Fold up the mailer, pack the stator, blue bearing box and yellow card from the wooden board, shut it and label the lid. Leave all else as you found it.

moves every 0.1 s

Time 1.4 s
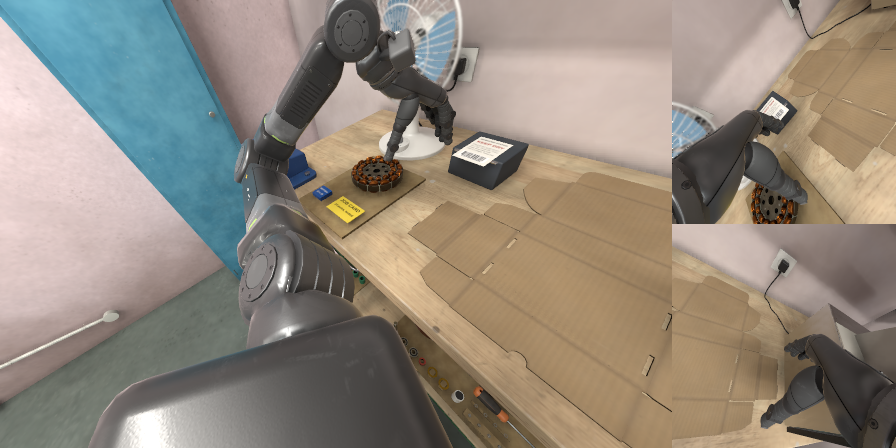C545 R585541255500600500596500528096t515488623i521606624m504606625r487607622l472604602e579506171 L530554346500600500404500472096t515512623i521394624m504394625r487393622l472396602e449557353 E574543

R500499499 L500499499
R499497499 L499497499
R498492498e499496502 L499492499e501497501
R498486498e498491501 L498486498e502492501
R498480498501500499500e496485501 L499480498501500499500e500485500
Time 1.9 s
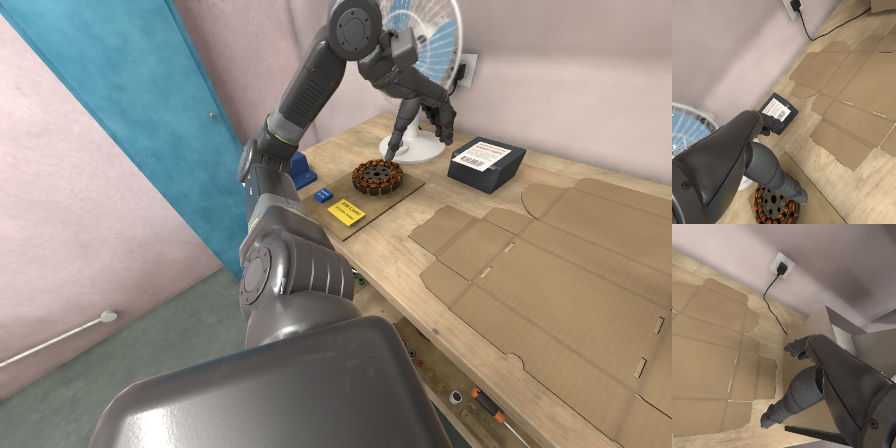C545 R587540255500600500596500528096t515488623i521606624m504606625r487607622l472604602e580508172 L531554347500600500404500472096t515512623i521394624m504394625r487393622l472396602e452558354 E574543

R498477498e495481501 L499476498e500481500
R499473498e494478501 L499472498e501477501
R500471499e493476502 L499470499e500474501
R500474499e493477501 L500474499e498474500
R500479499e495480501 L500479499e497478499
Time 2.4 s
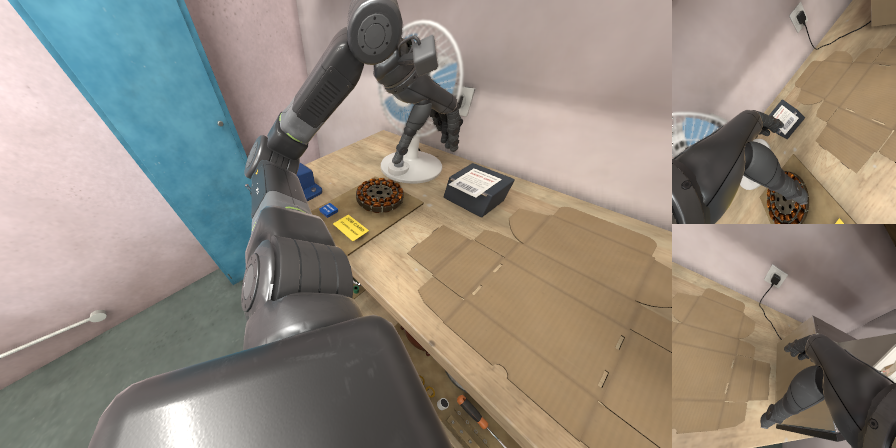C544 R593540257501600500596499528096t515488623i521606624m504606625r487607622l472604602e585510173 L539554349501600500404501472096t515512623i521394624m504394625r487393622l472396602e460559357 E574543

R501478499e495480501 L500478499e497478499
R501478499500500500500e495479501 L500477499e497477499
R500478499e495479501 L501477499e497477499
R500479499e496479501 L501478499e497478499
R501478499e496479501 L501478499e497477499
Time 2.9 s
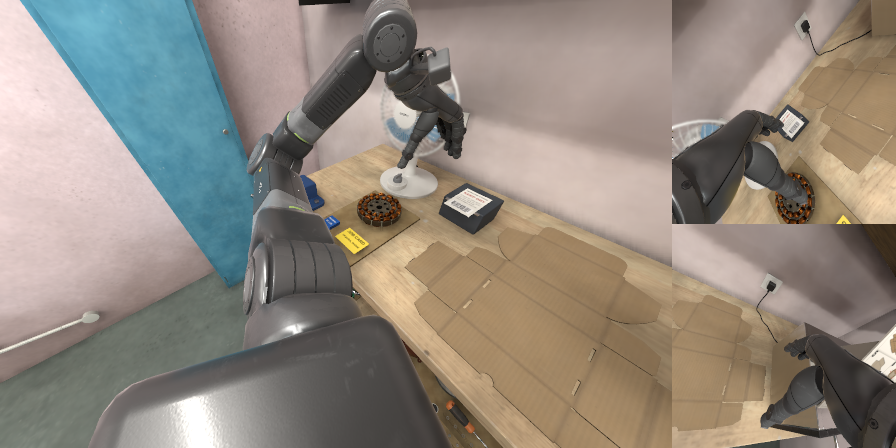C543 R599541259501600500596499528096t515488623i521606624m504606625r487607622l472604602e588512175 L544555350501600500404501472096t515512623i521394624m504394625r487393622l472396602e464559358 E574543

R501479498e496479500 L501479498e497478499
R501479498e497480501 L501478498e498478500
R501479499e497480501 L500477499e499478500
R501480499e497480502 L500479499500500500500e498479499
R501481499e498481501 L500481499e499481499
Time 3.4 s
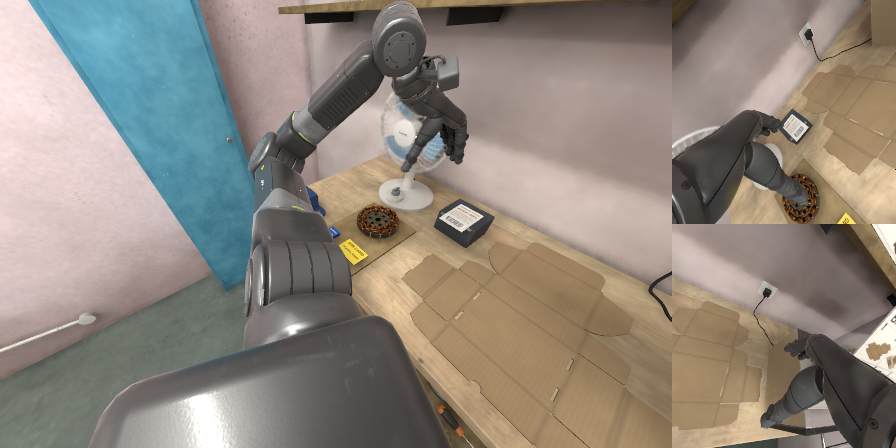C543 R603542260501600500596499528096t515488623i521606624m504606625r487607622l472604602e589512175 L548556351500600500404500473096t515512623i521394624m504394625r487393622l472396602e467558359 E574543

R501479499e498480501 L501479499e499479500
R501479499e498480502 L501478499500500500500e500479500
R501480499500500501500e499481502 L501480499e500480500
R501480499e500481502 L501479499e500481500
R500481499e500480501 L501480499e500482500
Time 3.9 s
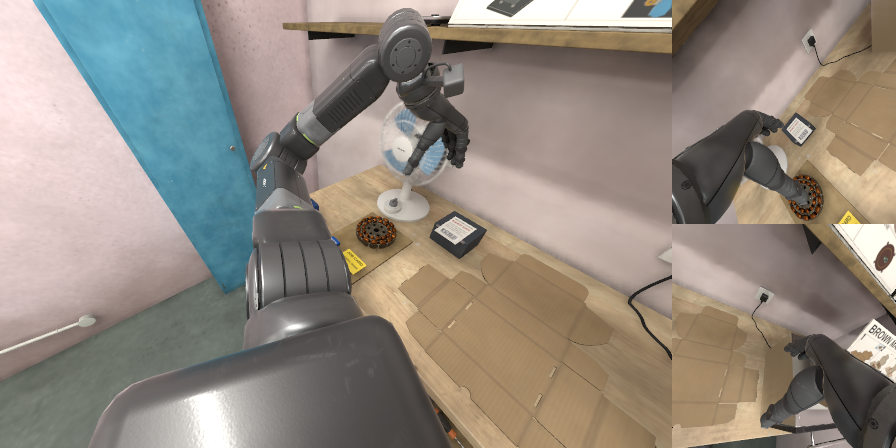C543 R605543260500600500596500528096t515488623i521606624m504606625r487607622l472604602e591514176 L550556352500600500404500473096t515512623i521394624m504394625r487393622l472396602e469559359 E574543

R500485498e501482501 L500484499e500486500
R500490498e501489501 L500490499e501493499
Le503499500
hold
hold
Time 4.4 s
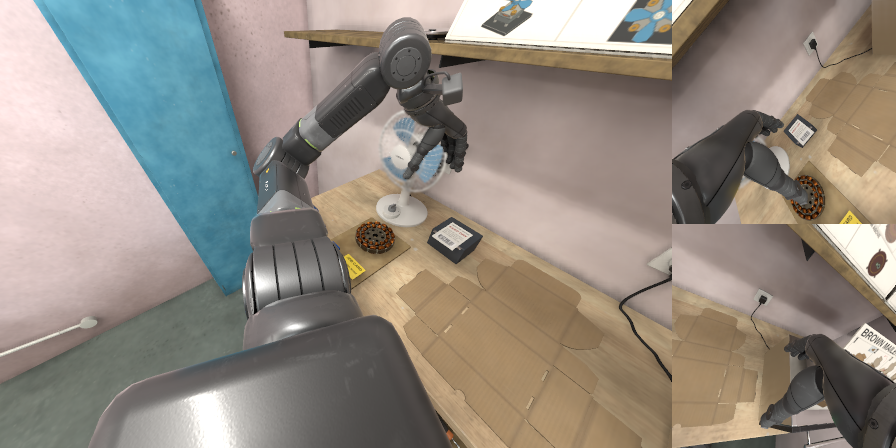C543 R605545260500600500596500528096t515488623i521606624m504606625r487607622l472604602e592514176 L550558352500600500404500473096t515512623i521394624m504394625r487393622l472396602e469560359 E574543

hold
hold
L500498498 B497501505
B488505518
L498498499500500500500 B476509534
B466513549
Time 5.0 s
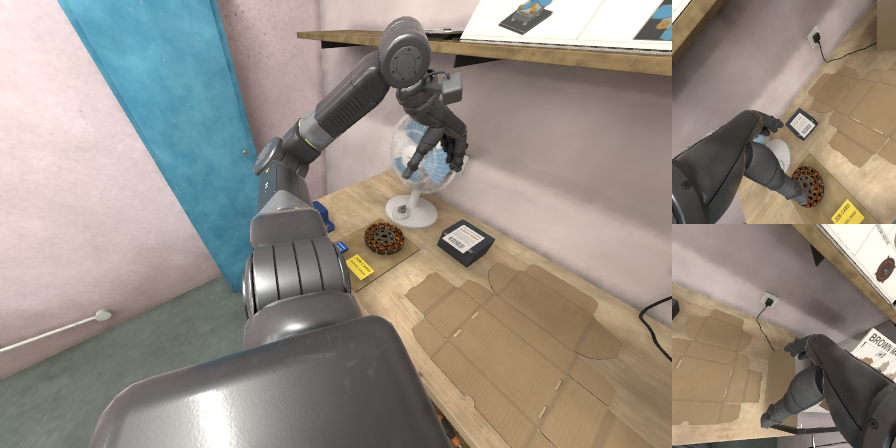C543 R604545261499600500596501528096t515488623i521606624m504606625r487607622l472604602e588514177 L549558352499600500404499472096t515512623i521394624m504394625r487393622l472396602e466560360 E574543

B459515559
B454517565
B454516566
B457515563
B464513553
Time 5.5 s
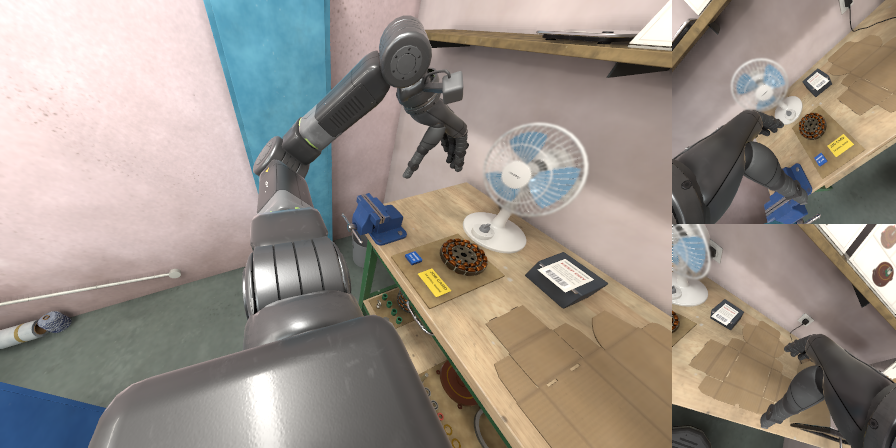C543 R605544260500600500596500528096t515488623i521606624m504606625r487607622l472604602e593514174 L551558351501600500404500473096t515512623i521394624m504394625r487393622l472396602e471559358 E574543

B472510540
B484506523
hold
hold
hold
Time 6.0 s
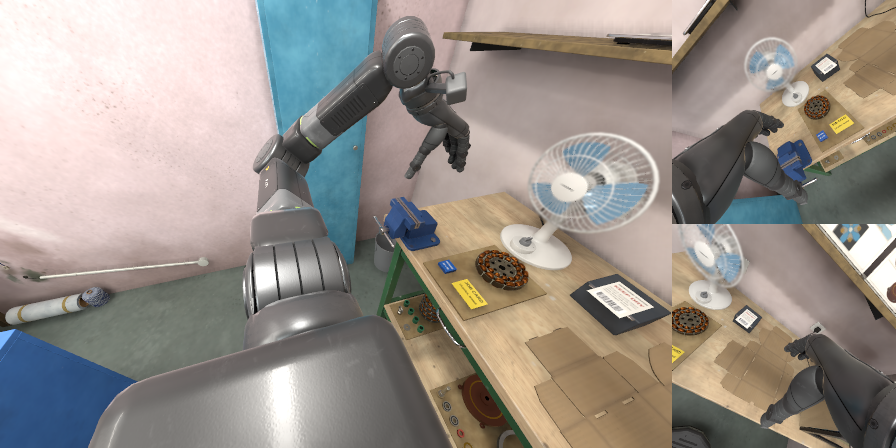C543 R606544260500600500596500528096t515488623i521606624m504606625r487607622l472604602e593514175 L552558352500600500404500473096t515512623i521394624m504394625r487393622l472396602e471559359 E574543

hold
hold
hold
hold
R501499498
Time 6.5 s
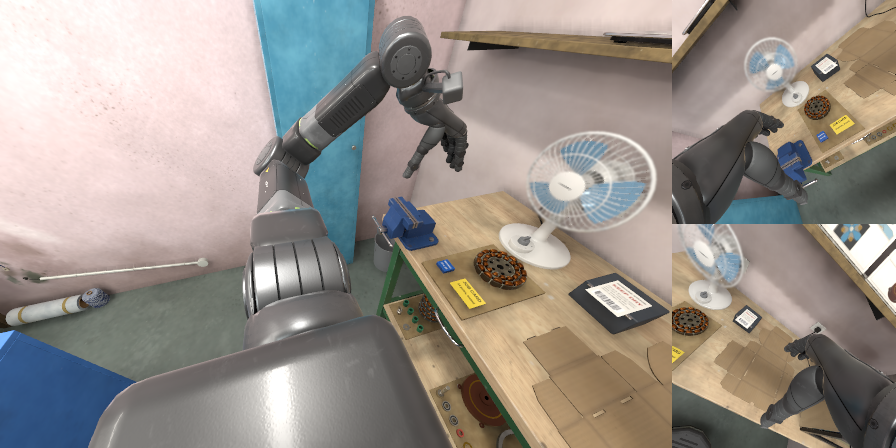C543 R605544260500600500596500528096t515488623i521606624m504606625r487607622l472604602e592514176 L551558352500600500404500472096t515512623i521394624m504394625r487393622l472396602e470560359 E574543

hold
hold
hold
E496500
E478500
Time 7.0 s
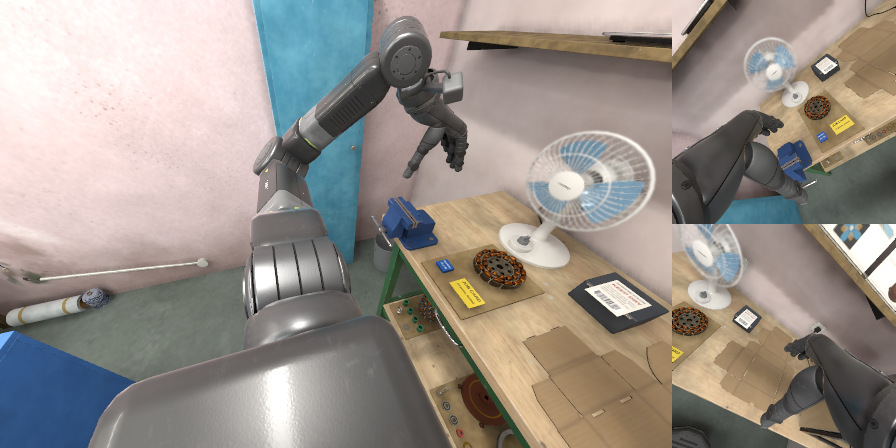C543 R605544261500600500596500528096t515488623i521606624m504606625r487607622l472604602e592514176 L550558352500600500404500472096t515512623i521394624m504394625r487393622l472396602e469560359 E574543

E450499
E417498
E388498
E365498
E351498
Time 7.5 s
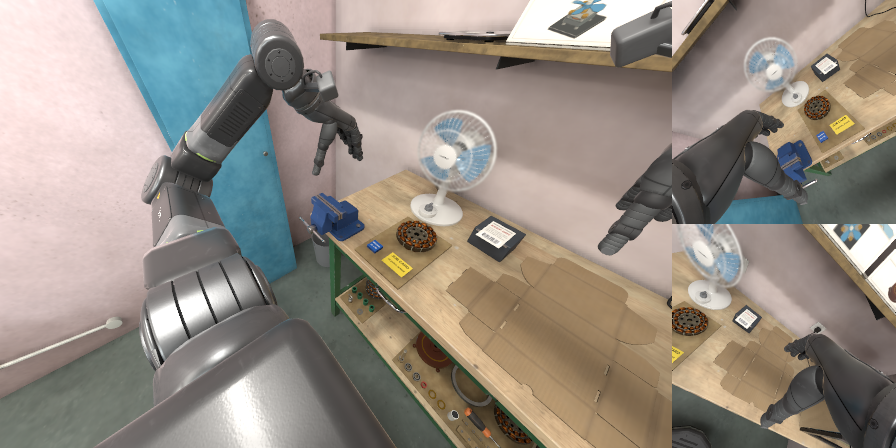C542 R580544303500600500574500567096t515488623i521606624m504606625r487607622l472604602e604514221 L490558361500600500425500433096t515512623i521394624m504394625r487393622l472396602e414560333 E548542

E348497
E358497
E377498
E405498
E439499
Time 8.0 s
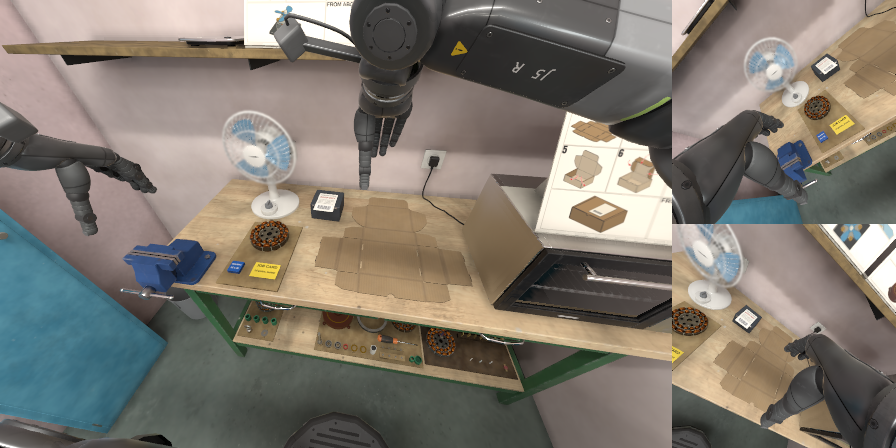C541 R507545336500600500511500599096t515488623i521606624m504606625r487607622l472604602e581514292 L402558320500600500489500401096t515512623i521394624m504394625r487393622l472396602e365560248 E506541

hold
hold
hold
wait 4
R501500499
R499501498499500502500
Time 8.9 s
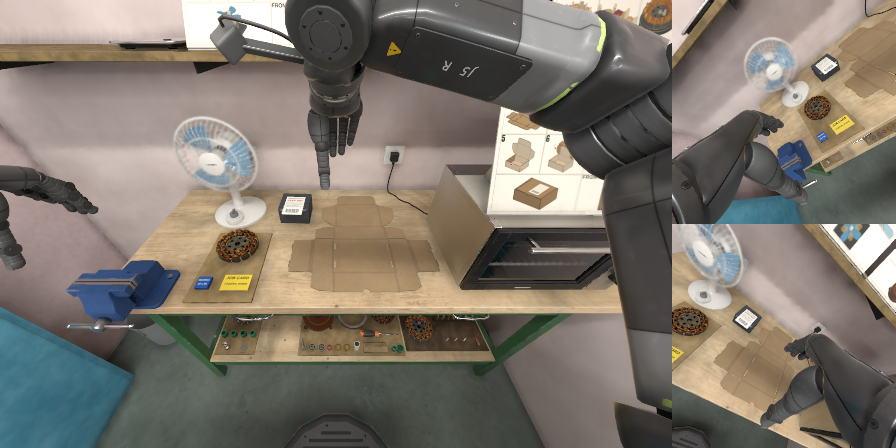C541 R495545336500600500500500600096t515488623i521606624m504606625r487607622l472604602e573514300 L392559309500600500500500400096t515512623i521394624m504394625r487393622l472396602e363560233 E500541

R495502496497501506500
R491504495495501510500e501504502
R487505493492502513500e501504502
R483506490489503516500e502506503
R479505486487505520500e502509504
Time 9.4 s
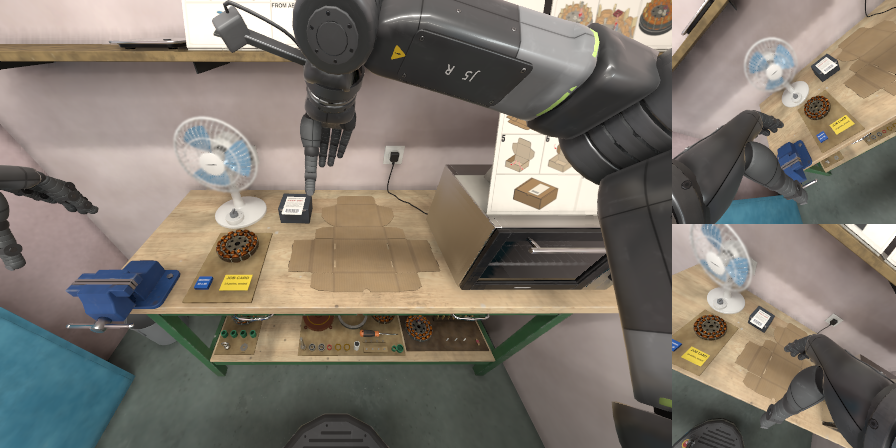C541 R489547333482598489502511599096t515488623i521606624m504606625r487607622l472604602e574517301 L392559309500600500500500400096t515512623i521394624m504394625r487393622l472396602e363560233 E500541

R476504484484506523500e504512505
R474501482480507525500e503514506
R472496480476509528500e505515506
R471490479472512530500e506518506
R472484479468514531500e507518505
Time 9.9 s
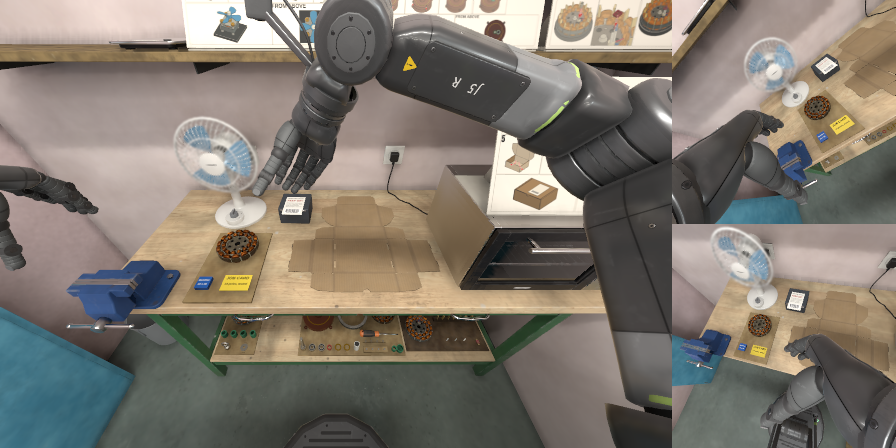C541 R473546323439570463503548588096t515488623i521606624m504606625r487607622l472604602e577524304 L392559309500600500500500400096t515512623i521394624m504394625r487393622l472396602e363560233 E500541

R474478481462516532500e507519505
R477470484457517532500e508521505
R482463490452518532500e509524505
R489458497447518532500e509524504
R496455507441518531500e510526503
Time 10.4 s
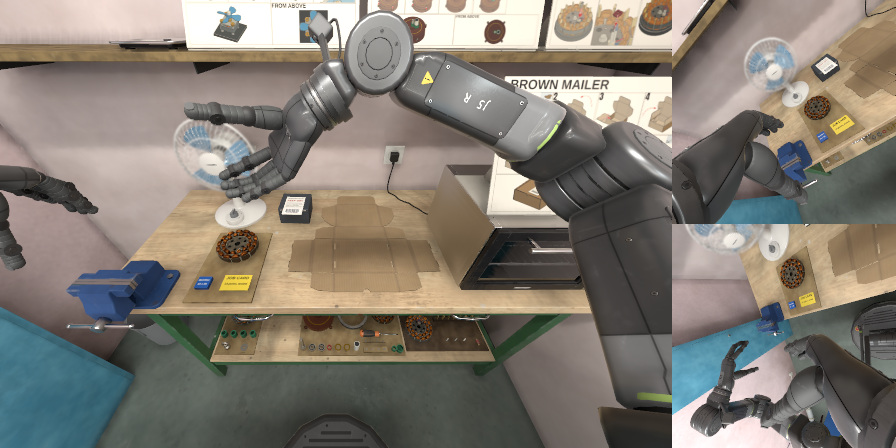C541 R460527317407493463481593531096t515488623i521606624m504606625r487607622l472604602e581535306 L392559309500600500500500400096t515512623i521394624m504394625r487393622l472396602e363560233 E500541

R504455517437517530500e511527502
R511457528432515529500
R520462538430513529500
R527471548426511529500
R534482555424508530500
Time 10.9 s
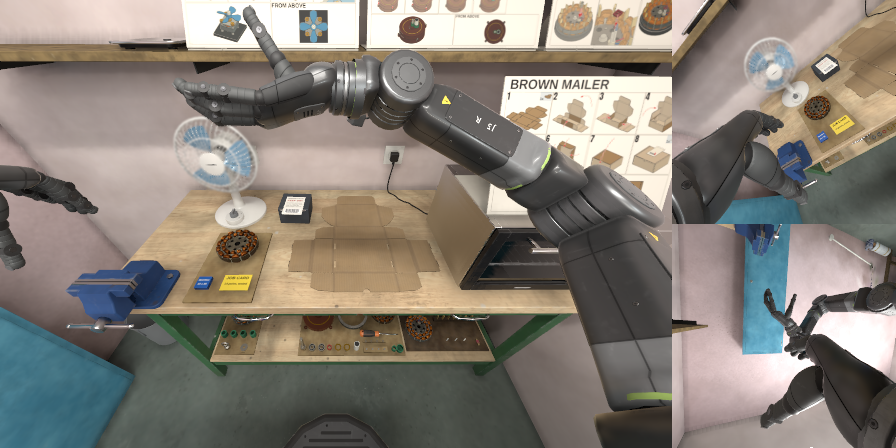C541 R467506335425444534436551443096t515488623i521606624m504606625r487607622l472604602e586548306 L392559309500600500500500400096t515512623i521394624m504394625r487393622l472396602e363560233 E500541

R540495562423507532500
R544510566425508533500
R546525567428509533500
R547539564431511534500
R547552557434512533500e508527493
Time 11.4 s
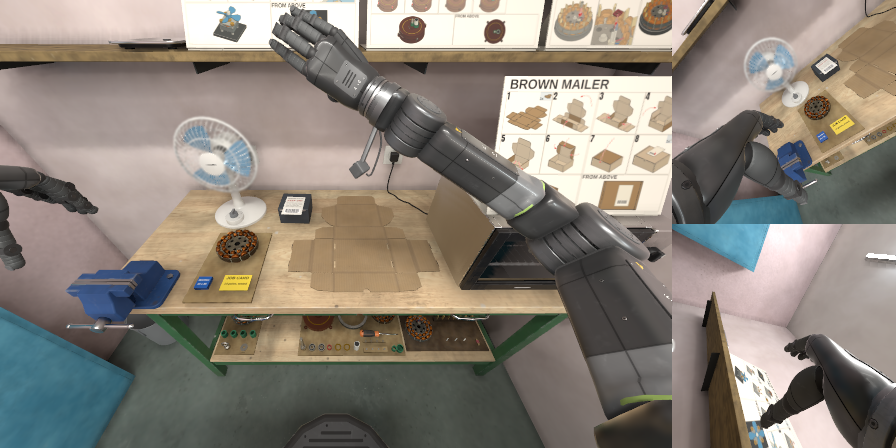C541 R489515370454499589434433465096t515488623i521606624m504606625r487607622l472604602e591562304 L392559309500600500500500400096t515512623i521394624m504394625r487393622l472396602e363560233 E500541

R547563547437513533500e509524492
R546570536439514532500e509523491
R544578526441516531500e508523491
R541580515443518529500e508522490
R538579504449520523500e507518491
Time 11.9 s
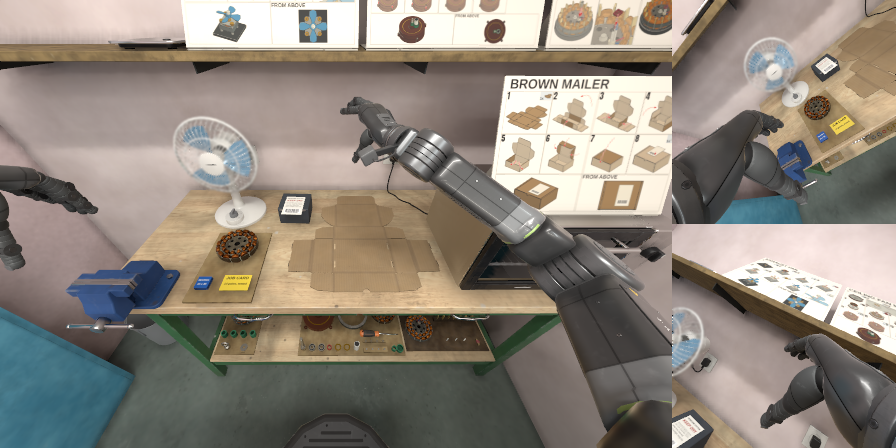C541 R511554387456563564484425564096t515488623i521606624m504606625r487607622l472604602e596574299 L392559309500600500500500400096t515512623i521394624m504394625r487393622l472396602e363560233 E500541

R535575496456520515500
R535572492463518504500
R535566489469515494500e502510495
R535558486474512487500e500508497
R534551483477509484500e499507498
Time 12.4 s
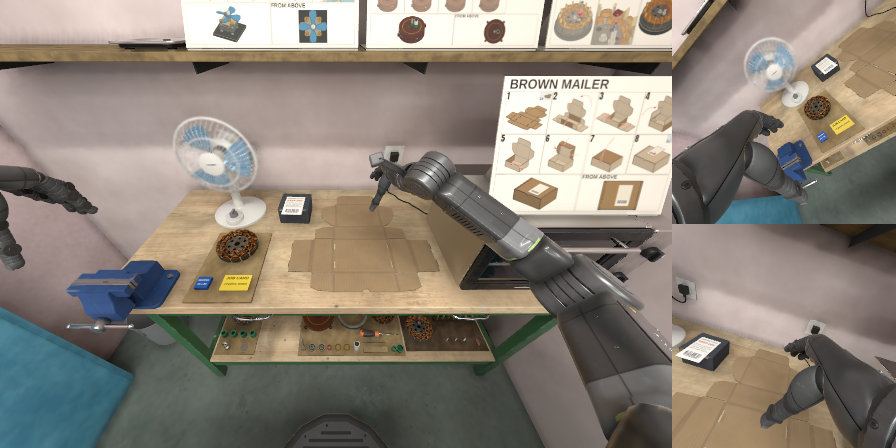C541 R528591381467590527514476596096t515488623i521606624m504606625r487607622l472604602e598580296 L392559309500600500500500400096t515512623i521394624m504394625r487393622l472396602e363561233 E500541

R532545480479507484500e499506498
R530538478481506486500e499506498
R526532479483505487500e499505498
R524526480484503489500e499504499
R520522481486502491500e499504499
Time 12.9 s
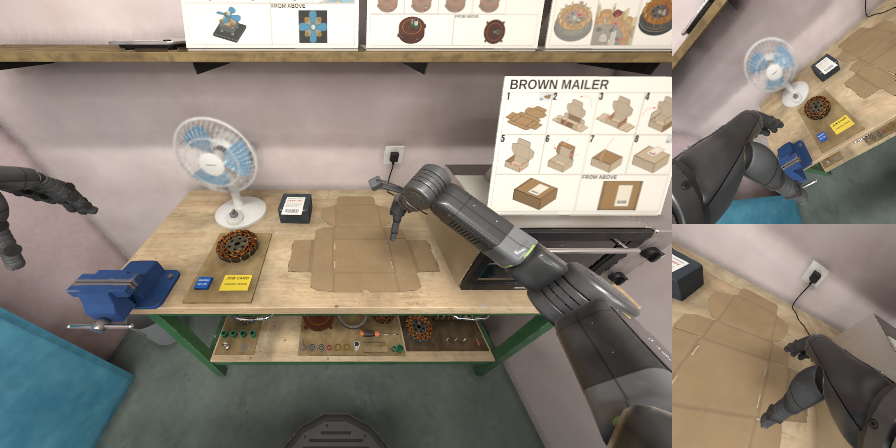C541 R543611370491600498521504598096t515488623i521606624m504606625r487607622l472604602e598583294 L392559309500600500500500400096t515512623i521394624m504394625r487393622l472396602e363561233 E500541

R516517483488502492500
R513512485490502494500
R510508489493501496500
R507505493496501497500
R504502496
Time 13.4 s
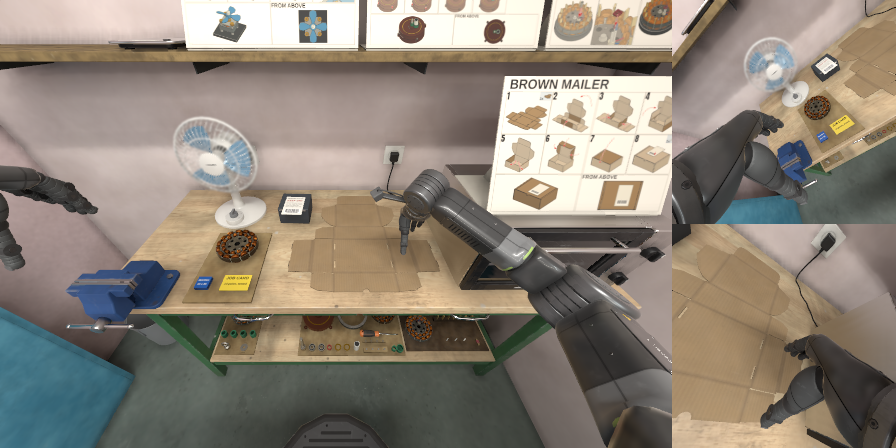C541 R549617363500598483525517595096t515488623i521606624m504606625r487607622l472604602e599584294 L392559309500600500500500400096t515512623i521394624m504394625r487393622l472396602e363561233 E500541

hold
hold
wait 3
R502498499
hold
hold
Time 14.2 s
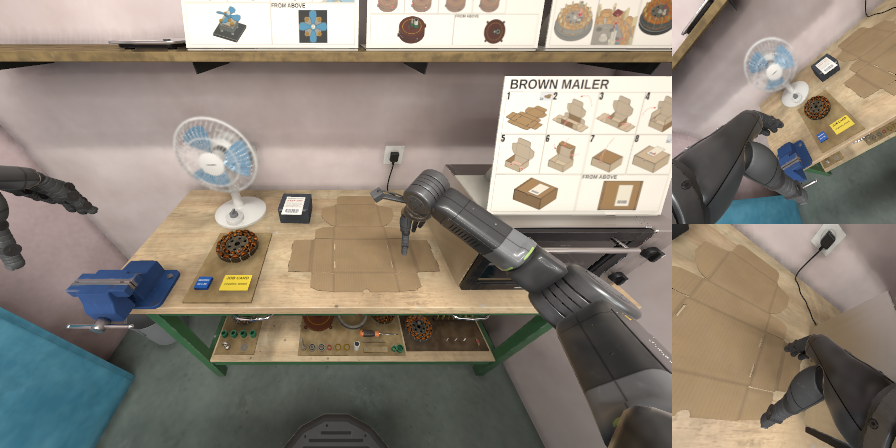C541 R550617363501598482525517595096t515488623i521606624m504606625r487607622l472604602e599584294 L392559309500600500500500400096t515512623i521394624m504394625r487393622l472396602e363561233 E500541

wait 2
L501500500
L500502501500499499500
L498506502499497497500
L496511504499496495500e502512503
L495515507499495494500e502517503
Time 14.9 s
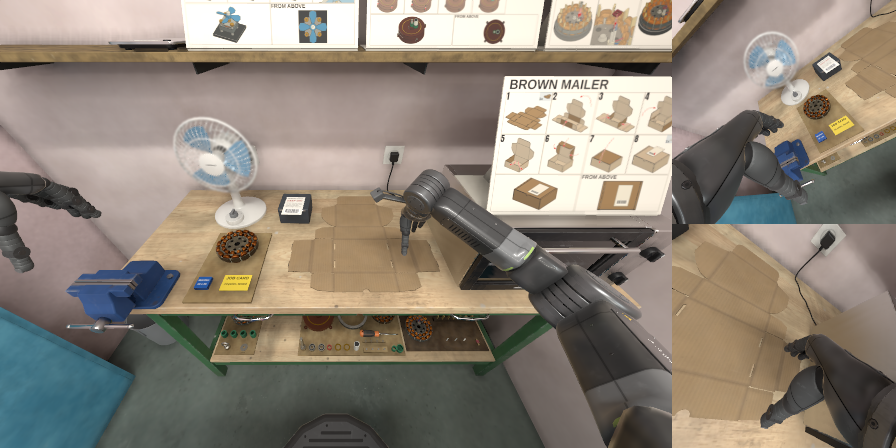C541 R550617363501598482525517595096t515488623i521606624m504606625r487607622l472604602e599584294 L391562310505600499504499400096t515512623i521394624m504394625r487393622l472396602e363563233 E500541

L494519510498494493500e503519506
R501500499499500500500 L495524512497494493500e503521505
L498529514497493492500e505524508
L502533516496493491500e507527511
L506536520495494490500e509529516
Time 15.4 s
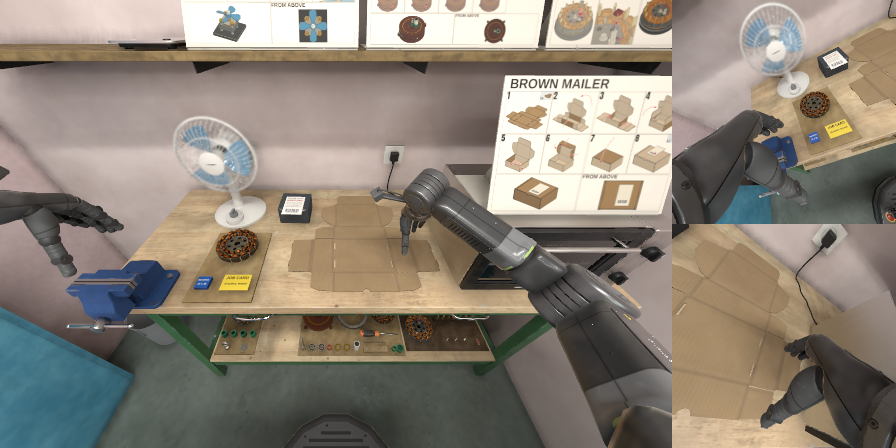C541 R550617363501598482525518595096t515488623i521606624m504606625r487607622l472604602e599584294 L390577318520598494515491401096t515512623i521394624m504394625r487393622l472396602e365574237 E500541

L511538523495495490500e512531520
L518541526495496491500e514531523
L526541529495497492500e516528526
L533541530494498493500e519526530
L541539531494499495500e522524534
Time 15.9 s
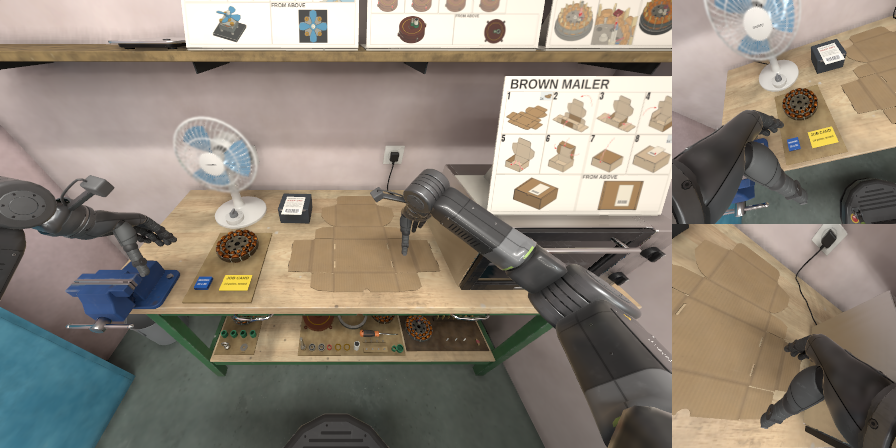C541 R550617362501598482525518595096t515488623i521606624m504606625r487607622l472604602e599584294 L402598332535592485518478404096t515512623i521394624m504394625r487393622l472396602e372589249 E500541

L549536532494501497500e524521537
L555532532495503498500e525516539
L559527530496504500500e527512540
L561522527498505503500e528507539
L562517525499505505500e530503539
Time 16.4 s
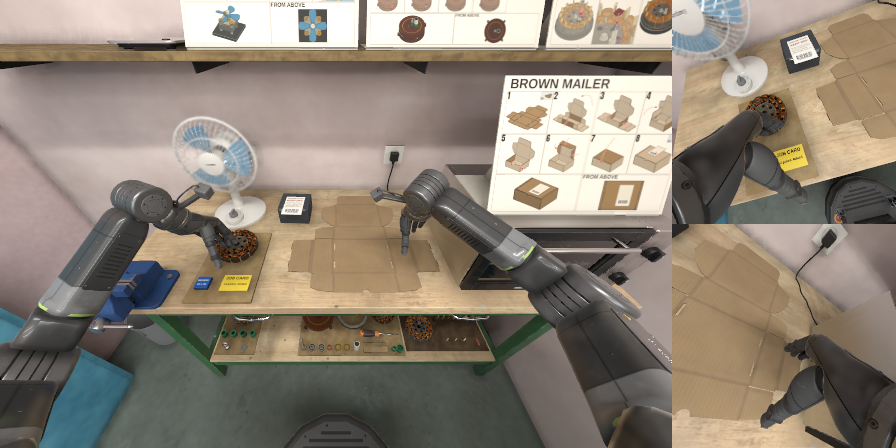C541 R550617362501598481525518595096t515488623i521606624m504606625r487607622l472604602e599584293 L430613347533591475512470405096t515512623i521394624m504394625r487393622l472396602e386596269 E500541

L561513522500506506500e530499539
L559509519501506507500e530495537
L556506516502506508500e529492534
L551503514504506509500e528489531
L546502511504506510500e526488527
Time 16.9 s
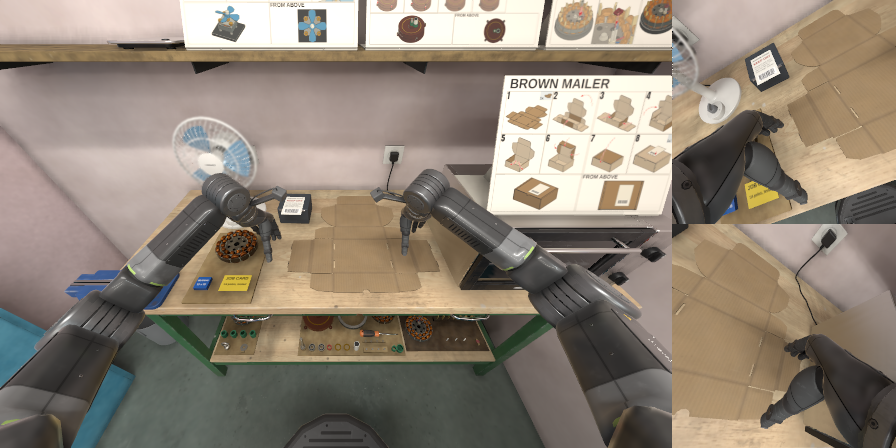C541 R550617362501598481525518595096t515488623i521606624m504606625r487607622l472604602e598584293 L457617356517595475505473404096t515512623i521394624m504394625r487393622l472396602e400593287 E500541

L539500509505506509500e523488523
L533498507505505508500e521488520
L527498506505504507500e518489517
L521498504504503506500e515490513
L515498503503502505500e512493509
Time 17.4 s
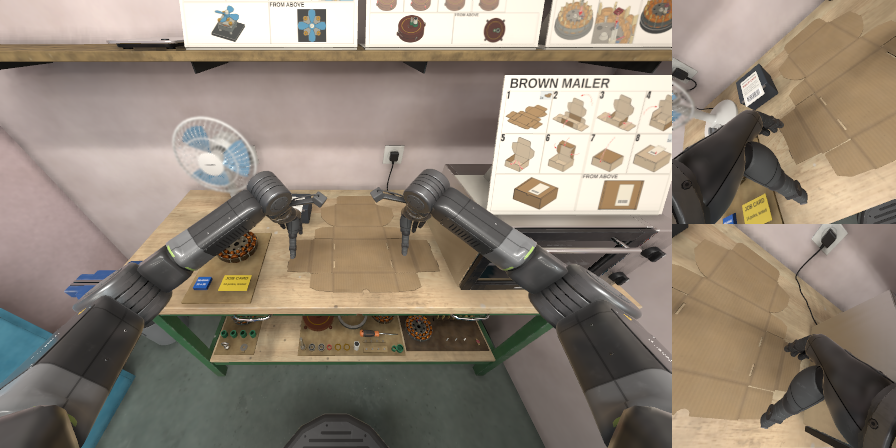C541 R550617362501598482525518595096t515488623i521606624m504606625r487607622l472604602e598584293 L471617360502598481501481402096t515512623i521394624m504394625r487393622l472396602e410587297 E500541

L510498502502501503500e508495506
L505498500502501502500
hold
hold
hold
hold
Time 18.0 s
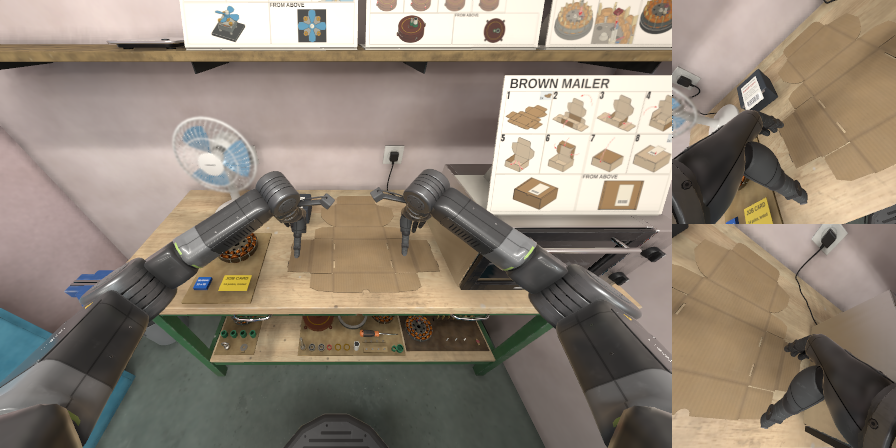C541 R550617362501598481525518595096t515488623i521606624m504606625r487607622l472604602e598584293 L473617361500599483500483401096t515512623i521394624m504394625r487393622l472396602e412586298 E500541

hold
hold
L499498498
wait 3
R509502510 L500503515
R519504521 L500508531
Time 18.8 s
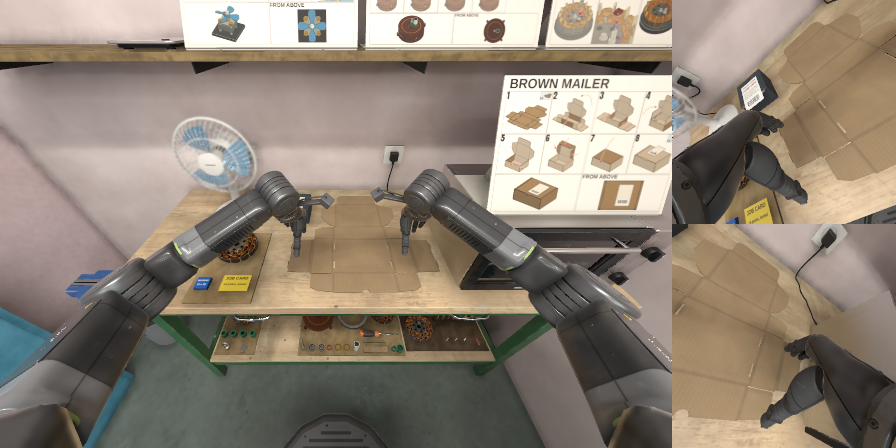C541 R551617364501598482525518595096t515488623i521606624m504606625r487607622l472604602e598584293 L473617363500599483500483401096t515512623i521394624m504394625r487393622l472396602e413586299 E500541

R527507530 L500514542499500499500
R530509533 L500520543
R529514532 L500531534
R525519528 L500540521
R517530520 L499541510
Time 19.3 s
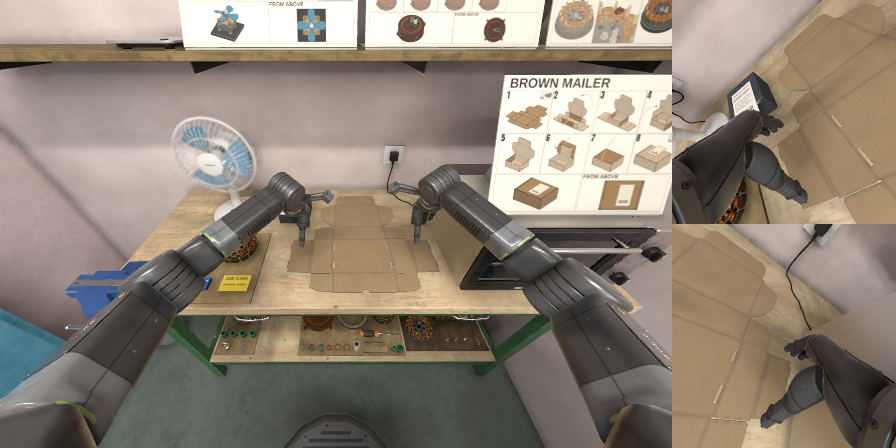C542 R565624379500598481525519595096t515488623i521606624m504606625r487607622l472604602e595582295 L473630380501598481500481402096t515512623i521394624m504394625r487393622l472396602e424586302 E500541

R509538512 L498535504
R503539506 L499521501
R500532503 L499508499
R499518500
R499506499
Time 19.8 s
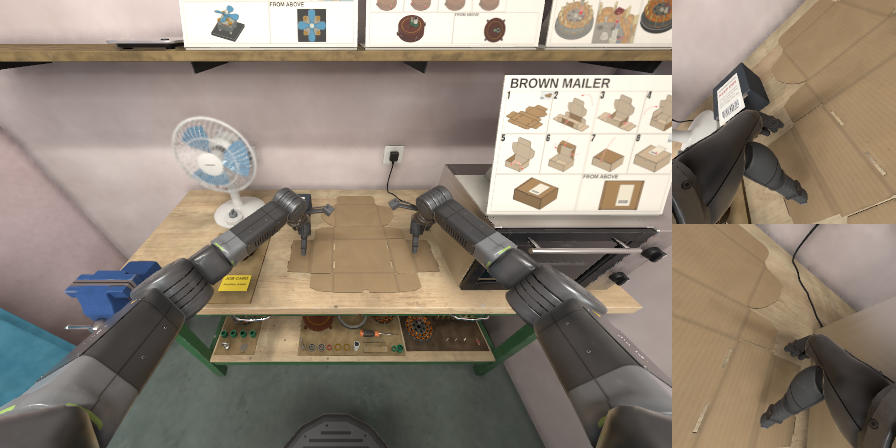C541 R567641383501598481525518595096t515488623i521606624m504606625r487607622l472604602e591588295 L473640382501598482500482402096t515512623i521394624m504394625r487393622l472396602e427590301 E500541

hold
hold
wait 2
R498498499
R497498498
hold
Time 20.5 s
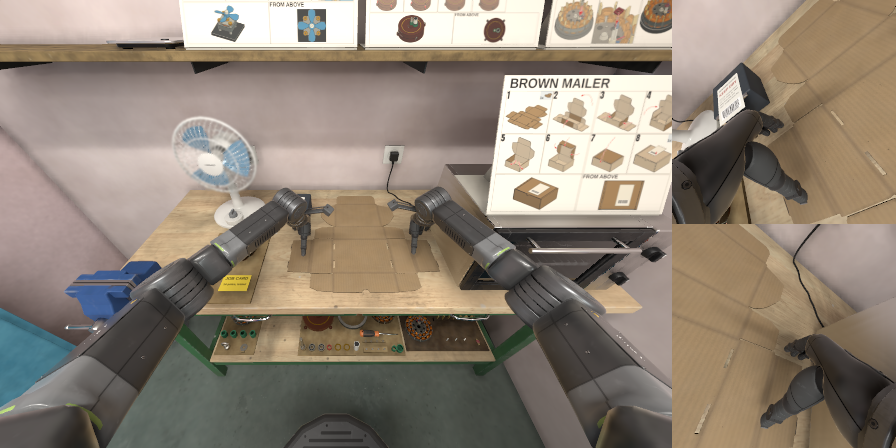C541 R567641383501598482525518595096t515488623i521606624m504606625r487607622l472604602e591588295 L473640382501598482500482402096t515512623i521394624m504394625r487393622l472396602e427590301 E500541

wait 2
R500500499 L500500499
R500502500 L500503500
R500504500 L500505500
R500504500 L500505500
R500504500 L500504500
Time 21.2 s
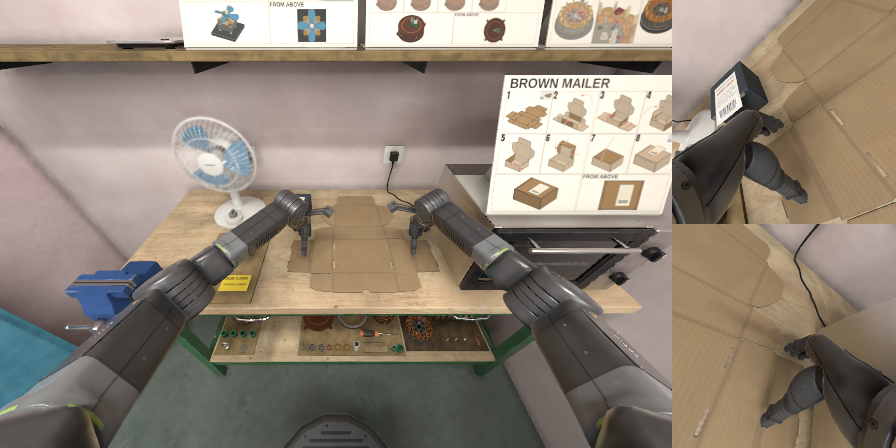C541 R567642384501598481525518595096t515488623i521606624m504606625r487607622l472604602e590588295 L473642382501598482500482402096t515512623i521394624m504394625r487393622l472396602e428590301 E500541

R499504500 L499505500
R499504500 L499505500
R500504499 L499504499
R500504499 L500503499
R500504499 L499504499
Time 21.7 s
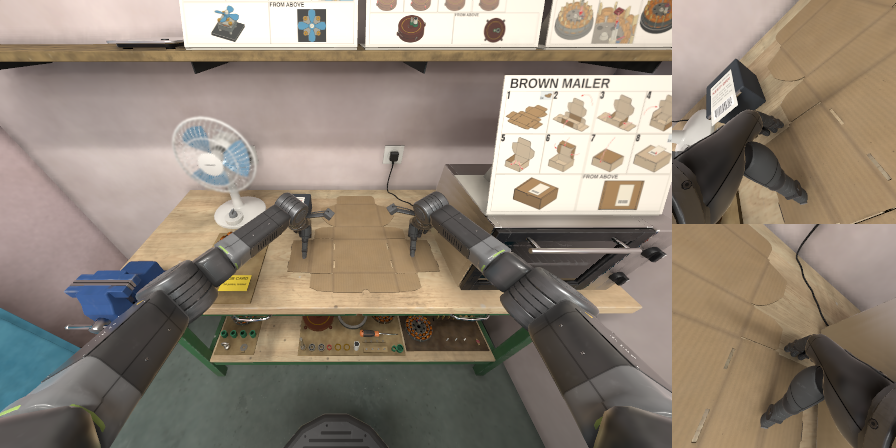C541 R567645384501598482525518595096t515488623i521606624m504606625r487607622l472604602e589589295 L473645383501598482500482402096t515512623i521394624m504394625r487393622l472396602e428591301 E500541

R499505498 L499505499
R499499499 L499499499
hold
hold
Lm500499500
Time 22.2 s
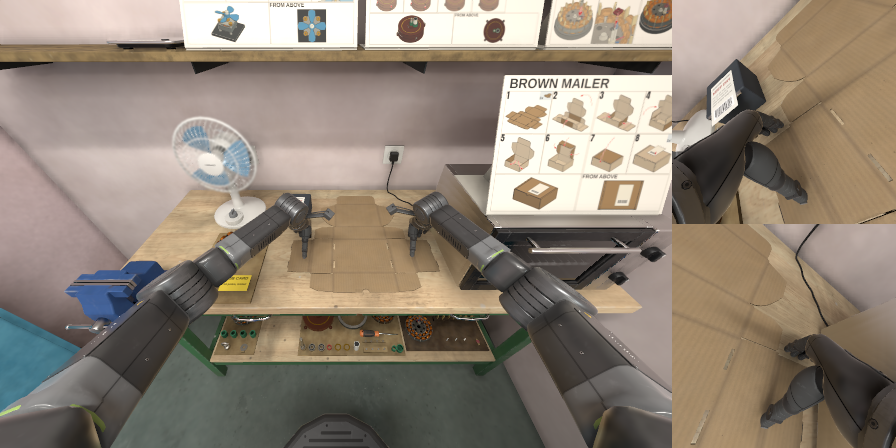C541 R567645385501598482525517595096t515488623i521606624m504605625r487607622l472604602e589589296 L473645383500598483500483402096t515512623i521394624m504395625r487393622l472396602e429591301 E500541

Lm500498500
L499499498500500500500
R500499497m500501500 L499500497m500498500
R500500492 L499500493
R500500487 L499500487
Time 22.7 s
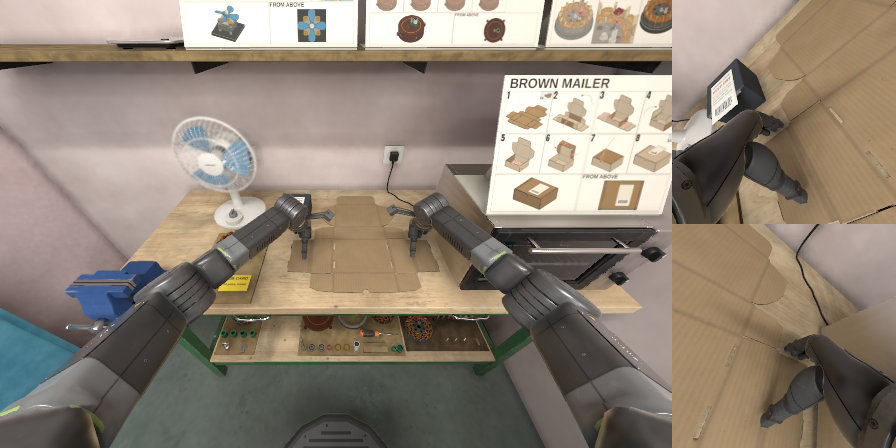C541 R567645383501598482525517595096t515488623i521606624m504608625r487607622l472604602e590590295 L473645381500599483500483401096t515512623i521394624m504391625r487393622l472396602e428592300 E500541

R500500482 L499500481
R499500478 L500500477m500502501
R500499475 L500500475
R500499472m500497501 L500499473m500503501
R500498470 L500499470m500504501
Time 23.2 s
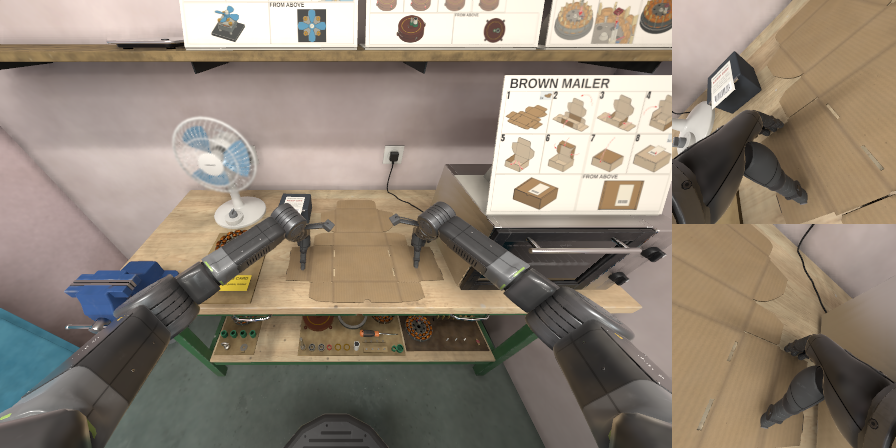C541 R567645372501598482525517595096t515488623i521606624m504608625r487607622l472604602e598593288 L473645370500599483500483401096t515512623i521394624m504392625r487393622l472396602e420596296 E500541

R499499469 L500499469m500504500
R499500469m501497501 L499498469
R499501470 L499498470
R500501471 L500498472
R500499472 L500499473
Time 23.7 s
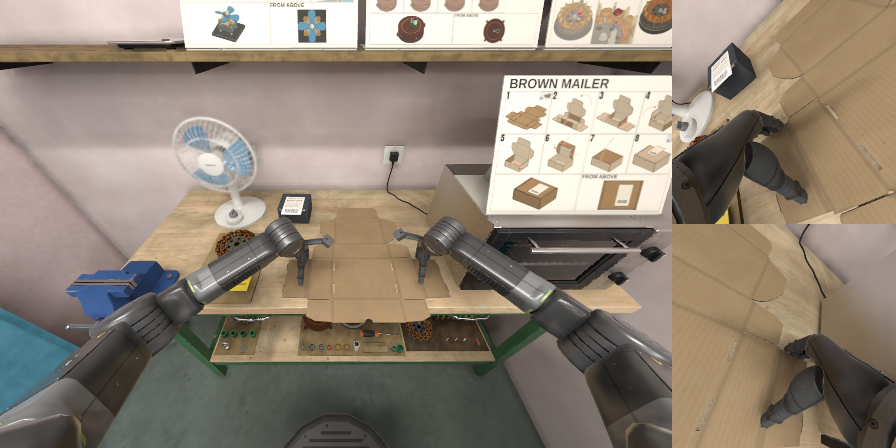C541 R567645357501598483525517595096t515488623i521606624m505606626r487607622l472604602e607595279 L473644355500599483500483401096t515512623i521394624m504395625r487393622l472396602e412600290 E500541

R500499474 L500500474m500500501
R500499475m499499500 L499501475m500499500
R499499477 L500502477
R499499480 L499502479
R499499483 L499501482
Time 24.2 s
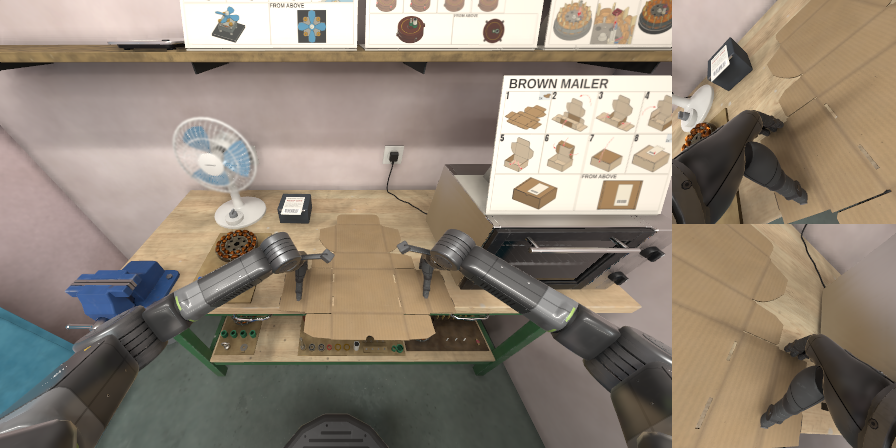C541 R567645346501598482525517595096t515488623i521606624m504606626r487607622l472604602e613595272 L473644344500599483500483401096t515512623i521394624m504392625r487393622l472396602e407603285 E500541

R500500485 L499500485m500502501
R500500491 L500500491m500503501
hold
hold
Lm500504501
Rm499500500
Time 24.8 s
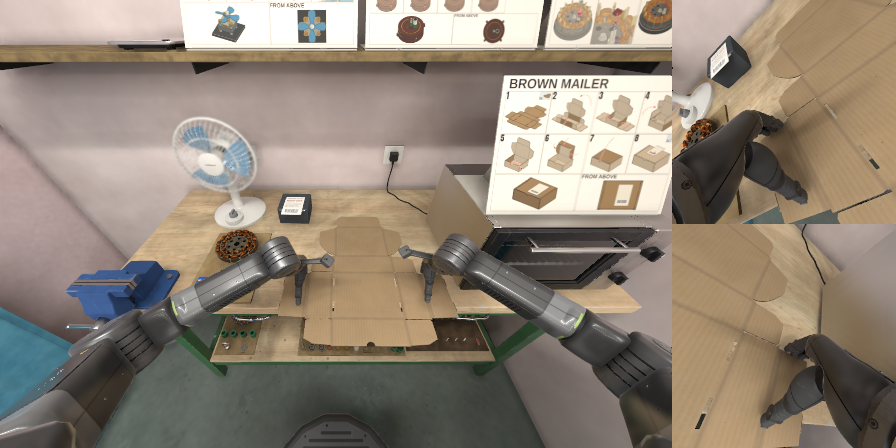C541 R567645343501598482525517595096t515488623i521606624m504606625r487607622l472604602e615595270 L474644342500599483500483401096t515512623i521394624m504392625r487393622l472396602e406604284 E500541

R498494499500498500500t500505501i500495501m500495500r500494500l500496502 L500493503500500499500
R495483500501495500500t500511501i500489501m500489500r500489500l500492504 L501481512501500498500
R492478498503491500500t500508502i500495501m500496500r500493500l500495503 L505476526504500496500m500501500
R488485493503486500500t500521503i500490502m500493500r500494500l500495502 L509483540507500495500m500498499
R486495488503483499500t500502500i500498500m500498500r500498500l500503499 L512492548509500493500
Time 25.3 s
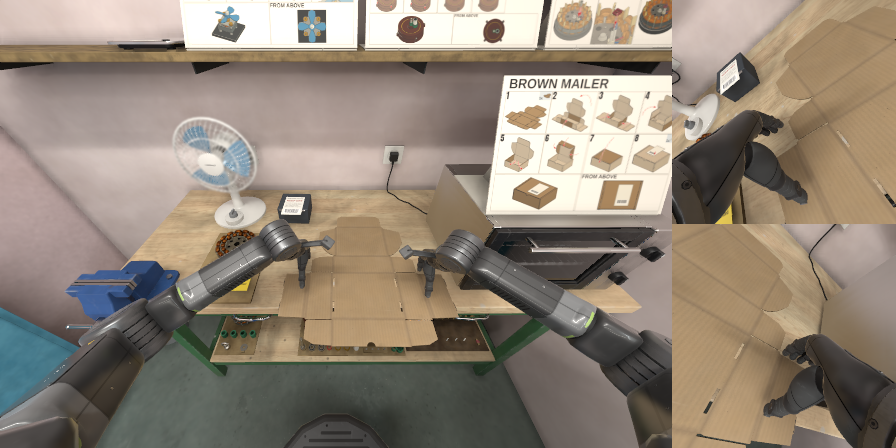C541 R564639342504599485511514598076t515504626i521594627m504597625r488596622l472597606e616593270 L476638354506599489499489401096t515512623i521394624m504395625r487393622l472396602e409601287 E500541

R485499485504481499500t500506500i500496500r500498500l500499500 L512494552510500492500
R485498485504481499500t501520499i500490500m500494500r500499500l500499501 L513495553511500492500e518495513
R485498485504480499500t500495499i500501499m500499500l500502499 L513495553511500492500
R485499486504481499500t500503500i500497500m500496500l500499501 L512496551511500492500
R485499486504481499500t499485498i500507499m500502500 L512496552511500491500
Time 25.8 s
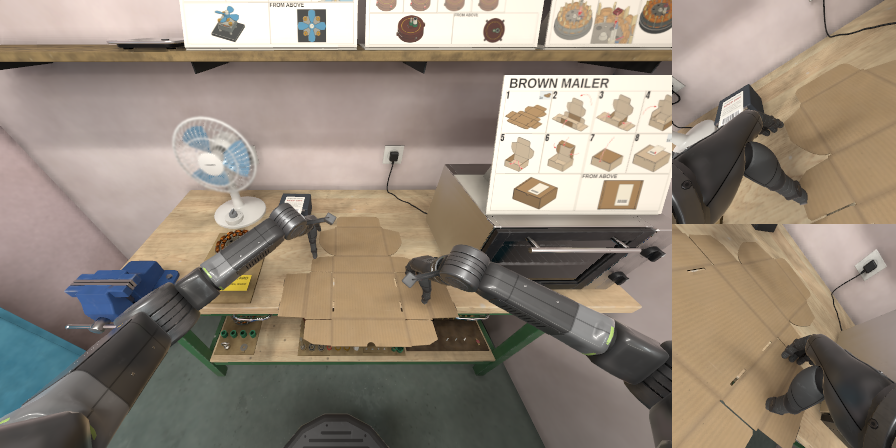C541 R556639335509599495477507597068t515508626i521590626m504592625r488595622l472598606e620591265 L483636381520598506499506400096t515512623i521394624m504394625r487393622l472396602e420599294 E500541

R485498485504481499500 L511496549510500492500
R486498485503481499500t500492499 L510496543509500493500
R485499485503481499500i500501500 L507497530507500495500
R485499485504481499500 L503498514
R486498485504481499500
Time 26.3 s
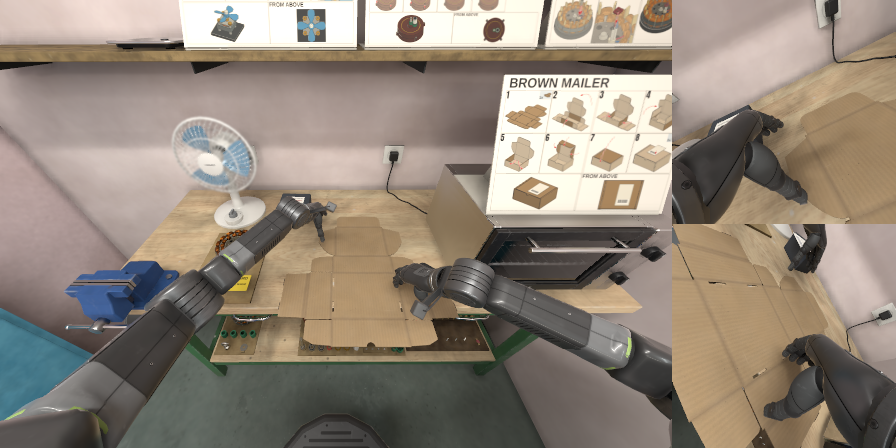C541 R549638328511599505446502584080t515499625i521594626m504594625r488595622l472596607e622589261 L488635397528595515499516401096t515512623i521394624m504394625r487393622l472396602e430596299 E500541

R485498485504481499500e505492497
R485498486504481499500
R486498486504481499500 L499499499501500500500
R486499486503481499500
R486499486503481499500
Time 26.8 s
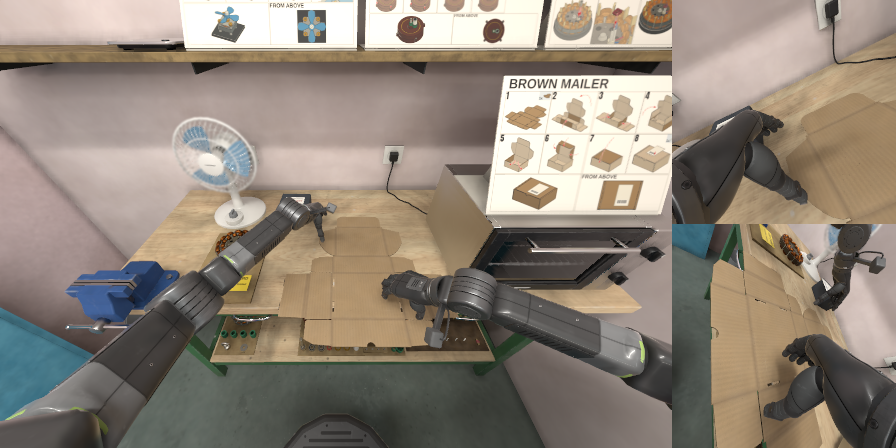C541 R542638322510598515421499561080t515499625i521594626m504594625r488595622l472596607e624587260 L488635398528595516499517401096t515512623i521394624m504394625r487393622l472396602e430596299 E500541

R486498486504481499500 L499499499
R486499485504481499500
R486499485504481499500
R486499485503481499500
R486498486503481499500
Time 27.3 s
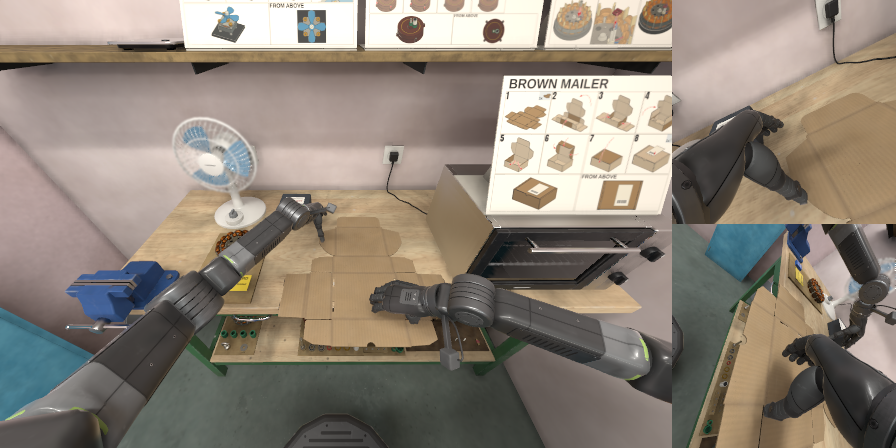C541 R536638315505597524405497531080t515499625i521594626m504594625r488595622l472596607e625585261 L488635398528595516499517401096t515512623i521394624m504394625r487393622l472396602e430596299 E500541

R485498486504481499500
R487504488504484499500
R491514490502488499500
R495516494501493499500
R497509497500497500500
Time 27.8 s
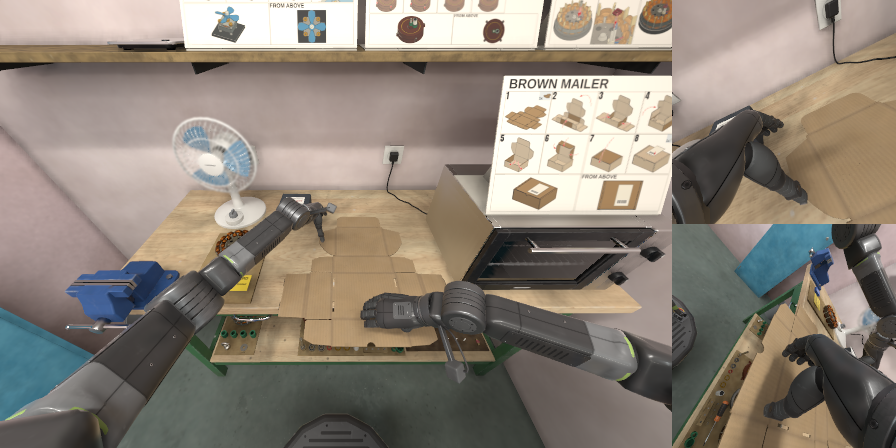C541 R531643311501596529401498510080t515499625i521594626m504594625r488595622l472596607e623586262 L488635398528595516499517401096t515512623i521394624m504394625r487393622l472396602e431596299 E500541

hold
hold
hold
Lt505497501i500498499
Lt533476502i501491496m500492499r500497499
Lt557446489i503475486m500475494r499488496l498496497
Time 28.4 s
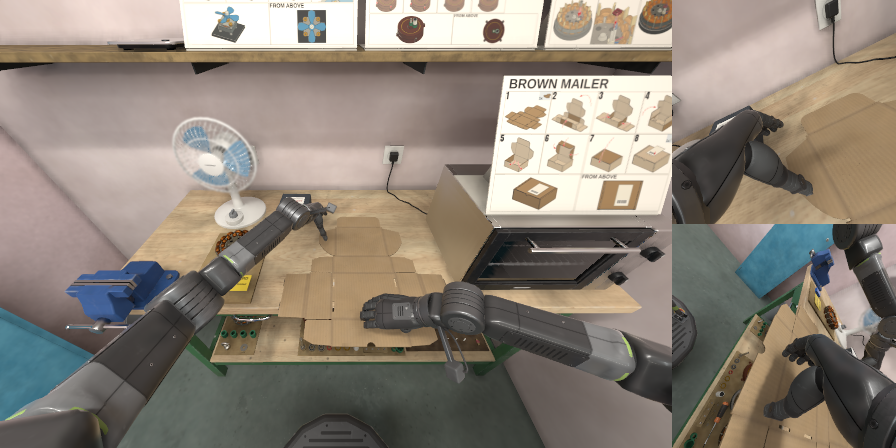C541 R531643311500596529401497510080t515499625i521594626m504594625r488595622l472596607e623587262 L488635398528595516499517401095t536500625i521391623m504389625r487391621l472395602e431596299 E500541

Lt553420469i505465476m500465487r497476488l494493495
Lt516412454i505471477m500466481r496473484l491487489
Lt486435462m500482488r497481487l490484486
Lm500490491r498490492l494489489
Lt488489494i500501500
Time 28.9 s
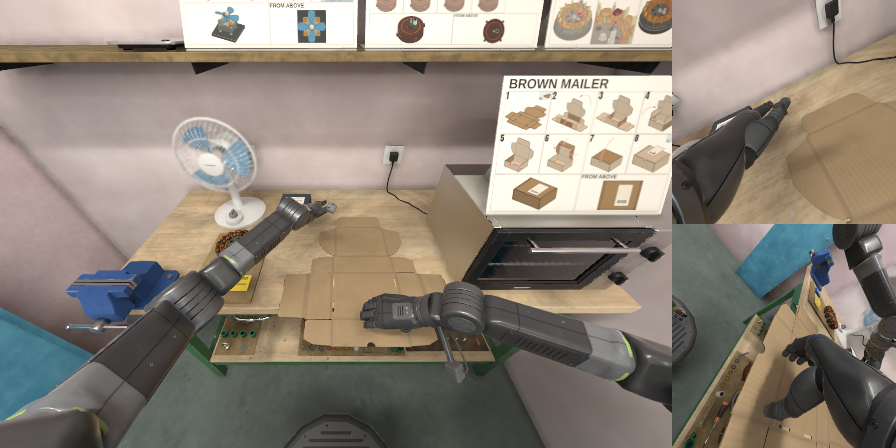C541 R531643311500596529401497510080t515499625i521594626m504594625r488595622l472596607e623587262 L488635398528595516499517401032t561400577i527357598m504350605r483361604l462381591e431596299 E500541

Lt497499500i498518512m501506504r500502501l499499499
Lt502502502i497542515m501533515r501520510l501507504
Lt503504503i497550506m501554510r503543510l504526509
Lt504504502i498539496m500549500r503550500l506542504
Li499520494m500531494r502539492l505539495
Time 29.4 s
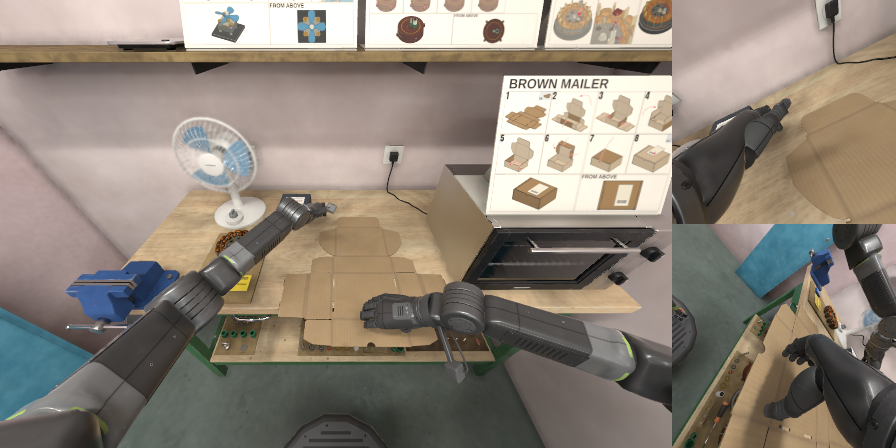C541 R531643311500596529401497510080t515499625i521594626m504594625r488595622l472596607e623587262 L488635398528595516499517401000t563403579i523413608m505406615r486410611l467417599e430596299 E500541

hold
Li500504498m500507497
Ll501502498
R499501499 L501506504
R499506499 L504519513
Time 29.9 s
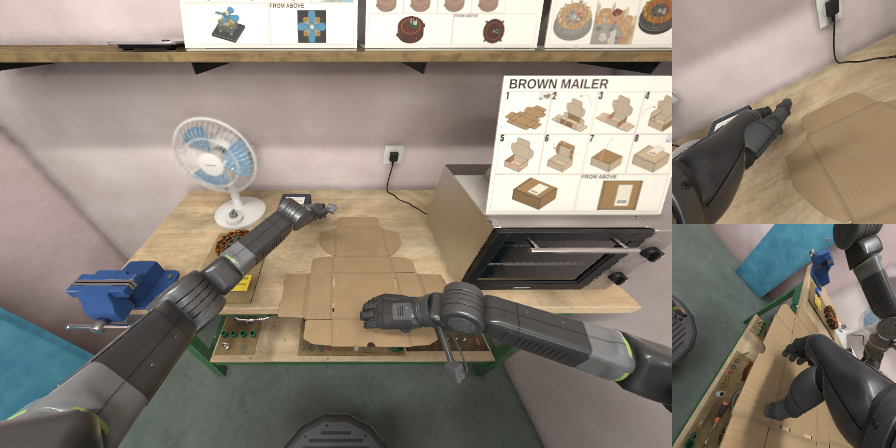C541 R531643311500596529401498510080t515499625i521594626m504594625r488595622l472596607e623587262 L488637399528595516499517401000t564404579i523419605m505415611r487422606l469431591e431596300 E500541

R499510498 L505530516
R499511499 L503534511
R499510498 L500527504
R498510498 L499513500
R498509498 L498503496
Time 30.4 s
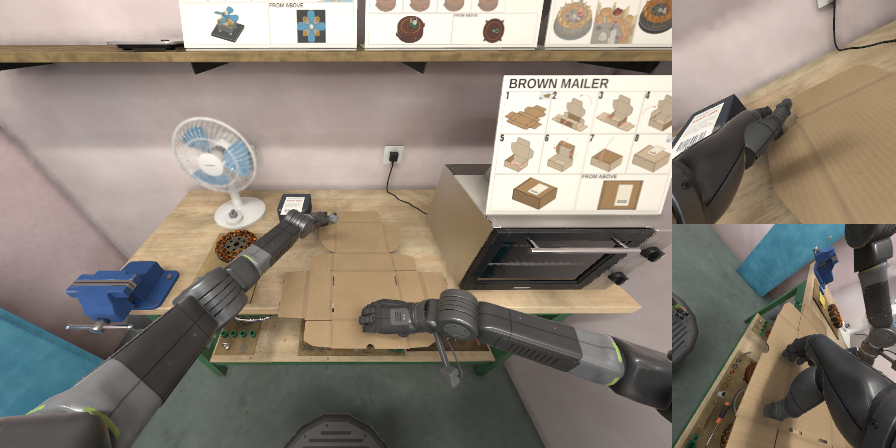C541 R530649311500596529401497510080t515499625i521594626m504594625r488595622l472596607e622589262 L489649403528595516499517401000t564404579i523419605m505416611r487422606l469431591e442595301 E500541

L498499489
L497499484
L497499483e480510492
R500493500 L498499487
R500483502 L499499493
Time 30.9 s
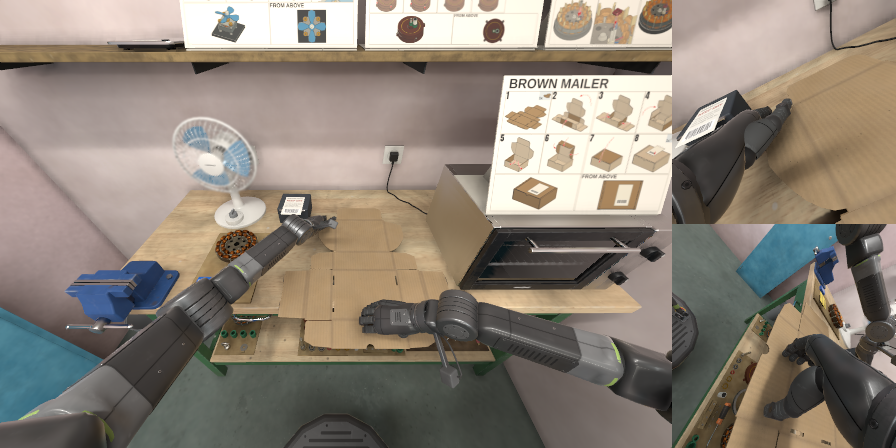C541 R531648311500596529401497510080t515499625i521594626m504594625r488595622l472596607e622589262 L489649397528595517500517402000t564404579i523419605m505416611r487422606l469431591e435600298 E500541

R502479512502500500500
R504483528503500500500
R507490543504500499500
R508494552505500499500 Li500501499
R508500549505500500500
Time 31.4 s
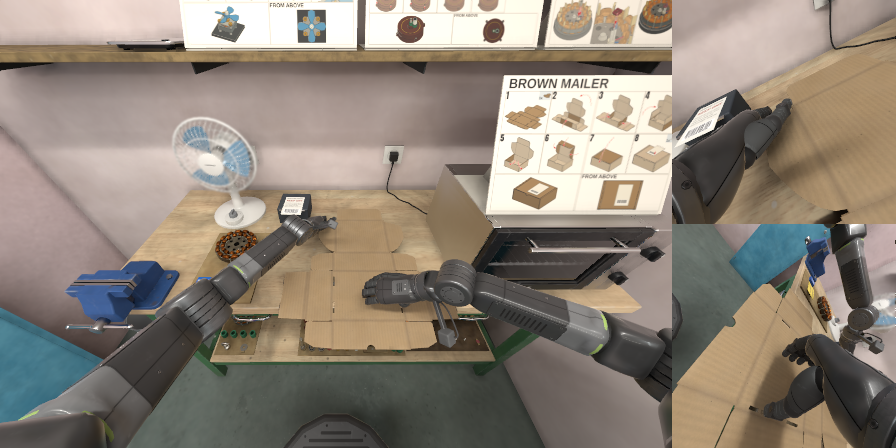C541 R534643330501594535400497510080t515499625i521594626m504594625r488595622l472596607e620587267 L489649397528595516499517401000t564404579i523420605m505416611r487422606l469431591e434600297 E500541

R506507537504500500500
R503512523
R501516511
R500514503 L498489495i500500501
L497473488
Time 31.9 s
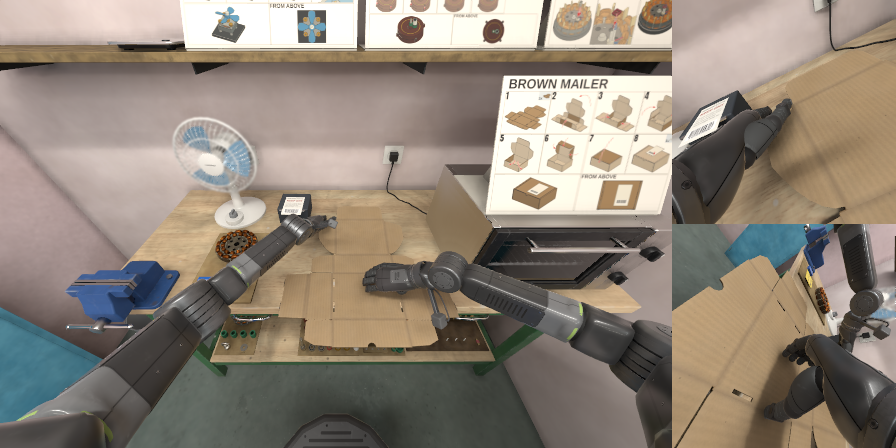C541 R535647339500593538400497509082t514498624i520594626m504594625r488595622l472596607e617589272 L488647396528595516499517401000t564404579i523419605m505416611r487422606l469431591e433600298 E500541

L497460482
R501509500t502502500 L498453478
R501510499504501499500 L499452473
R501511497512501499500t503503501i501500500 L500453468i500502499e475495496
R501512495517501498500t503504501 L500458463e476495495
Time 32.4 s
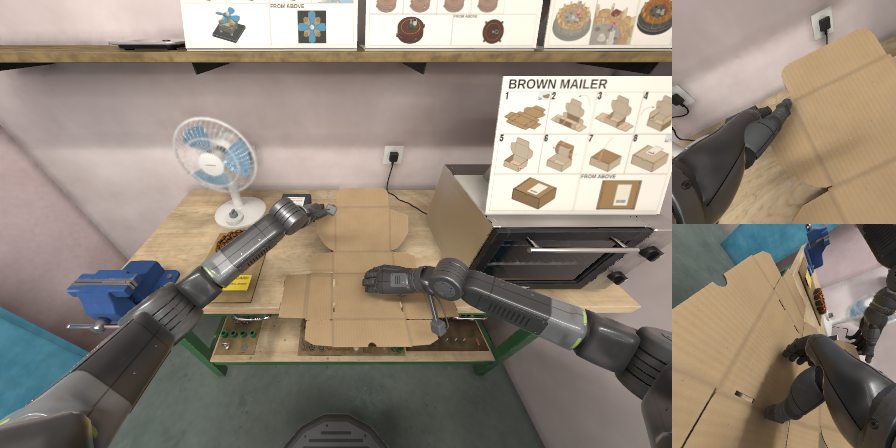C541 R535647339501588548401496510082t513497624i520594625m504594625r488595622l472596607e618590270 L488624383528595517500518402000t564404579i523419605m505416611r487422606l469431591e421599295 E500541

R502512495519501498500t504504501 L499462458
R501512495520501498500t505504501 L499468454
R501512495520501498500t506504501i502499500 L499474450
R501512496519501498500t506505501i503499500 L499481448
R500512496518501498500t508505501 L499487447i500502499e483504488
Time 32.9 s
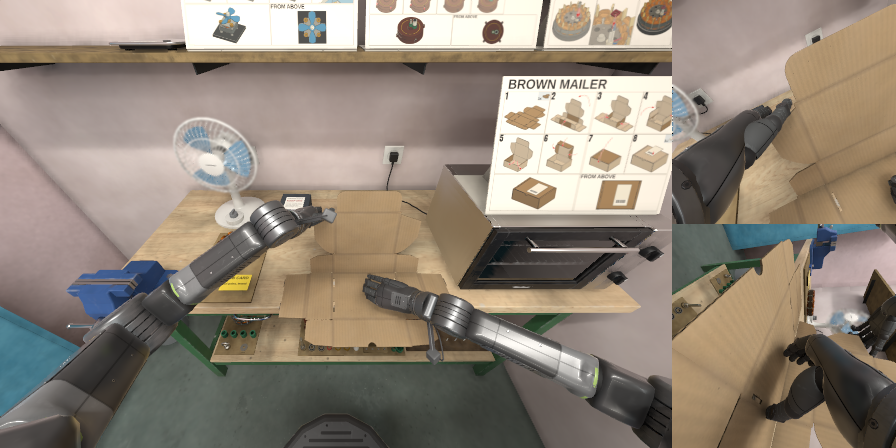C541 R535647338503566575401494509082t511498624i519596625m504594625r488595622l472596607e619599257 L487610358528594517500518402000t564404579i523419605m505416611r487422606l469431591e411600290 E500541

R501511497514501499500i504498501 L500495445
R501510498507501499500t509505501 L500502444
Rt510505501i505497501 L500510445
Rt511505501 L500517447
Rt512505501i505496501 L500521452e490514477
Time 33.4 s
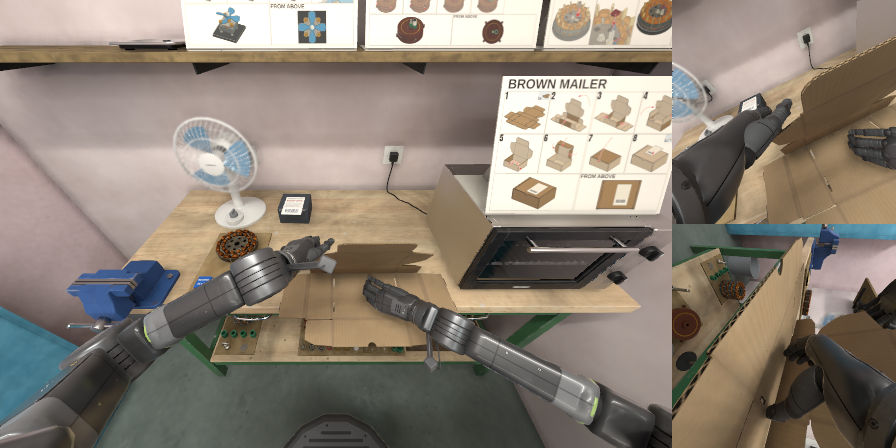C541 R535648338504557582401494509081t511499624i519596625m504594625r488595622l472596607e617605250 L488614330528594517500518402000t564404579i523420604m505416611r487422606l469431591e405606281 E500541

Rt513505501i506496501 L499521460
Ri506495501 L499512482
Rt513505501 L500496510
Rt514506501 L500483536
Ri506494502 L501479549i501500500
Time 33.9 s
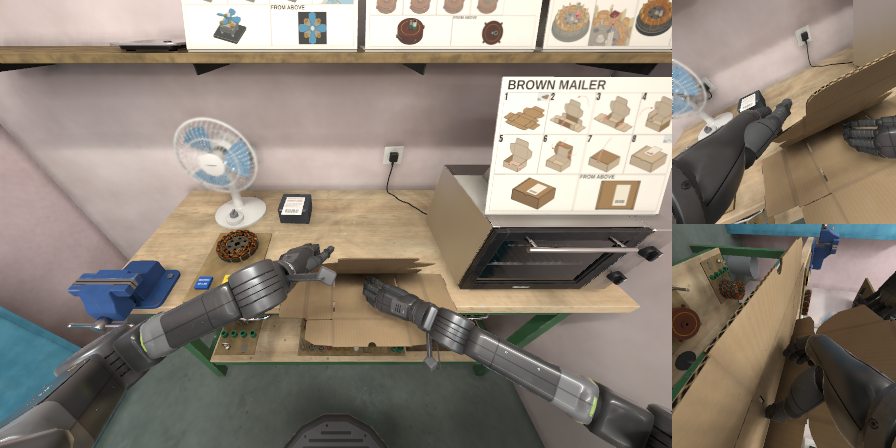C541 R535648338504557582401494509081t513498624i520596625m504594625r488595622l472596607e617605250 L487614331528595517499517402000t564404579i523421604m505416611r487422606l469431591e404607279 E500541

Rt514506501 L501482554
Rt514506501 L500487556i500499501e509484522
R500510500494501499500t515506501i505494501 L500494557e510486519
R500509502487501499500t515506500 L499502557e512489517
R501508503482501499500t506506501i502499500m500499500 L500509556e514493514
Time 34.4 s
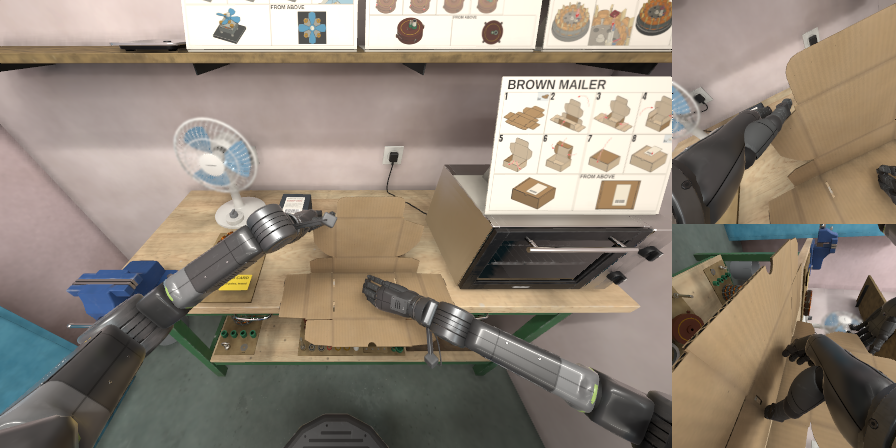C541 R535647338503564577401494509081t514498624i521594626m504594625r488595622l472596607e618603253 L488610358528595516499517401000t564404579i523420605m505416611r487422606l469431591e409600290 E500541

R502508503480501500500t503510501i501498500m500498500 L499516556
R502508504479501500500t502513501i500496501m500497500 L499521554
R501508504479500500500t503510501i501496501m500498500 L499526551
R501507505480500499500t504505501m501500500 L492519546
R501507505480500499500i503497501m500499500r500494500l501494502 L479504542
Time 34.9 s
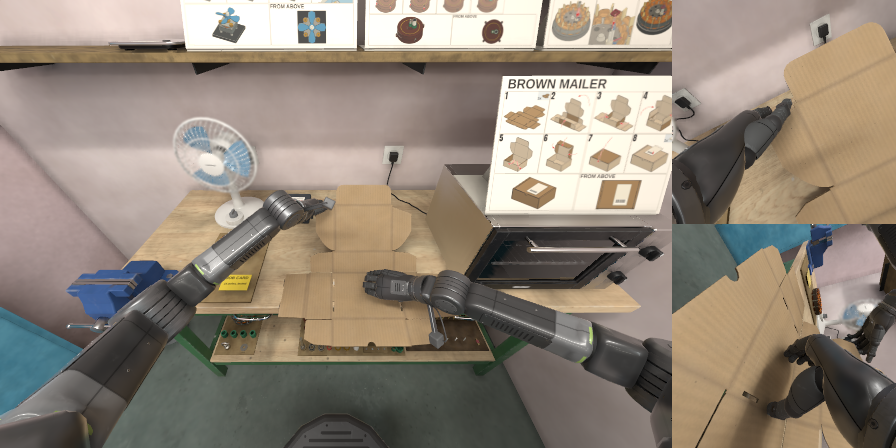C541 R535647339502585553401496510076t512502624i518596625m504592625r488595622l472596607e619591267 L486619383528595515499516401000t564404579i523420605m505416611r487422606l469431591e418597296 E500541

R501507505480500499500t504502500i503497500e493485525 L465493528501500499500
R501508505480500499500t503501500i503498500m499500500r500495500 L454494508500500498500
R501508504480499499500m500501500 L457506486498500497500e463502480
R502508504480499499500t502501501 L470519468497500495500
R502508503481499499500i502499501 L483526462496501494500
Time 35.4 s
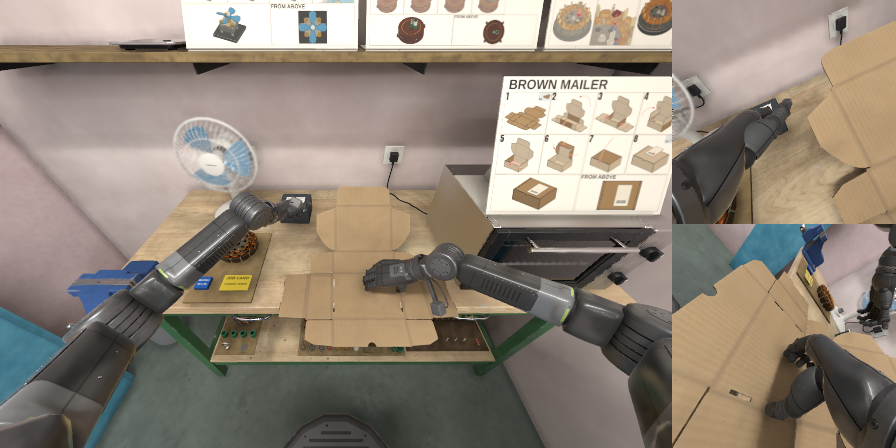C541 R535647340500597523401498510077t514502625i519595625m504592625r488589622l473590608e616585277 L469622379533593513499514401000t564404579i523420605m505416611r487422606l469431591e406596290 E500541

R502508503481500499500t501501500 L490525464496501494500
R502509501485499499500 L494517475497501496500
R501509500t501500500 L498508487498500498500
Ri501499500
hold
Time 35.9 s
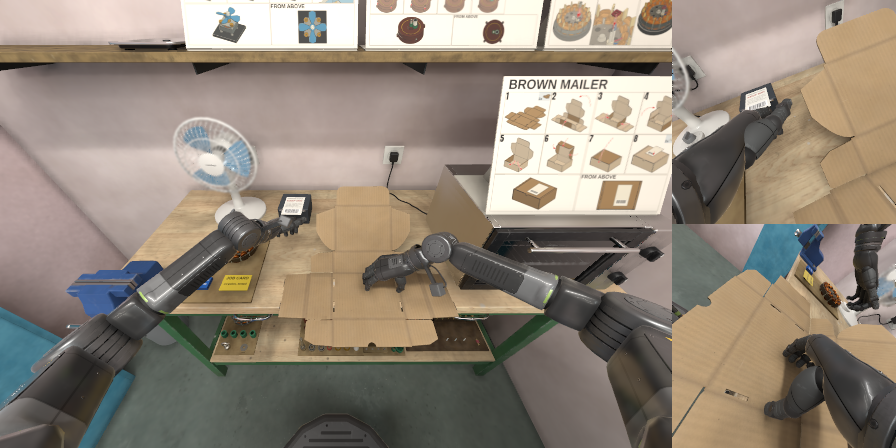C541 R535647341499600508401498510077t515501625i520595626m504592625r488589622l473590608e611585282 L467628370538592510500511401000t564404579i523420605m505416611r487422606l469431591e399601281 E500541

R501509497499500498500 L500500501
hold
hold
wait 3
L500500501
hold
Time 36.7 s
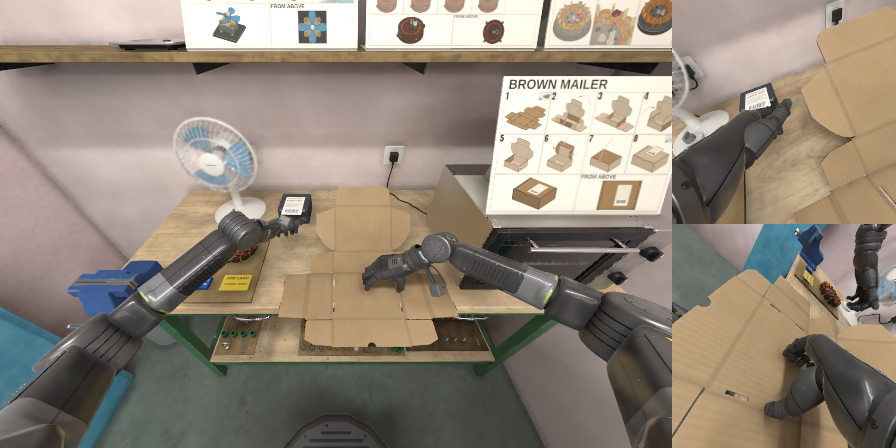C541 R535647341499600508401498510077t515501625i520595625m504591625r488589622l473590608e611585282 L467628371538592509500510401000t564404579i523420605m505416611r487422606l469431591e399601281 E500541

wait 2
Lt503503502i500499502m500501500
Lt512522515i498494511m500509497r500504499l500501500
Lt506553533i495485518m500526488r501518494l501507497
Lt478580542i494482516m501535474r502532480l505522487
Lt443585529i494486508m501528472r503531467l508526478
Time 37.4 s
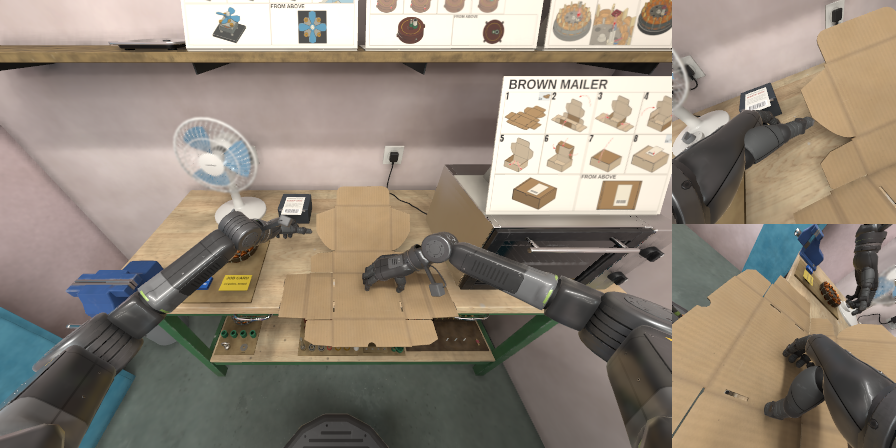C541 R535647341499600508401498510077t515501625i520595625m504591625r488589622l473590608e611585282 L467628371538592509500510401015t571452612i519403623m505441598r488441598l467442587e399601281 E500541

Lt447559512m501514480r502519471l512520476
Lt466529500i498496499l508507483
Lt488511497m500502494r501501494l503502491
Lm500502495r500501496l501500495
Lt498502499
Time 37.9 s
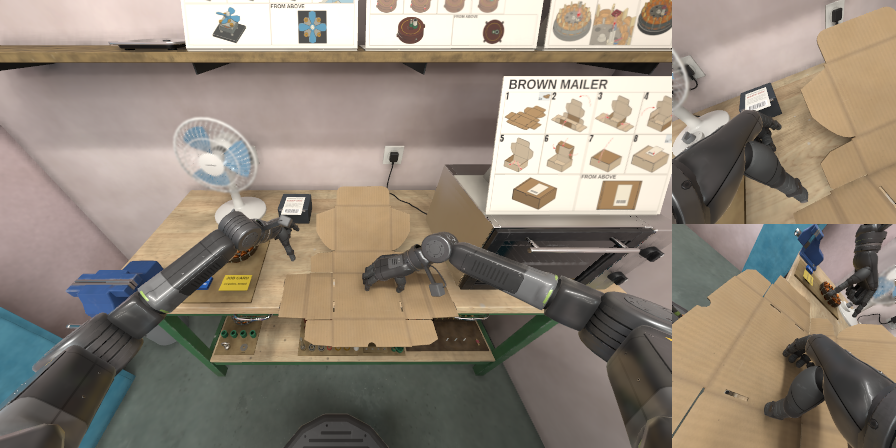C541 R535647341499600508401498510077t515501625i520595625m504591625r488589622l473590608e611585282 L467628371538592509500510401071t516511623i515395624m506456575r490459568l479461561e399601281 E500541

L501503493499500498500r500500498
L504509478498500494500r500500499
L506515463497500491500
L507518454496500489500
L508521458496500488500
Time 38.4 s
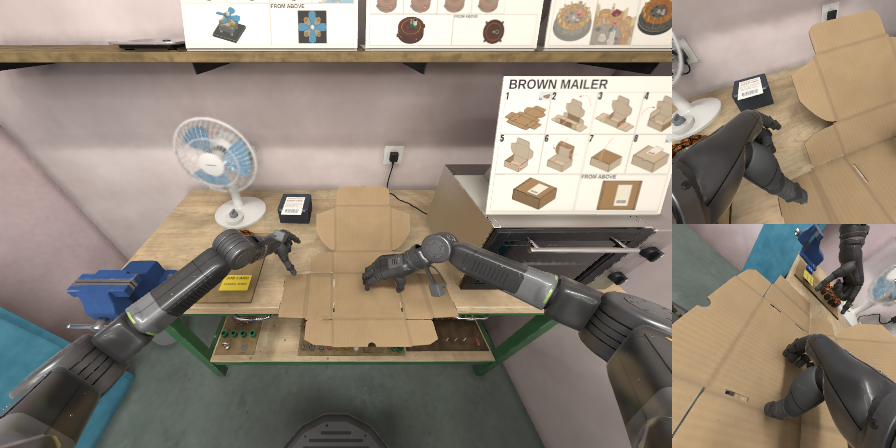C541 R535647341499600508401498510077t515501625i520595625m504591625r488589622l473590608e611585282 L469633358547588506501507400071t515512623i515394624m506457574r490460566l479461560e395606271 E500541

L511525470497501487500
L514525486498501488500e501511485
L517520502499500492500
L521510505499500495500
L523496496
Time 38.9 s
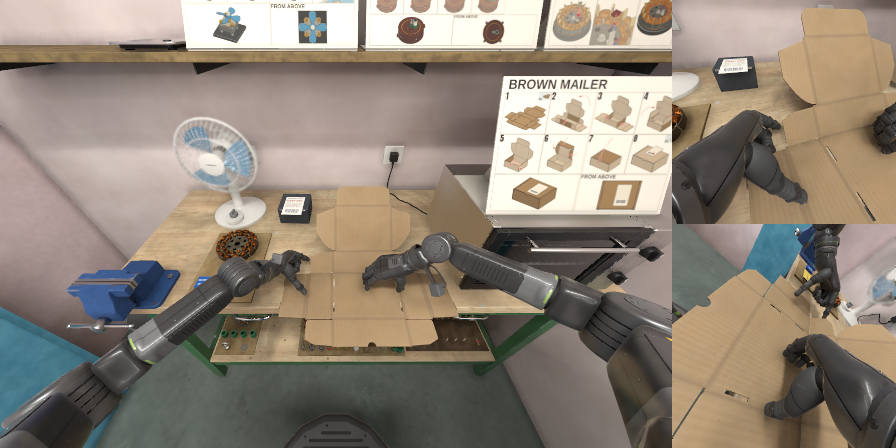C541 R535647341499600508401498510077t515501625i520595625m504591625r488589622l473590608e611585282 L477643351561579503501503400072t515512623i515394624m506457574r490460566l479461560e397612265 E500541

L524487482500500504500
L525482470500500511500
L531483467500500516500i504503501
L535486473499500519500i503503501
L541490484499500519500
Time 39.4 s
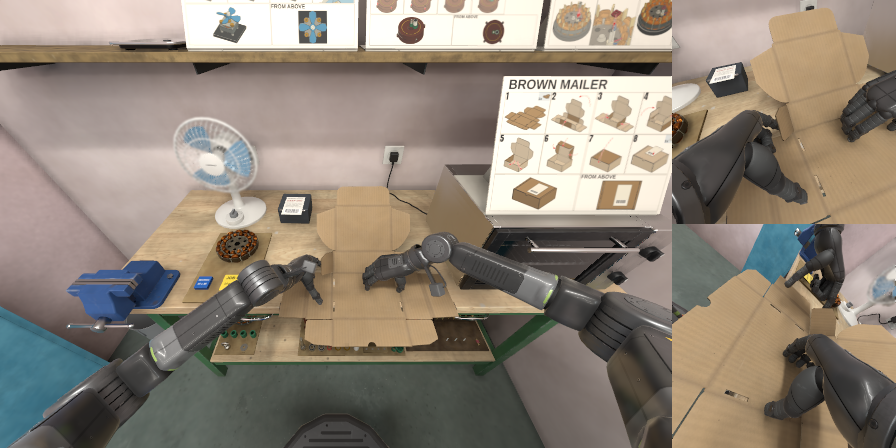C541 R535647341499600508401498510077t515501625i520595625m504591625r488589622l473590608e611585282 L490637339546589504501503400071t515512623i515395623m506457574r490460566l479461560e405616269 E500541

L545496495500500518500
L543503505500500516500e551498533
L537509511500500513500e544495527
L522507510
L500498499500500500500
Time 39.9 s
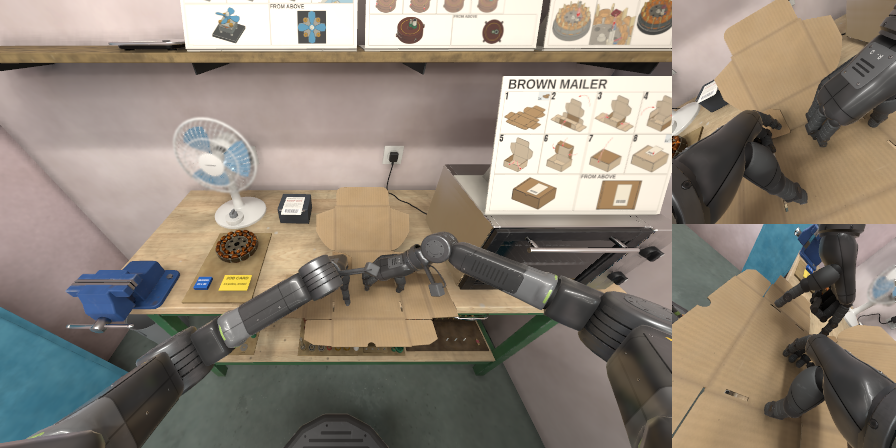C541 R535647341499600508401499510077t515501625i520596625m504592625r488589622l473590608e611585282 L508638340524597503501503400071t515512623i516395624m506457574r490460566l479461560e427616282 E500541

L483488489500500495500
L475482483500501493500i500502500
L477480483500501493500i500503501
L484479485500501494500i499500500
L491483490500500496500i499498500
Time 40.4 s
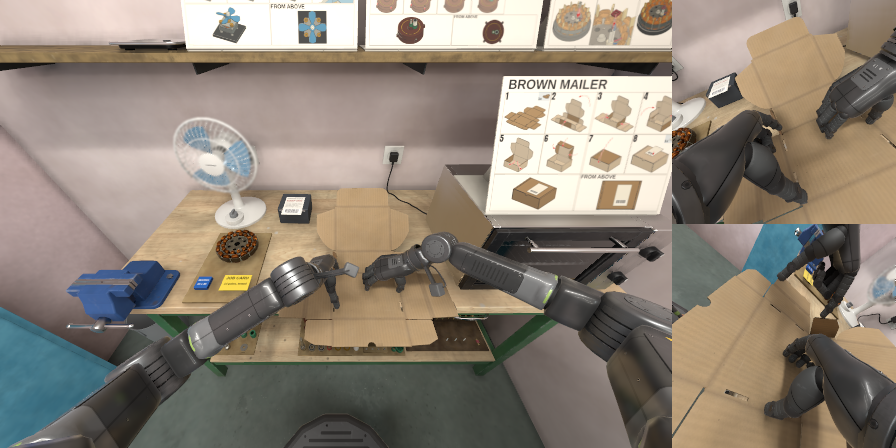C541 R535647341499600508401499510077t515501625i520595625m504592625r488589622l473590608e611585282 L499630334533594504501504400070t515512623i516397624m506457574r490460566l479461560e417616277 E500541

L496491495499500498500i499497499
L499497499
Li500499500
hold
hold
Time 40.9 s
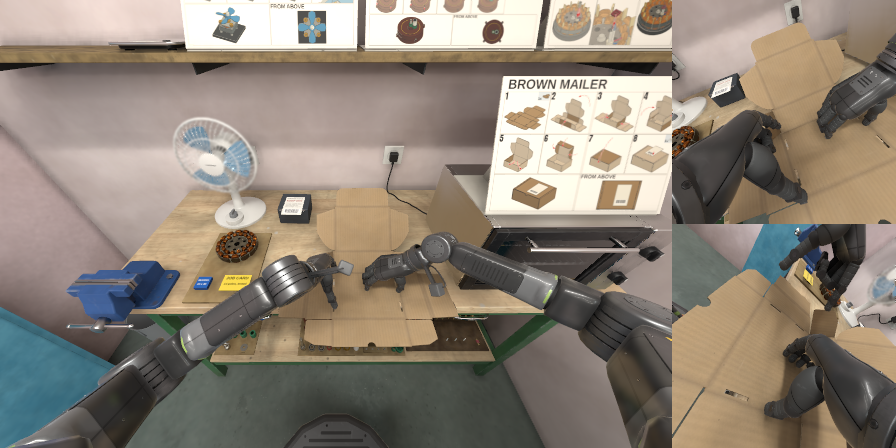C541 R535647341499600508401499510077t515501625i520595625m504592625r488589622l473590608e611585282 L498628332535594503501503400072t515512623i515394623m506457574r490460566l479461560e415616276 E500541

hold
hold
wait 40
L502502490506499501500t500489502i500505502
L505504478511499503500t500484501i500511502
L507504471514499504500t500484497i500511501
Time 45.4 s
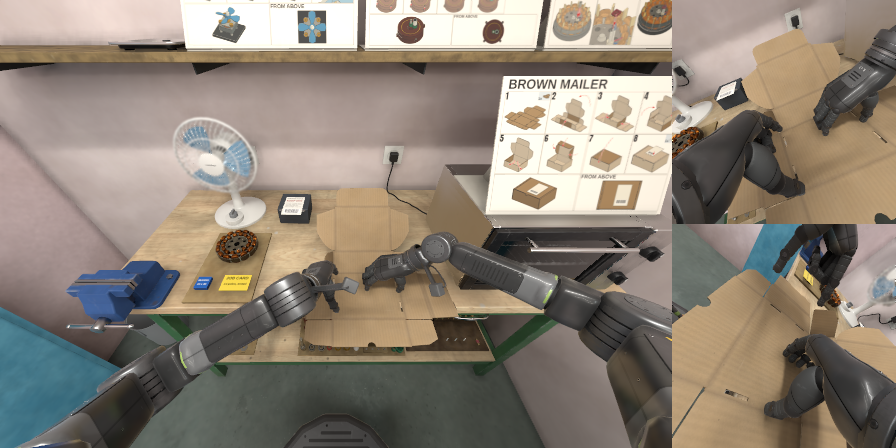C541 R535647341499600508401499510077t515501625i520595625m504592625r488589622l473590608e611585282 L500629327532594513501513401055t515500624i515403626m506457574r490460566l479461560e415618273 E500541

L507504472514499504500t500488492i500512498e502511485
L507504472514499504500t501488484i500511491e502510485
L507505473514499504500t500491486i500513484
L507505473514499504500t500493491i501511485
L507506473513499504500t500496496i501508491
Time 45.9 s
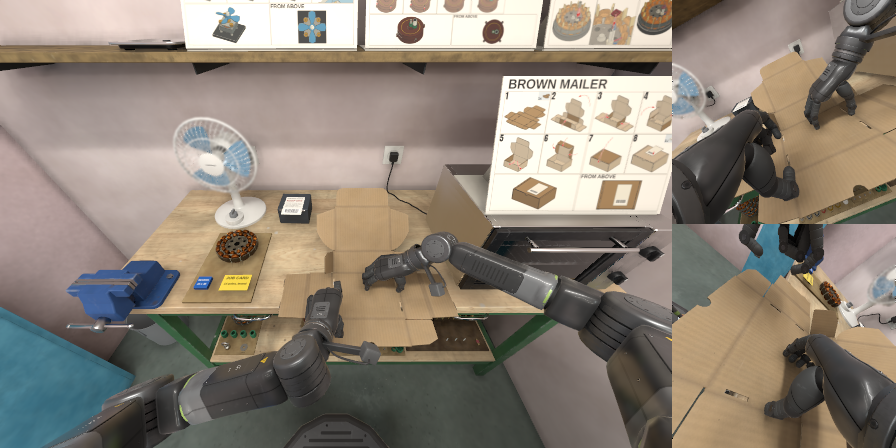C541 R535647341499600508401499510077t515501625i520595625m504592625r488589622l473590608e611585282 L503631314525590536501537407029t516484607i516423609m506457574r490460566l479461560e417624265 E500541

L506508475512499504500t501496499i501503497
L506512478510499503500t500496499i500501499e503507484
L504516485507500502500t500493499i500504499m501500498r500500498l500500498e499504488
L502519490504500501500t500500499i500502500m501500500r500500499l500500499e497503490
L500521494t500498499i500505499m500500499r500500498l500500499
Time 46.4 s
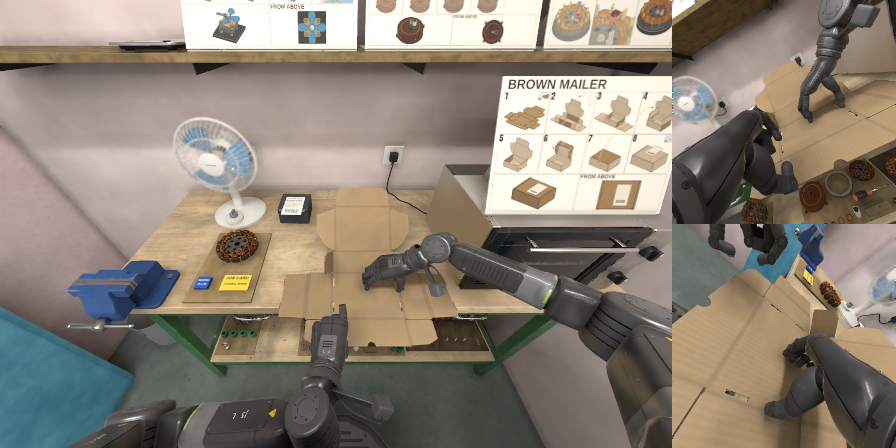C541 R535647341499600508401499510077t515501625i520596625m504592625r488589622l473590608e611585282 L505638305521585548501549413021t516478606i517427607m507457573r490460565l479461558e418627257 E500541

L499521497t500503500i500498500m500500501r500500501l500500501
L499521499500500500500
L499521500m500500501
L500521501
L500521502e498500499
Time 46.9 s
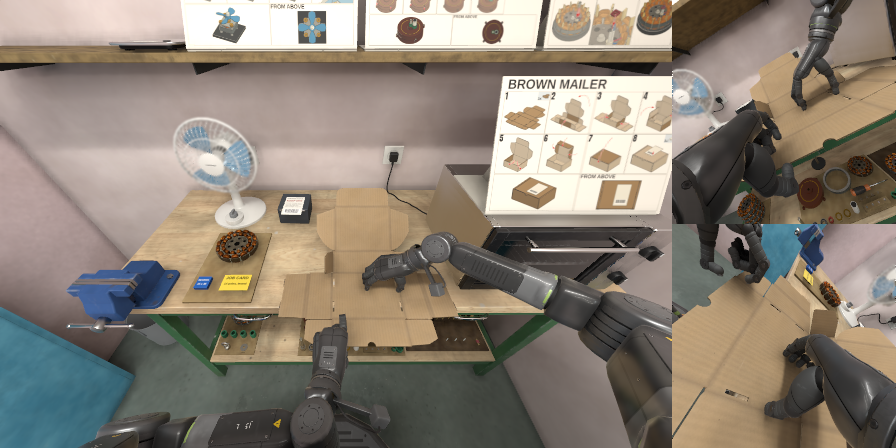C541 R535647341499600508401499510077t515501625i520596625m504592625r488589622l473590608e611585282 L505649304521585549501550413024t516480606i517425607m506457574r490460566l478461559e416628253 E500541

L499517505
L499512509
L499506513
L500502515
L500499516
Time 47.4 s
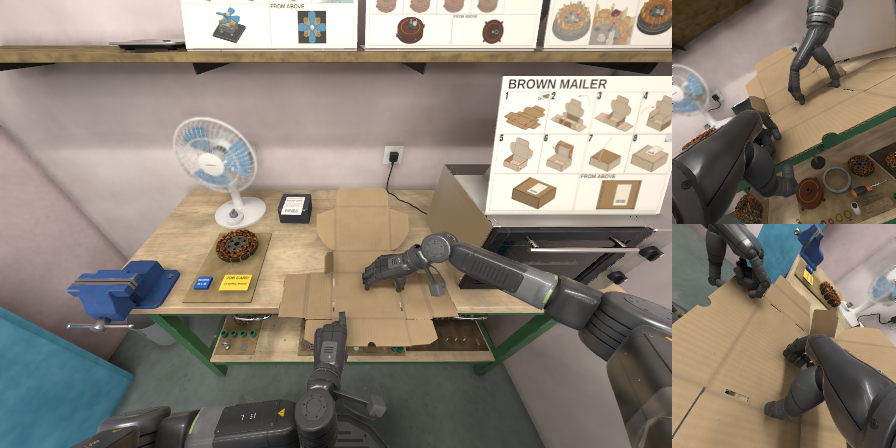C541 R535647341499600508401499510077t515501625i520596625m504592625r488589622l473590608e611585282 L505653310521585549501550413024t516480606i517425607m506457574r490460566l478461559e416628255 E500541

L499497515499500500500
L499483511495500500500e501495513
L499468509489500500500e504494519
L500462516485500500500t501500500e508492526
L500465528483500500500e512489533
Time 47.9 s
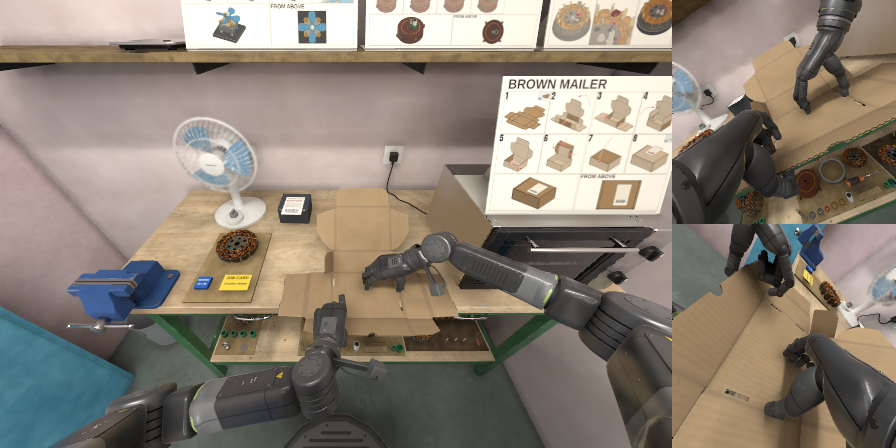C541 R535647341500600508401499511077t515502625i520596625m504592625r488589622l473590608e611585283 L505643316521591535501535407026t516482607i517425607m506457574r490460566l478461559e418625262 E500541

L500473538483500500500e512486535
L500484544486500500500t501498499e510485532
L500496543491500499500e507487524
L499503535t501497498
L499501508
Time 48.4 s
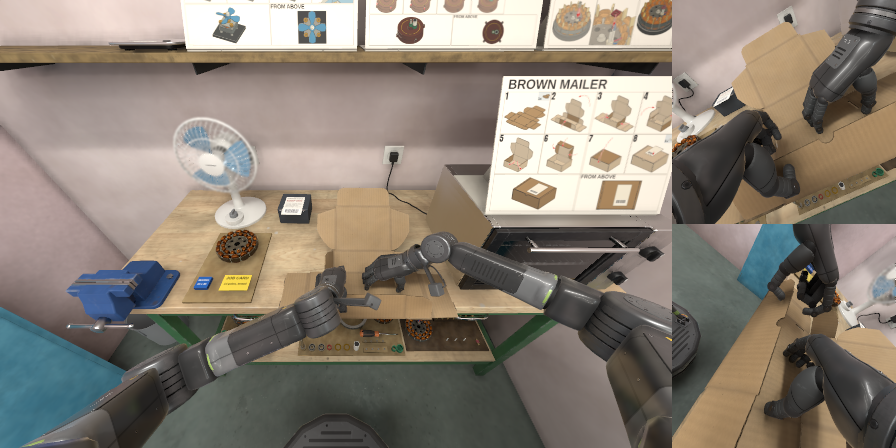C541 R535647341500600508401499511077t515502625i520596625m504592625r488589622l473590608e611585282 L505639333521596519500519402025t518481606i517425607m506457574r490460566l478461559e422619275 E500541

L498495481501500500500
L496497464504500500500
L490505461506500500500e485509476
L477513468503500498500e469503473
L465515480498501495500e455494474
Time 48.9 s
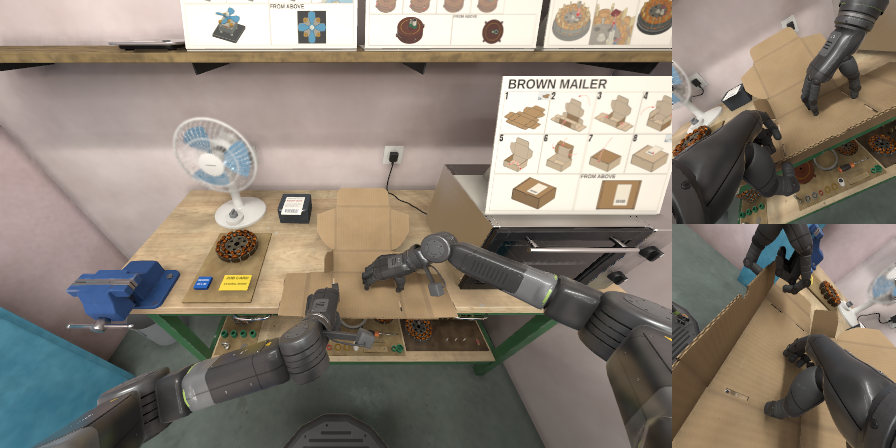C541 R535647341500600508401499511077t515502625i520596625m504592625r488589622l473590608e611585282 L499641317523594523501524403023t517480605i517425607m506457574r490460566l478461559e415622267 E500541

L458509496494501493500t499501501e450483480
L460501509492501493500e454476491
L475493524490501495500
L493490534488501498500
L510490537486500500500
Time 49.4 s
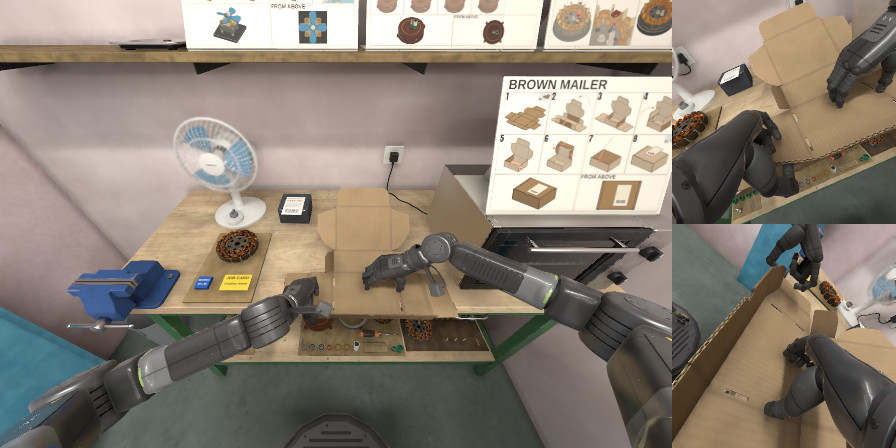C541 R535647341500600508401499511077t515501625i520596625m504592625r488589622l473590608e611585282 L488640326531595507501508400025t516481607i517425607m506457574r490460566l478461559e400613266 E500541

L520493533484500500500
L529495520483500500500
L535497507482500500500
L534500494483500500500e536499523
L527501487487500500500t502500500e526500514
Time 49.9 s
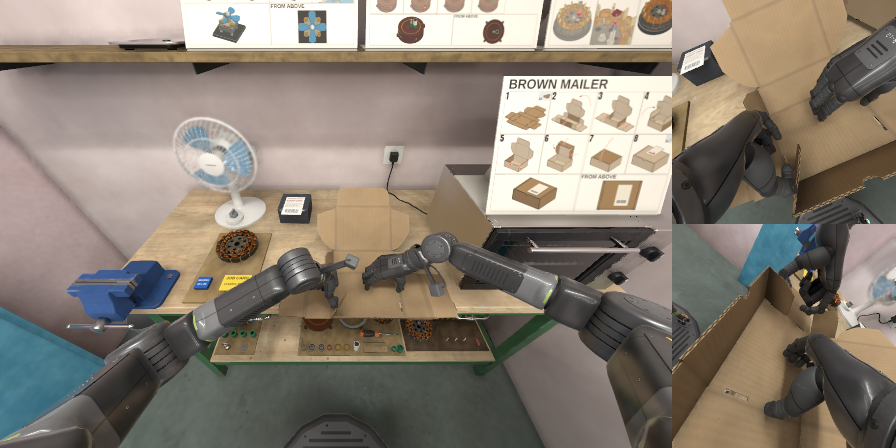C541 R535647341500600508401499511077t515501625i520596625m504592625r488589622l473590608e611585282 L502639330532593479500478402025t515481606i517425607m506457574r490460566l478461559e416612282 E500541

L507493491498501501500e505498505
L489482499509503502500
L483475502514507503500t502500500
L488474499513510504500
L491477497513512505500
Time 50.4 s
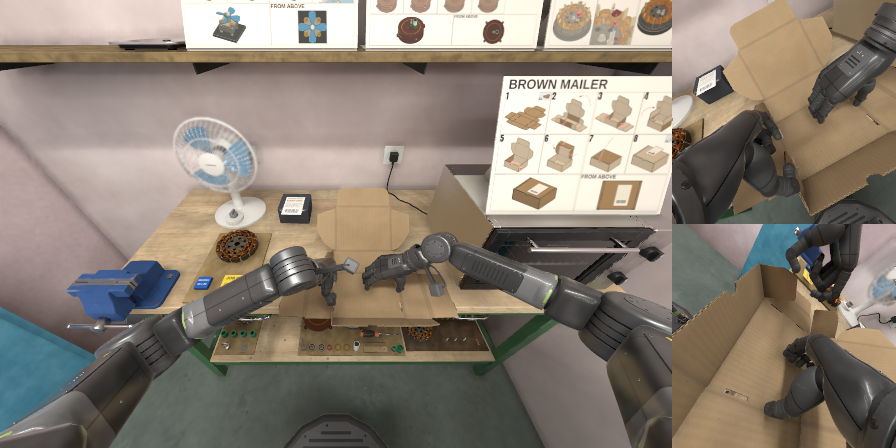C541 R535647341500600508401499511077t515501625i520596625m504592625r488589622l473590608e611585282 L498629329525596491490493401025t518481606i517425607m506457574r490460566l478461559e413608284 E500541

L489482497513513504500t499500500
L483490497512514502500
L478497497512514500500
L474503496512514499500t499500500
L474506496511514498500
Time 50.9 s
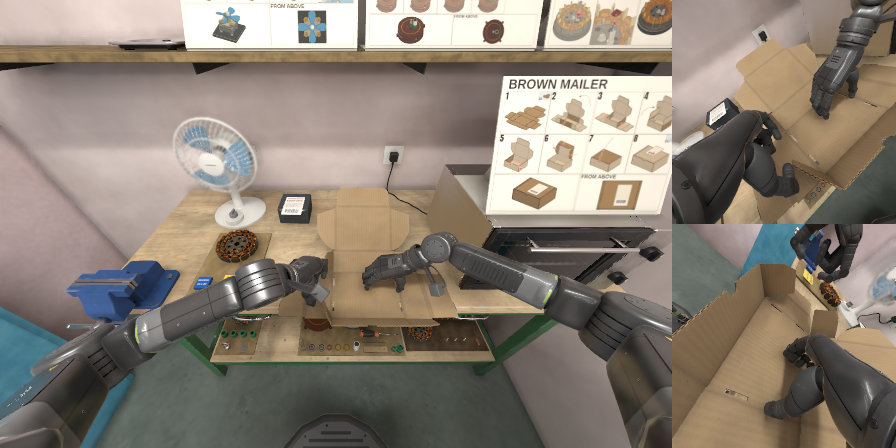C541 R535647341500600508401499511077t515502625i520596625m504592625r488589622l473590608e611585282 L488627328523597507467514407025t517481606i517425607m506457574r490460566l478461559e399604278 E500541

L473507497511514498500
L473506497512514498500
L473506496512514498500
L474507496511514498500
L474508496511514498500
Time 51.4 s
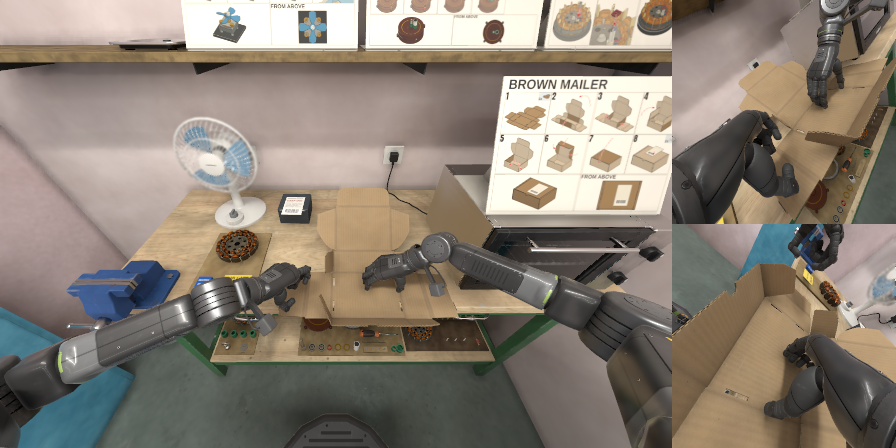C541 R535647341500600508401499511077t515501625i520596625m504592625r488589622l473590608e611585282 L475630326529594520446533423025t516481606i517425607m506457574r490460566l478461559e380595262 E500541

L474510497511515498500
L475516495511515498500
L476523494511515497500
L480528493509513496500
L483528494508511496500
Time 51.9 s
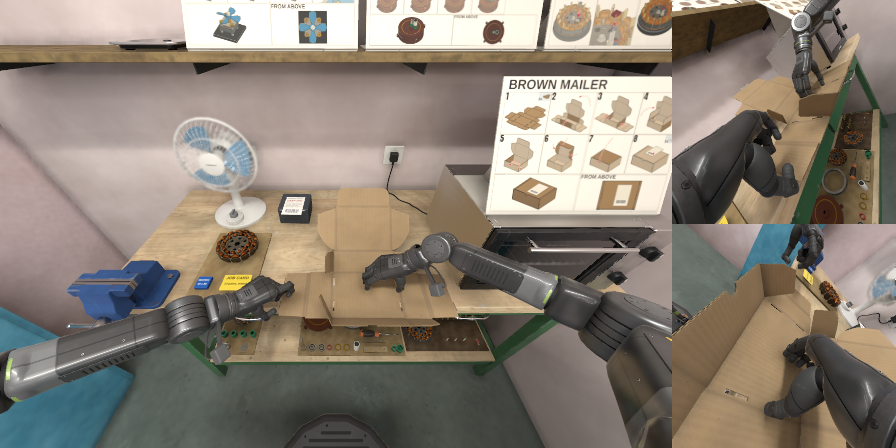C541 R535647341500600508401499511077t515501625i520596625m504592625r488589622l473590608e611585282 L464640324539588528431548445025t516481606i517425607m506457574r490460566l478461559e371582254 E500541

L490518496505507498500
L496507498
hold
hold
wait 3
L502500501
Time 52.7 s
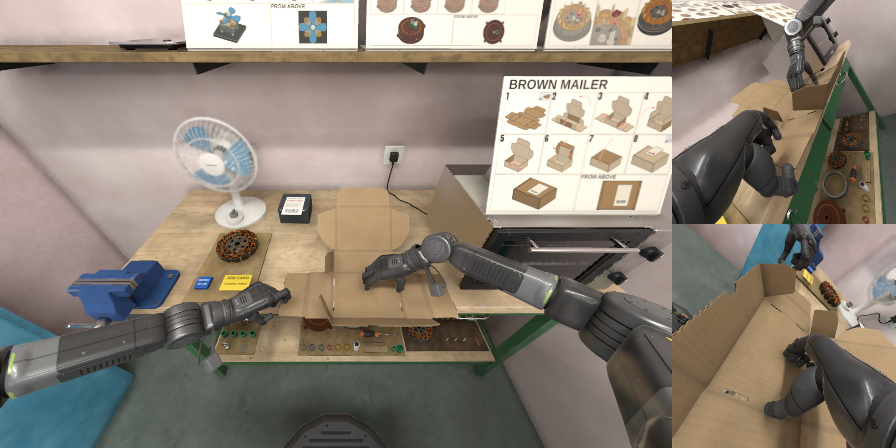C541 R535647341500600508401499511077t515501625i520595625m504591625r488589622l473590608e611585282 L462644323541586529430550450025t516481606i517425607m506457574r490460566l478461559e370579256 E500541

hold
hold
hold
L500513500
L501525501500501500500
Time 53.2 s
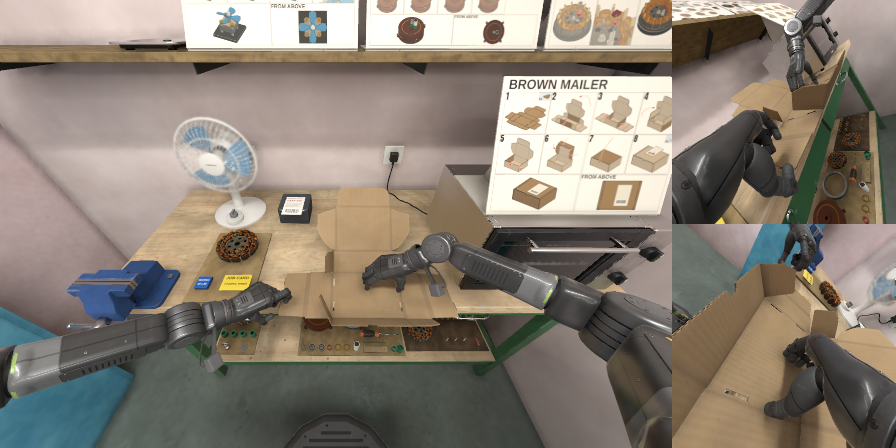C541 R535647341500600508401499511077t515501625i520595625m504592625r488589622l473590608e611585282 L462645323541587529430550450025t516481606i517425607m506457574r490460566l478461559e371580256 E500541

L509524506
L517510512
L518489512498500502500
L515469509497500504500
L515455505497500505500
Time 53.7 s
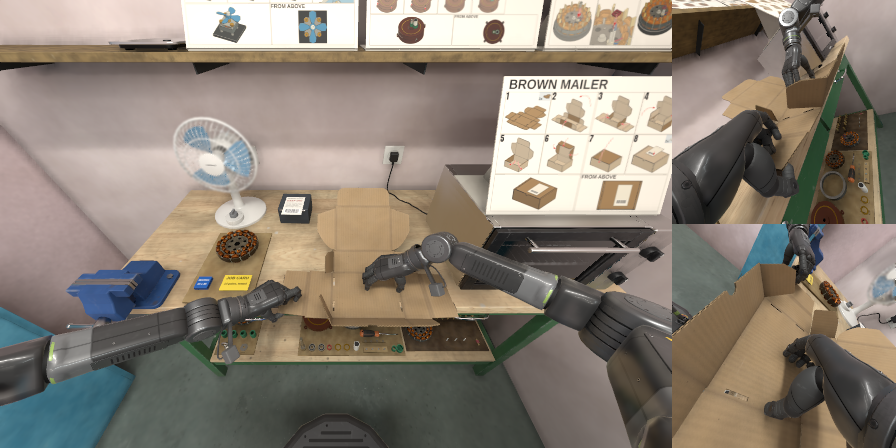C541 R535647341500600508401499511077t515501625i520595625m504591625r488589622l473590608e611585282 L468646327539588527428548450025t516481606i517425607m506457574r490460566l478461559e374583262 E500541

L519452502496500506500e499478516
L526452501495500506500e505482522
L532455501495500507500
L539462501496500507500
L545468501496501507500
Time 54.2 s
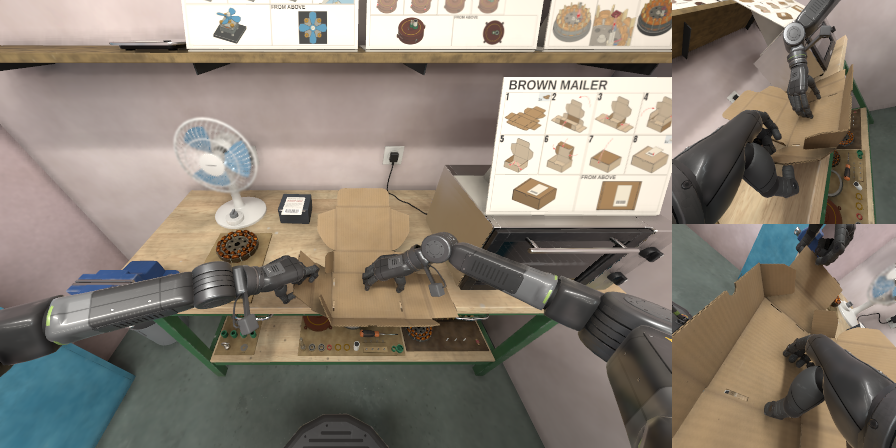C541 R535647341500600508401499511077t515501625i520595625m504591625r488589622l473590608e611586282 L482625327529594520423535446025t516481607i517425607m506457574r490460566l478461559e378577273 E500541

L549477500496500506500
L552484500496500505500
L553495500497500504500t501499499e546509540
L552503500e547512533
L542513500e539516521
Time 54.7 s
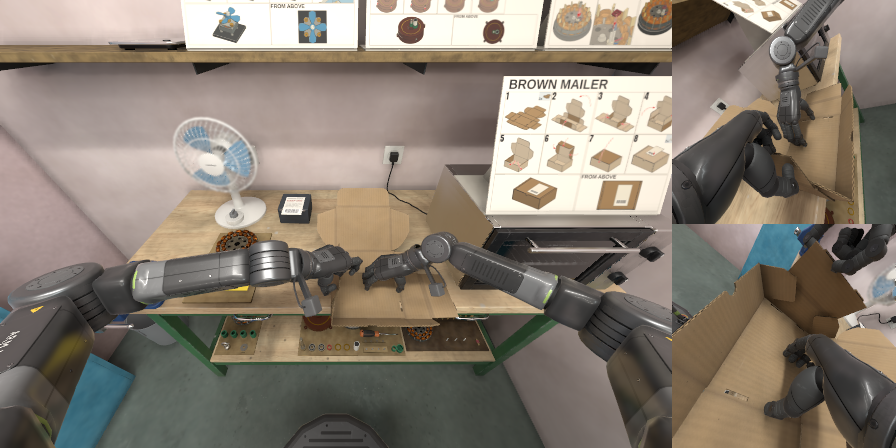C541 R535647341500600508401499511077t515501625i520596625m504592625r488589622l473590608e611585282 L507619327522597514421526445025t516481606i517425607m506457574r490460566l478461559e399581294 E500541

L530516499t502500500
L505504499t501500500
L482488500
L462484501
L453491500
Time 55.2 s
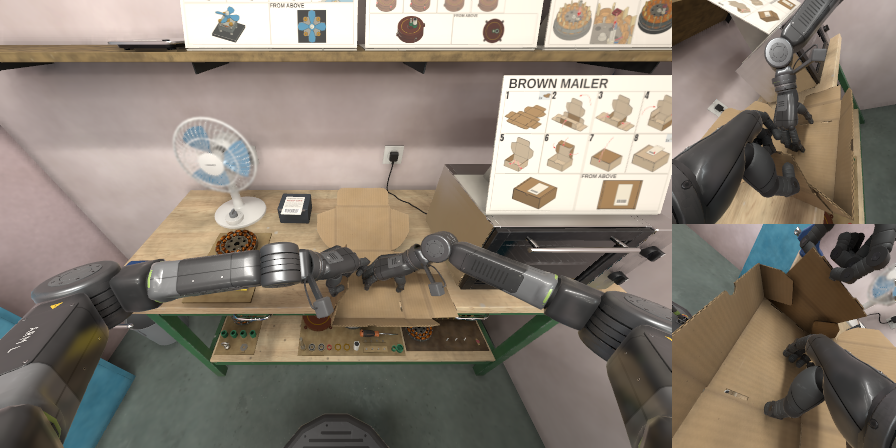C541 R535647341500600508401499511077t515502625i520596625m504592625r488589622l473590608e611585282 L506618327522596515421526445024t517480606i517425607m506457574r490460566l478461559e399581293 E500541

L450501500
L450507500499500501500t500501501
L451508500497500503500
L451506501496500505500t499500501e471476474
L451504501495500507500t499500500
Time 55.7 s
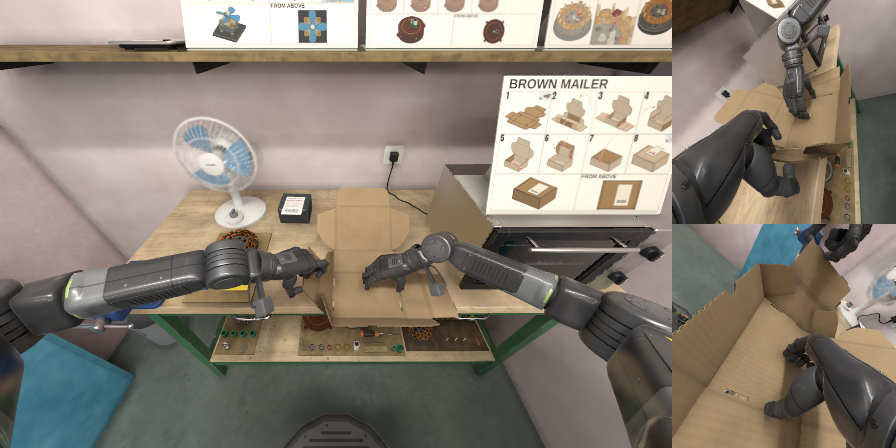C541 R535647341500600508401499511077t515501625i520596625m504592625r488589622l473590608e611585282 L481621327518598512420522444025t517481607i517425607m506457574r490460566l478461559e380573279 E500541

L451504500494500508500
L451504499494500509500
L452503498494500509500
L459503498494500509500
L466503499495500507500
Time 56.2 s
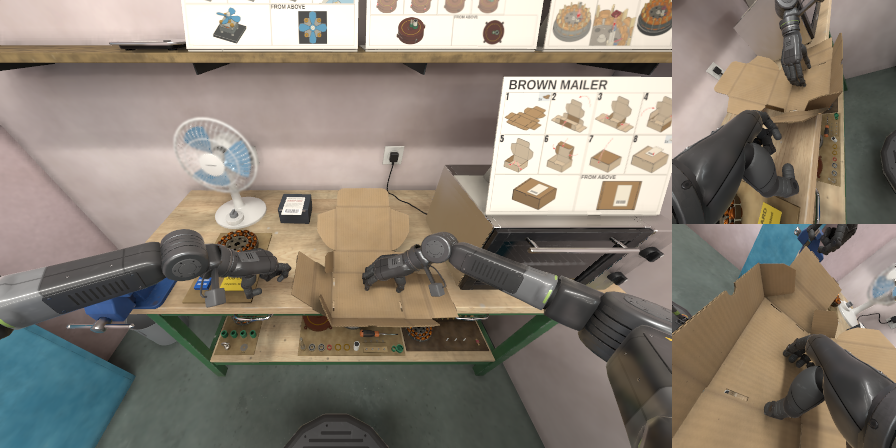C541 R535647341500600508401499511077t515501625i520596625m504592625r488589622l473590608e611586282 L457623326504600503418505443025t516481606i517425607m506457574r490460566l478461559e372565267 E500541

L480501499497500504500
hold
L500499500499500501500
hold
L501500501
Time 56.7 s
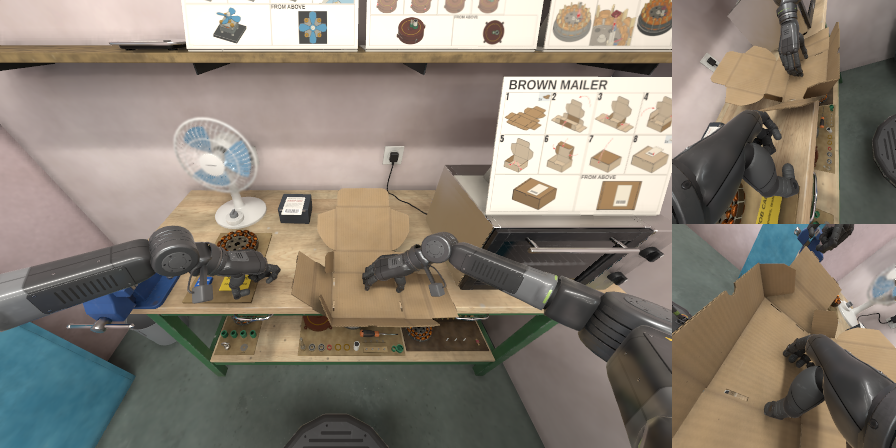C541 R535647341500600508401499511077t515501625i520595625m504591625r488589622l473590608e611586282 L451623325501600499418500443025t516481606i517425607m506457574r490460566l478461559e370564265 E500541

Lt500500501i500499503m500500501
Lt501504508i499493511m499499512r500501505l501501501
Lt503514516i501481517m498491532r499499525l502503513
Lt499525515i502476513m498463546r498473550l499491538
Lt499526508i504482506m498441537r496443549l493459547
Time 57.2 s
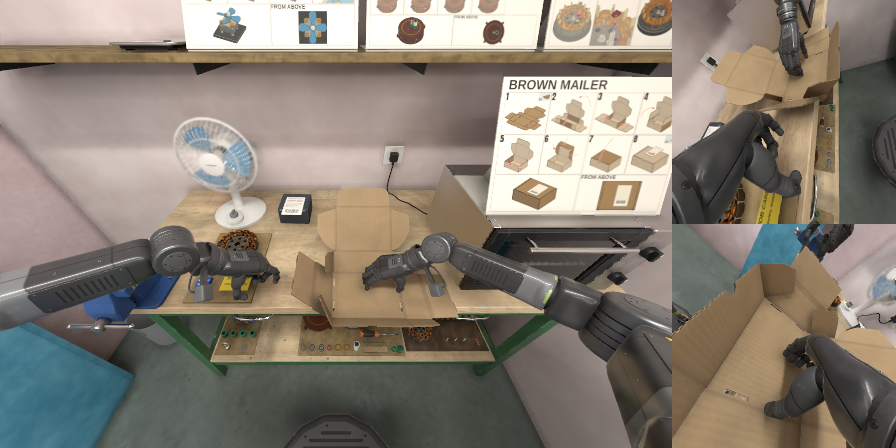C541 R535647341500600508401499511077t515501625i520595625m504591625r488589622l473590608e611586282 L451624326501600499418500443054t518495622i517406624m504447608r489458594l480464576e371564265 E500541

Lt499517501i504492501m500448517r499441529l492435528
Lt499507499i503495499m501474502r500458505l494447505
Lm500490499r501481498l499476495
Lm500496500l500491495
Lt499501500
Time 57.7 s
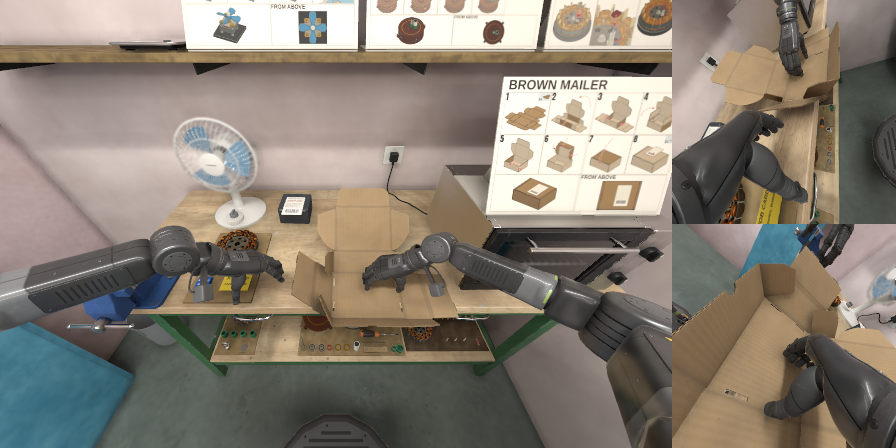C541 R535647341500600508401499511077t515501625i520595625m504591625r488589622l473590608e611586282 L451624326501600499418500443096t516512623i521394624m504394625r488393622l472400604e371564265 E500541

hold
hold
hold
R501490497t500499500i501501500m500502500r500501500l500501500 L503499501t500494501i500510501m500506500r500505500l500506503
R500473497499501499500t500494500i501505500m500507501r500508501l500506498 L505499501t500489501i500516501m500511500r500511500l500511505
R498461498499507499500t500488499i501509499m500512500r500512500l499512495 L506499501t500486501i500515501m500512500r500511500l500511504
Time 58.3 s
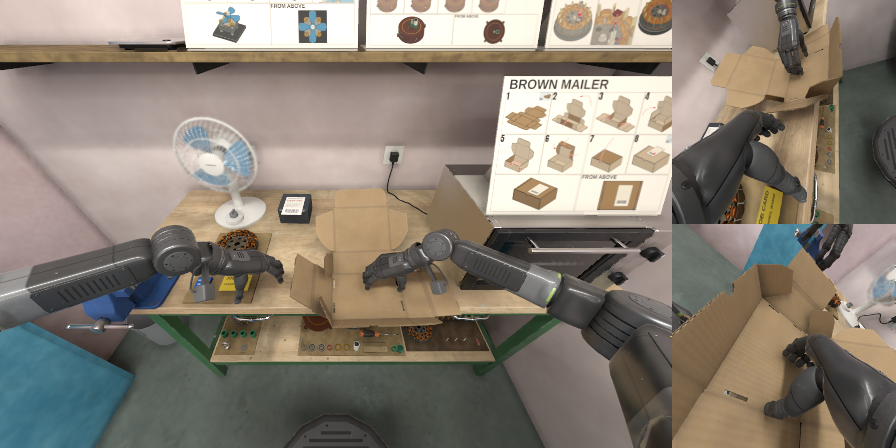C541 R535643340500600507401499511081t515500625i521597625m504594625r488591622l473593608e612584282 L452624326501600499418500443091t515508624i521404625m504399625r488399622l473405607e371564266 E500541

R498464495498513498500t500488498i500508499m500512500r500515500l499512494 L506499499t500489501i500512500m500512500r500511500l500511502
R499474492496517497500i500505499r500510499 L505499499i500506500m500512500r500511500l500504501
R500482491496518496500r500506499 L505499499t500496498i500505500m500511500r500511500l500503500
R500486491495519496500 L505500500t500492499i500504500m500505500r500504500
R500488491495519496500r500501500e503489502 L506500501t500498500m500501500r500504500
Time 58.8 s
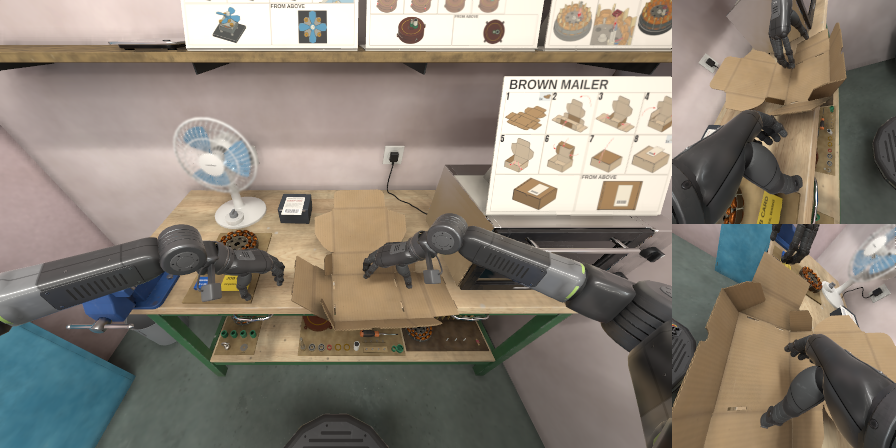C541 R535631337507600500408506538096t515488623i521606624m504606625r488607621l472603603e615578281 L455624326501600499418500443062t515493624i521417625m504416625r488415622l473415609e372564268 E500541

R500489491495519496500l500502499 L506500501t501483499i500511499m500506499
R500490489495519497500 L506499500t500497500i500501500m500502500
R499492488496519498500 L505498500t501486499i500505500m500504500
R499494488496520499500 L506499499t500505500i500495500m500498500e502496505
R499496487496520500500 L506499500i500496500e502496505
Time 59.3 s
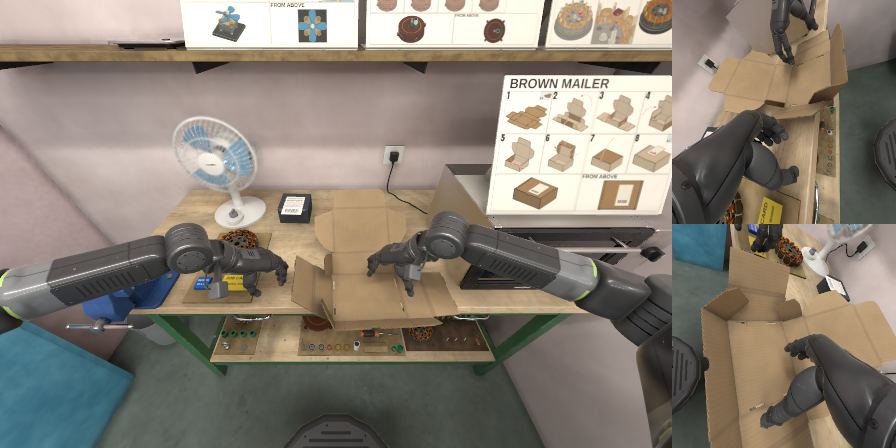C541 R535626332510599489426514566096t515488623i521606624m504606625r487607622l472604602e616574282 L457623327500600499418500443045t516481624i521423625m504420625r488417622l473416609e373564270 E500541

R499498487497519501500 L506499500m500498500e502500504
R498499487497519501500 L505499500
R498499487497520501500 L505500500
R498498486496520501500 L505499500
R498498486496520501500 L506499500
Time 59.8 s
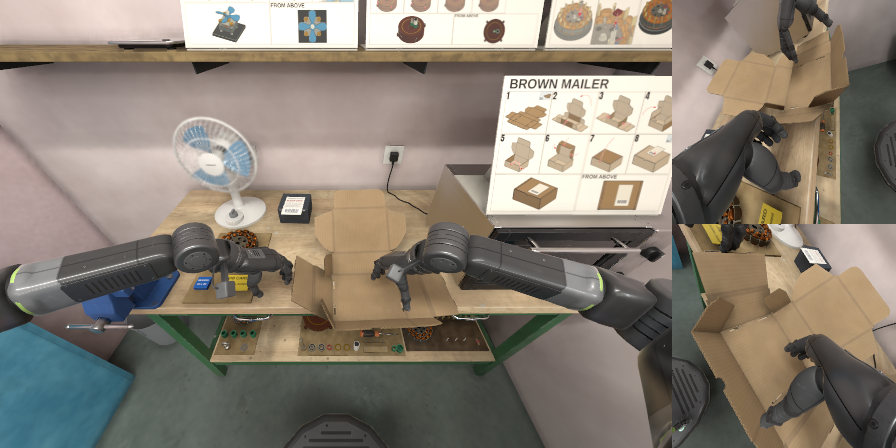C541 R534626325503598481452518586096t515488623i521606624m504606625r487607622l472604602e617576281 L460624327500600499418500443055t515488624i521418625m504418625r488417622l473416609e375565272 E500541

R498498486497520501500 L506499500
R499499486497520501500 L505499500
R499500486497519501500 L503499499
R499503486497518501500
R499516489498514500500
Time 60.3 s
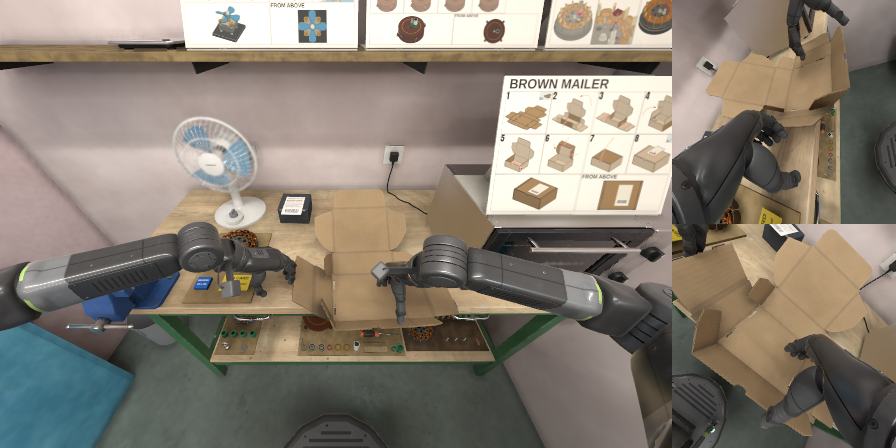C541 R533626318494597477484522596096t515488623i521606624m504606625r487607622l472604602e616578281 L462624327500600499418500443055t515488624i521418625m504418625r488417622l473416609e376565274 E500541

R499531492500510500500
R499539495
R500538497502501501500e499514492
R501530499
R501521500501500500500
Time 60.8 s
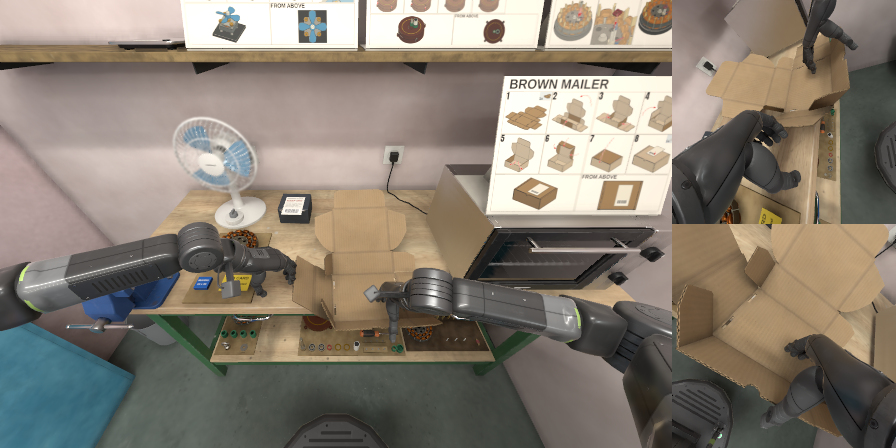C541 R532643316491597478492521597096t515488623i521606624m504606625r488607622l472604602e614586278 L462624327501600499418500443055t515488624i521418625m504418625r488417622l473416609e376565274 E500541

R500511499
Rm500503500
hold
R501507498m501503501
Rm501504501
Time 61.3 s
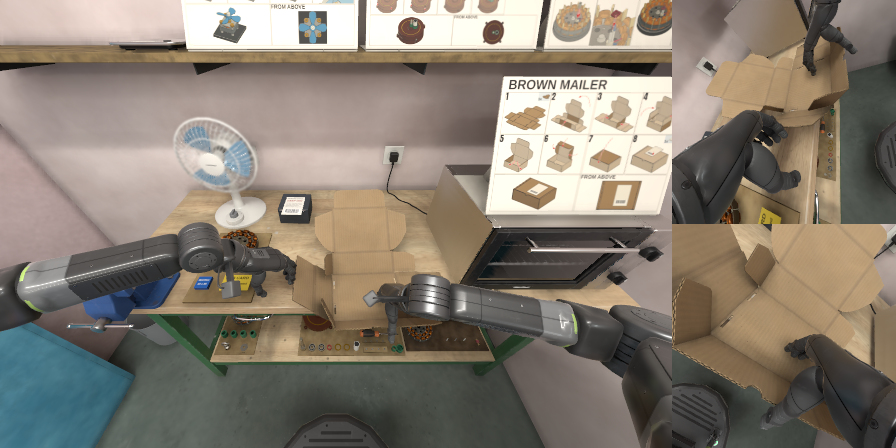C541 R532644317491598482492518598096t515487623i521606624m504604624r488607622l472604602e614587278 L462624328501600499418500443055t515488624i521418625m504418625r488417622l473416609e376565274 E500541

Rt500502500
Rm501505501
Rt502510502
Rt504526502
Rt505540502m501505501
Rt504537501
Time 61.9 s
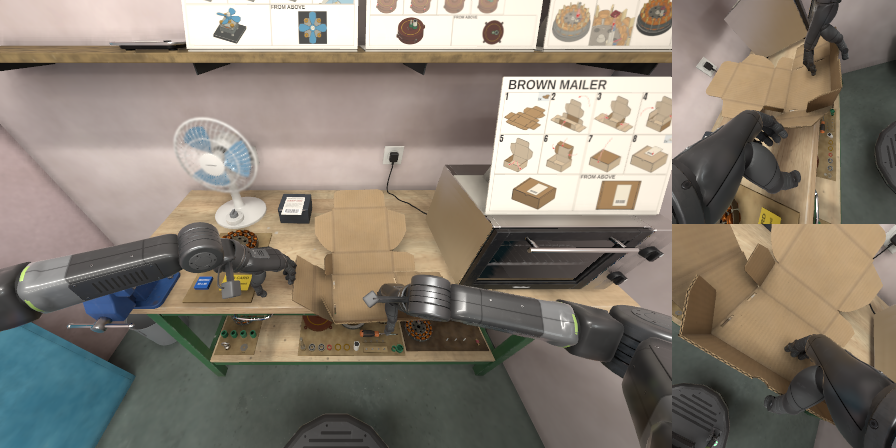C541 R532644317491598482492517598074t519516626i521606624m504605625r488607622l472604602e614587278 L462624328501600500418500443055t515488624i521418625m504418625r488417622l473416609e376565275 E500541

Rt503537496
Rt503536491
Rt503534487
Rt503526488
Rt501514492
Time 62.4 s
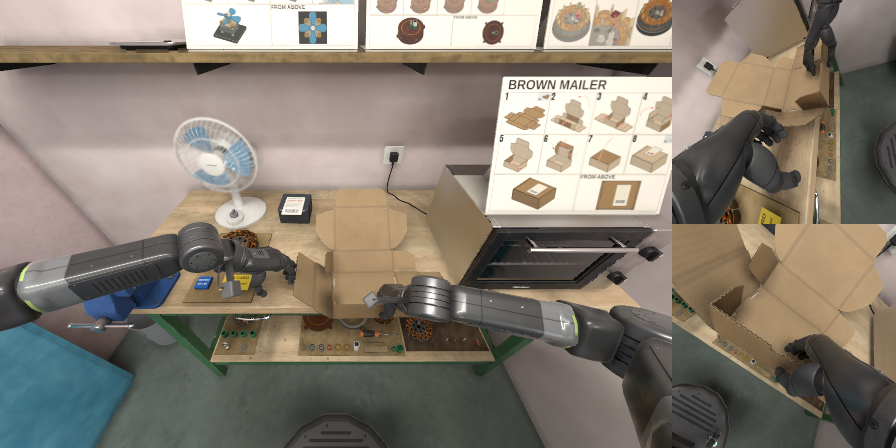C541 R532644317491598482492517598039t523554619i521606624m504610624r488607622l472604602e614587278 L462623328501600500418500443055t515488624i521418625m504418625r488417622l473416609e376565275 E500541

hold
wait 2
L503500502500501500500
R501505502492500500500 L516499505500503500500
R501504503488500500500 L530497508500505500500
R501504503489500500500 L535493510500511500500
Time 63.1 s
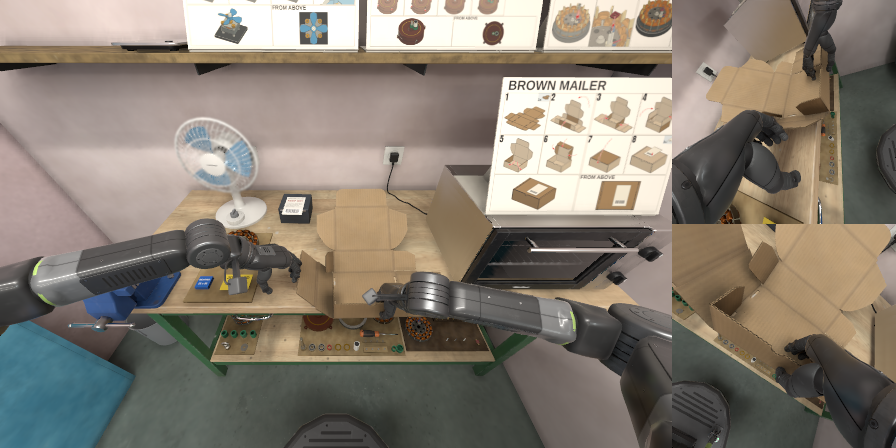C541 R533644318492597479493521598040t522553618i521606624m504610624r488607622l472604602e614587280 L467622330502600501416502445050t515488624i520424625m504422625r488417622l473416609e379566279 E500541

L535493513499517502500i501493501
L533489516499520502500i501494501m500497501
L531488516500521501500i501498500m500499500
L530490514500521500500i500501499
L530493513500520500500
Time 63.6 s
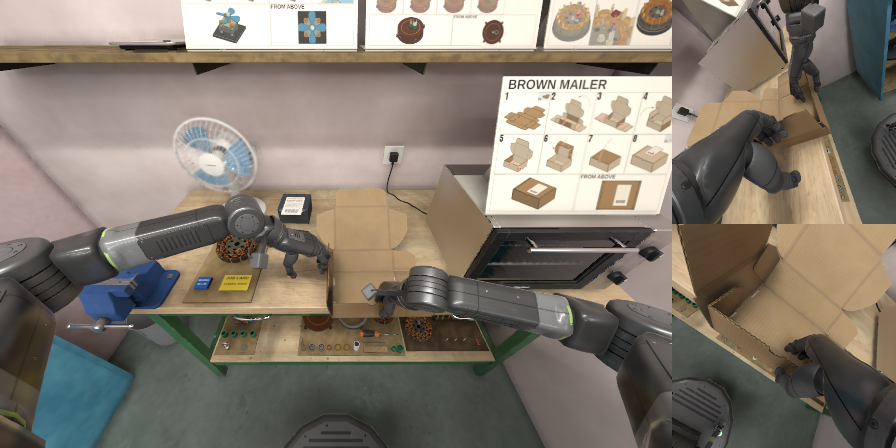C541 R532643318492597476492523597041t523552619i521606624m504610624r488607622l472604602e613586280 L483617335500600500403500476056t515488624i522417625m504418625r488417622l473416609e392566293 E500541

L532499510500518500500e533501524
L534505508500516500500
L534512505500510500500
L531517502500504499500
L523522501m500497501
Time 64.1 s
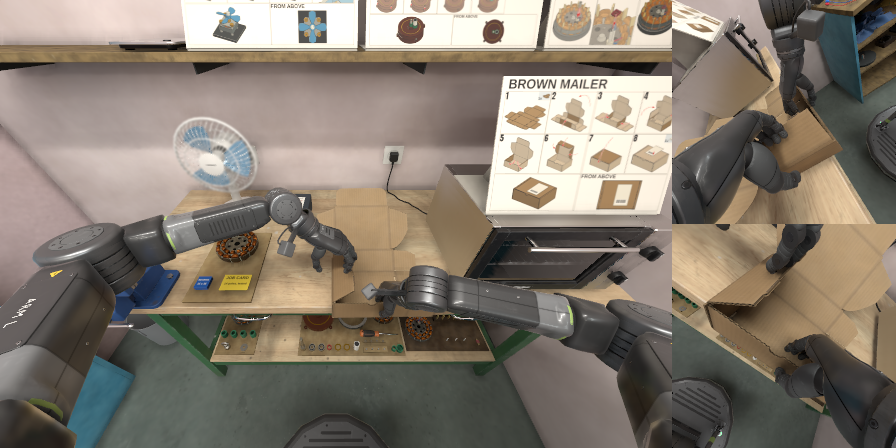C541 R532643318492597476492523597041t523552619i521606624m504610624r488607622l472604602e613586280 L499620338500600499400500498054t515489624i521420625m504419625r488417622l473416609e408569303 E500541

L515523501i500498501
L507516501
L503507501i500498501
hold
Li500497500
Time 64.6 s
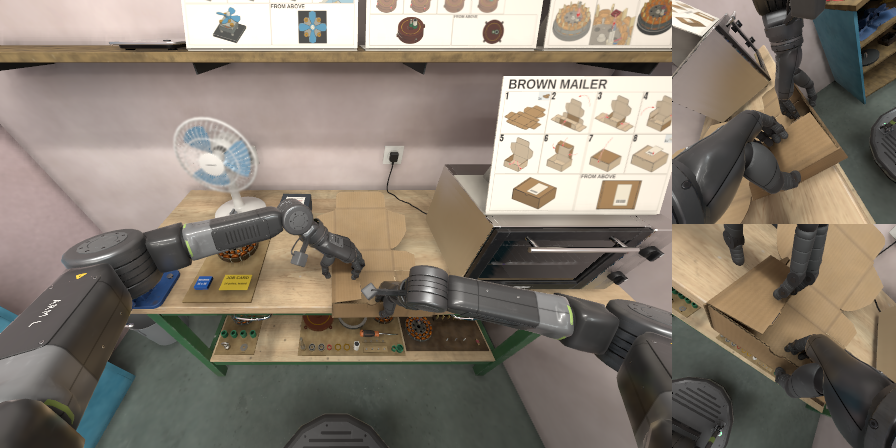C541 R532643318492597476492523597041t523552619i521606624m504610624r488607622l472604602e613586280 L503626338501600500400501498054t515489624i521420626m504418626r488417622l473416609e411572304 E500541

Lm499498500
L500501500500500501500
R501502499t497487505
R501486499496500500500t499496502m500500501
R500467501498500500500t500500499m500499500 Lm500499500
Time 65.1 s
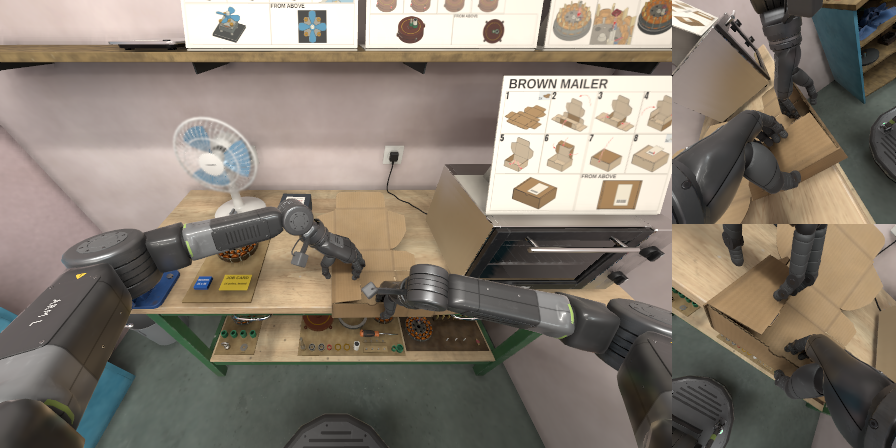C541 R532641317492596475493525597047t521546621i521606624m505610625r488607622l472604602e613585280 L503626338501600500400501498056t515489624i521418626m503417625r488417622l473416609e411572303 E500541

R500450507502500501500t499493500 L499500500
R502447513503500501500t497475503m500498500e504474509
R507450524504500501500t495457504 Lm501500500
R510455534504499501500t495454503m500498501
R512459539504500502500t497465500 Lm501501500
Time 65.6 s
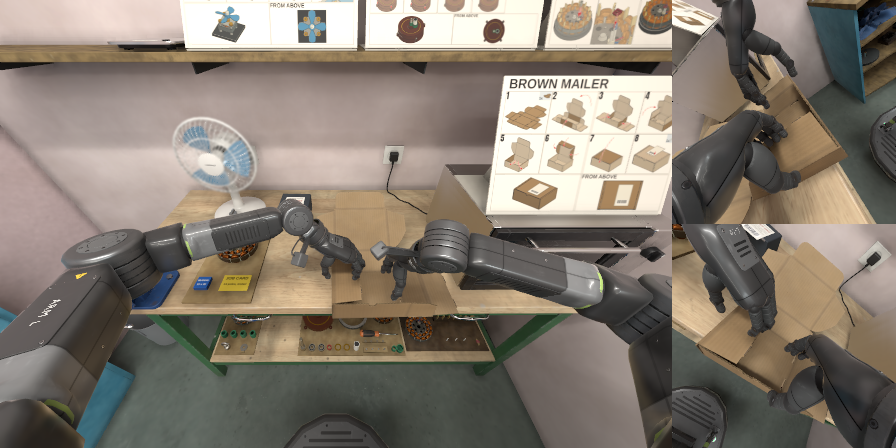C541 R534618327491598480492519598083t517509625i521606624m504608625r488607622l472604602e615574283 L503627338500600500400500498057t515489624i521417625m504417625r488417622l473416609e411572303 E500541

R512459540505500502500t498479498 Li500501500m500501500
R512459540505500502500
R510461540505500501500
R507467544506500501500 Lm500501500
R503474548507500500500 Li500501500
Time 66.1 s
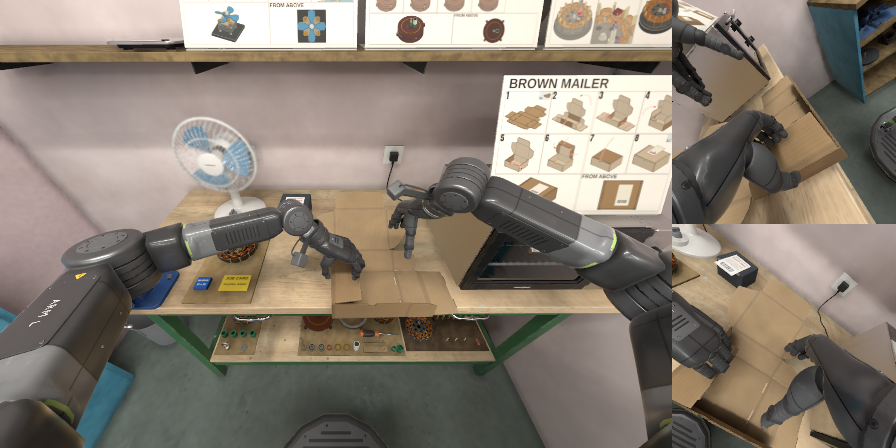C541 R540598349488599489492510599096t515488623i521606624m504607625r488607622l472604602e612567287 L503627338500600500400500498056t515489624i521417625m504418625r488417622l473416609e411572303 E500541

R497485552507501499500e481493519
R492494554507502498500e474495523 Li500502500
R489501556508502498500e469500524
R488505555508502498500e467501523
R487506554508502498500 Li500502500
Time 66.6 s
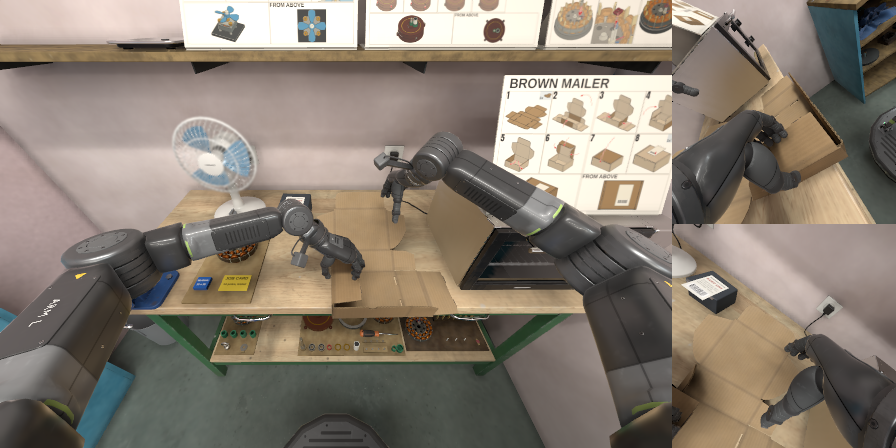C541 R537596377490599500494499600096t515488623i521606624m504607625r488607622l472604602e599565298 L503627338500600500400500498056t515489624i521417625m504418625r488417622l473416609e411572303 E500541

R487506555508502497500
R487505555508502497500
R488507552508502498500 Li500503500
R490518542507501498500
R493530528505501498500
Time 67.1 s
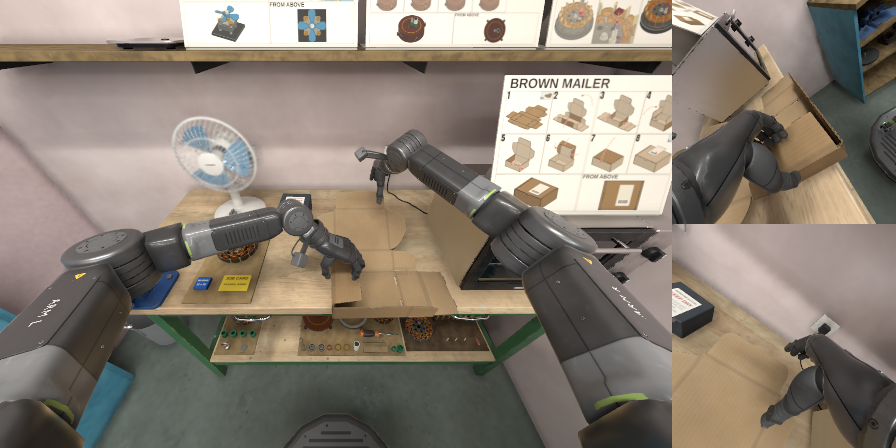C541 R532600404493599511496489599096t515488623i521606624m504607625r488607622l472604602e578565308 L503627337500600500400500498055t515489624i521419625m504418625r488417622l473416609e411572302 E500541

R497541512
R499539499e498517496
R501517482
R501489469 Li500501500
R502472463
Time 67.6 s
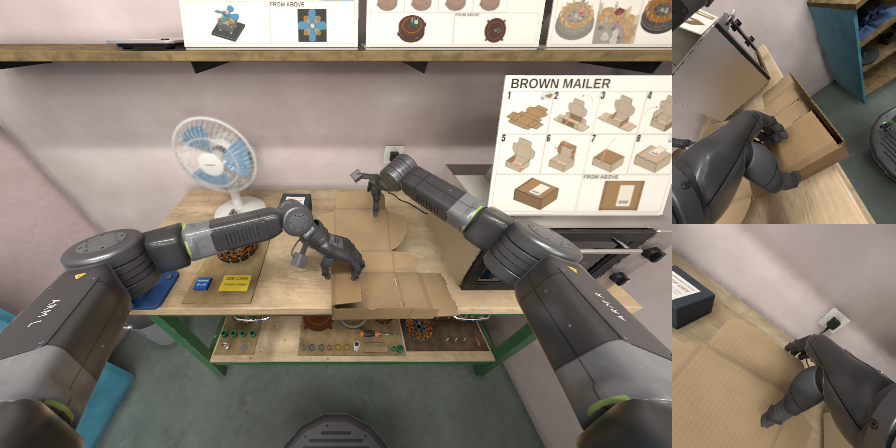C542 R531611402494599514497486599096t515488623i521607624m504608625r487607622l472604602e581571305 L503627337500600499400500498054t515489624i521420625m504418625r488417622l473416609e411572302 E500541

R501468462m499498500 Li500499500
R500470465i500498501 Lm499499500
R500476470 Li500498500
R500486482m500498500
R499495492i501497501 Li500498500
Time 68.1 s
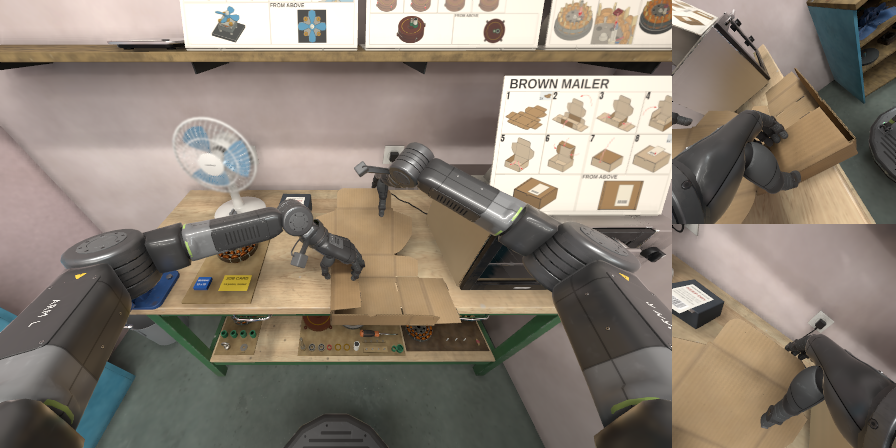C541 R532598387494599515497485599096t515488623i521607624m503607625r487607622l472604602e592568302 L503627338500600500400500498055t515489624i521419625m504418625r488417622l473416609e411572303 E500541

R499500498m501497500
Rm501497501
Ri500496502 Li500498500
hold
Li499498500m501500500
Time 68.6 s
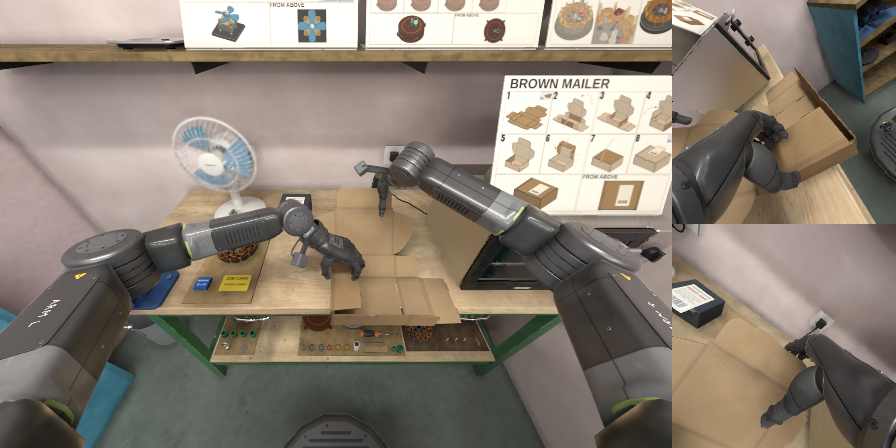C541 R532598386494599514497486599096t515488623i521606624m504605626r487607622l472604602e592568302 L503627337500600499400500498055t515489624i521418625m503418625r488417622l473416609e411572303 E500541

Ri500497501
Rm500501500
hold
R500496493i500499501 Li500499500
R500490481e511494495
R501484470
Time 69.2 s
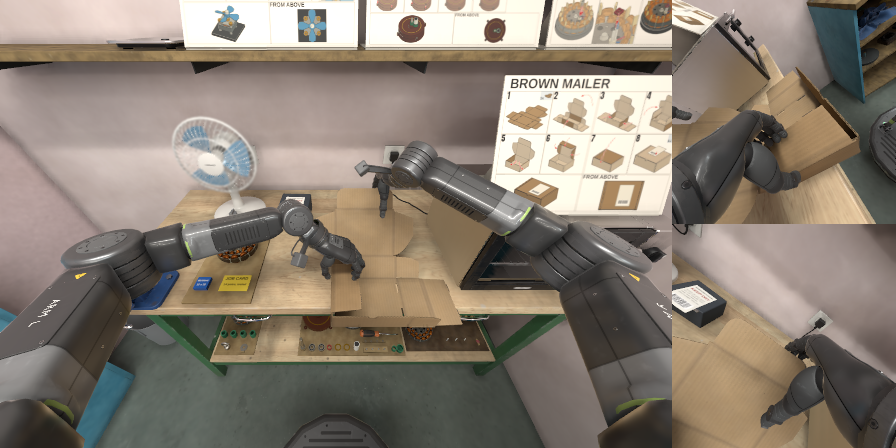C541 R532596382494599514497486599096t515488623i521607624m504606626r487607622l472604602e594567301 L503627337500600499400500498056t515489624i521418625m504418625r488417622l473416609e411572302 E500541

R501482464
R501483461
R501484461
R501487460
R501491459499500500500
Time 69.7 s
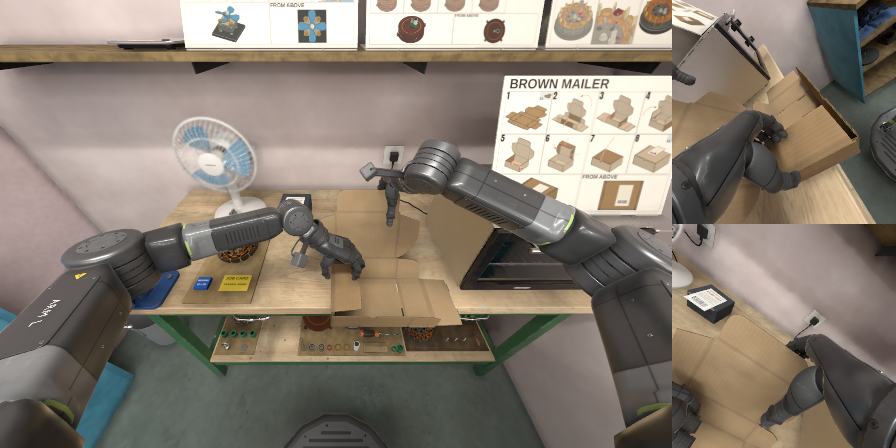C541 R532587363494599515497485599096t515488623i522608623m504606626r487607622l472604602e603564296 L503627338500600500400500498056t515489624i521417625m504418625r488417622l473416609e411572303 E500541

R501494458i500495502e516494489
R501497458e513495490 Li501500500
R501496460 Li501500501
R501497464
R501498472
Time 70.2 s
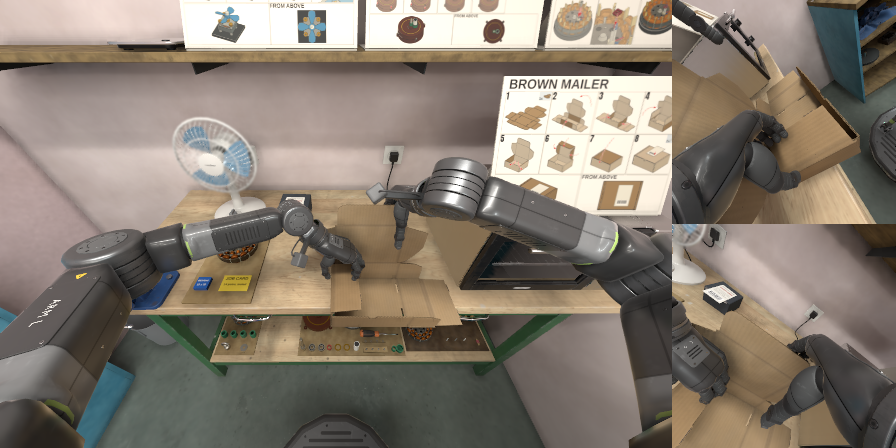C541 R533586344494599514497485599096t515488623i521603625m504606626r487607622l472604602e610563291 L503627338500600500400500498056t515489624i521418626m504418625r488417622l473416609e411572303 E500541

R500499485i499500500
Ri499501499 Li500501500
hold
Ri500501499
Ri500503499 Li499500499
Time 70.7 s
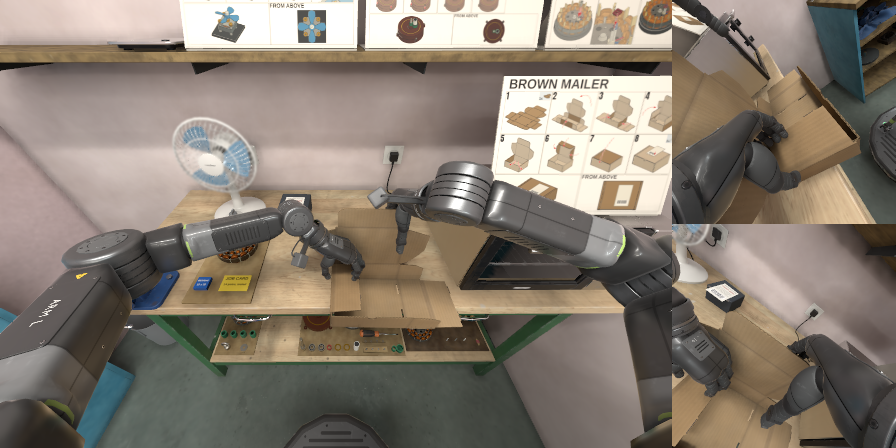C541 R533587342494599514497486599096t515488623i520601626m504606626r487607622l472604602e611563290 L503627338500600500400500498055t515489624i521418626m504418625r488417622l473416609e411572303 E500541

Ri501505498 L499499498
Ri501505498 L499500493500503500500
Ri501505498 L499502488500506501500
L499507488500506501500i500501500
Ri500506498 L499512493
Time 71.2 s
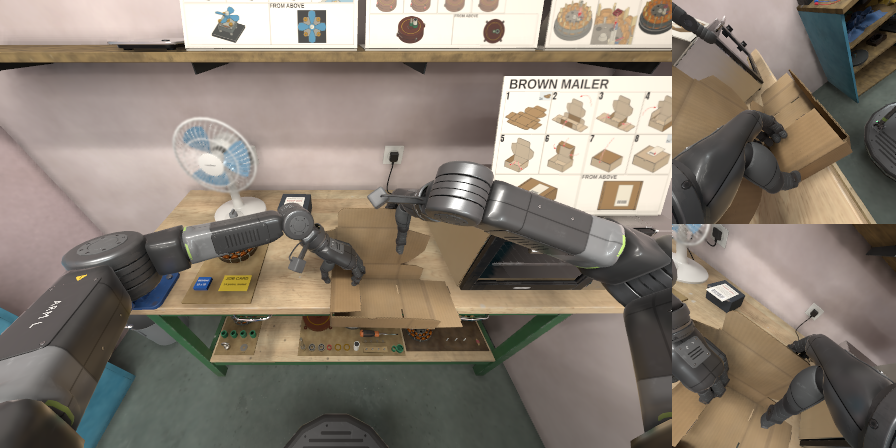C541 R533587342494599514497486599096t515488623i521604625m504606626r487607622l472604602e611563290 L503629334500600500400500505055t515489624i520418625m504418625r488417622l473416609e411573302 E500541

L498515497i501500500
Ri500505498 L497515499
Ri500499500 L498510499m500500501e501502500
hold
Ri500498501
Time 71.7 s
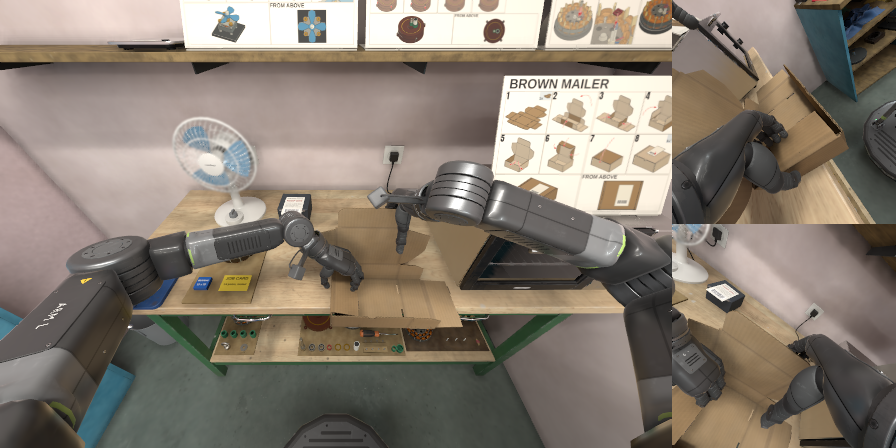C541 R533586342494599514497486599096t515488623i521604625m504606626r487607622l472604602e611563290 L502634334500600500400500505055t515489624i521418625m504419625r488417622l473416609e411575302 E500541

hold
Ri500503499
Lm499499500
hold
hold
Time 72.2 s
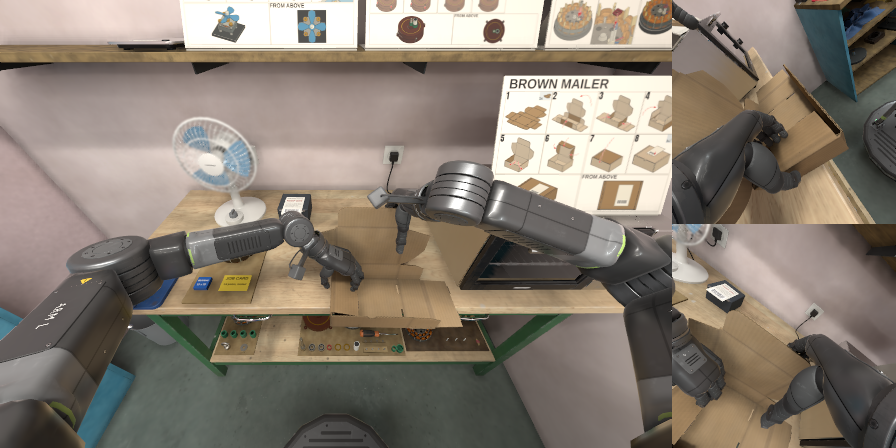C541 R533586342494599514497486599096t515488623i521606624m504606626r487607622l472604602e611563290 L502634334500600500400500505055t515489624i521418625m503418625r488417622l473416609e411575302 E500541

L498502499t500495500i500505500m500505500r500505500l500505500
L497504498
L496506498t500495500i500505500r500505500l500505500
L496506497t500501500i500505500m501505500r500505500l500505500
L496506497500499500500m501505500r500505500l500505500
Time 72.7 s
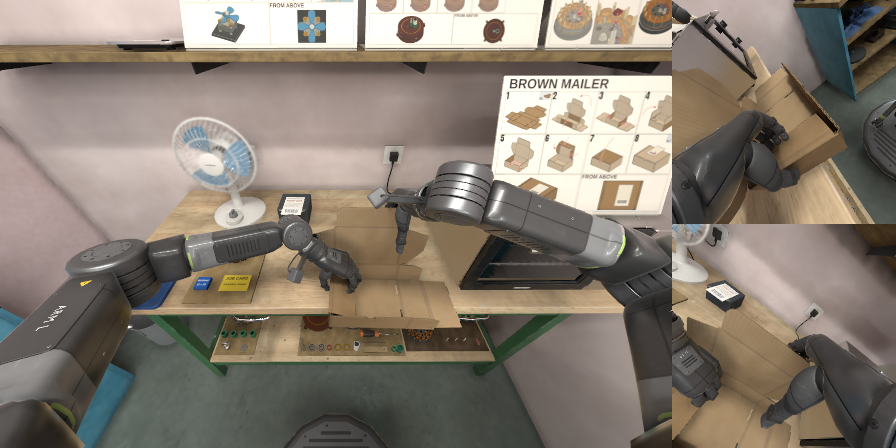C541 R533586342494599514497486599096t515488623i521606624m504606626r487607622l472604602e611563290 L501636333500600500400500505047t515486624i521425625m504423625r488424622l473423609e410576301 E500541

L496506497i500504500m500502500r500505500l500505500
L496506497t500492500m500501500
L496506497l500501500
L496506498t500491500i500503500m500502500r500502500l500501500
L497507497500499501500t500494499i500504499m500503499r500503500l500503500
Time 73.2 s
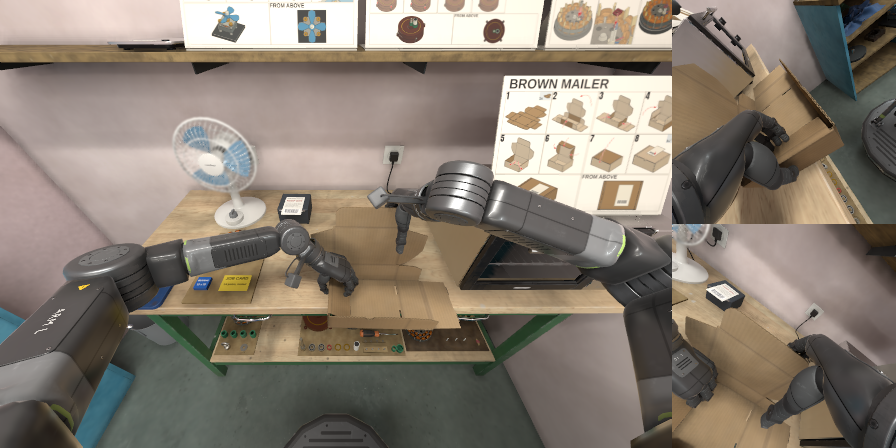C541 R533586342494599514497486599096t515488623i521606624m504606626r487607622l472604602e611563290 L500639333500600500400500504039t515480624i521427625m504425625r488429622l473427609e409578300 E500541

L497507497t500494499i500505499m500503499r500504500
Ri500499500 L497507497i500505500m500503500l500503500
L497506497500500500500
L496506497t501496500i500503500m500502500l500502500
L496507497t501496500i500504500m500502500r500502499l500503500
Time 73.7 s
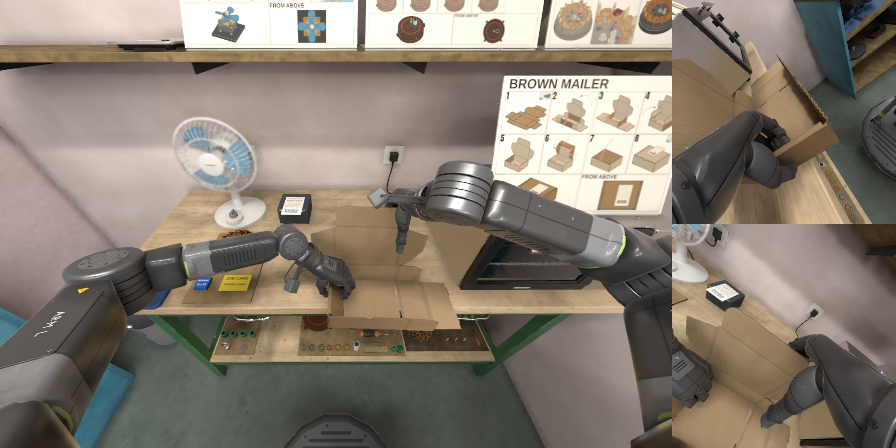C541 R533586342494599514497486599096t515488623i521605624m504606626r487607622l472604602e611563290 L498642332499600500400499503031t515476624i521432625m504429625r488432622l473431609e408579299 E500541

L496507497m500502500
L497506497500499500500t500495499i500505499m500503500l500502500
L497505497t500494499i500505499m500503500l500502500
L497504498t500493499i500506499m500503500l500502500
R501499499 L498502498t501492499i500506499m500503500l500502500
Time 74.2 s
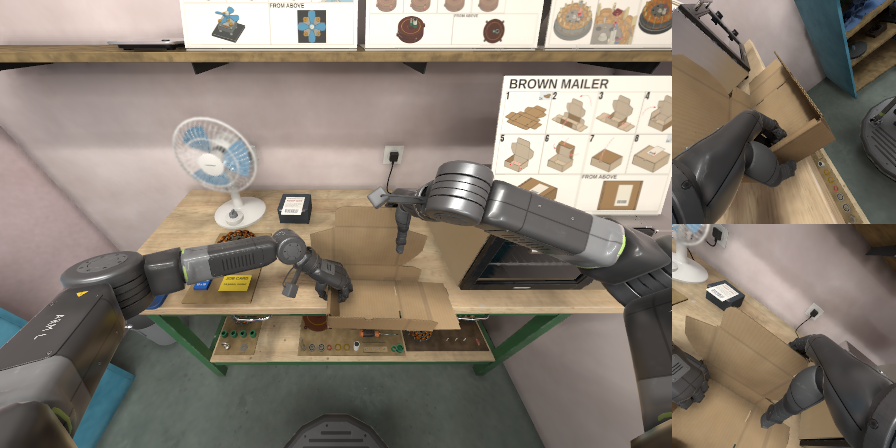C541 R533586342494599514497486599096t515488623i521606624m504606626r487607622l472604602e611563290 L497644332500600500400500502024t515472624i521434625m504432625r488434621l473434609e407580298 E500541

R512500499501503501500 Lt501491498i500508498m500503499l500502500
R526501498502505503500 Lt501489498i499509498m500504499l500502500
R542503497503504504500 Lt501488497i499510498m500504499r500501500
R551507497504501504500 L497502499t501487497m500504499
R548517500505499505500 L490502500500501501500t501486496i500511497
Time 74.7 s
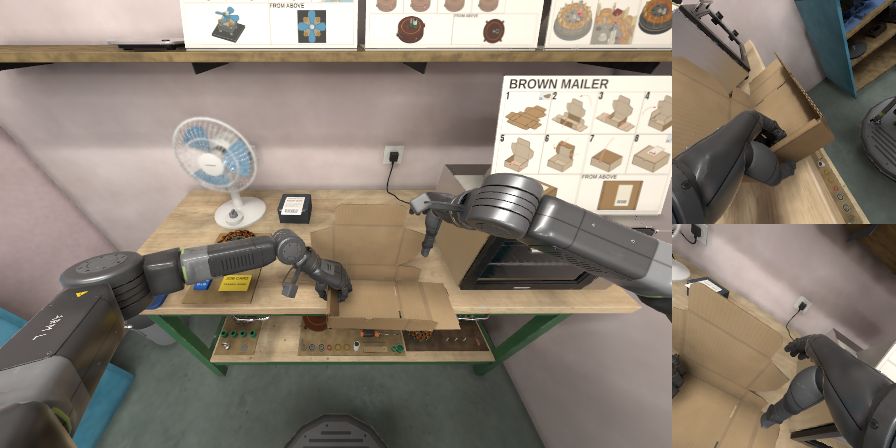C541 R551589342489598519502481598096t515488623i521606624m504606626r487607622l472604602e622565276 L497644332500600500400500502022t515471624i521435625m504434625r488434621l473437609e407580298 E500541

R538530504506499505500 L480502502t502485496m500505499r500502500
R515542509507499505500e513510471 L471502505500502500500
R494549513507499503500 L465501506500503500500t502483495i500512497m500505498
R482552514506499503500 L463501506500503500500t502480494i499514496m501507498l500502500e482496490
R481552514506500503500 L464501506500503500500e483495490
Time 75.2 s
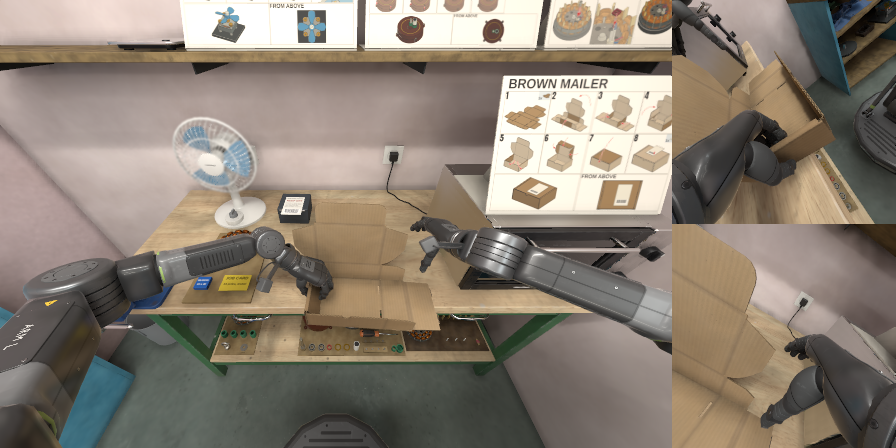C541 R553612348482594529502471596096t515488623i521606624m504606626r487607622l472604602e628572265 L483644334500600500400500506021t515471624i521436625m504435625r488435621l473438609e399580294 E500541

R483547512506500502500 L467501505t502478493i499515496r500502500
R486538509505500502500 L473501504500502501500
R491522505 L484501502t502477492i500516495m500507497
L493502500t502476491i500517494m500508497r500503499
R499500500501500500500
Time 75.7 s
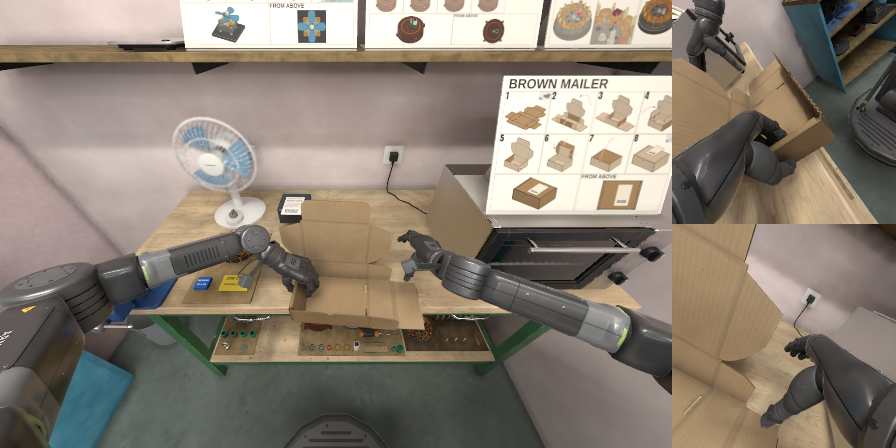C541 R549625352480592534502466594096t515488623i521606624m504606626r487607622l472604602e623582267 L474644336500600500400500508019t516470624i522436625m504435625r488436621l473439609e394579291 E500541

R499499499 Lt502474490i499518494r500503499
L498501499
Lt502472489i498518494m500508497l500502500
hold
Rm500499500 Lt503472488i499518493m500507497r500502500l500502500
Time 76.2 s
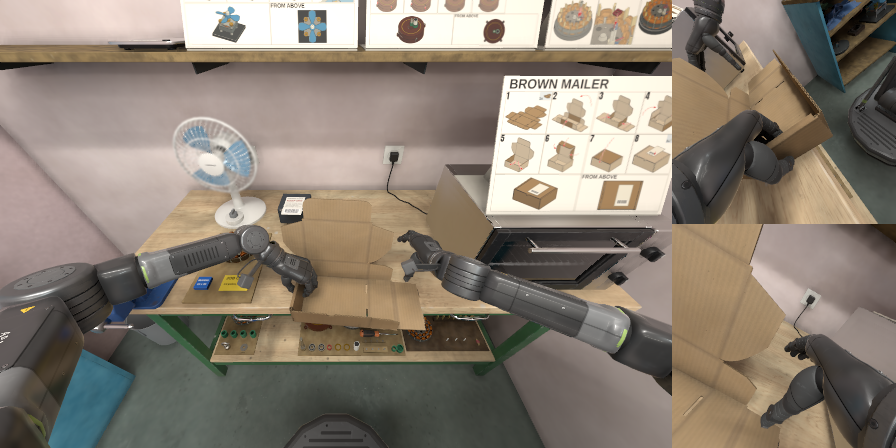C541 R549625352480592534502466594096t515488623i521606624m504606626r487607622l472604602e623582267 L474645336499600500400499508008t515464622i520442624m504440624r488438620l473440609e394579291 E500541

Ri498500500m499481498r500489501l500498501 Lt503472488i500518493m500508497l500502500
Ri496500500m500451483r500458494l502476507 Li500518493m500507498r500502500l500502500
Ri495500500m501446463r502436467l506446496 Lt503475489i499519492m500507498r500502500
Rm502460457r503449448l507439468 Lt503473487i498520491m501509497r500502500l500503499
Rm502485470l505461455 Lt503471486i498521491r500502499
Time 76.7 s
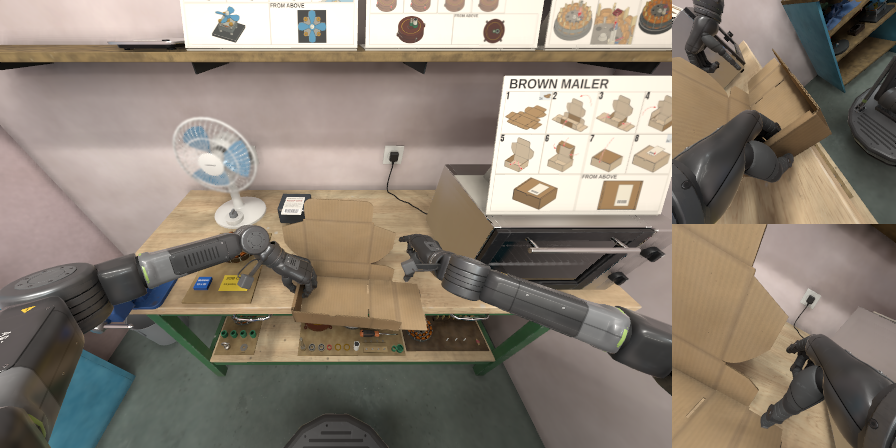C541 R549625352480592534502466594072t515488623i516606624m505545586r490540581l478541587e623582267 L474645336499600500400499508003t516461622i522443624m504442624r488441621l472442609e394579291 E500541

Rm501496487l501489465 Lt504470485i498522490m501510496r500503499
Rm501499494l500501484 Lt504469484l501501500
Rm500500495r500501495l500501494 L500500500500500500500t505468483i502523489
L500500501500499500500t505467482m500510495
L499500502500498500500t505466481i501524488l500501500
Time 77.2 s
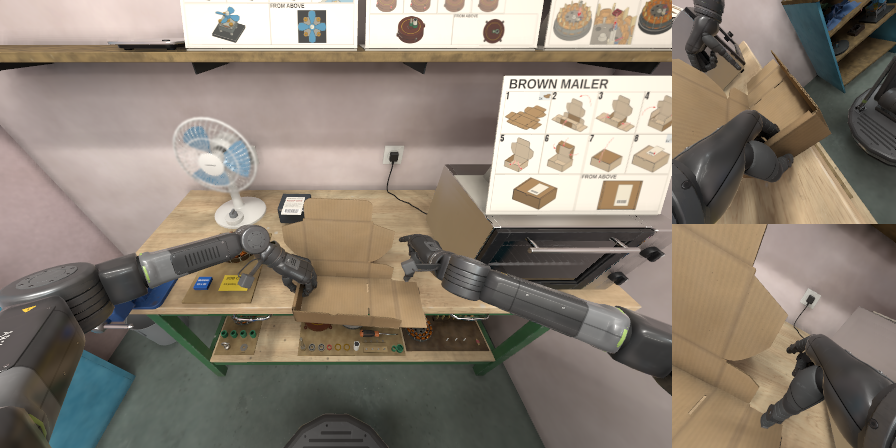C541 R549625352480592534502466594072t515488623i516606624m506544574r490540567l479539560e623582267 L474645336499600500400499508003t515462622i520444625m505443624r488442620l473443609e395579291 E500541

L499500502500497500500
Rl500500499 L499500503500496500500
hold
hold
hold
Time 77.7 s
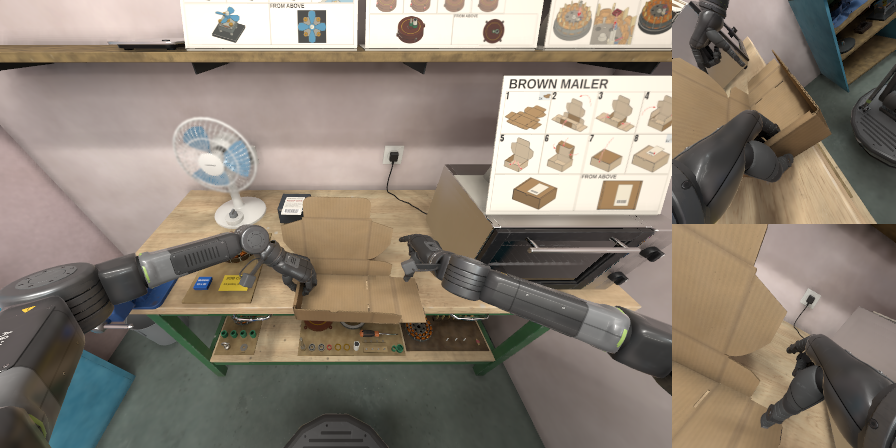C541 R549625352480592534502466594072t515488623i516606624m506544574r490540566l478539559e623582267 L474645337499600500400499504003t515462622i520444625m504443624r488442620l473443609e395579291 E500541

hold
hold
R499502499t500503501i499497501 Lt503475488i500517492m500508496
R499505499t500508501i499492501 Lt501492497i500505498m500502499r500501500
R499507499t500511501i500489501 Lt500501500i499499500m500499500r500499500l500499500
R499507499t500512500i500488500 Lt499501500i498499500m500498500r500498500l500498500
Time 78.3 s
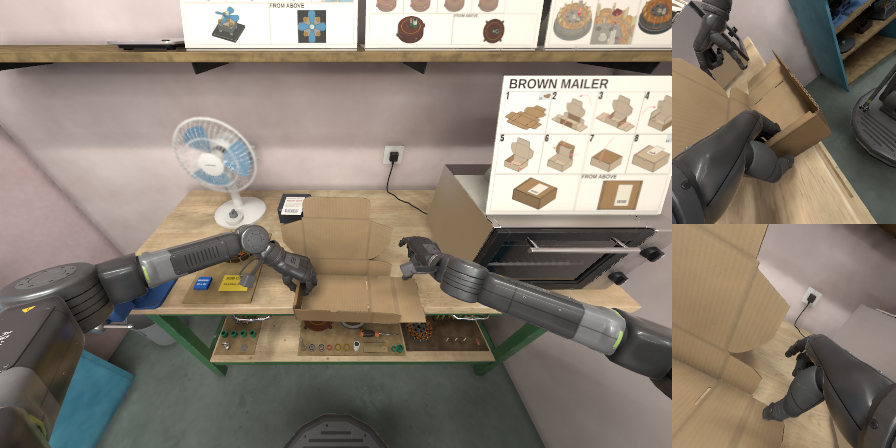C541 R549628352480592534502466594057t515498624i515595625m506544574r490540566l478539559e623583267 L474645337499600500400499504006t516464623i521442625m504442624r488442620l473442609e394579291 E500541

R498507499t500510497i500487491 Lt499501500i499498500m500498500r500497500l500497500
R498507498t500510491i500488488 L499498499t500502500i499498500m500498500r500497500l500497500
R499507498t500505493i500496492 L500487499t500507500i499494500m500493500r500494500l500492500
R499507499t500502495i500499495 L500474500t500508501i500493500m500493501r500495501l500492500
R499507499t500503496i500500499 L501464500m500495501r500496501l499493500
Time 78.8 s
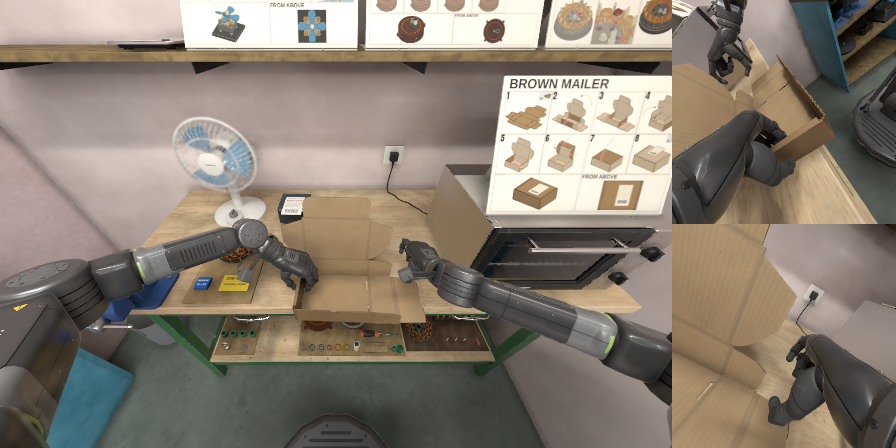C541 R548632351480592534502466594040t515509617i515582614m506544574r490540566l478539559e622586266 L474638337499600500400499504021t515471623i520435625m504434625r488435621l473433609e394577291 E500541

R498507498t500506499i500495499m500500499r500500499 L501461499500501500500r500498501
R498507498t500502496i500500499m500499500r500499500 L501464499t500501501e497482503
R499507499500501500500t500502499i500497499r500500499 L499472498i501500500r500499500
R499507499t500506499i501494498m500500497r500500497l501501498 L491486492
R499507499t500499498i500501500m500501500r499500500l501500500 L483499487
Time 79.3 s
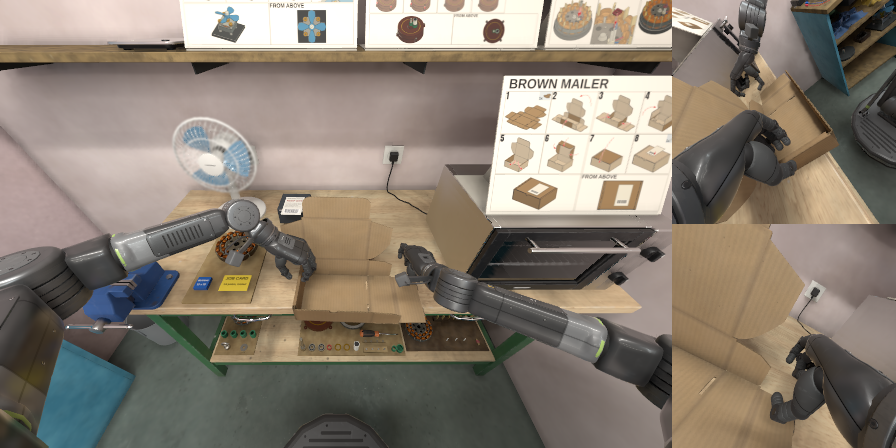C541 R547636351480592534503466594030t515515614i516577612m506543572r490540564l479539558e621588266 L472626335499600500400499505024t515473624i521434625m504434625r488433621l472431609e391570291 E500541

R498507498m500500501r500500501e499501502 L485509489500499499500
R498507498m500500502 L493514494
R499507499i500502500 L499516498
R499507499 L500516500
L498516500
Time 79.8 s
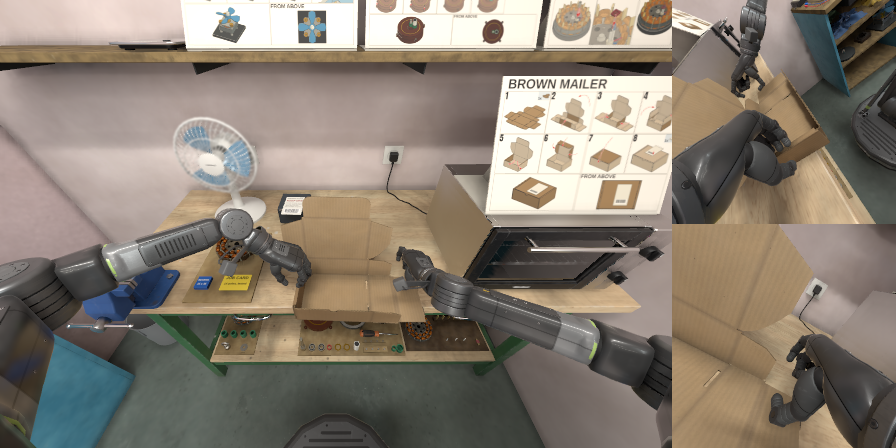C541 R547640351480592534503466594036t515512611i515582613m506543574r490540566l479539559e620589267 L470629334502600500400502504021t515473624i521437623m504437624r488433621l472431609e388572288 E500541

L497515500i499496503
Li499495503m500496502
R499500502 L496513500i499494503m500495503
L495507500i499492503
L496499500i500491503m499495502
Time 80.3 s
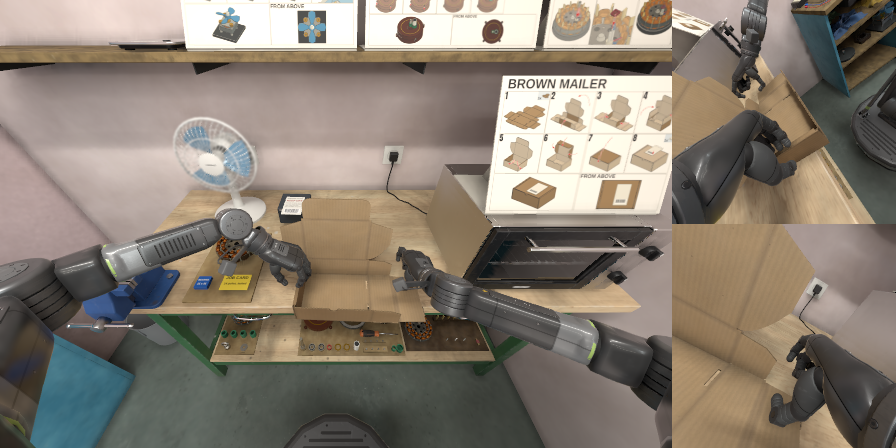C541 R547640351480592534503466594036t515512611i515582613m506544574r490540566l479539559e620590267 L470629334502600500400502504023t515473624i521436625m504433626r488433621l472431609e388572288 E500541

L497493500
L499488500i500494501e499489502
L500488500i500502499m500501500e500491502
Li500504499m501502499
R500499498 Li500504499
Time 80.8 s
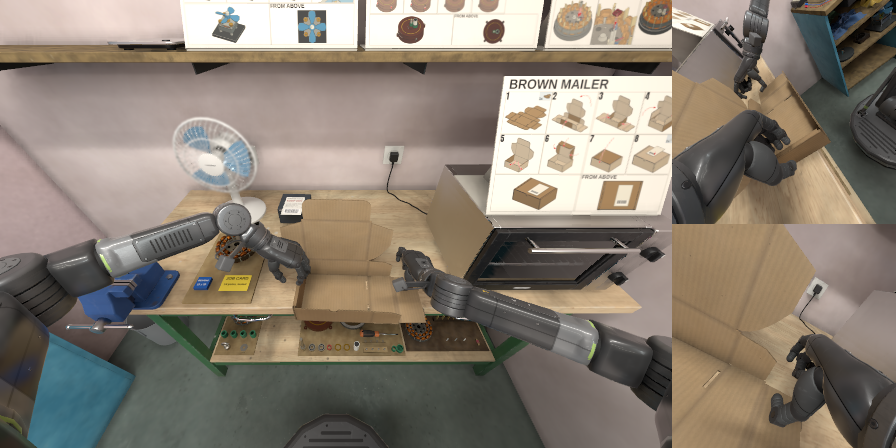C541 R547640351480592534503466594036t515512611i515582613m506544574r490540566l479539559e620590266 L469626334500600500400500504025t515473624i521432626m504432626r488433621l472431609e387570288 E500541

Lm500502499
L500499499m500501500
hold
hold
R501499499 L499498497
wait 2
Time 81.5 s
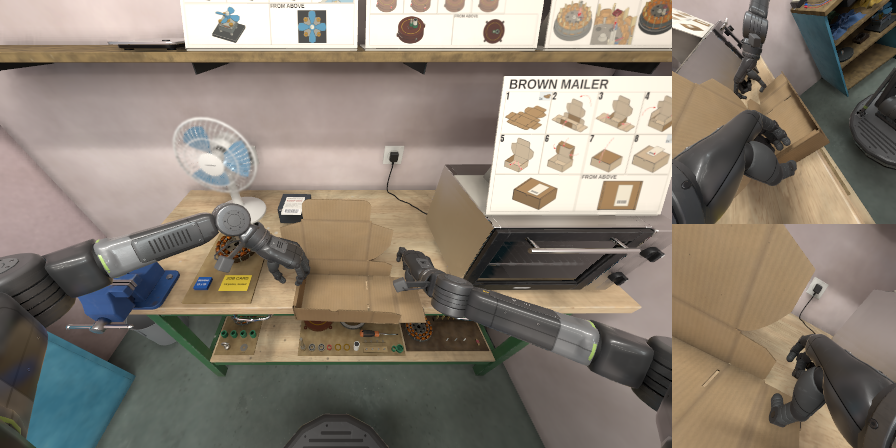C541 R547640351480592534503466594036t515512611i515582613m506544574r490540566l479539559e620590266 L469626333500600500400500504024t515473624i521433626m504434625r488433621l472431609e387570287 E500541

hold
Lt500505500i500496500m500496500r500495500l500495500
Lt500510500i500490500m500490500r500490500l500490500
Lt500515500i500485500m500485500r500487500l500485500
Lt500514500i500486500m500486500r500487500l501490500
Lr500491500
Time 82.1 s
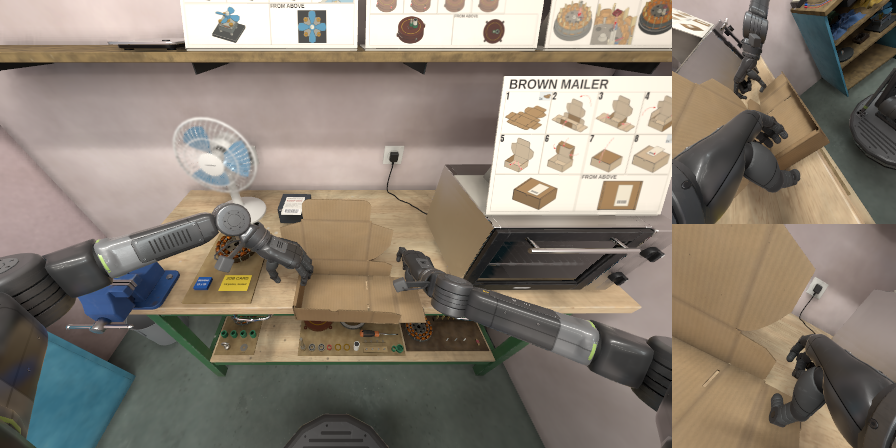C541 R547640351480592534503466594036t515512611i515582613m506544574r490540566l479539559e620590266 L469626333500600500400500504056t515488625i521418626m504418626r488418621l473416609e387570287 E500541

Ll500496500
hold
hold
L505502500
L517506504500501500500
L522514506
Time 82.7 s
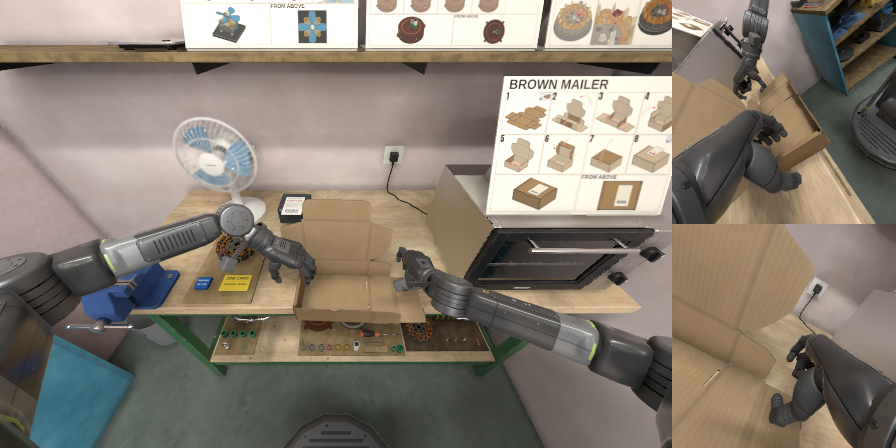C541 R547640351480592534503466594036t515512611i515582613m506544574r490540566l479539559e620590266 L472627334500600500400500504060t515491625i521416626m504416625r488415621l472413609e390571289 E500541

L516522503
L507527500
L501528499
R493499498 L500527498
R482500499 L500525498e505510501
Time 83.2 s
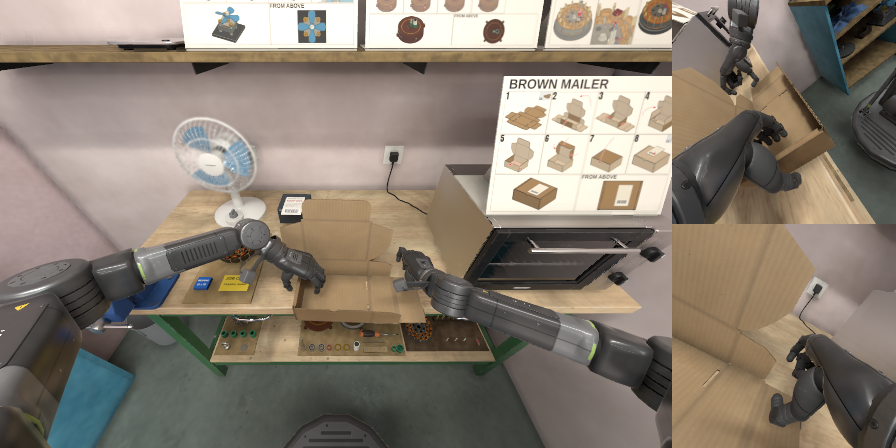C541 R547640351480592534503466594036t515512611i515582613m506544574r490540566l479539559e620590267 L476640335500600499400500505060t515491625i521416626m504416625r488415621l472413609e394578291 E500541

R473501497500501500500 L500522499e505508501
R471501493 L500520500e504508500
R476501485 L500515499
R484501476 L499509498
R487500472
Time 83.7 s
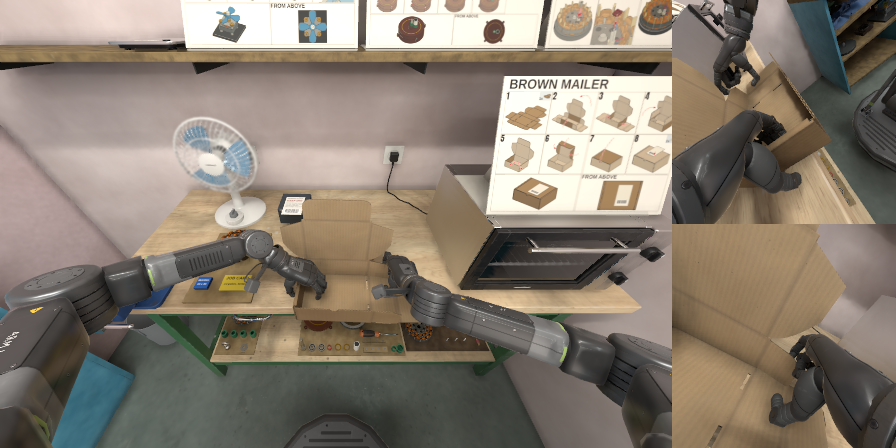C541 R535641346480592534504466594036t515512611i515583613m506544574r490540566l479539559e614596270 L477647336502600500400502505059t515491625i521417625m504417625r488415621l472413609e396580291 E500541

R483500474
R476500479 Li500498500
R471500487i500498500e481514510
R469500495e477513515 Lm500498501
R469499505i501497500 Li500497500
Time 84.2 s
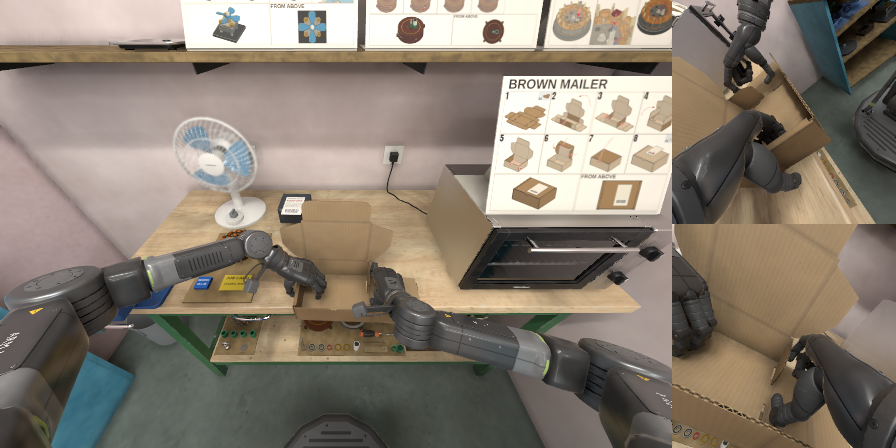C541 R523641337480592535504466594036t515512611i515582613m506544574r490540566l479539559e607602272 L477647336502600500400502505059t515491625i521417625m504417625r488415621l472413609e396581291 E500541

R472499513 Lm500497501
R477499519
R484499519 Li500497500
R493499511i500501500
hold
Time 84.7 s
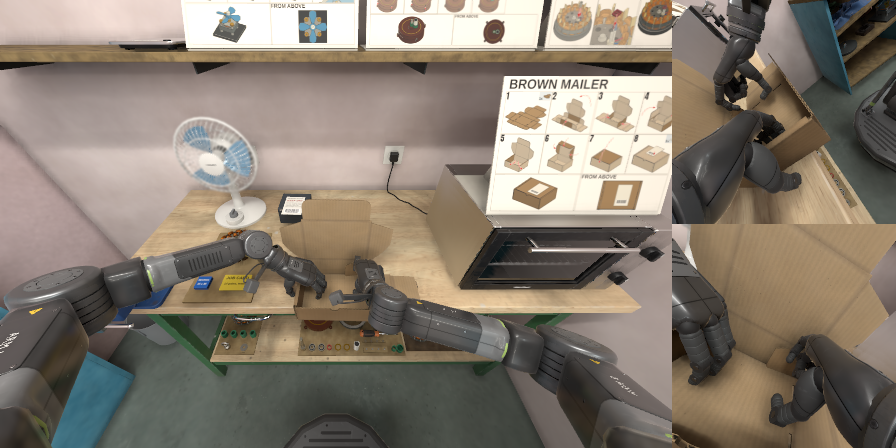C541 R513641344481592534504466594035t515512611i515579613m506544574r490540566l479539559e598606279 L477647336503600500400503505060t515491625i521416625m504416625r488415621l472413609e396581291 E500541

Ri500503500 Li500498501
hold
R501499500t500503497i500501497 Lm500497502
R507493492t501505495i501497495
R514486484t501505496
R518474482t501504498i501496498e521486495
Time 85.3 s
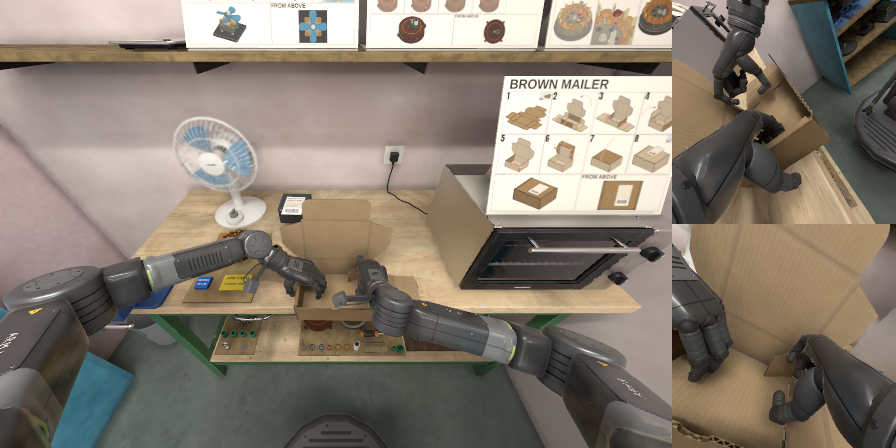C541 R516638341480592535504466594029t516516607i516577608m506544574r490540566l479539559e601605277 L477647336503600500400503505060t515491625i521416626m504416625r488415621l472413609e396581291 E500541

R518464485498500500500t500506499i500495499m500500499e520480500
R523467480494500500500t501512497i502489496m500500497r500500497l500500498e524477497
R529478470488500501500t500500499i500499500m500500501r499500500l500500501
R530494460488499503500t500497500m500500501r500500501l500500501
R526507456490498506500r500500502 Li500497500
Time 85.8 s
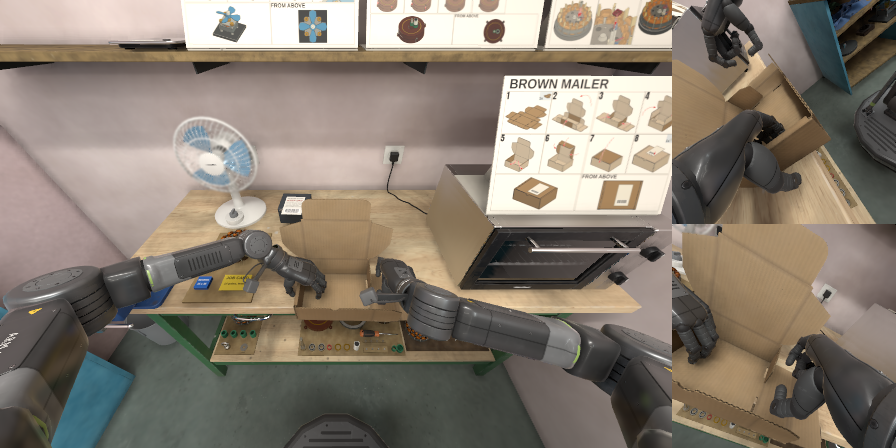C541 R528626327478595524504477597022t516521606i517572607m506543574r490540565l479539560e614594272 L477647336503600500400503505060t515491625i521416626m504416625r488415621l472413609e396581291 E500541

R520524464494498507500
R514535479497499507500i500501500
R507531503497499504500e507498487 Lm501497501
R503519525494500502500e497497509
R496508538490500501500e488497527
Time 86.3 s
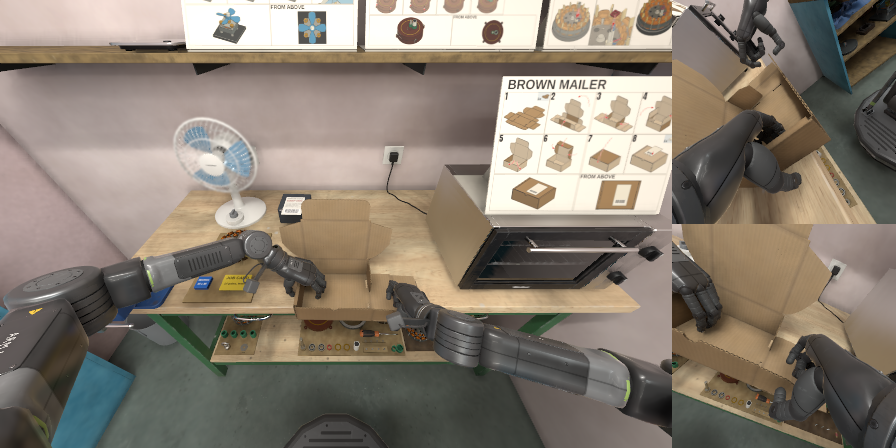C541 R534639322470594515504486599024t516519606i517574607m506544574r490540566l479539560e621592262 L477647336502600501400502504060t515491625i521416626m504416625r488415621l472413609e395581291 E500541

R488505539485500501500
R478502532483500501500 L499508498499501503500i501497499
R470502523482500501500
R464502509481500500500
R464502498483500500500 Lm500496502
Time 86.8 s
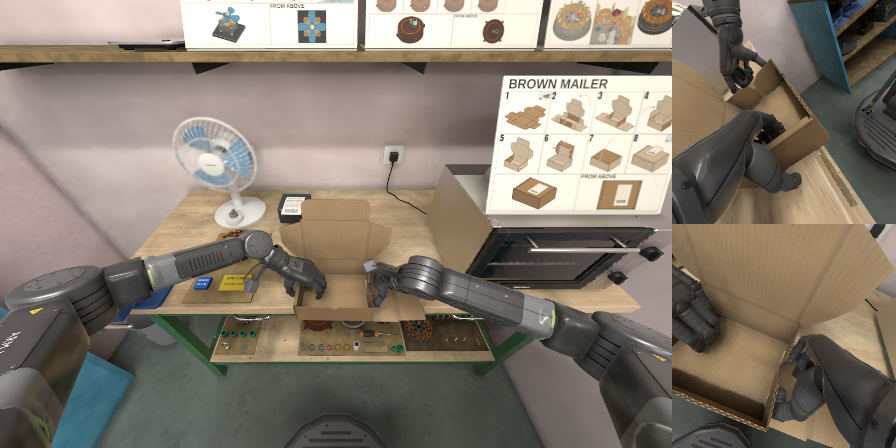C541 R522641334468594487504515599025t515519606i517574607m506544574r490540566l479539560e608594280 L477647336502600500400502505060t515491625i522415625m505416624r488415621l472413609e396581291 E500541

R478497495 Li499498501
R495491497501499499500t503500500
R509482498509495497500
R515476495512491495500t502499501 Lm499496502
R517475493514489495500 Li499499500
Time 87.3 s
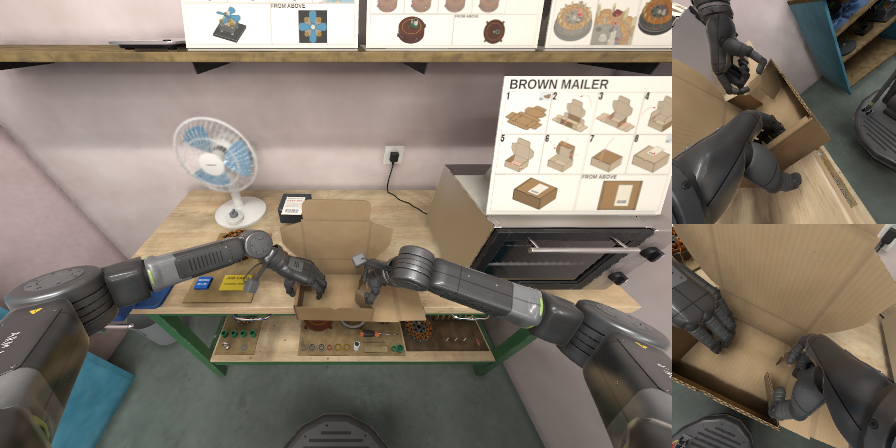C541 R520635332473595487498513599024t517520606i517574607m506544574r490540566l479539560e607592282 L477647336502600500400502505061t515491625i521414625m504416625r488415621l472413609e396581291 E500541

R518478492514488495500t499499500e523482487
R520484492514487497500 Li500499500
R522490493513486498500 Li500499500
R524498492512485500500 Li500500501m500495502
R525502493512485501500
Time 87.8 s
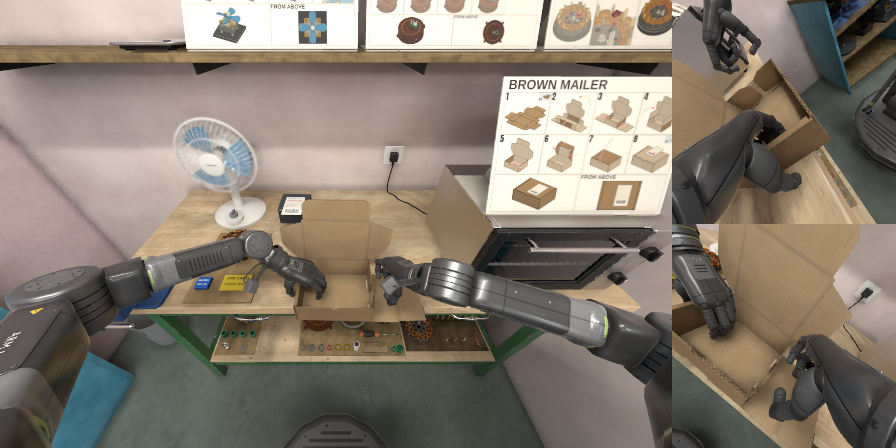C541 R531629329478598504476490596025t516519606i517574607m506544574r490540566l479539560e620584271 L477647336502600500400502505060t515491625i521415625m504416625r488415621l472413609e396581291 E500541

R526504493512485501500
R526503493512485501500 Li500500499
R526504493512485502500
R526504493512485502500
R526504493512485502500
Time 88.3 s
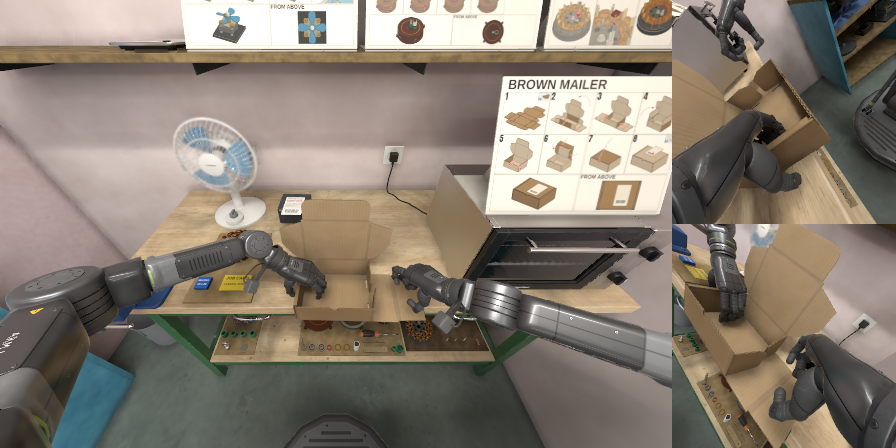C541 R544631326473595519452470582025t516519606i517574607m506544574r490540566l479539560e631575254 L477647336502600501400502505060t515491625i521415625m504417625r488415621l472413609e396581291 E500541

R526506493512485501500 Lm500494502
R525512492512485502500 Li500500501
R524520492512485503500
R521527492510486503500 Lm500493503
R517529492508488503500 Li500501500m500493502
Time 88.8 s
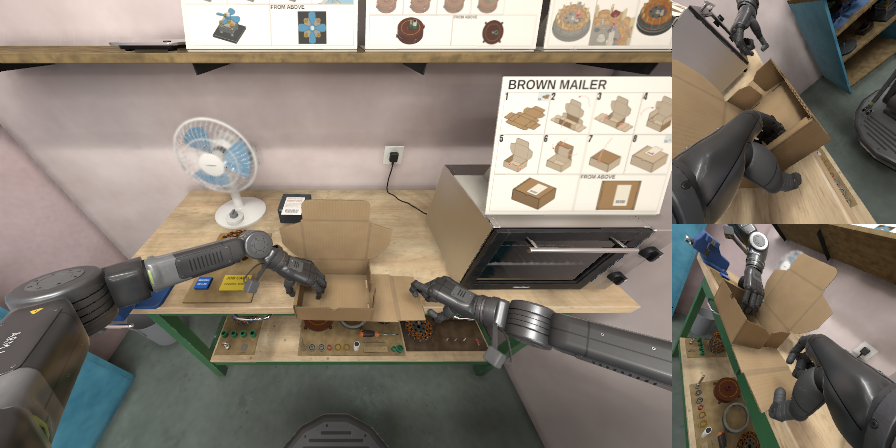C541 R556638322464588530435453560025t516519606i517574607m506544574r490540566l479539560e635567247 L477647336502600501400502505060t515491625i521415626m504416625r488415621l472413609e396581292 E500541

R509521494504492502500
R503510497502496501500
Lm500492502
hold
hold
Lm500492502
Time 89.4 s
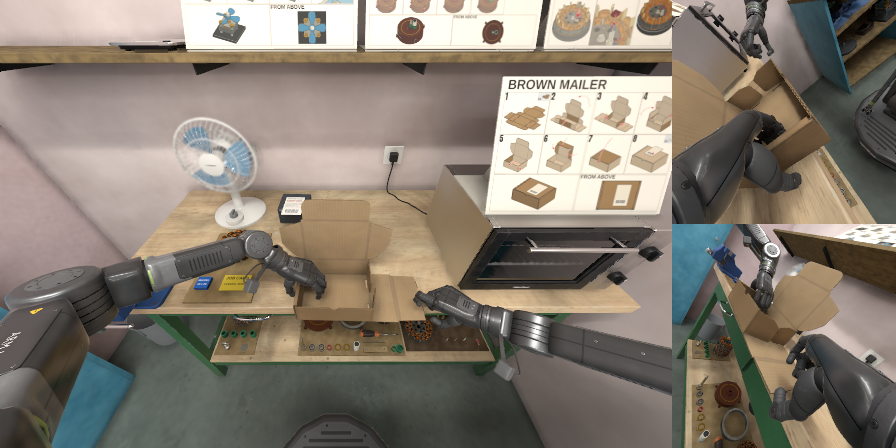C541 R558644321460586531431449552025t516519606i517574607m506544574r490540566l479539560e634568248 L477647336502600501400502505060t515491625i521415625m504416625r488415621l472413609e395581291 E500541

hold
R499500502 Lm500491502
hold
Li500502500
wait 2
R500513502
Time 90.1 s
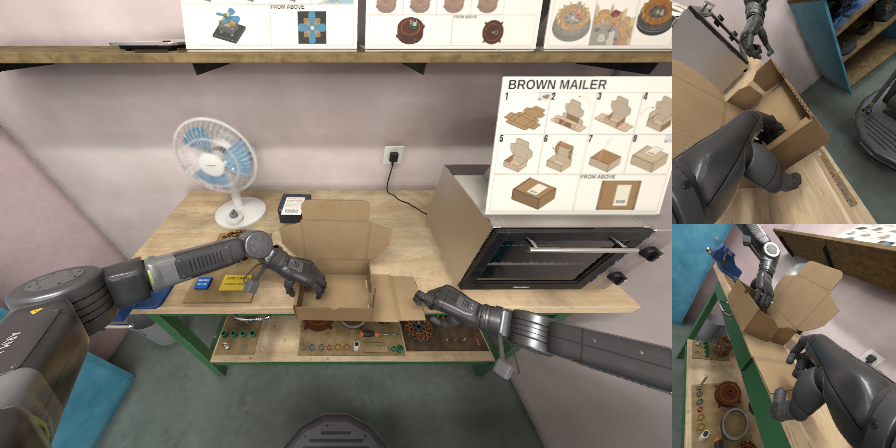C541 R558644321460586531431449552025t516519606i517574607m506544574r490540566l479539560e634568248 L477647336502600501400502505060t515491625i521415625m504416625r488415621l472413609e395581291 E500541

R499525504 Lm500490502
R491524509
R484510514
R483489513498500498500 Li499502500
R486471510497500496500
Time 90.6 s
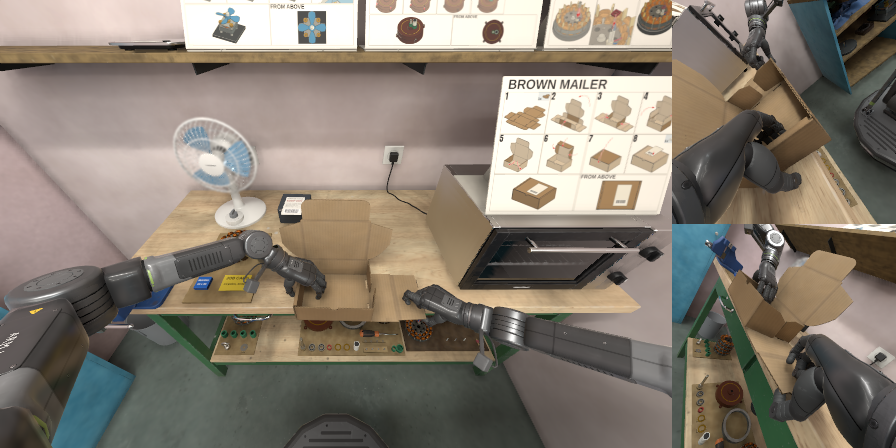C541 R553649326461587529431451553025t516519606i517574607m506544574r490540566l479539560e631574254 L477647336502600501400502505060t515491625i521415625m504416625r488415621l472413609e395581291 E500541

R487463506497500495500
R486464503497500496500
R485465501497500496500
R480465501496500496500 Li500502500m500490502
R474463502496500495500t501501500
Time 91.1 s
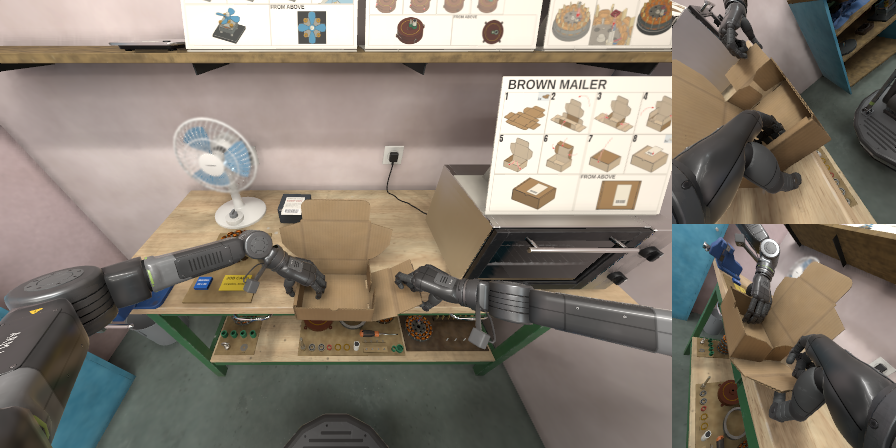C541 R545631327468592524427460556025t516519606i517574607m506544574r490540566l479539560e632560259 L477647336502600501400502505060t515491625i521416625m504416625r488415621l472413609e395581291 E500541

R466465503496500494500
R459468503495500494500 Lm499489502
R453474502495499494500e475472543
R450481503496499494500e467478547 Li500503500
R447491503497500495500t500501499e464491547
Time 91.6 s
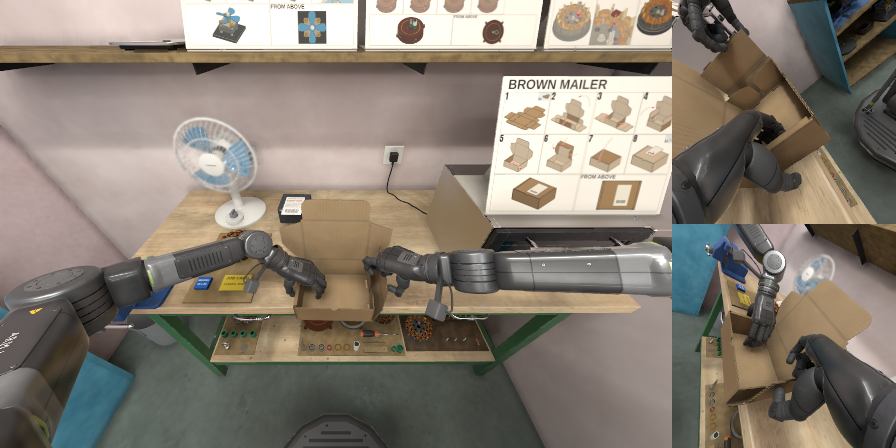C541 R524618328478596517423472558025t517519607i517574607m506544574r490540566l479539560e622546278 L477647336502600501400502505060t515491625i521416625m504416625r488415621l472413609e396581291 E500541

R447500502e464505543
R454510502499500499500e467516536
R465516502 Li501502500
R491507501t501501500
R522490499
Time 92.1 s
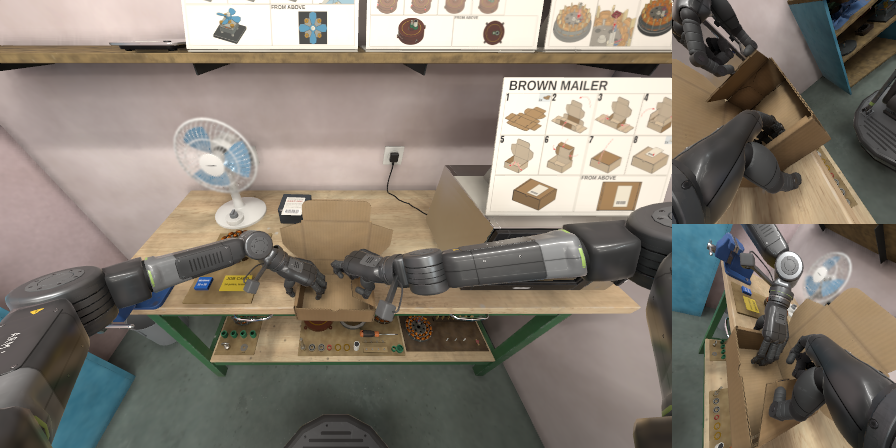C541 R509622328480597515423474558024t517520606i517574607m506544574r490540566l479539560e608551293 L477647336503600500400503505060t515491625i521416625m504415625r488415621l472413609e396581291 E500541

R545485498
R555493497
R558503497499500499500
R557507498498500498500
R547507499497500497500t500499500
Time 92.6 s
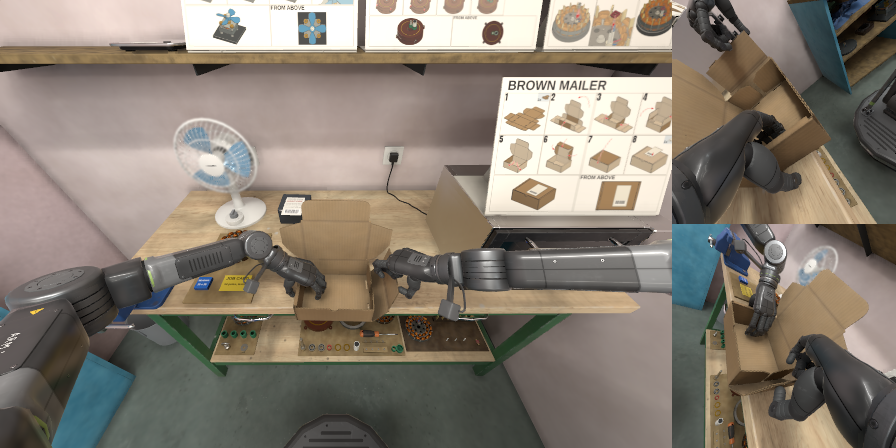C541 R536621327481597515423476559024t517520606i517574607m506544574r490540566l479539560e623542276 L477647336502600501400502505060t515491625i521417625m504415625r488415621l472413609e395581291 E500541

R533504500497500496500t499499500e504480486
R523502500497500496500e505492488 Li500501500
R521501499497500496500e508501486
R521500499497500496500e509503485
R526502497497500495500e511505481 Li500500501
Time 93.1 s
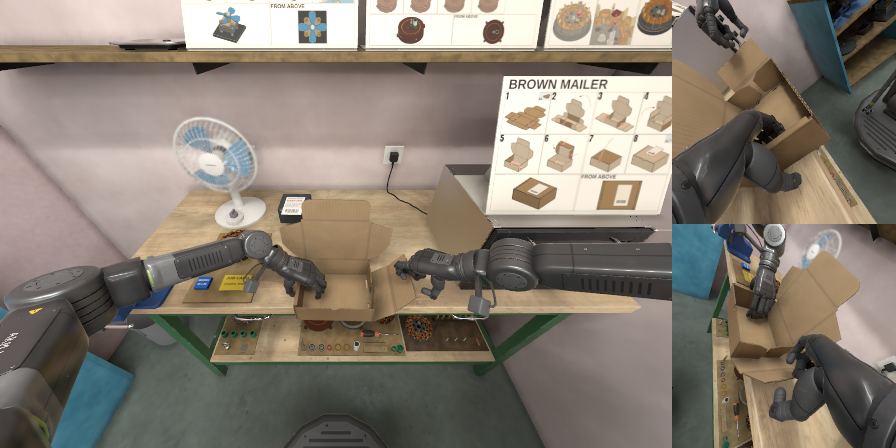C541 R549621326487599510422484560025t516519606i517574607m506544574r490540566l479539560e627538268 L477647336502600501400502505060t515491625i521417625m504415625r488415621l472413609e396580291 E500541

R538503494495500493500e517515470
R546503490493500492500e520523462 Lm499490502
R545503489493499492500e517525464
R535503492495499493500e510519475
R519502497e504510488 Li500499500m499492502
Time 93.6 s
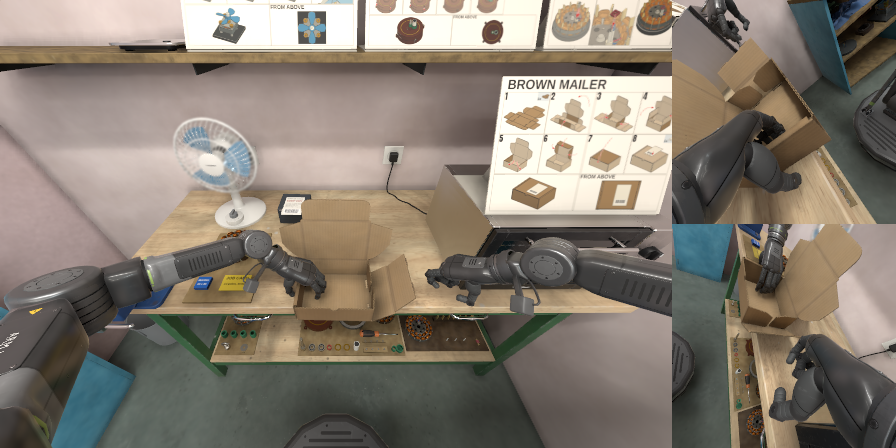C541 R568623322499600501420499560025t516519606i517574607m506544574r490540566l479539560e634547253 L477647336502600501400502505060t515491625i521417626m504414626r488415621l472413609e395580291 E500541

hold
R499499501 Li500498499m500492501
Lm500493501
Li500498499
Rt501499503i499502504m500500502
Rt501493511i500511513m499501517r500499509l501499503 Li500498500m500494502
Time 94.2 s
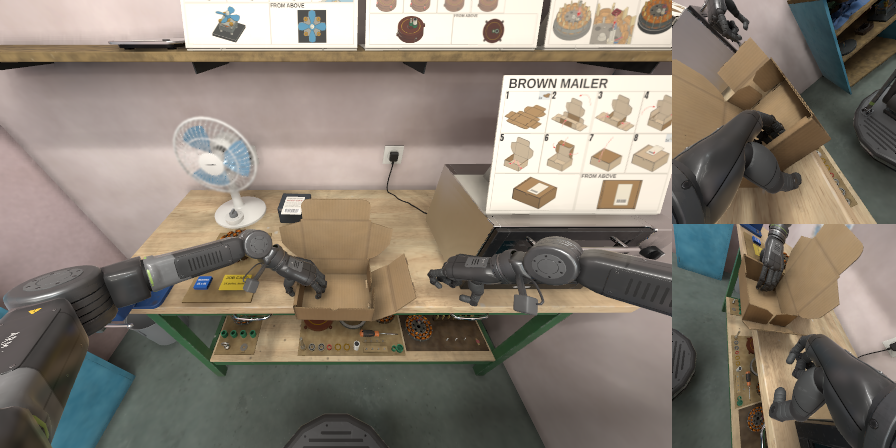C541 R569623321500600501420499560025t516519607i516575608m506543575r490540566l479539560e634548251 L477647336502600501400502505061t515491625i521416625m504414625r488415621l472413609e395580291 E500541

Rt500483517i502522517m498520540r498507535l501498519 Lm500494502
Rt499474514i504523512m498545547r496537553l498518543 Lm500495503
Rt501476506i505518503m499555532r495562543l493552543
Rt499487500m500543511r498553520l490562522 Li500499501
Rt498494498m500523500r502533501l494546499 Li500501501m500495502
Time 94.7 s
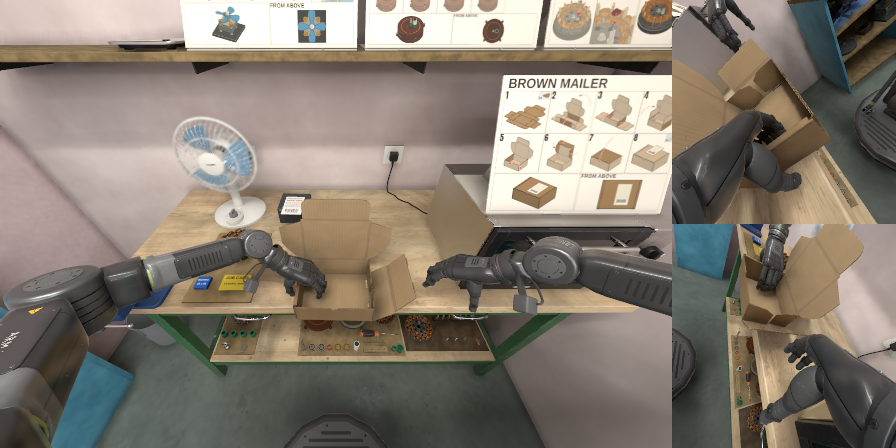C541 R569623321500600501420499560096t517490624i521604624m504597626r486593623l473583610e634548251 L477646336502600501400502505061t515491625i521414625m504415625r488415621l472413609e395580291 E500541

Rt498498499r502513498l500518495 Li500501500
Ri500501500r501507499l502506497
Rl501504498 Li500502500m500495502
hold
hold
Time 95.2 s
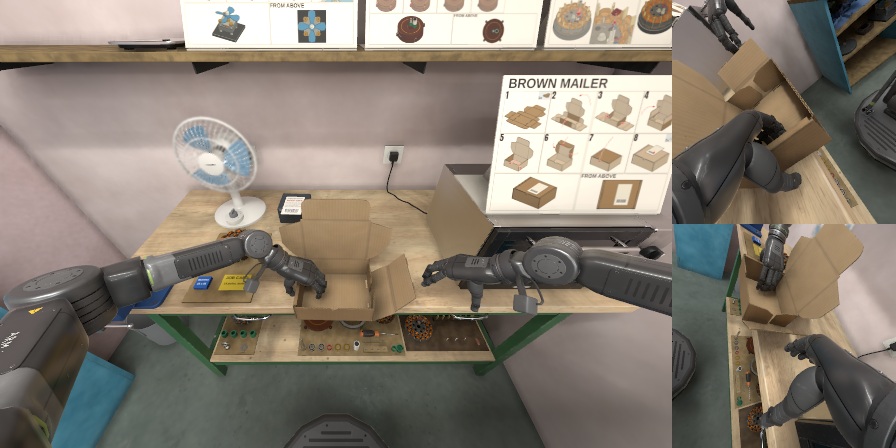C541 R569623321500600501420499560096t515488623i521606624m504606625r487607622l472603603e634548251 L477646336502600501400502505061t515491625i521415625m504415625r488415621l472413609e395580291 E500541

hold
Lm500496502
hold
R498500501t500511501i500495501m500494500r500494500l500496502
R496500501t500517501i500489501m500489500r500489500l500492504
R494500502t500516501i500488501m500488500r500488500l500492504
R492499502t500514500i500488500m500488500r500489500e499502505
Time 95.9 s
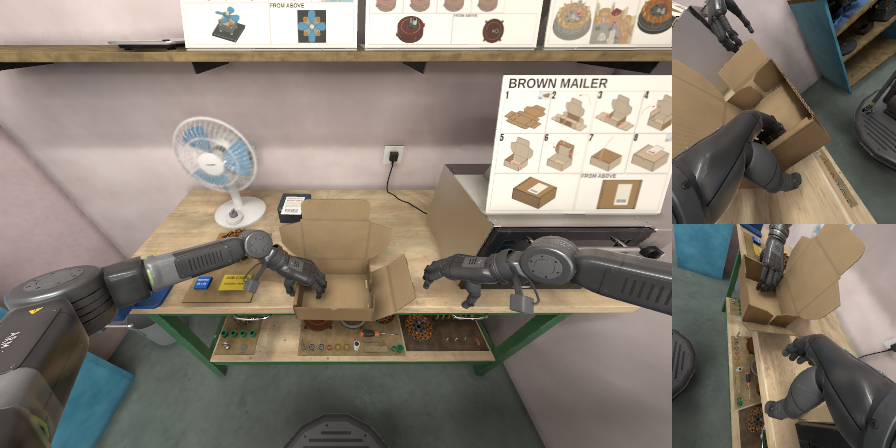C541 R567623322500600501420499560075t515504624i521594625m504594625r487595622l472597606e634547253 L477646336502600501400502505061t515491625i521416626m504415625r488415621l472413609e395580291 E500541

R492499502t500507500i500488500m500488500r500488500l501494503e498504506
R493500501t500506500i500490500m500489500r500489500l501490503e499503504
R493500502t500513500i500495500m500497500r500494500e498502506 Lm500496502
R493499502t500502500m500499500r500499500l500496501e497502507
R493499502t500506500i500496500m500497500r500499500l500497500e498502506
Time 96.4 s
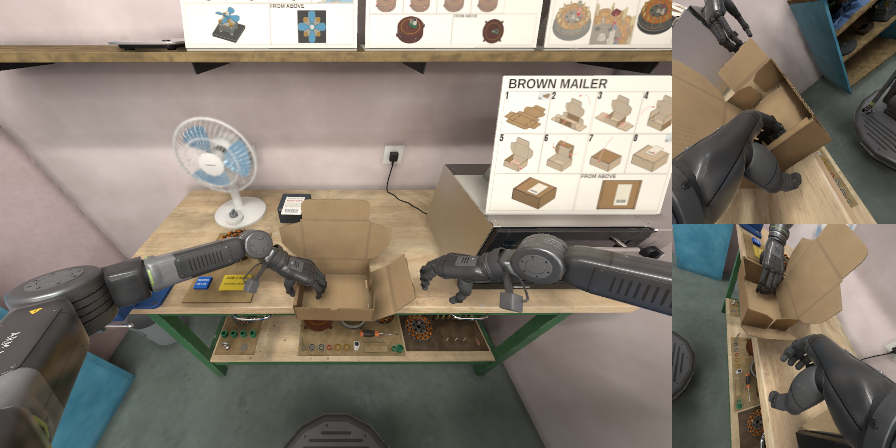C541 R564623323500600501420499560053t515516624i521583626m504584625r488584622l473587609e633549255 L477647336502600501400502505060t515491625i521416626m504415625r488415621l472413609e395581291 E500541

R493500502t500495500i500499500m500498500e499503504
R493500502e498503506
R493500501r500499500e498503505
R492499501e499501504 Lm500496502
R492500502 Lm500497502
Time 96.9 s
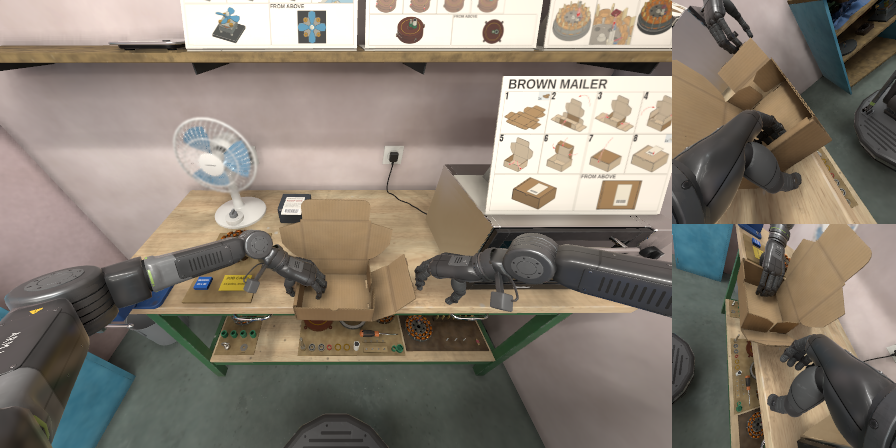C541 R561624323500600501420499560055t515512624i521582625m504582625r488583622l473584609e633550258 L477647336502600501400502505060t515491625i521416626m504415625r488415621l472413609e395580291 E500541

R493499502 Li500500499
R493499502
R487498504499498500500
R475497508499494500500 Li500500501
R468494511500489499500
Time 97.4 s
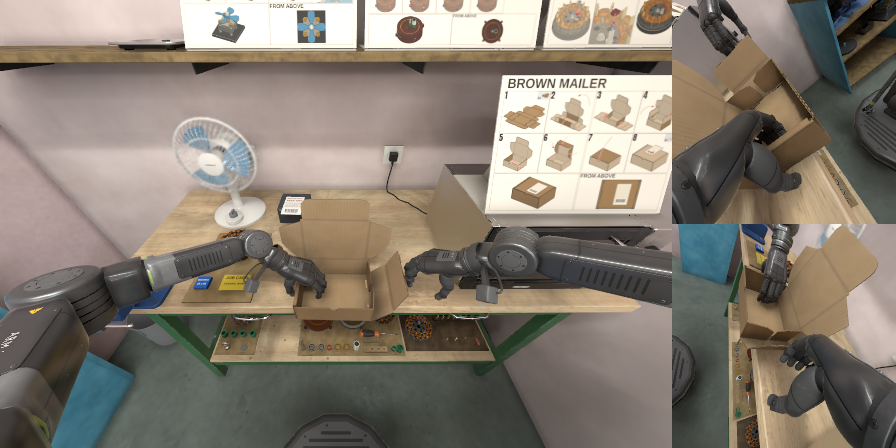C541 R553623326499600500417500556055t515512624i521581625m504582625r488583622l473584609e630549264 L477647336502600501400502505060t515491625i521416625m504416625r488415621l472413609e395581292 E500541

R468489513500485499500
R470485514500481500500i500501500
R471486514500480500500
R470489513500479500500
R470492513500480500500
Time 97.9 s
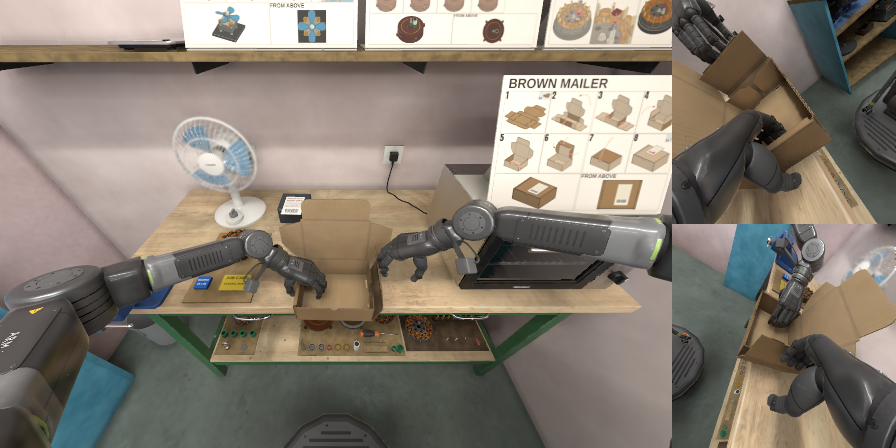C541 R538617332500600500403500525055t515512624i521582625m504582625r488583622l473584609e620547280 L477647336502600501400502505060t515491625i521416626m504415625r488415621l472413609e395580291 E500541

R468496511500481501500e475503530 Li500500499m500497501
R466501509501483501500e473503529
R466508506501487500500
R469515502
R474519500
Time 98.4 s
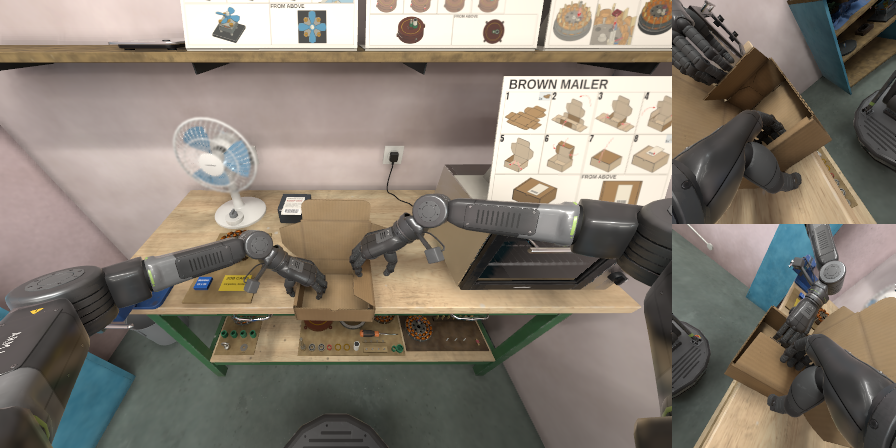C541 R522621336500600500400500504054t515512624i521580625m504582625r488583622l473584609e608550293 L477647336502600501400502505061t515491625i521415625m504415625r488415621l472413609e396581291 E500541

R481523500i500501500 Li499501501
R489523500
R496520500500500500500i500503500
R500517500i500504500e496507503 Lm500498502
R502517499
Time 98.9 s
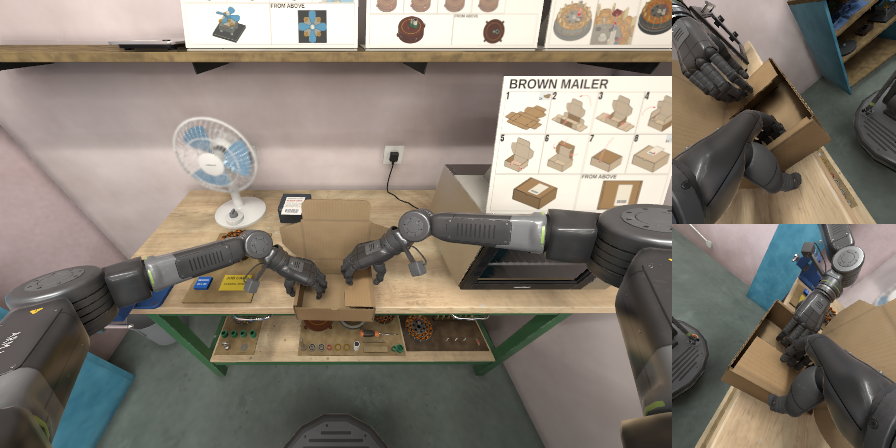C541 R518631336500600500400500504055t515512624i521583625m504582625r488583622l473584609e603555297 L477647336503600500400503505061t515491625i521416625m504415625r488415621l472413609e396580291 E500541

R503513499i500501500
Ri500499500 Li500501500m500498502
R501502500
hold
hold
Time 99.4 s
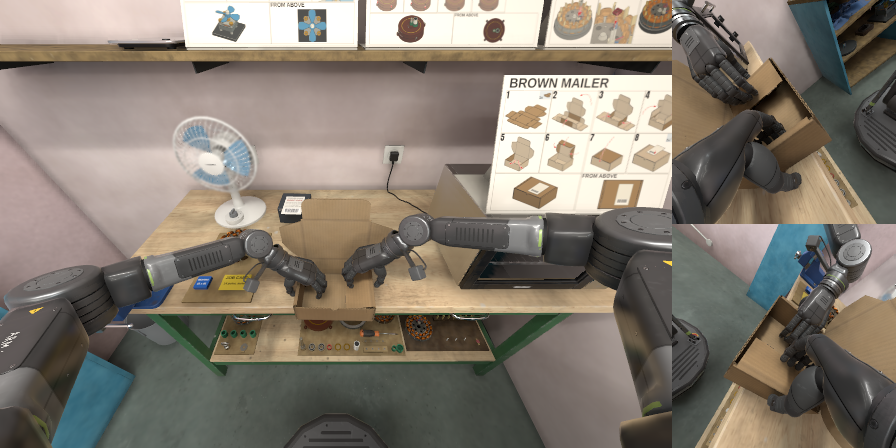C541 R519633336500600500400500504055t515512624i521582625m504582625r488583622l473584609e603556297 L477646336503600501400503505060t515491625i521416625m504415625r488415621l472413609e396580291 E500541

Rt500501500
R501502500t500505500i500495500m500495500r500495500l500496500
R502504500 Lm500498502
R503506499t500505500i500495500r500495500l500496500
R503506499t500504500i500495500m500495500r500495500l500496500
R504507499t500504500i500495500m500495500r500495500l500496500
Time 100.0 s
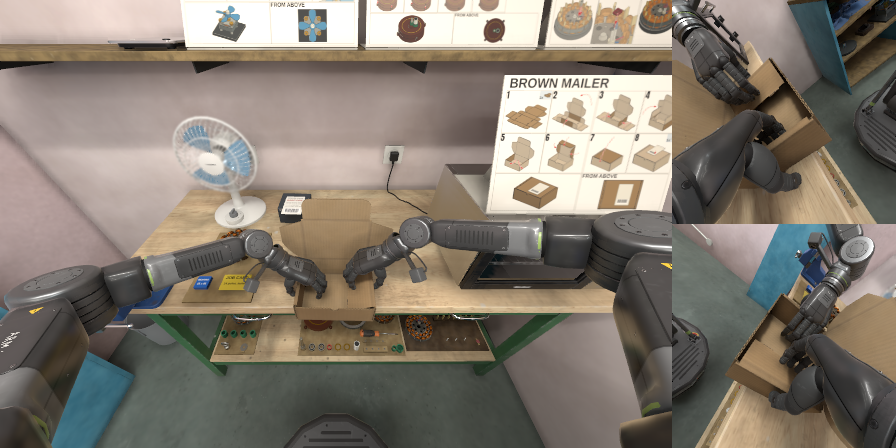C541 R520635335500600500400500504046t515517624i521577625m504580625r488576622l473579609e603558297 L477646336503600501400503505061t515491625i521416625m504415625r488415621l472413609e396580291 E500541

R504507499i500495500m500495500r500495500l500496500 L498505498
R504506499t500504500i500501500m500500499r500495500l500496500 L498489498499500502500
R503506499t500504500i500501500m500501500r500495500l500496500 L499470499500500501500m500499502
R503506499t500499500i500499500m500499500r500499500 L498451500m500501500e491475501
R503506498t500505499i500494499m500497500r500498500 L492444499500498502500i500499500m500502499
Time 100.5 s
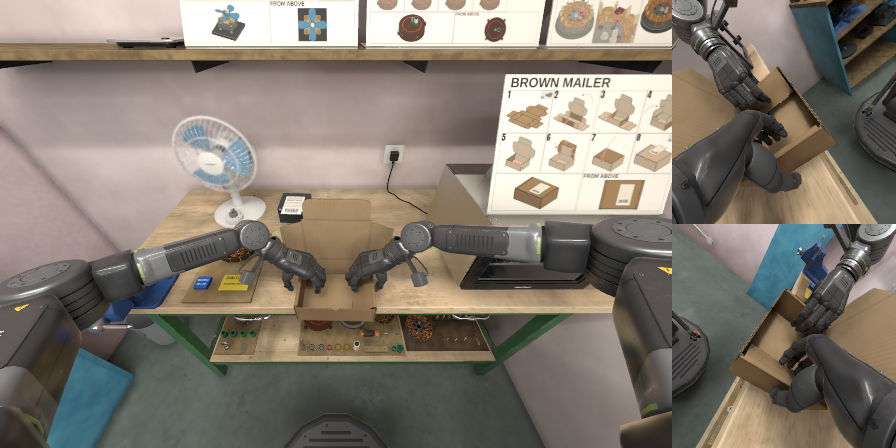C541 R521638335500600500400500504041t515522624i521576626m504578625r488570622l473573609e604560296 L477636335502600501400502505061t515491625i521416625m504414627r488415621l472413609e393576290 E500541

R503506498t500505499m500496499l500499500 L480449498500493502500m500502498
R503507498t500506499l500499500 L470457496499489502500
R502506498i500497500m500498500l500498500 L461466496499484501500
R502506498r500498499 L457474495500482500500
R502506499t500504499i500497500m500498500 L458480495500482500500
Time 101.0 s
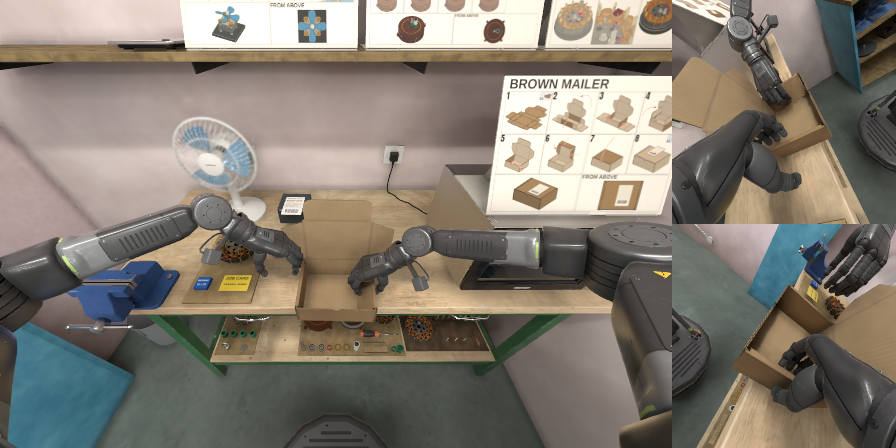C541 R523642335500600500400500504032t515526624i521571625m504574625r488570622l473571609e604562295 L461617334500600500401500484060t515491625i521416625m504416625r488415621l472413609e380565280 E500541

R503506499t500505500i500496500m500498500l500499500 L465484496500484500500e478486472
R503507499t500506499i500496499m500498499l500499500 L479490497500490500500e487491482
R504507499t501507499i500495499m500497500l500498500
Rt501507498i500494499m500497500r500499500l500497500
Rt501508498i500494499m500497500l500498500 L502499500
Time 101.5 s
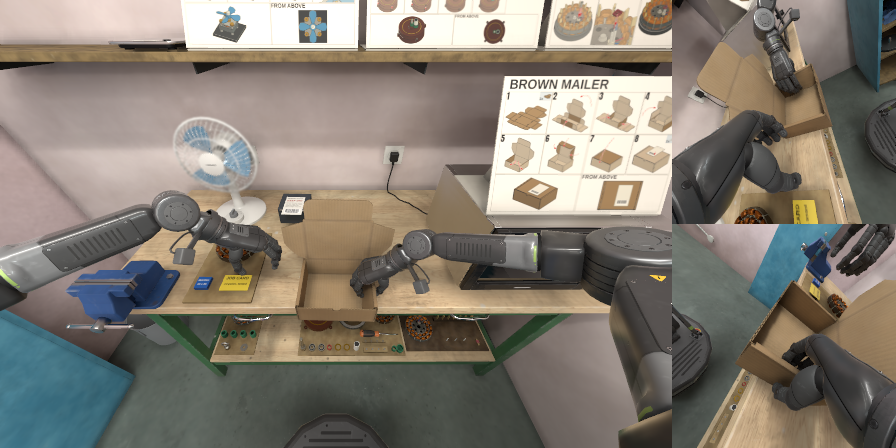C541 R524644335500600500400500504024t516530623i521568625m504570625r488569621l472569609e605563295 L452612333500600501405500469060t515491625i521416625m504416625r488415621l472413609e375562273 E500541

Rt501509498i500492499m500497500
Rt501510498i500491499l500499500
Rt501511497i500491498m500497499
Rt501513497i499490498m500496499r500498500l500498500
Rt501514496i499489497m500495499
R501502500t501516495i499488497
R501502510t501517495m500495499r500498500l500499500
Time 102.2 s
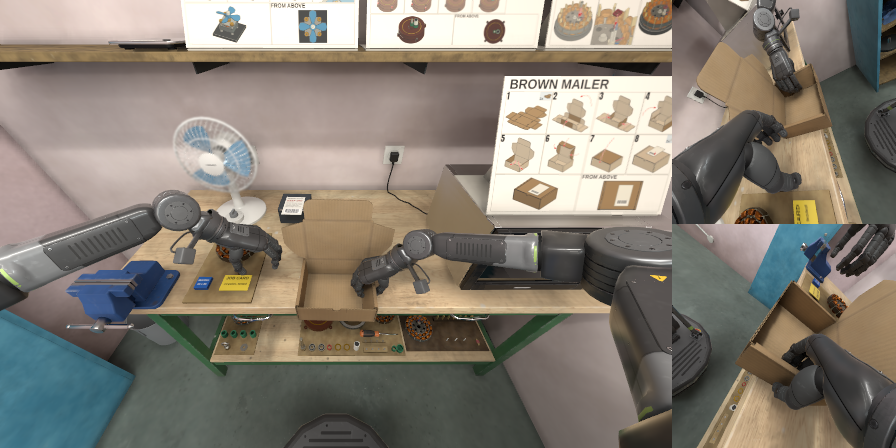C541 R524644335500600500400500504022t515531623i521567625m504568625r488568621l472566609e605563295 L452612333500600500405500470060t515491625i521416625m504416625r488415621l472413609e375562273 E500541

R501501522500499500500t502518494i500487497r500497500
R501502533500498500500t502520494m500495498r500497499l500499500e482508511
R501502537500498500500t502521493i500487497m500494498r500497499
R501502536500498499500t502522492i499486496r500497499
R501502530
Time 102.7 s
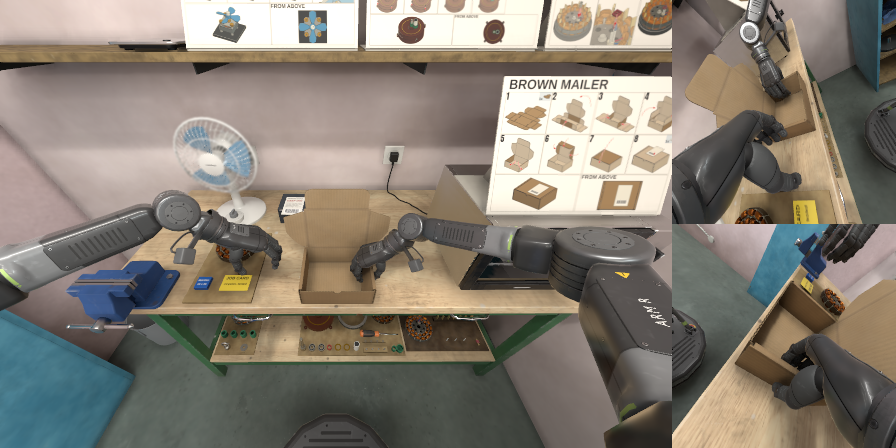C541 R524644350499600499400499501021t516531624i521566625m504567625r488567621l472565609e596568300 L452612333500600501405500470060t515491625i521416625m504416625r488415621l472413609e375562273 E500541

R501502519501499499500t502524491i499485495
hold
Rt502526490i499484495m501493498r500497499 L501499499
hold
Rt502528489i499483495r500497499
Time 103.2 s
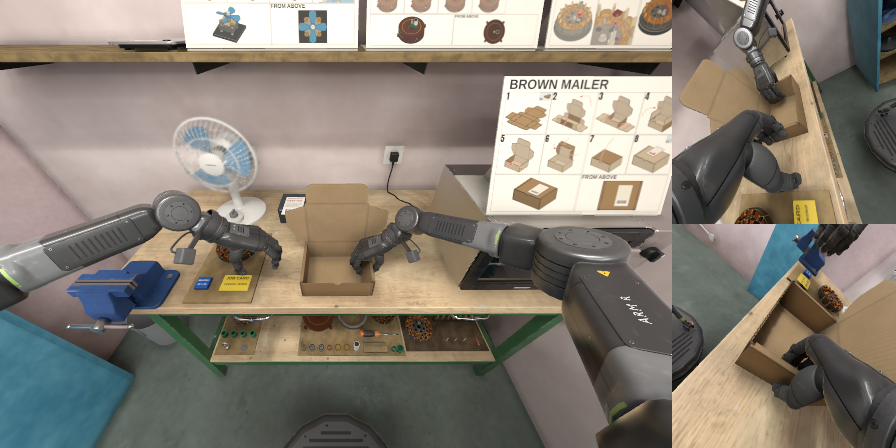C541 R524644355500600500400500500020t516531623i521566625m504567625r487566621l472565609e593569302 L452612333500600500405500470060t515491625i521416625m504416625r488415621l472413609e375562273 E500541

hold
Rt503529487i500482494m500493497
L501499500
Rt503530487i499482494m500493497r501496499
Rt503531486i499481493m500492497l500498500
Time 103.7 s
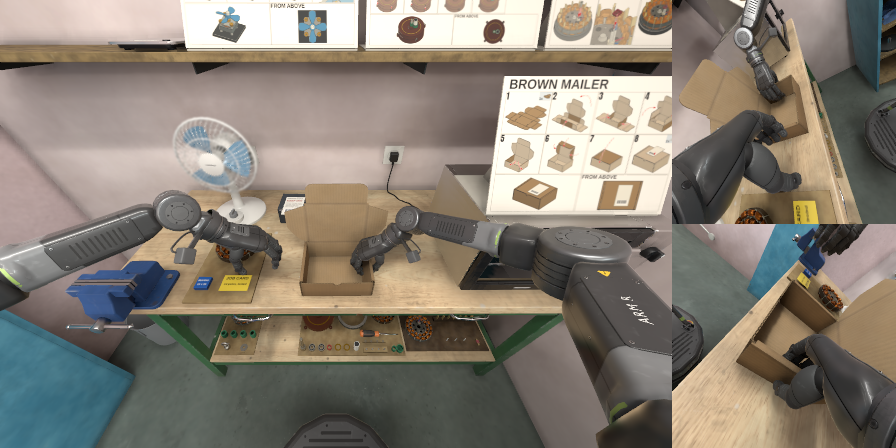C541 R524645355500600500400500500015t516534623i521564624m504565624r488565620l472565609e593569302 L452612334500600500405500470060t515491625i521416625m504416625r488415621l472413609e375562273 E500541

hold
Rt503530485i499480493m500492497r500496499l500498500
Rt503523488i499482493m500493498r500499500l500498500
Rt503524488i499480492m500492498r500499500
Rt504526486i499478491m500491497r500498500l501498500
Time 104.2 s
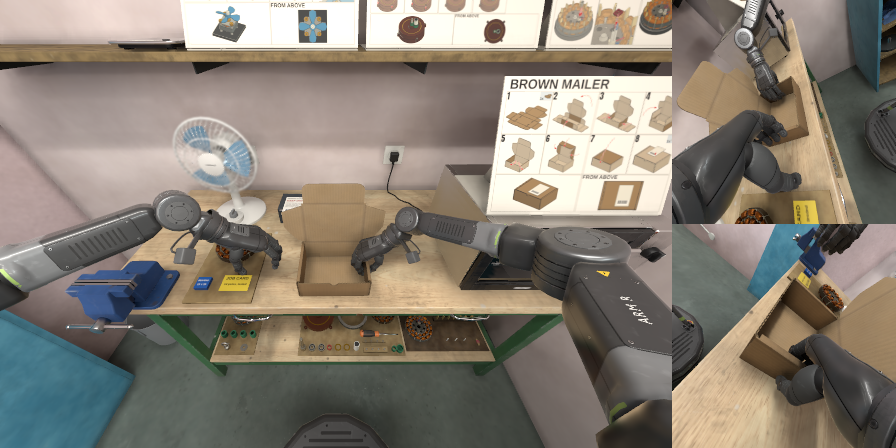C541 R524645354500600500400500500004t516542621i521560624m504561623r488562620l472562609e593569301 L452612333500600500405500470060t515491625i521416625m504416625r488415621l472413609e375562273 E500541

R500499499t504528485i499478491m500490497l501498500
Rt504530484i500477490m501490496r500497500
hold
Rt506531483i502476490m501490496r500497499l500498500
hold
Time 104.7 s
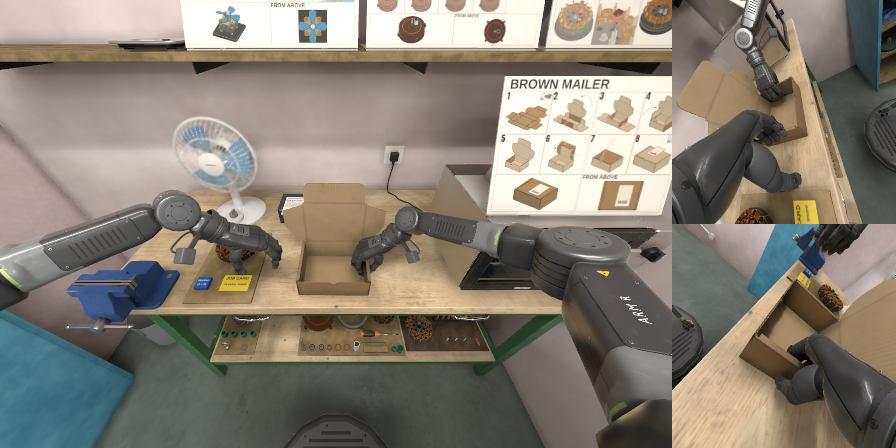C541 R524645355500600500400500500003t516541622i522559625m505560624r488560620l473560610e593569301 L452612333500600500405500470060t515491625i521416625m504416625r488415621l472413609e375562272 E500541

hold
Rm500490495l500497499
Rt503520491i502485494m500494497l500498499 Lt500505500i500495500m500495500r500495500l500496499
Rt501504499i501497500m500499500r500499500l501500500 Lt500506500i500494500m500494500r500494500l500495499
Rt500499500i500501500m501501500r500501500l500502500 Lt500505500
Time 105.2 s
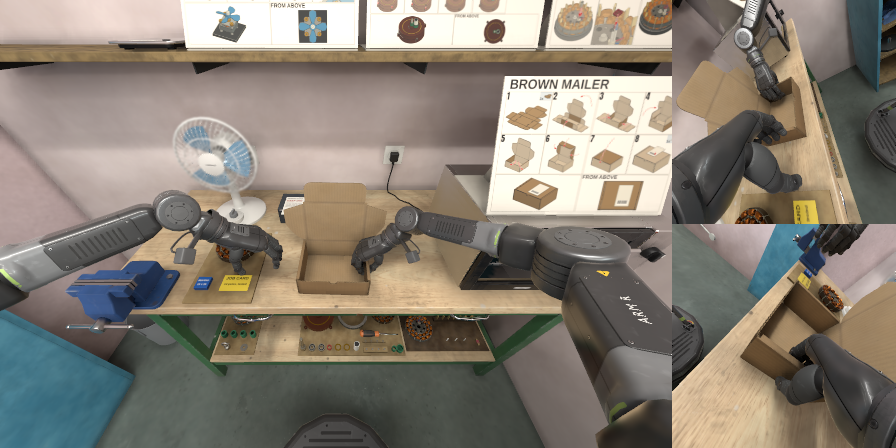C541 R524645355500600500400500500004t515540622i520559625m504560624r488560620l472559609e593569302 L452612333500600500405500470068t515495625i521412626m504412625r488411621l472409609e375562273 E500541

Rt500499500i499502500m501502500r500502500l500503500
Rt500499499i499502499m500502499r500503500l500503500
Rt500498500i499502500m500503500r500504500l500504500
Rt500492501i500505500m500505501r500505501l500508500
Rt500491502i501505500m500505501
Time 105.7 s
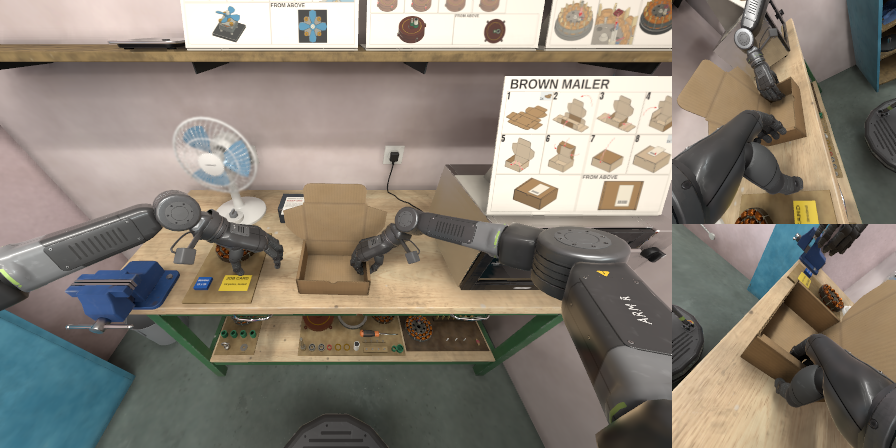C541 R524645354500600500400500500013t515536622i518564625m504564624r488565620l472565609e593569301 L452612333500600500405500470072t515497625i521410625m504410625r488409621l472408608e375562272 E500541

Rt500492502i502503500m500503501
Ri502501500m500500501l500501500
hold
Rt500499500
Rt500499500r500500501
hold
R501494499
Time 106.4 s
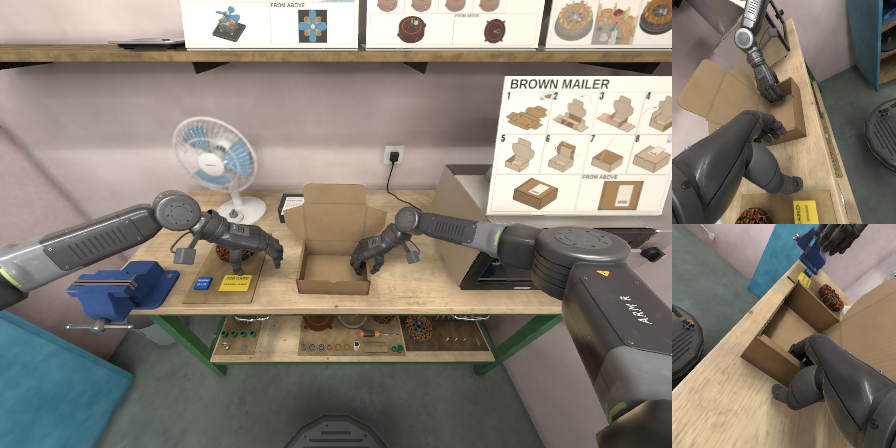C541 R524645354500600500400500500024t515528624i520567625m504566625r488567622l472569609e593569301 L452612333500600500405500470072t515497625i521410625m504410625r488409621l472408608e375562272 E500541

R500483499
R500471500e504483501 L498500505500498500500
R500462500e505478501 L490502519500495500500
R500461499e505478500 L482505533500492500500
R500466500e504482499 L477506542500490500500
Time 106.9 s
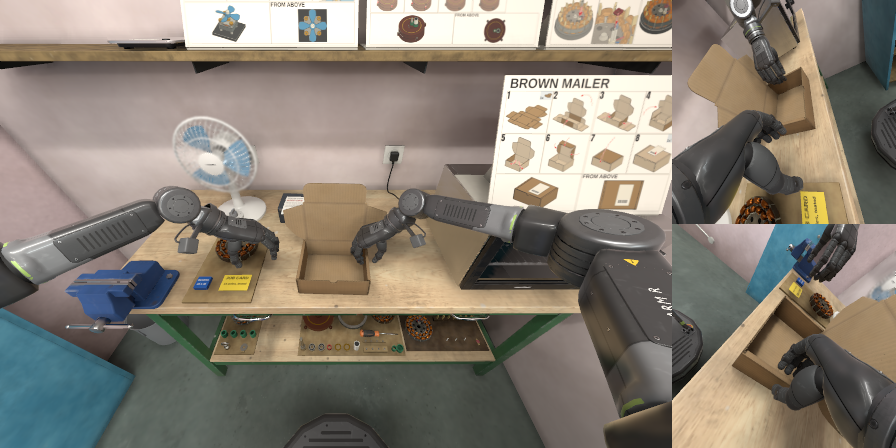C541 R524629355500600500400500500024t515528624i520567625m504566625r488567622l472569609e596561301 L447614343500600500407500462072t515497625i521410625m504410625r488409621l472408608e376562274 E500541

R503476498 L474507546500488500500
R510492494500501500500 L474507547500488500500
R514504491 L474507547501488501500
R510511493 L475506547501488501500
R504514497 L474506547501488501500e521502524
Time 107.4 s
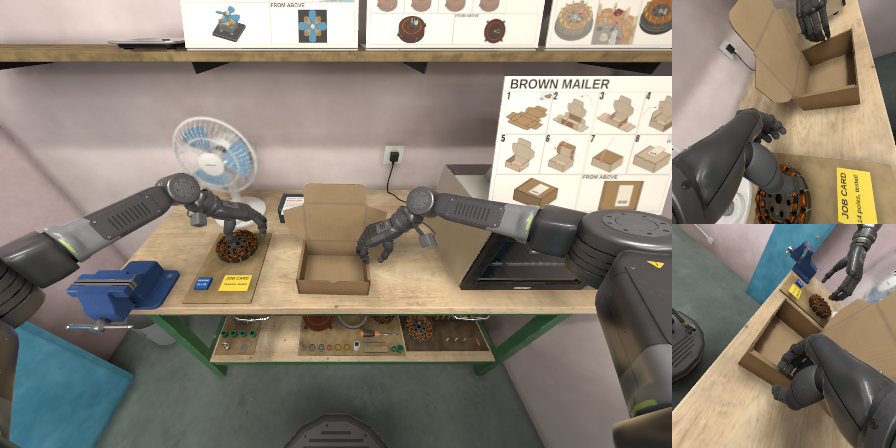C541 R527629352500600500400500501024t515528624i521566625m504566625r488567622l472569609e600559299 L433618367500600499417500444072t515497625i521410625m504410625r488409621l472408608e383565283 E500541

R500515499 L474506547501488500500e524502525
R501516499i500501501 L474508547501488500500e529505527
Rm499503501 L476514546501489500500e535507528
R504514499499500499500i500504502 L481521538500491501500
Rm499505502 L490529523
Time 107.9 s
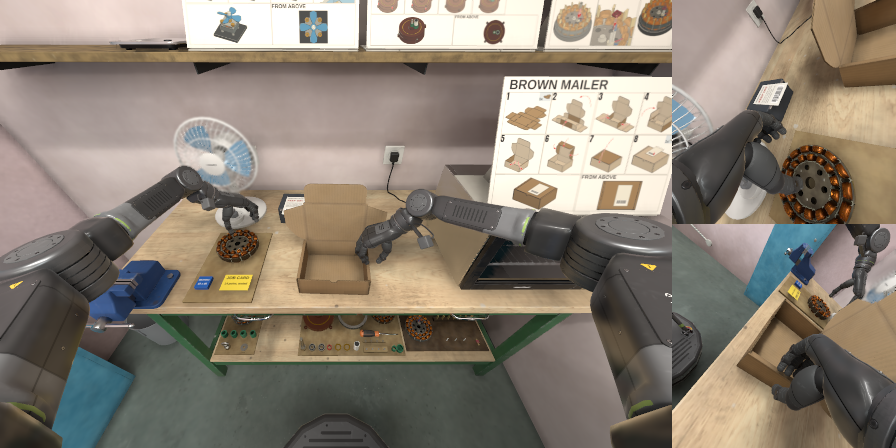C541 R526629353498600500400498501020t515527624i521562624m504563624r488567622l472569609e600561300 L421626389501600499429500430072t515497625i521410625m504410625r488409621l472408608e399568297 E500541

R505511499i501507503m500506502 L497529509501498501500
R505504499 L500518501
R504497499i500507503m500506502 L500505500
R502491498i500506502m500504502
R500487498m500500501e499489502
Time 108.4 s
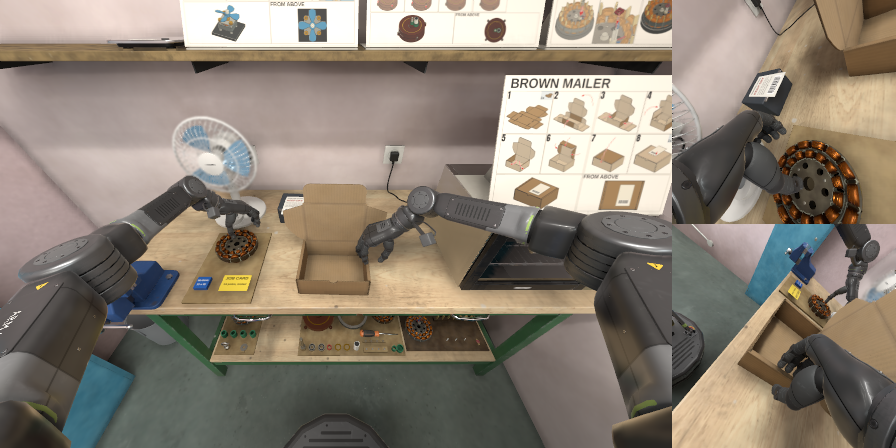C542 R527627352499600500400499501028t515527624i521570627m504570627r488567622l472569609e600560298 L421632389500600500429500429072t515497625i521410625m504410625r488409621l472408608e403571298 E500541

R500489498i500498499m500497499
hold
Ri500497499
hold
hold
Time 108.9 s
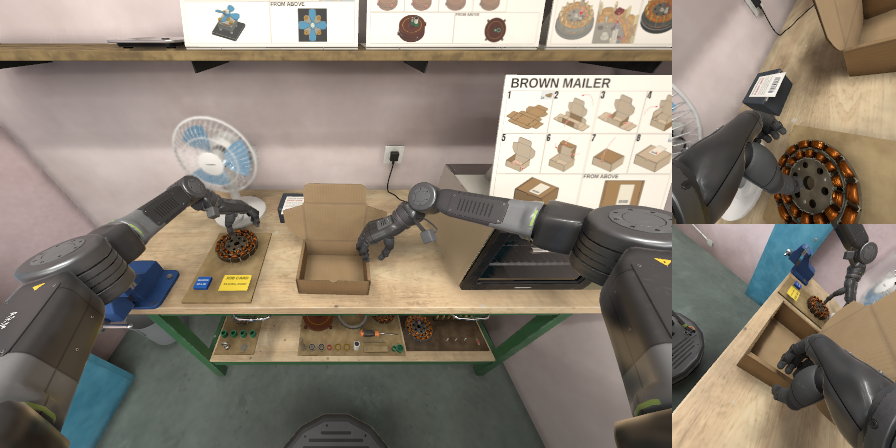C541 R527625352500600500400500501025t515527624i521567626m504567625r488567622l472569609e600557298 L421632389500600500429500429072t515497625i521410625m504410625r488409621l472408608e402571298 E500541

hold
hold
R501499497 L501498498
hold
L501498498
hold
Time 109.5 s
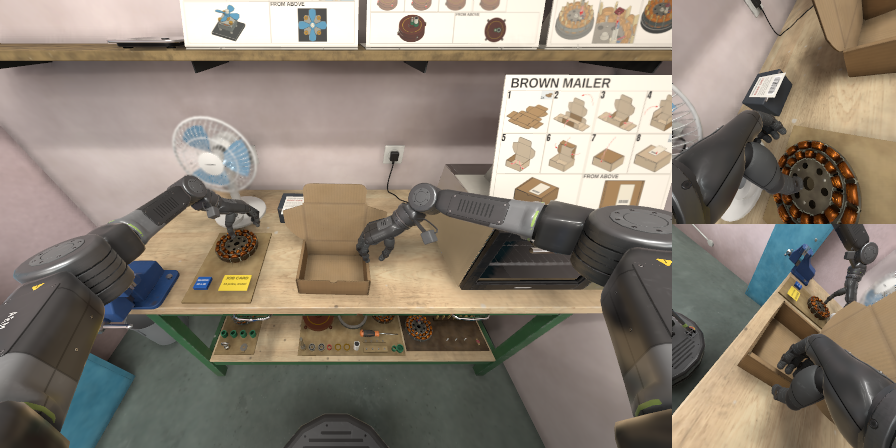C541 R527625352500600500400500501025t515527624i521567626m504567625r488567622l472569609e601557298 L421632389500600500429500429072t515497625i521410625m504410625r488409621l472408608e402571298 E500541

hold
R504494497499508501500t500498500i500501500m500501500r500502500l500502500 L500510498
R508489494498515501500t500492500i500507500m500507500r500508500l500507500 L500520498
R511486493497519502500l500507500 L501522497
R510486492497519502500l500505500 L501516498
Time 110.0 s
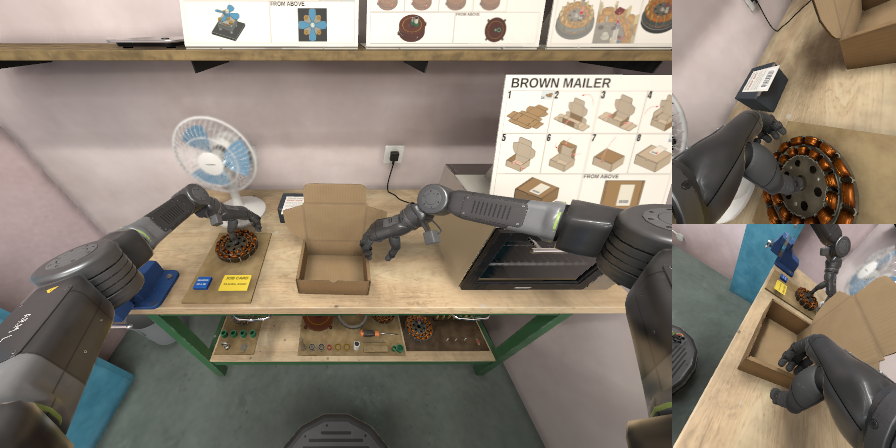C541 R530621350498600497402498521038t515521624i521573626m504573625r488574622l473576609e605554295 L421639389500600500429500429072t515497625i521410625m504410625r488409621l472408608e404574298 E500541

R510486493497520502500m500502500 L501514498
R509486493496520502500e513483488 L501514498
R510486493496519502500e511480488 L500511499
R509486493497519502500e510480488 L500507499
R510487492497520502500e510482487 L500504498
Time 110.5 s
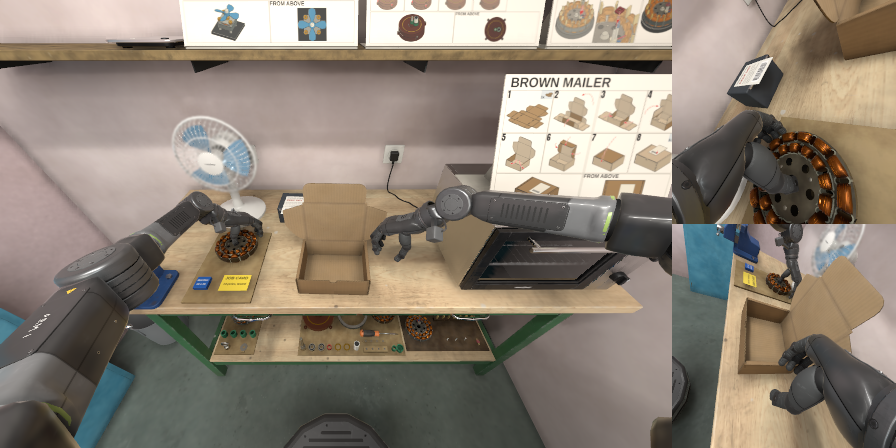C541 R535615347492599493415497553040t515520624i521574626m504574625r488574622l473576609e612545288 L421645389500600500429500429071t515496625i521410625m504410625r488409621l472408608e408578299 E500541

R509485492497519502500e508481488
R510486492496519501500e507481488
R509487492496519501500e507484488
R509487493497519502500e508491488
R508488493497518502500e508496489 Lt502502499
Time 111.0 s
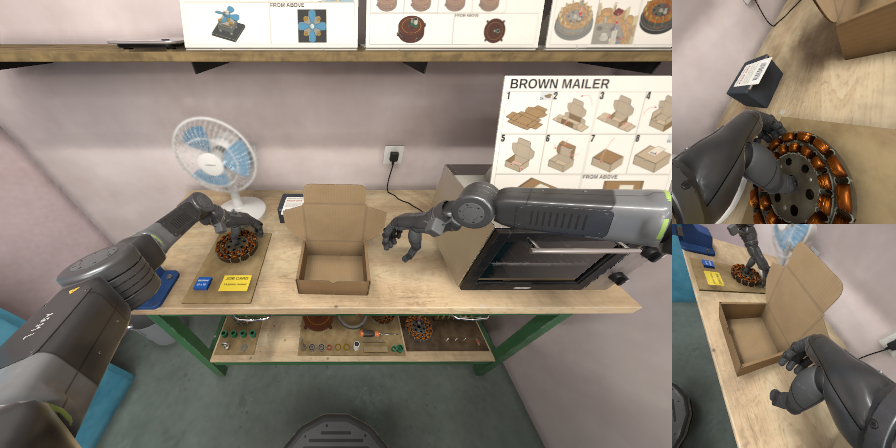C541 R540609344487599491438499578040t515520624i521574626m504574625r488574622l473576609e617537281 L421645389500600500429500429071t514496625i521410625m504410625r488409621l472408608e409578300 E500541

R505492496498512501500e505498493
hold
Lt502503500
Lt502504500
hold
R500499498 Lt502504500
hold
R500499497 Lt503503500
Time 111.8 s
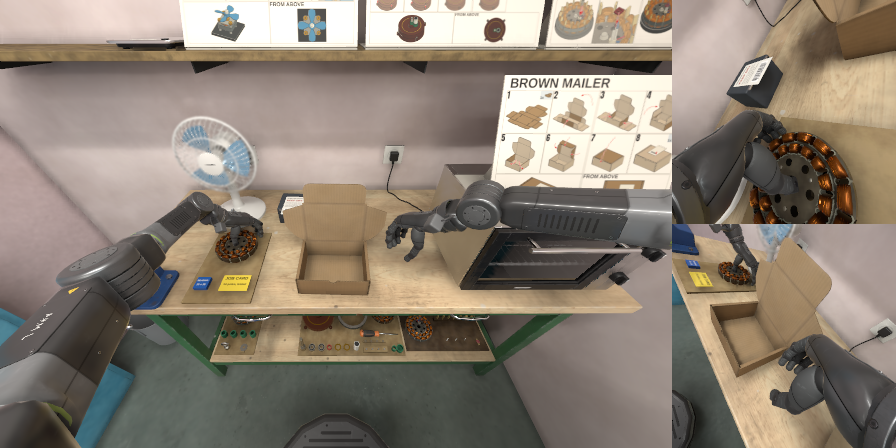C541 R540608343485598490444500583040t515520624i521574626m504574625r488574622l473576609e618536279 L421645389500600500429500429071t514496624i521410625m504410625r488409621l472408608e408578300 E500541

Lt503503500
hold
hold
Lt501497500i500505500m500505500r500505500l500505501
Lt501496500
Lm500505500r500505500l500505501
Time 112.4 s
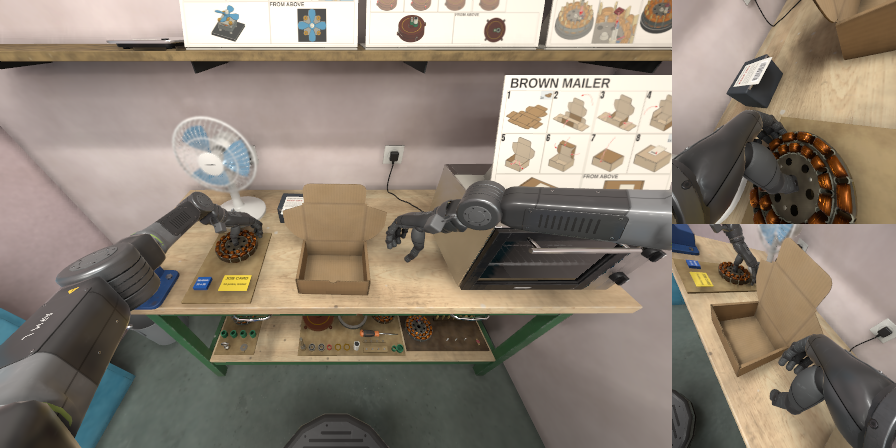C541 R540607343485598490444500583040t515520624i521574626m504574625r488574622l473576609e619536279 L421645389500600500429500429066t515494625i521413625m504414625r488413621l473412609e408578300 E500541

Lt500501500i500505500m500505500r500505500l500505500
Li500505500m500505500r500505500
Li500505500m500505500r500505500l500504500
Li500505500m500505500r500505500l500504500
Li500505500m500505500r500505500l500504500
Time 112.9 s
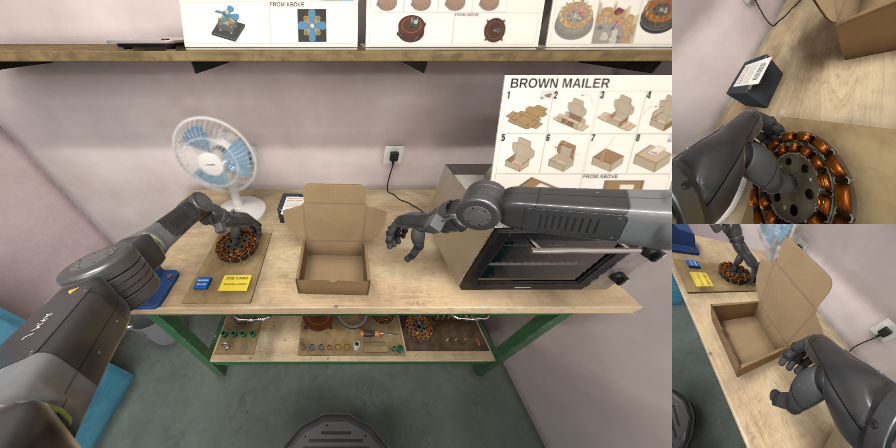C541 R540608343485598490444500583040t515520624i521574626m504574625r488574622l473576609e618536279 L421645389500600500429500429059t514495625i521421626m504421625r488421621l473420609e408578300 E500541

Li500505500m500505500r500505500l500504500
Li500505500m500501500r500505500l500504500
Li500505500r500505500l500504500
Lt501492500i500504499m500503499r500504500l500504500
Lt502473497i500513497m500508498
Lt503457491i499522494m500512497
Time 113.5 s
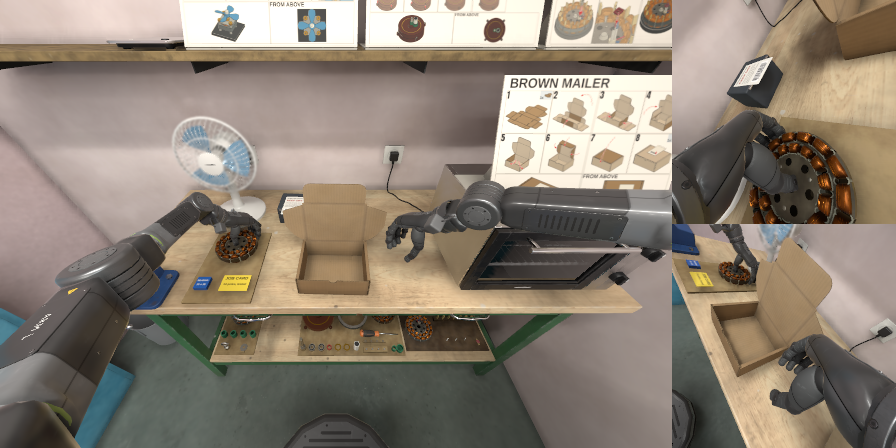C541 R540608343485598490444500583040t515520624i521574626m504574625r488574622l473576609e618536279 L421645389500600500429500429053t515493624i521425625m504423625r488428622l473426609e408578299 E500541

Lt504453488i499525493m501514496r500506499
Lt504453487i499528492m501517496r500507498l500502500
Lm501518496l500504500
Lr501507498
Lt504453486
hold
hold
L499499498
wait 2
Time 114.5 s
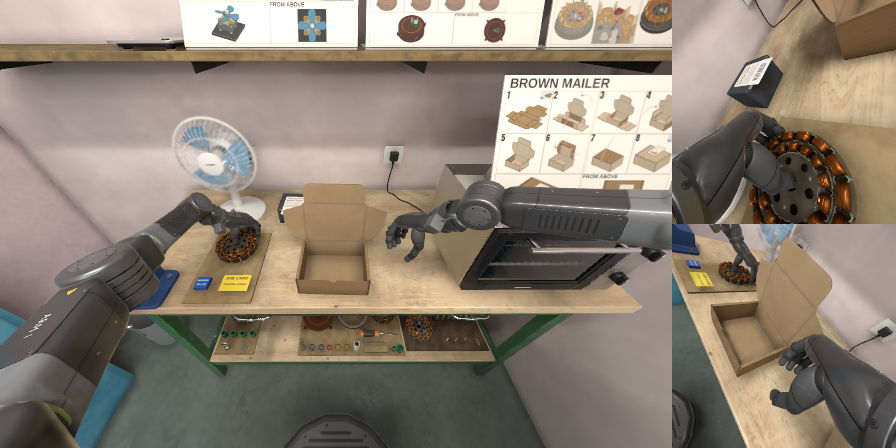C541 R540608343485598490444500583040t515520624i521574626m504574625r488574622l473576609e619536279 L421645389500600501429501430051t515491624i521426625m504424625r488429621l473430609e408578299 E500541

L497492497505500495500
L496485495510500490500
R499498498 L494478494514499486500
L493475492515499485500
L492474491515499485500
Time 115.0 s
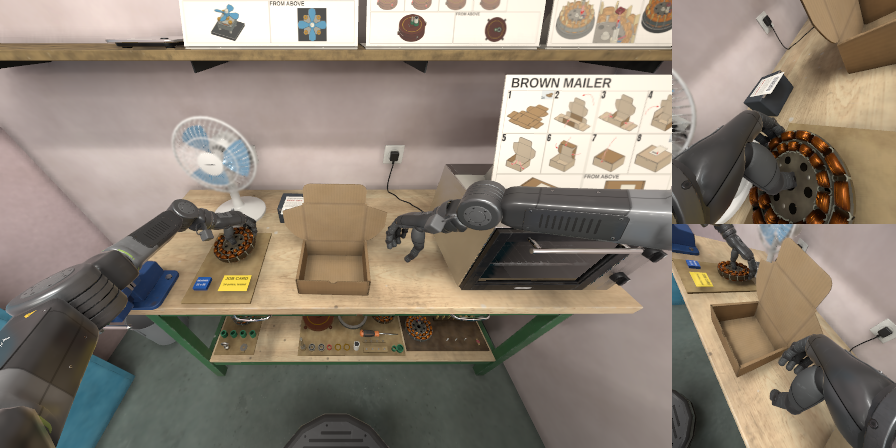C542 R540607342485598490444500583040t515520624i521574626m504574625r488574622l473576609e619536278 L420640387516597516431522431050t515490624i521425626m504424626r488428621l473430609e396581289 E500541

L493475491515500485500e480510477
L493474492514500486500e484508480
L494471494512499488500
L497462495508500492500
L503456494503502497500
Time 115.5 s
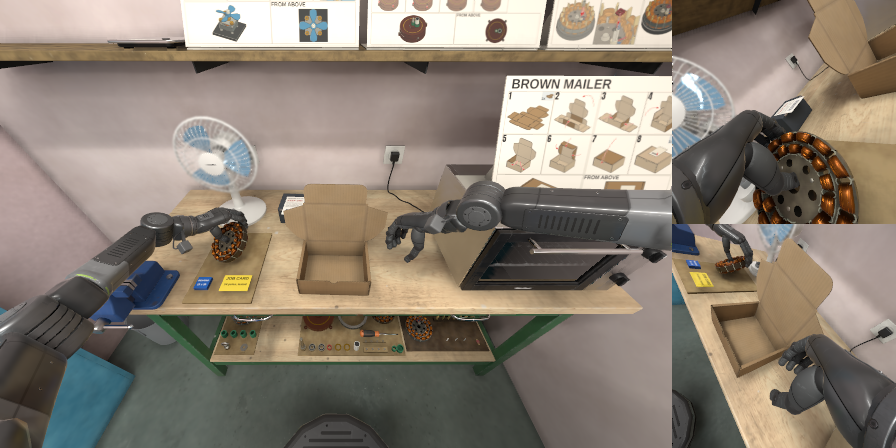C542 R541608342486598490444500583040t515520624i521574626m504574625r488574622l473576609e619536278 L417629385535587535438549439050t516493624i521428625m504427626r488431621l473430609e388586279 E500541

L512456486501507500500t502450486i499524493m501513496r500504500
L521464476499513501500
L527473468499517501500t503450485
L529478466499519501500t503450486i500525492m500514495r500506499e494492497
L529482465499520501500e496493499
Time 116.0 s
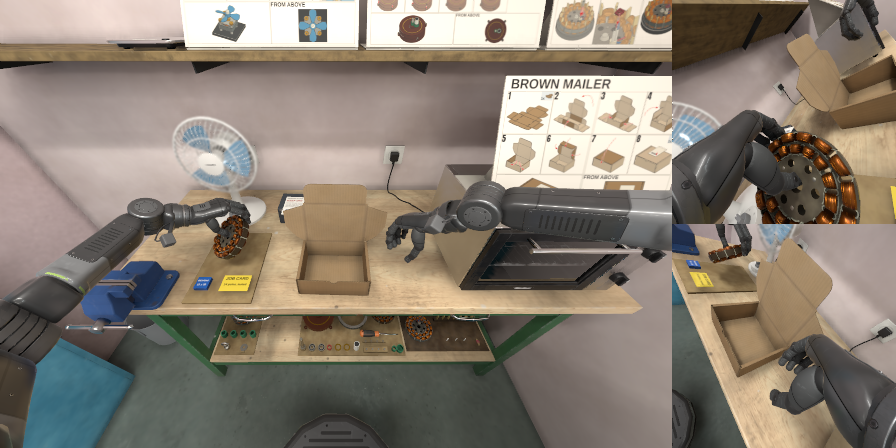C541 R540608342486598490444500583040t515520624i521574626m504574625r488574622l473576609e619536278 L427615373543586528427551455050t517493624i520428625m504427626r487431621l473430609e382581275 E500541

L530484465499520501500e497493501
L531483465499520501500e498493502
L532483466499520502500e501495504
L537483468499520502500e505497509
L543485473499518501500e509498514
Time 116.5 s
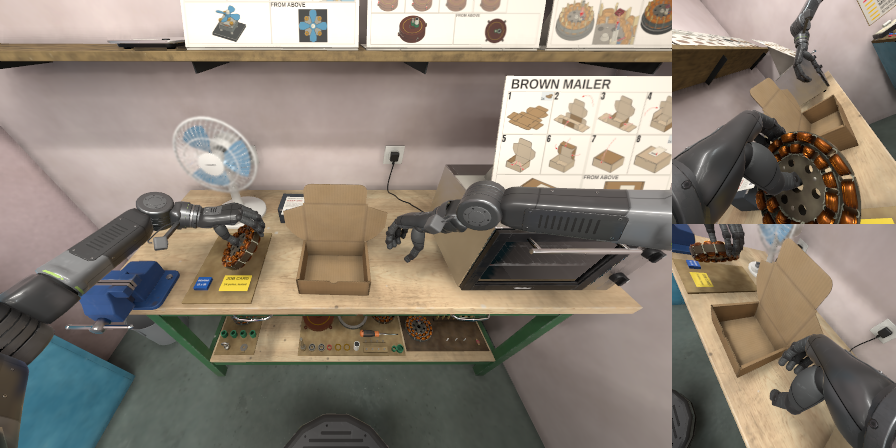C541 R540608343486598490444500583040t515520624i521574626m504574625r488574622l473576609e619536279 L444610356550586512416551482050t517493624i521428625m503427626r487432621l473430609e381580275 E500541

L548488481499516501500e514499519
L551489488499513502500e519500523
L552491494499510502500e523501525
L552492496500508502500e524501524
L552493498500505502500t501450485m501513495r501506498e525500524
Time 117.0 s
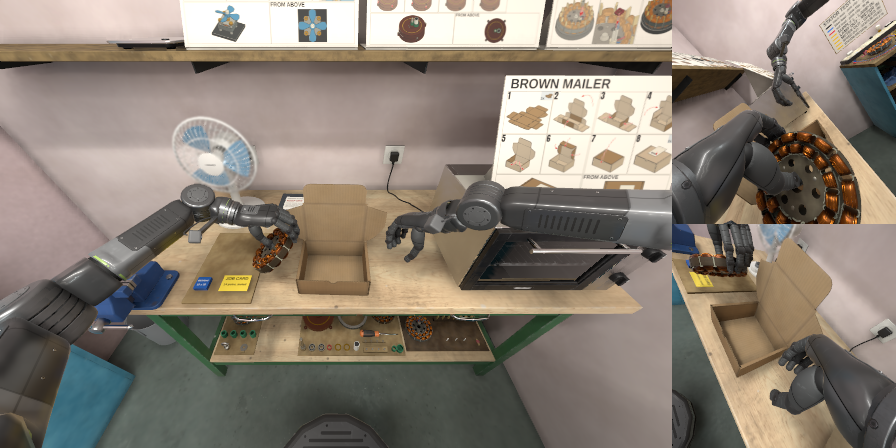C542 R540608343486598490444500583040t515520624i521574626m504574625r488574622l473576609e619536279 L469607350551586500414551500050t517493625i521428625m503427626r487432621l473430609e390582285 E500541

L552493499e525499523
L551494501500501501500e527499522
L550495505e530499522
L545499512e534498523
L538504516e535499521
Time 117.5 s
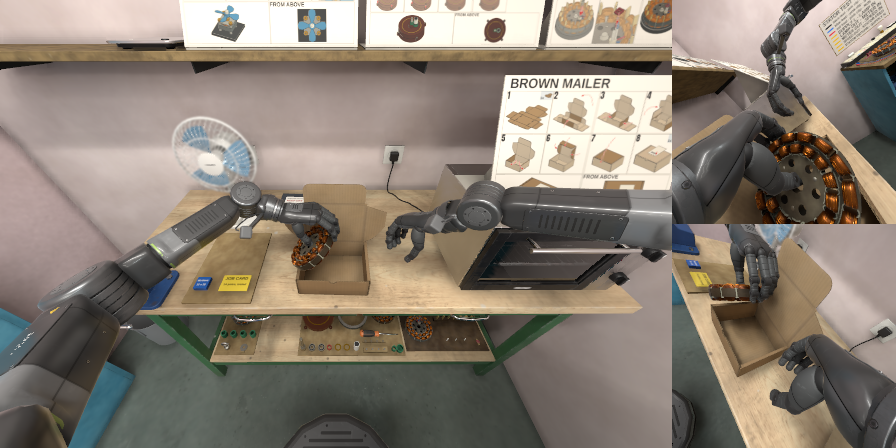C541 R540608342485598490444500583040t515520624i521574626m504574625r488574622l473576609e619536279 L495608353551586498414551503050t518493624i521428625m503427625r487432621l473430609e405583295 E500541

L522515512t500450486m501513496r501505499e527504513
L508528505e517510504
L498535500501500503500e510513498
L497532499501500504500e509511499
L500525500501500507500e510503503
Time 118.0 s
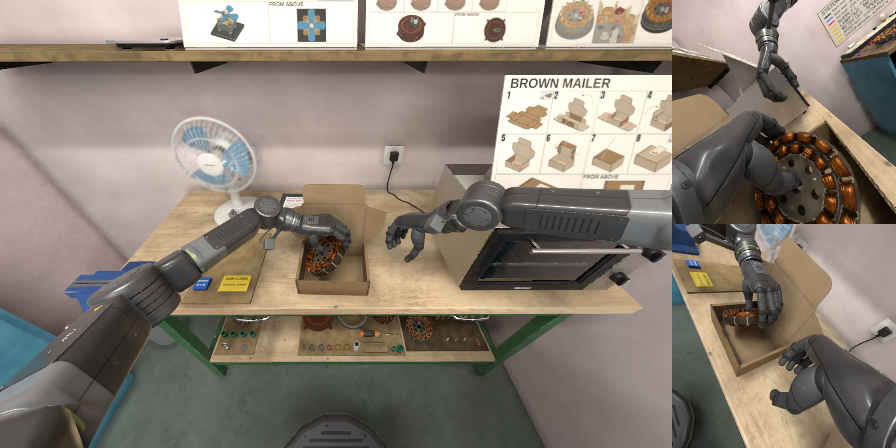C542 R540608342485598490444500583040t515520624i521574626m504574625r488574622l473576609e619536278 L501623357550586498414550503050t517493624i521428625m504427626r488431621l473430609e414589297 E500541

L504519501501500510500e512496508
L506514502501500513500t503450485e513490510
L506513501500500514500e513489510
L505513501500499514500e513489510
L505512501501499513500e513489510
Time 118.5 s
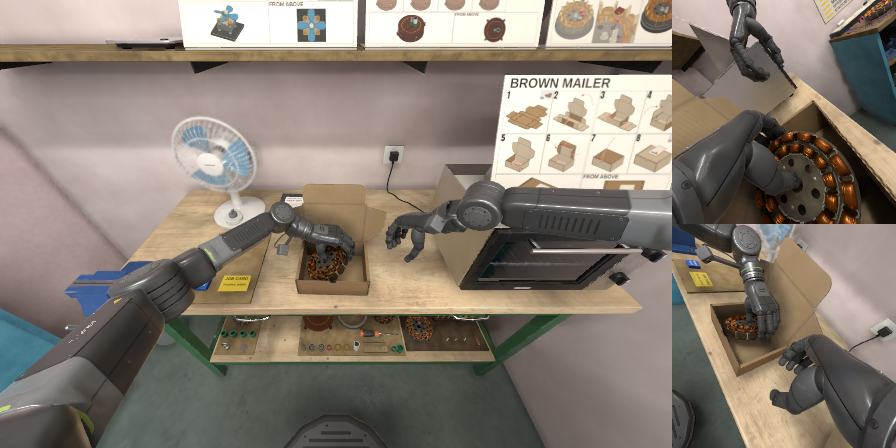C542 R540608342485598490444500583040t515520624i521574626m504574625r488574622l473576609e618536278 L503634358534594498406534503050t518492624i521428625m504427626r488431621l473430609e420588300 E500541

L503513500501500515500e515489509
L502515499501500515500e516491510
L502516499500500514500t500452486i499527492m501515495e516492508
L501516499500500513500e516493507
L500517499500500513500e518494506
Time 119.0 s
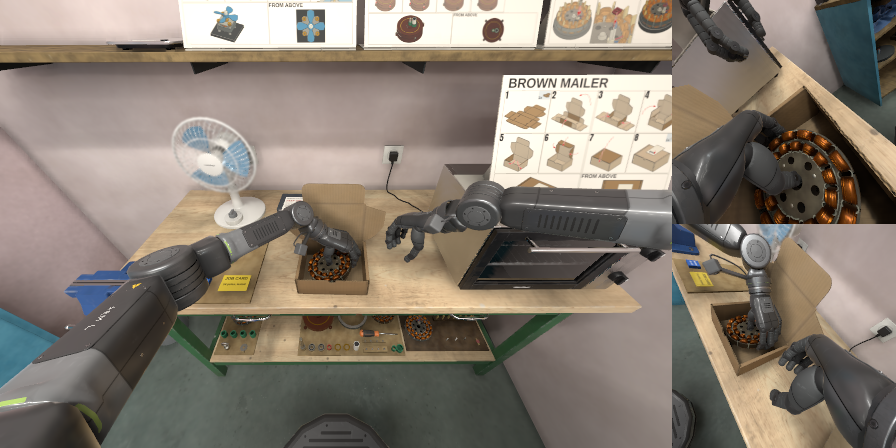C541 R540608343485598490444500583040t515520624i521574626m504574625r488574622l473576609e618536279 L505641359510599500401510503050t518490624i522426626m504426626r488430622l473430609e427583305 E500541

L500517499500500512500e519496505
L499511499500500507500e512499503
L497505499e503501500
Lt499454487i498529491e499503499
hold
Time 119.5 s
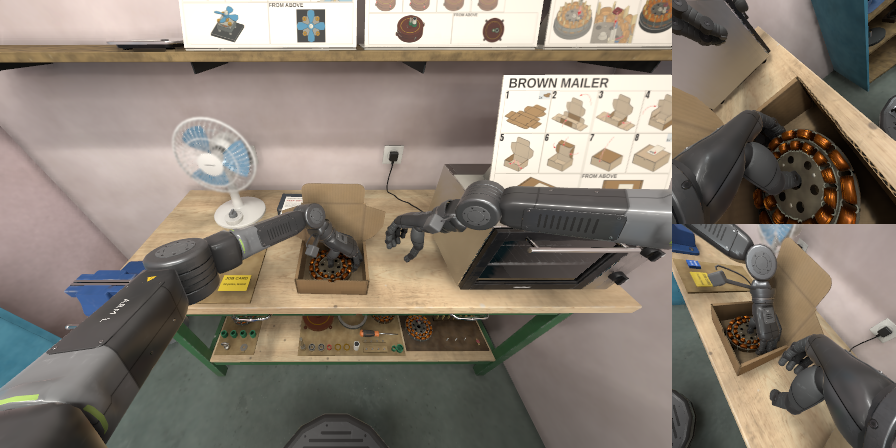C541 R540608343485598490444500583040t515520624i521574626m504574625r488574622l473576609e618536279 L506645359498600500400498503050t519490624i521425626m504426626r488430622l473430609e432581307 E500541

hold
L499495499500500500500
Lt498454487m501516494
hold
hold
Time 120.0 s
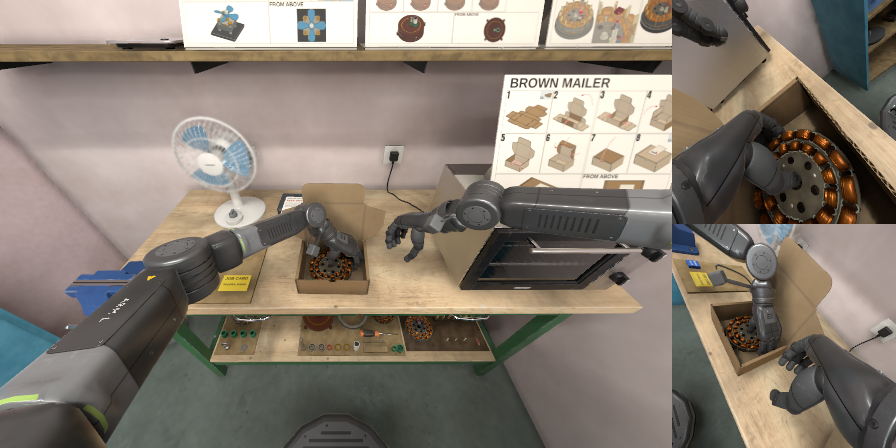C541 R540608343485598490444500583040t515520624i521574626m504574625r488574622l473576609e618536279 L506645359497600500400497503050t518491624i520426626m504426626r488430622l473430609e432580306 E500541

hold
L499494498500500500500
Lt497453487
hold
hold
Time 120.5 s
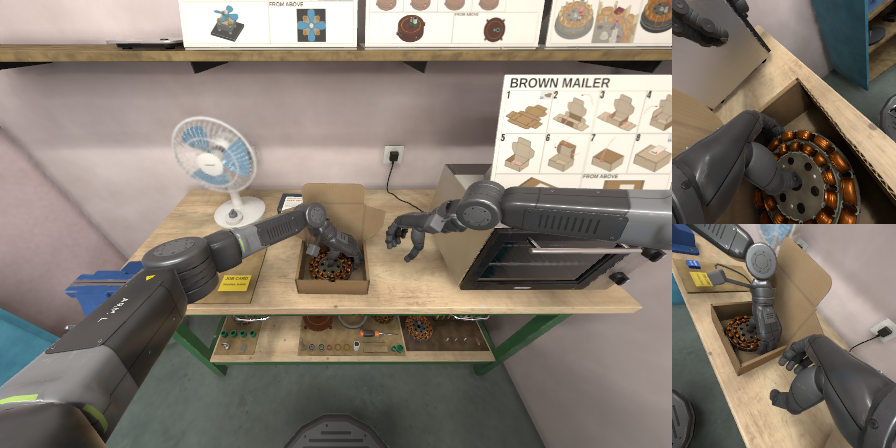C542 R540608342485598490444500583040t515520624i521574626m504574625r488574622l473576609e618536279 L506645359497600500400497502050t518491624i520426626m504426626r488430621l473430609e432580306 E500541

L499494498500500500500
hold
L499495499
hold
L499499499t498456489i500525492m501513495
Lt498479498i500512498m500506498r500503499
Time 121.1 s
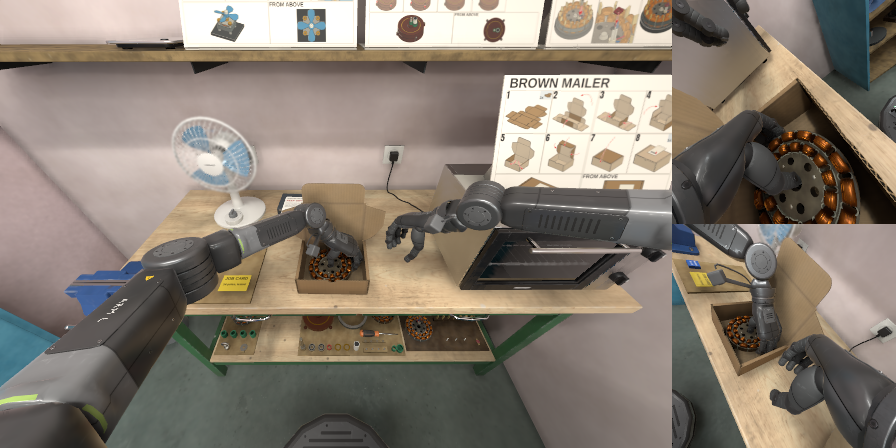C541 R540608343485598490444500583040t515520624i521574626m504574625r488574622l473576609e618536279 L506645359497600500400497502050t517491624i521426626m504426626r488430621l473430609e432580306 E500541

Lt500501500i499500500m500499500r500499500
Lt500501500i499499500l500499500
Lt500501500i500499500m500498500r500498500l500498500
Lt500501499i500499499m500499499r500498500l500497500
Lt499502499i500498499m500497499r500496500l500495500
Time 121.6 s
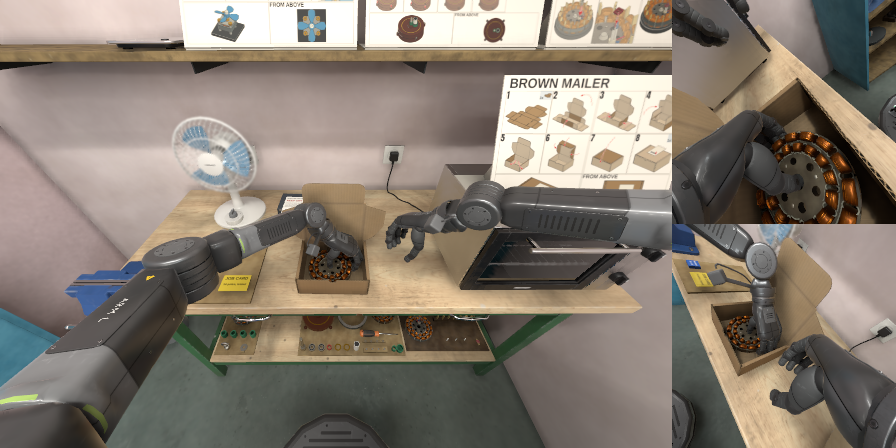C541 R540608343485598490444500583040t515520624i521574626m504574625r488574622l473576609e618536279 L506645359497600500400497502057t518495624i520423626m503423626r487428622l473428609e432580306 E500541

Lt498503499i500491499m500490498r500487500l500485500
Lt498500500i500490499m501489498
Lt497498501i500495500m501489498
Lt497498501m501489499
Lt497499501
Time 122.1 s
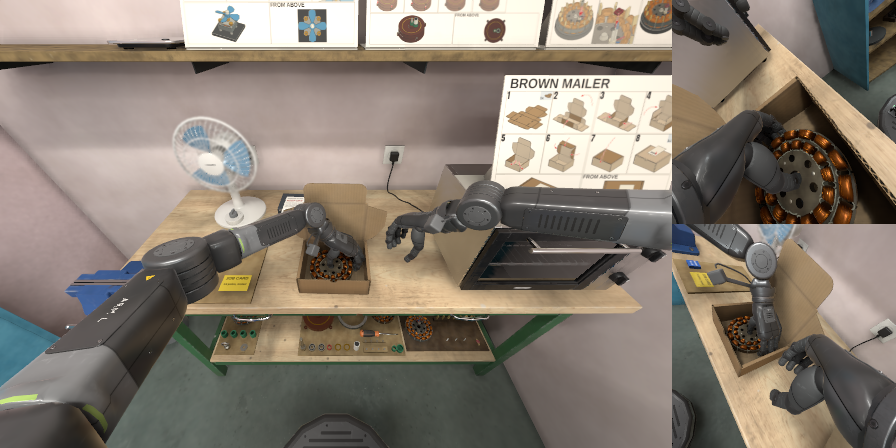C541 R540608343485598490444500583040t515520624i521574626m504574625r488574622l473576609e619536279 L506645359496600500400496502061t516491625i520415625m504416625r487415622l473414609e432580307 E500541

Lt497499500i501501500m501492499
L501500498500501494500t497500500m500493500
L500501499500501489500
L499499499500501487500t497501500m500495500
L499494499500501488500m500497500
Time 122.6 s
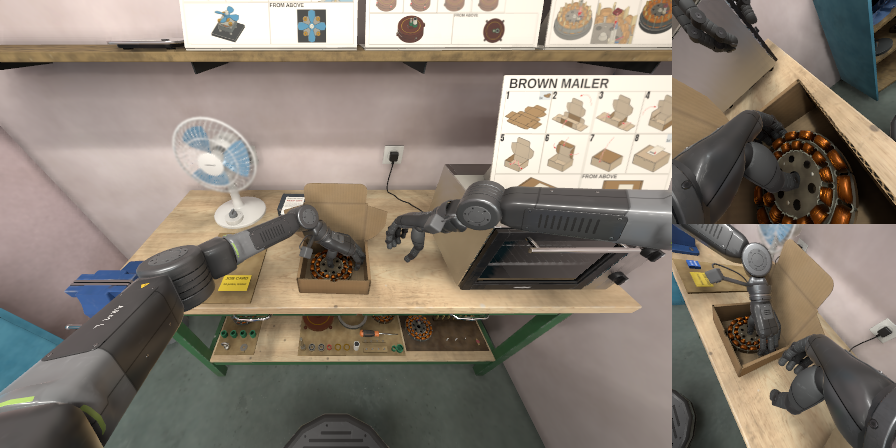C541 R540608343485598490444500583040t515520624i521574626m504574625r488574622l473576609e618536279 L506644359510599500401510503064t516492625i521415625m504410625r487415622l473414609e429584305 E500541

L499493499500501489500t496500499m500499500
L500493499499500490500m500503500
L500495499499500492500m500505500
L501495499500500493500t496496499m500505500
L501495499500500495500t496495500
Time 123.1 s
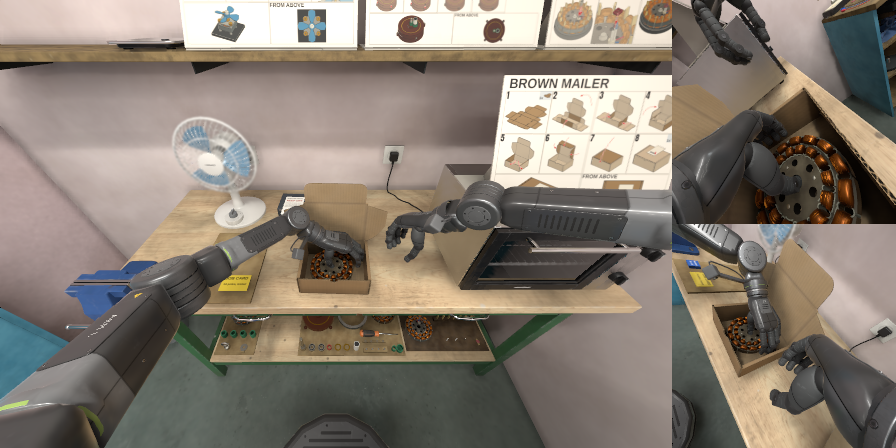C541 R540608343485598490444500583040t515520624i521574626m504574625r488574622l473576609e618536279 L507642359524597499403525502067t515497624i521415625m504414625r487415622l473414609e426588302 E500541

L501495499500501496500t496493500
L500491498500501498500t497492500
L499487497500500501500t497490500
L496475495501500504500t497489500e488483504
L493463492501500506500t498490500e483474506
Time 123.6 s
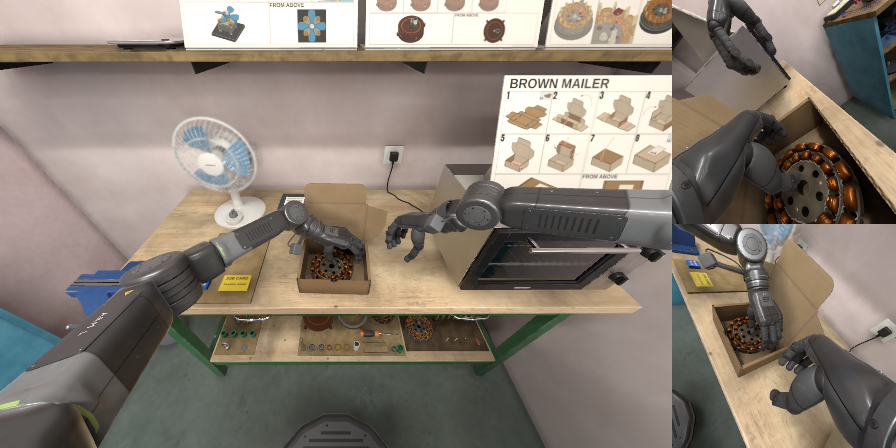C541 R540608343485598490444500583040t515520624i521574626m504574625r488574622l473576609e618536279 L506634358523597500403523503058t512488624i521415625m504415625r487415622l473414609e423586303 E500541

L483458488500498507500t501499500e472471502
L473461484499494507500t503503500e463472496
L462472484498489506500t503504500e457476489
L456484487498484505500
L453493490498482505500
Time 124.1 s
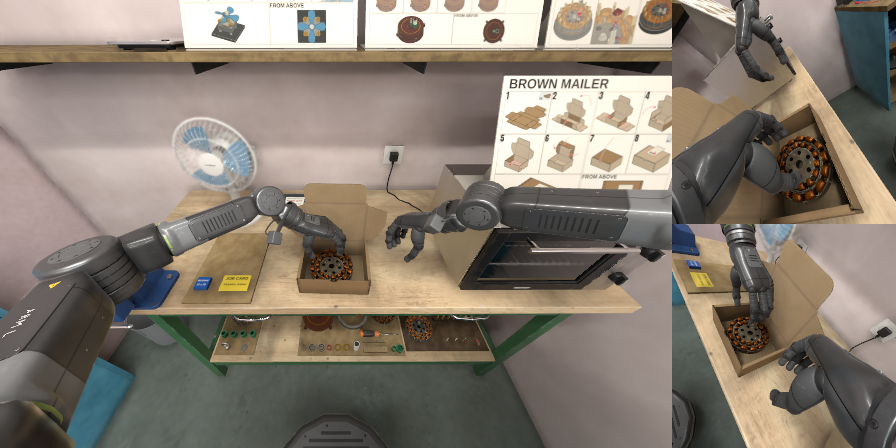C541 R540608343485598490444500583040t515520624i521574626m504574625r488574622l473576609e618536279 L490620352512599501402512485059t515490624i521415625m504415625r487415622l473414609e405573299 E500541

L453495491498481506500
L454495491498481506500
L455495491498481505500
L454495491498481505500e469484475
L454495492499480505500
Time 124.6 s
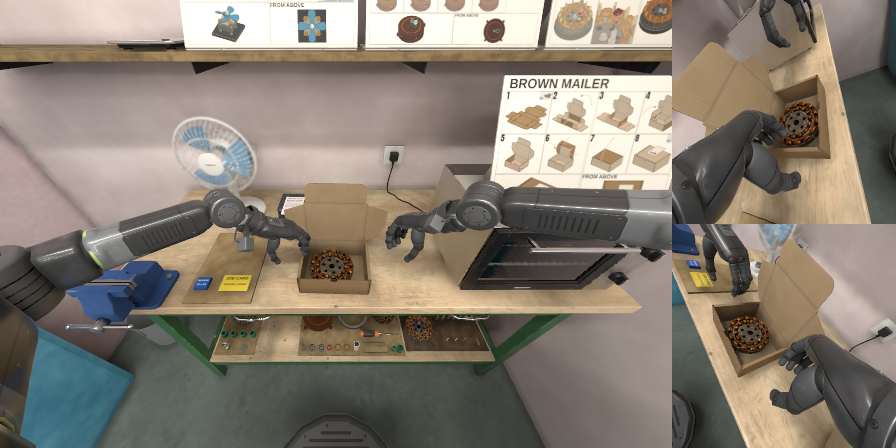C541 R540608343485598490444500583040t515520624i521574626m504574625r488574622l473576609e618536279 L466618348503600501412503452060t515490624i521415625m504415625r487415622l473414609e386565287 E500541

L455498493499480503500
L456500495499480502500
L456501497499480501500
L457502498500480501500
L458503498500480500500
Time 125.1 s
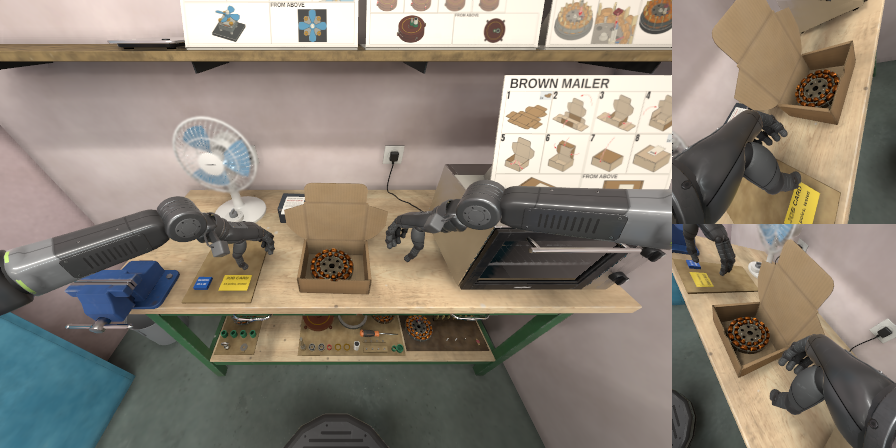C541 R540607343485598490444500583040t515520624i521574626m504574625r488574622l473576609e619536279 L444619346500600500434500425060t515490624i521415625m504415625r487415622l473414609e375562273 E500541

L458503498500481500500
L457502498500480500500
L458502498500480501500
L459503498500480501500e490493479
L458503498500480500500
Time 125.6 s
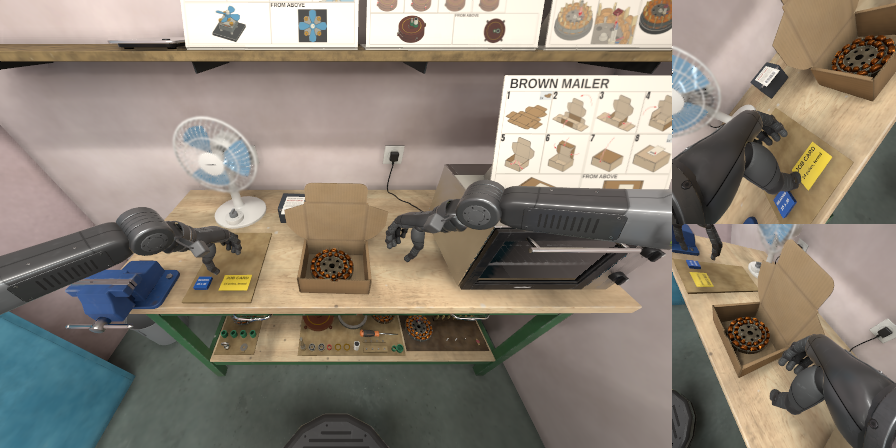C541 R540607343485598490444500583040t515520624i521574626m504574625r488574622l473576609e619536279 L422621346500600500465500406060t515490624i521415625m504415625r487415622l473414609e368561261 E500541

L458502498500480500500
L458502498500480500500
L459506498500480501500
L460513498500481501500
L472523498500487500500
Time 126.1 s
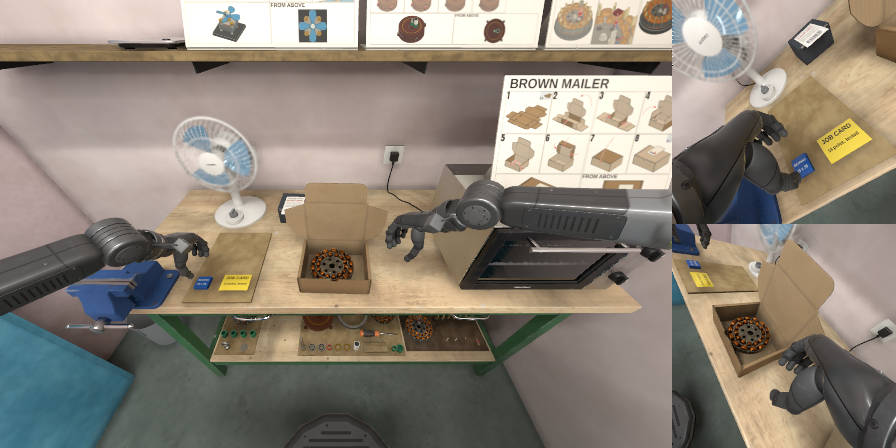C541 R540607343486598490444500583040t515520624i521574626m504574625r488574622l473576609e619536280 L401625345500600500498500400060t515490624i521415625m504415625r487415622l473414609e365560252 E500541

L486531498500494500500
L497526499
L501512500
hold
hold
hold
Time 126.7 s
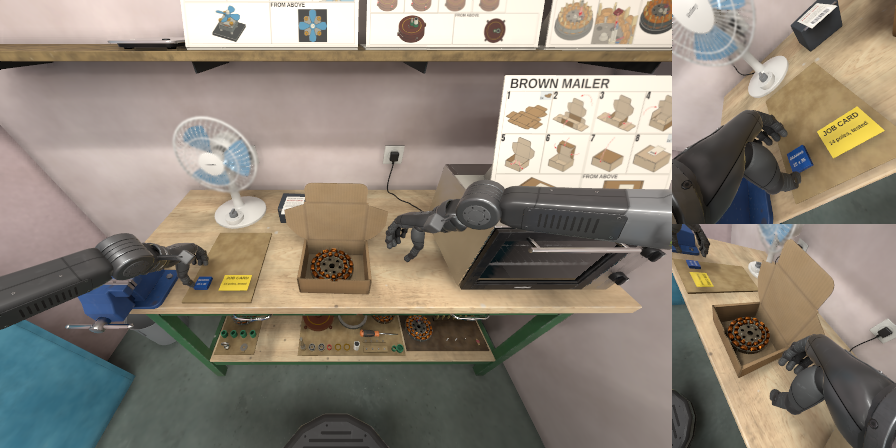C541 R540607343486598490444500583040t515520624i521574626m504574625r488574622l473576609e619536279 L399634345500600500501500400060t515490624i521415625m504415625r487415622l473414609e366562253 E500541

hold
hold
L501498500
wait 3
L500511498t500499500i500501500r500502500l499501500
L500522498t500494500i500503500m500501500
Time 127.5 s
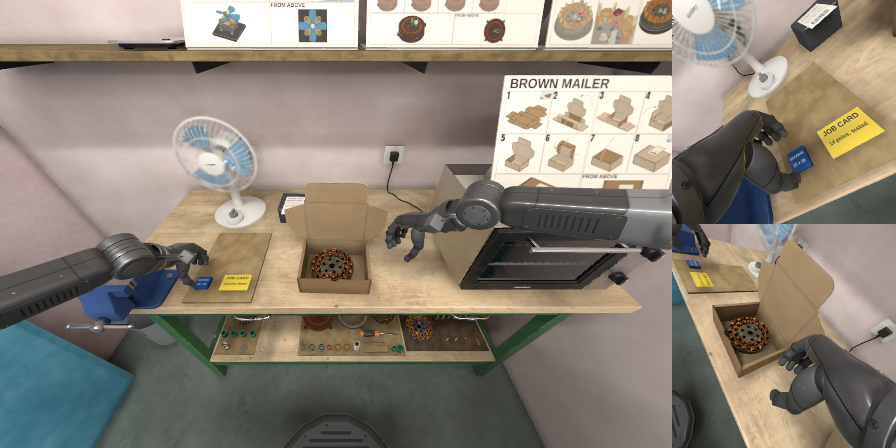C541 R540607343486598490444500583040t515520624i521574626m504574625r488574622l473576609e619536280 L399635345500600500501500400060t515490624i521415625m504415625r487416622l473414609e366563253 E500541

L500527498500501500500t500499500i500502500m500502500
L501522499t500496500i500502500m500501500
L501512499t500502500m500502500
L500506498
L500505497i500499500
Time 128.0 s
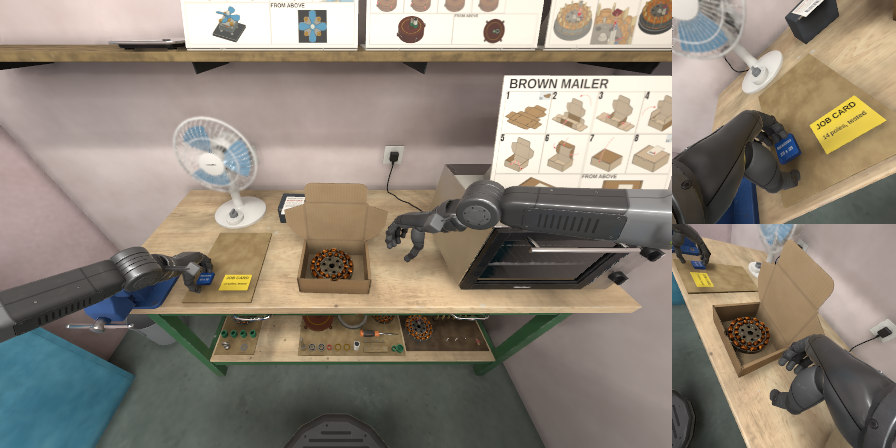C541 R540607343485598491444500583040t515520624i521574626m504574625r488574622l473576609e618536280 L399643346500600502500502400054t515488624i521419625m504417624r488417622l472415609e366565255 E500541

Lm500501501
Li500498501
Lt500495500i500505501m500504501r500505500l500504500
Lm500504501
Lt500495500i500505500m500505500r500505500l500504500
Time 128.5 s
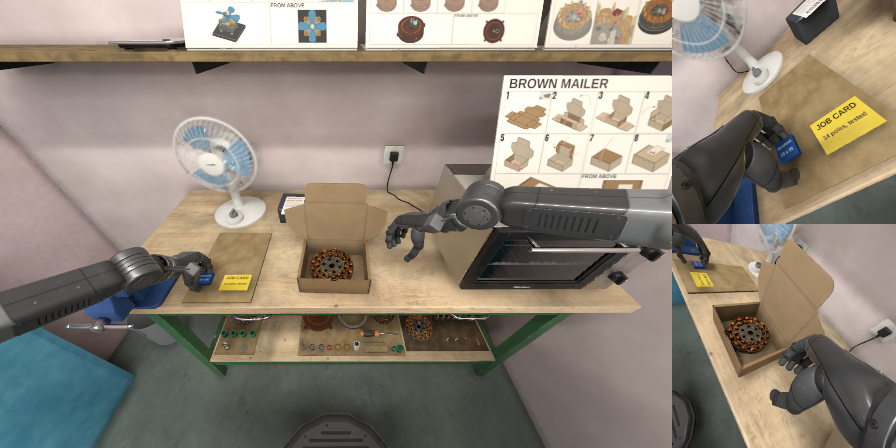C541 R540607343485598490444500583040t515520624i521574626m504574625r488574622l473576609e618536280 L399643346500600502500502400050t515484624i521420626m504419625r488421622l472419609e366565255 E500541

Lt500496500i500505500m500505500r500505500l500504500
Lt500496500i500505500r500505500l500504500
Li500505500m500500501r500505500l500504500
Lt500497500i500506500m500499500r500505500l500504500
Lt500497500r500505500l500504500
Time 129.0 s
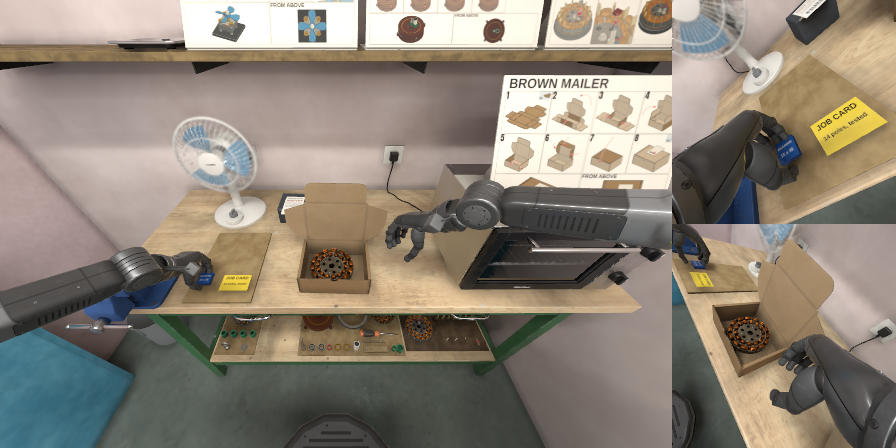C541 R540607343485598490444500583040t515520624i521574626m504574625r488574622l473576609e618536280 L399643346500600502500502400044t515480624i521422626m504419625r488429622l472425609e366565255 E500541

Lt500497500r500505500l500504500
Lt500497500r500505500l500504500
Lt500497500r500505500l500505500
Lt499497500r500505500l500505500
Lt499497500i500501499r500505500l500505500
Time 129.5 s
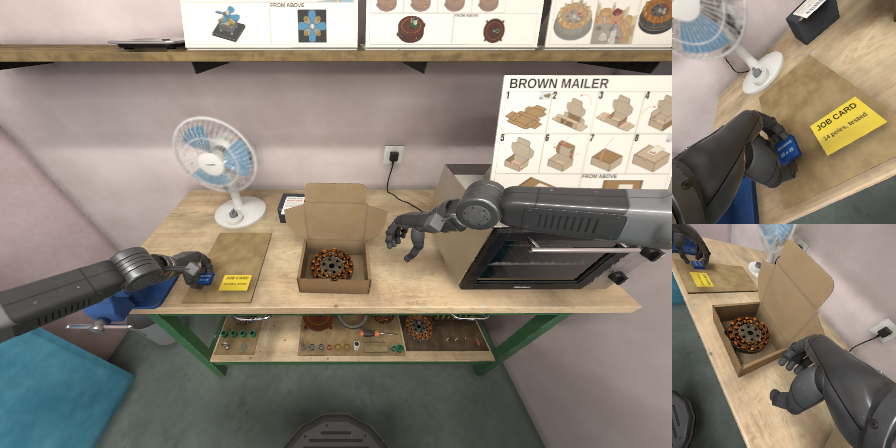C541 R540607343485598490444500583040t515520624i521574626m504574625r488574622l473576609e618536280 L399643346500600502500502400040t515475624i521422626m504419625r488437622l472432609e366565255 E500541

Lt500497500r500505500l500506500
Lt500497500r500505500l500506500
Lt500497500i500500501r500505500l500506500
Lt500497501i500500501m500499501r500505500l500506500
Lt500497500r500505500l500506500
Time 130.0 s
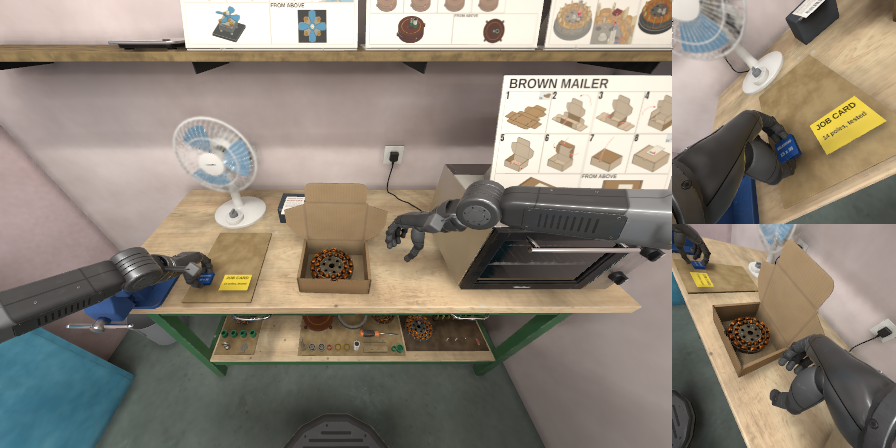C541 R540607343485598490444500583040t515520624i521574626m504574625r488574622l473576609e618536280 L399643346500600502500502400037t515471625i521420626m504418625r488445622l472441610e366565255 E500541

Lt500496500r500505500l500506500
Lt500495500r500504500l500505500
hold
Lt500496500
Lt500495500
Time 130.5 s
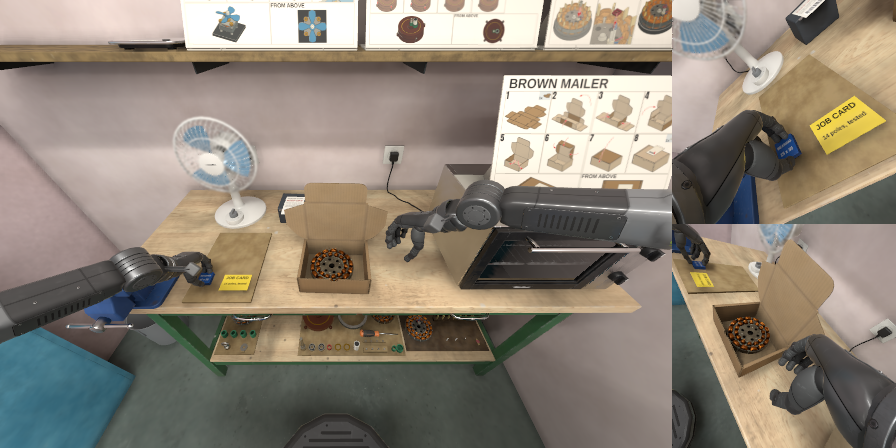C541 R540607343485598490444500583040t515520624i521574626m504574625r488574622l473576609e618536280 L399643346500600502500502400031t515465625i521420626m504418625r488449622l472447610e366565255 E500541

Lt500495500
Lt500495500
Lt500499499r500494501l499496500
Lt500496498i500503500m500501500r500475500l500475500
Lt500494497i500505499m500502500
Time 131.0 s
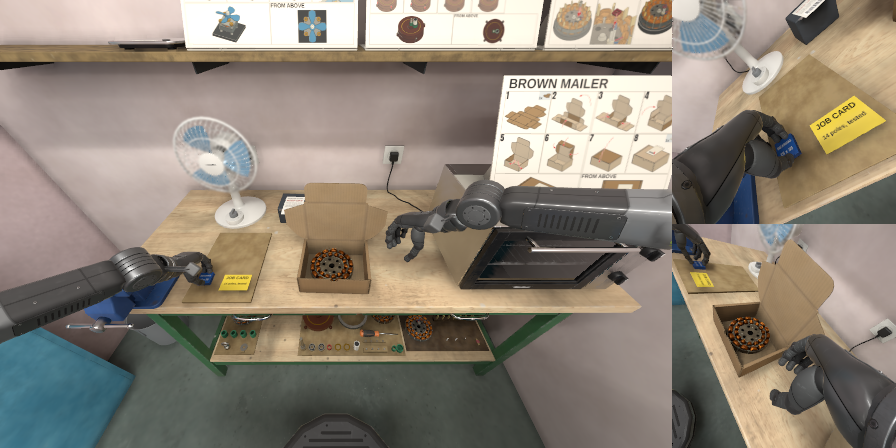C541 R540607343485598490444500583040t515520624i521574626m504574625r488574622l473576609e618536280 L399643346500600502500502400026t515460624i521420626m504418625r487435623l471433611e366565255 E500541

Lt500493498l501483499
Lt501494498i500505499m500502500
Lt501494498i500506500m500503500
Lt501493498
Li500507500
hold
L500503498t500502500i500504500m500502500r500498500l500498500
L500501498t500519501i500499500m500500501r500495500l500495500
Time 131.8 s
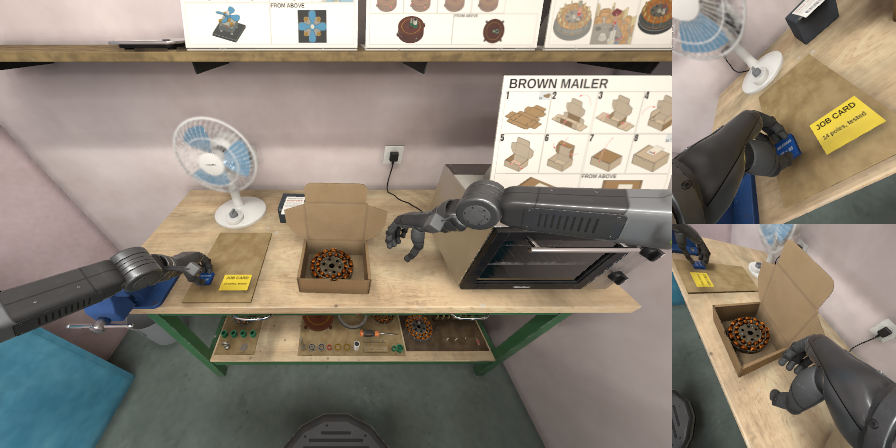C541 R540607343485598490444500583040t515520624i521574626m504574625r488574622l473576609e618536280 L399643346500600502500502400024t515458623i521420625m504418625r487424622l472422609e366565255 E500541

L500499498499500500500t500530501i500497500m500499500r500492500l501495500
L500497498t500528501i500496500l501495500
L500495498i500496500m500499500l500496500
L501493499500500500500i500497500
L501493500i500499500
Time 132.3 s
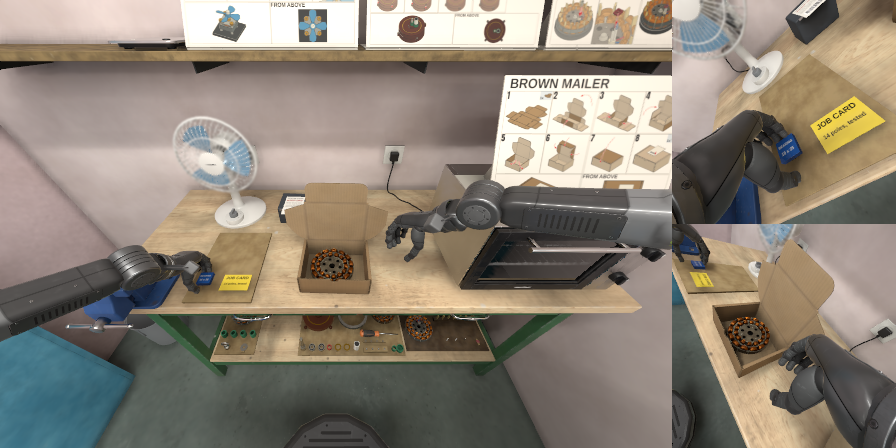C541 R540607343486598490444500583040t515520624i521574626m504574625r488574622l473576609e619536280 L399641345500600501500501400058t515489625i521416625m504417625r487416622l473415609e367565254 E500541

L501493500
L501493501i500501500
L501494501
L501494502
L500495503
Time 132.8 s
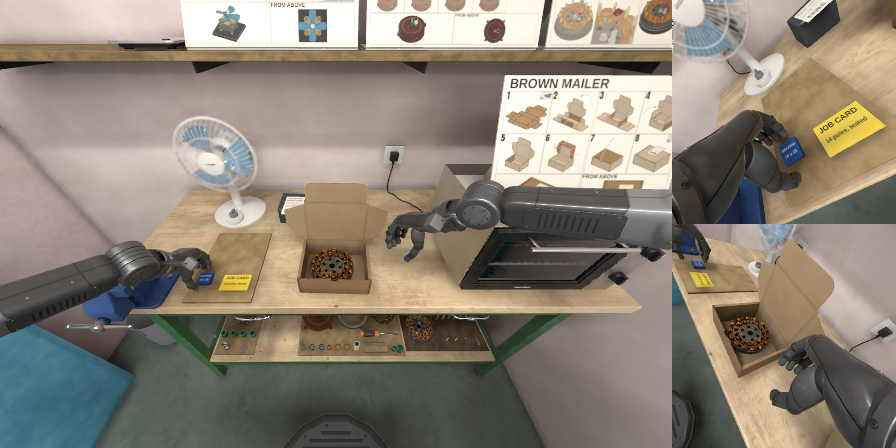C541 R540607343486598490444500583040t515520624i521574626m504574625r488574622l473576609e619536279 L399639346500600501500501400058t515490625i521417625m504417625r487416622l473414609e366564254 E500541

L500495504
L501495504
L501495504
L501496504499500500500
L500497502
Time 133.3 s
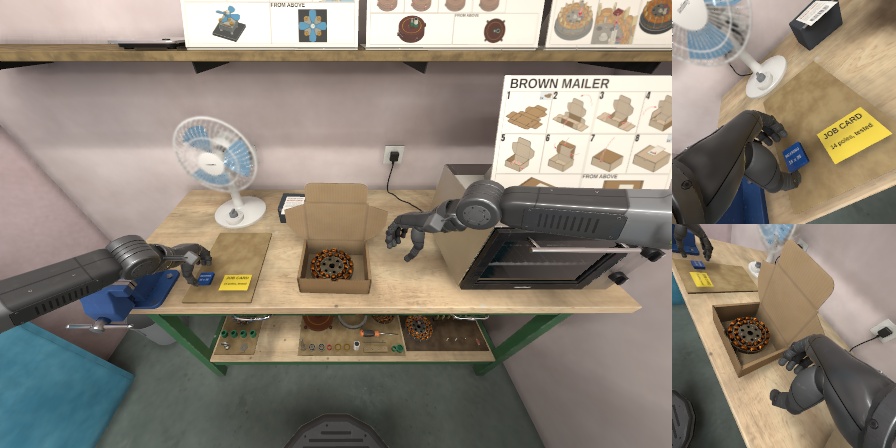C541 R540607343486598490444500583040t515520624i521574626m504574625r488574622l473576609e619536279 L399637348500600500500500400058t515490625i521417625m504417625r487416622l473414609e367564256 E500541

hold
hold
hold
L501506499500499501500e501499503
L501514499500498501500
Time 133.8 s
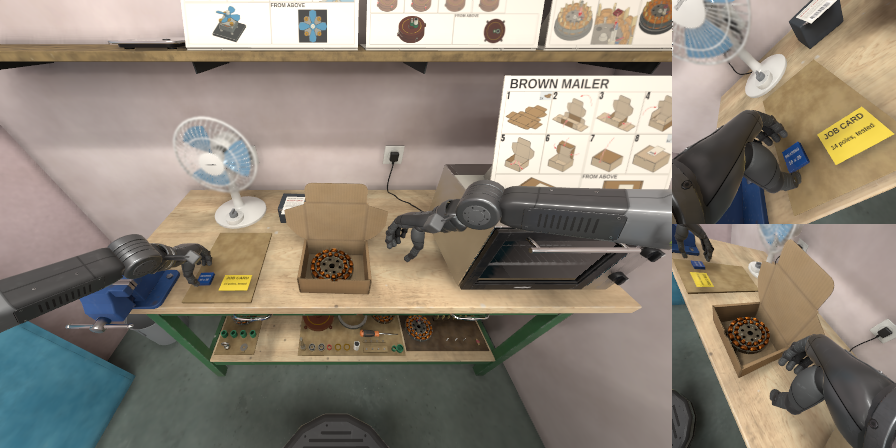C541 R540607343486598490444500583040t515520624i521574626m504574625r488574622l473576609e619536280 L399639349500600500501500400058t515490625i521417625m504417625r487416622l473414609e367564257 E500541

L501518499500498500500
L501517499
L501510499500499500500
hold
hold
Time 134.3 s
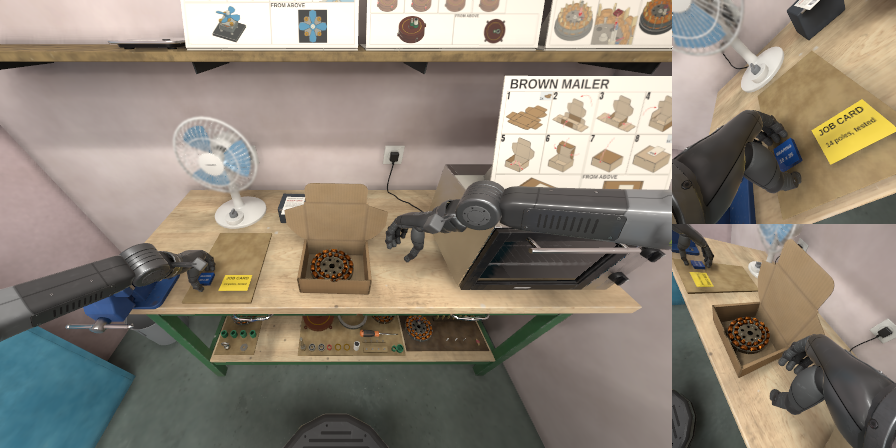C541 R540608343486598490444500583040t515520624i521574626m504574625r488574622l473576609e619536280 L399645348500600500503500400058t515490625i521417625m504417625r487416622l473414609e368566258 E500541

hold
Lt500495500i500505500m500505500r500505500l500505500
hold
Li500505500m500505500r500505500l500504500
Lt500496500i500505500m500505500r500505500l500504500
Lt500496500i500505500m500505500r500505500l500504500
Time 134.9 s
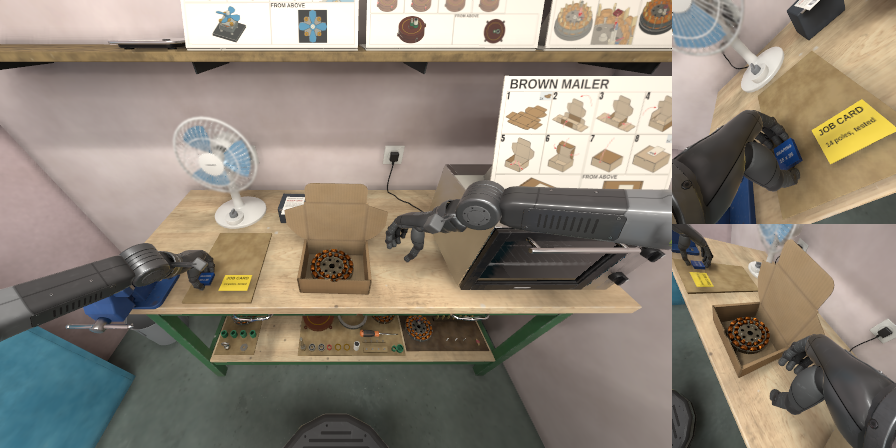C541 R540608343486598490444500583040t515520624i521574626m504574625r488574622l473576609e619536280 L399645348500600500503500400045t515484625i521424625m504424625r487423622l473421609e368566258 E500541

Lt500496500i500505500m500505500r500505500l500504500
Lt500496500i500505500m500505500r500505500l500504500
Lt500496500i500505500m500505500r500506500l500504500
Lt500495500i500505500m500505500r500506500l500504500
Lt500497500i500501500m500500499r500505500l500506500
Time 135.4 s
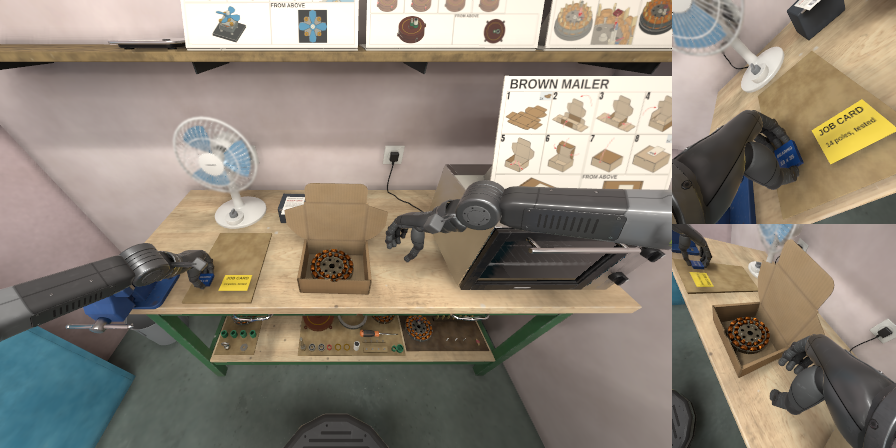C541 R540608343486598490444500583040t515520624i521574626m504574625r488574622l473576609e619536280 L399645348500600500503500400037t515482625i521429626m504429626r487431622l473427609e368566258 E500541

Lt500492498i500503499m500500499r500502499
Lt500487497i500505498m500501499r500502499
Lt500489498i500504499
Lt500493499r500501500
hold
Lt499493499
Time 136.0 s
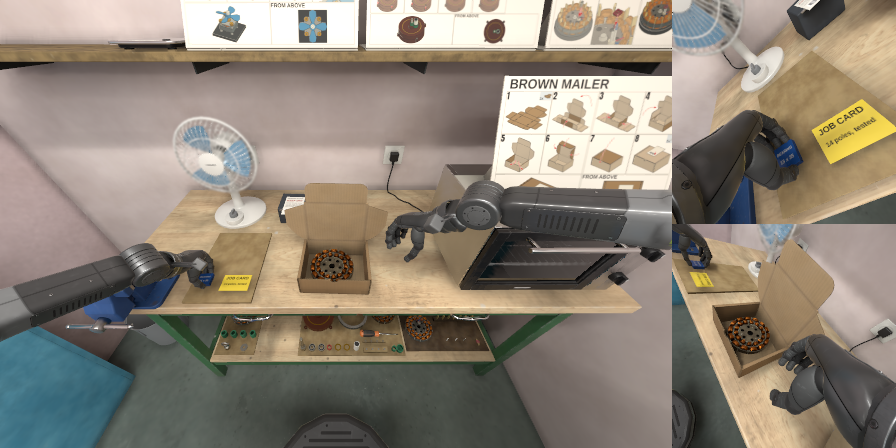C541 R540608343486598490444500583040t515520624i521574626m504574625r488574622l473576609e619536280 L399645348500600500503500400036t516480624i521429625m504428625r487431622l473431609e368566258 E500541

hold
L501496499
L502483499
L507470500501501500500
L523468500501504500500
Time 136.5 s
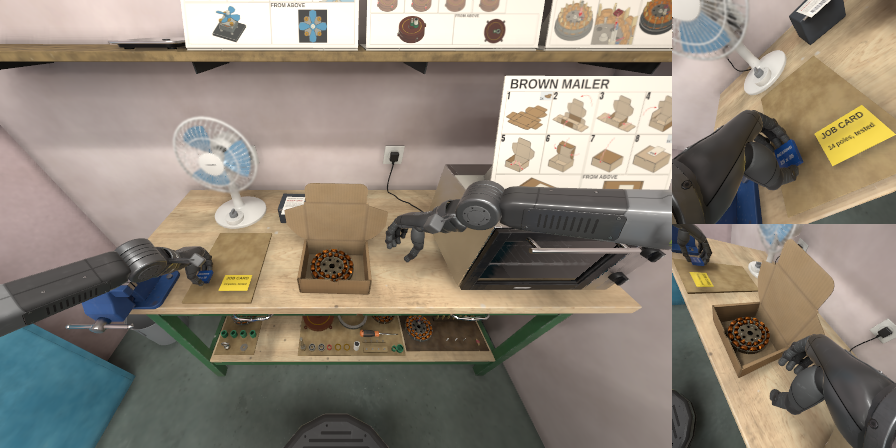C541 R540608343486598490444500583040t515520624i521574626m504574625r488574622l473576609e619536279 L400639348500600500502500400036t515480624i521429625m504428625r487431622l473431609e368565257 E500541

L541474500500507500500
L551481501500509500500
L555484502500510500500e509500522
L555486502500510500500e512500526
L555486501500509500500e514502527
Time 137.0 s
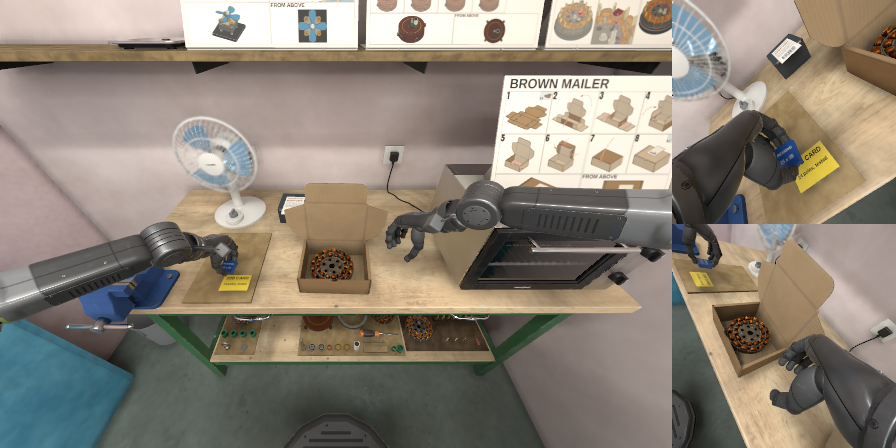C541 R540608343486598490444500583040t515520624i521574626m504574625r488574622l473576609e619536279 L424629350500600500487500401036t515480624i521429625m504428625r487431622l473431609e371564266 E500541

L555486500500509500500e516503528
L556486501500510500500e519500531
L555487503500509500500e523502533
L556490503500507500500e527505534
L556493505e531506535
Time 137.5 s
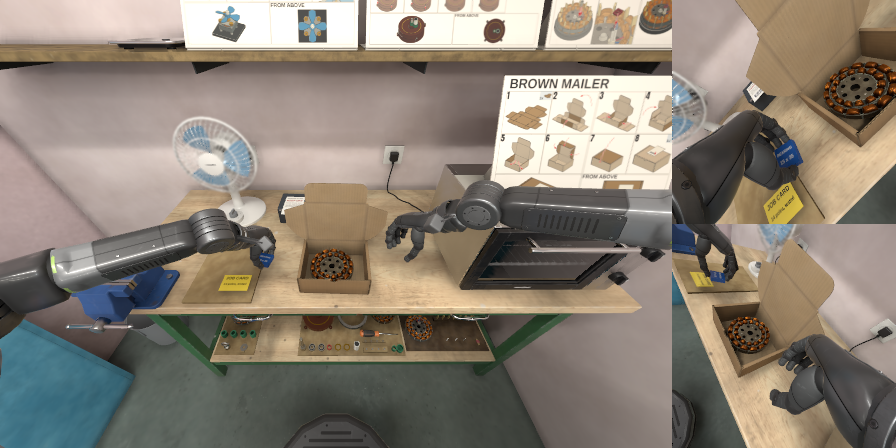C541 R540608343486598490444500583040t515520624i521574626m504574625r488574622l473576609e619536279 L452624351500600500473500404036t515480624i521429625m504428625r487431622l473431609e381566281 E500541

L556496507500502500500e534505535
L555498508e538505534
L556499508e542504533
L555499508
L553500508
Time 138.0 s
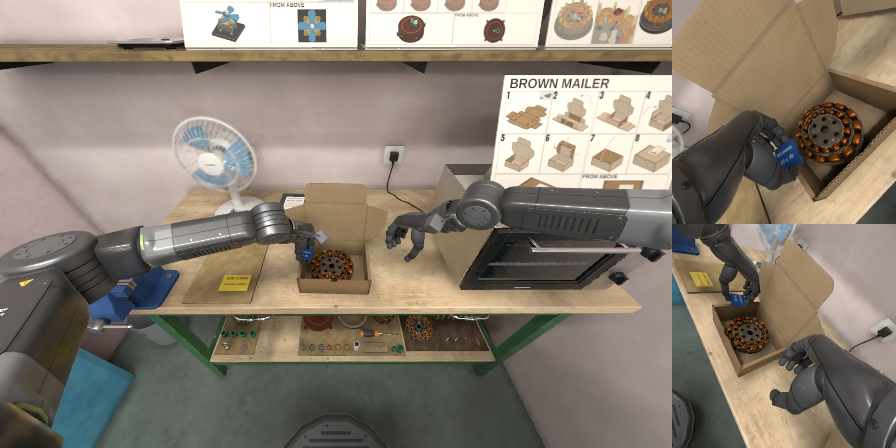C541 R540608343486598490444500583040t515520624i521574626m504574625r488574622l473576609e618536279 L480623355499600500471499404036t515480624i521429625m504428625r487431622l473431609e401568298 E500541

L548507507
L540517506
L523528503t500491499r501502499
L508534500i500505499e512517500
L499530499t500489498i500506499m500503500e503514497
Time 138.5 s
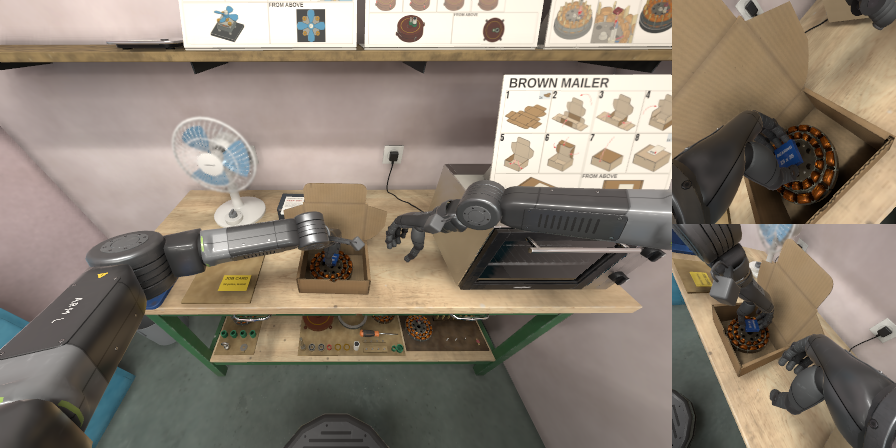C541 R540608343485598490444500583040t515520624i521574626m504574625r488574622l473576609e618536279 L497633358499600500471499404036t515480624i521429625m504428625r488431621l473431609e416575304 E500541

L498521499e502510498
L499510499t500488498i499508499m500505499r500501500l500502500
L499503499
hold
hold
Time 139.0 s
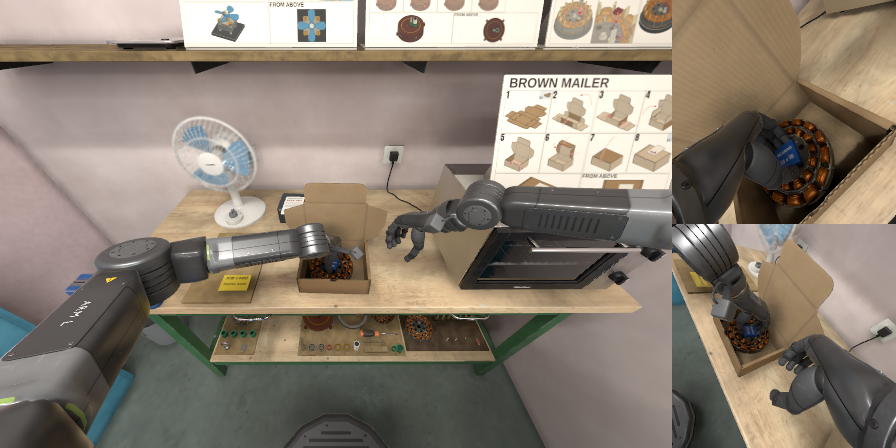C541 R540607343485598490444500583040t515520624i521574626m504574625r488574622l473576609e618536279 L497639358499600500471500404035t515480624i520429626m504429626r488432621l473433609e417578304 E500541

hold
Lt500494499i500504499m500502499
Lt500499500i500499500m500499500
Lt500501500r500499500l500499500
Lt500501500i500498500m500498500r500498500l500498500
Lt500502500i500498500m500498500r500497500l500497500
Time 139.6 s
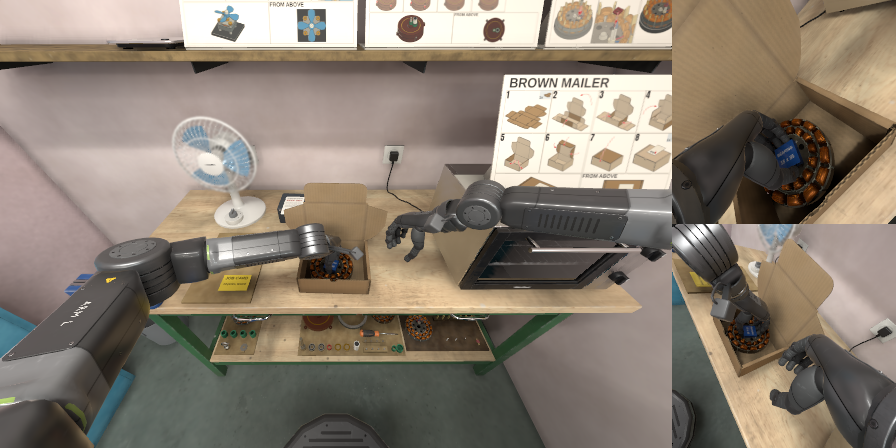C541 R540607343485598490444500583040t515520624i521574626m504574625r488574622l473576609e618536279 L497639358499600500471500404039t515482625i521428626m504427625r488432621l473432609e417578304 E500541

Lt500503500i500497500m500497500r500496500l500496500
Lt500504500i500497500m500497500r500496500
Lr500496500
Lt500505500
Lr500497501
L499491499t500506500r500497501
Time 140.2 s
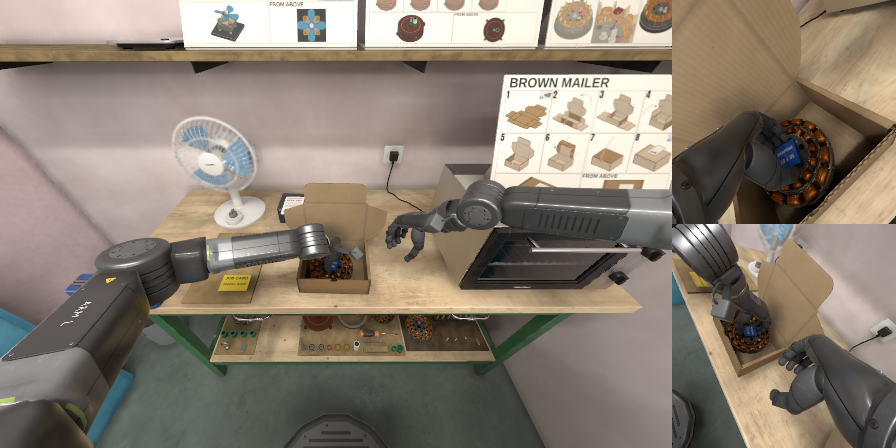C541 R540607343485598490444500583040t515520624i521574626m504574625r488574622l473576609e618536279 L497639358499600500471500404043t515482624i521424626m504425625r488428620l473429609e417578304 E500541

L500476498
L498463498r500499500
L494457498t500498500i500499500r500498500l500494500
L481465495t500496500l500493500e481480497
L464480491t500495500i500500499e466484488
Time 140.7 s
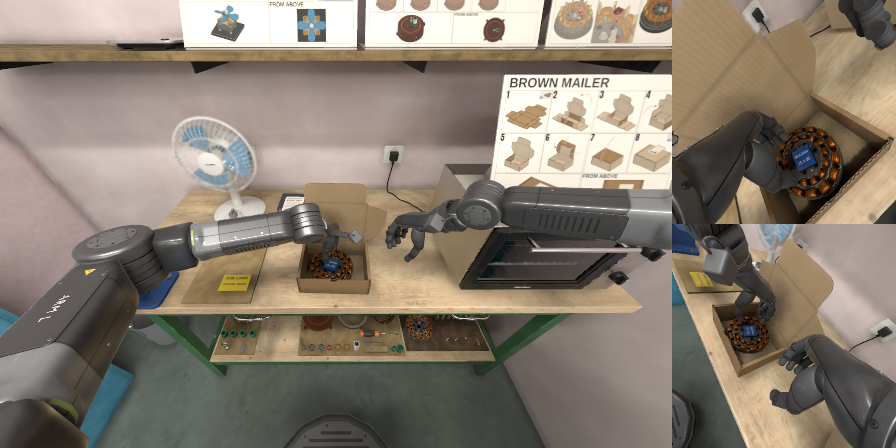C541 R540607343485598490444500583040t515520624i521574626m504574625r488574622l473576609e618536279 L494624357500600500471500404047t515485624i521423626m504424625r488424621l473424609e412570304 E500541

L450493489i500501500
L446498488
L447499487l499500500
L447500487500499500500
L447503488500497500500
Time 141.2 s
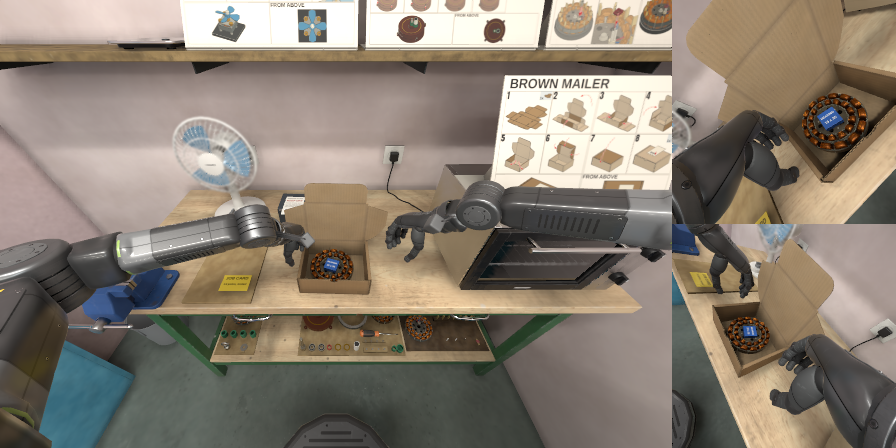C541 R540608343485598490444500583040t515520624i521574626m504574625r488574622l473576609e619536279 L468622352500600501472500404043t515482624i521424626m504424625r488424621l472422609e391568291 E500541

L448507490500494500500e467496468
L448510491500491500500e471495469
L449513492499489500500
L448515491499488500500
L449516491500489500500
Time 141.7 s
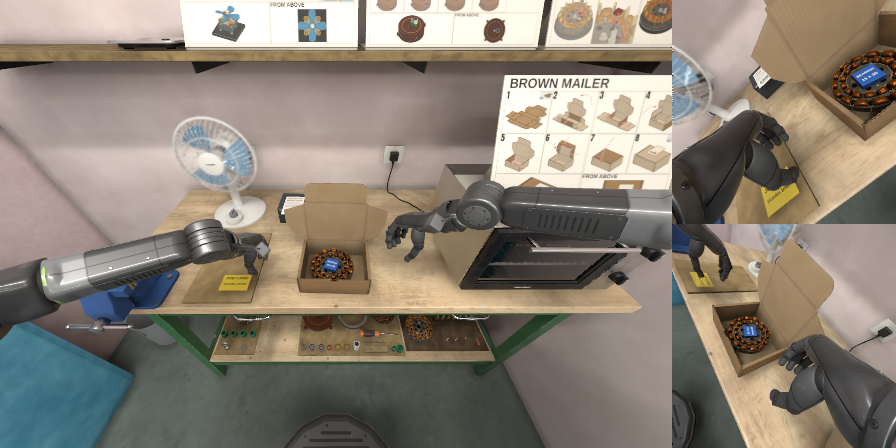C541 R540607343485598490444500583040t515520624i521574626m504574625r488574622l473576609e619536279 L442628347500600500487500401043t515482624i521424626m504424625r488424621l472422609e377567275 E500541

L452514492500489500500
L459512493500491500500
L471508495500493501500
L486504498
L497500499500499500500
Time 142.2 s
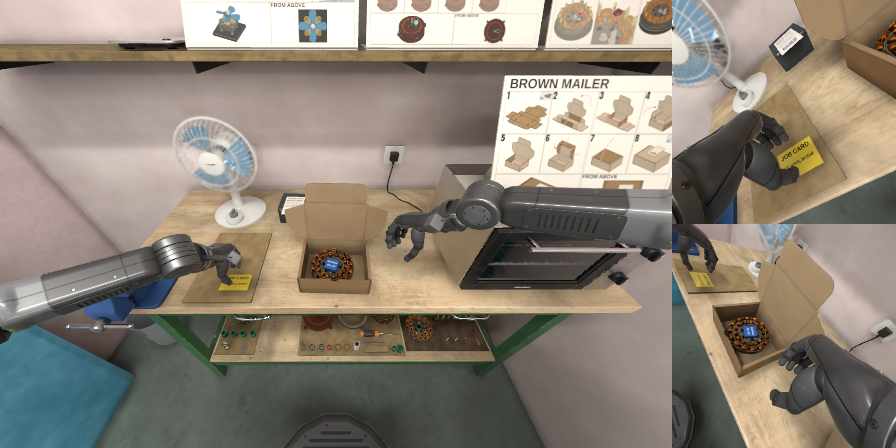C541 R540607343486598490444500583040t515520624i521574626m504574625r488574622l473576609e619536280 L424634345500600500500500400043t515482624i521424626m504424625r488424621l472422609e371567265 E500541

hold
hold
L501503499t500502500i500497500m500498500r500497500l500497500
L500507499t500508500i500492500m500492500r500492500l500493500
L500509499t500512500i500488500m500488500r500488500l500488499
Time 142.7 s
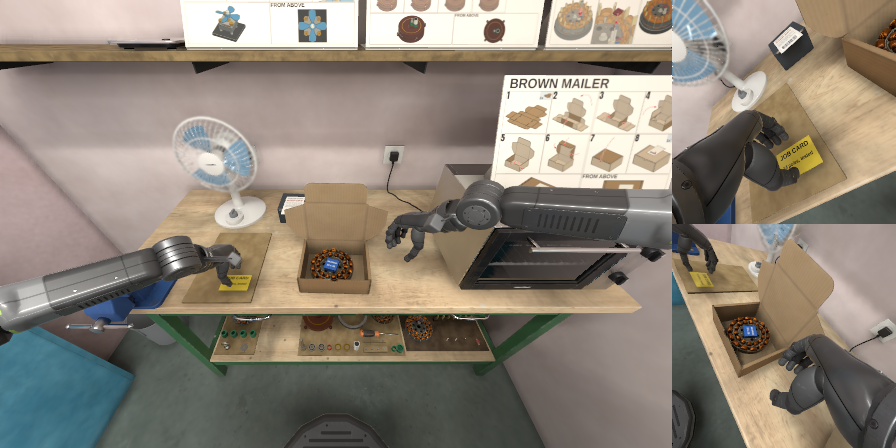C541 R540607343485598490444500583040t515520624i521574626m504574625r488574622l473576609e619536279 L424635345500600500500500400048t515485624i521421626m503421625r488421621l472419609e371567265 E500541

L500509499
L500510499
L499510499
L500510499
L500510499
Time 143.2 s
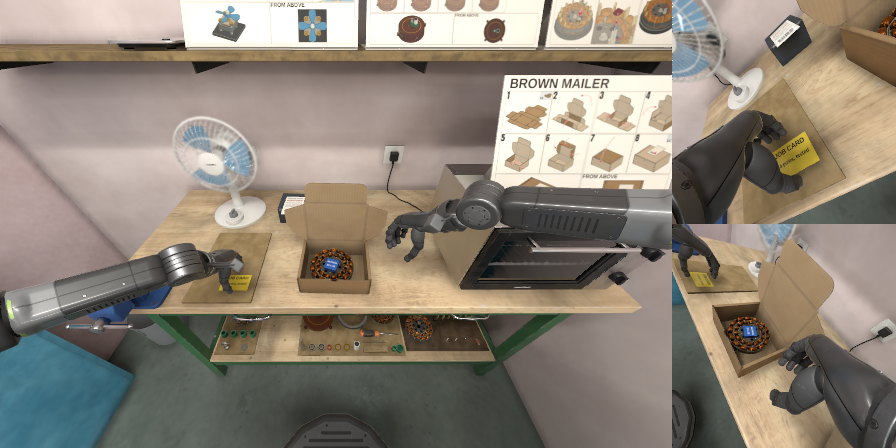C541 R540607343486598490444500583040t515520624i521574626m504574625r488574622l473576609e619536279 L424641345500600500500500400067t515494624i521412626m503412625r488412621l472409608e372569265 E500541

L500509498e501500502
L500506499
L501504500
L501504499
hold
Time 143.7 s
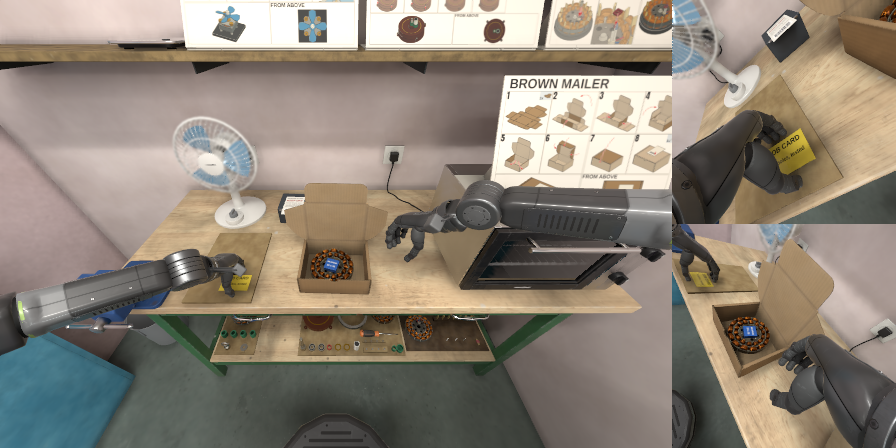C541 R540608343485598490444500583040t515520624i521574626m504574625r488574622l473576609e619536279 L424645345500600500500500400067t515494624i521412626m503412625r488412621l472409608e372570266 E500541

hold
hold
Lt500494500i500503500m501505500r500505500l500508501
hold
Li500503500m500505500r500505500
Lt500496500i500503500m500505500r500505500l500504500
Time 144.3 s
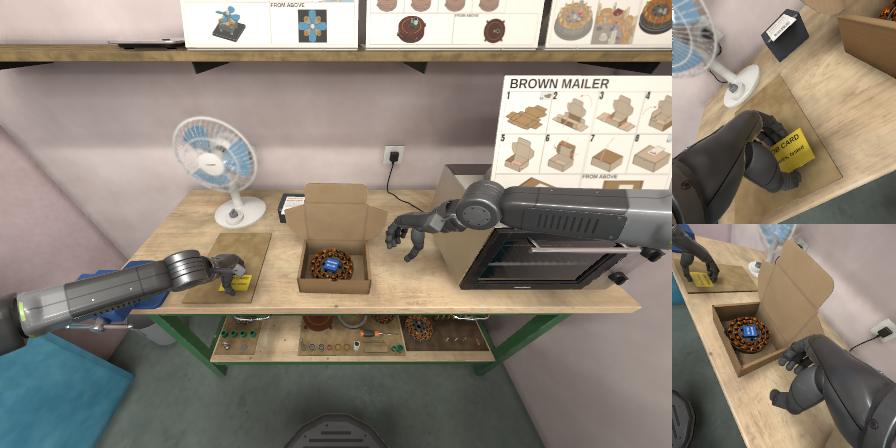C541 R540607343486598490444500583040t515520624i521574626m504574625r488574622l473576609e619536279 L424645345500600500500500400058t515489624i521415626m504416625r488416621l472417609e372570266 E500541

Lt500496500i500503500m500505500r500505500l500504500
Lt500496500i500504500m500505500r500505500l500504500
Lt500501500i500504500m500501500r500505500l500504500
Li500504500r500505500l500504500
Li500505500r500499500l500504500
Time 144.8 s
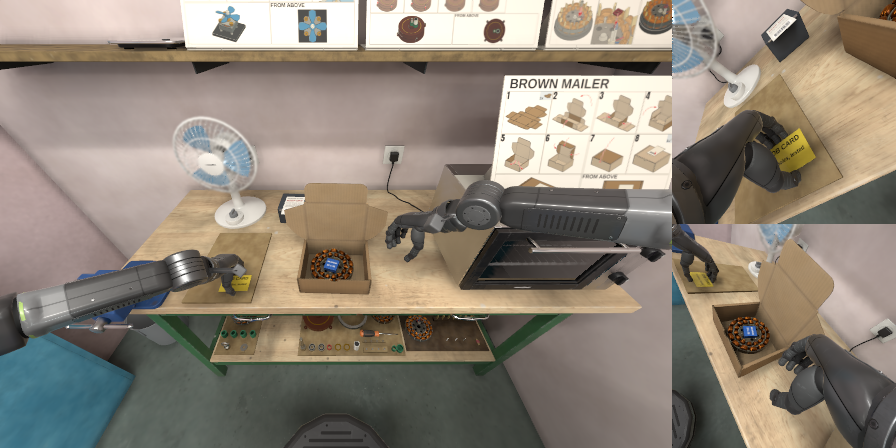C541 R540607343486598490444500583040t515520624i521574626m504574625r488574622l473576609e619536279 L424645345500600500500500400054t516489625i521420626m504420626r488423621l472423609e372570266 E500541

Li500505500m500499500r500498500l500504500
Lt500497500i500501500m500501500r499500500l500499500
Lt500493500i500501500m500502500r500501500l500499500
Li500501499
Li500503499m500502499
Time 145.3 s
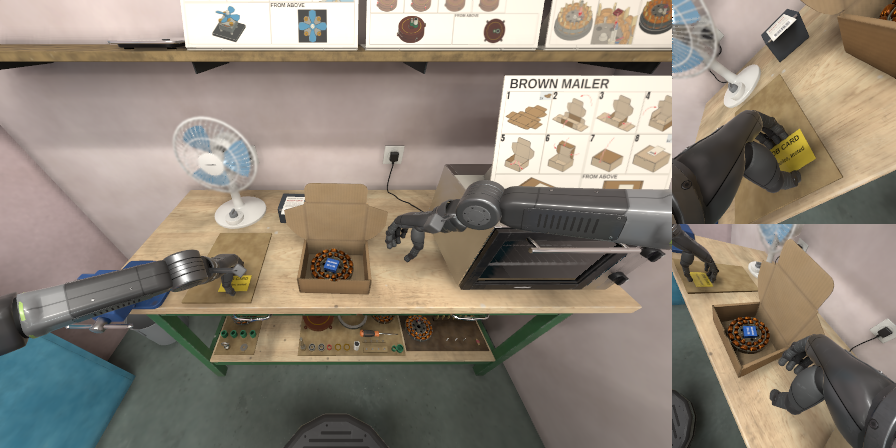C541 R540607343486598490444500583040t515520624i521574626m504574625r488574622l473576609e619536279 L424645345500600500500500400052t515488625i521421626m504421626r488423621l473425609e372570266 E500541

hold
hold
hold
hold
L501483499
L505469500500501500500
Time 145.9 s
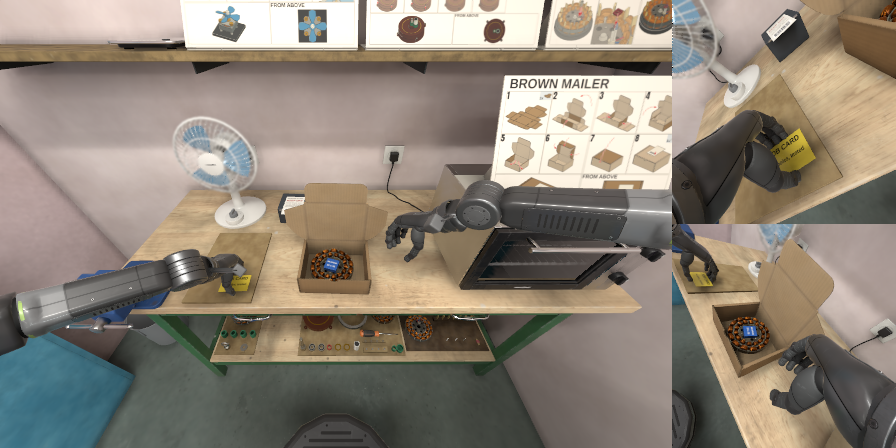C541 R540608343486598490444500583040t515520624i521574626m504574625r488574622l473576609e619536279 L424643345500600500500500400052t515488625i521421625m504421625r488423621l473425609e372570266 E500541

L519463503500504500500
L533468506500506500500
L545472508500508500500
L550475509500508500500e519498531
L552479510500508500500e523498534
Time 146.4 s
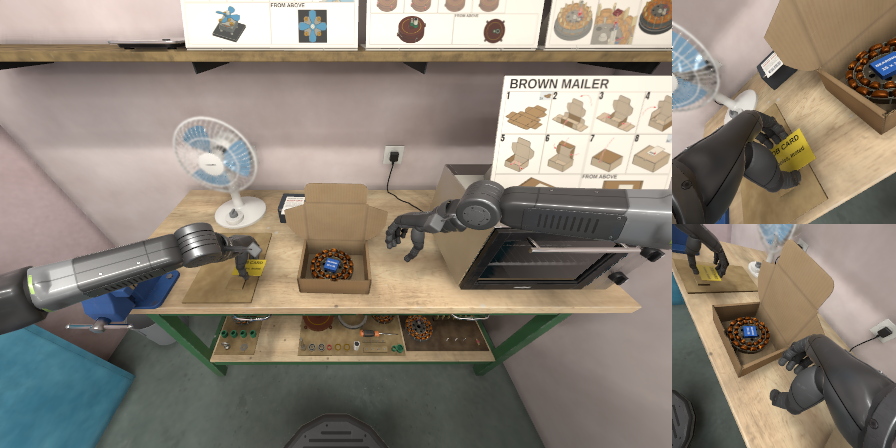C541 R540608343486598490444500583040t515520624i521574626m504574625r488574622l473576609e619536280 L441628348500600500490500400052t515488625i521421625m504421625r488423621l473425609e377567275 E500541

L552483510500507500500e526497535
L552488508
L554492508500502500500
L555496509
L554499508
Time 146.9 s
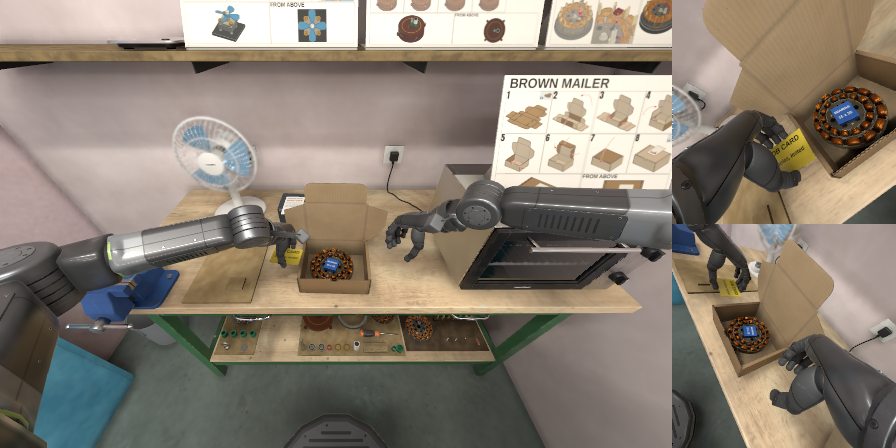C541 R540607343485598490444500583040t515520624i521574626m504574625r488574622l473576609e618536279 L467622353500600500483500401052t515488625i521421625m504421625r488423621l473425609e393568292 E500541

L555499508e543503529
L554500508
L550504508501500500500
L544513506
L528524504
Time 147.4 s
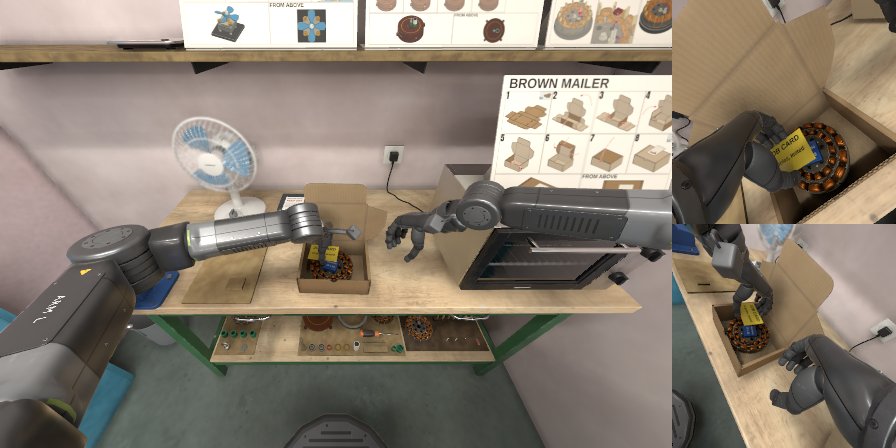C541 R540608343485598490444500583040t515520624i521574626m504574625r488574622l473576609e618536279 L493625358500600500483500401052t515488625i521421625m504421625r488423621l473425609e415571305 E500541

L512532501e514516501
L500529499e505513498
L498521499
L498510499
L499503499
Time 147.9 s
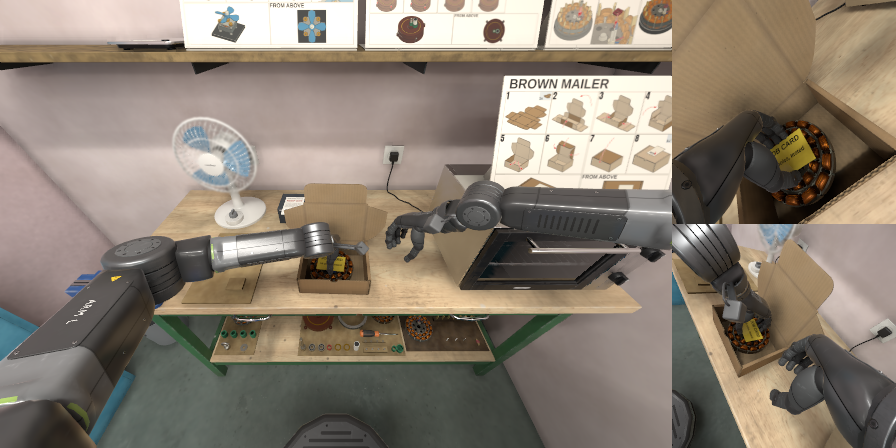C541 R540608343485598490444500583040t515520624i521574626m504574625r488574622l473576609e618536279 L497638358500600500483500401052t515488625i521421625m504421625r488423621l473425609e419578304 E500541

hold
hold
hold
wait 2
L497499499
hold
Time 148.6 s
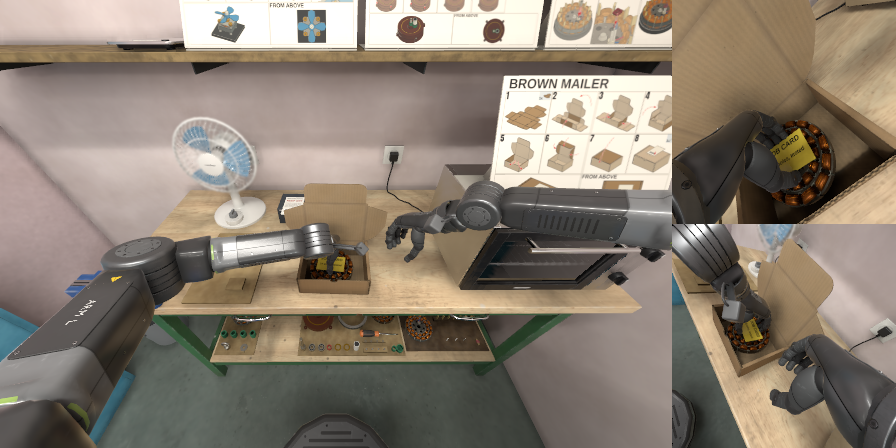C541 R540608343485598490444500583040t515520624i521574626m504574625r488574622l473576609e618536279 L496638358500600500483500401052t515488625i521421625m504421625r488423621l473425609e419578304 E500541

hold
hold
R502498505500507502500 Lt500496499i500502500m500501500
R505498511499514505500e503506498 Lt500499500i500501500
R507498515499518507500e504511498 Lt500501500i500499500m500499500r500499500l500499500
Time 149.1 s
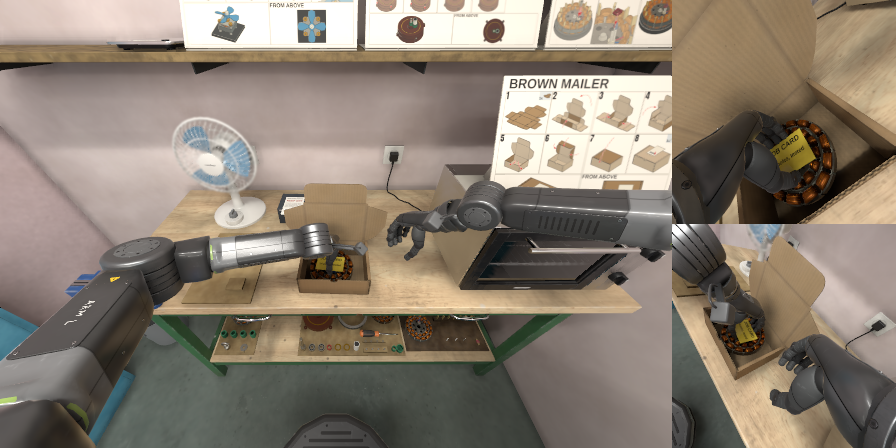C541 R541607345481598491452498587040t515520624i521574626m504574625r488574622l473576609e619537279 L496638358500600500483500401052t515488624i521421625m504421625r488423621l473425609e419578304 E500541

R507498515499518507500e503510499 L499497499t500501500i500499500r500498500l500498500
R507497515499518506500 L499484499t500502500i500498500m500497500r500497500l500497500
R507497515499518506500 L498470499t500503500i500497500m500497500r500497500l500497500
R507498514499518506500 L493461498500499498500t500504500i500494500m500494500r500494500l500494500
R507498514500518507500 L484462495499497496500t500502500r500493500l500492500e480481497
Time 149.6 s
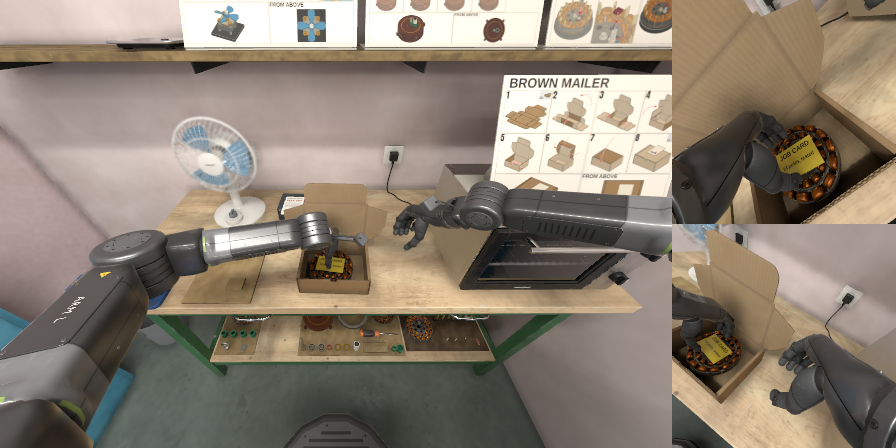C541 R545607353468595497482497598040t515520624i521574626m504574625r488574622l473576609e620540278 L495628358501600500484500401060t515492625i521417625m504417625r488418621l473420610e416573305 E500541

R506498514500518507500 L469472493499494492500r500495500e465488488
R506497514499518506500 L457483491499492488500e454497478
R506498514499518506500 L454491491499492487500l500498500e451502472
R505497515499518506500 L462492492499494489500l500498500
R506498514499518506500 L478496494499496493500l500498500
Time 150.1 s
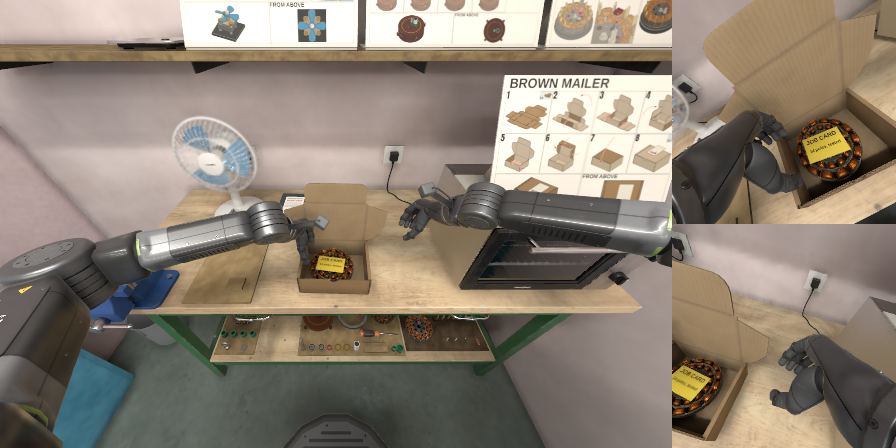C541 R548606362458591508514498599040t515520624i521574626m504574625r488574622l473576609e620543280 L478619355518598500495501400064t515493624i521414625m504414625r488414621l472412609e397571295 E500541

R507498512499516506500 L493498497
R505499508500511504500
hold
hold
hold
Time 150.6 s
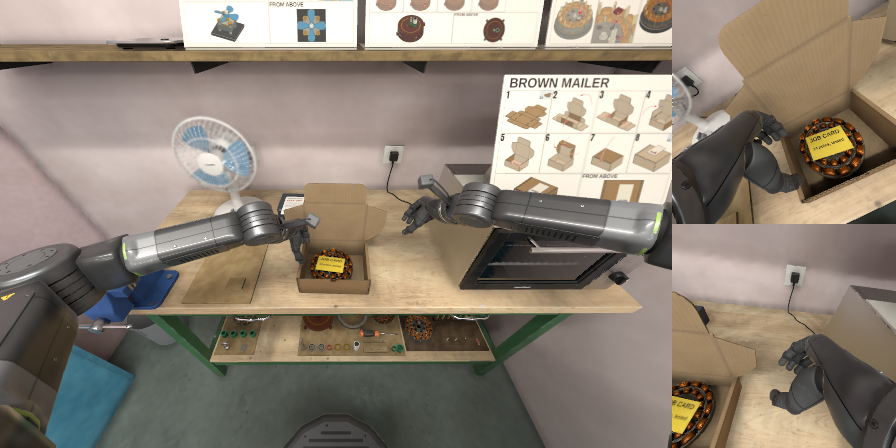C541 R550606366455588514529500596040t515520624i521574626m504574625r488574622l473576609e619544281 L476619354521598500497500400064t515493624i521414625m504414625r488414621l473411609e394571293 E500541

hold
L499499499
hold
R499498500
hold
hold
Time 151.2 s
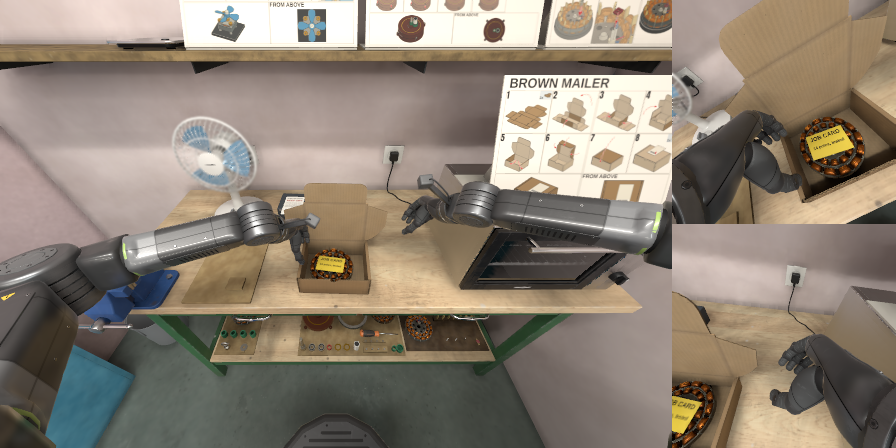C541 R550605366455588514529500596040t515520624i521574626m504574625r488574622l473576609e619544281 L476619354521598500497500400064t515493624i521414625m504414625r488414621l473411609e394571293 E500541

R499499499
hold
R499499501 L497499500500499499500t500497500i500503500m500503500r500503500l500501500
R499500514501505503500e493499508 L483497507500496496500t500492500i500509500m500508500r500509500l500506500
R498500529502510506500 L467496515501492491500t500499500i500503500m500504500r500506500l500506500
R497500541503513507500 L455495522501489488500t500488499i500506500m500503500r500505500l500506499
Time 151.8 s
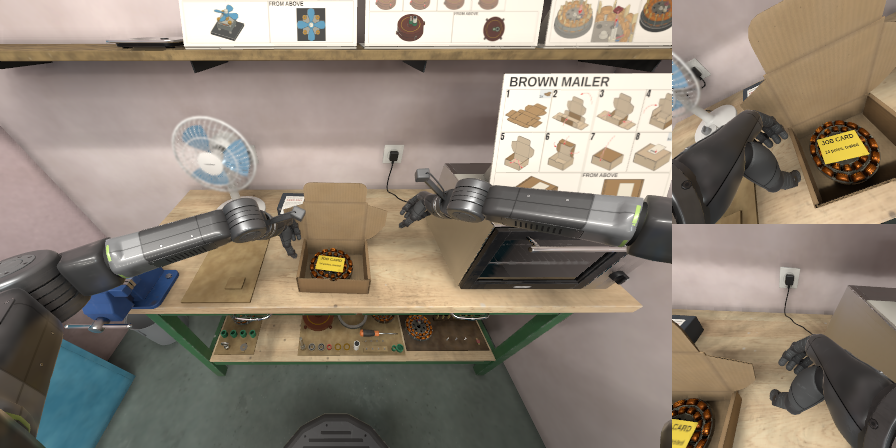C541 R549605374452585519537500593040t515520624i521574626m504574625r488574622l473576609e616544284 L468617358528596502504501400054t515488625i521420625m504420625r488420621l473418610e390571290 E500541

R494501543504514508500 L450494525502488486500t500499500i500502500m500502500l500500499e476498476
R485503533504511507500 L452494527502487486500t500496500i500505500m500505500r500505500l500504500
R475504520503507505500 L458496529502486486500t500497500i500504500l500504500
R470505507502504504500 L474499535503485488500t500493500m500501500
R472505501502502503500 L489501542503484489500t501476495i500512498m500505499
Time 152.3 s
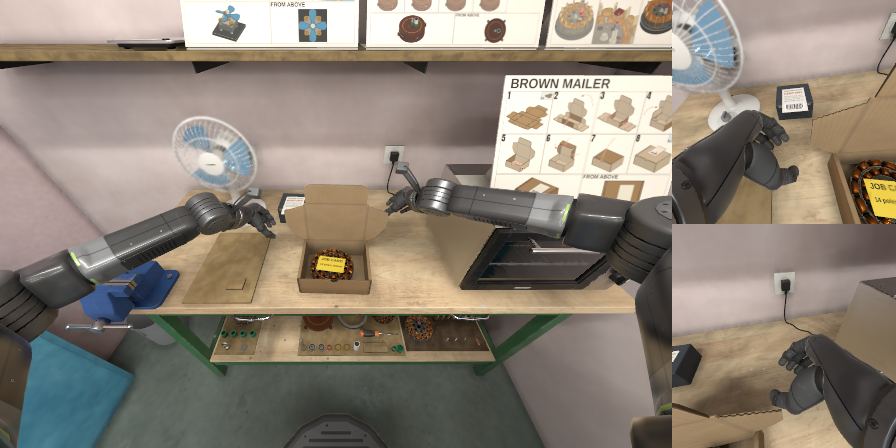C541 R539608387447579530550501587040t515520624i521574626m504574625r488574622l473576609e606550294 L450616375548587514528500404039t515479624i521426625m504424625r488425621l473423609e383572281 E500541

R482503498 L504503546504484490500t500498500i500502500m500501500
L514505543504486491500t500506500i500498500m500501500
L526506525503491494500t499512502e527511520
L534506506502496496500
L530505486502500497500
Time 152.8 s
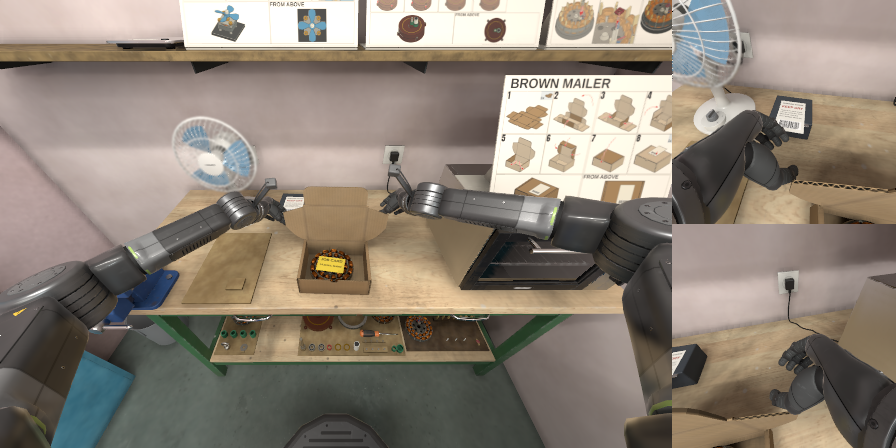C542 R536609386446579530550500587040t515520624i521574626m504574625r488574622l473576609e604552296 L460619389555579526543500410039t515480624i521426625m504425625r488425621l473423609e395579290 E500541

R500499498 L520505474502503496500
L512504467503506495500t501501500
L511503467503509493500
L514501474504511491500
L519498482504512488500e492502491
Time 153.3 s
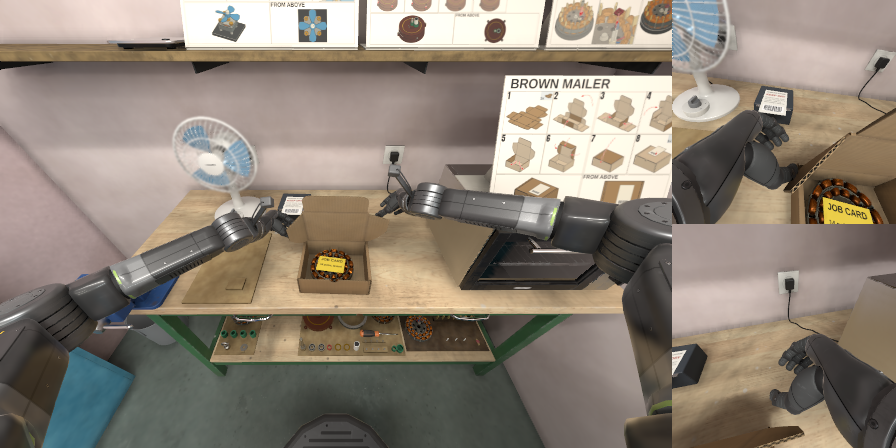C541 R536609387447579531550500587040t515520624i521574626m504574625r488574622l473576609e604552296 L467621375567571522531500405036t515477624i521426625m504425625r488425621l473423609e389583283 E500541

L525494492504511486500t500504500
L530489499504510485500t501507501
L534486503503508488500t503509501
L532485505502505492500t504508501
L521489504501502496500t505505501
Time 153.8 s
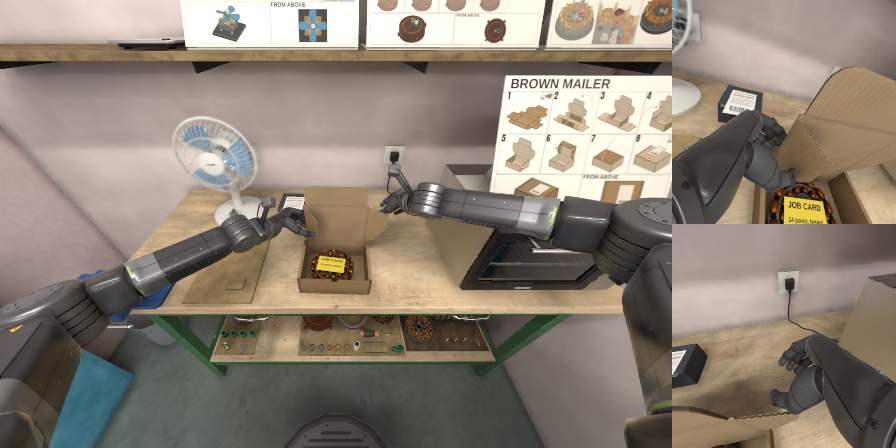C541 R536609387447579531550500587040t515520624i521574626m504574625r488574622l473576609e604552296 L481616376582556515517500402044t513485624i521426625m504425625r488425621l473423609e392584286 E500541

L509494502t505501501
Lt504499501
Lt503497500
Lt503496500
Lt503495500
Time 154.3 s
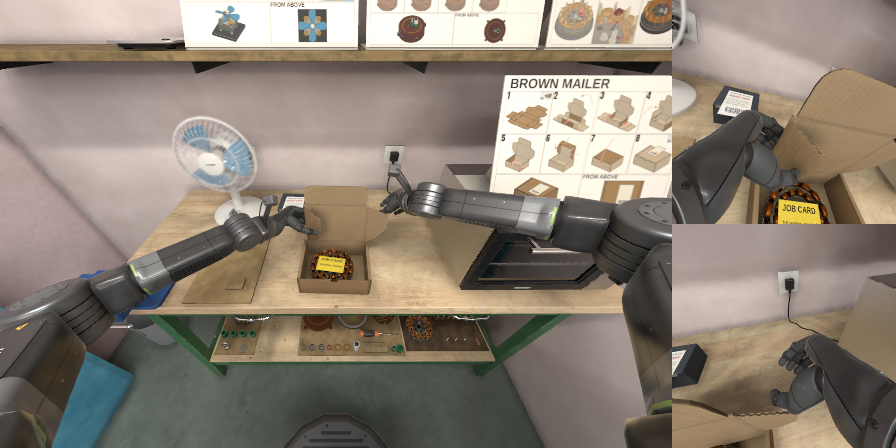C541 R536609387447579530550500587039t515520624i521574626m504574625r488574622l473576609e604552296 L482615376582555515517500402044t516485625i521426625m504425625r488425621l473423609e393584287 E500541

Rt501499501 Lt502495500
Lt502494499
hold
Rt500499500 Lt501496499r500501500l500501500
L500499500500500499500t499499500i500504500m500504500r500505500l500505500
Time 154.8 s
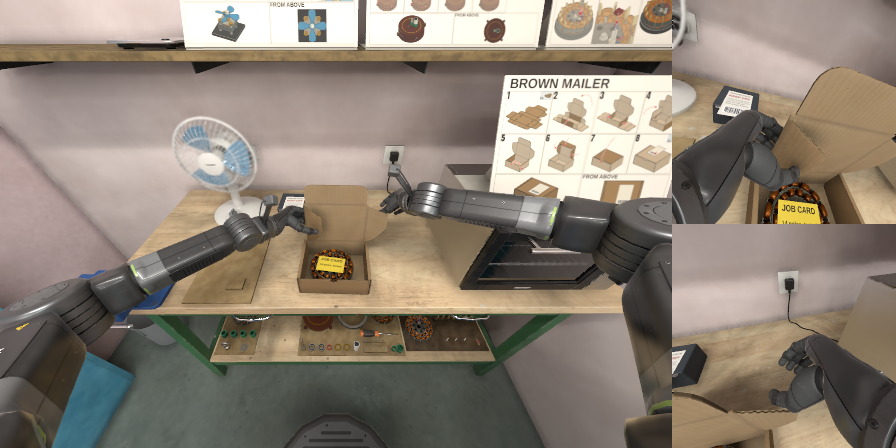C541 R536609387447579530550500587040t516519625i521574626m504574625r488574622l473576609e604552296 L482615376582555515518500402041t516482624i521426625m504426625r488426621l473424609e393584287 E500541

L501499501
L502499501i500504500m500504500r500505500l499505500
Rt499499499 L502499501i500504500m500504500r500505500l499505500
L502500501500500499500i500504501m500504501r500505500l500505500
L502500501i500504501m500504501r500505500l500505500
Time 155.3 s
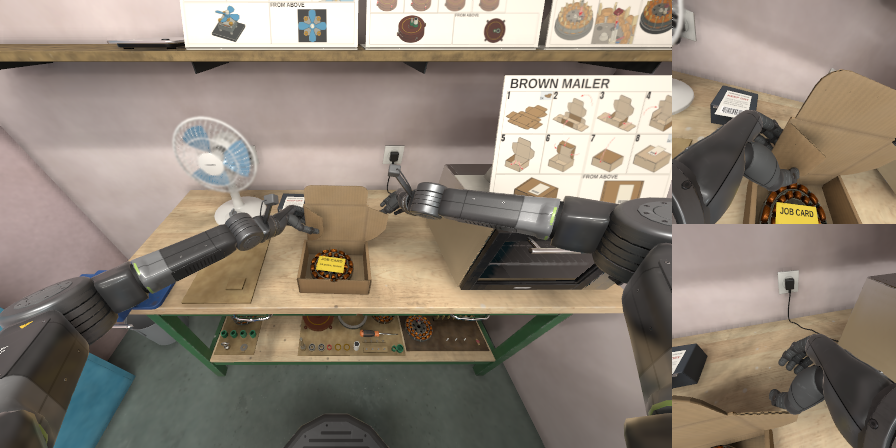C541 R536609387446579530550500587040t515519624i521574626m504574625r488574622l473576609e604552296 L483615377583553514517500401036t515484625i521433626m504432625r488434622l472432609e394584287 E500541

Li500505500m500505500r500505500l500505500
L501499500i500507500m500506500r500505500l500505500
Lt500499500i500507500m500506500r500505500l500505500
Li500506500m500505500r500505500l500505500
Li500507500m500506500r500505500l500505500
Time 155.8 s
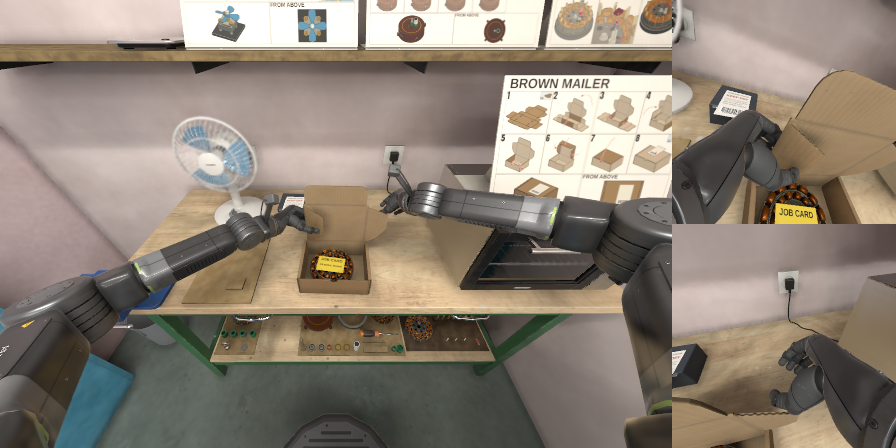C541 R536609387446579530550500587040t515519624i521574626m504574625r488574622l473576609e604552296 L483615377583553514517500401027t515484625i521442626m504441626r488442622l472440609e394584288 E500541

Li500507500m500506500r500505500l500505500
Li500507500m500506500r500505500l500505500
Rt499499501 Lm500506500r500505500l500505500
Lt501488499i500505498m500501499r500506500l500506500
Lt501486498i500503498r500502499l500505500
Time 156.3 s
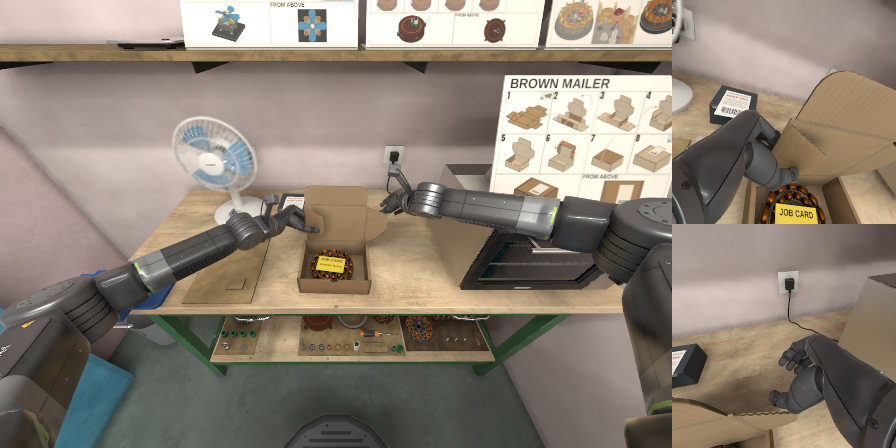C541 R536609387446579530550500587041t514518625i521574626m504574625r488574622l473576609e604552296 L483615377583553514517500401015t515481625i521453625m504448625r487448623l472448609e395584288 E500541

R500500489501499501500e505498496 Lt501483497i500505498m500502498r500503499l500504500
R499501475502497502500t500501500 Lt501486498i500505498m500504499r501504498
R496502467502493504500 Lt500489498m500505499l501502500
R493503468503490506500 Lt501487498i500503499
R488501476504489509500t500499499 Lt501484497m500502500
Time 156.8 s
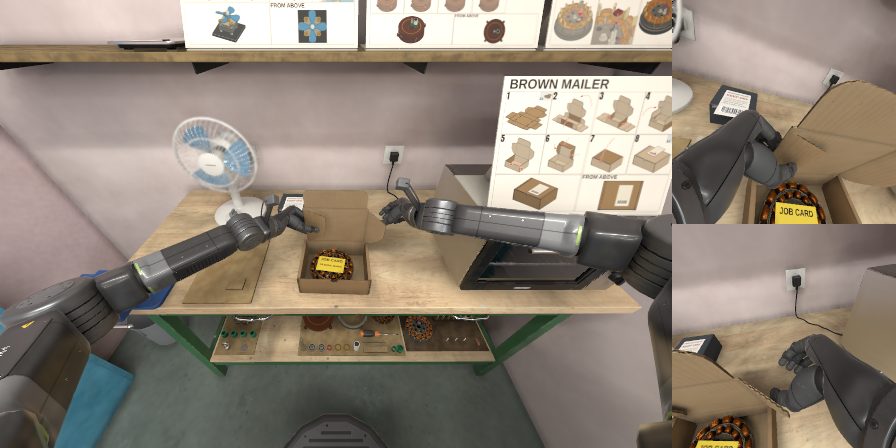C541 R533610375439574528541500591037t515522625i521574626m504574625r488574622l473576609e611554291 L483615377583554514517500401005t514475624i521457623m504452624r488450621l472451610e394585288 E500541

R482499485505489512500 Li499503499m500502500
R476495493505489514500t500496500 Lt502483496i499504498m500502499r500503498
R471491499505489514500t501492501 Lt502483495i499506497m500503498r500504498
R468486504504492512500t503490501e490508509 Lt502482495i499508496
R469484508503495509500t504491501 Lt502482495m501504498
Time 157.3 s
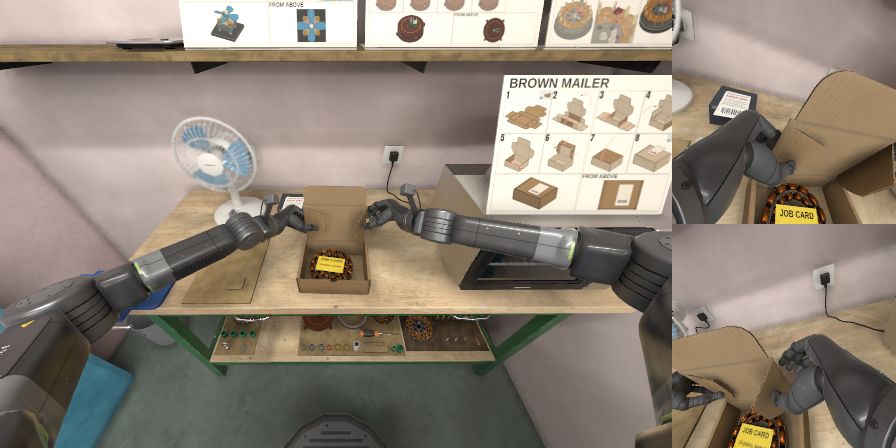C541 R520606373421557521525500597041t512518624i521574626m504574625r488574622l473576609e611561289 L483615377583554514517500401004t515472624i522455624m504452624r487449622l472451610e394584288 E500541

R477487507502497505500t505495501 Lt502482495i498510496r501505498
Rt505498501 Lt502479494i498511495m501507497l502501499
R498498500500500501500t504501500 Lt502478493i498512494m500508496
Rt504503500 Lt502476492i499512494m500508496r501506498
Rt503505500
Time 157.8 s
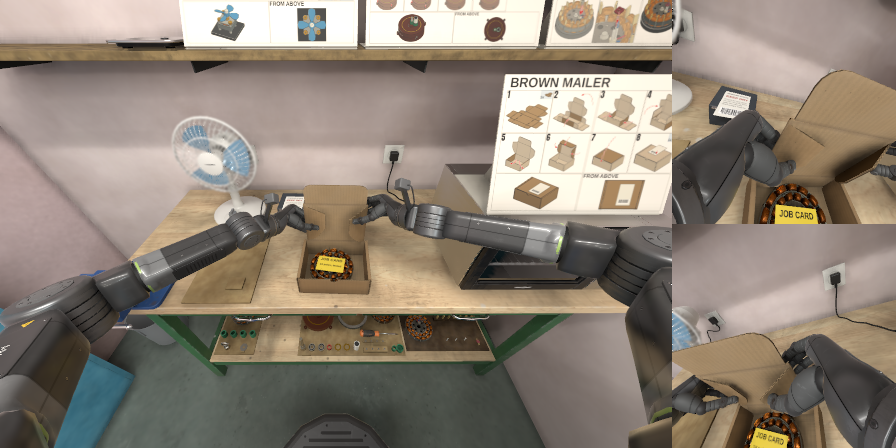C541 R516603375418554519523500597045t515514625i521574626m504574625r488574622l473576609e608561292 L483615377583554515517500401003t515472624i520455624m502452625r487450622l472451609e394584288 E500541

Rt503505500 Lt503474492i499513494m502509496
Rt502506500 Lt503473491i499514493m503509495r502507497l501501500
Rt502506500
Rt502506500 Lt503472489i497515492m502510494
Rt501506499 Lt503471489i498516492
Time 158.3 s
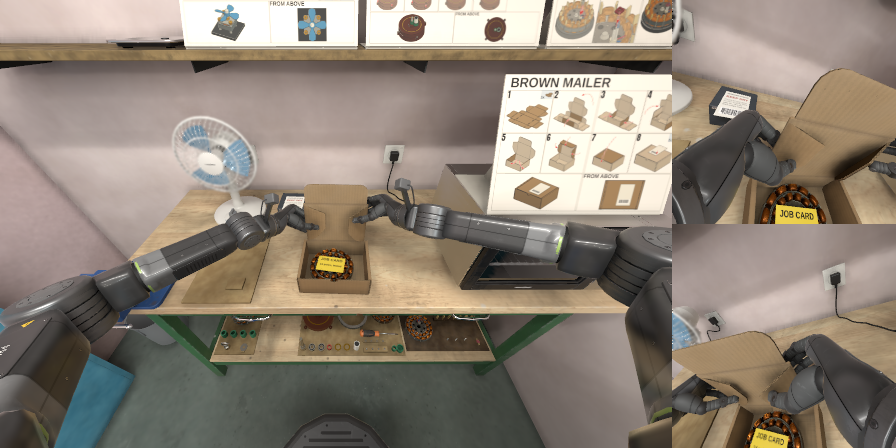C541 R516603375418554520523500597042t516517625i521574626m504574625r488574622l473576609e608561292 L483615377583553515517500401003t515471624i521454624m504452625r487450622l472451609e394584288 E500541

Rt501506499 Lt503470488i498517491m499511493
hold
Rt500505499 Lt504468487m503512493r502508496
hold
L500499499500500500500t504467486i498518490
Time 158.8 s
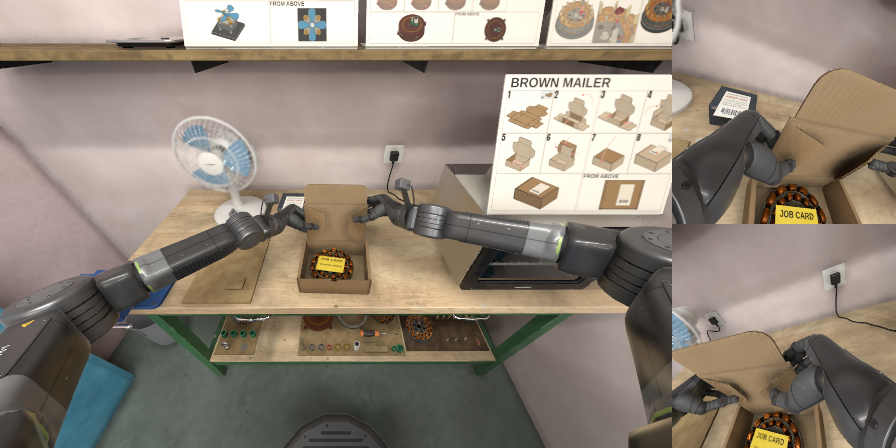C541 R516603375418554520523500597039t516520624i521574626m504574625r488574622l473576609e609561292 L483615378583554515517500401002t515470624i521454624m504452625r488450622l472451609e394584288 E500541

Rt500503500
Rt499503500
Rt499502500
L500499499500500500500m501513492r501507497l502501499
hold
hold
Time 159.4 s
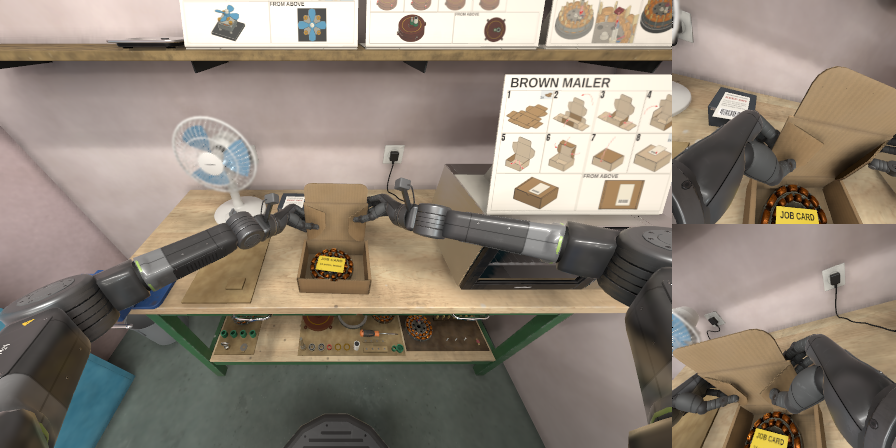C541 R516603375418554520524500597038t515521624i521574626m504574625r488574622l473576609e608561292 L483615378583554514516501401002t515470624i520454624m504452625r488450622l472452609e395584288 E500541

Rt499501500
Ri500498500m500499500r500498500 Lt503471489i498517491r501506497l501500500
R499499500t499500500i500494500m500495500r500494500l500496500 Lt501486496i499508497m500506497r500503499
Ri500494500 Lt500501500i500499500m500499500r500499500l500499500
R499499501500501501500i500493500m500495500r500494500l500496500
R499499501t501500500i500493500m500495500r500494500l500495500 Lt500501500i500496501m501498500r500498500l500498500
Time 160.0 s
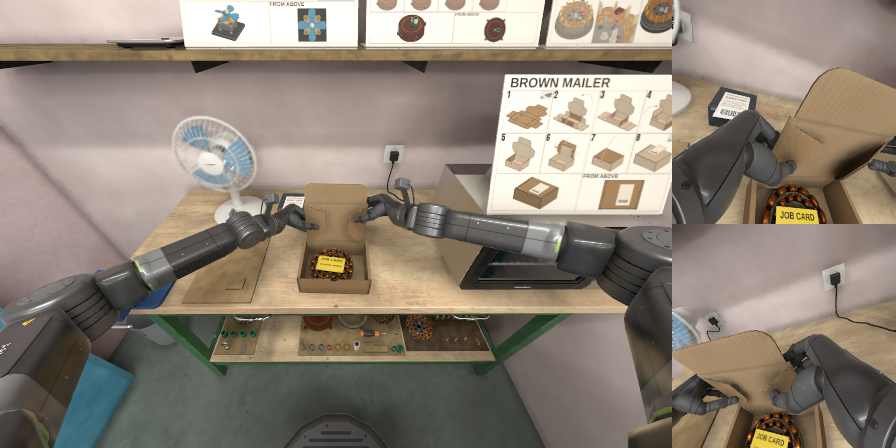C541 R516603376418554520524500597034t514519624i521567626m504569625r488568622l473573609e608561292 L483615378583554514516501401006t515473624i520453624m504451625r488449622l472451609e395584288 E500541

R498499501501501501500i500493500m500495500r500494500 Lt500501500m500498500r500498500l500497500
R498498501i500493500m500495500r500494500l500495500 Lt500503499i500495500m500496500r500496500l499496500
R498499501i500493500m500495500r500494500l500495500 Lt500506500i500482500m500487500r500486500l500487501
Ri500493499m500495500r500494500l500495500 Lt500511500i501475498m500481500r500482500l500482501
Ri500493499m500495500r500494500l500494500 Lt501514500i501471497m500485500r500486499l501479500
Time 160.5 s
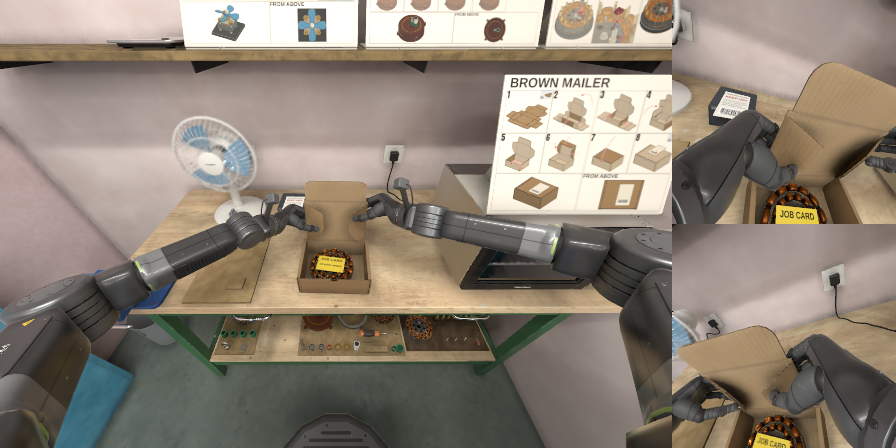C541 R516603377418553521525500597025t515519624i521557626m504561625r488560622l473565609e608562293 L483615378583554514516501401027t514480624i520437625m504438625r488436622l471438610e395584288 E500541

Ri500498499m500495500r500500499l500494500 Lt501512499i501486500m500487500r500490499l501486500
Rm500495500l500494500 L493499497499499505500t501508499i500497502r500494499l501492500
Rm500495500l500494500 L484500494497498512500i500504502r500496500
Rm500494500l500494500 L477501494497497517500t500501500
Rt501513498i499496498m500498498l500495500 L475501495497498518500t500498500
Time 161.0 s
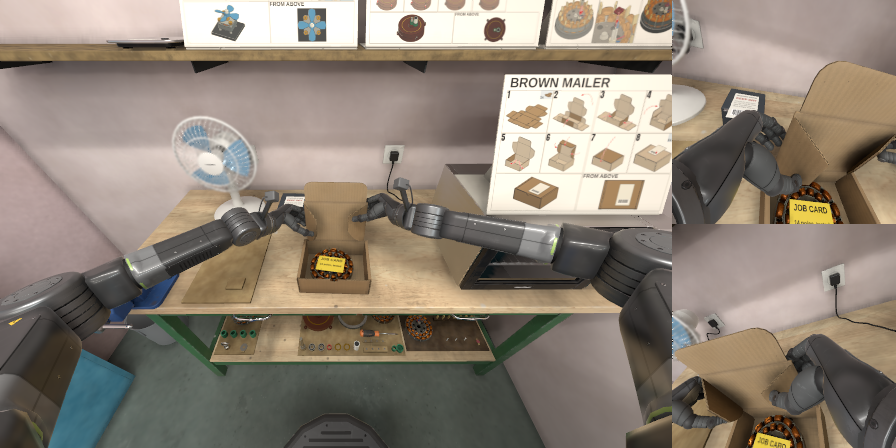C541 R516603377418553521525500597022t515518624i521555625m504555626r488559621l472556610e608562293 L477616377575565515519500402053t515493623i521425625m504426625r488426622l473424610e392581287 E500541

Rt502527494i499489496m500495496r500498499 L476500495496499519500t500495501
Rt504538488i499484493m501492495r500496499 L477497495496499519500t500493501
Rt503529489i499484493m501490495l501498499 L478495495496499519500t500493501
Rt503524490i498483492m501488495l501496499 L478495496496499519500t500494500
Rt503524490i497482492l501494499 L479492496496500519500t500495500
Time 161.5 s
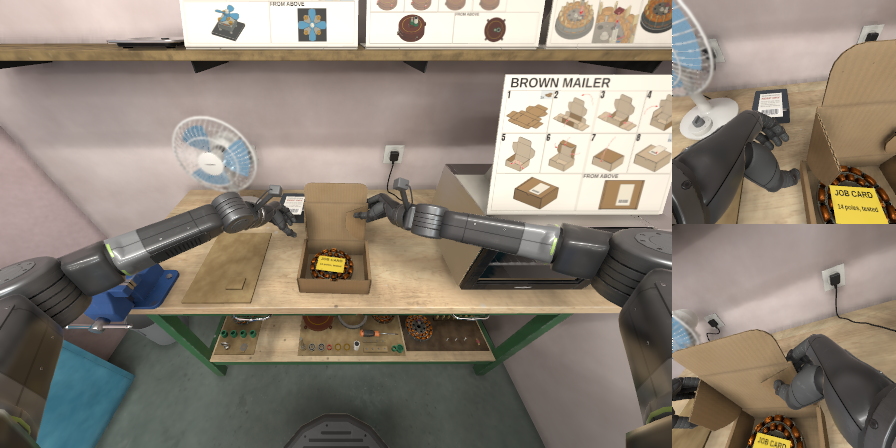C541 R516603376418553521525500597002t515534622i520551624m504553624r488556621l472552609e608562293 L465616375549586511521500402044t515485624i521425625m504425625r488425622l473424610e390572288 E500541

Rt503525490i499480492m501487495r500498500l502497499 L480489497496501519500t500496500e503479508
Rl503497499 L486476500497503516500e504475509
Rr500498499l503497499 L493461504498507511500e505474509
L499449507499509506500e506473509
Rt503528488m497489493r500498499l501498499 L502445508500510504500
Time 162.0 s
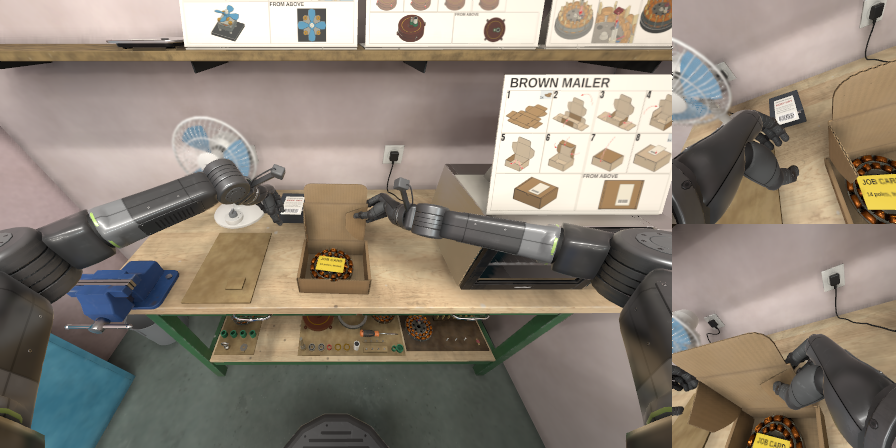C541 R516603377418553521525500597002t515532623i521548625m508550625r488554620l473549609e608562292 L458602376529596504513500401040t515481624i521426625m504425625r488425622l473424610e391560292 E500541

L505443509500511503500
L507444510500511502500
R499499499 L516452513500509500500
L529462517500506498500
L541475521500504496500
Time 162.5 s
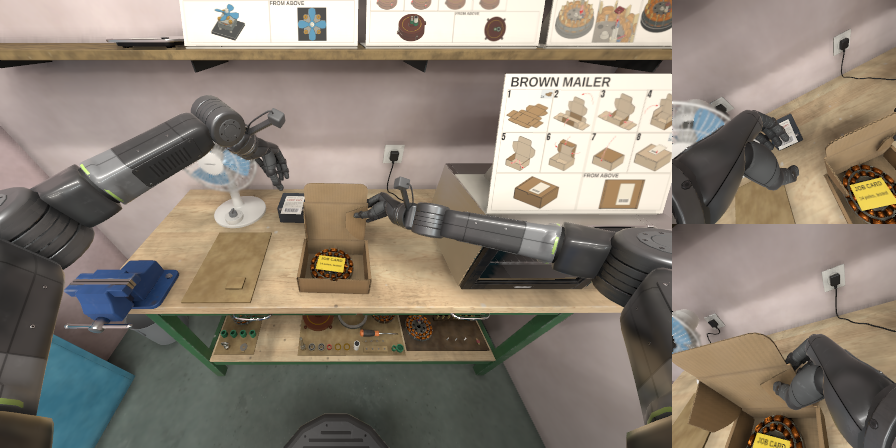C541 R516603377418553521524499597002t515532623i521548625m506550625r487554620l472549609e608562292 L465577382527596499497500400040t515481624i521426625m504425625r488425622l473424610e401550299 E500541

L546486522500501494500e542492522
L548494521500500493500e542495519
L549497518500499493500
L550506510500500495500
Rt504528488i498482490l503498499 L548516500
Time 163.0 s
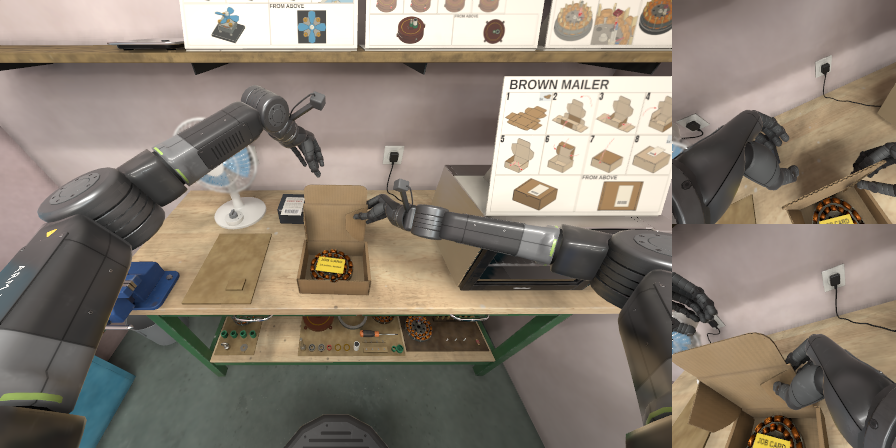C541 R516604376418553521524500597002t515532623i521548625m506550625r487554620l472549609e607563292 L490576392537593497495499400040t515481624i521426625m504425625r488425622l473424610e422549308 E500541

L535517485
L517511471
L502507463e476504493
L497507460e472503492
L497516465500500500500e477507492
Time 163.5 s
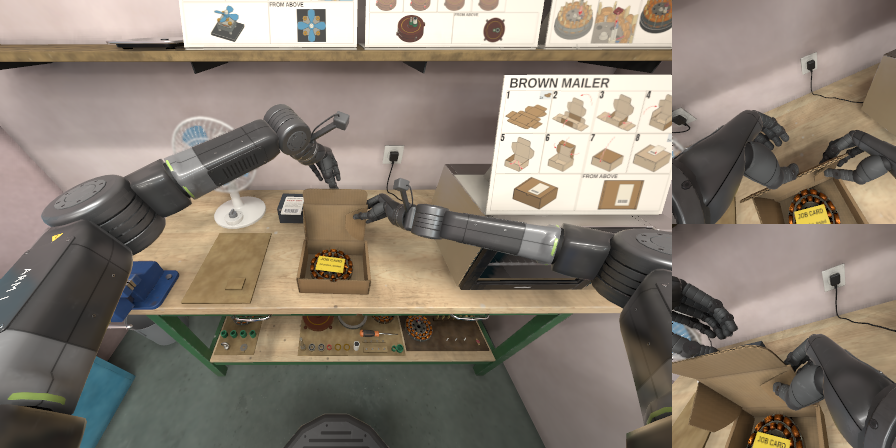C541 R516603376418553521524500597002t514531623i521547624m506549624r487554620l472549609e608562292 L499581379537593499496500400037t516477624i521426625m504425625r488425622l473424610e417551307 E500541

Rt505530488i498484492m499490494r501499500l503499499 L498525474t498504500
L499533487t498506501
L499536499t497508501
Rm497488493l502499500 L499528504t497508501
L499514503
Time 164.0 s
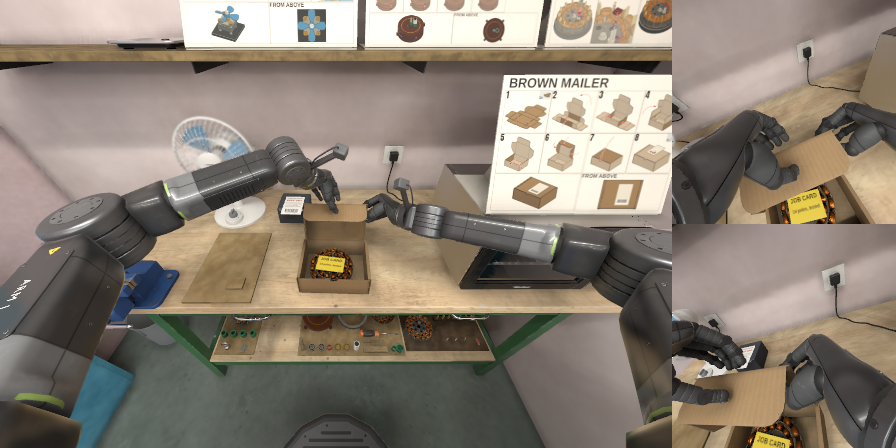C541 R516603377418553521524500597002t515531623i521547624m507549624r488554620l473549608e607562293 L499593374537593499496500400040t517481624i521426625m504425625r488425622l473424610e413557306 E500541

Lt496504500
Rt506529488m500491495
hold
Rt504520493i498490495m500494497l501499499 Lt495502501
Rt501505499i500497499m499498499l500499500
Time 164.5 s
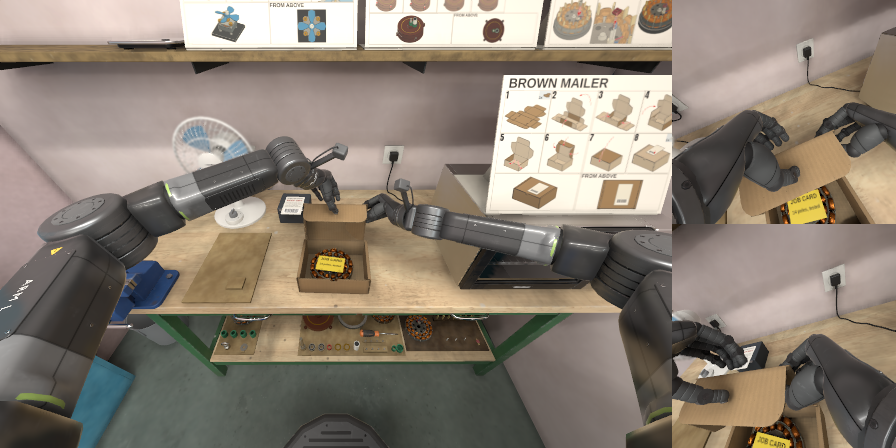C541 R516603377417552521524499597002t514531623i520547624m506549625r488554620l473549609e607563293 L499593374538593498496500400042t517482624i521426625m504425625r488425622l473424610e414558306 E500541

Rt500499500i501501500m499500500r500501500l500501500 Lt494501501
Rt500499500i502501500m500502500r500502500l499502500
Rt501499500i501503500m500503500r500503500l500503500
Rt502499500m500503500r500503500l500503500 Lt495499500
Rt503496500i501511501m499510500r500508501l500509501 Lt495499499
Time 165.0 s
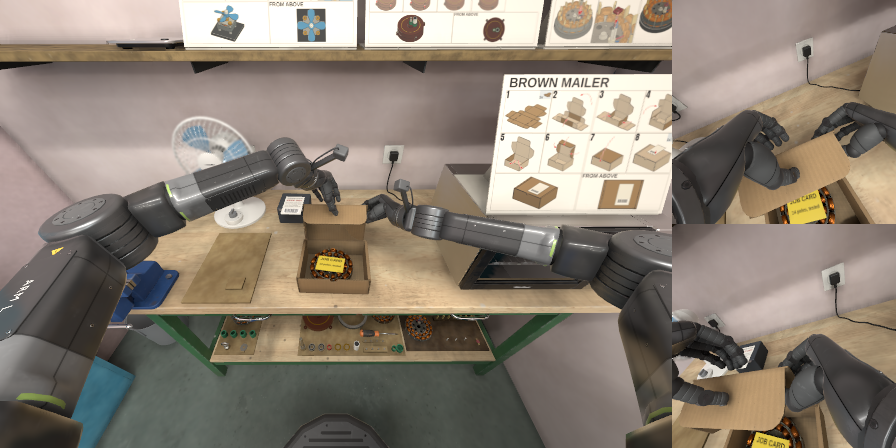C541 R516604376418553521524500597009t512526624i521549624m505552625r488556620l473551609e607563292 L499594374537593498496499400043t515484625i521426625m504425625r488425622l473424610e413558306 E500541

Rt504490500i500518501m499517500r500511501l499516501 Lt495498499
Rt505485500i500521501r499516501l500522501 Lt495497499
Rt506485500i499516500m500514500
Rt507488500l501510499 Lt495494499
Rt507492500r500503500l500504499 Lt496492499
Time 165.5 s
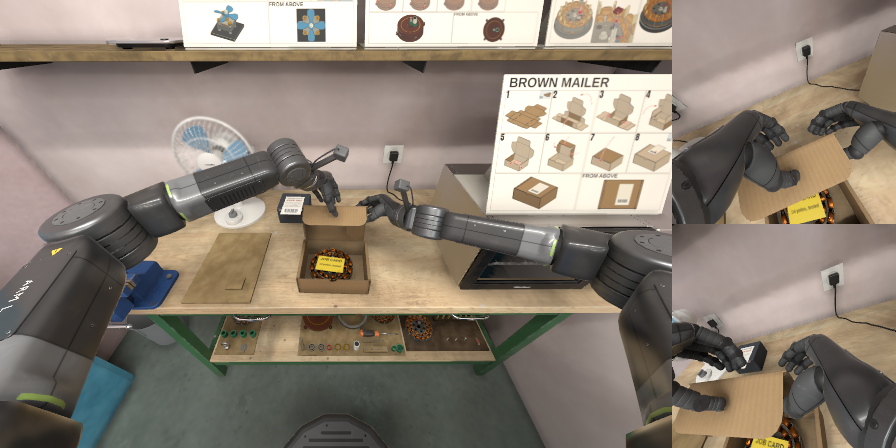C541 R516604377418553521525500597046t512512624i521573625m504573625r487574621l473575610e607563292 L499594373537593498496499400046t515487625i521426625m504425625r488425622l473424610e413558306 E500541

Rt507495500 Lt496490499
Lt496489499
Rt507498500 Lt496487499
Rt508498501m500500501 Lt496486498
Rt508499501 Lt496486498
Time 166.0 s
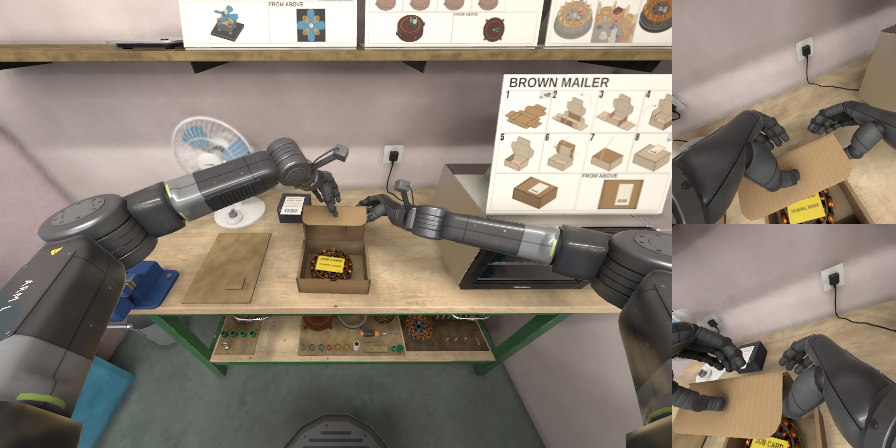C541 R516604377418553521524499597048t514511624i521574625m504574625r488575621l473577609e607563292 L499594373537593497495499400045t515486625i521426625m504425625r488425622l473424610e413558306 E500541

Lt497485498
Rt507499500 Lt497486498
Lt497486498
R498495497499501498500t507499500 Lt497486498
R506495495497502492500 Lt497486498
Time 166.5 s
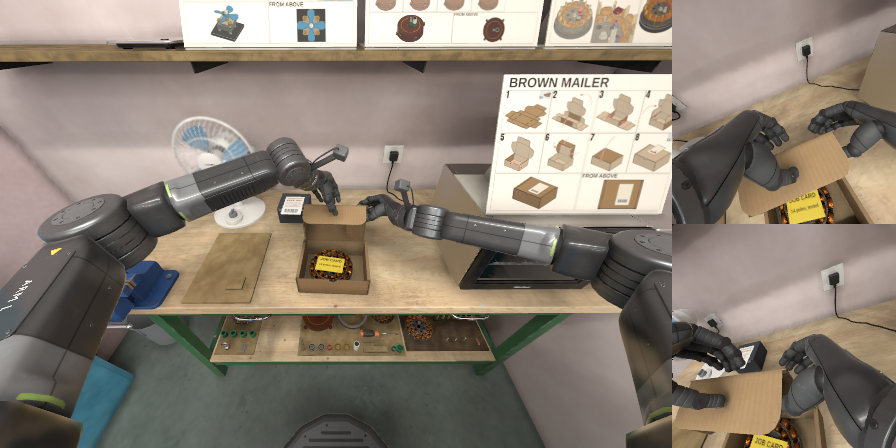C541 R516604377418553521524500597045t516514625i521574625m504574626r488575621l473577609e607562292 L499594373537593497495499400042t515482624i521426625m504425625r488425622l473424610e413558306 E500541

R515496493496502486500t506498500 Lt497486498
R521496491495502482500
R524497491495502481500t502498500
R523496491495502481500t499500500e498461498 Lt496499500
R522495491495500481500t495503500e496463498 Lt497502500
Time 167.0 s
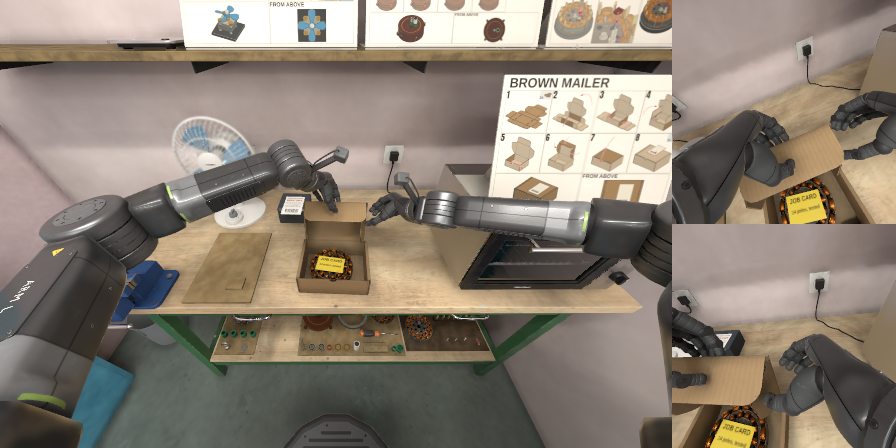C541 R528604373437575518527500596047t520512625i521574625m504574626r488575621l473577609e609546291 L499595374537593498496500400030t514470623i521425625m504425625r488425622l473424610e414558306 E500541

R519493491495499481500t495505500 Lt498505501
R519493489494498481500t496506500 Lt498506501
R517492486495496482500t498505500 Lt498506501
R516493483496493483500e502485493 L498503496500500502500t498505500
R513495479497489486500e508493490 L499507482501500507500t499505500
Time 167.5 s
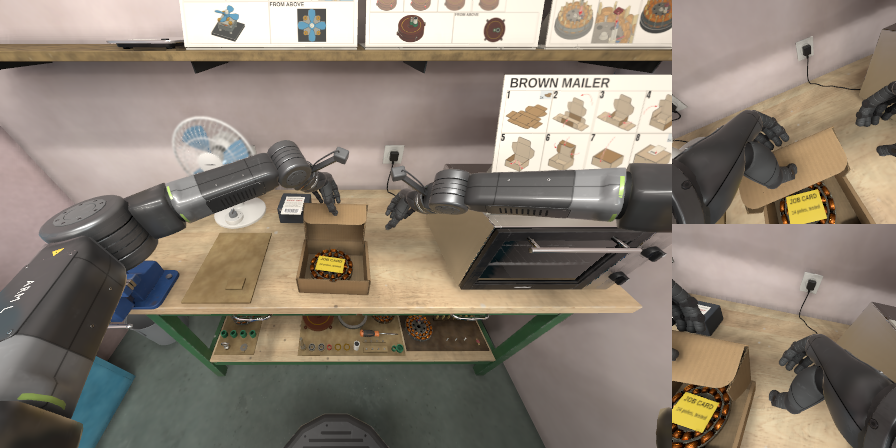C541 R539602367462592509522499598040t515519625i521574625m504574626r488575621l473577609e608533289 L499595373537593498496500400038t514478624i521426625m504425625r488425622l473424610e414558306 E500541

R510497475498486489500e512496487 L499513468502500513500
R507497473500484491500 L500519461503500517500t499503500
R505499472500483493500 L501522463506499516500e505497502
R504499473499483494500e515505485 L500522468511499513500e505501501
R504499478499485495500e514509487 L499520474515499508500t501498500l500502500e501507500
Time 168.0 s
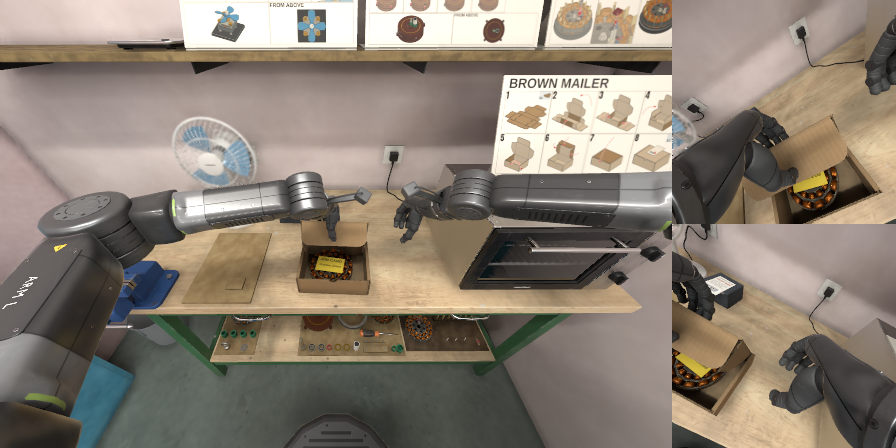C541 R543601354476597499495499600040t515519625i521574625m504574626r488575621l473577609e615532281 L498604357514599508496508400043t514484624i521425625m504425625r488425622l473424610e414557306 E500541

R502499486500491497500e508508493 L498520478517499505500t502491500i500503500m500502500l500505500e500513500
L498518481518500502500t502490499r500501500
L498520483519500500500
L498521484519500499500t501493499
L498523485519500500500r500502500
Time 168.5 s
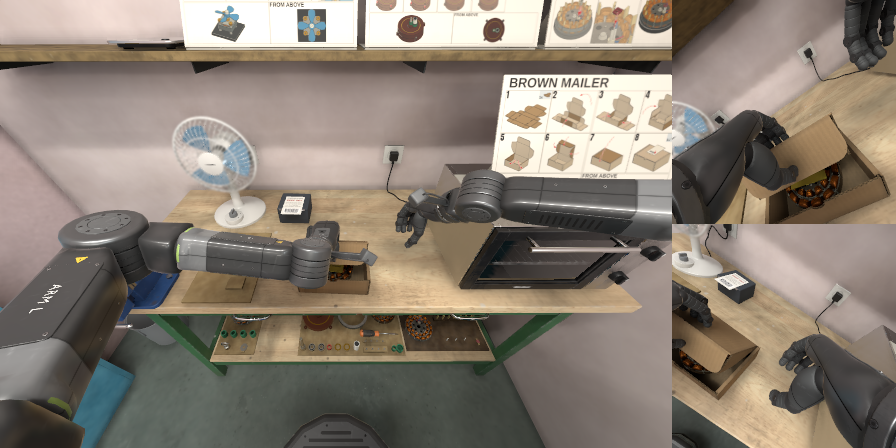C541 R544601350479598498487499599040t515519625i521574625m504574626r488575621l473577609e618534279 L498613349510592538496539408040t515480624i521426625m504425625r488426622l473428610e413566305 E500541

L498524487519500500500e506527497
L498527489517500499500t500496500r500501500e508528496
L499526492514500499500t499497500i500501500m500501500e508523497
L499517496508500500500t499498500e506517497
Li500499500m499500500e503506499
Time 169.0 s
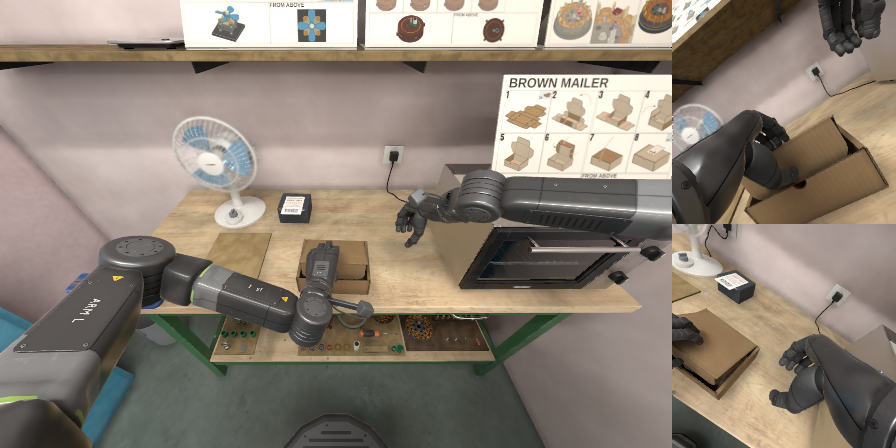C541 R544601351479598498487499599040t515519625i521574625m504574626r488575621l473577609e617534280 L498623344512579561496561421041t514482625i521427625m504426625r488427622l473428610e416577304 E500541

Lt500497500
Lt500498500
Lm501500500
L499500500496499502500t500499500m501500500
L499499499489498504500t500499500m500499500
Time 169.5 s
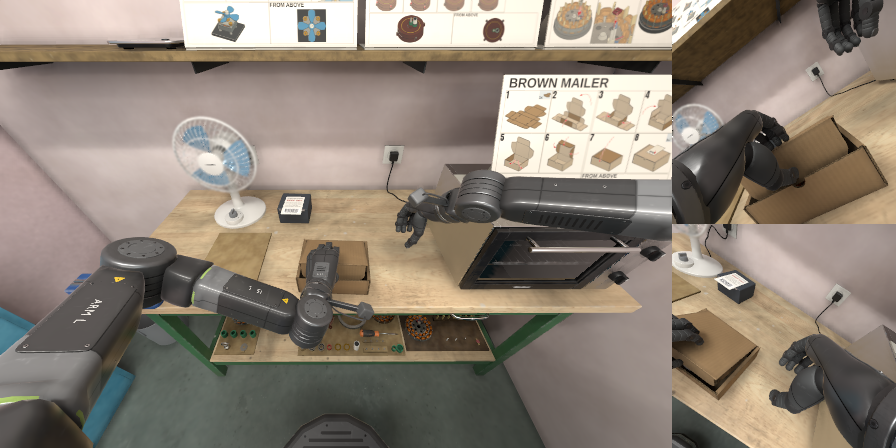C541 R544601350479598498487500599040t515519625i521574625m504574626r488575621l473577609e617534280 L498623344511580560496560420043t514483625i521425625m504425625r488426622l473428610e416577304 E500541

L500497497484497505500t500501500i500499500r500499500l500499500
L500497496483497505500i500498500m499499500r500498500l500498500
L500500495483498505500t500502500i500498500m500499500r500498500l500497500e505488505
L500503494483498504500r500498500
L499506495482499502500
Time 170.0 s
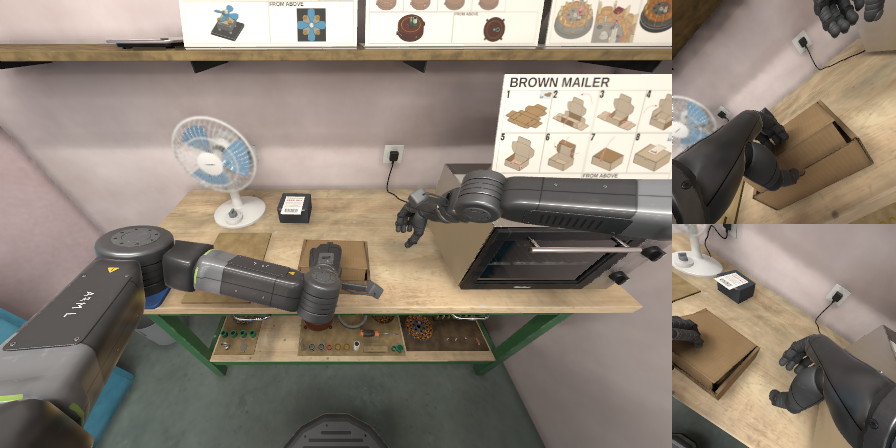C541 R544601350479598498487500599040t515519625i521574625m504574626r488575621l473577609e617534279 L498624341501594535496535406049t514485625i521422625m504420626r488424622l473426610e418572306 E500541

L499509496482500501500
L498510497485500501500m500503499
L499511497488500501500
L499508498492500500500
L499504499m500502500
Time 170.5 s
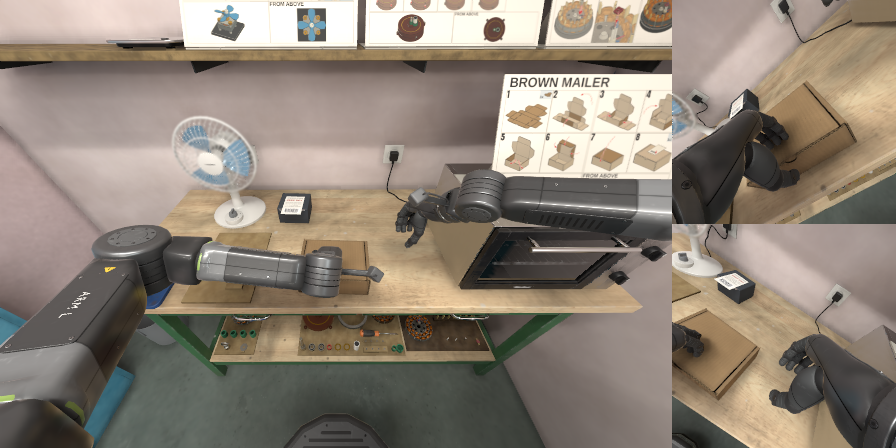C541 R544601350479598498487500599040t515519625i521574625m504574626r488575621l473577609e618534279 L498629339500599511496511401048t514486625i521422625m504423625r488423622l473426610e418572306 E500541

R499499499 Li500501500m500500501
hold
Li500502500
L497494498501501500500t501494500i500504500m500504500r500504500l500502500e497495500
L490480495504504499500t501493500i500505500m500505500r500505500e487485498
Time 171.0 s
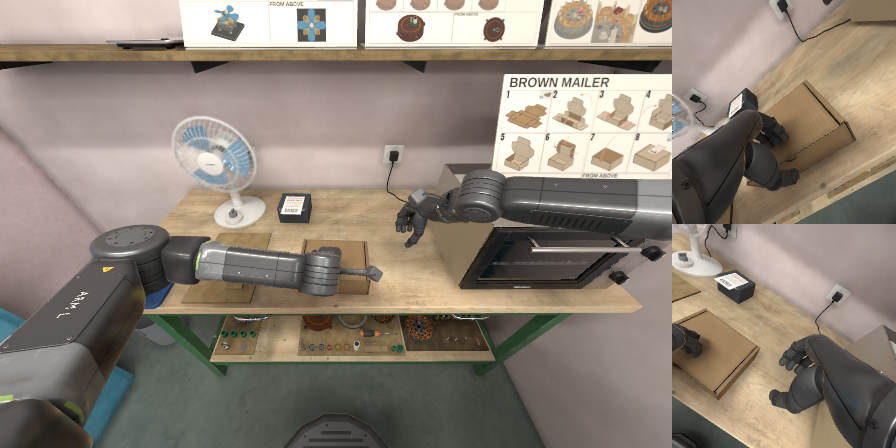C541 R544601350479598498487500599040t515519625i521574625m504574626r488575621l473577609e617534279 L497628339500599511495511401043t515483625i521425625m504425626r488425622l472427610e417572305 E500541

L481467497507505499500i500505500m500506500r500505500
R498499498500500499500 L472467512509503500500t500494500i500505500m500504500r500504500
L468472528510499500500t500492498i500504499m500502499r500502500
L467479540509496500500t500498500i500501500m500501500
L468484545509495500500t500499500i500501500e481491491
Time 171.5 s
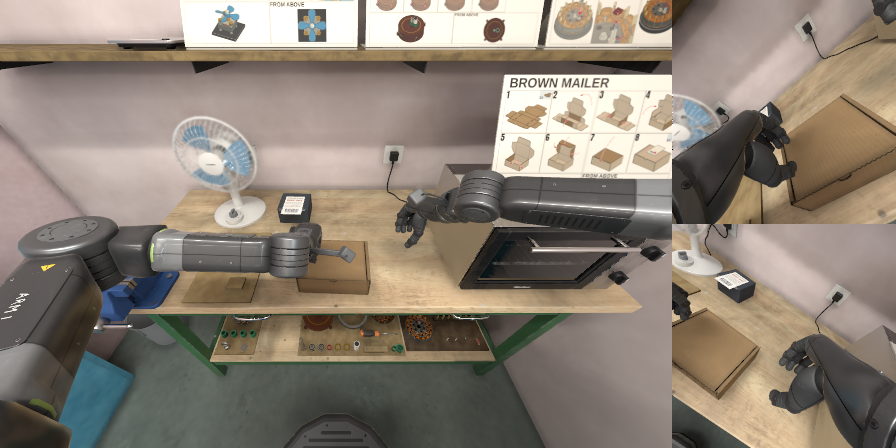C541 R544601350479598498487500599040t515519625i521574625m504574626r488575621l473577609e618534280 L484614351500596527494526404029t515475624i521430625m504430625r488430622l472427610e405564301 E500541

R500499500 L469486545509494500500t500502500e486492493
L469486545510494500500e489495494
L469486544510494500500e491496495
L469486544510494500500
L469486545510494500500
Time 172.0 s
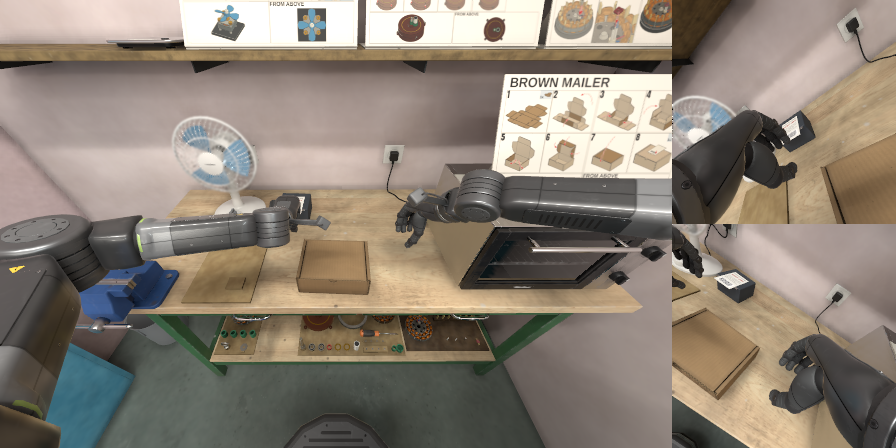C541 R544601350479598497487500599040t515519625i521574625m504574626r488575621l473577609e617534279 L468608375497591542504542409030t515476624i521431625m504430625r488430622l472427610e399561298 E500541

L470490546509494499500
L475502546507496500500e506506503
L482514544505497500500e513508507
L491523538
L496524528
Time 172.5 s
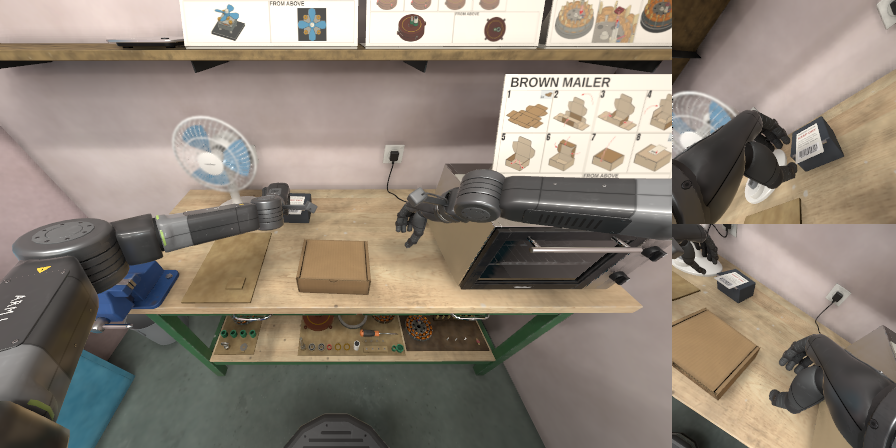C541 R544601350479598497487500599040t515519625i521574625m504574626r488575621l473577609e617534279 L458612397494587549509549413030t515476624i521431625m504430625r488430622l472427610e403564300 E500541

L500515513
L500504503
hold
L500499498501500500500
hold
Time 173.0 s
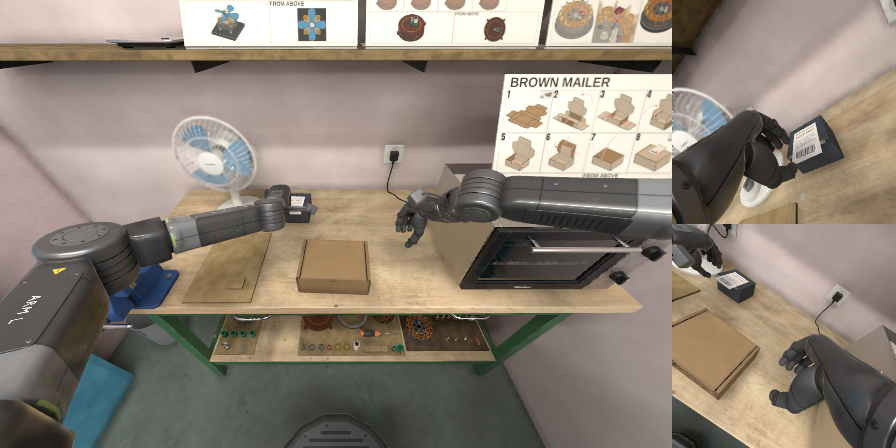C541 R544601350479598498487500599040t515519625i521574625m504574626r488575621l473577609e618534279 L458615399494587550509550414030t515476624i521431625m504430625r488430622l472427610e406567301 E500541

hold
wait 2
L500498499
L501498499
hold
hold
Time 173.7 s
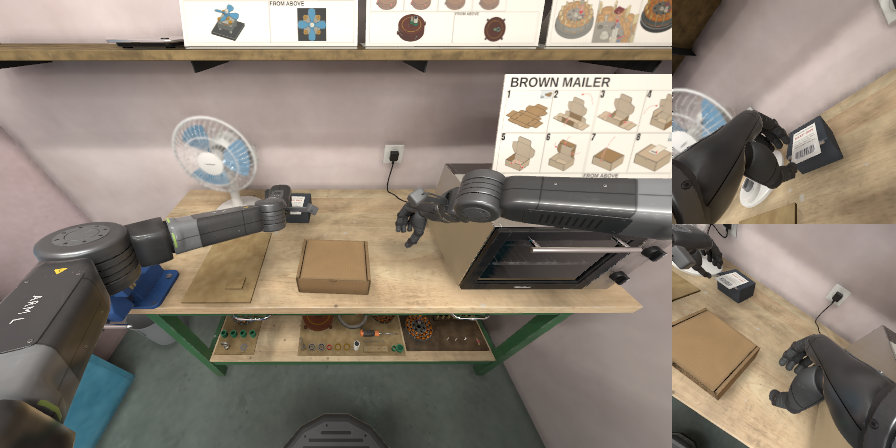C541 R544601350479598497487500599040t515519625i521574625m504574626r488575621l473577609e617534279 L458615400494587550509550414030t515476624i521431625m504430625r488430622l472427610e406567301 E500541

hold
L499508509
L498518519
L498524522
L498523518
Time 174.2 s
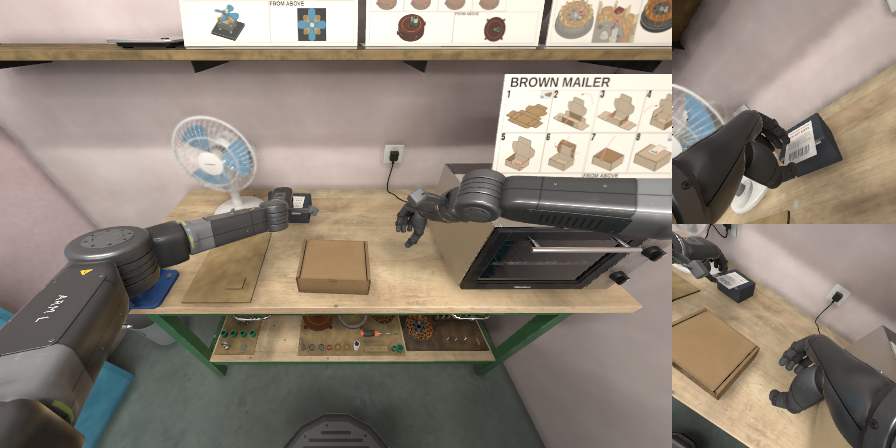C541 R544601350479598497487500599040t515519625i521574625m504574626r488575621l473577609e617534279 L458622407494587550509550414030t515476624i521431625m504430625r488430622l472427610e412571303 E500541

L498522514e518511504
L498519511e517509504
L498513512
L499508512
L499502508
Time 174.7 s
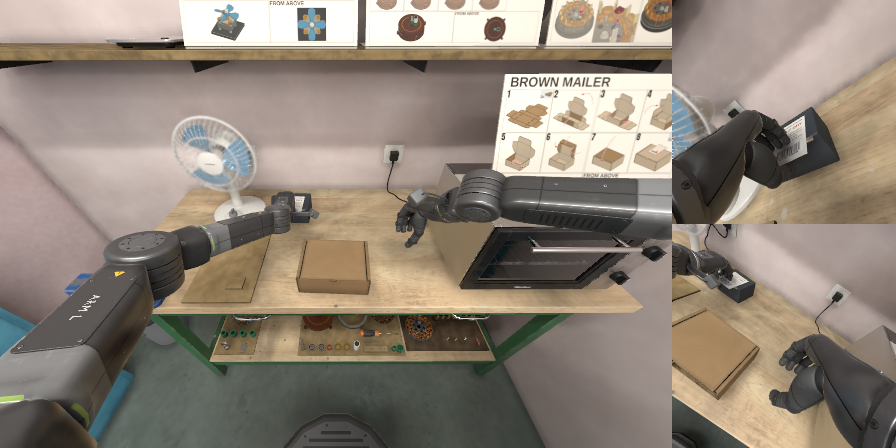C541 R544601350479598497487500599040t515519625i521574625m504574626r488575621l473577609e617534279 L457630414494587550509550414030t515476624i521431625m504430625r488430622l472427610e420575305 E500541

hold
hold
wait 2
L499499498t500498500i500502500m500503500r500503500l500502500
L499498497t500496500i500504500m500505500r500505500l500504500
L499498496i500504500m500505500r500505500l500505500
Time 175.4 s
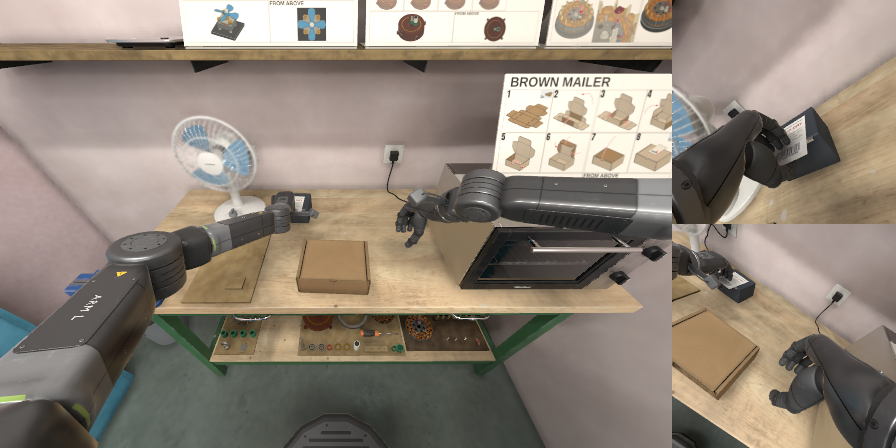C541 R544601350479598497487500599040t515519625i521574625m504574626r488575621l473577609e617534279 L457630413494587550509550414026t515474624i521433625m504433626r488433622l472429610e420576305 E500541

L500498496t500497500i500505500m500506500r500505500l500505500
L500498496t500497500i500505500m500506500r500505500l500506500
L499498496t500497500i500505500m500506500r500505500l500506500
L499498495t500497500i500505500m500500499r500505500l500506499
L499499495t500496500i500505500r500505500l500506499
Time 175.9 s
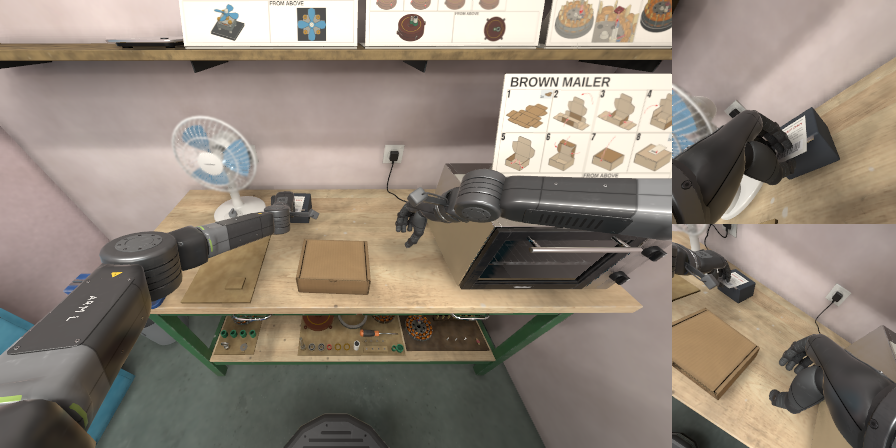C541 R544601350479598497487500599040t515519625i521574625m504574626r488575621l473577609e617534279 L457629412494586550509550414015t515470624i521440625m504439626r488440622l472438609e419575305 E500541

L499498496t500501500i500505500m500499499r500505500l500506500
L499498496t499500500i500501500m500501500l500503500
Lt500496499i499503499m500502500
Lt500492498i499503498m500503499r500501500l501501500
Lt501491498i500504498m500503499r500501500
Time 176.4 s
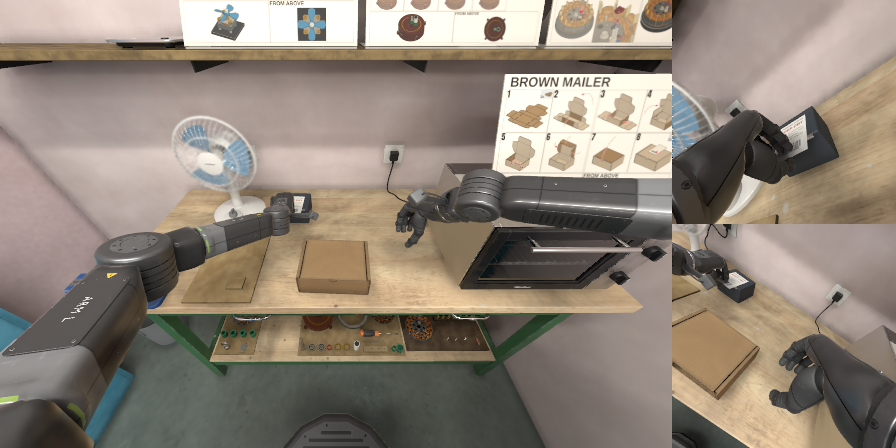C541 R544601350479598497487500599040t515519625i521574625m504574626r488575621l473577609e617534279 L457629411494586550509550414011t515467624i521444625m504440625r488445622l472444609e418575304 E500541

Lt501495499
Li500503499r500501500l500501500
Lt500496499
Lt500495498i500503499
Lm500501500r500501500
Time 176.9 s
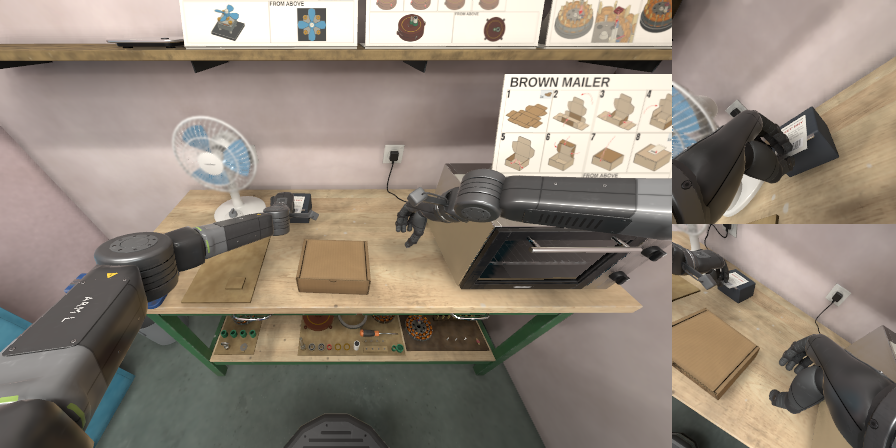C541 R544601350479598497487500599040t515519625i521574625m504574626r488575621l473577609e617534279 L457629411494586550509550414008t515466624i521444625m504442624r488447622l473445609e418575305 E500541

Lt501495499
Lr500501499
hold
L500497497
L500492494
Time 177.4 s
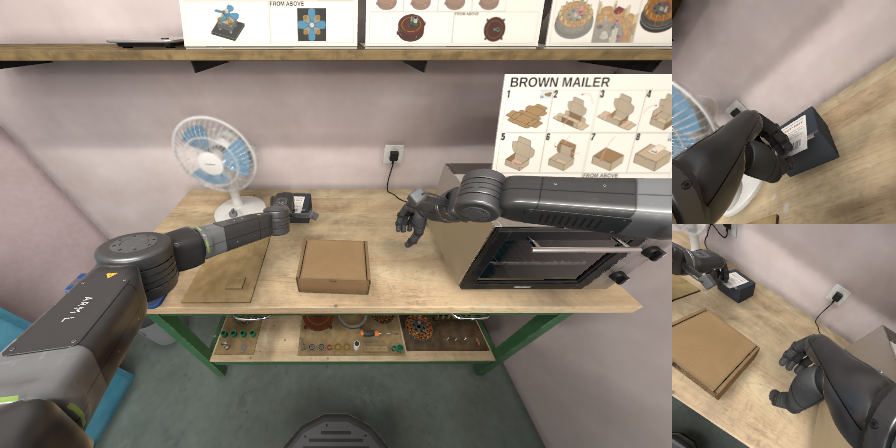C541 R544601350479598497487500599040t515519625i521574625m504574626r488575621l473577609e617534279 L457629411494586550509550414007t515465624i521445625m504442624r488448621l473445609e417575304 E500541

L500487490
L501483486t500497499i499503500m500501500l500501500
L501478483t500497499i499503499e485486497
L500475482t500495499i500503500m500501500
L500470479502500500500t500495498i500503499m500502500l500501500
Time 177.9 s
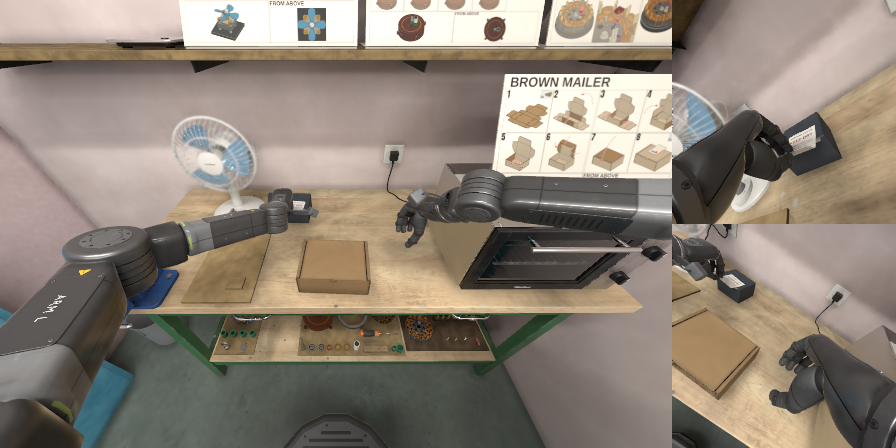C541 R544601350479598498487500599040t515519625i521574625m504574626r488575621l473577609e617534279 L458620404494586550509550414000t515461622i521448624m504443624r488447621l472446609e410570303 E500541

L501467473506500500500t501495499i500503499
R499499499 L507468467510500500500i500504499m500502500l500502500
L515473461512500500500l500501500e486499492
L525481460512500498500t500495499i500505499l500501500e495504496
L534490460510500496500t500494498i499505498m500502499l500501500e506511501
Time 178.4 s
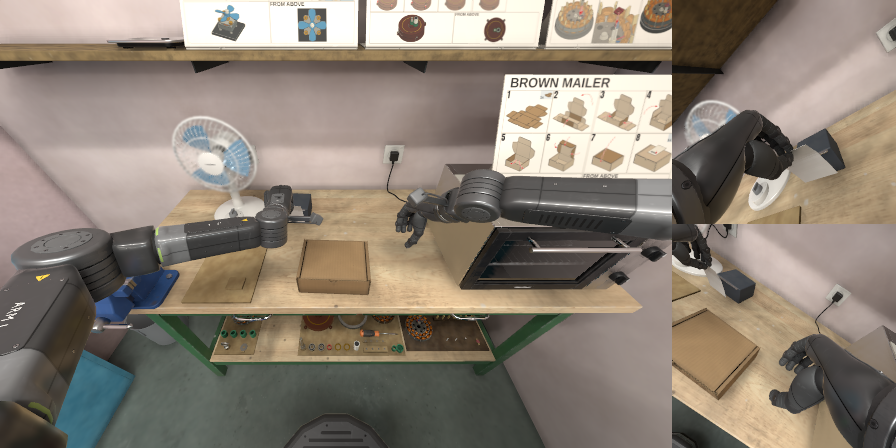C541 R544601350479598497487500599040t515519625i521574625m504574626r488575621l473577609e618534279 L464606388495577564509564424000t516460623i521449625m504445625r488447621l472447609e402568299 E500541

L540498462508500496500i499505498e515516505
L543500463508500496500t501493498i499506498m500503499l500502500e522517508
L542500463508499495500e525519508
L542501462508499495500m501502500e529520508
L541500462508500495500e532518508
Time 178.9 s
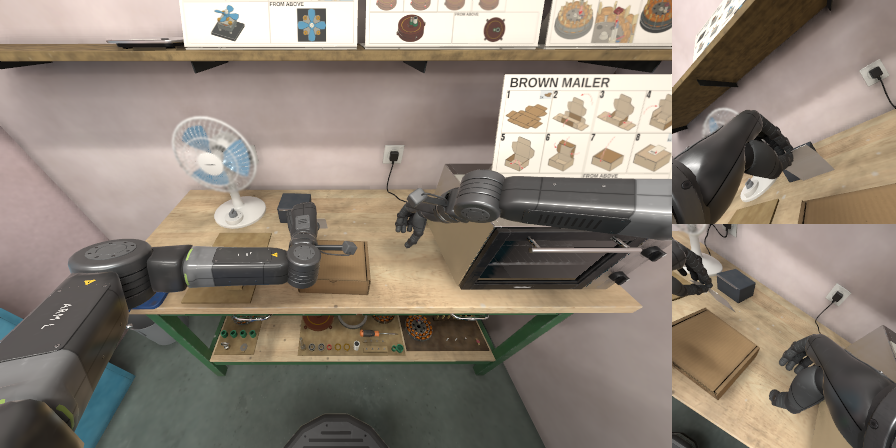C541 R544601350479598497487500599040t515519625i521574625m504574626r488575621l473577609e617534279 L484605370500567574516573433000t515460623i521449625m504446625r488447621l472450609e412577302 E500541

L541499462508500496500i500506498
L537499465508499496500t501492497m500502499
L533499469507499496500
L523500478505500497500
L510500489
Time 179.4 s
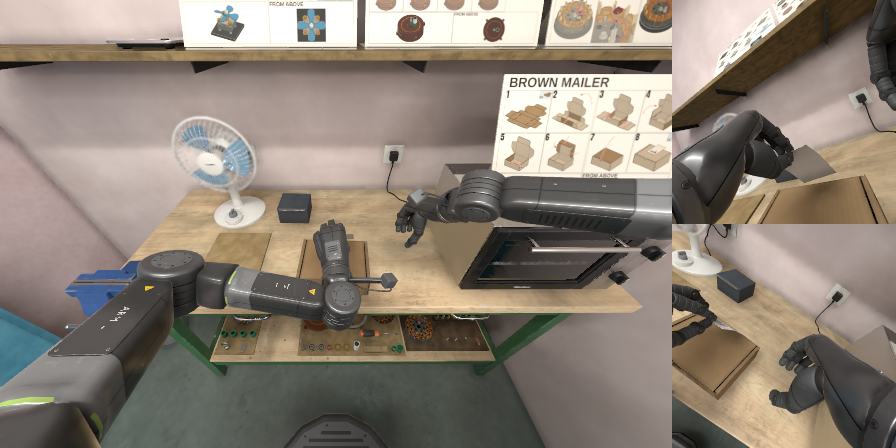C541 R544601350479598497487500599040t515519625i521574625m504574626r488575621l473577609e617534280 L502605354504558582521579443000t516460623i521449625m504446625r488447621l472450609e427586304 E500541

hold
hold
hold
hold
Li499507497l500501500
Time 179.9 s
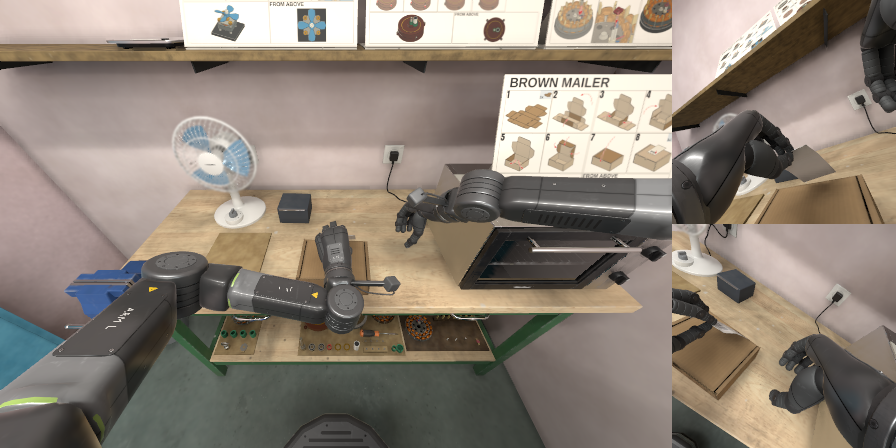C541 R544601350479598497487500599040t515519625i521574625m504574626r488575621l473577609e617534280 L503605354504557582521580443000t516460623i521449625m504446625r488447621l472450609e428586304 E500541

L500503500e503499501
L501512502e505502500
R494502500500496499500 L500519498500499500500
R485507502499490496500 L499522490
R478512503499485494500 L498521484
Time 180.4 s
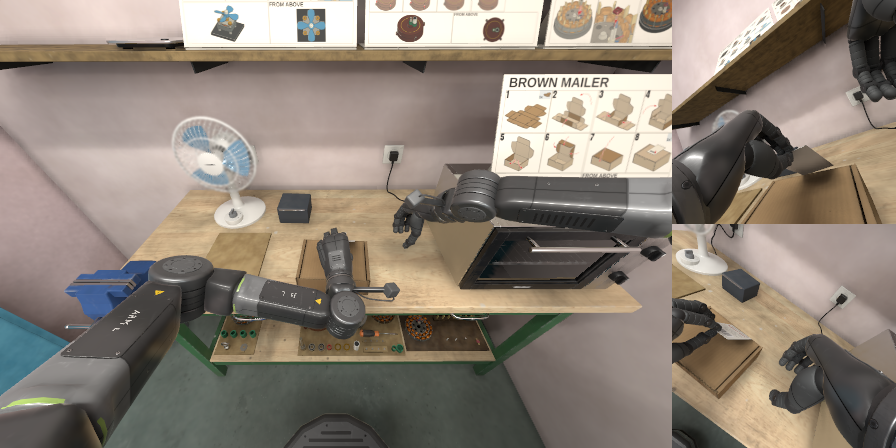C541 R541603351482598496481501598040t515519625i521574625m504574626r488575621l473577609e615534282 L503612353503557582521580443000t516460623i521450625m504446625r488447621l472451609e429589303 E500541

R475512504499483493500 L498520482
R475513504499482493500 L498519483e500520489
R476513504500482493500 L499519486e498524485
R476513503500482493500 L498519489e497525483
R476513503499483493500 L499519490e498524483
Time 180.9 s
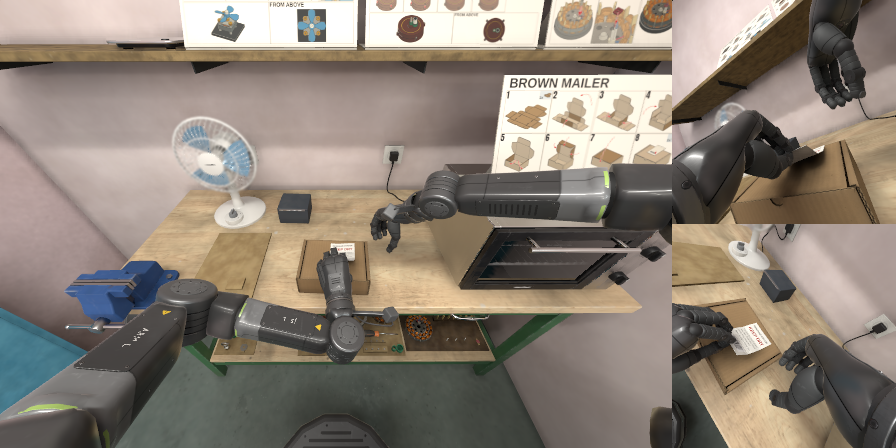C541 R530610353496599491452506587040t515519625i521574625m504574626r488575621l473577609e604534292 L503622345503558582521579443000t516460623i521450625m504446625r488447621l472451609e429600297 E500541

R474516504499483493500 L498515493e498519486
R470520506499483493500
R466524508500487494500 L499501499
R464528510500493497500 Lt502491497m500501500
R470528509501497499500e469517517
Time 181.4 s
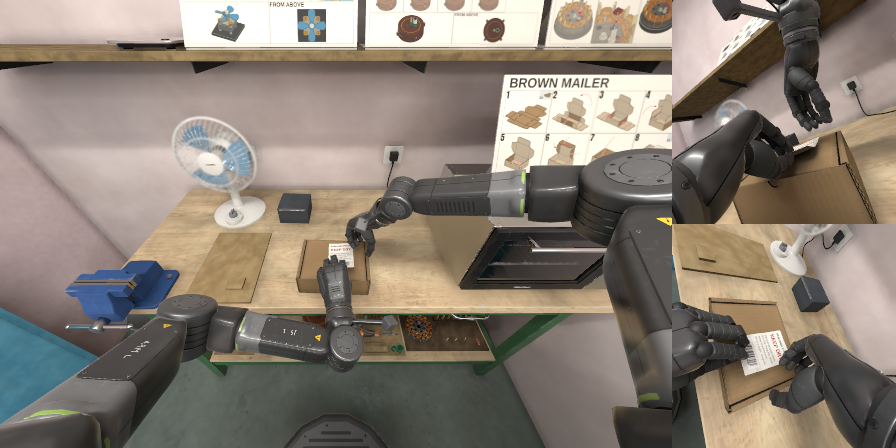C541 R516622357509599489434514573040t515519625i521574625m504574626r488575621l473577609e588541304 L503626344503557582521580443000t516460623i521450625m504446624r488446621l472451609e429604293 E500541

R482524505e478512511
R493516501
hold
Ri500502501
Ri500503501m499502500
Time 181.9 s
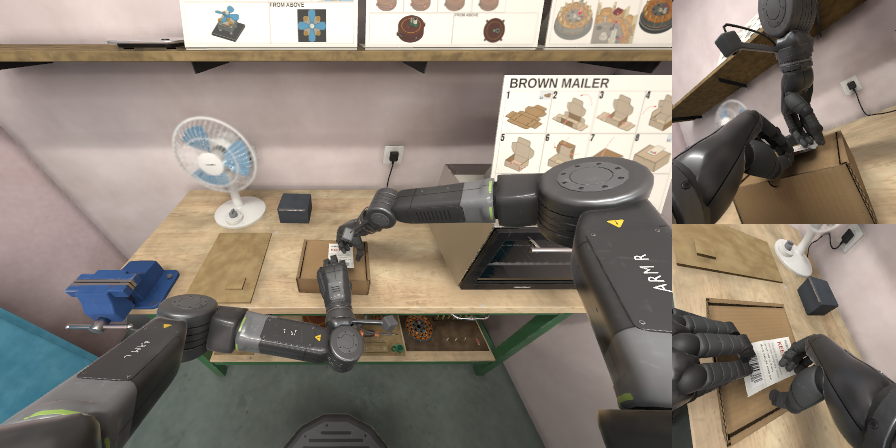C541 R511628359509599491433513573038t515519625i521572625m504573625r488575621l473577609e583544307 L503626344503557582521580443000t516461623i521450625m504446625r488447621l472451609e429604293 E500541

R501503498499500499500i501504501m499502500 L499499499
Rm499503500
Ri501505501
Lt501493498i499504499m500501500
Ri500506502m500501501 Lt501498499i500502499r500501500
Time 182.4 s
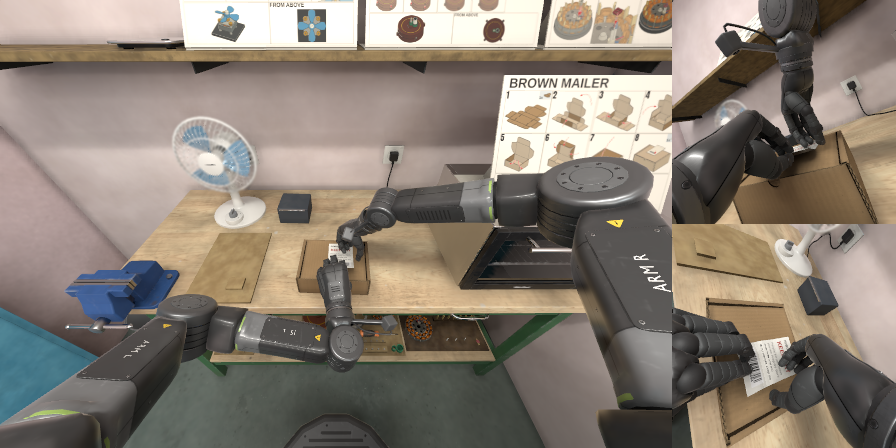C541 R511628359509599491433513573039t515519625i521572625m503575625r488575621l473577609e583544307 L503626344503557582521580443000t516461624i521450625m504446625r488446621l472451609e429604293 E500541

Lt500501500i500499500m500499500r500499500l500499500
Ri500507502m501501501 Lt500501500i500498500m500498500r500498500l500498500
Ri500508501 Lt500501500i500497500m500497500r500497500l500497500
Lt500502500i500497500m500497500r500497500l500497500
Ri500509500 Lt500506500i500492500m500494500r500493500l500493500
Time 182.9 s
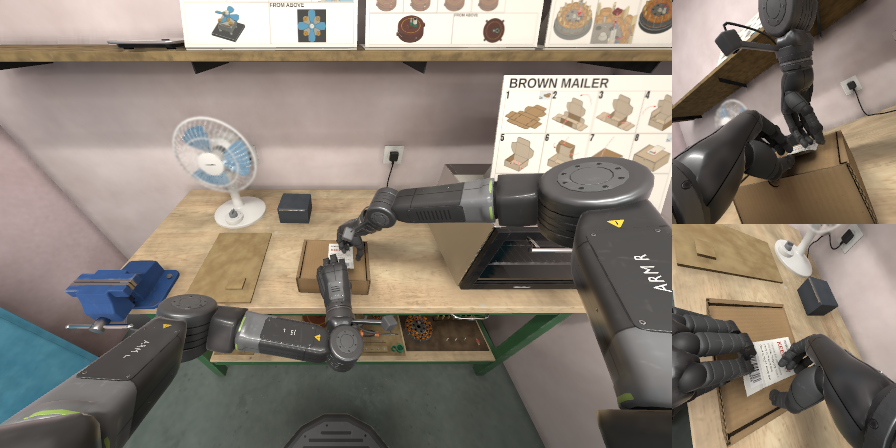C541 R511628359509599491433513573039t515519625i521572626m504575626r488575621l473577609e583544307 L503626344503557582521580443004t515464624i521447625m504442625r488443621l472447609e429604293 E500541

Lt500511500i500488501m500492500r500491500l500486500
Ri501509500m500500499 Lt500512500
Rm500501500 Lt500510500r500496500l500491500
Rm500500501 Lt501507500i500498500l500496500
Rm500500501
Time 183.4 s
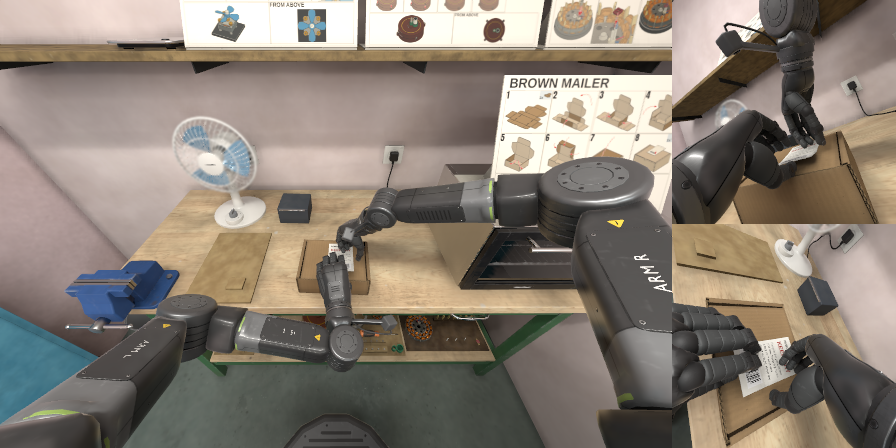C541 R511628359509599491433513573041t515519625i521576625m504575625r488575621l473577609e583544307 L503626344503557582522580443025t515475623i521435626m504435625r488435621l472433609e429604293 E500541

Li500499500
Ri500505501
Lt500503501
Ri500504501
hold
Lt499502501
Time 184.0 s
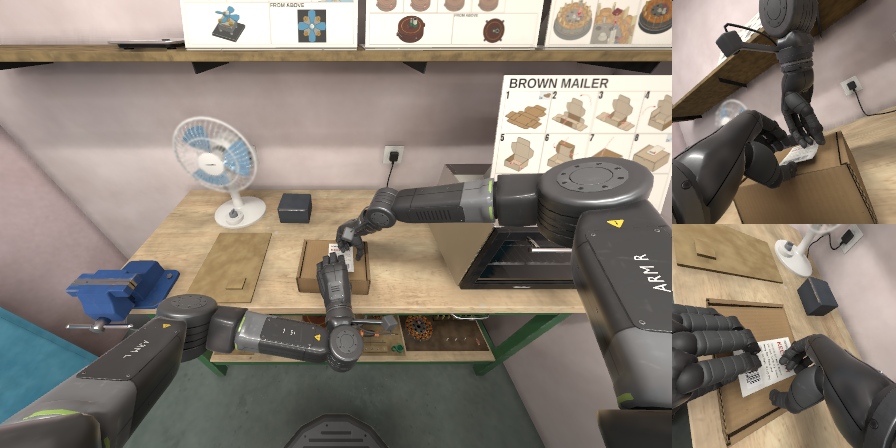C541 R511628359509599491433513573041t515519625i521576626m504574626r488575621l473577609e583544307 L503626344503557582522579443025t515475624i521435626m504435625r488435621l472433609e429604293 E500541

Ri500503501m499500500 L500499496
L500498490t499502501e498511491
L498496479e494519483
Ri500503500 L494494468499501500500t499501501e490523476
Rm501500500 L483491471495502501500t499502501e478518476
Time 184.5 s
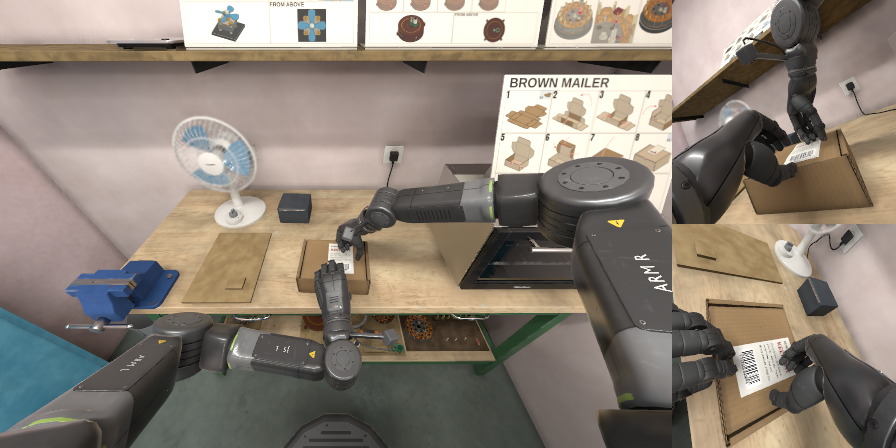C541 R511628359508599491433512573041t515519625i521576626m503574626r488575621l473577609e583544307 L502625334504559581521578442026t515476625i521435626m504435625r488435621l472433609e427610287 E500541

L468487487489503503500t500498500e461501484
Ri500502500 L456485502484505505500t501496499e449482494
L451484507482506505500e444470497
R500504491i500501501 L452486507482506505500e446466495
R500503478i500501501 L453485507482505505500t500499500e449463493
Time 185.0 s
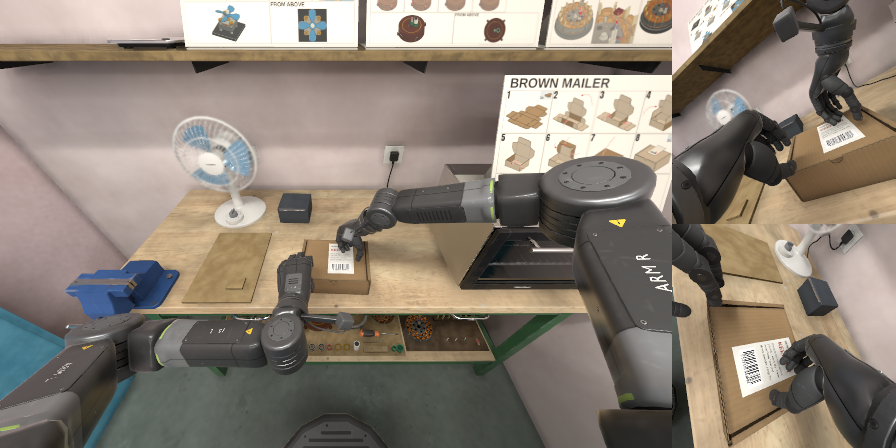C541 R511628357508599491433512573041t515519625i520577626m504574626r488575621l473577609e583544306 L480619335505580560509560420022t515472624i521435626m504435625r488435621l472433609e403602282 E500541

R500504465 L454484507482505505500e451459490
R500505460i501498500 L454485506482506505500e453455486
R497504463i501497500 L455486506482506505500
R490504469i501496500 L459488506484505505500
R484503482 L470490504488503503500
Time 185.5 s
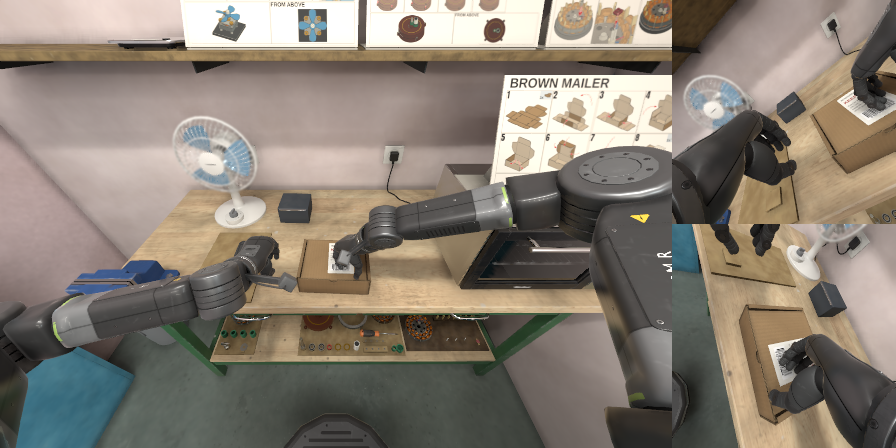C541 R508628342509599491433513573040t515519625i521574626m504574626r488575621l473577609e586540305 L457613338501594534497534406022t515472625i521435626m504435625r488435621l472433609e381581275 E500541

R481502500i501499500 L486495501
R486502517i501501500 L497498500
R494501528i501504500
R501501534e488508505
R503501536i500506501e490509504
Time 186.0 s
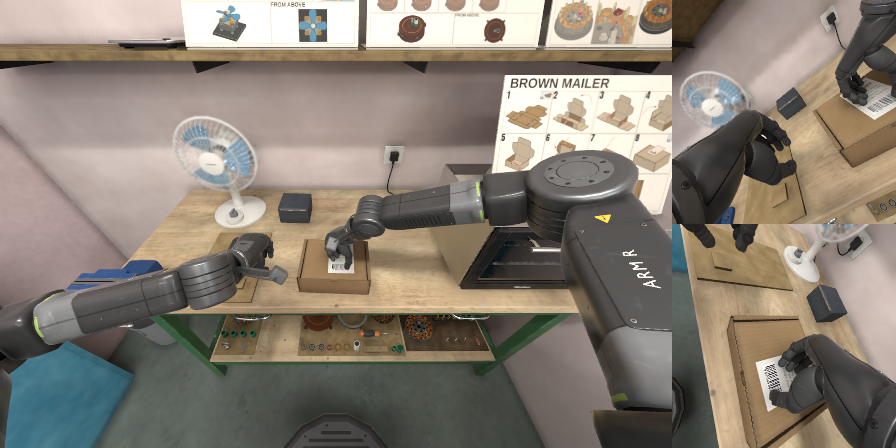C541 R503628353509599490433514573037t515519625i522571625m504572625r488575621l473577609e579542308 L456612338501595531496531405022t515472625i521435626m504435625r488435621l472433609e379578273 E500541

R508502532i500506501m499504501e494511503
R515502527i500507501e499511502
R520493517m499505501e508502498
R522476505i499507501e517488493
R523463490i499502500e525476488
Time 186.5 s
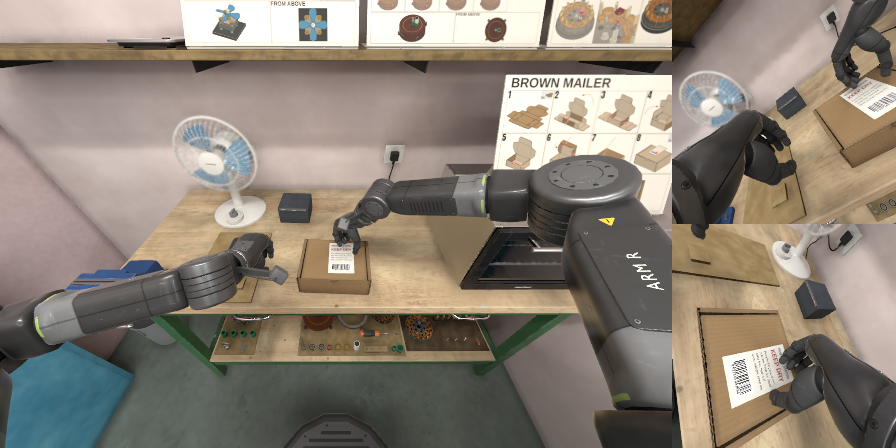C541 R510623362509599490433514573043t515519625i521578626m503576626r488575621l473577609e580544307 L456612337501595531496531405022t515472625i521435626m504435625r488435621l472433609e379578273 E500541

R525460475i499498500m500499500
R529466464i500496500
R532471460i500497500m501498500
R534475460
R534476460e540484467
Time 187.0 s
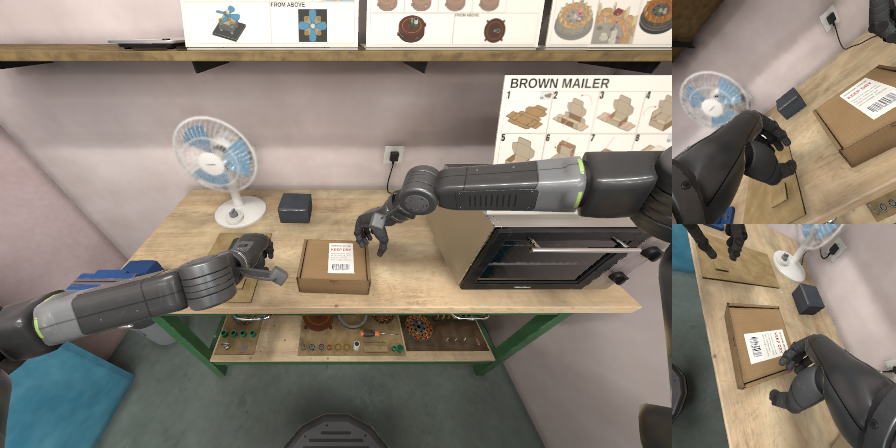C541 R524607345509599491433513573040t515519625i521575626m504575626r488575621l473577609e599532296 L455612337501595531496531405022t515472625i521435626m504435625r488435621l472433609e379578273 E500541

R531478462e536487467
R527479466e531491469
R520485476e522496477
R510492488
hold
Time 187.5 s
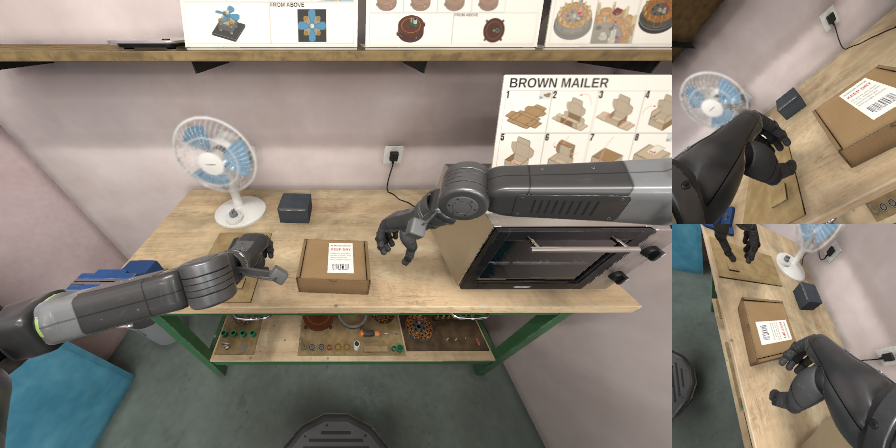C541 R534600333509599490433513573040t515519625i521575626m504574626r488575621l473577609e612528283 L455612338501595531496531405022t515472625i521435626m504435625r488435621l472433609e378578274 E500541

hold
hold
hold
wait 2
R502500499
hold
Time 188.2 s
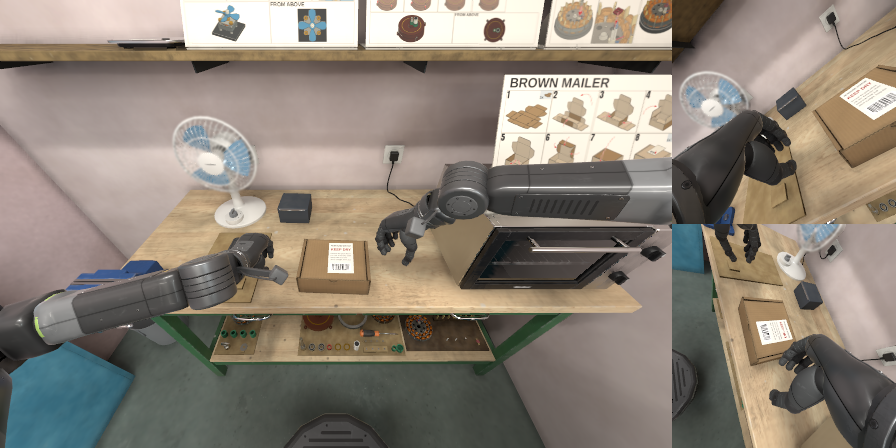C541 R534600333510599490433514573040t515519625i521575626m504574626r488575621l473577609e612528283 L455612338501595531496531405022t515472625i521435626m504435625r488435621l472433609e379578273 E500541

hold
hold
hold
hold
hold
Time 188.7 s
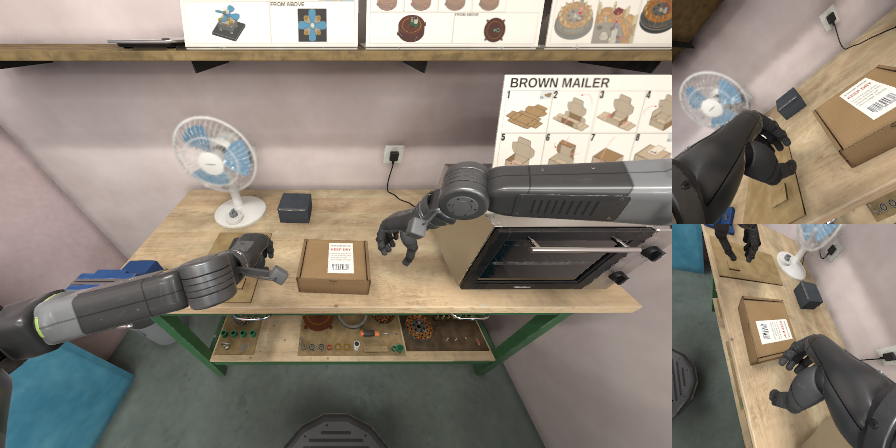C541 R535600333510599490433514573040t515519625i521575626m504574626r488575621l473577609e613528283 L455612338501595531496531405022t515472625i521435626m504435625r488435621l472433609e379578273 E500541

hold
hold
hold
hold
hold
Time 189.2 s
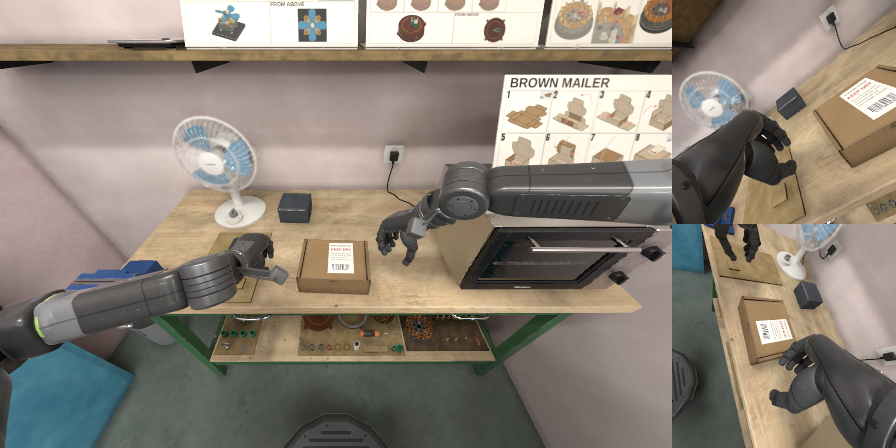C541 R535600333510599490433514573040t515519625i521575626m504574626r488575621l473577609e613528283 L455612338501595531496531405022t515472625i521435626m504435625r488435621l472433609e379578273 E500541

done
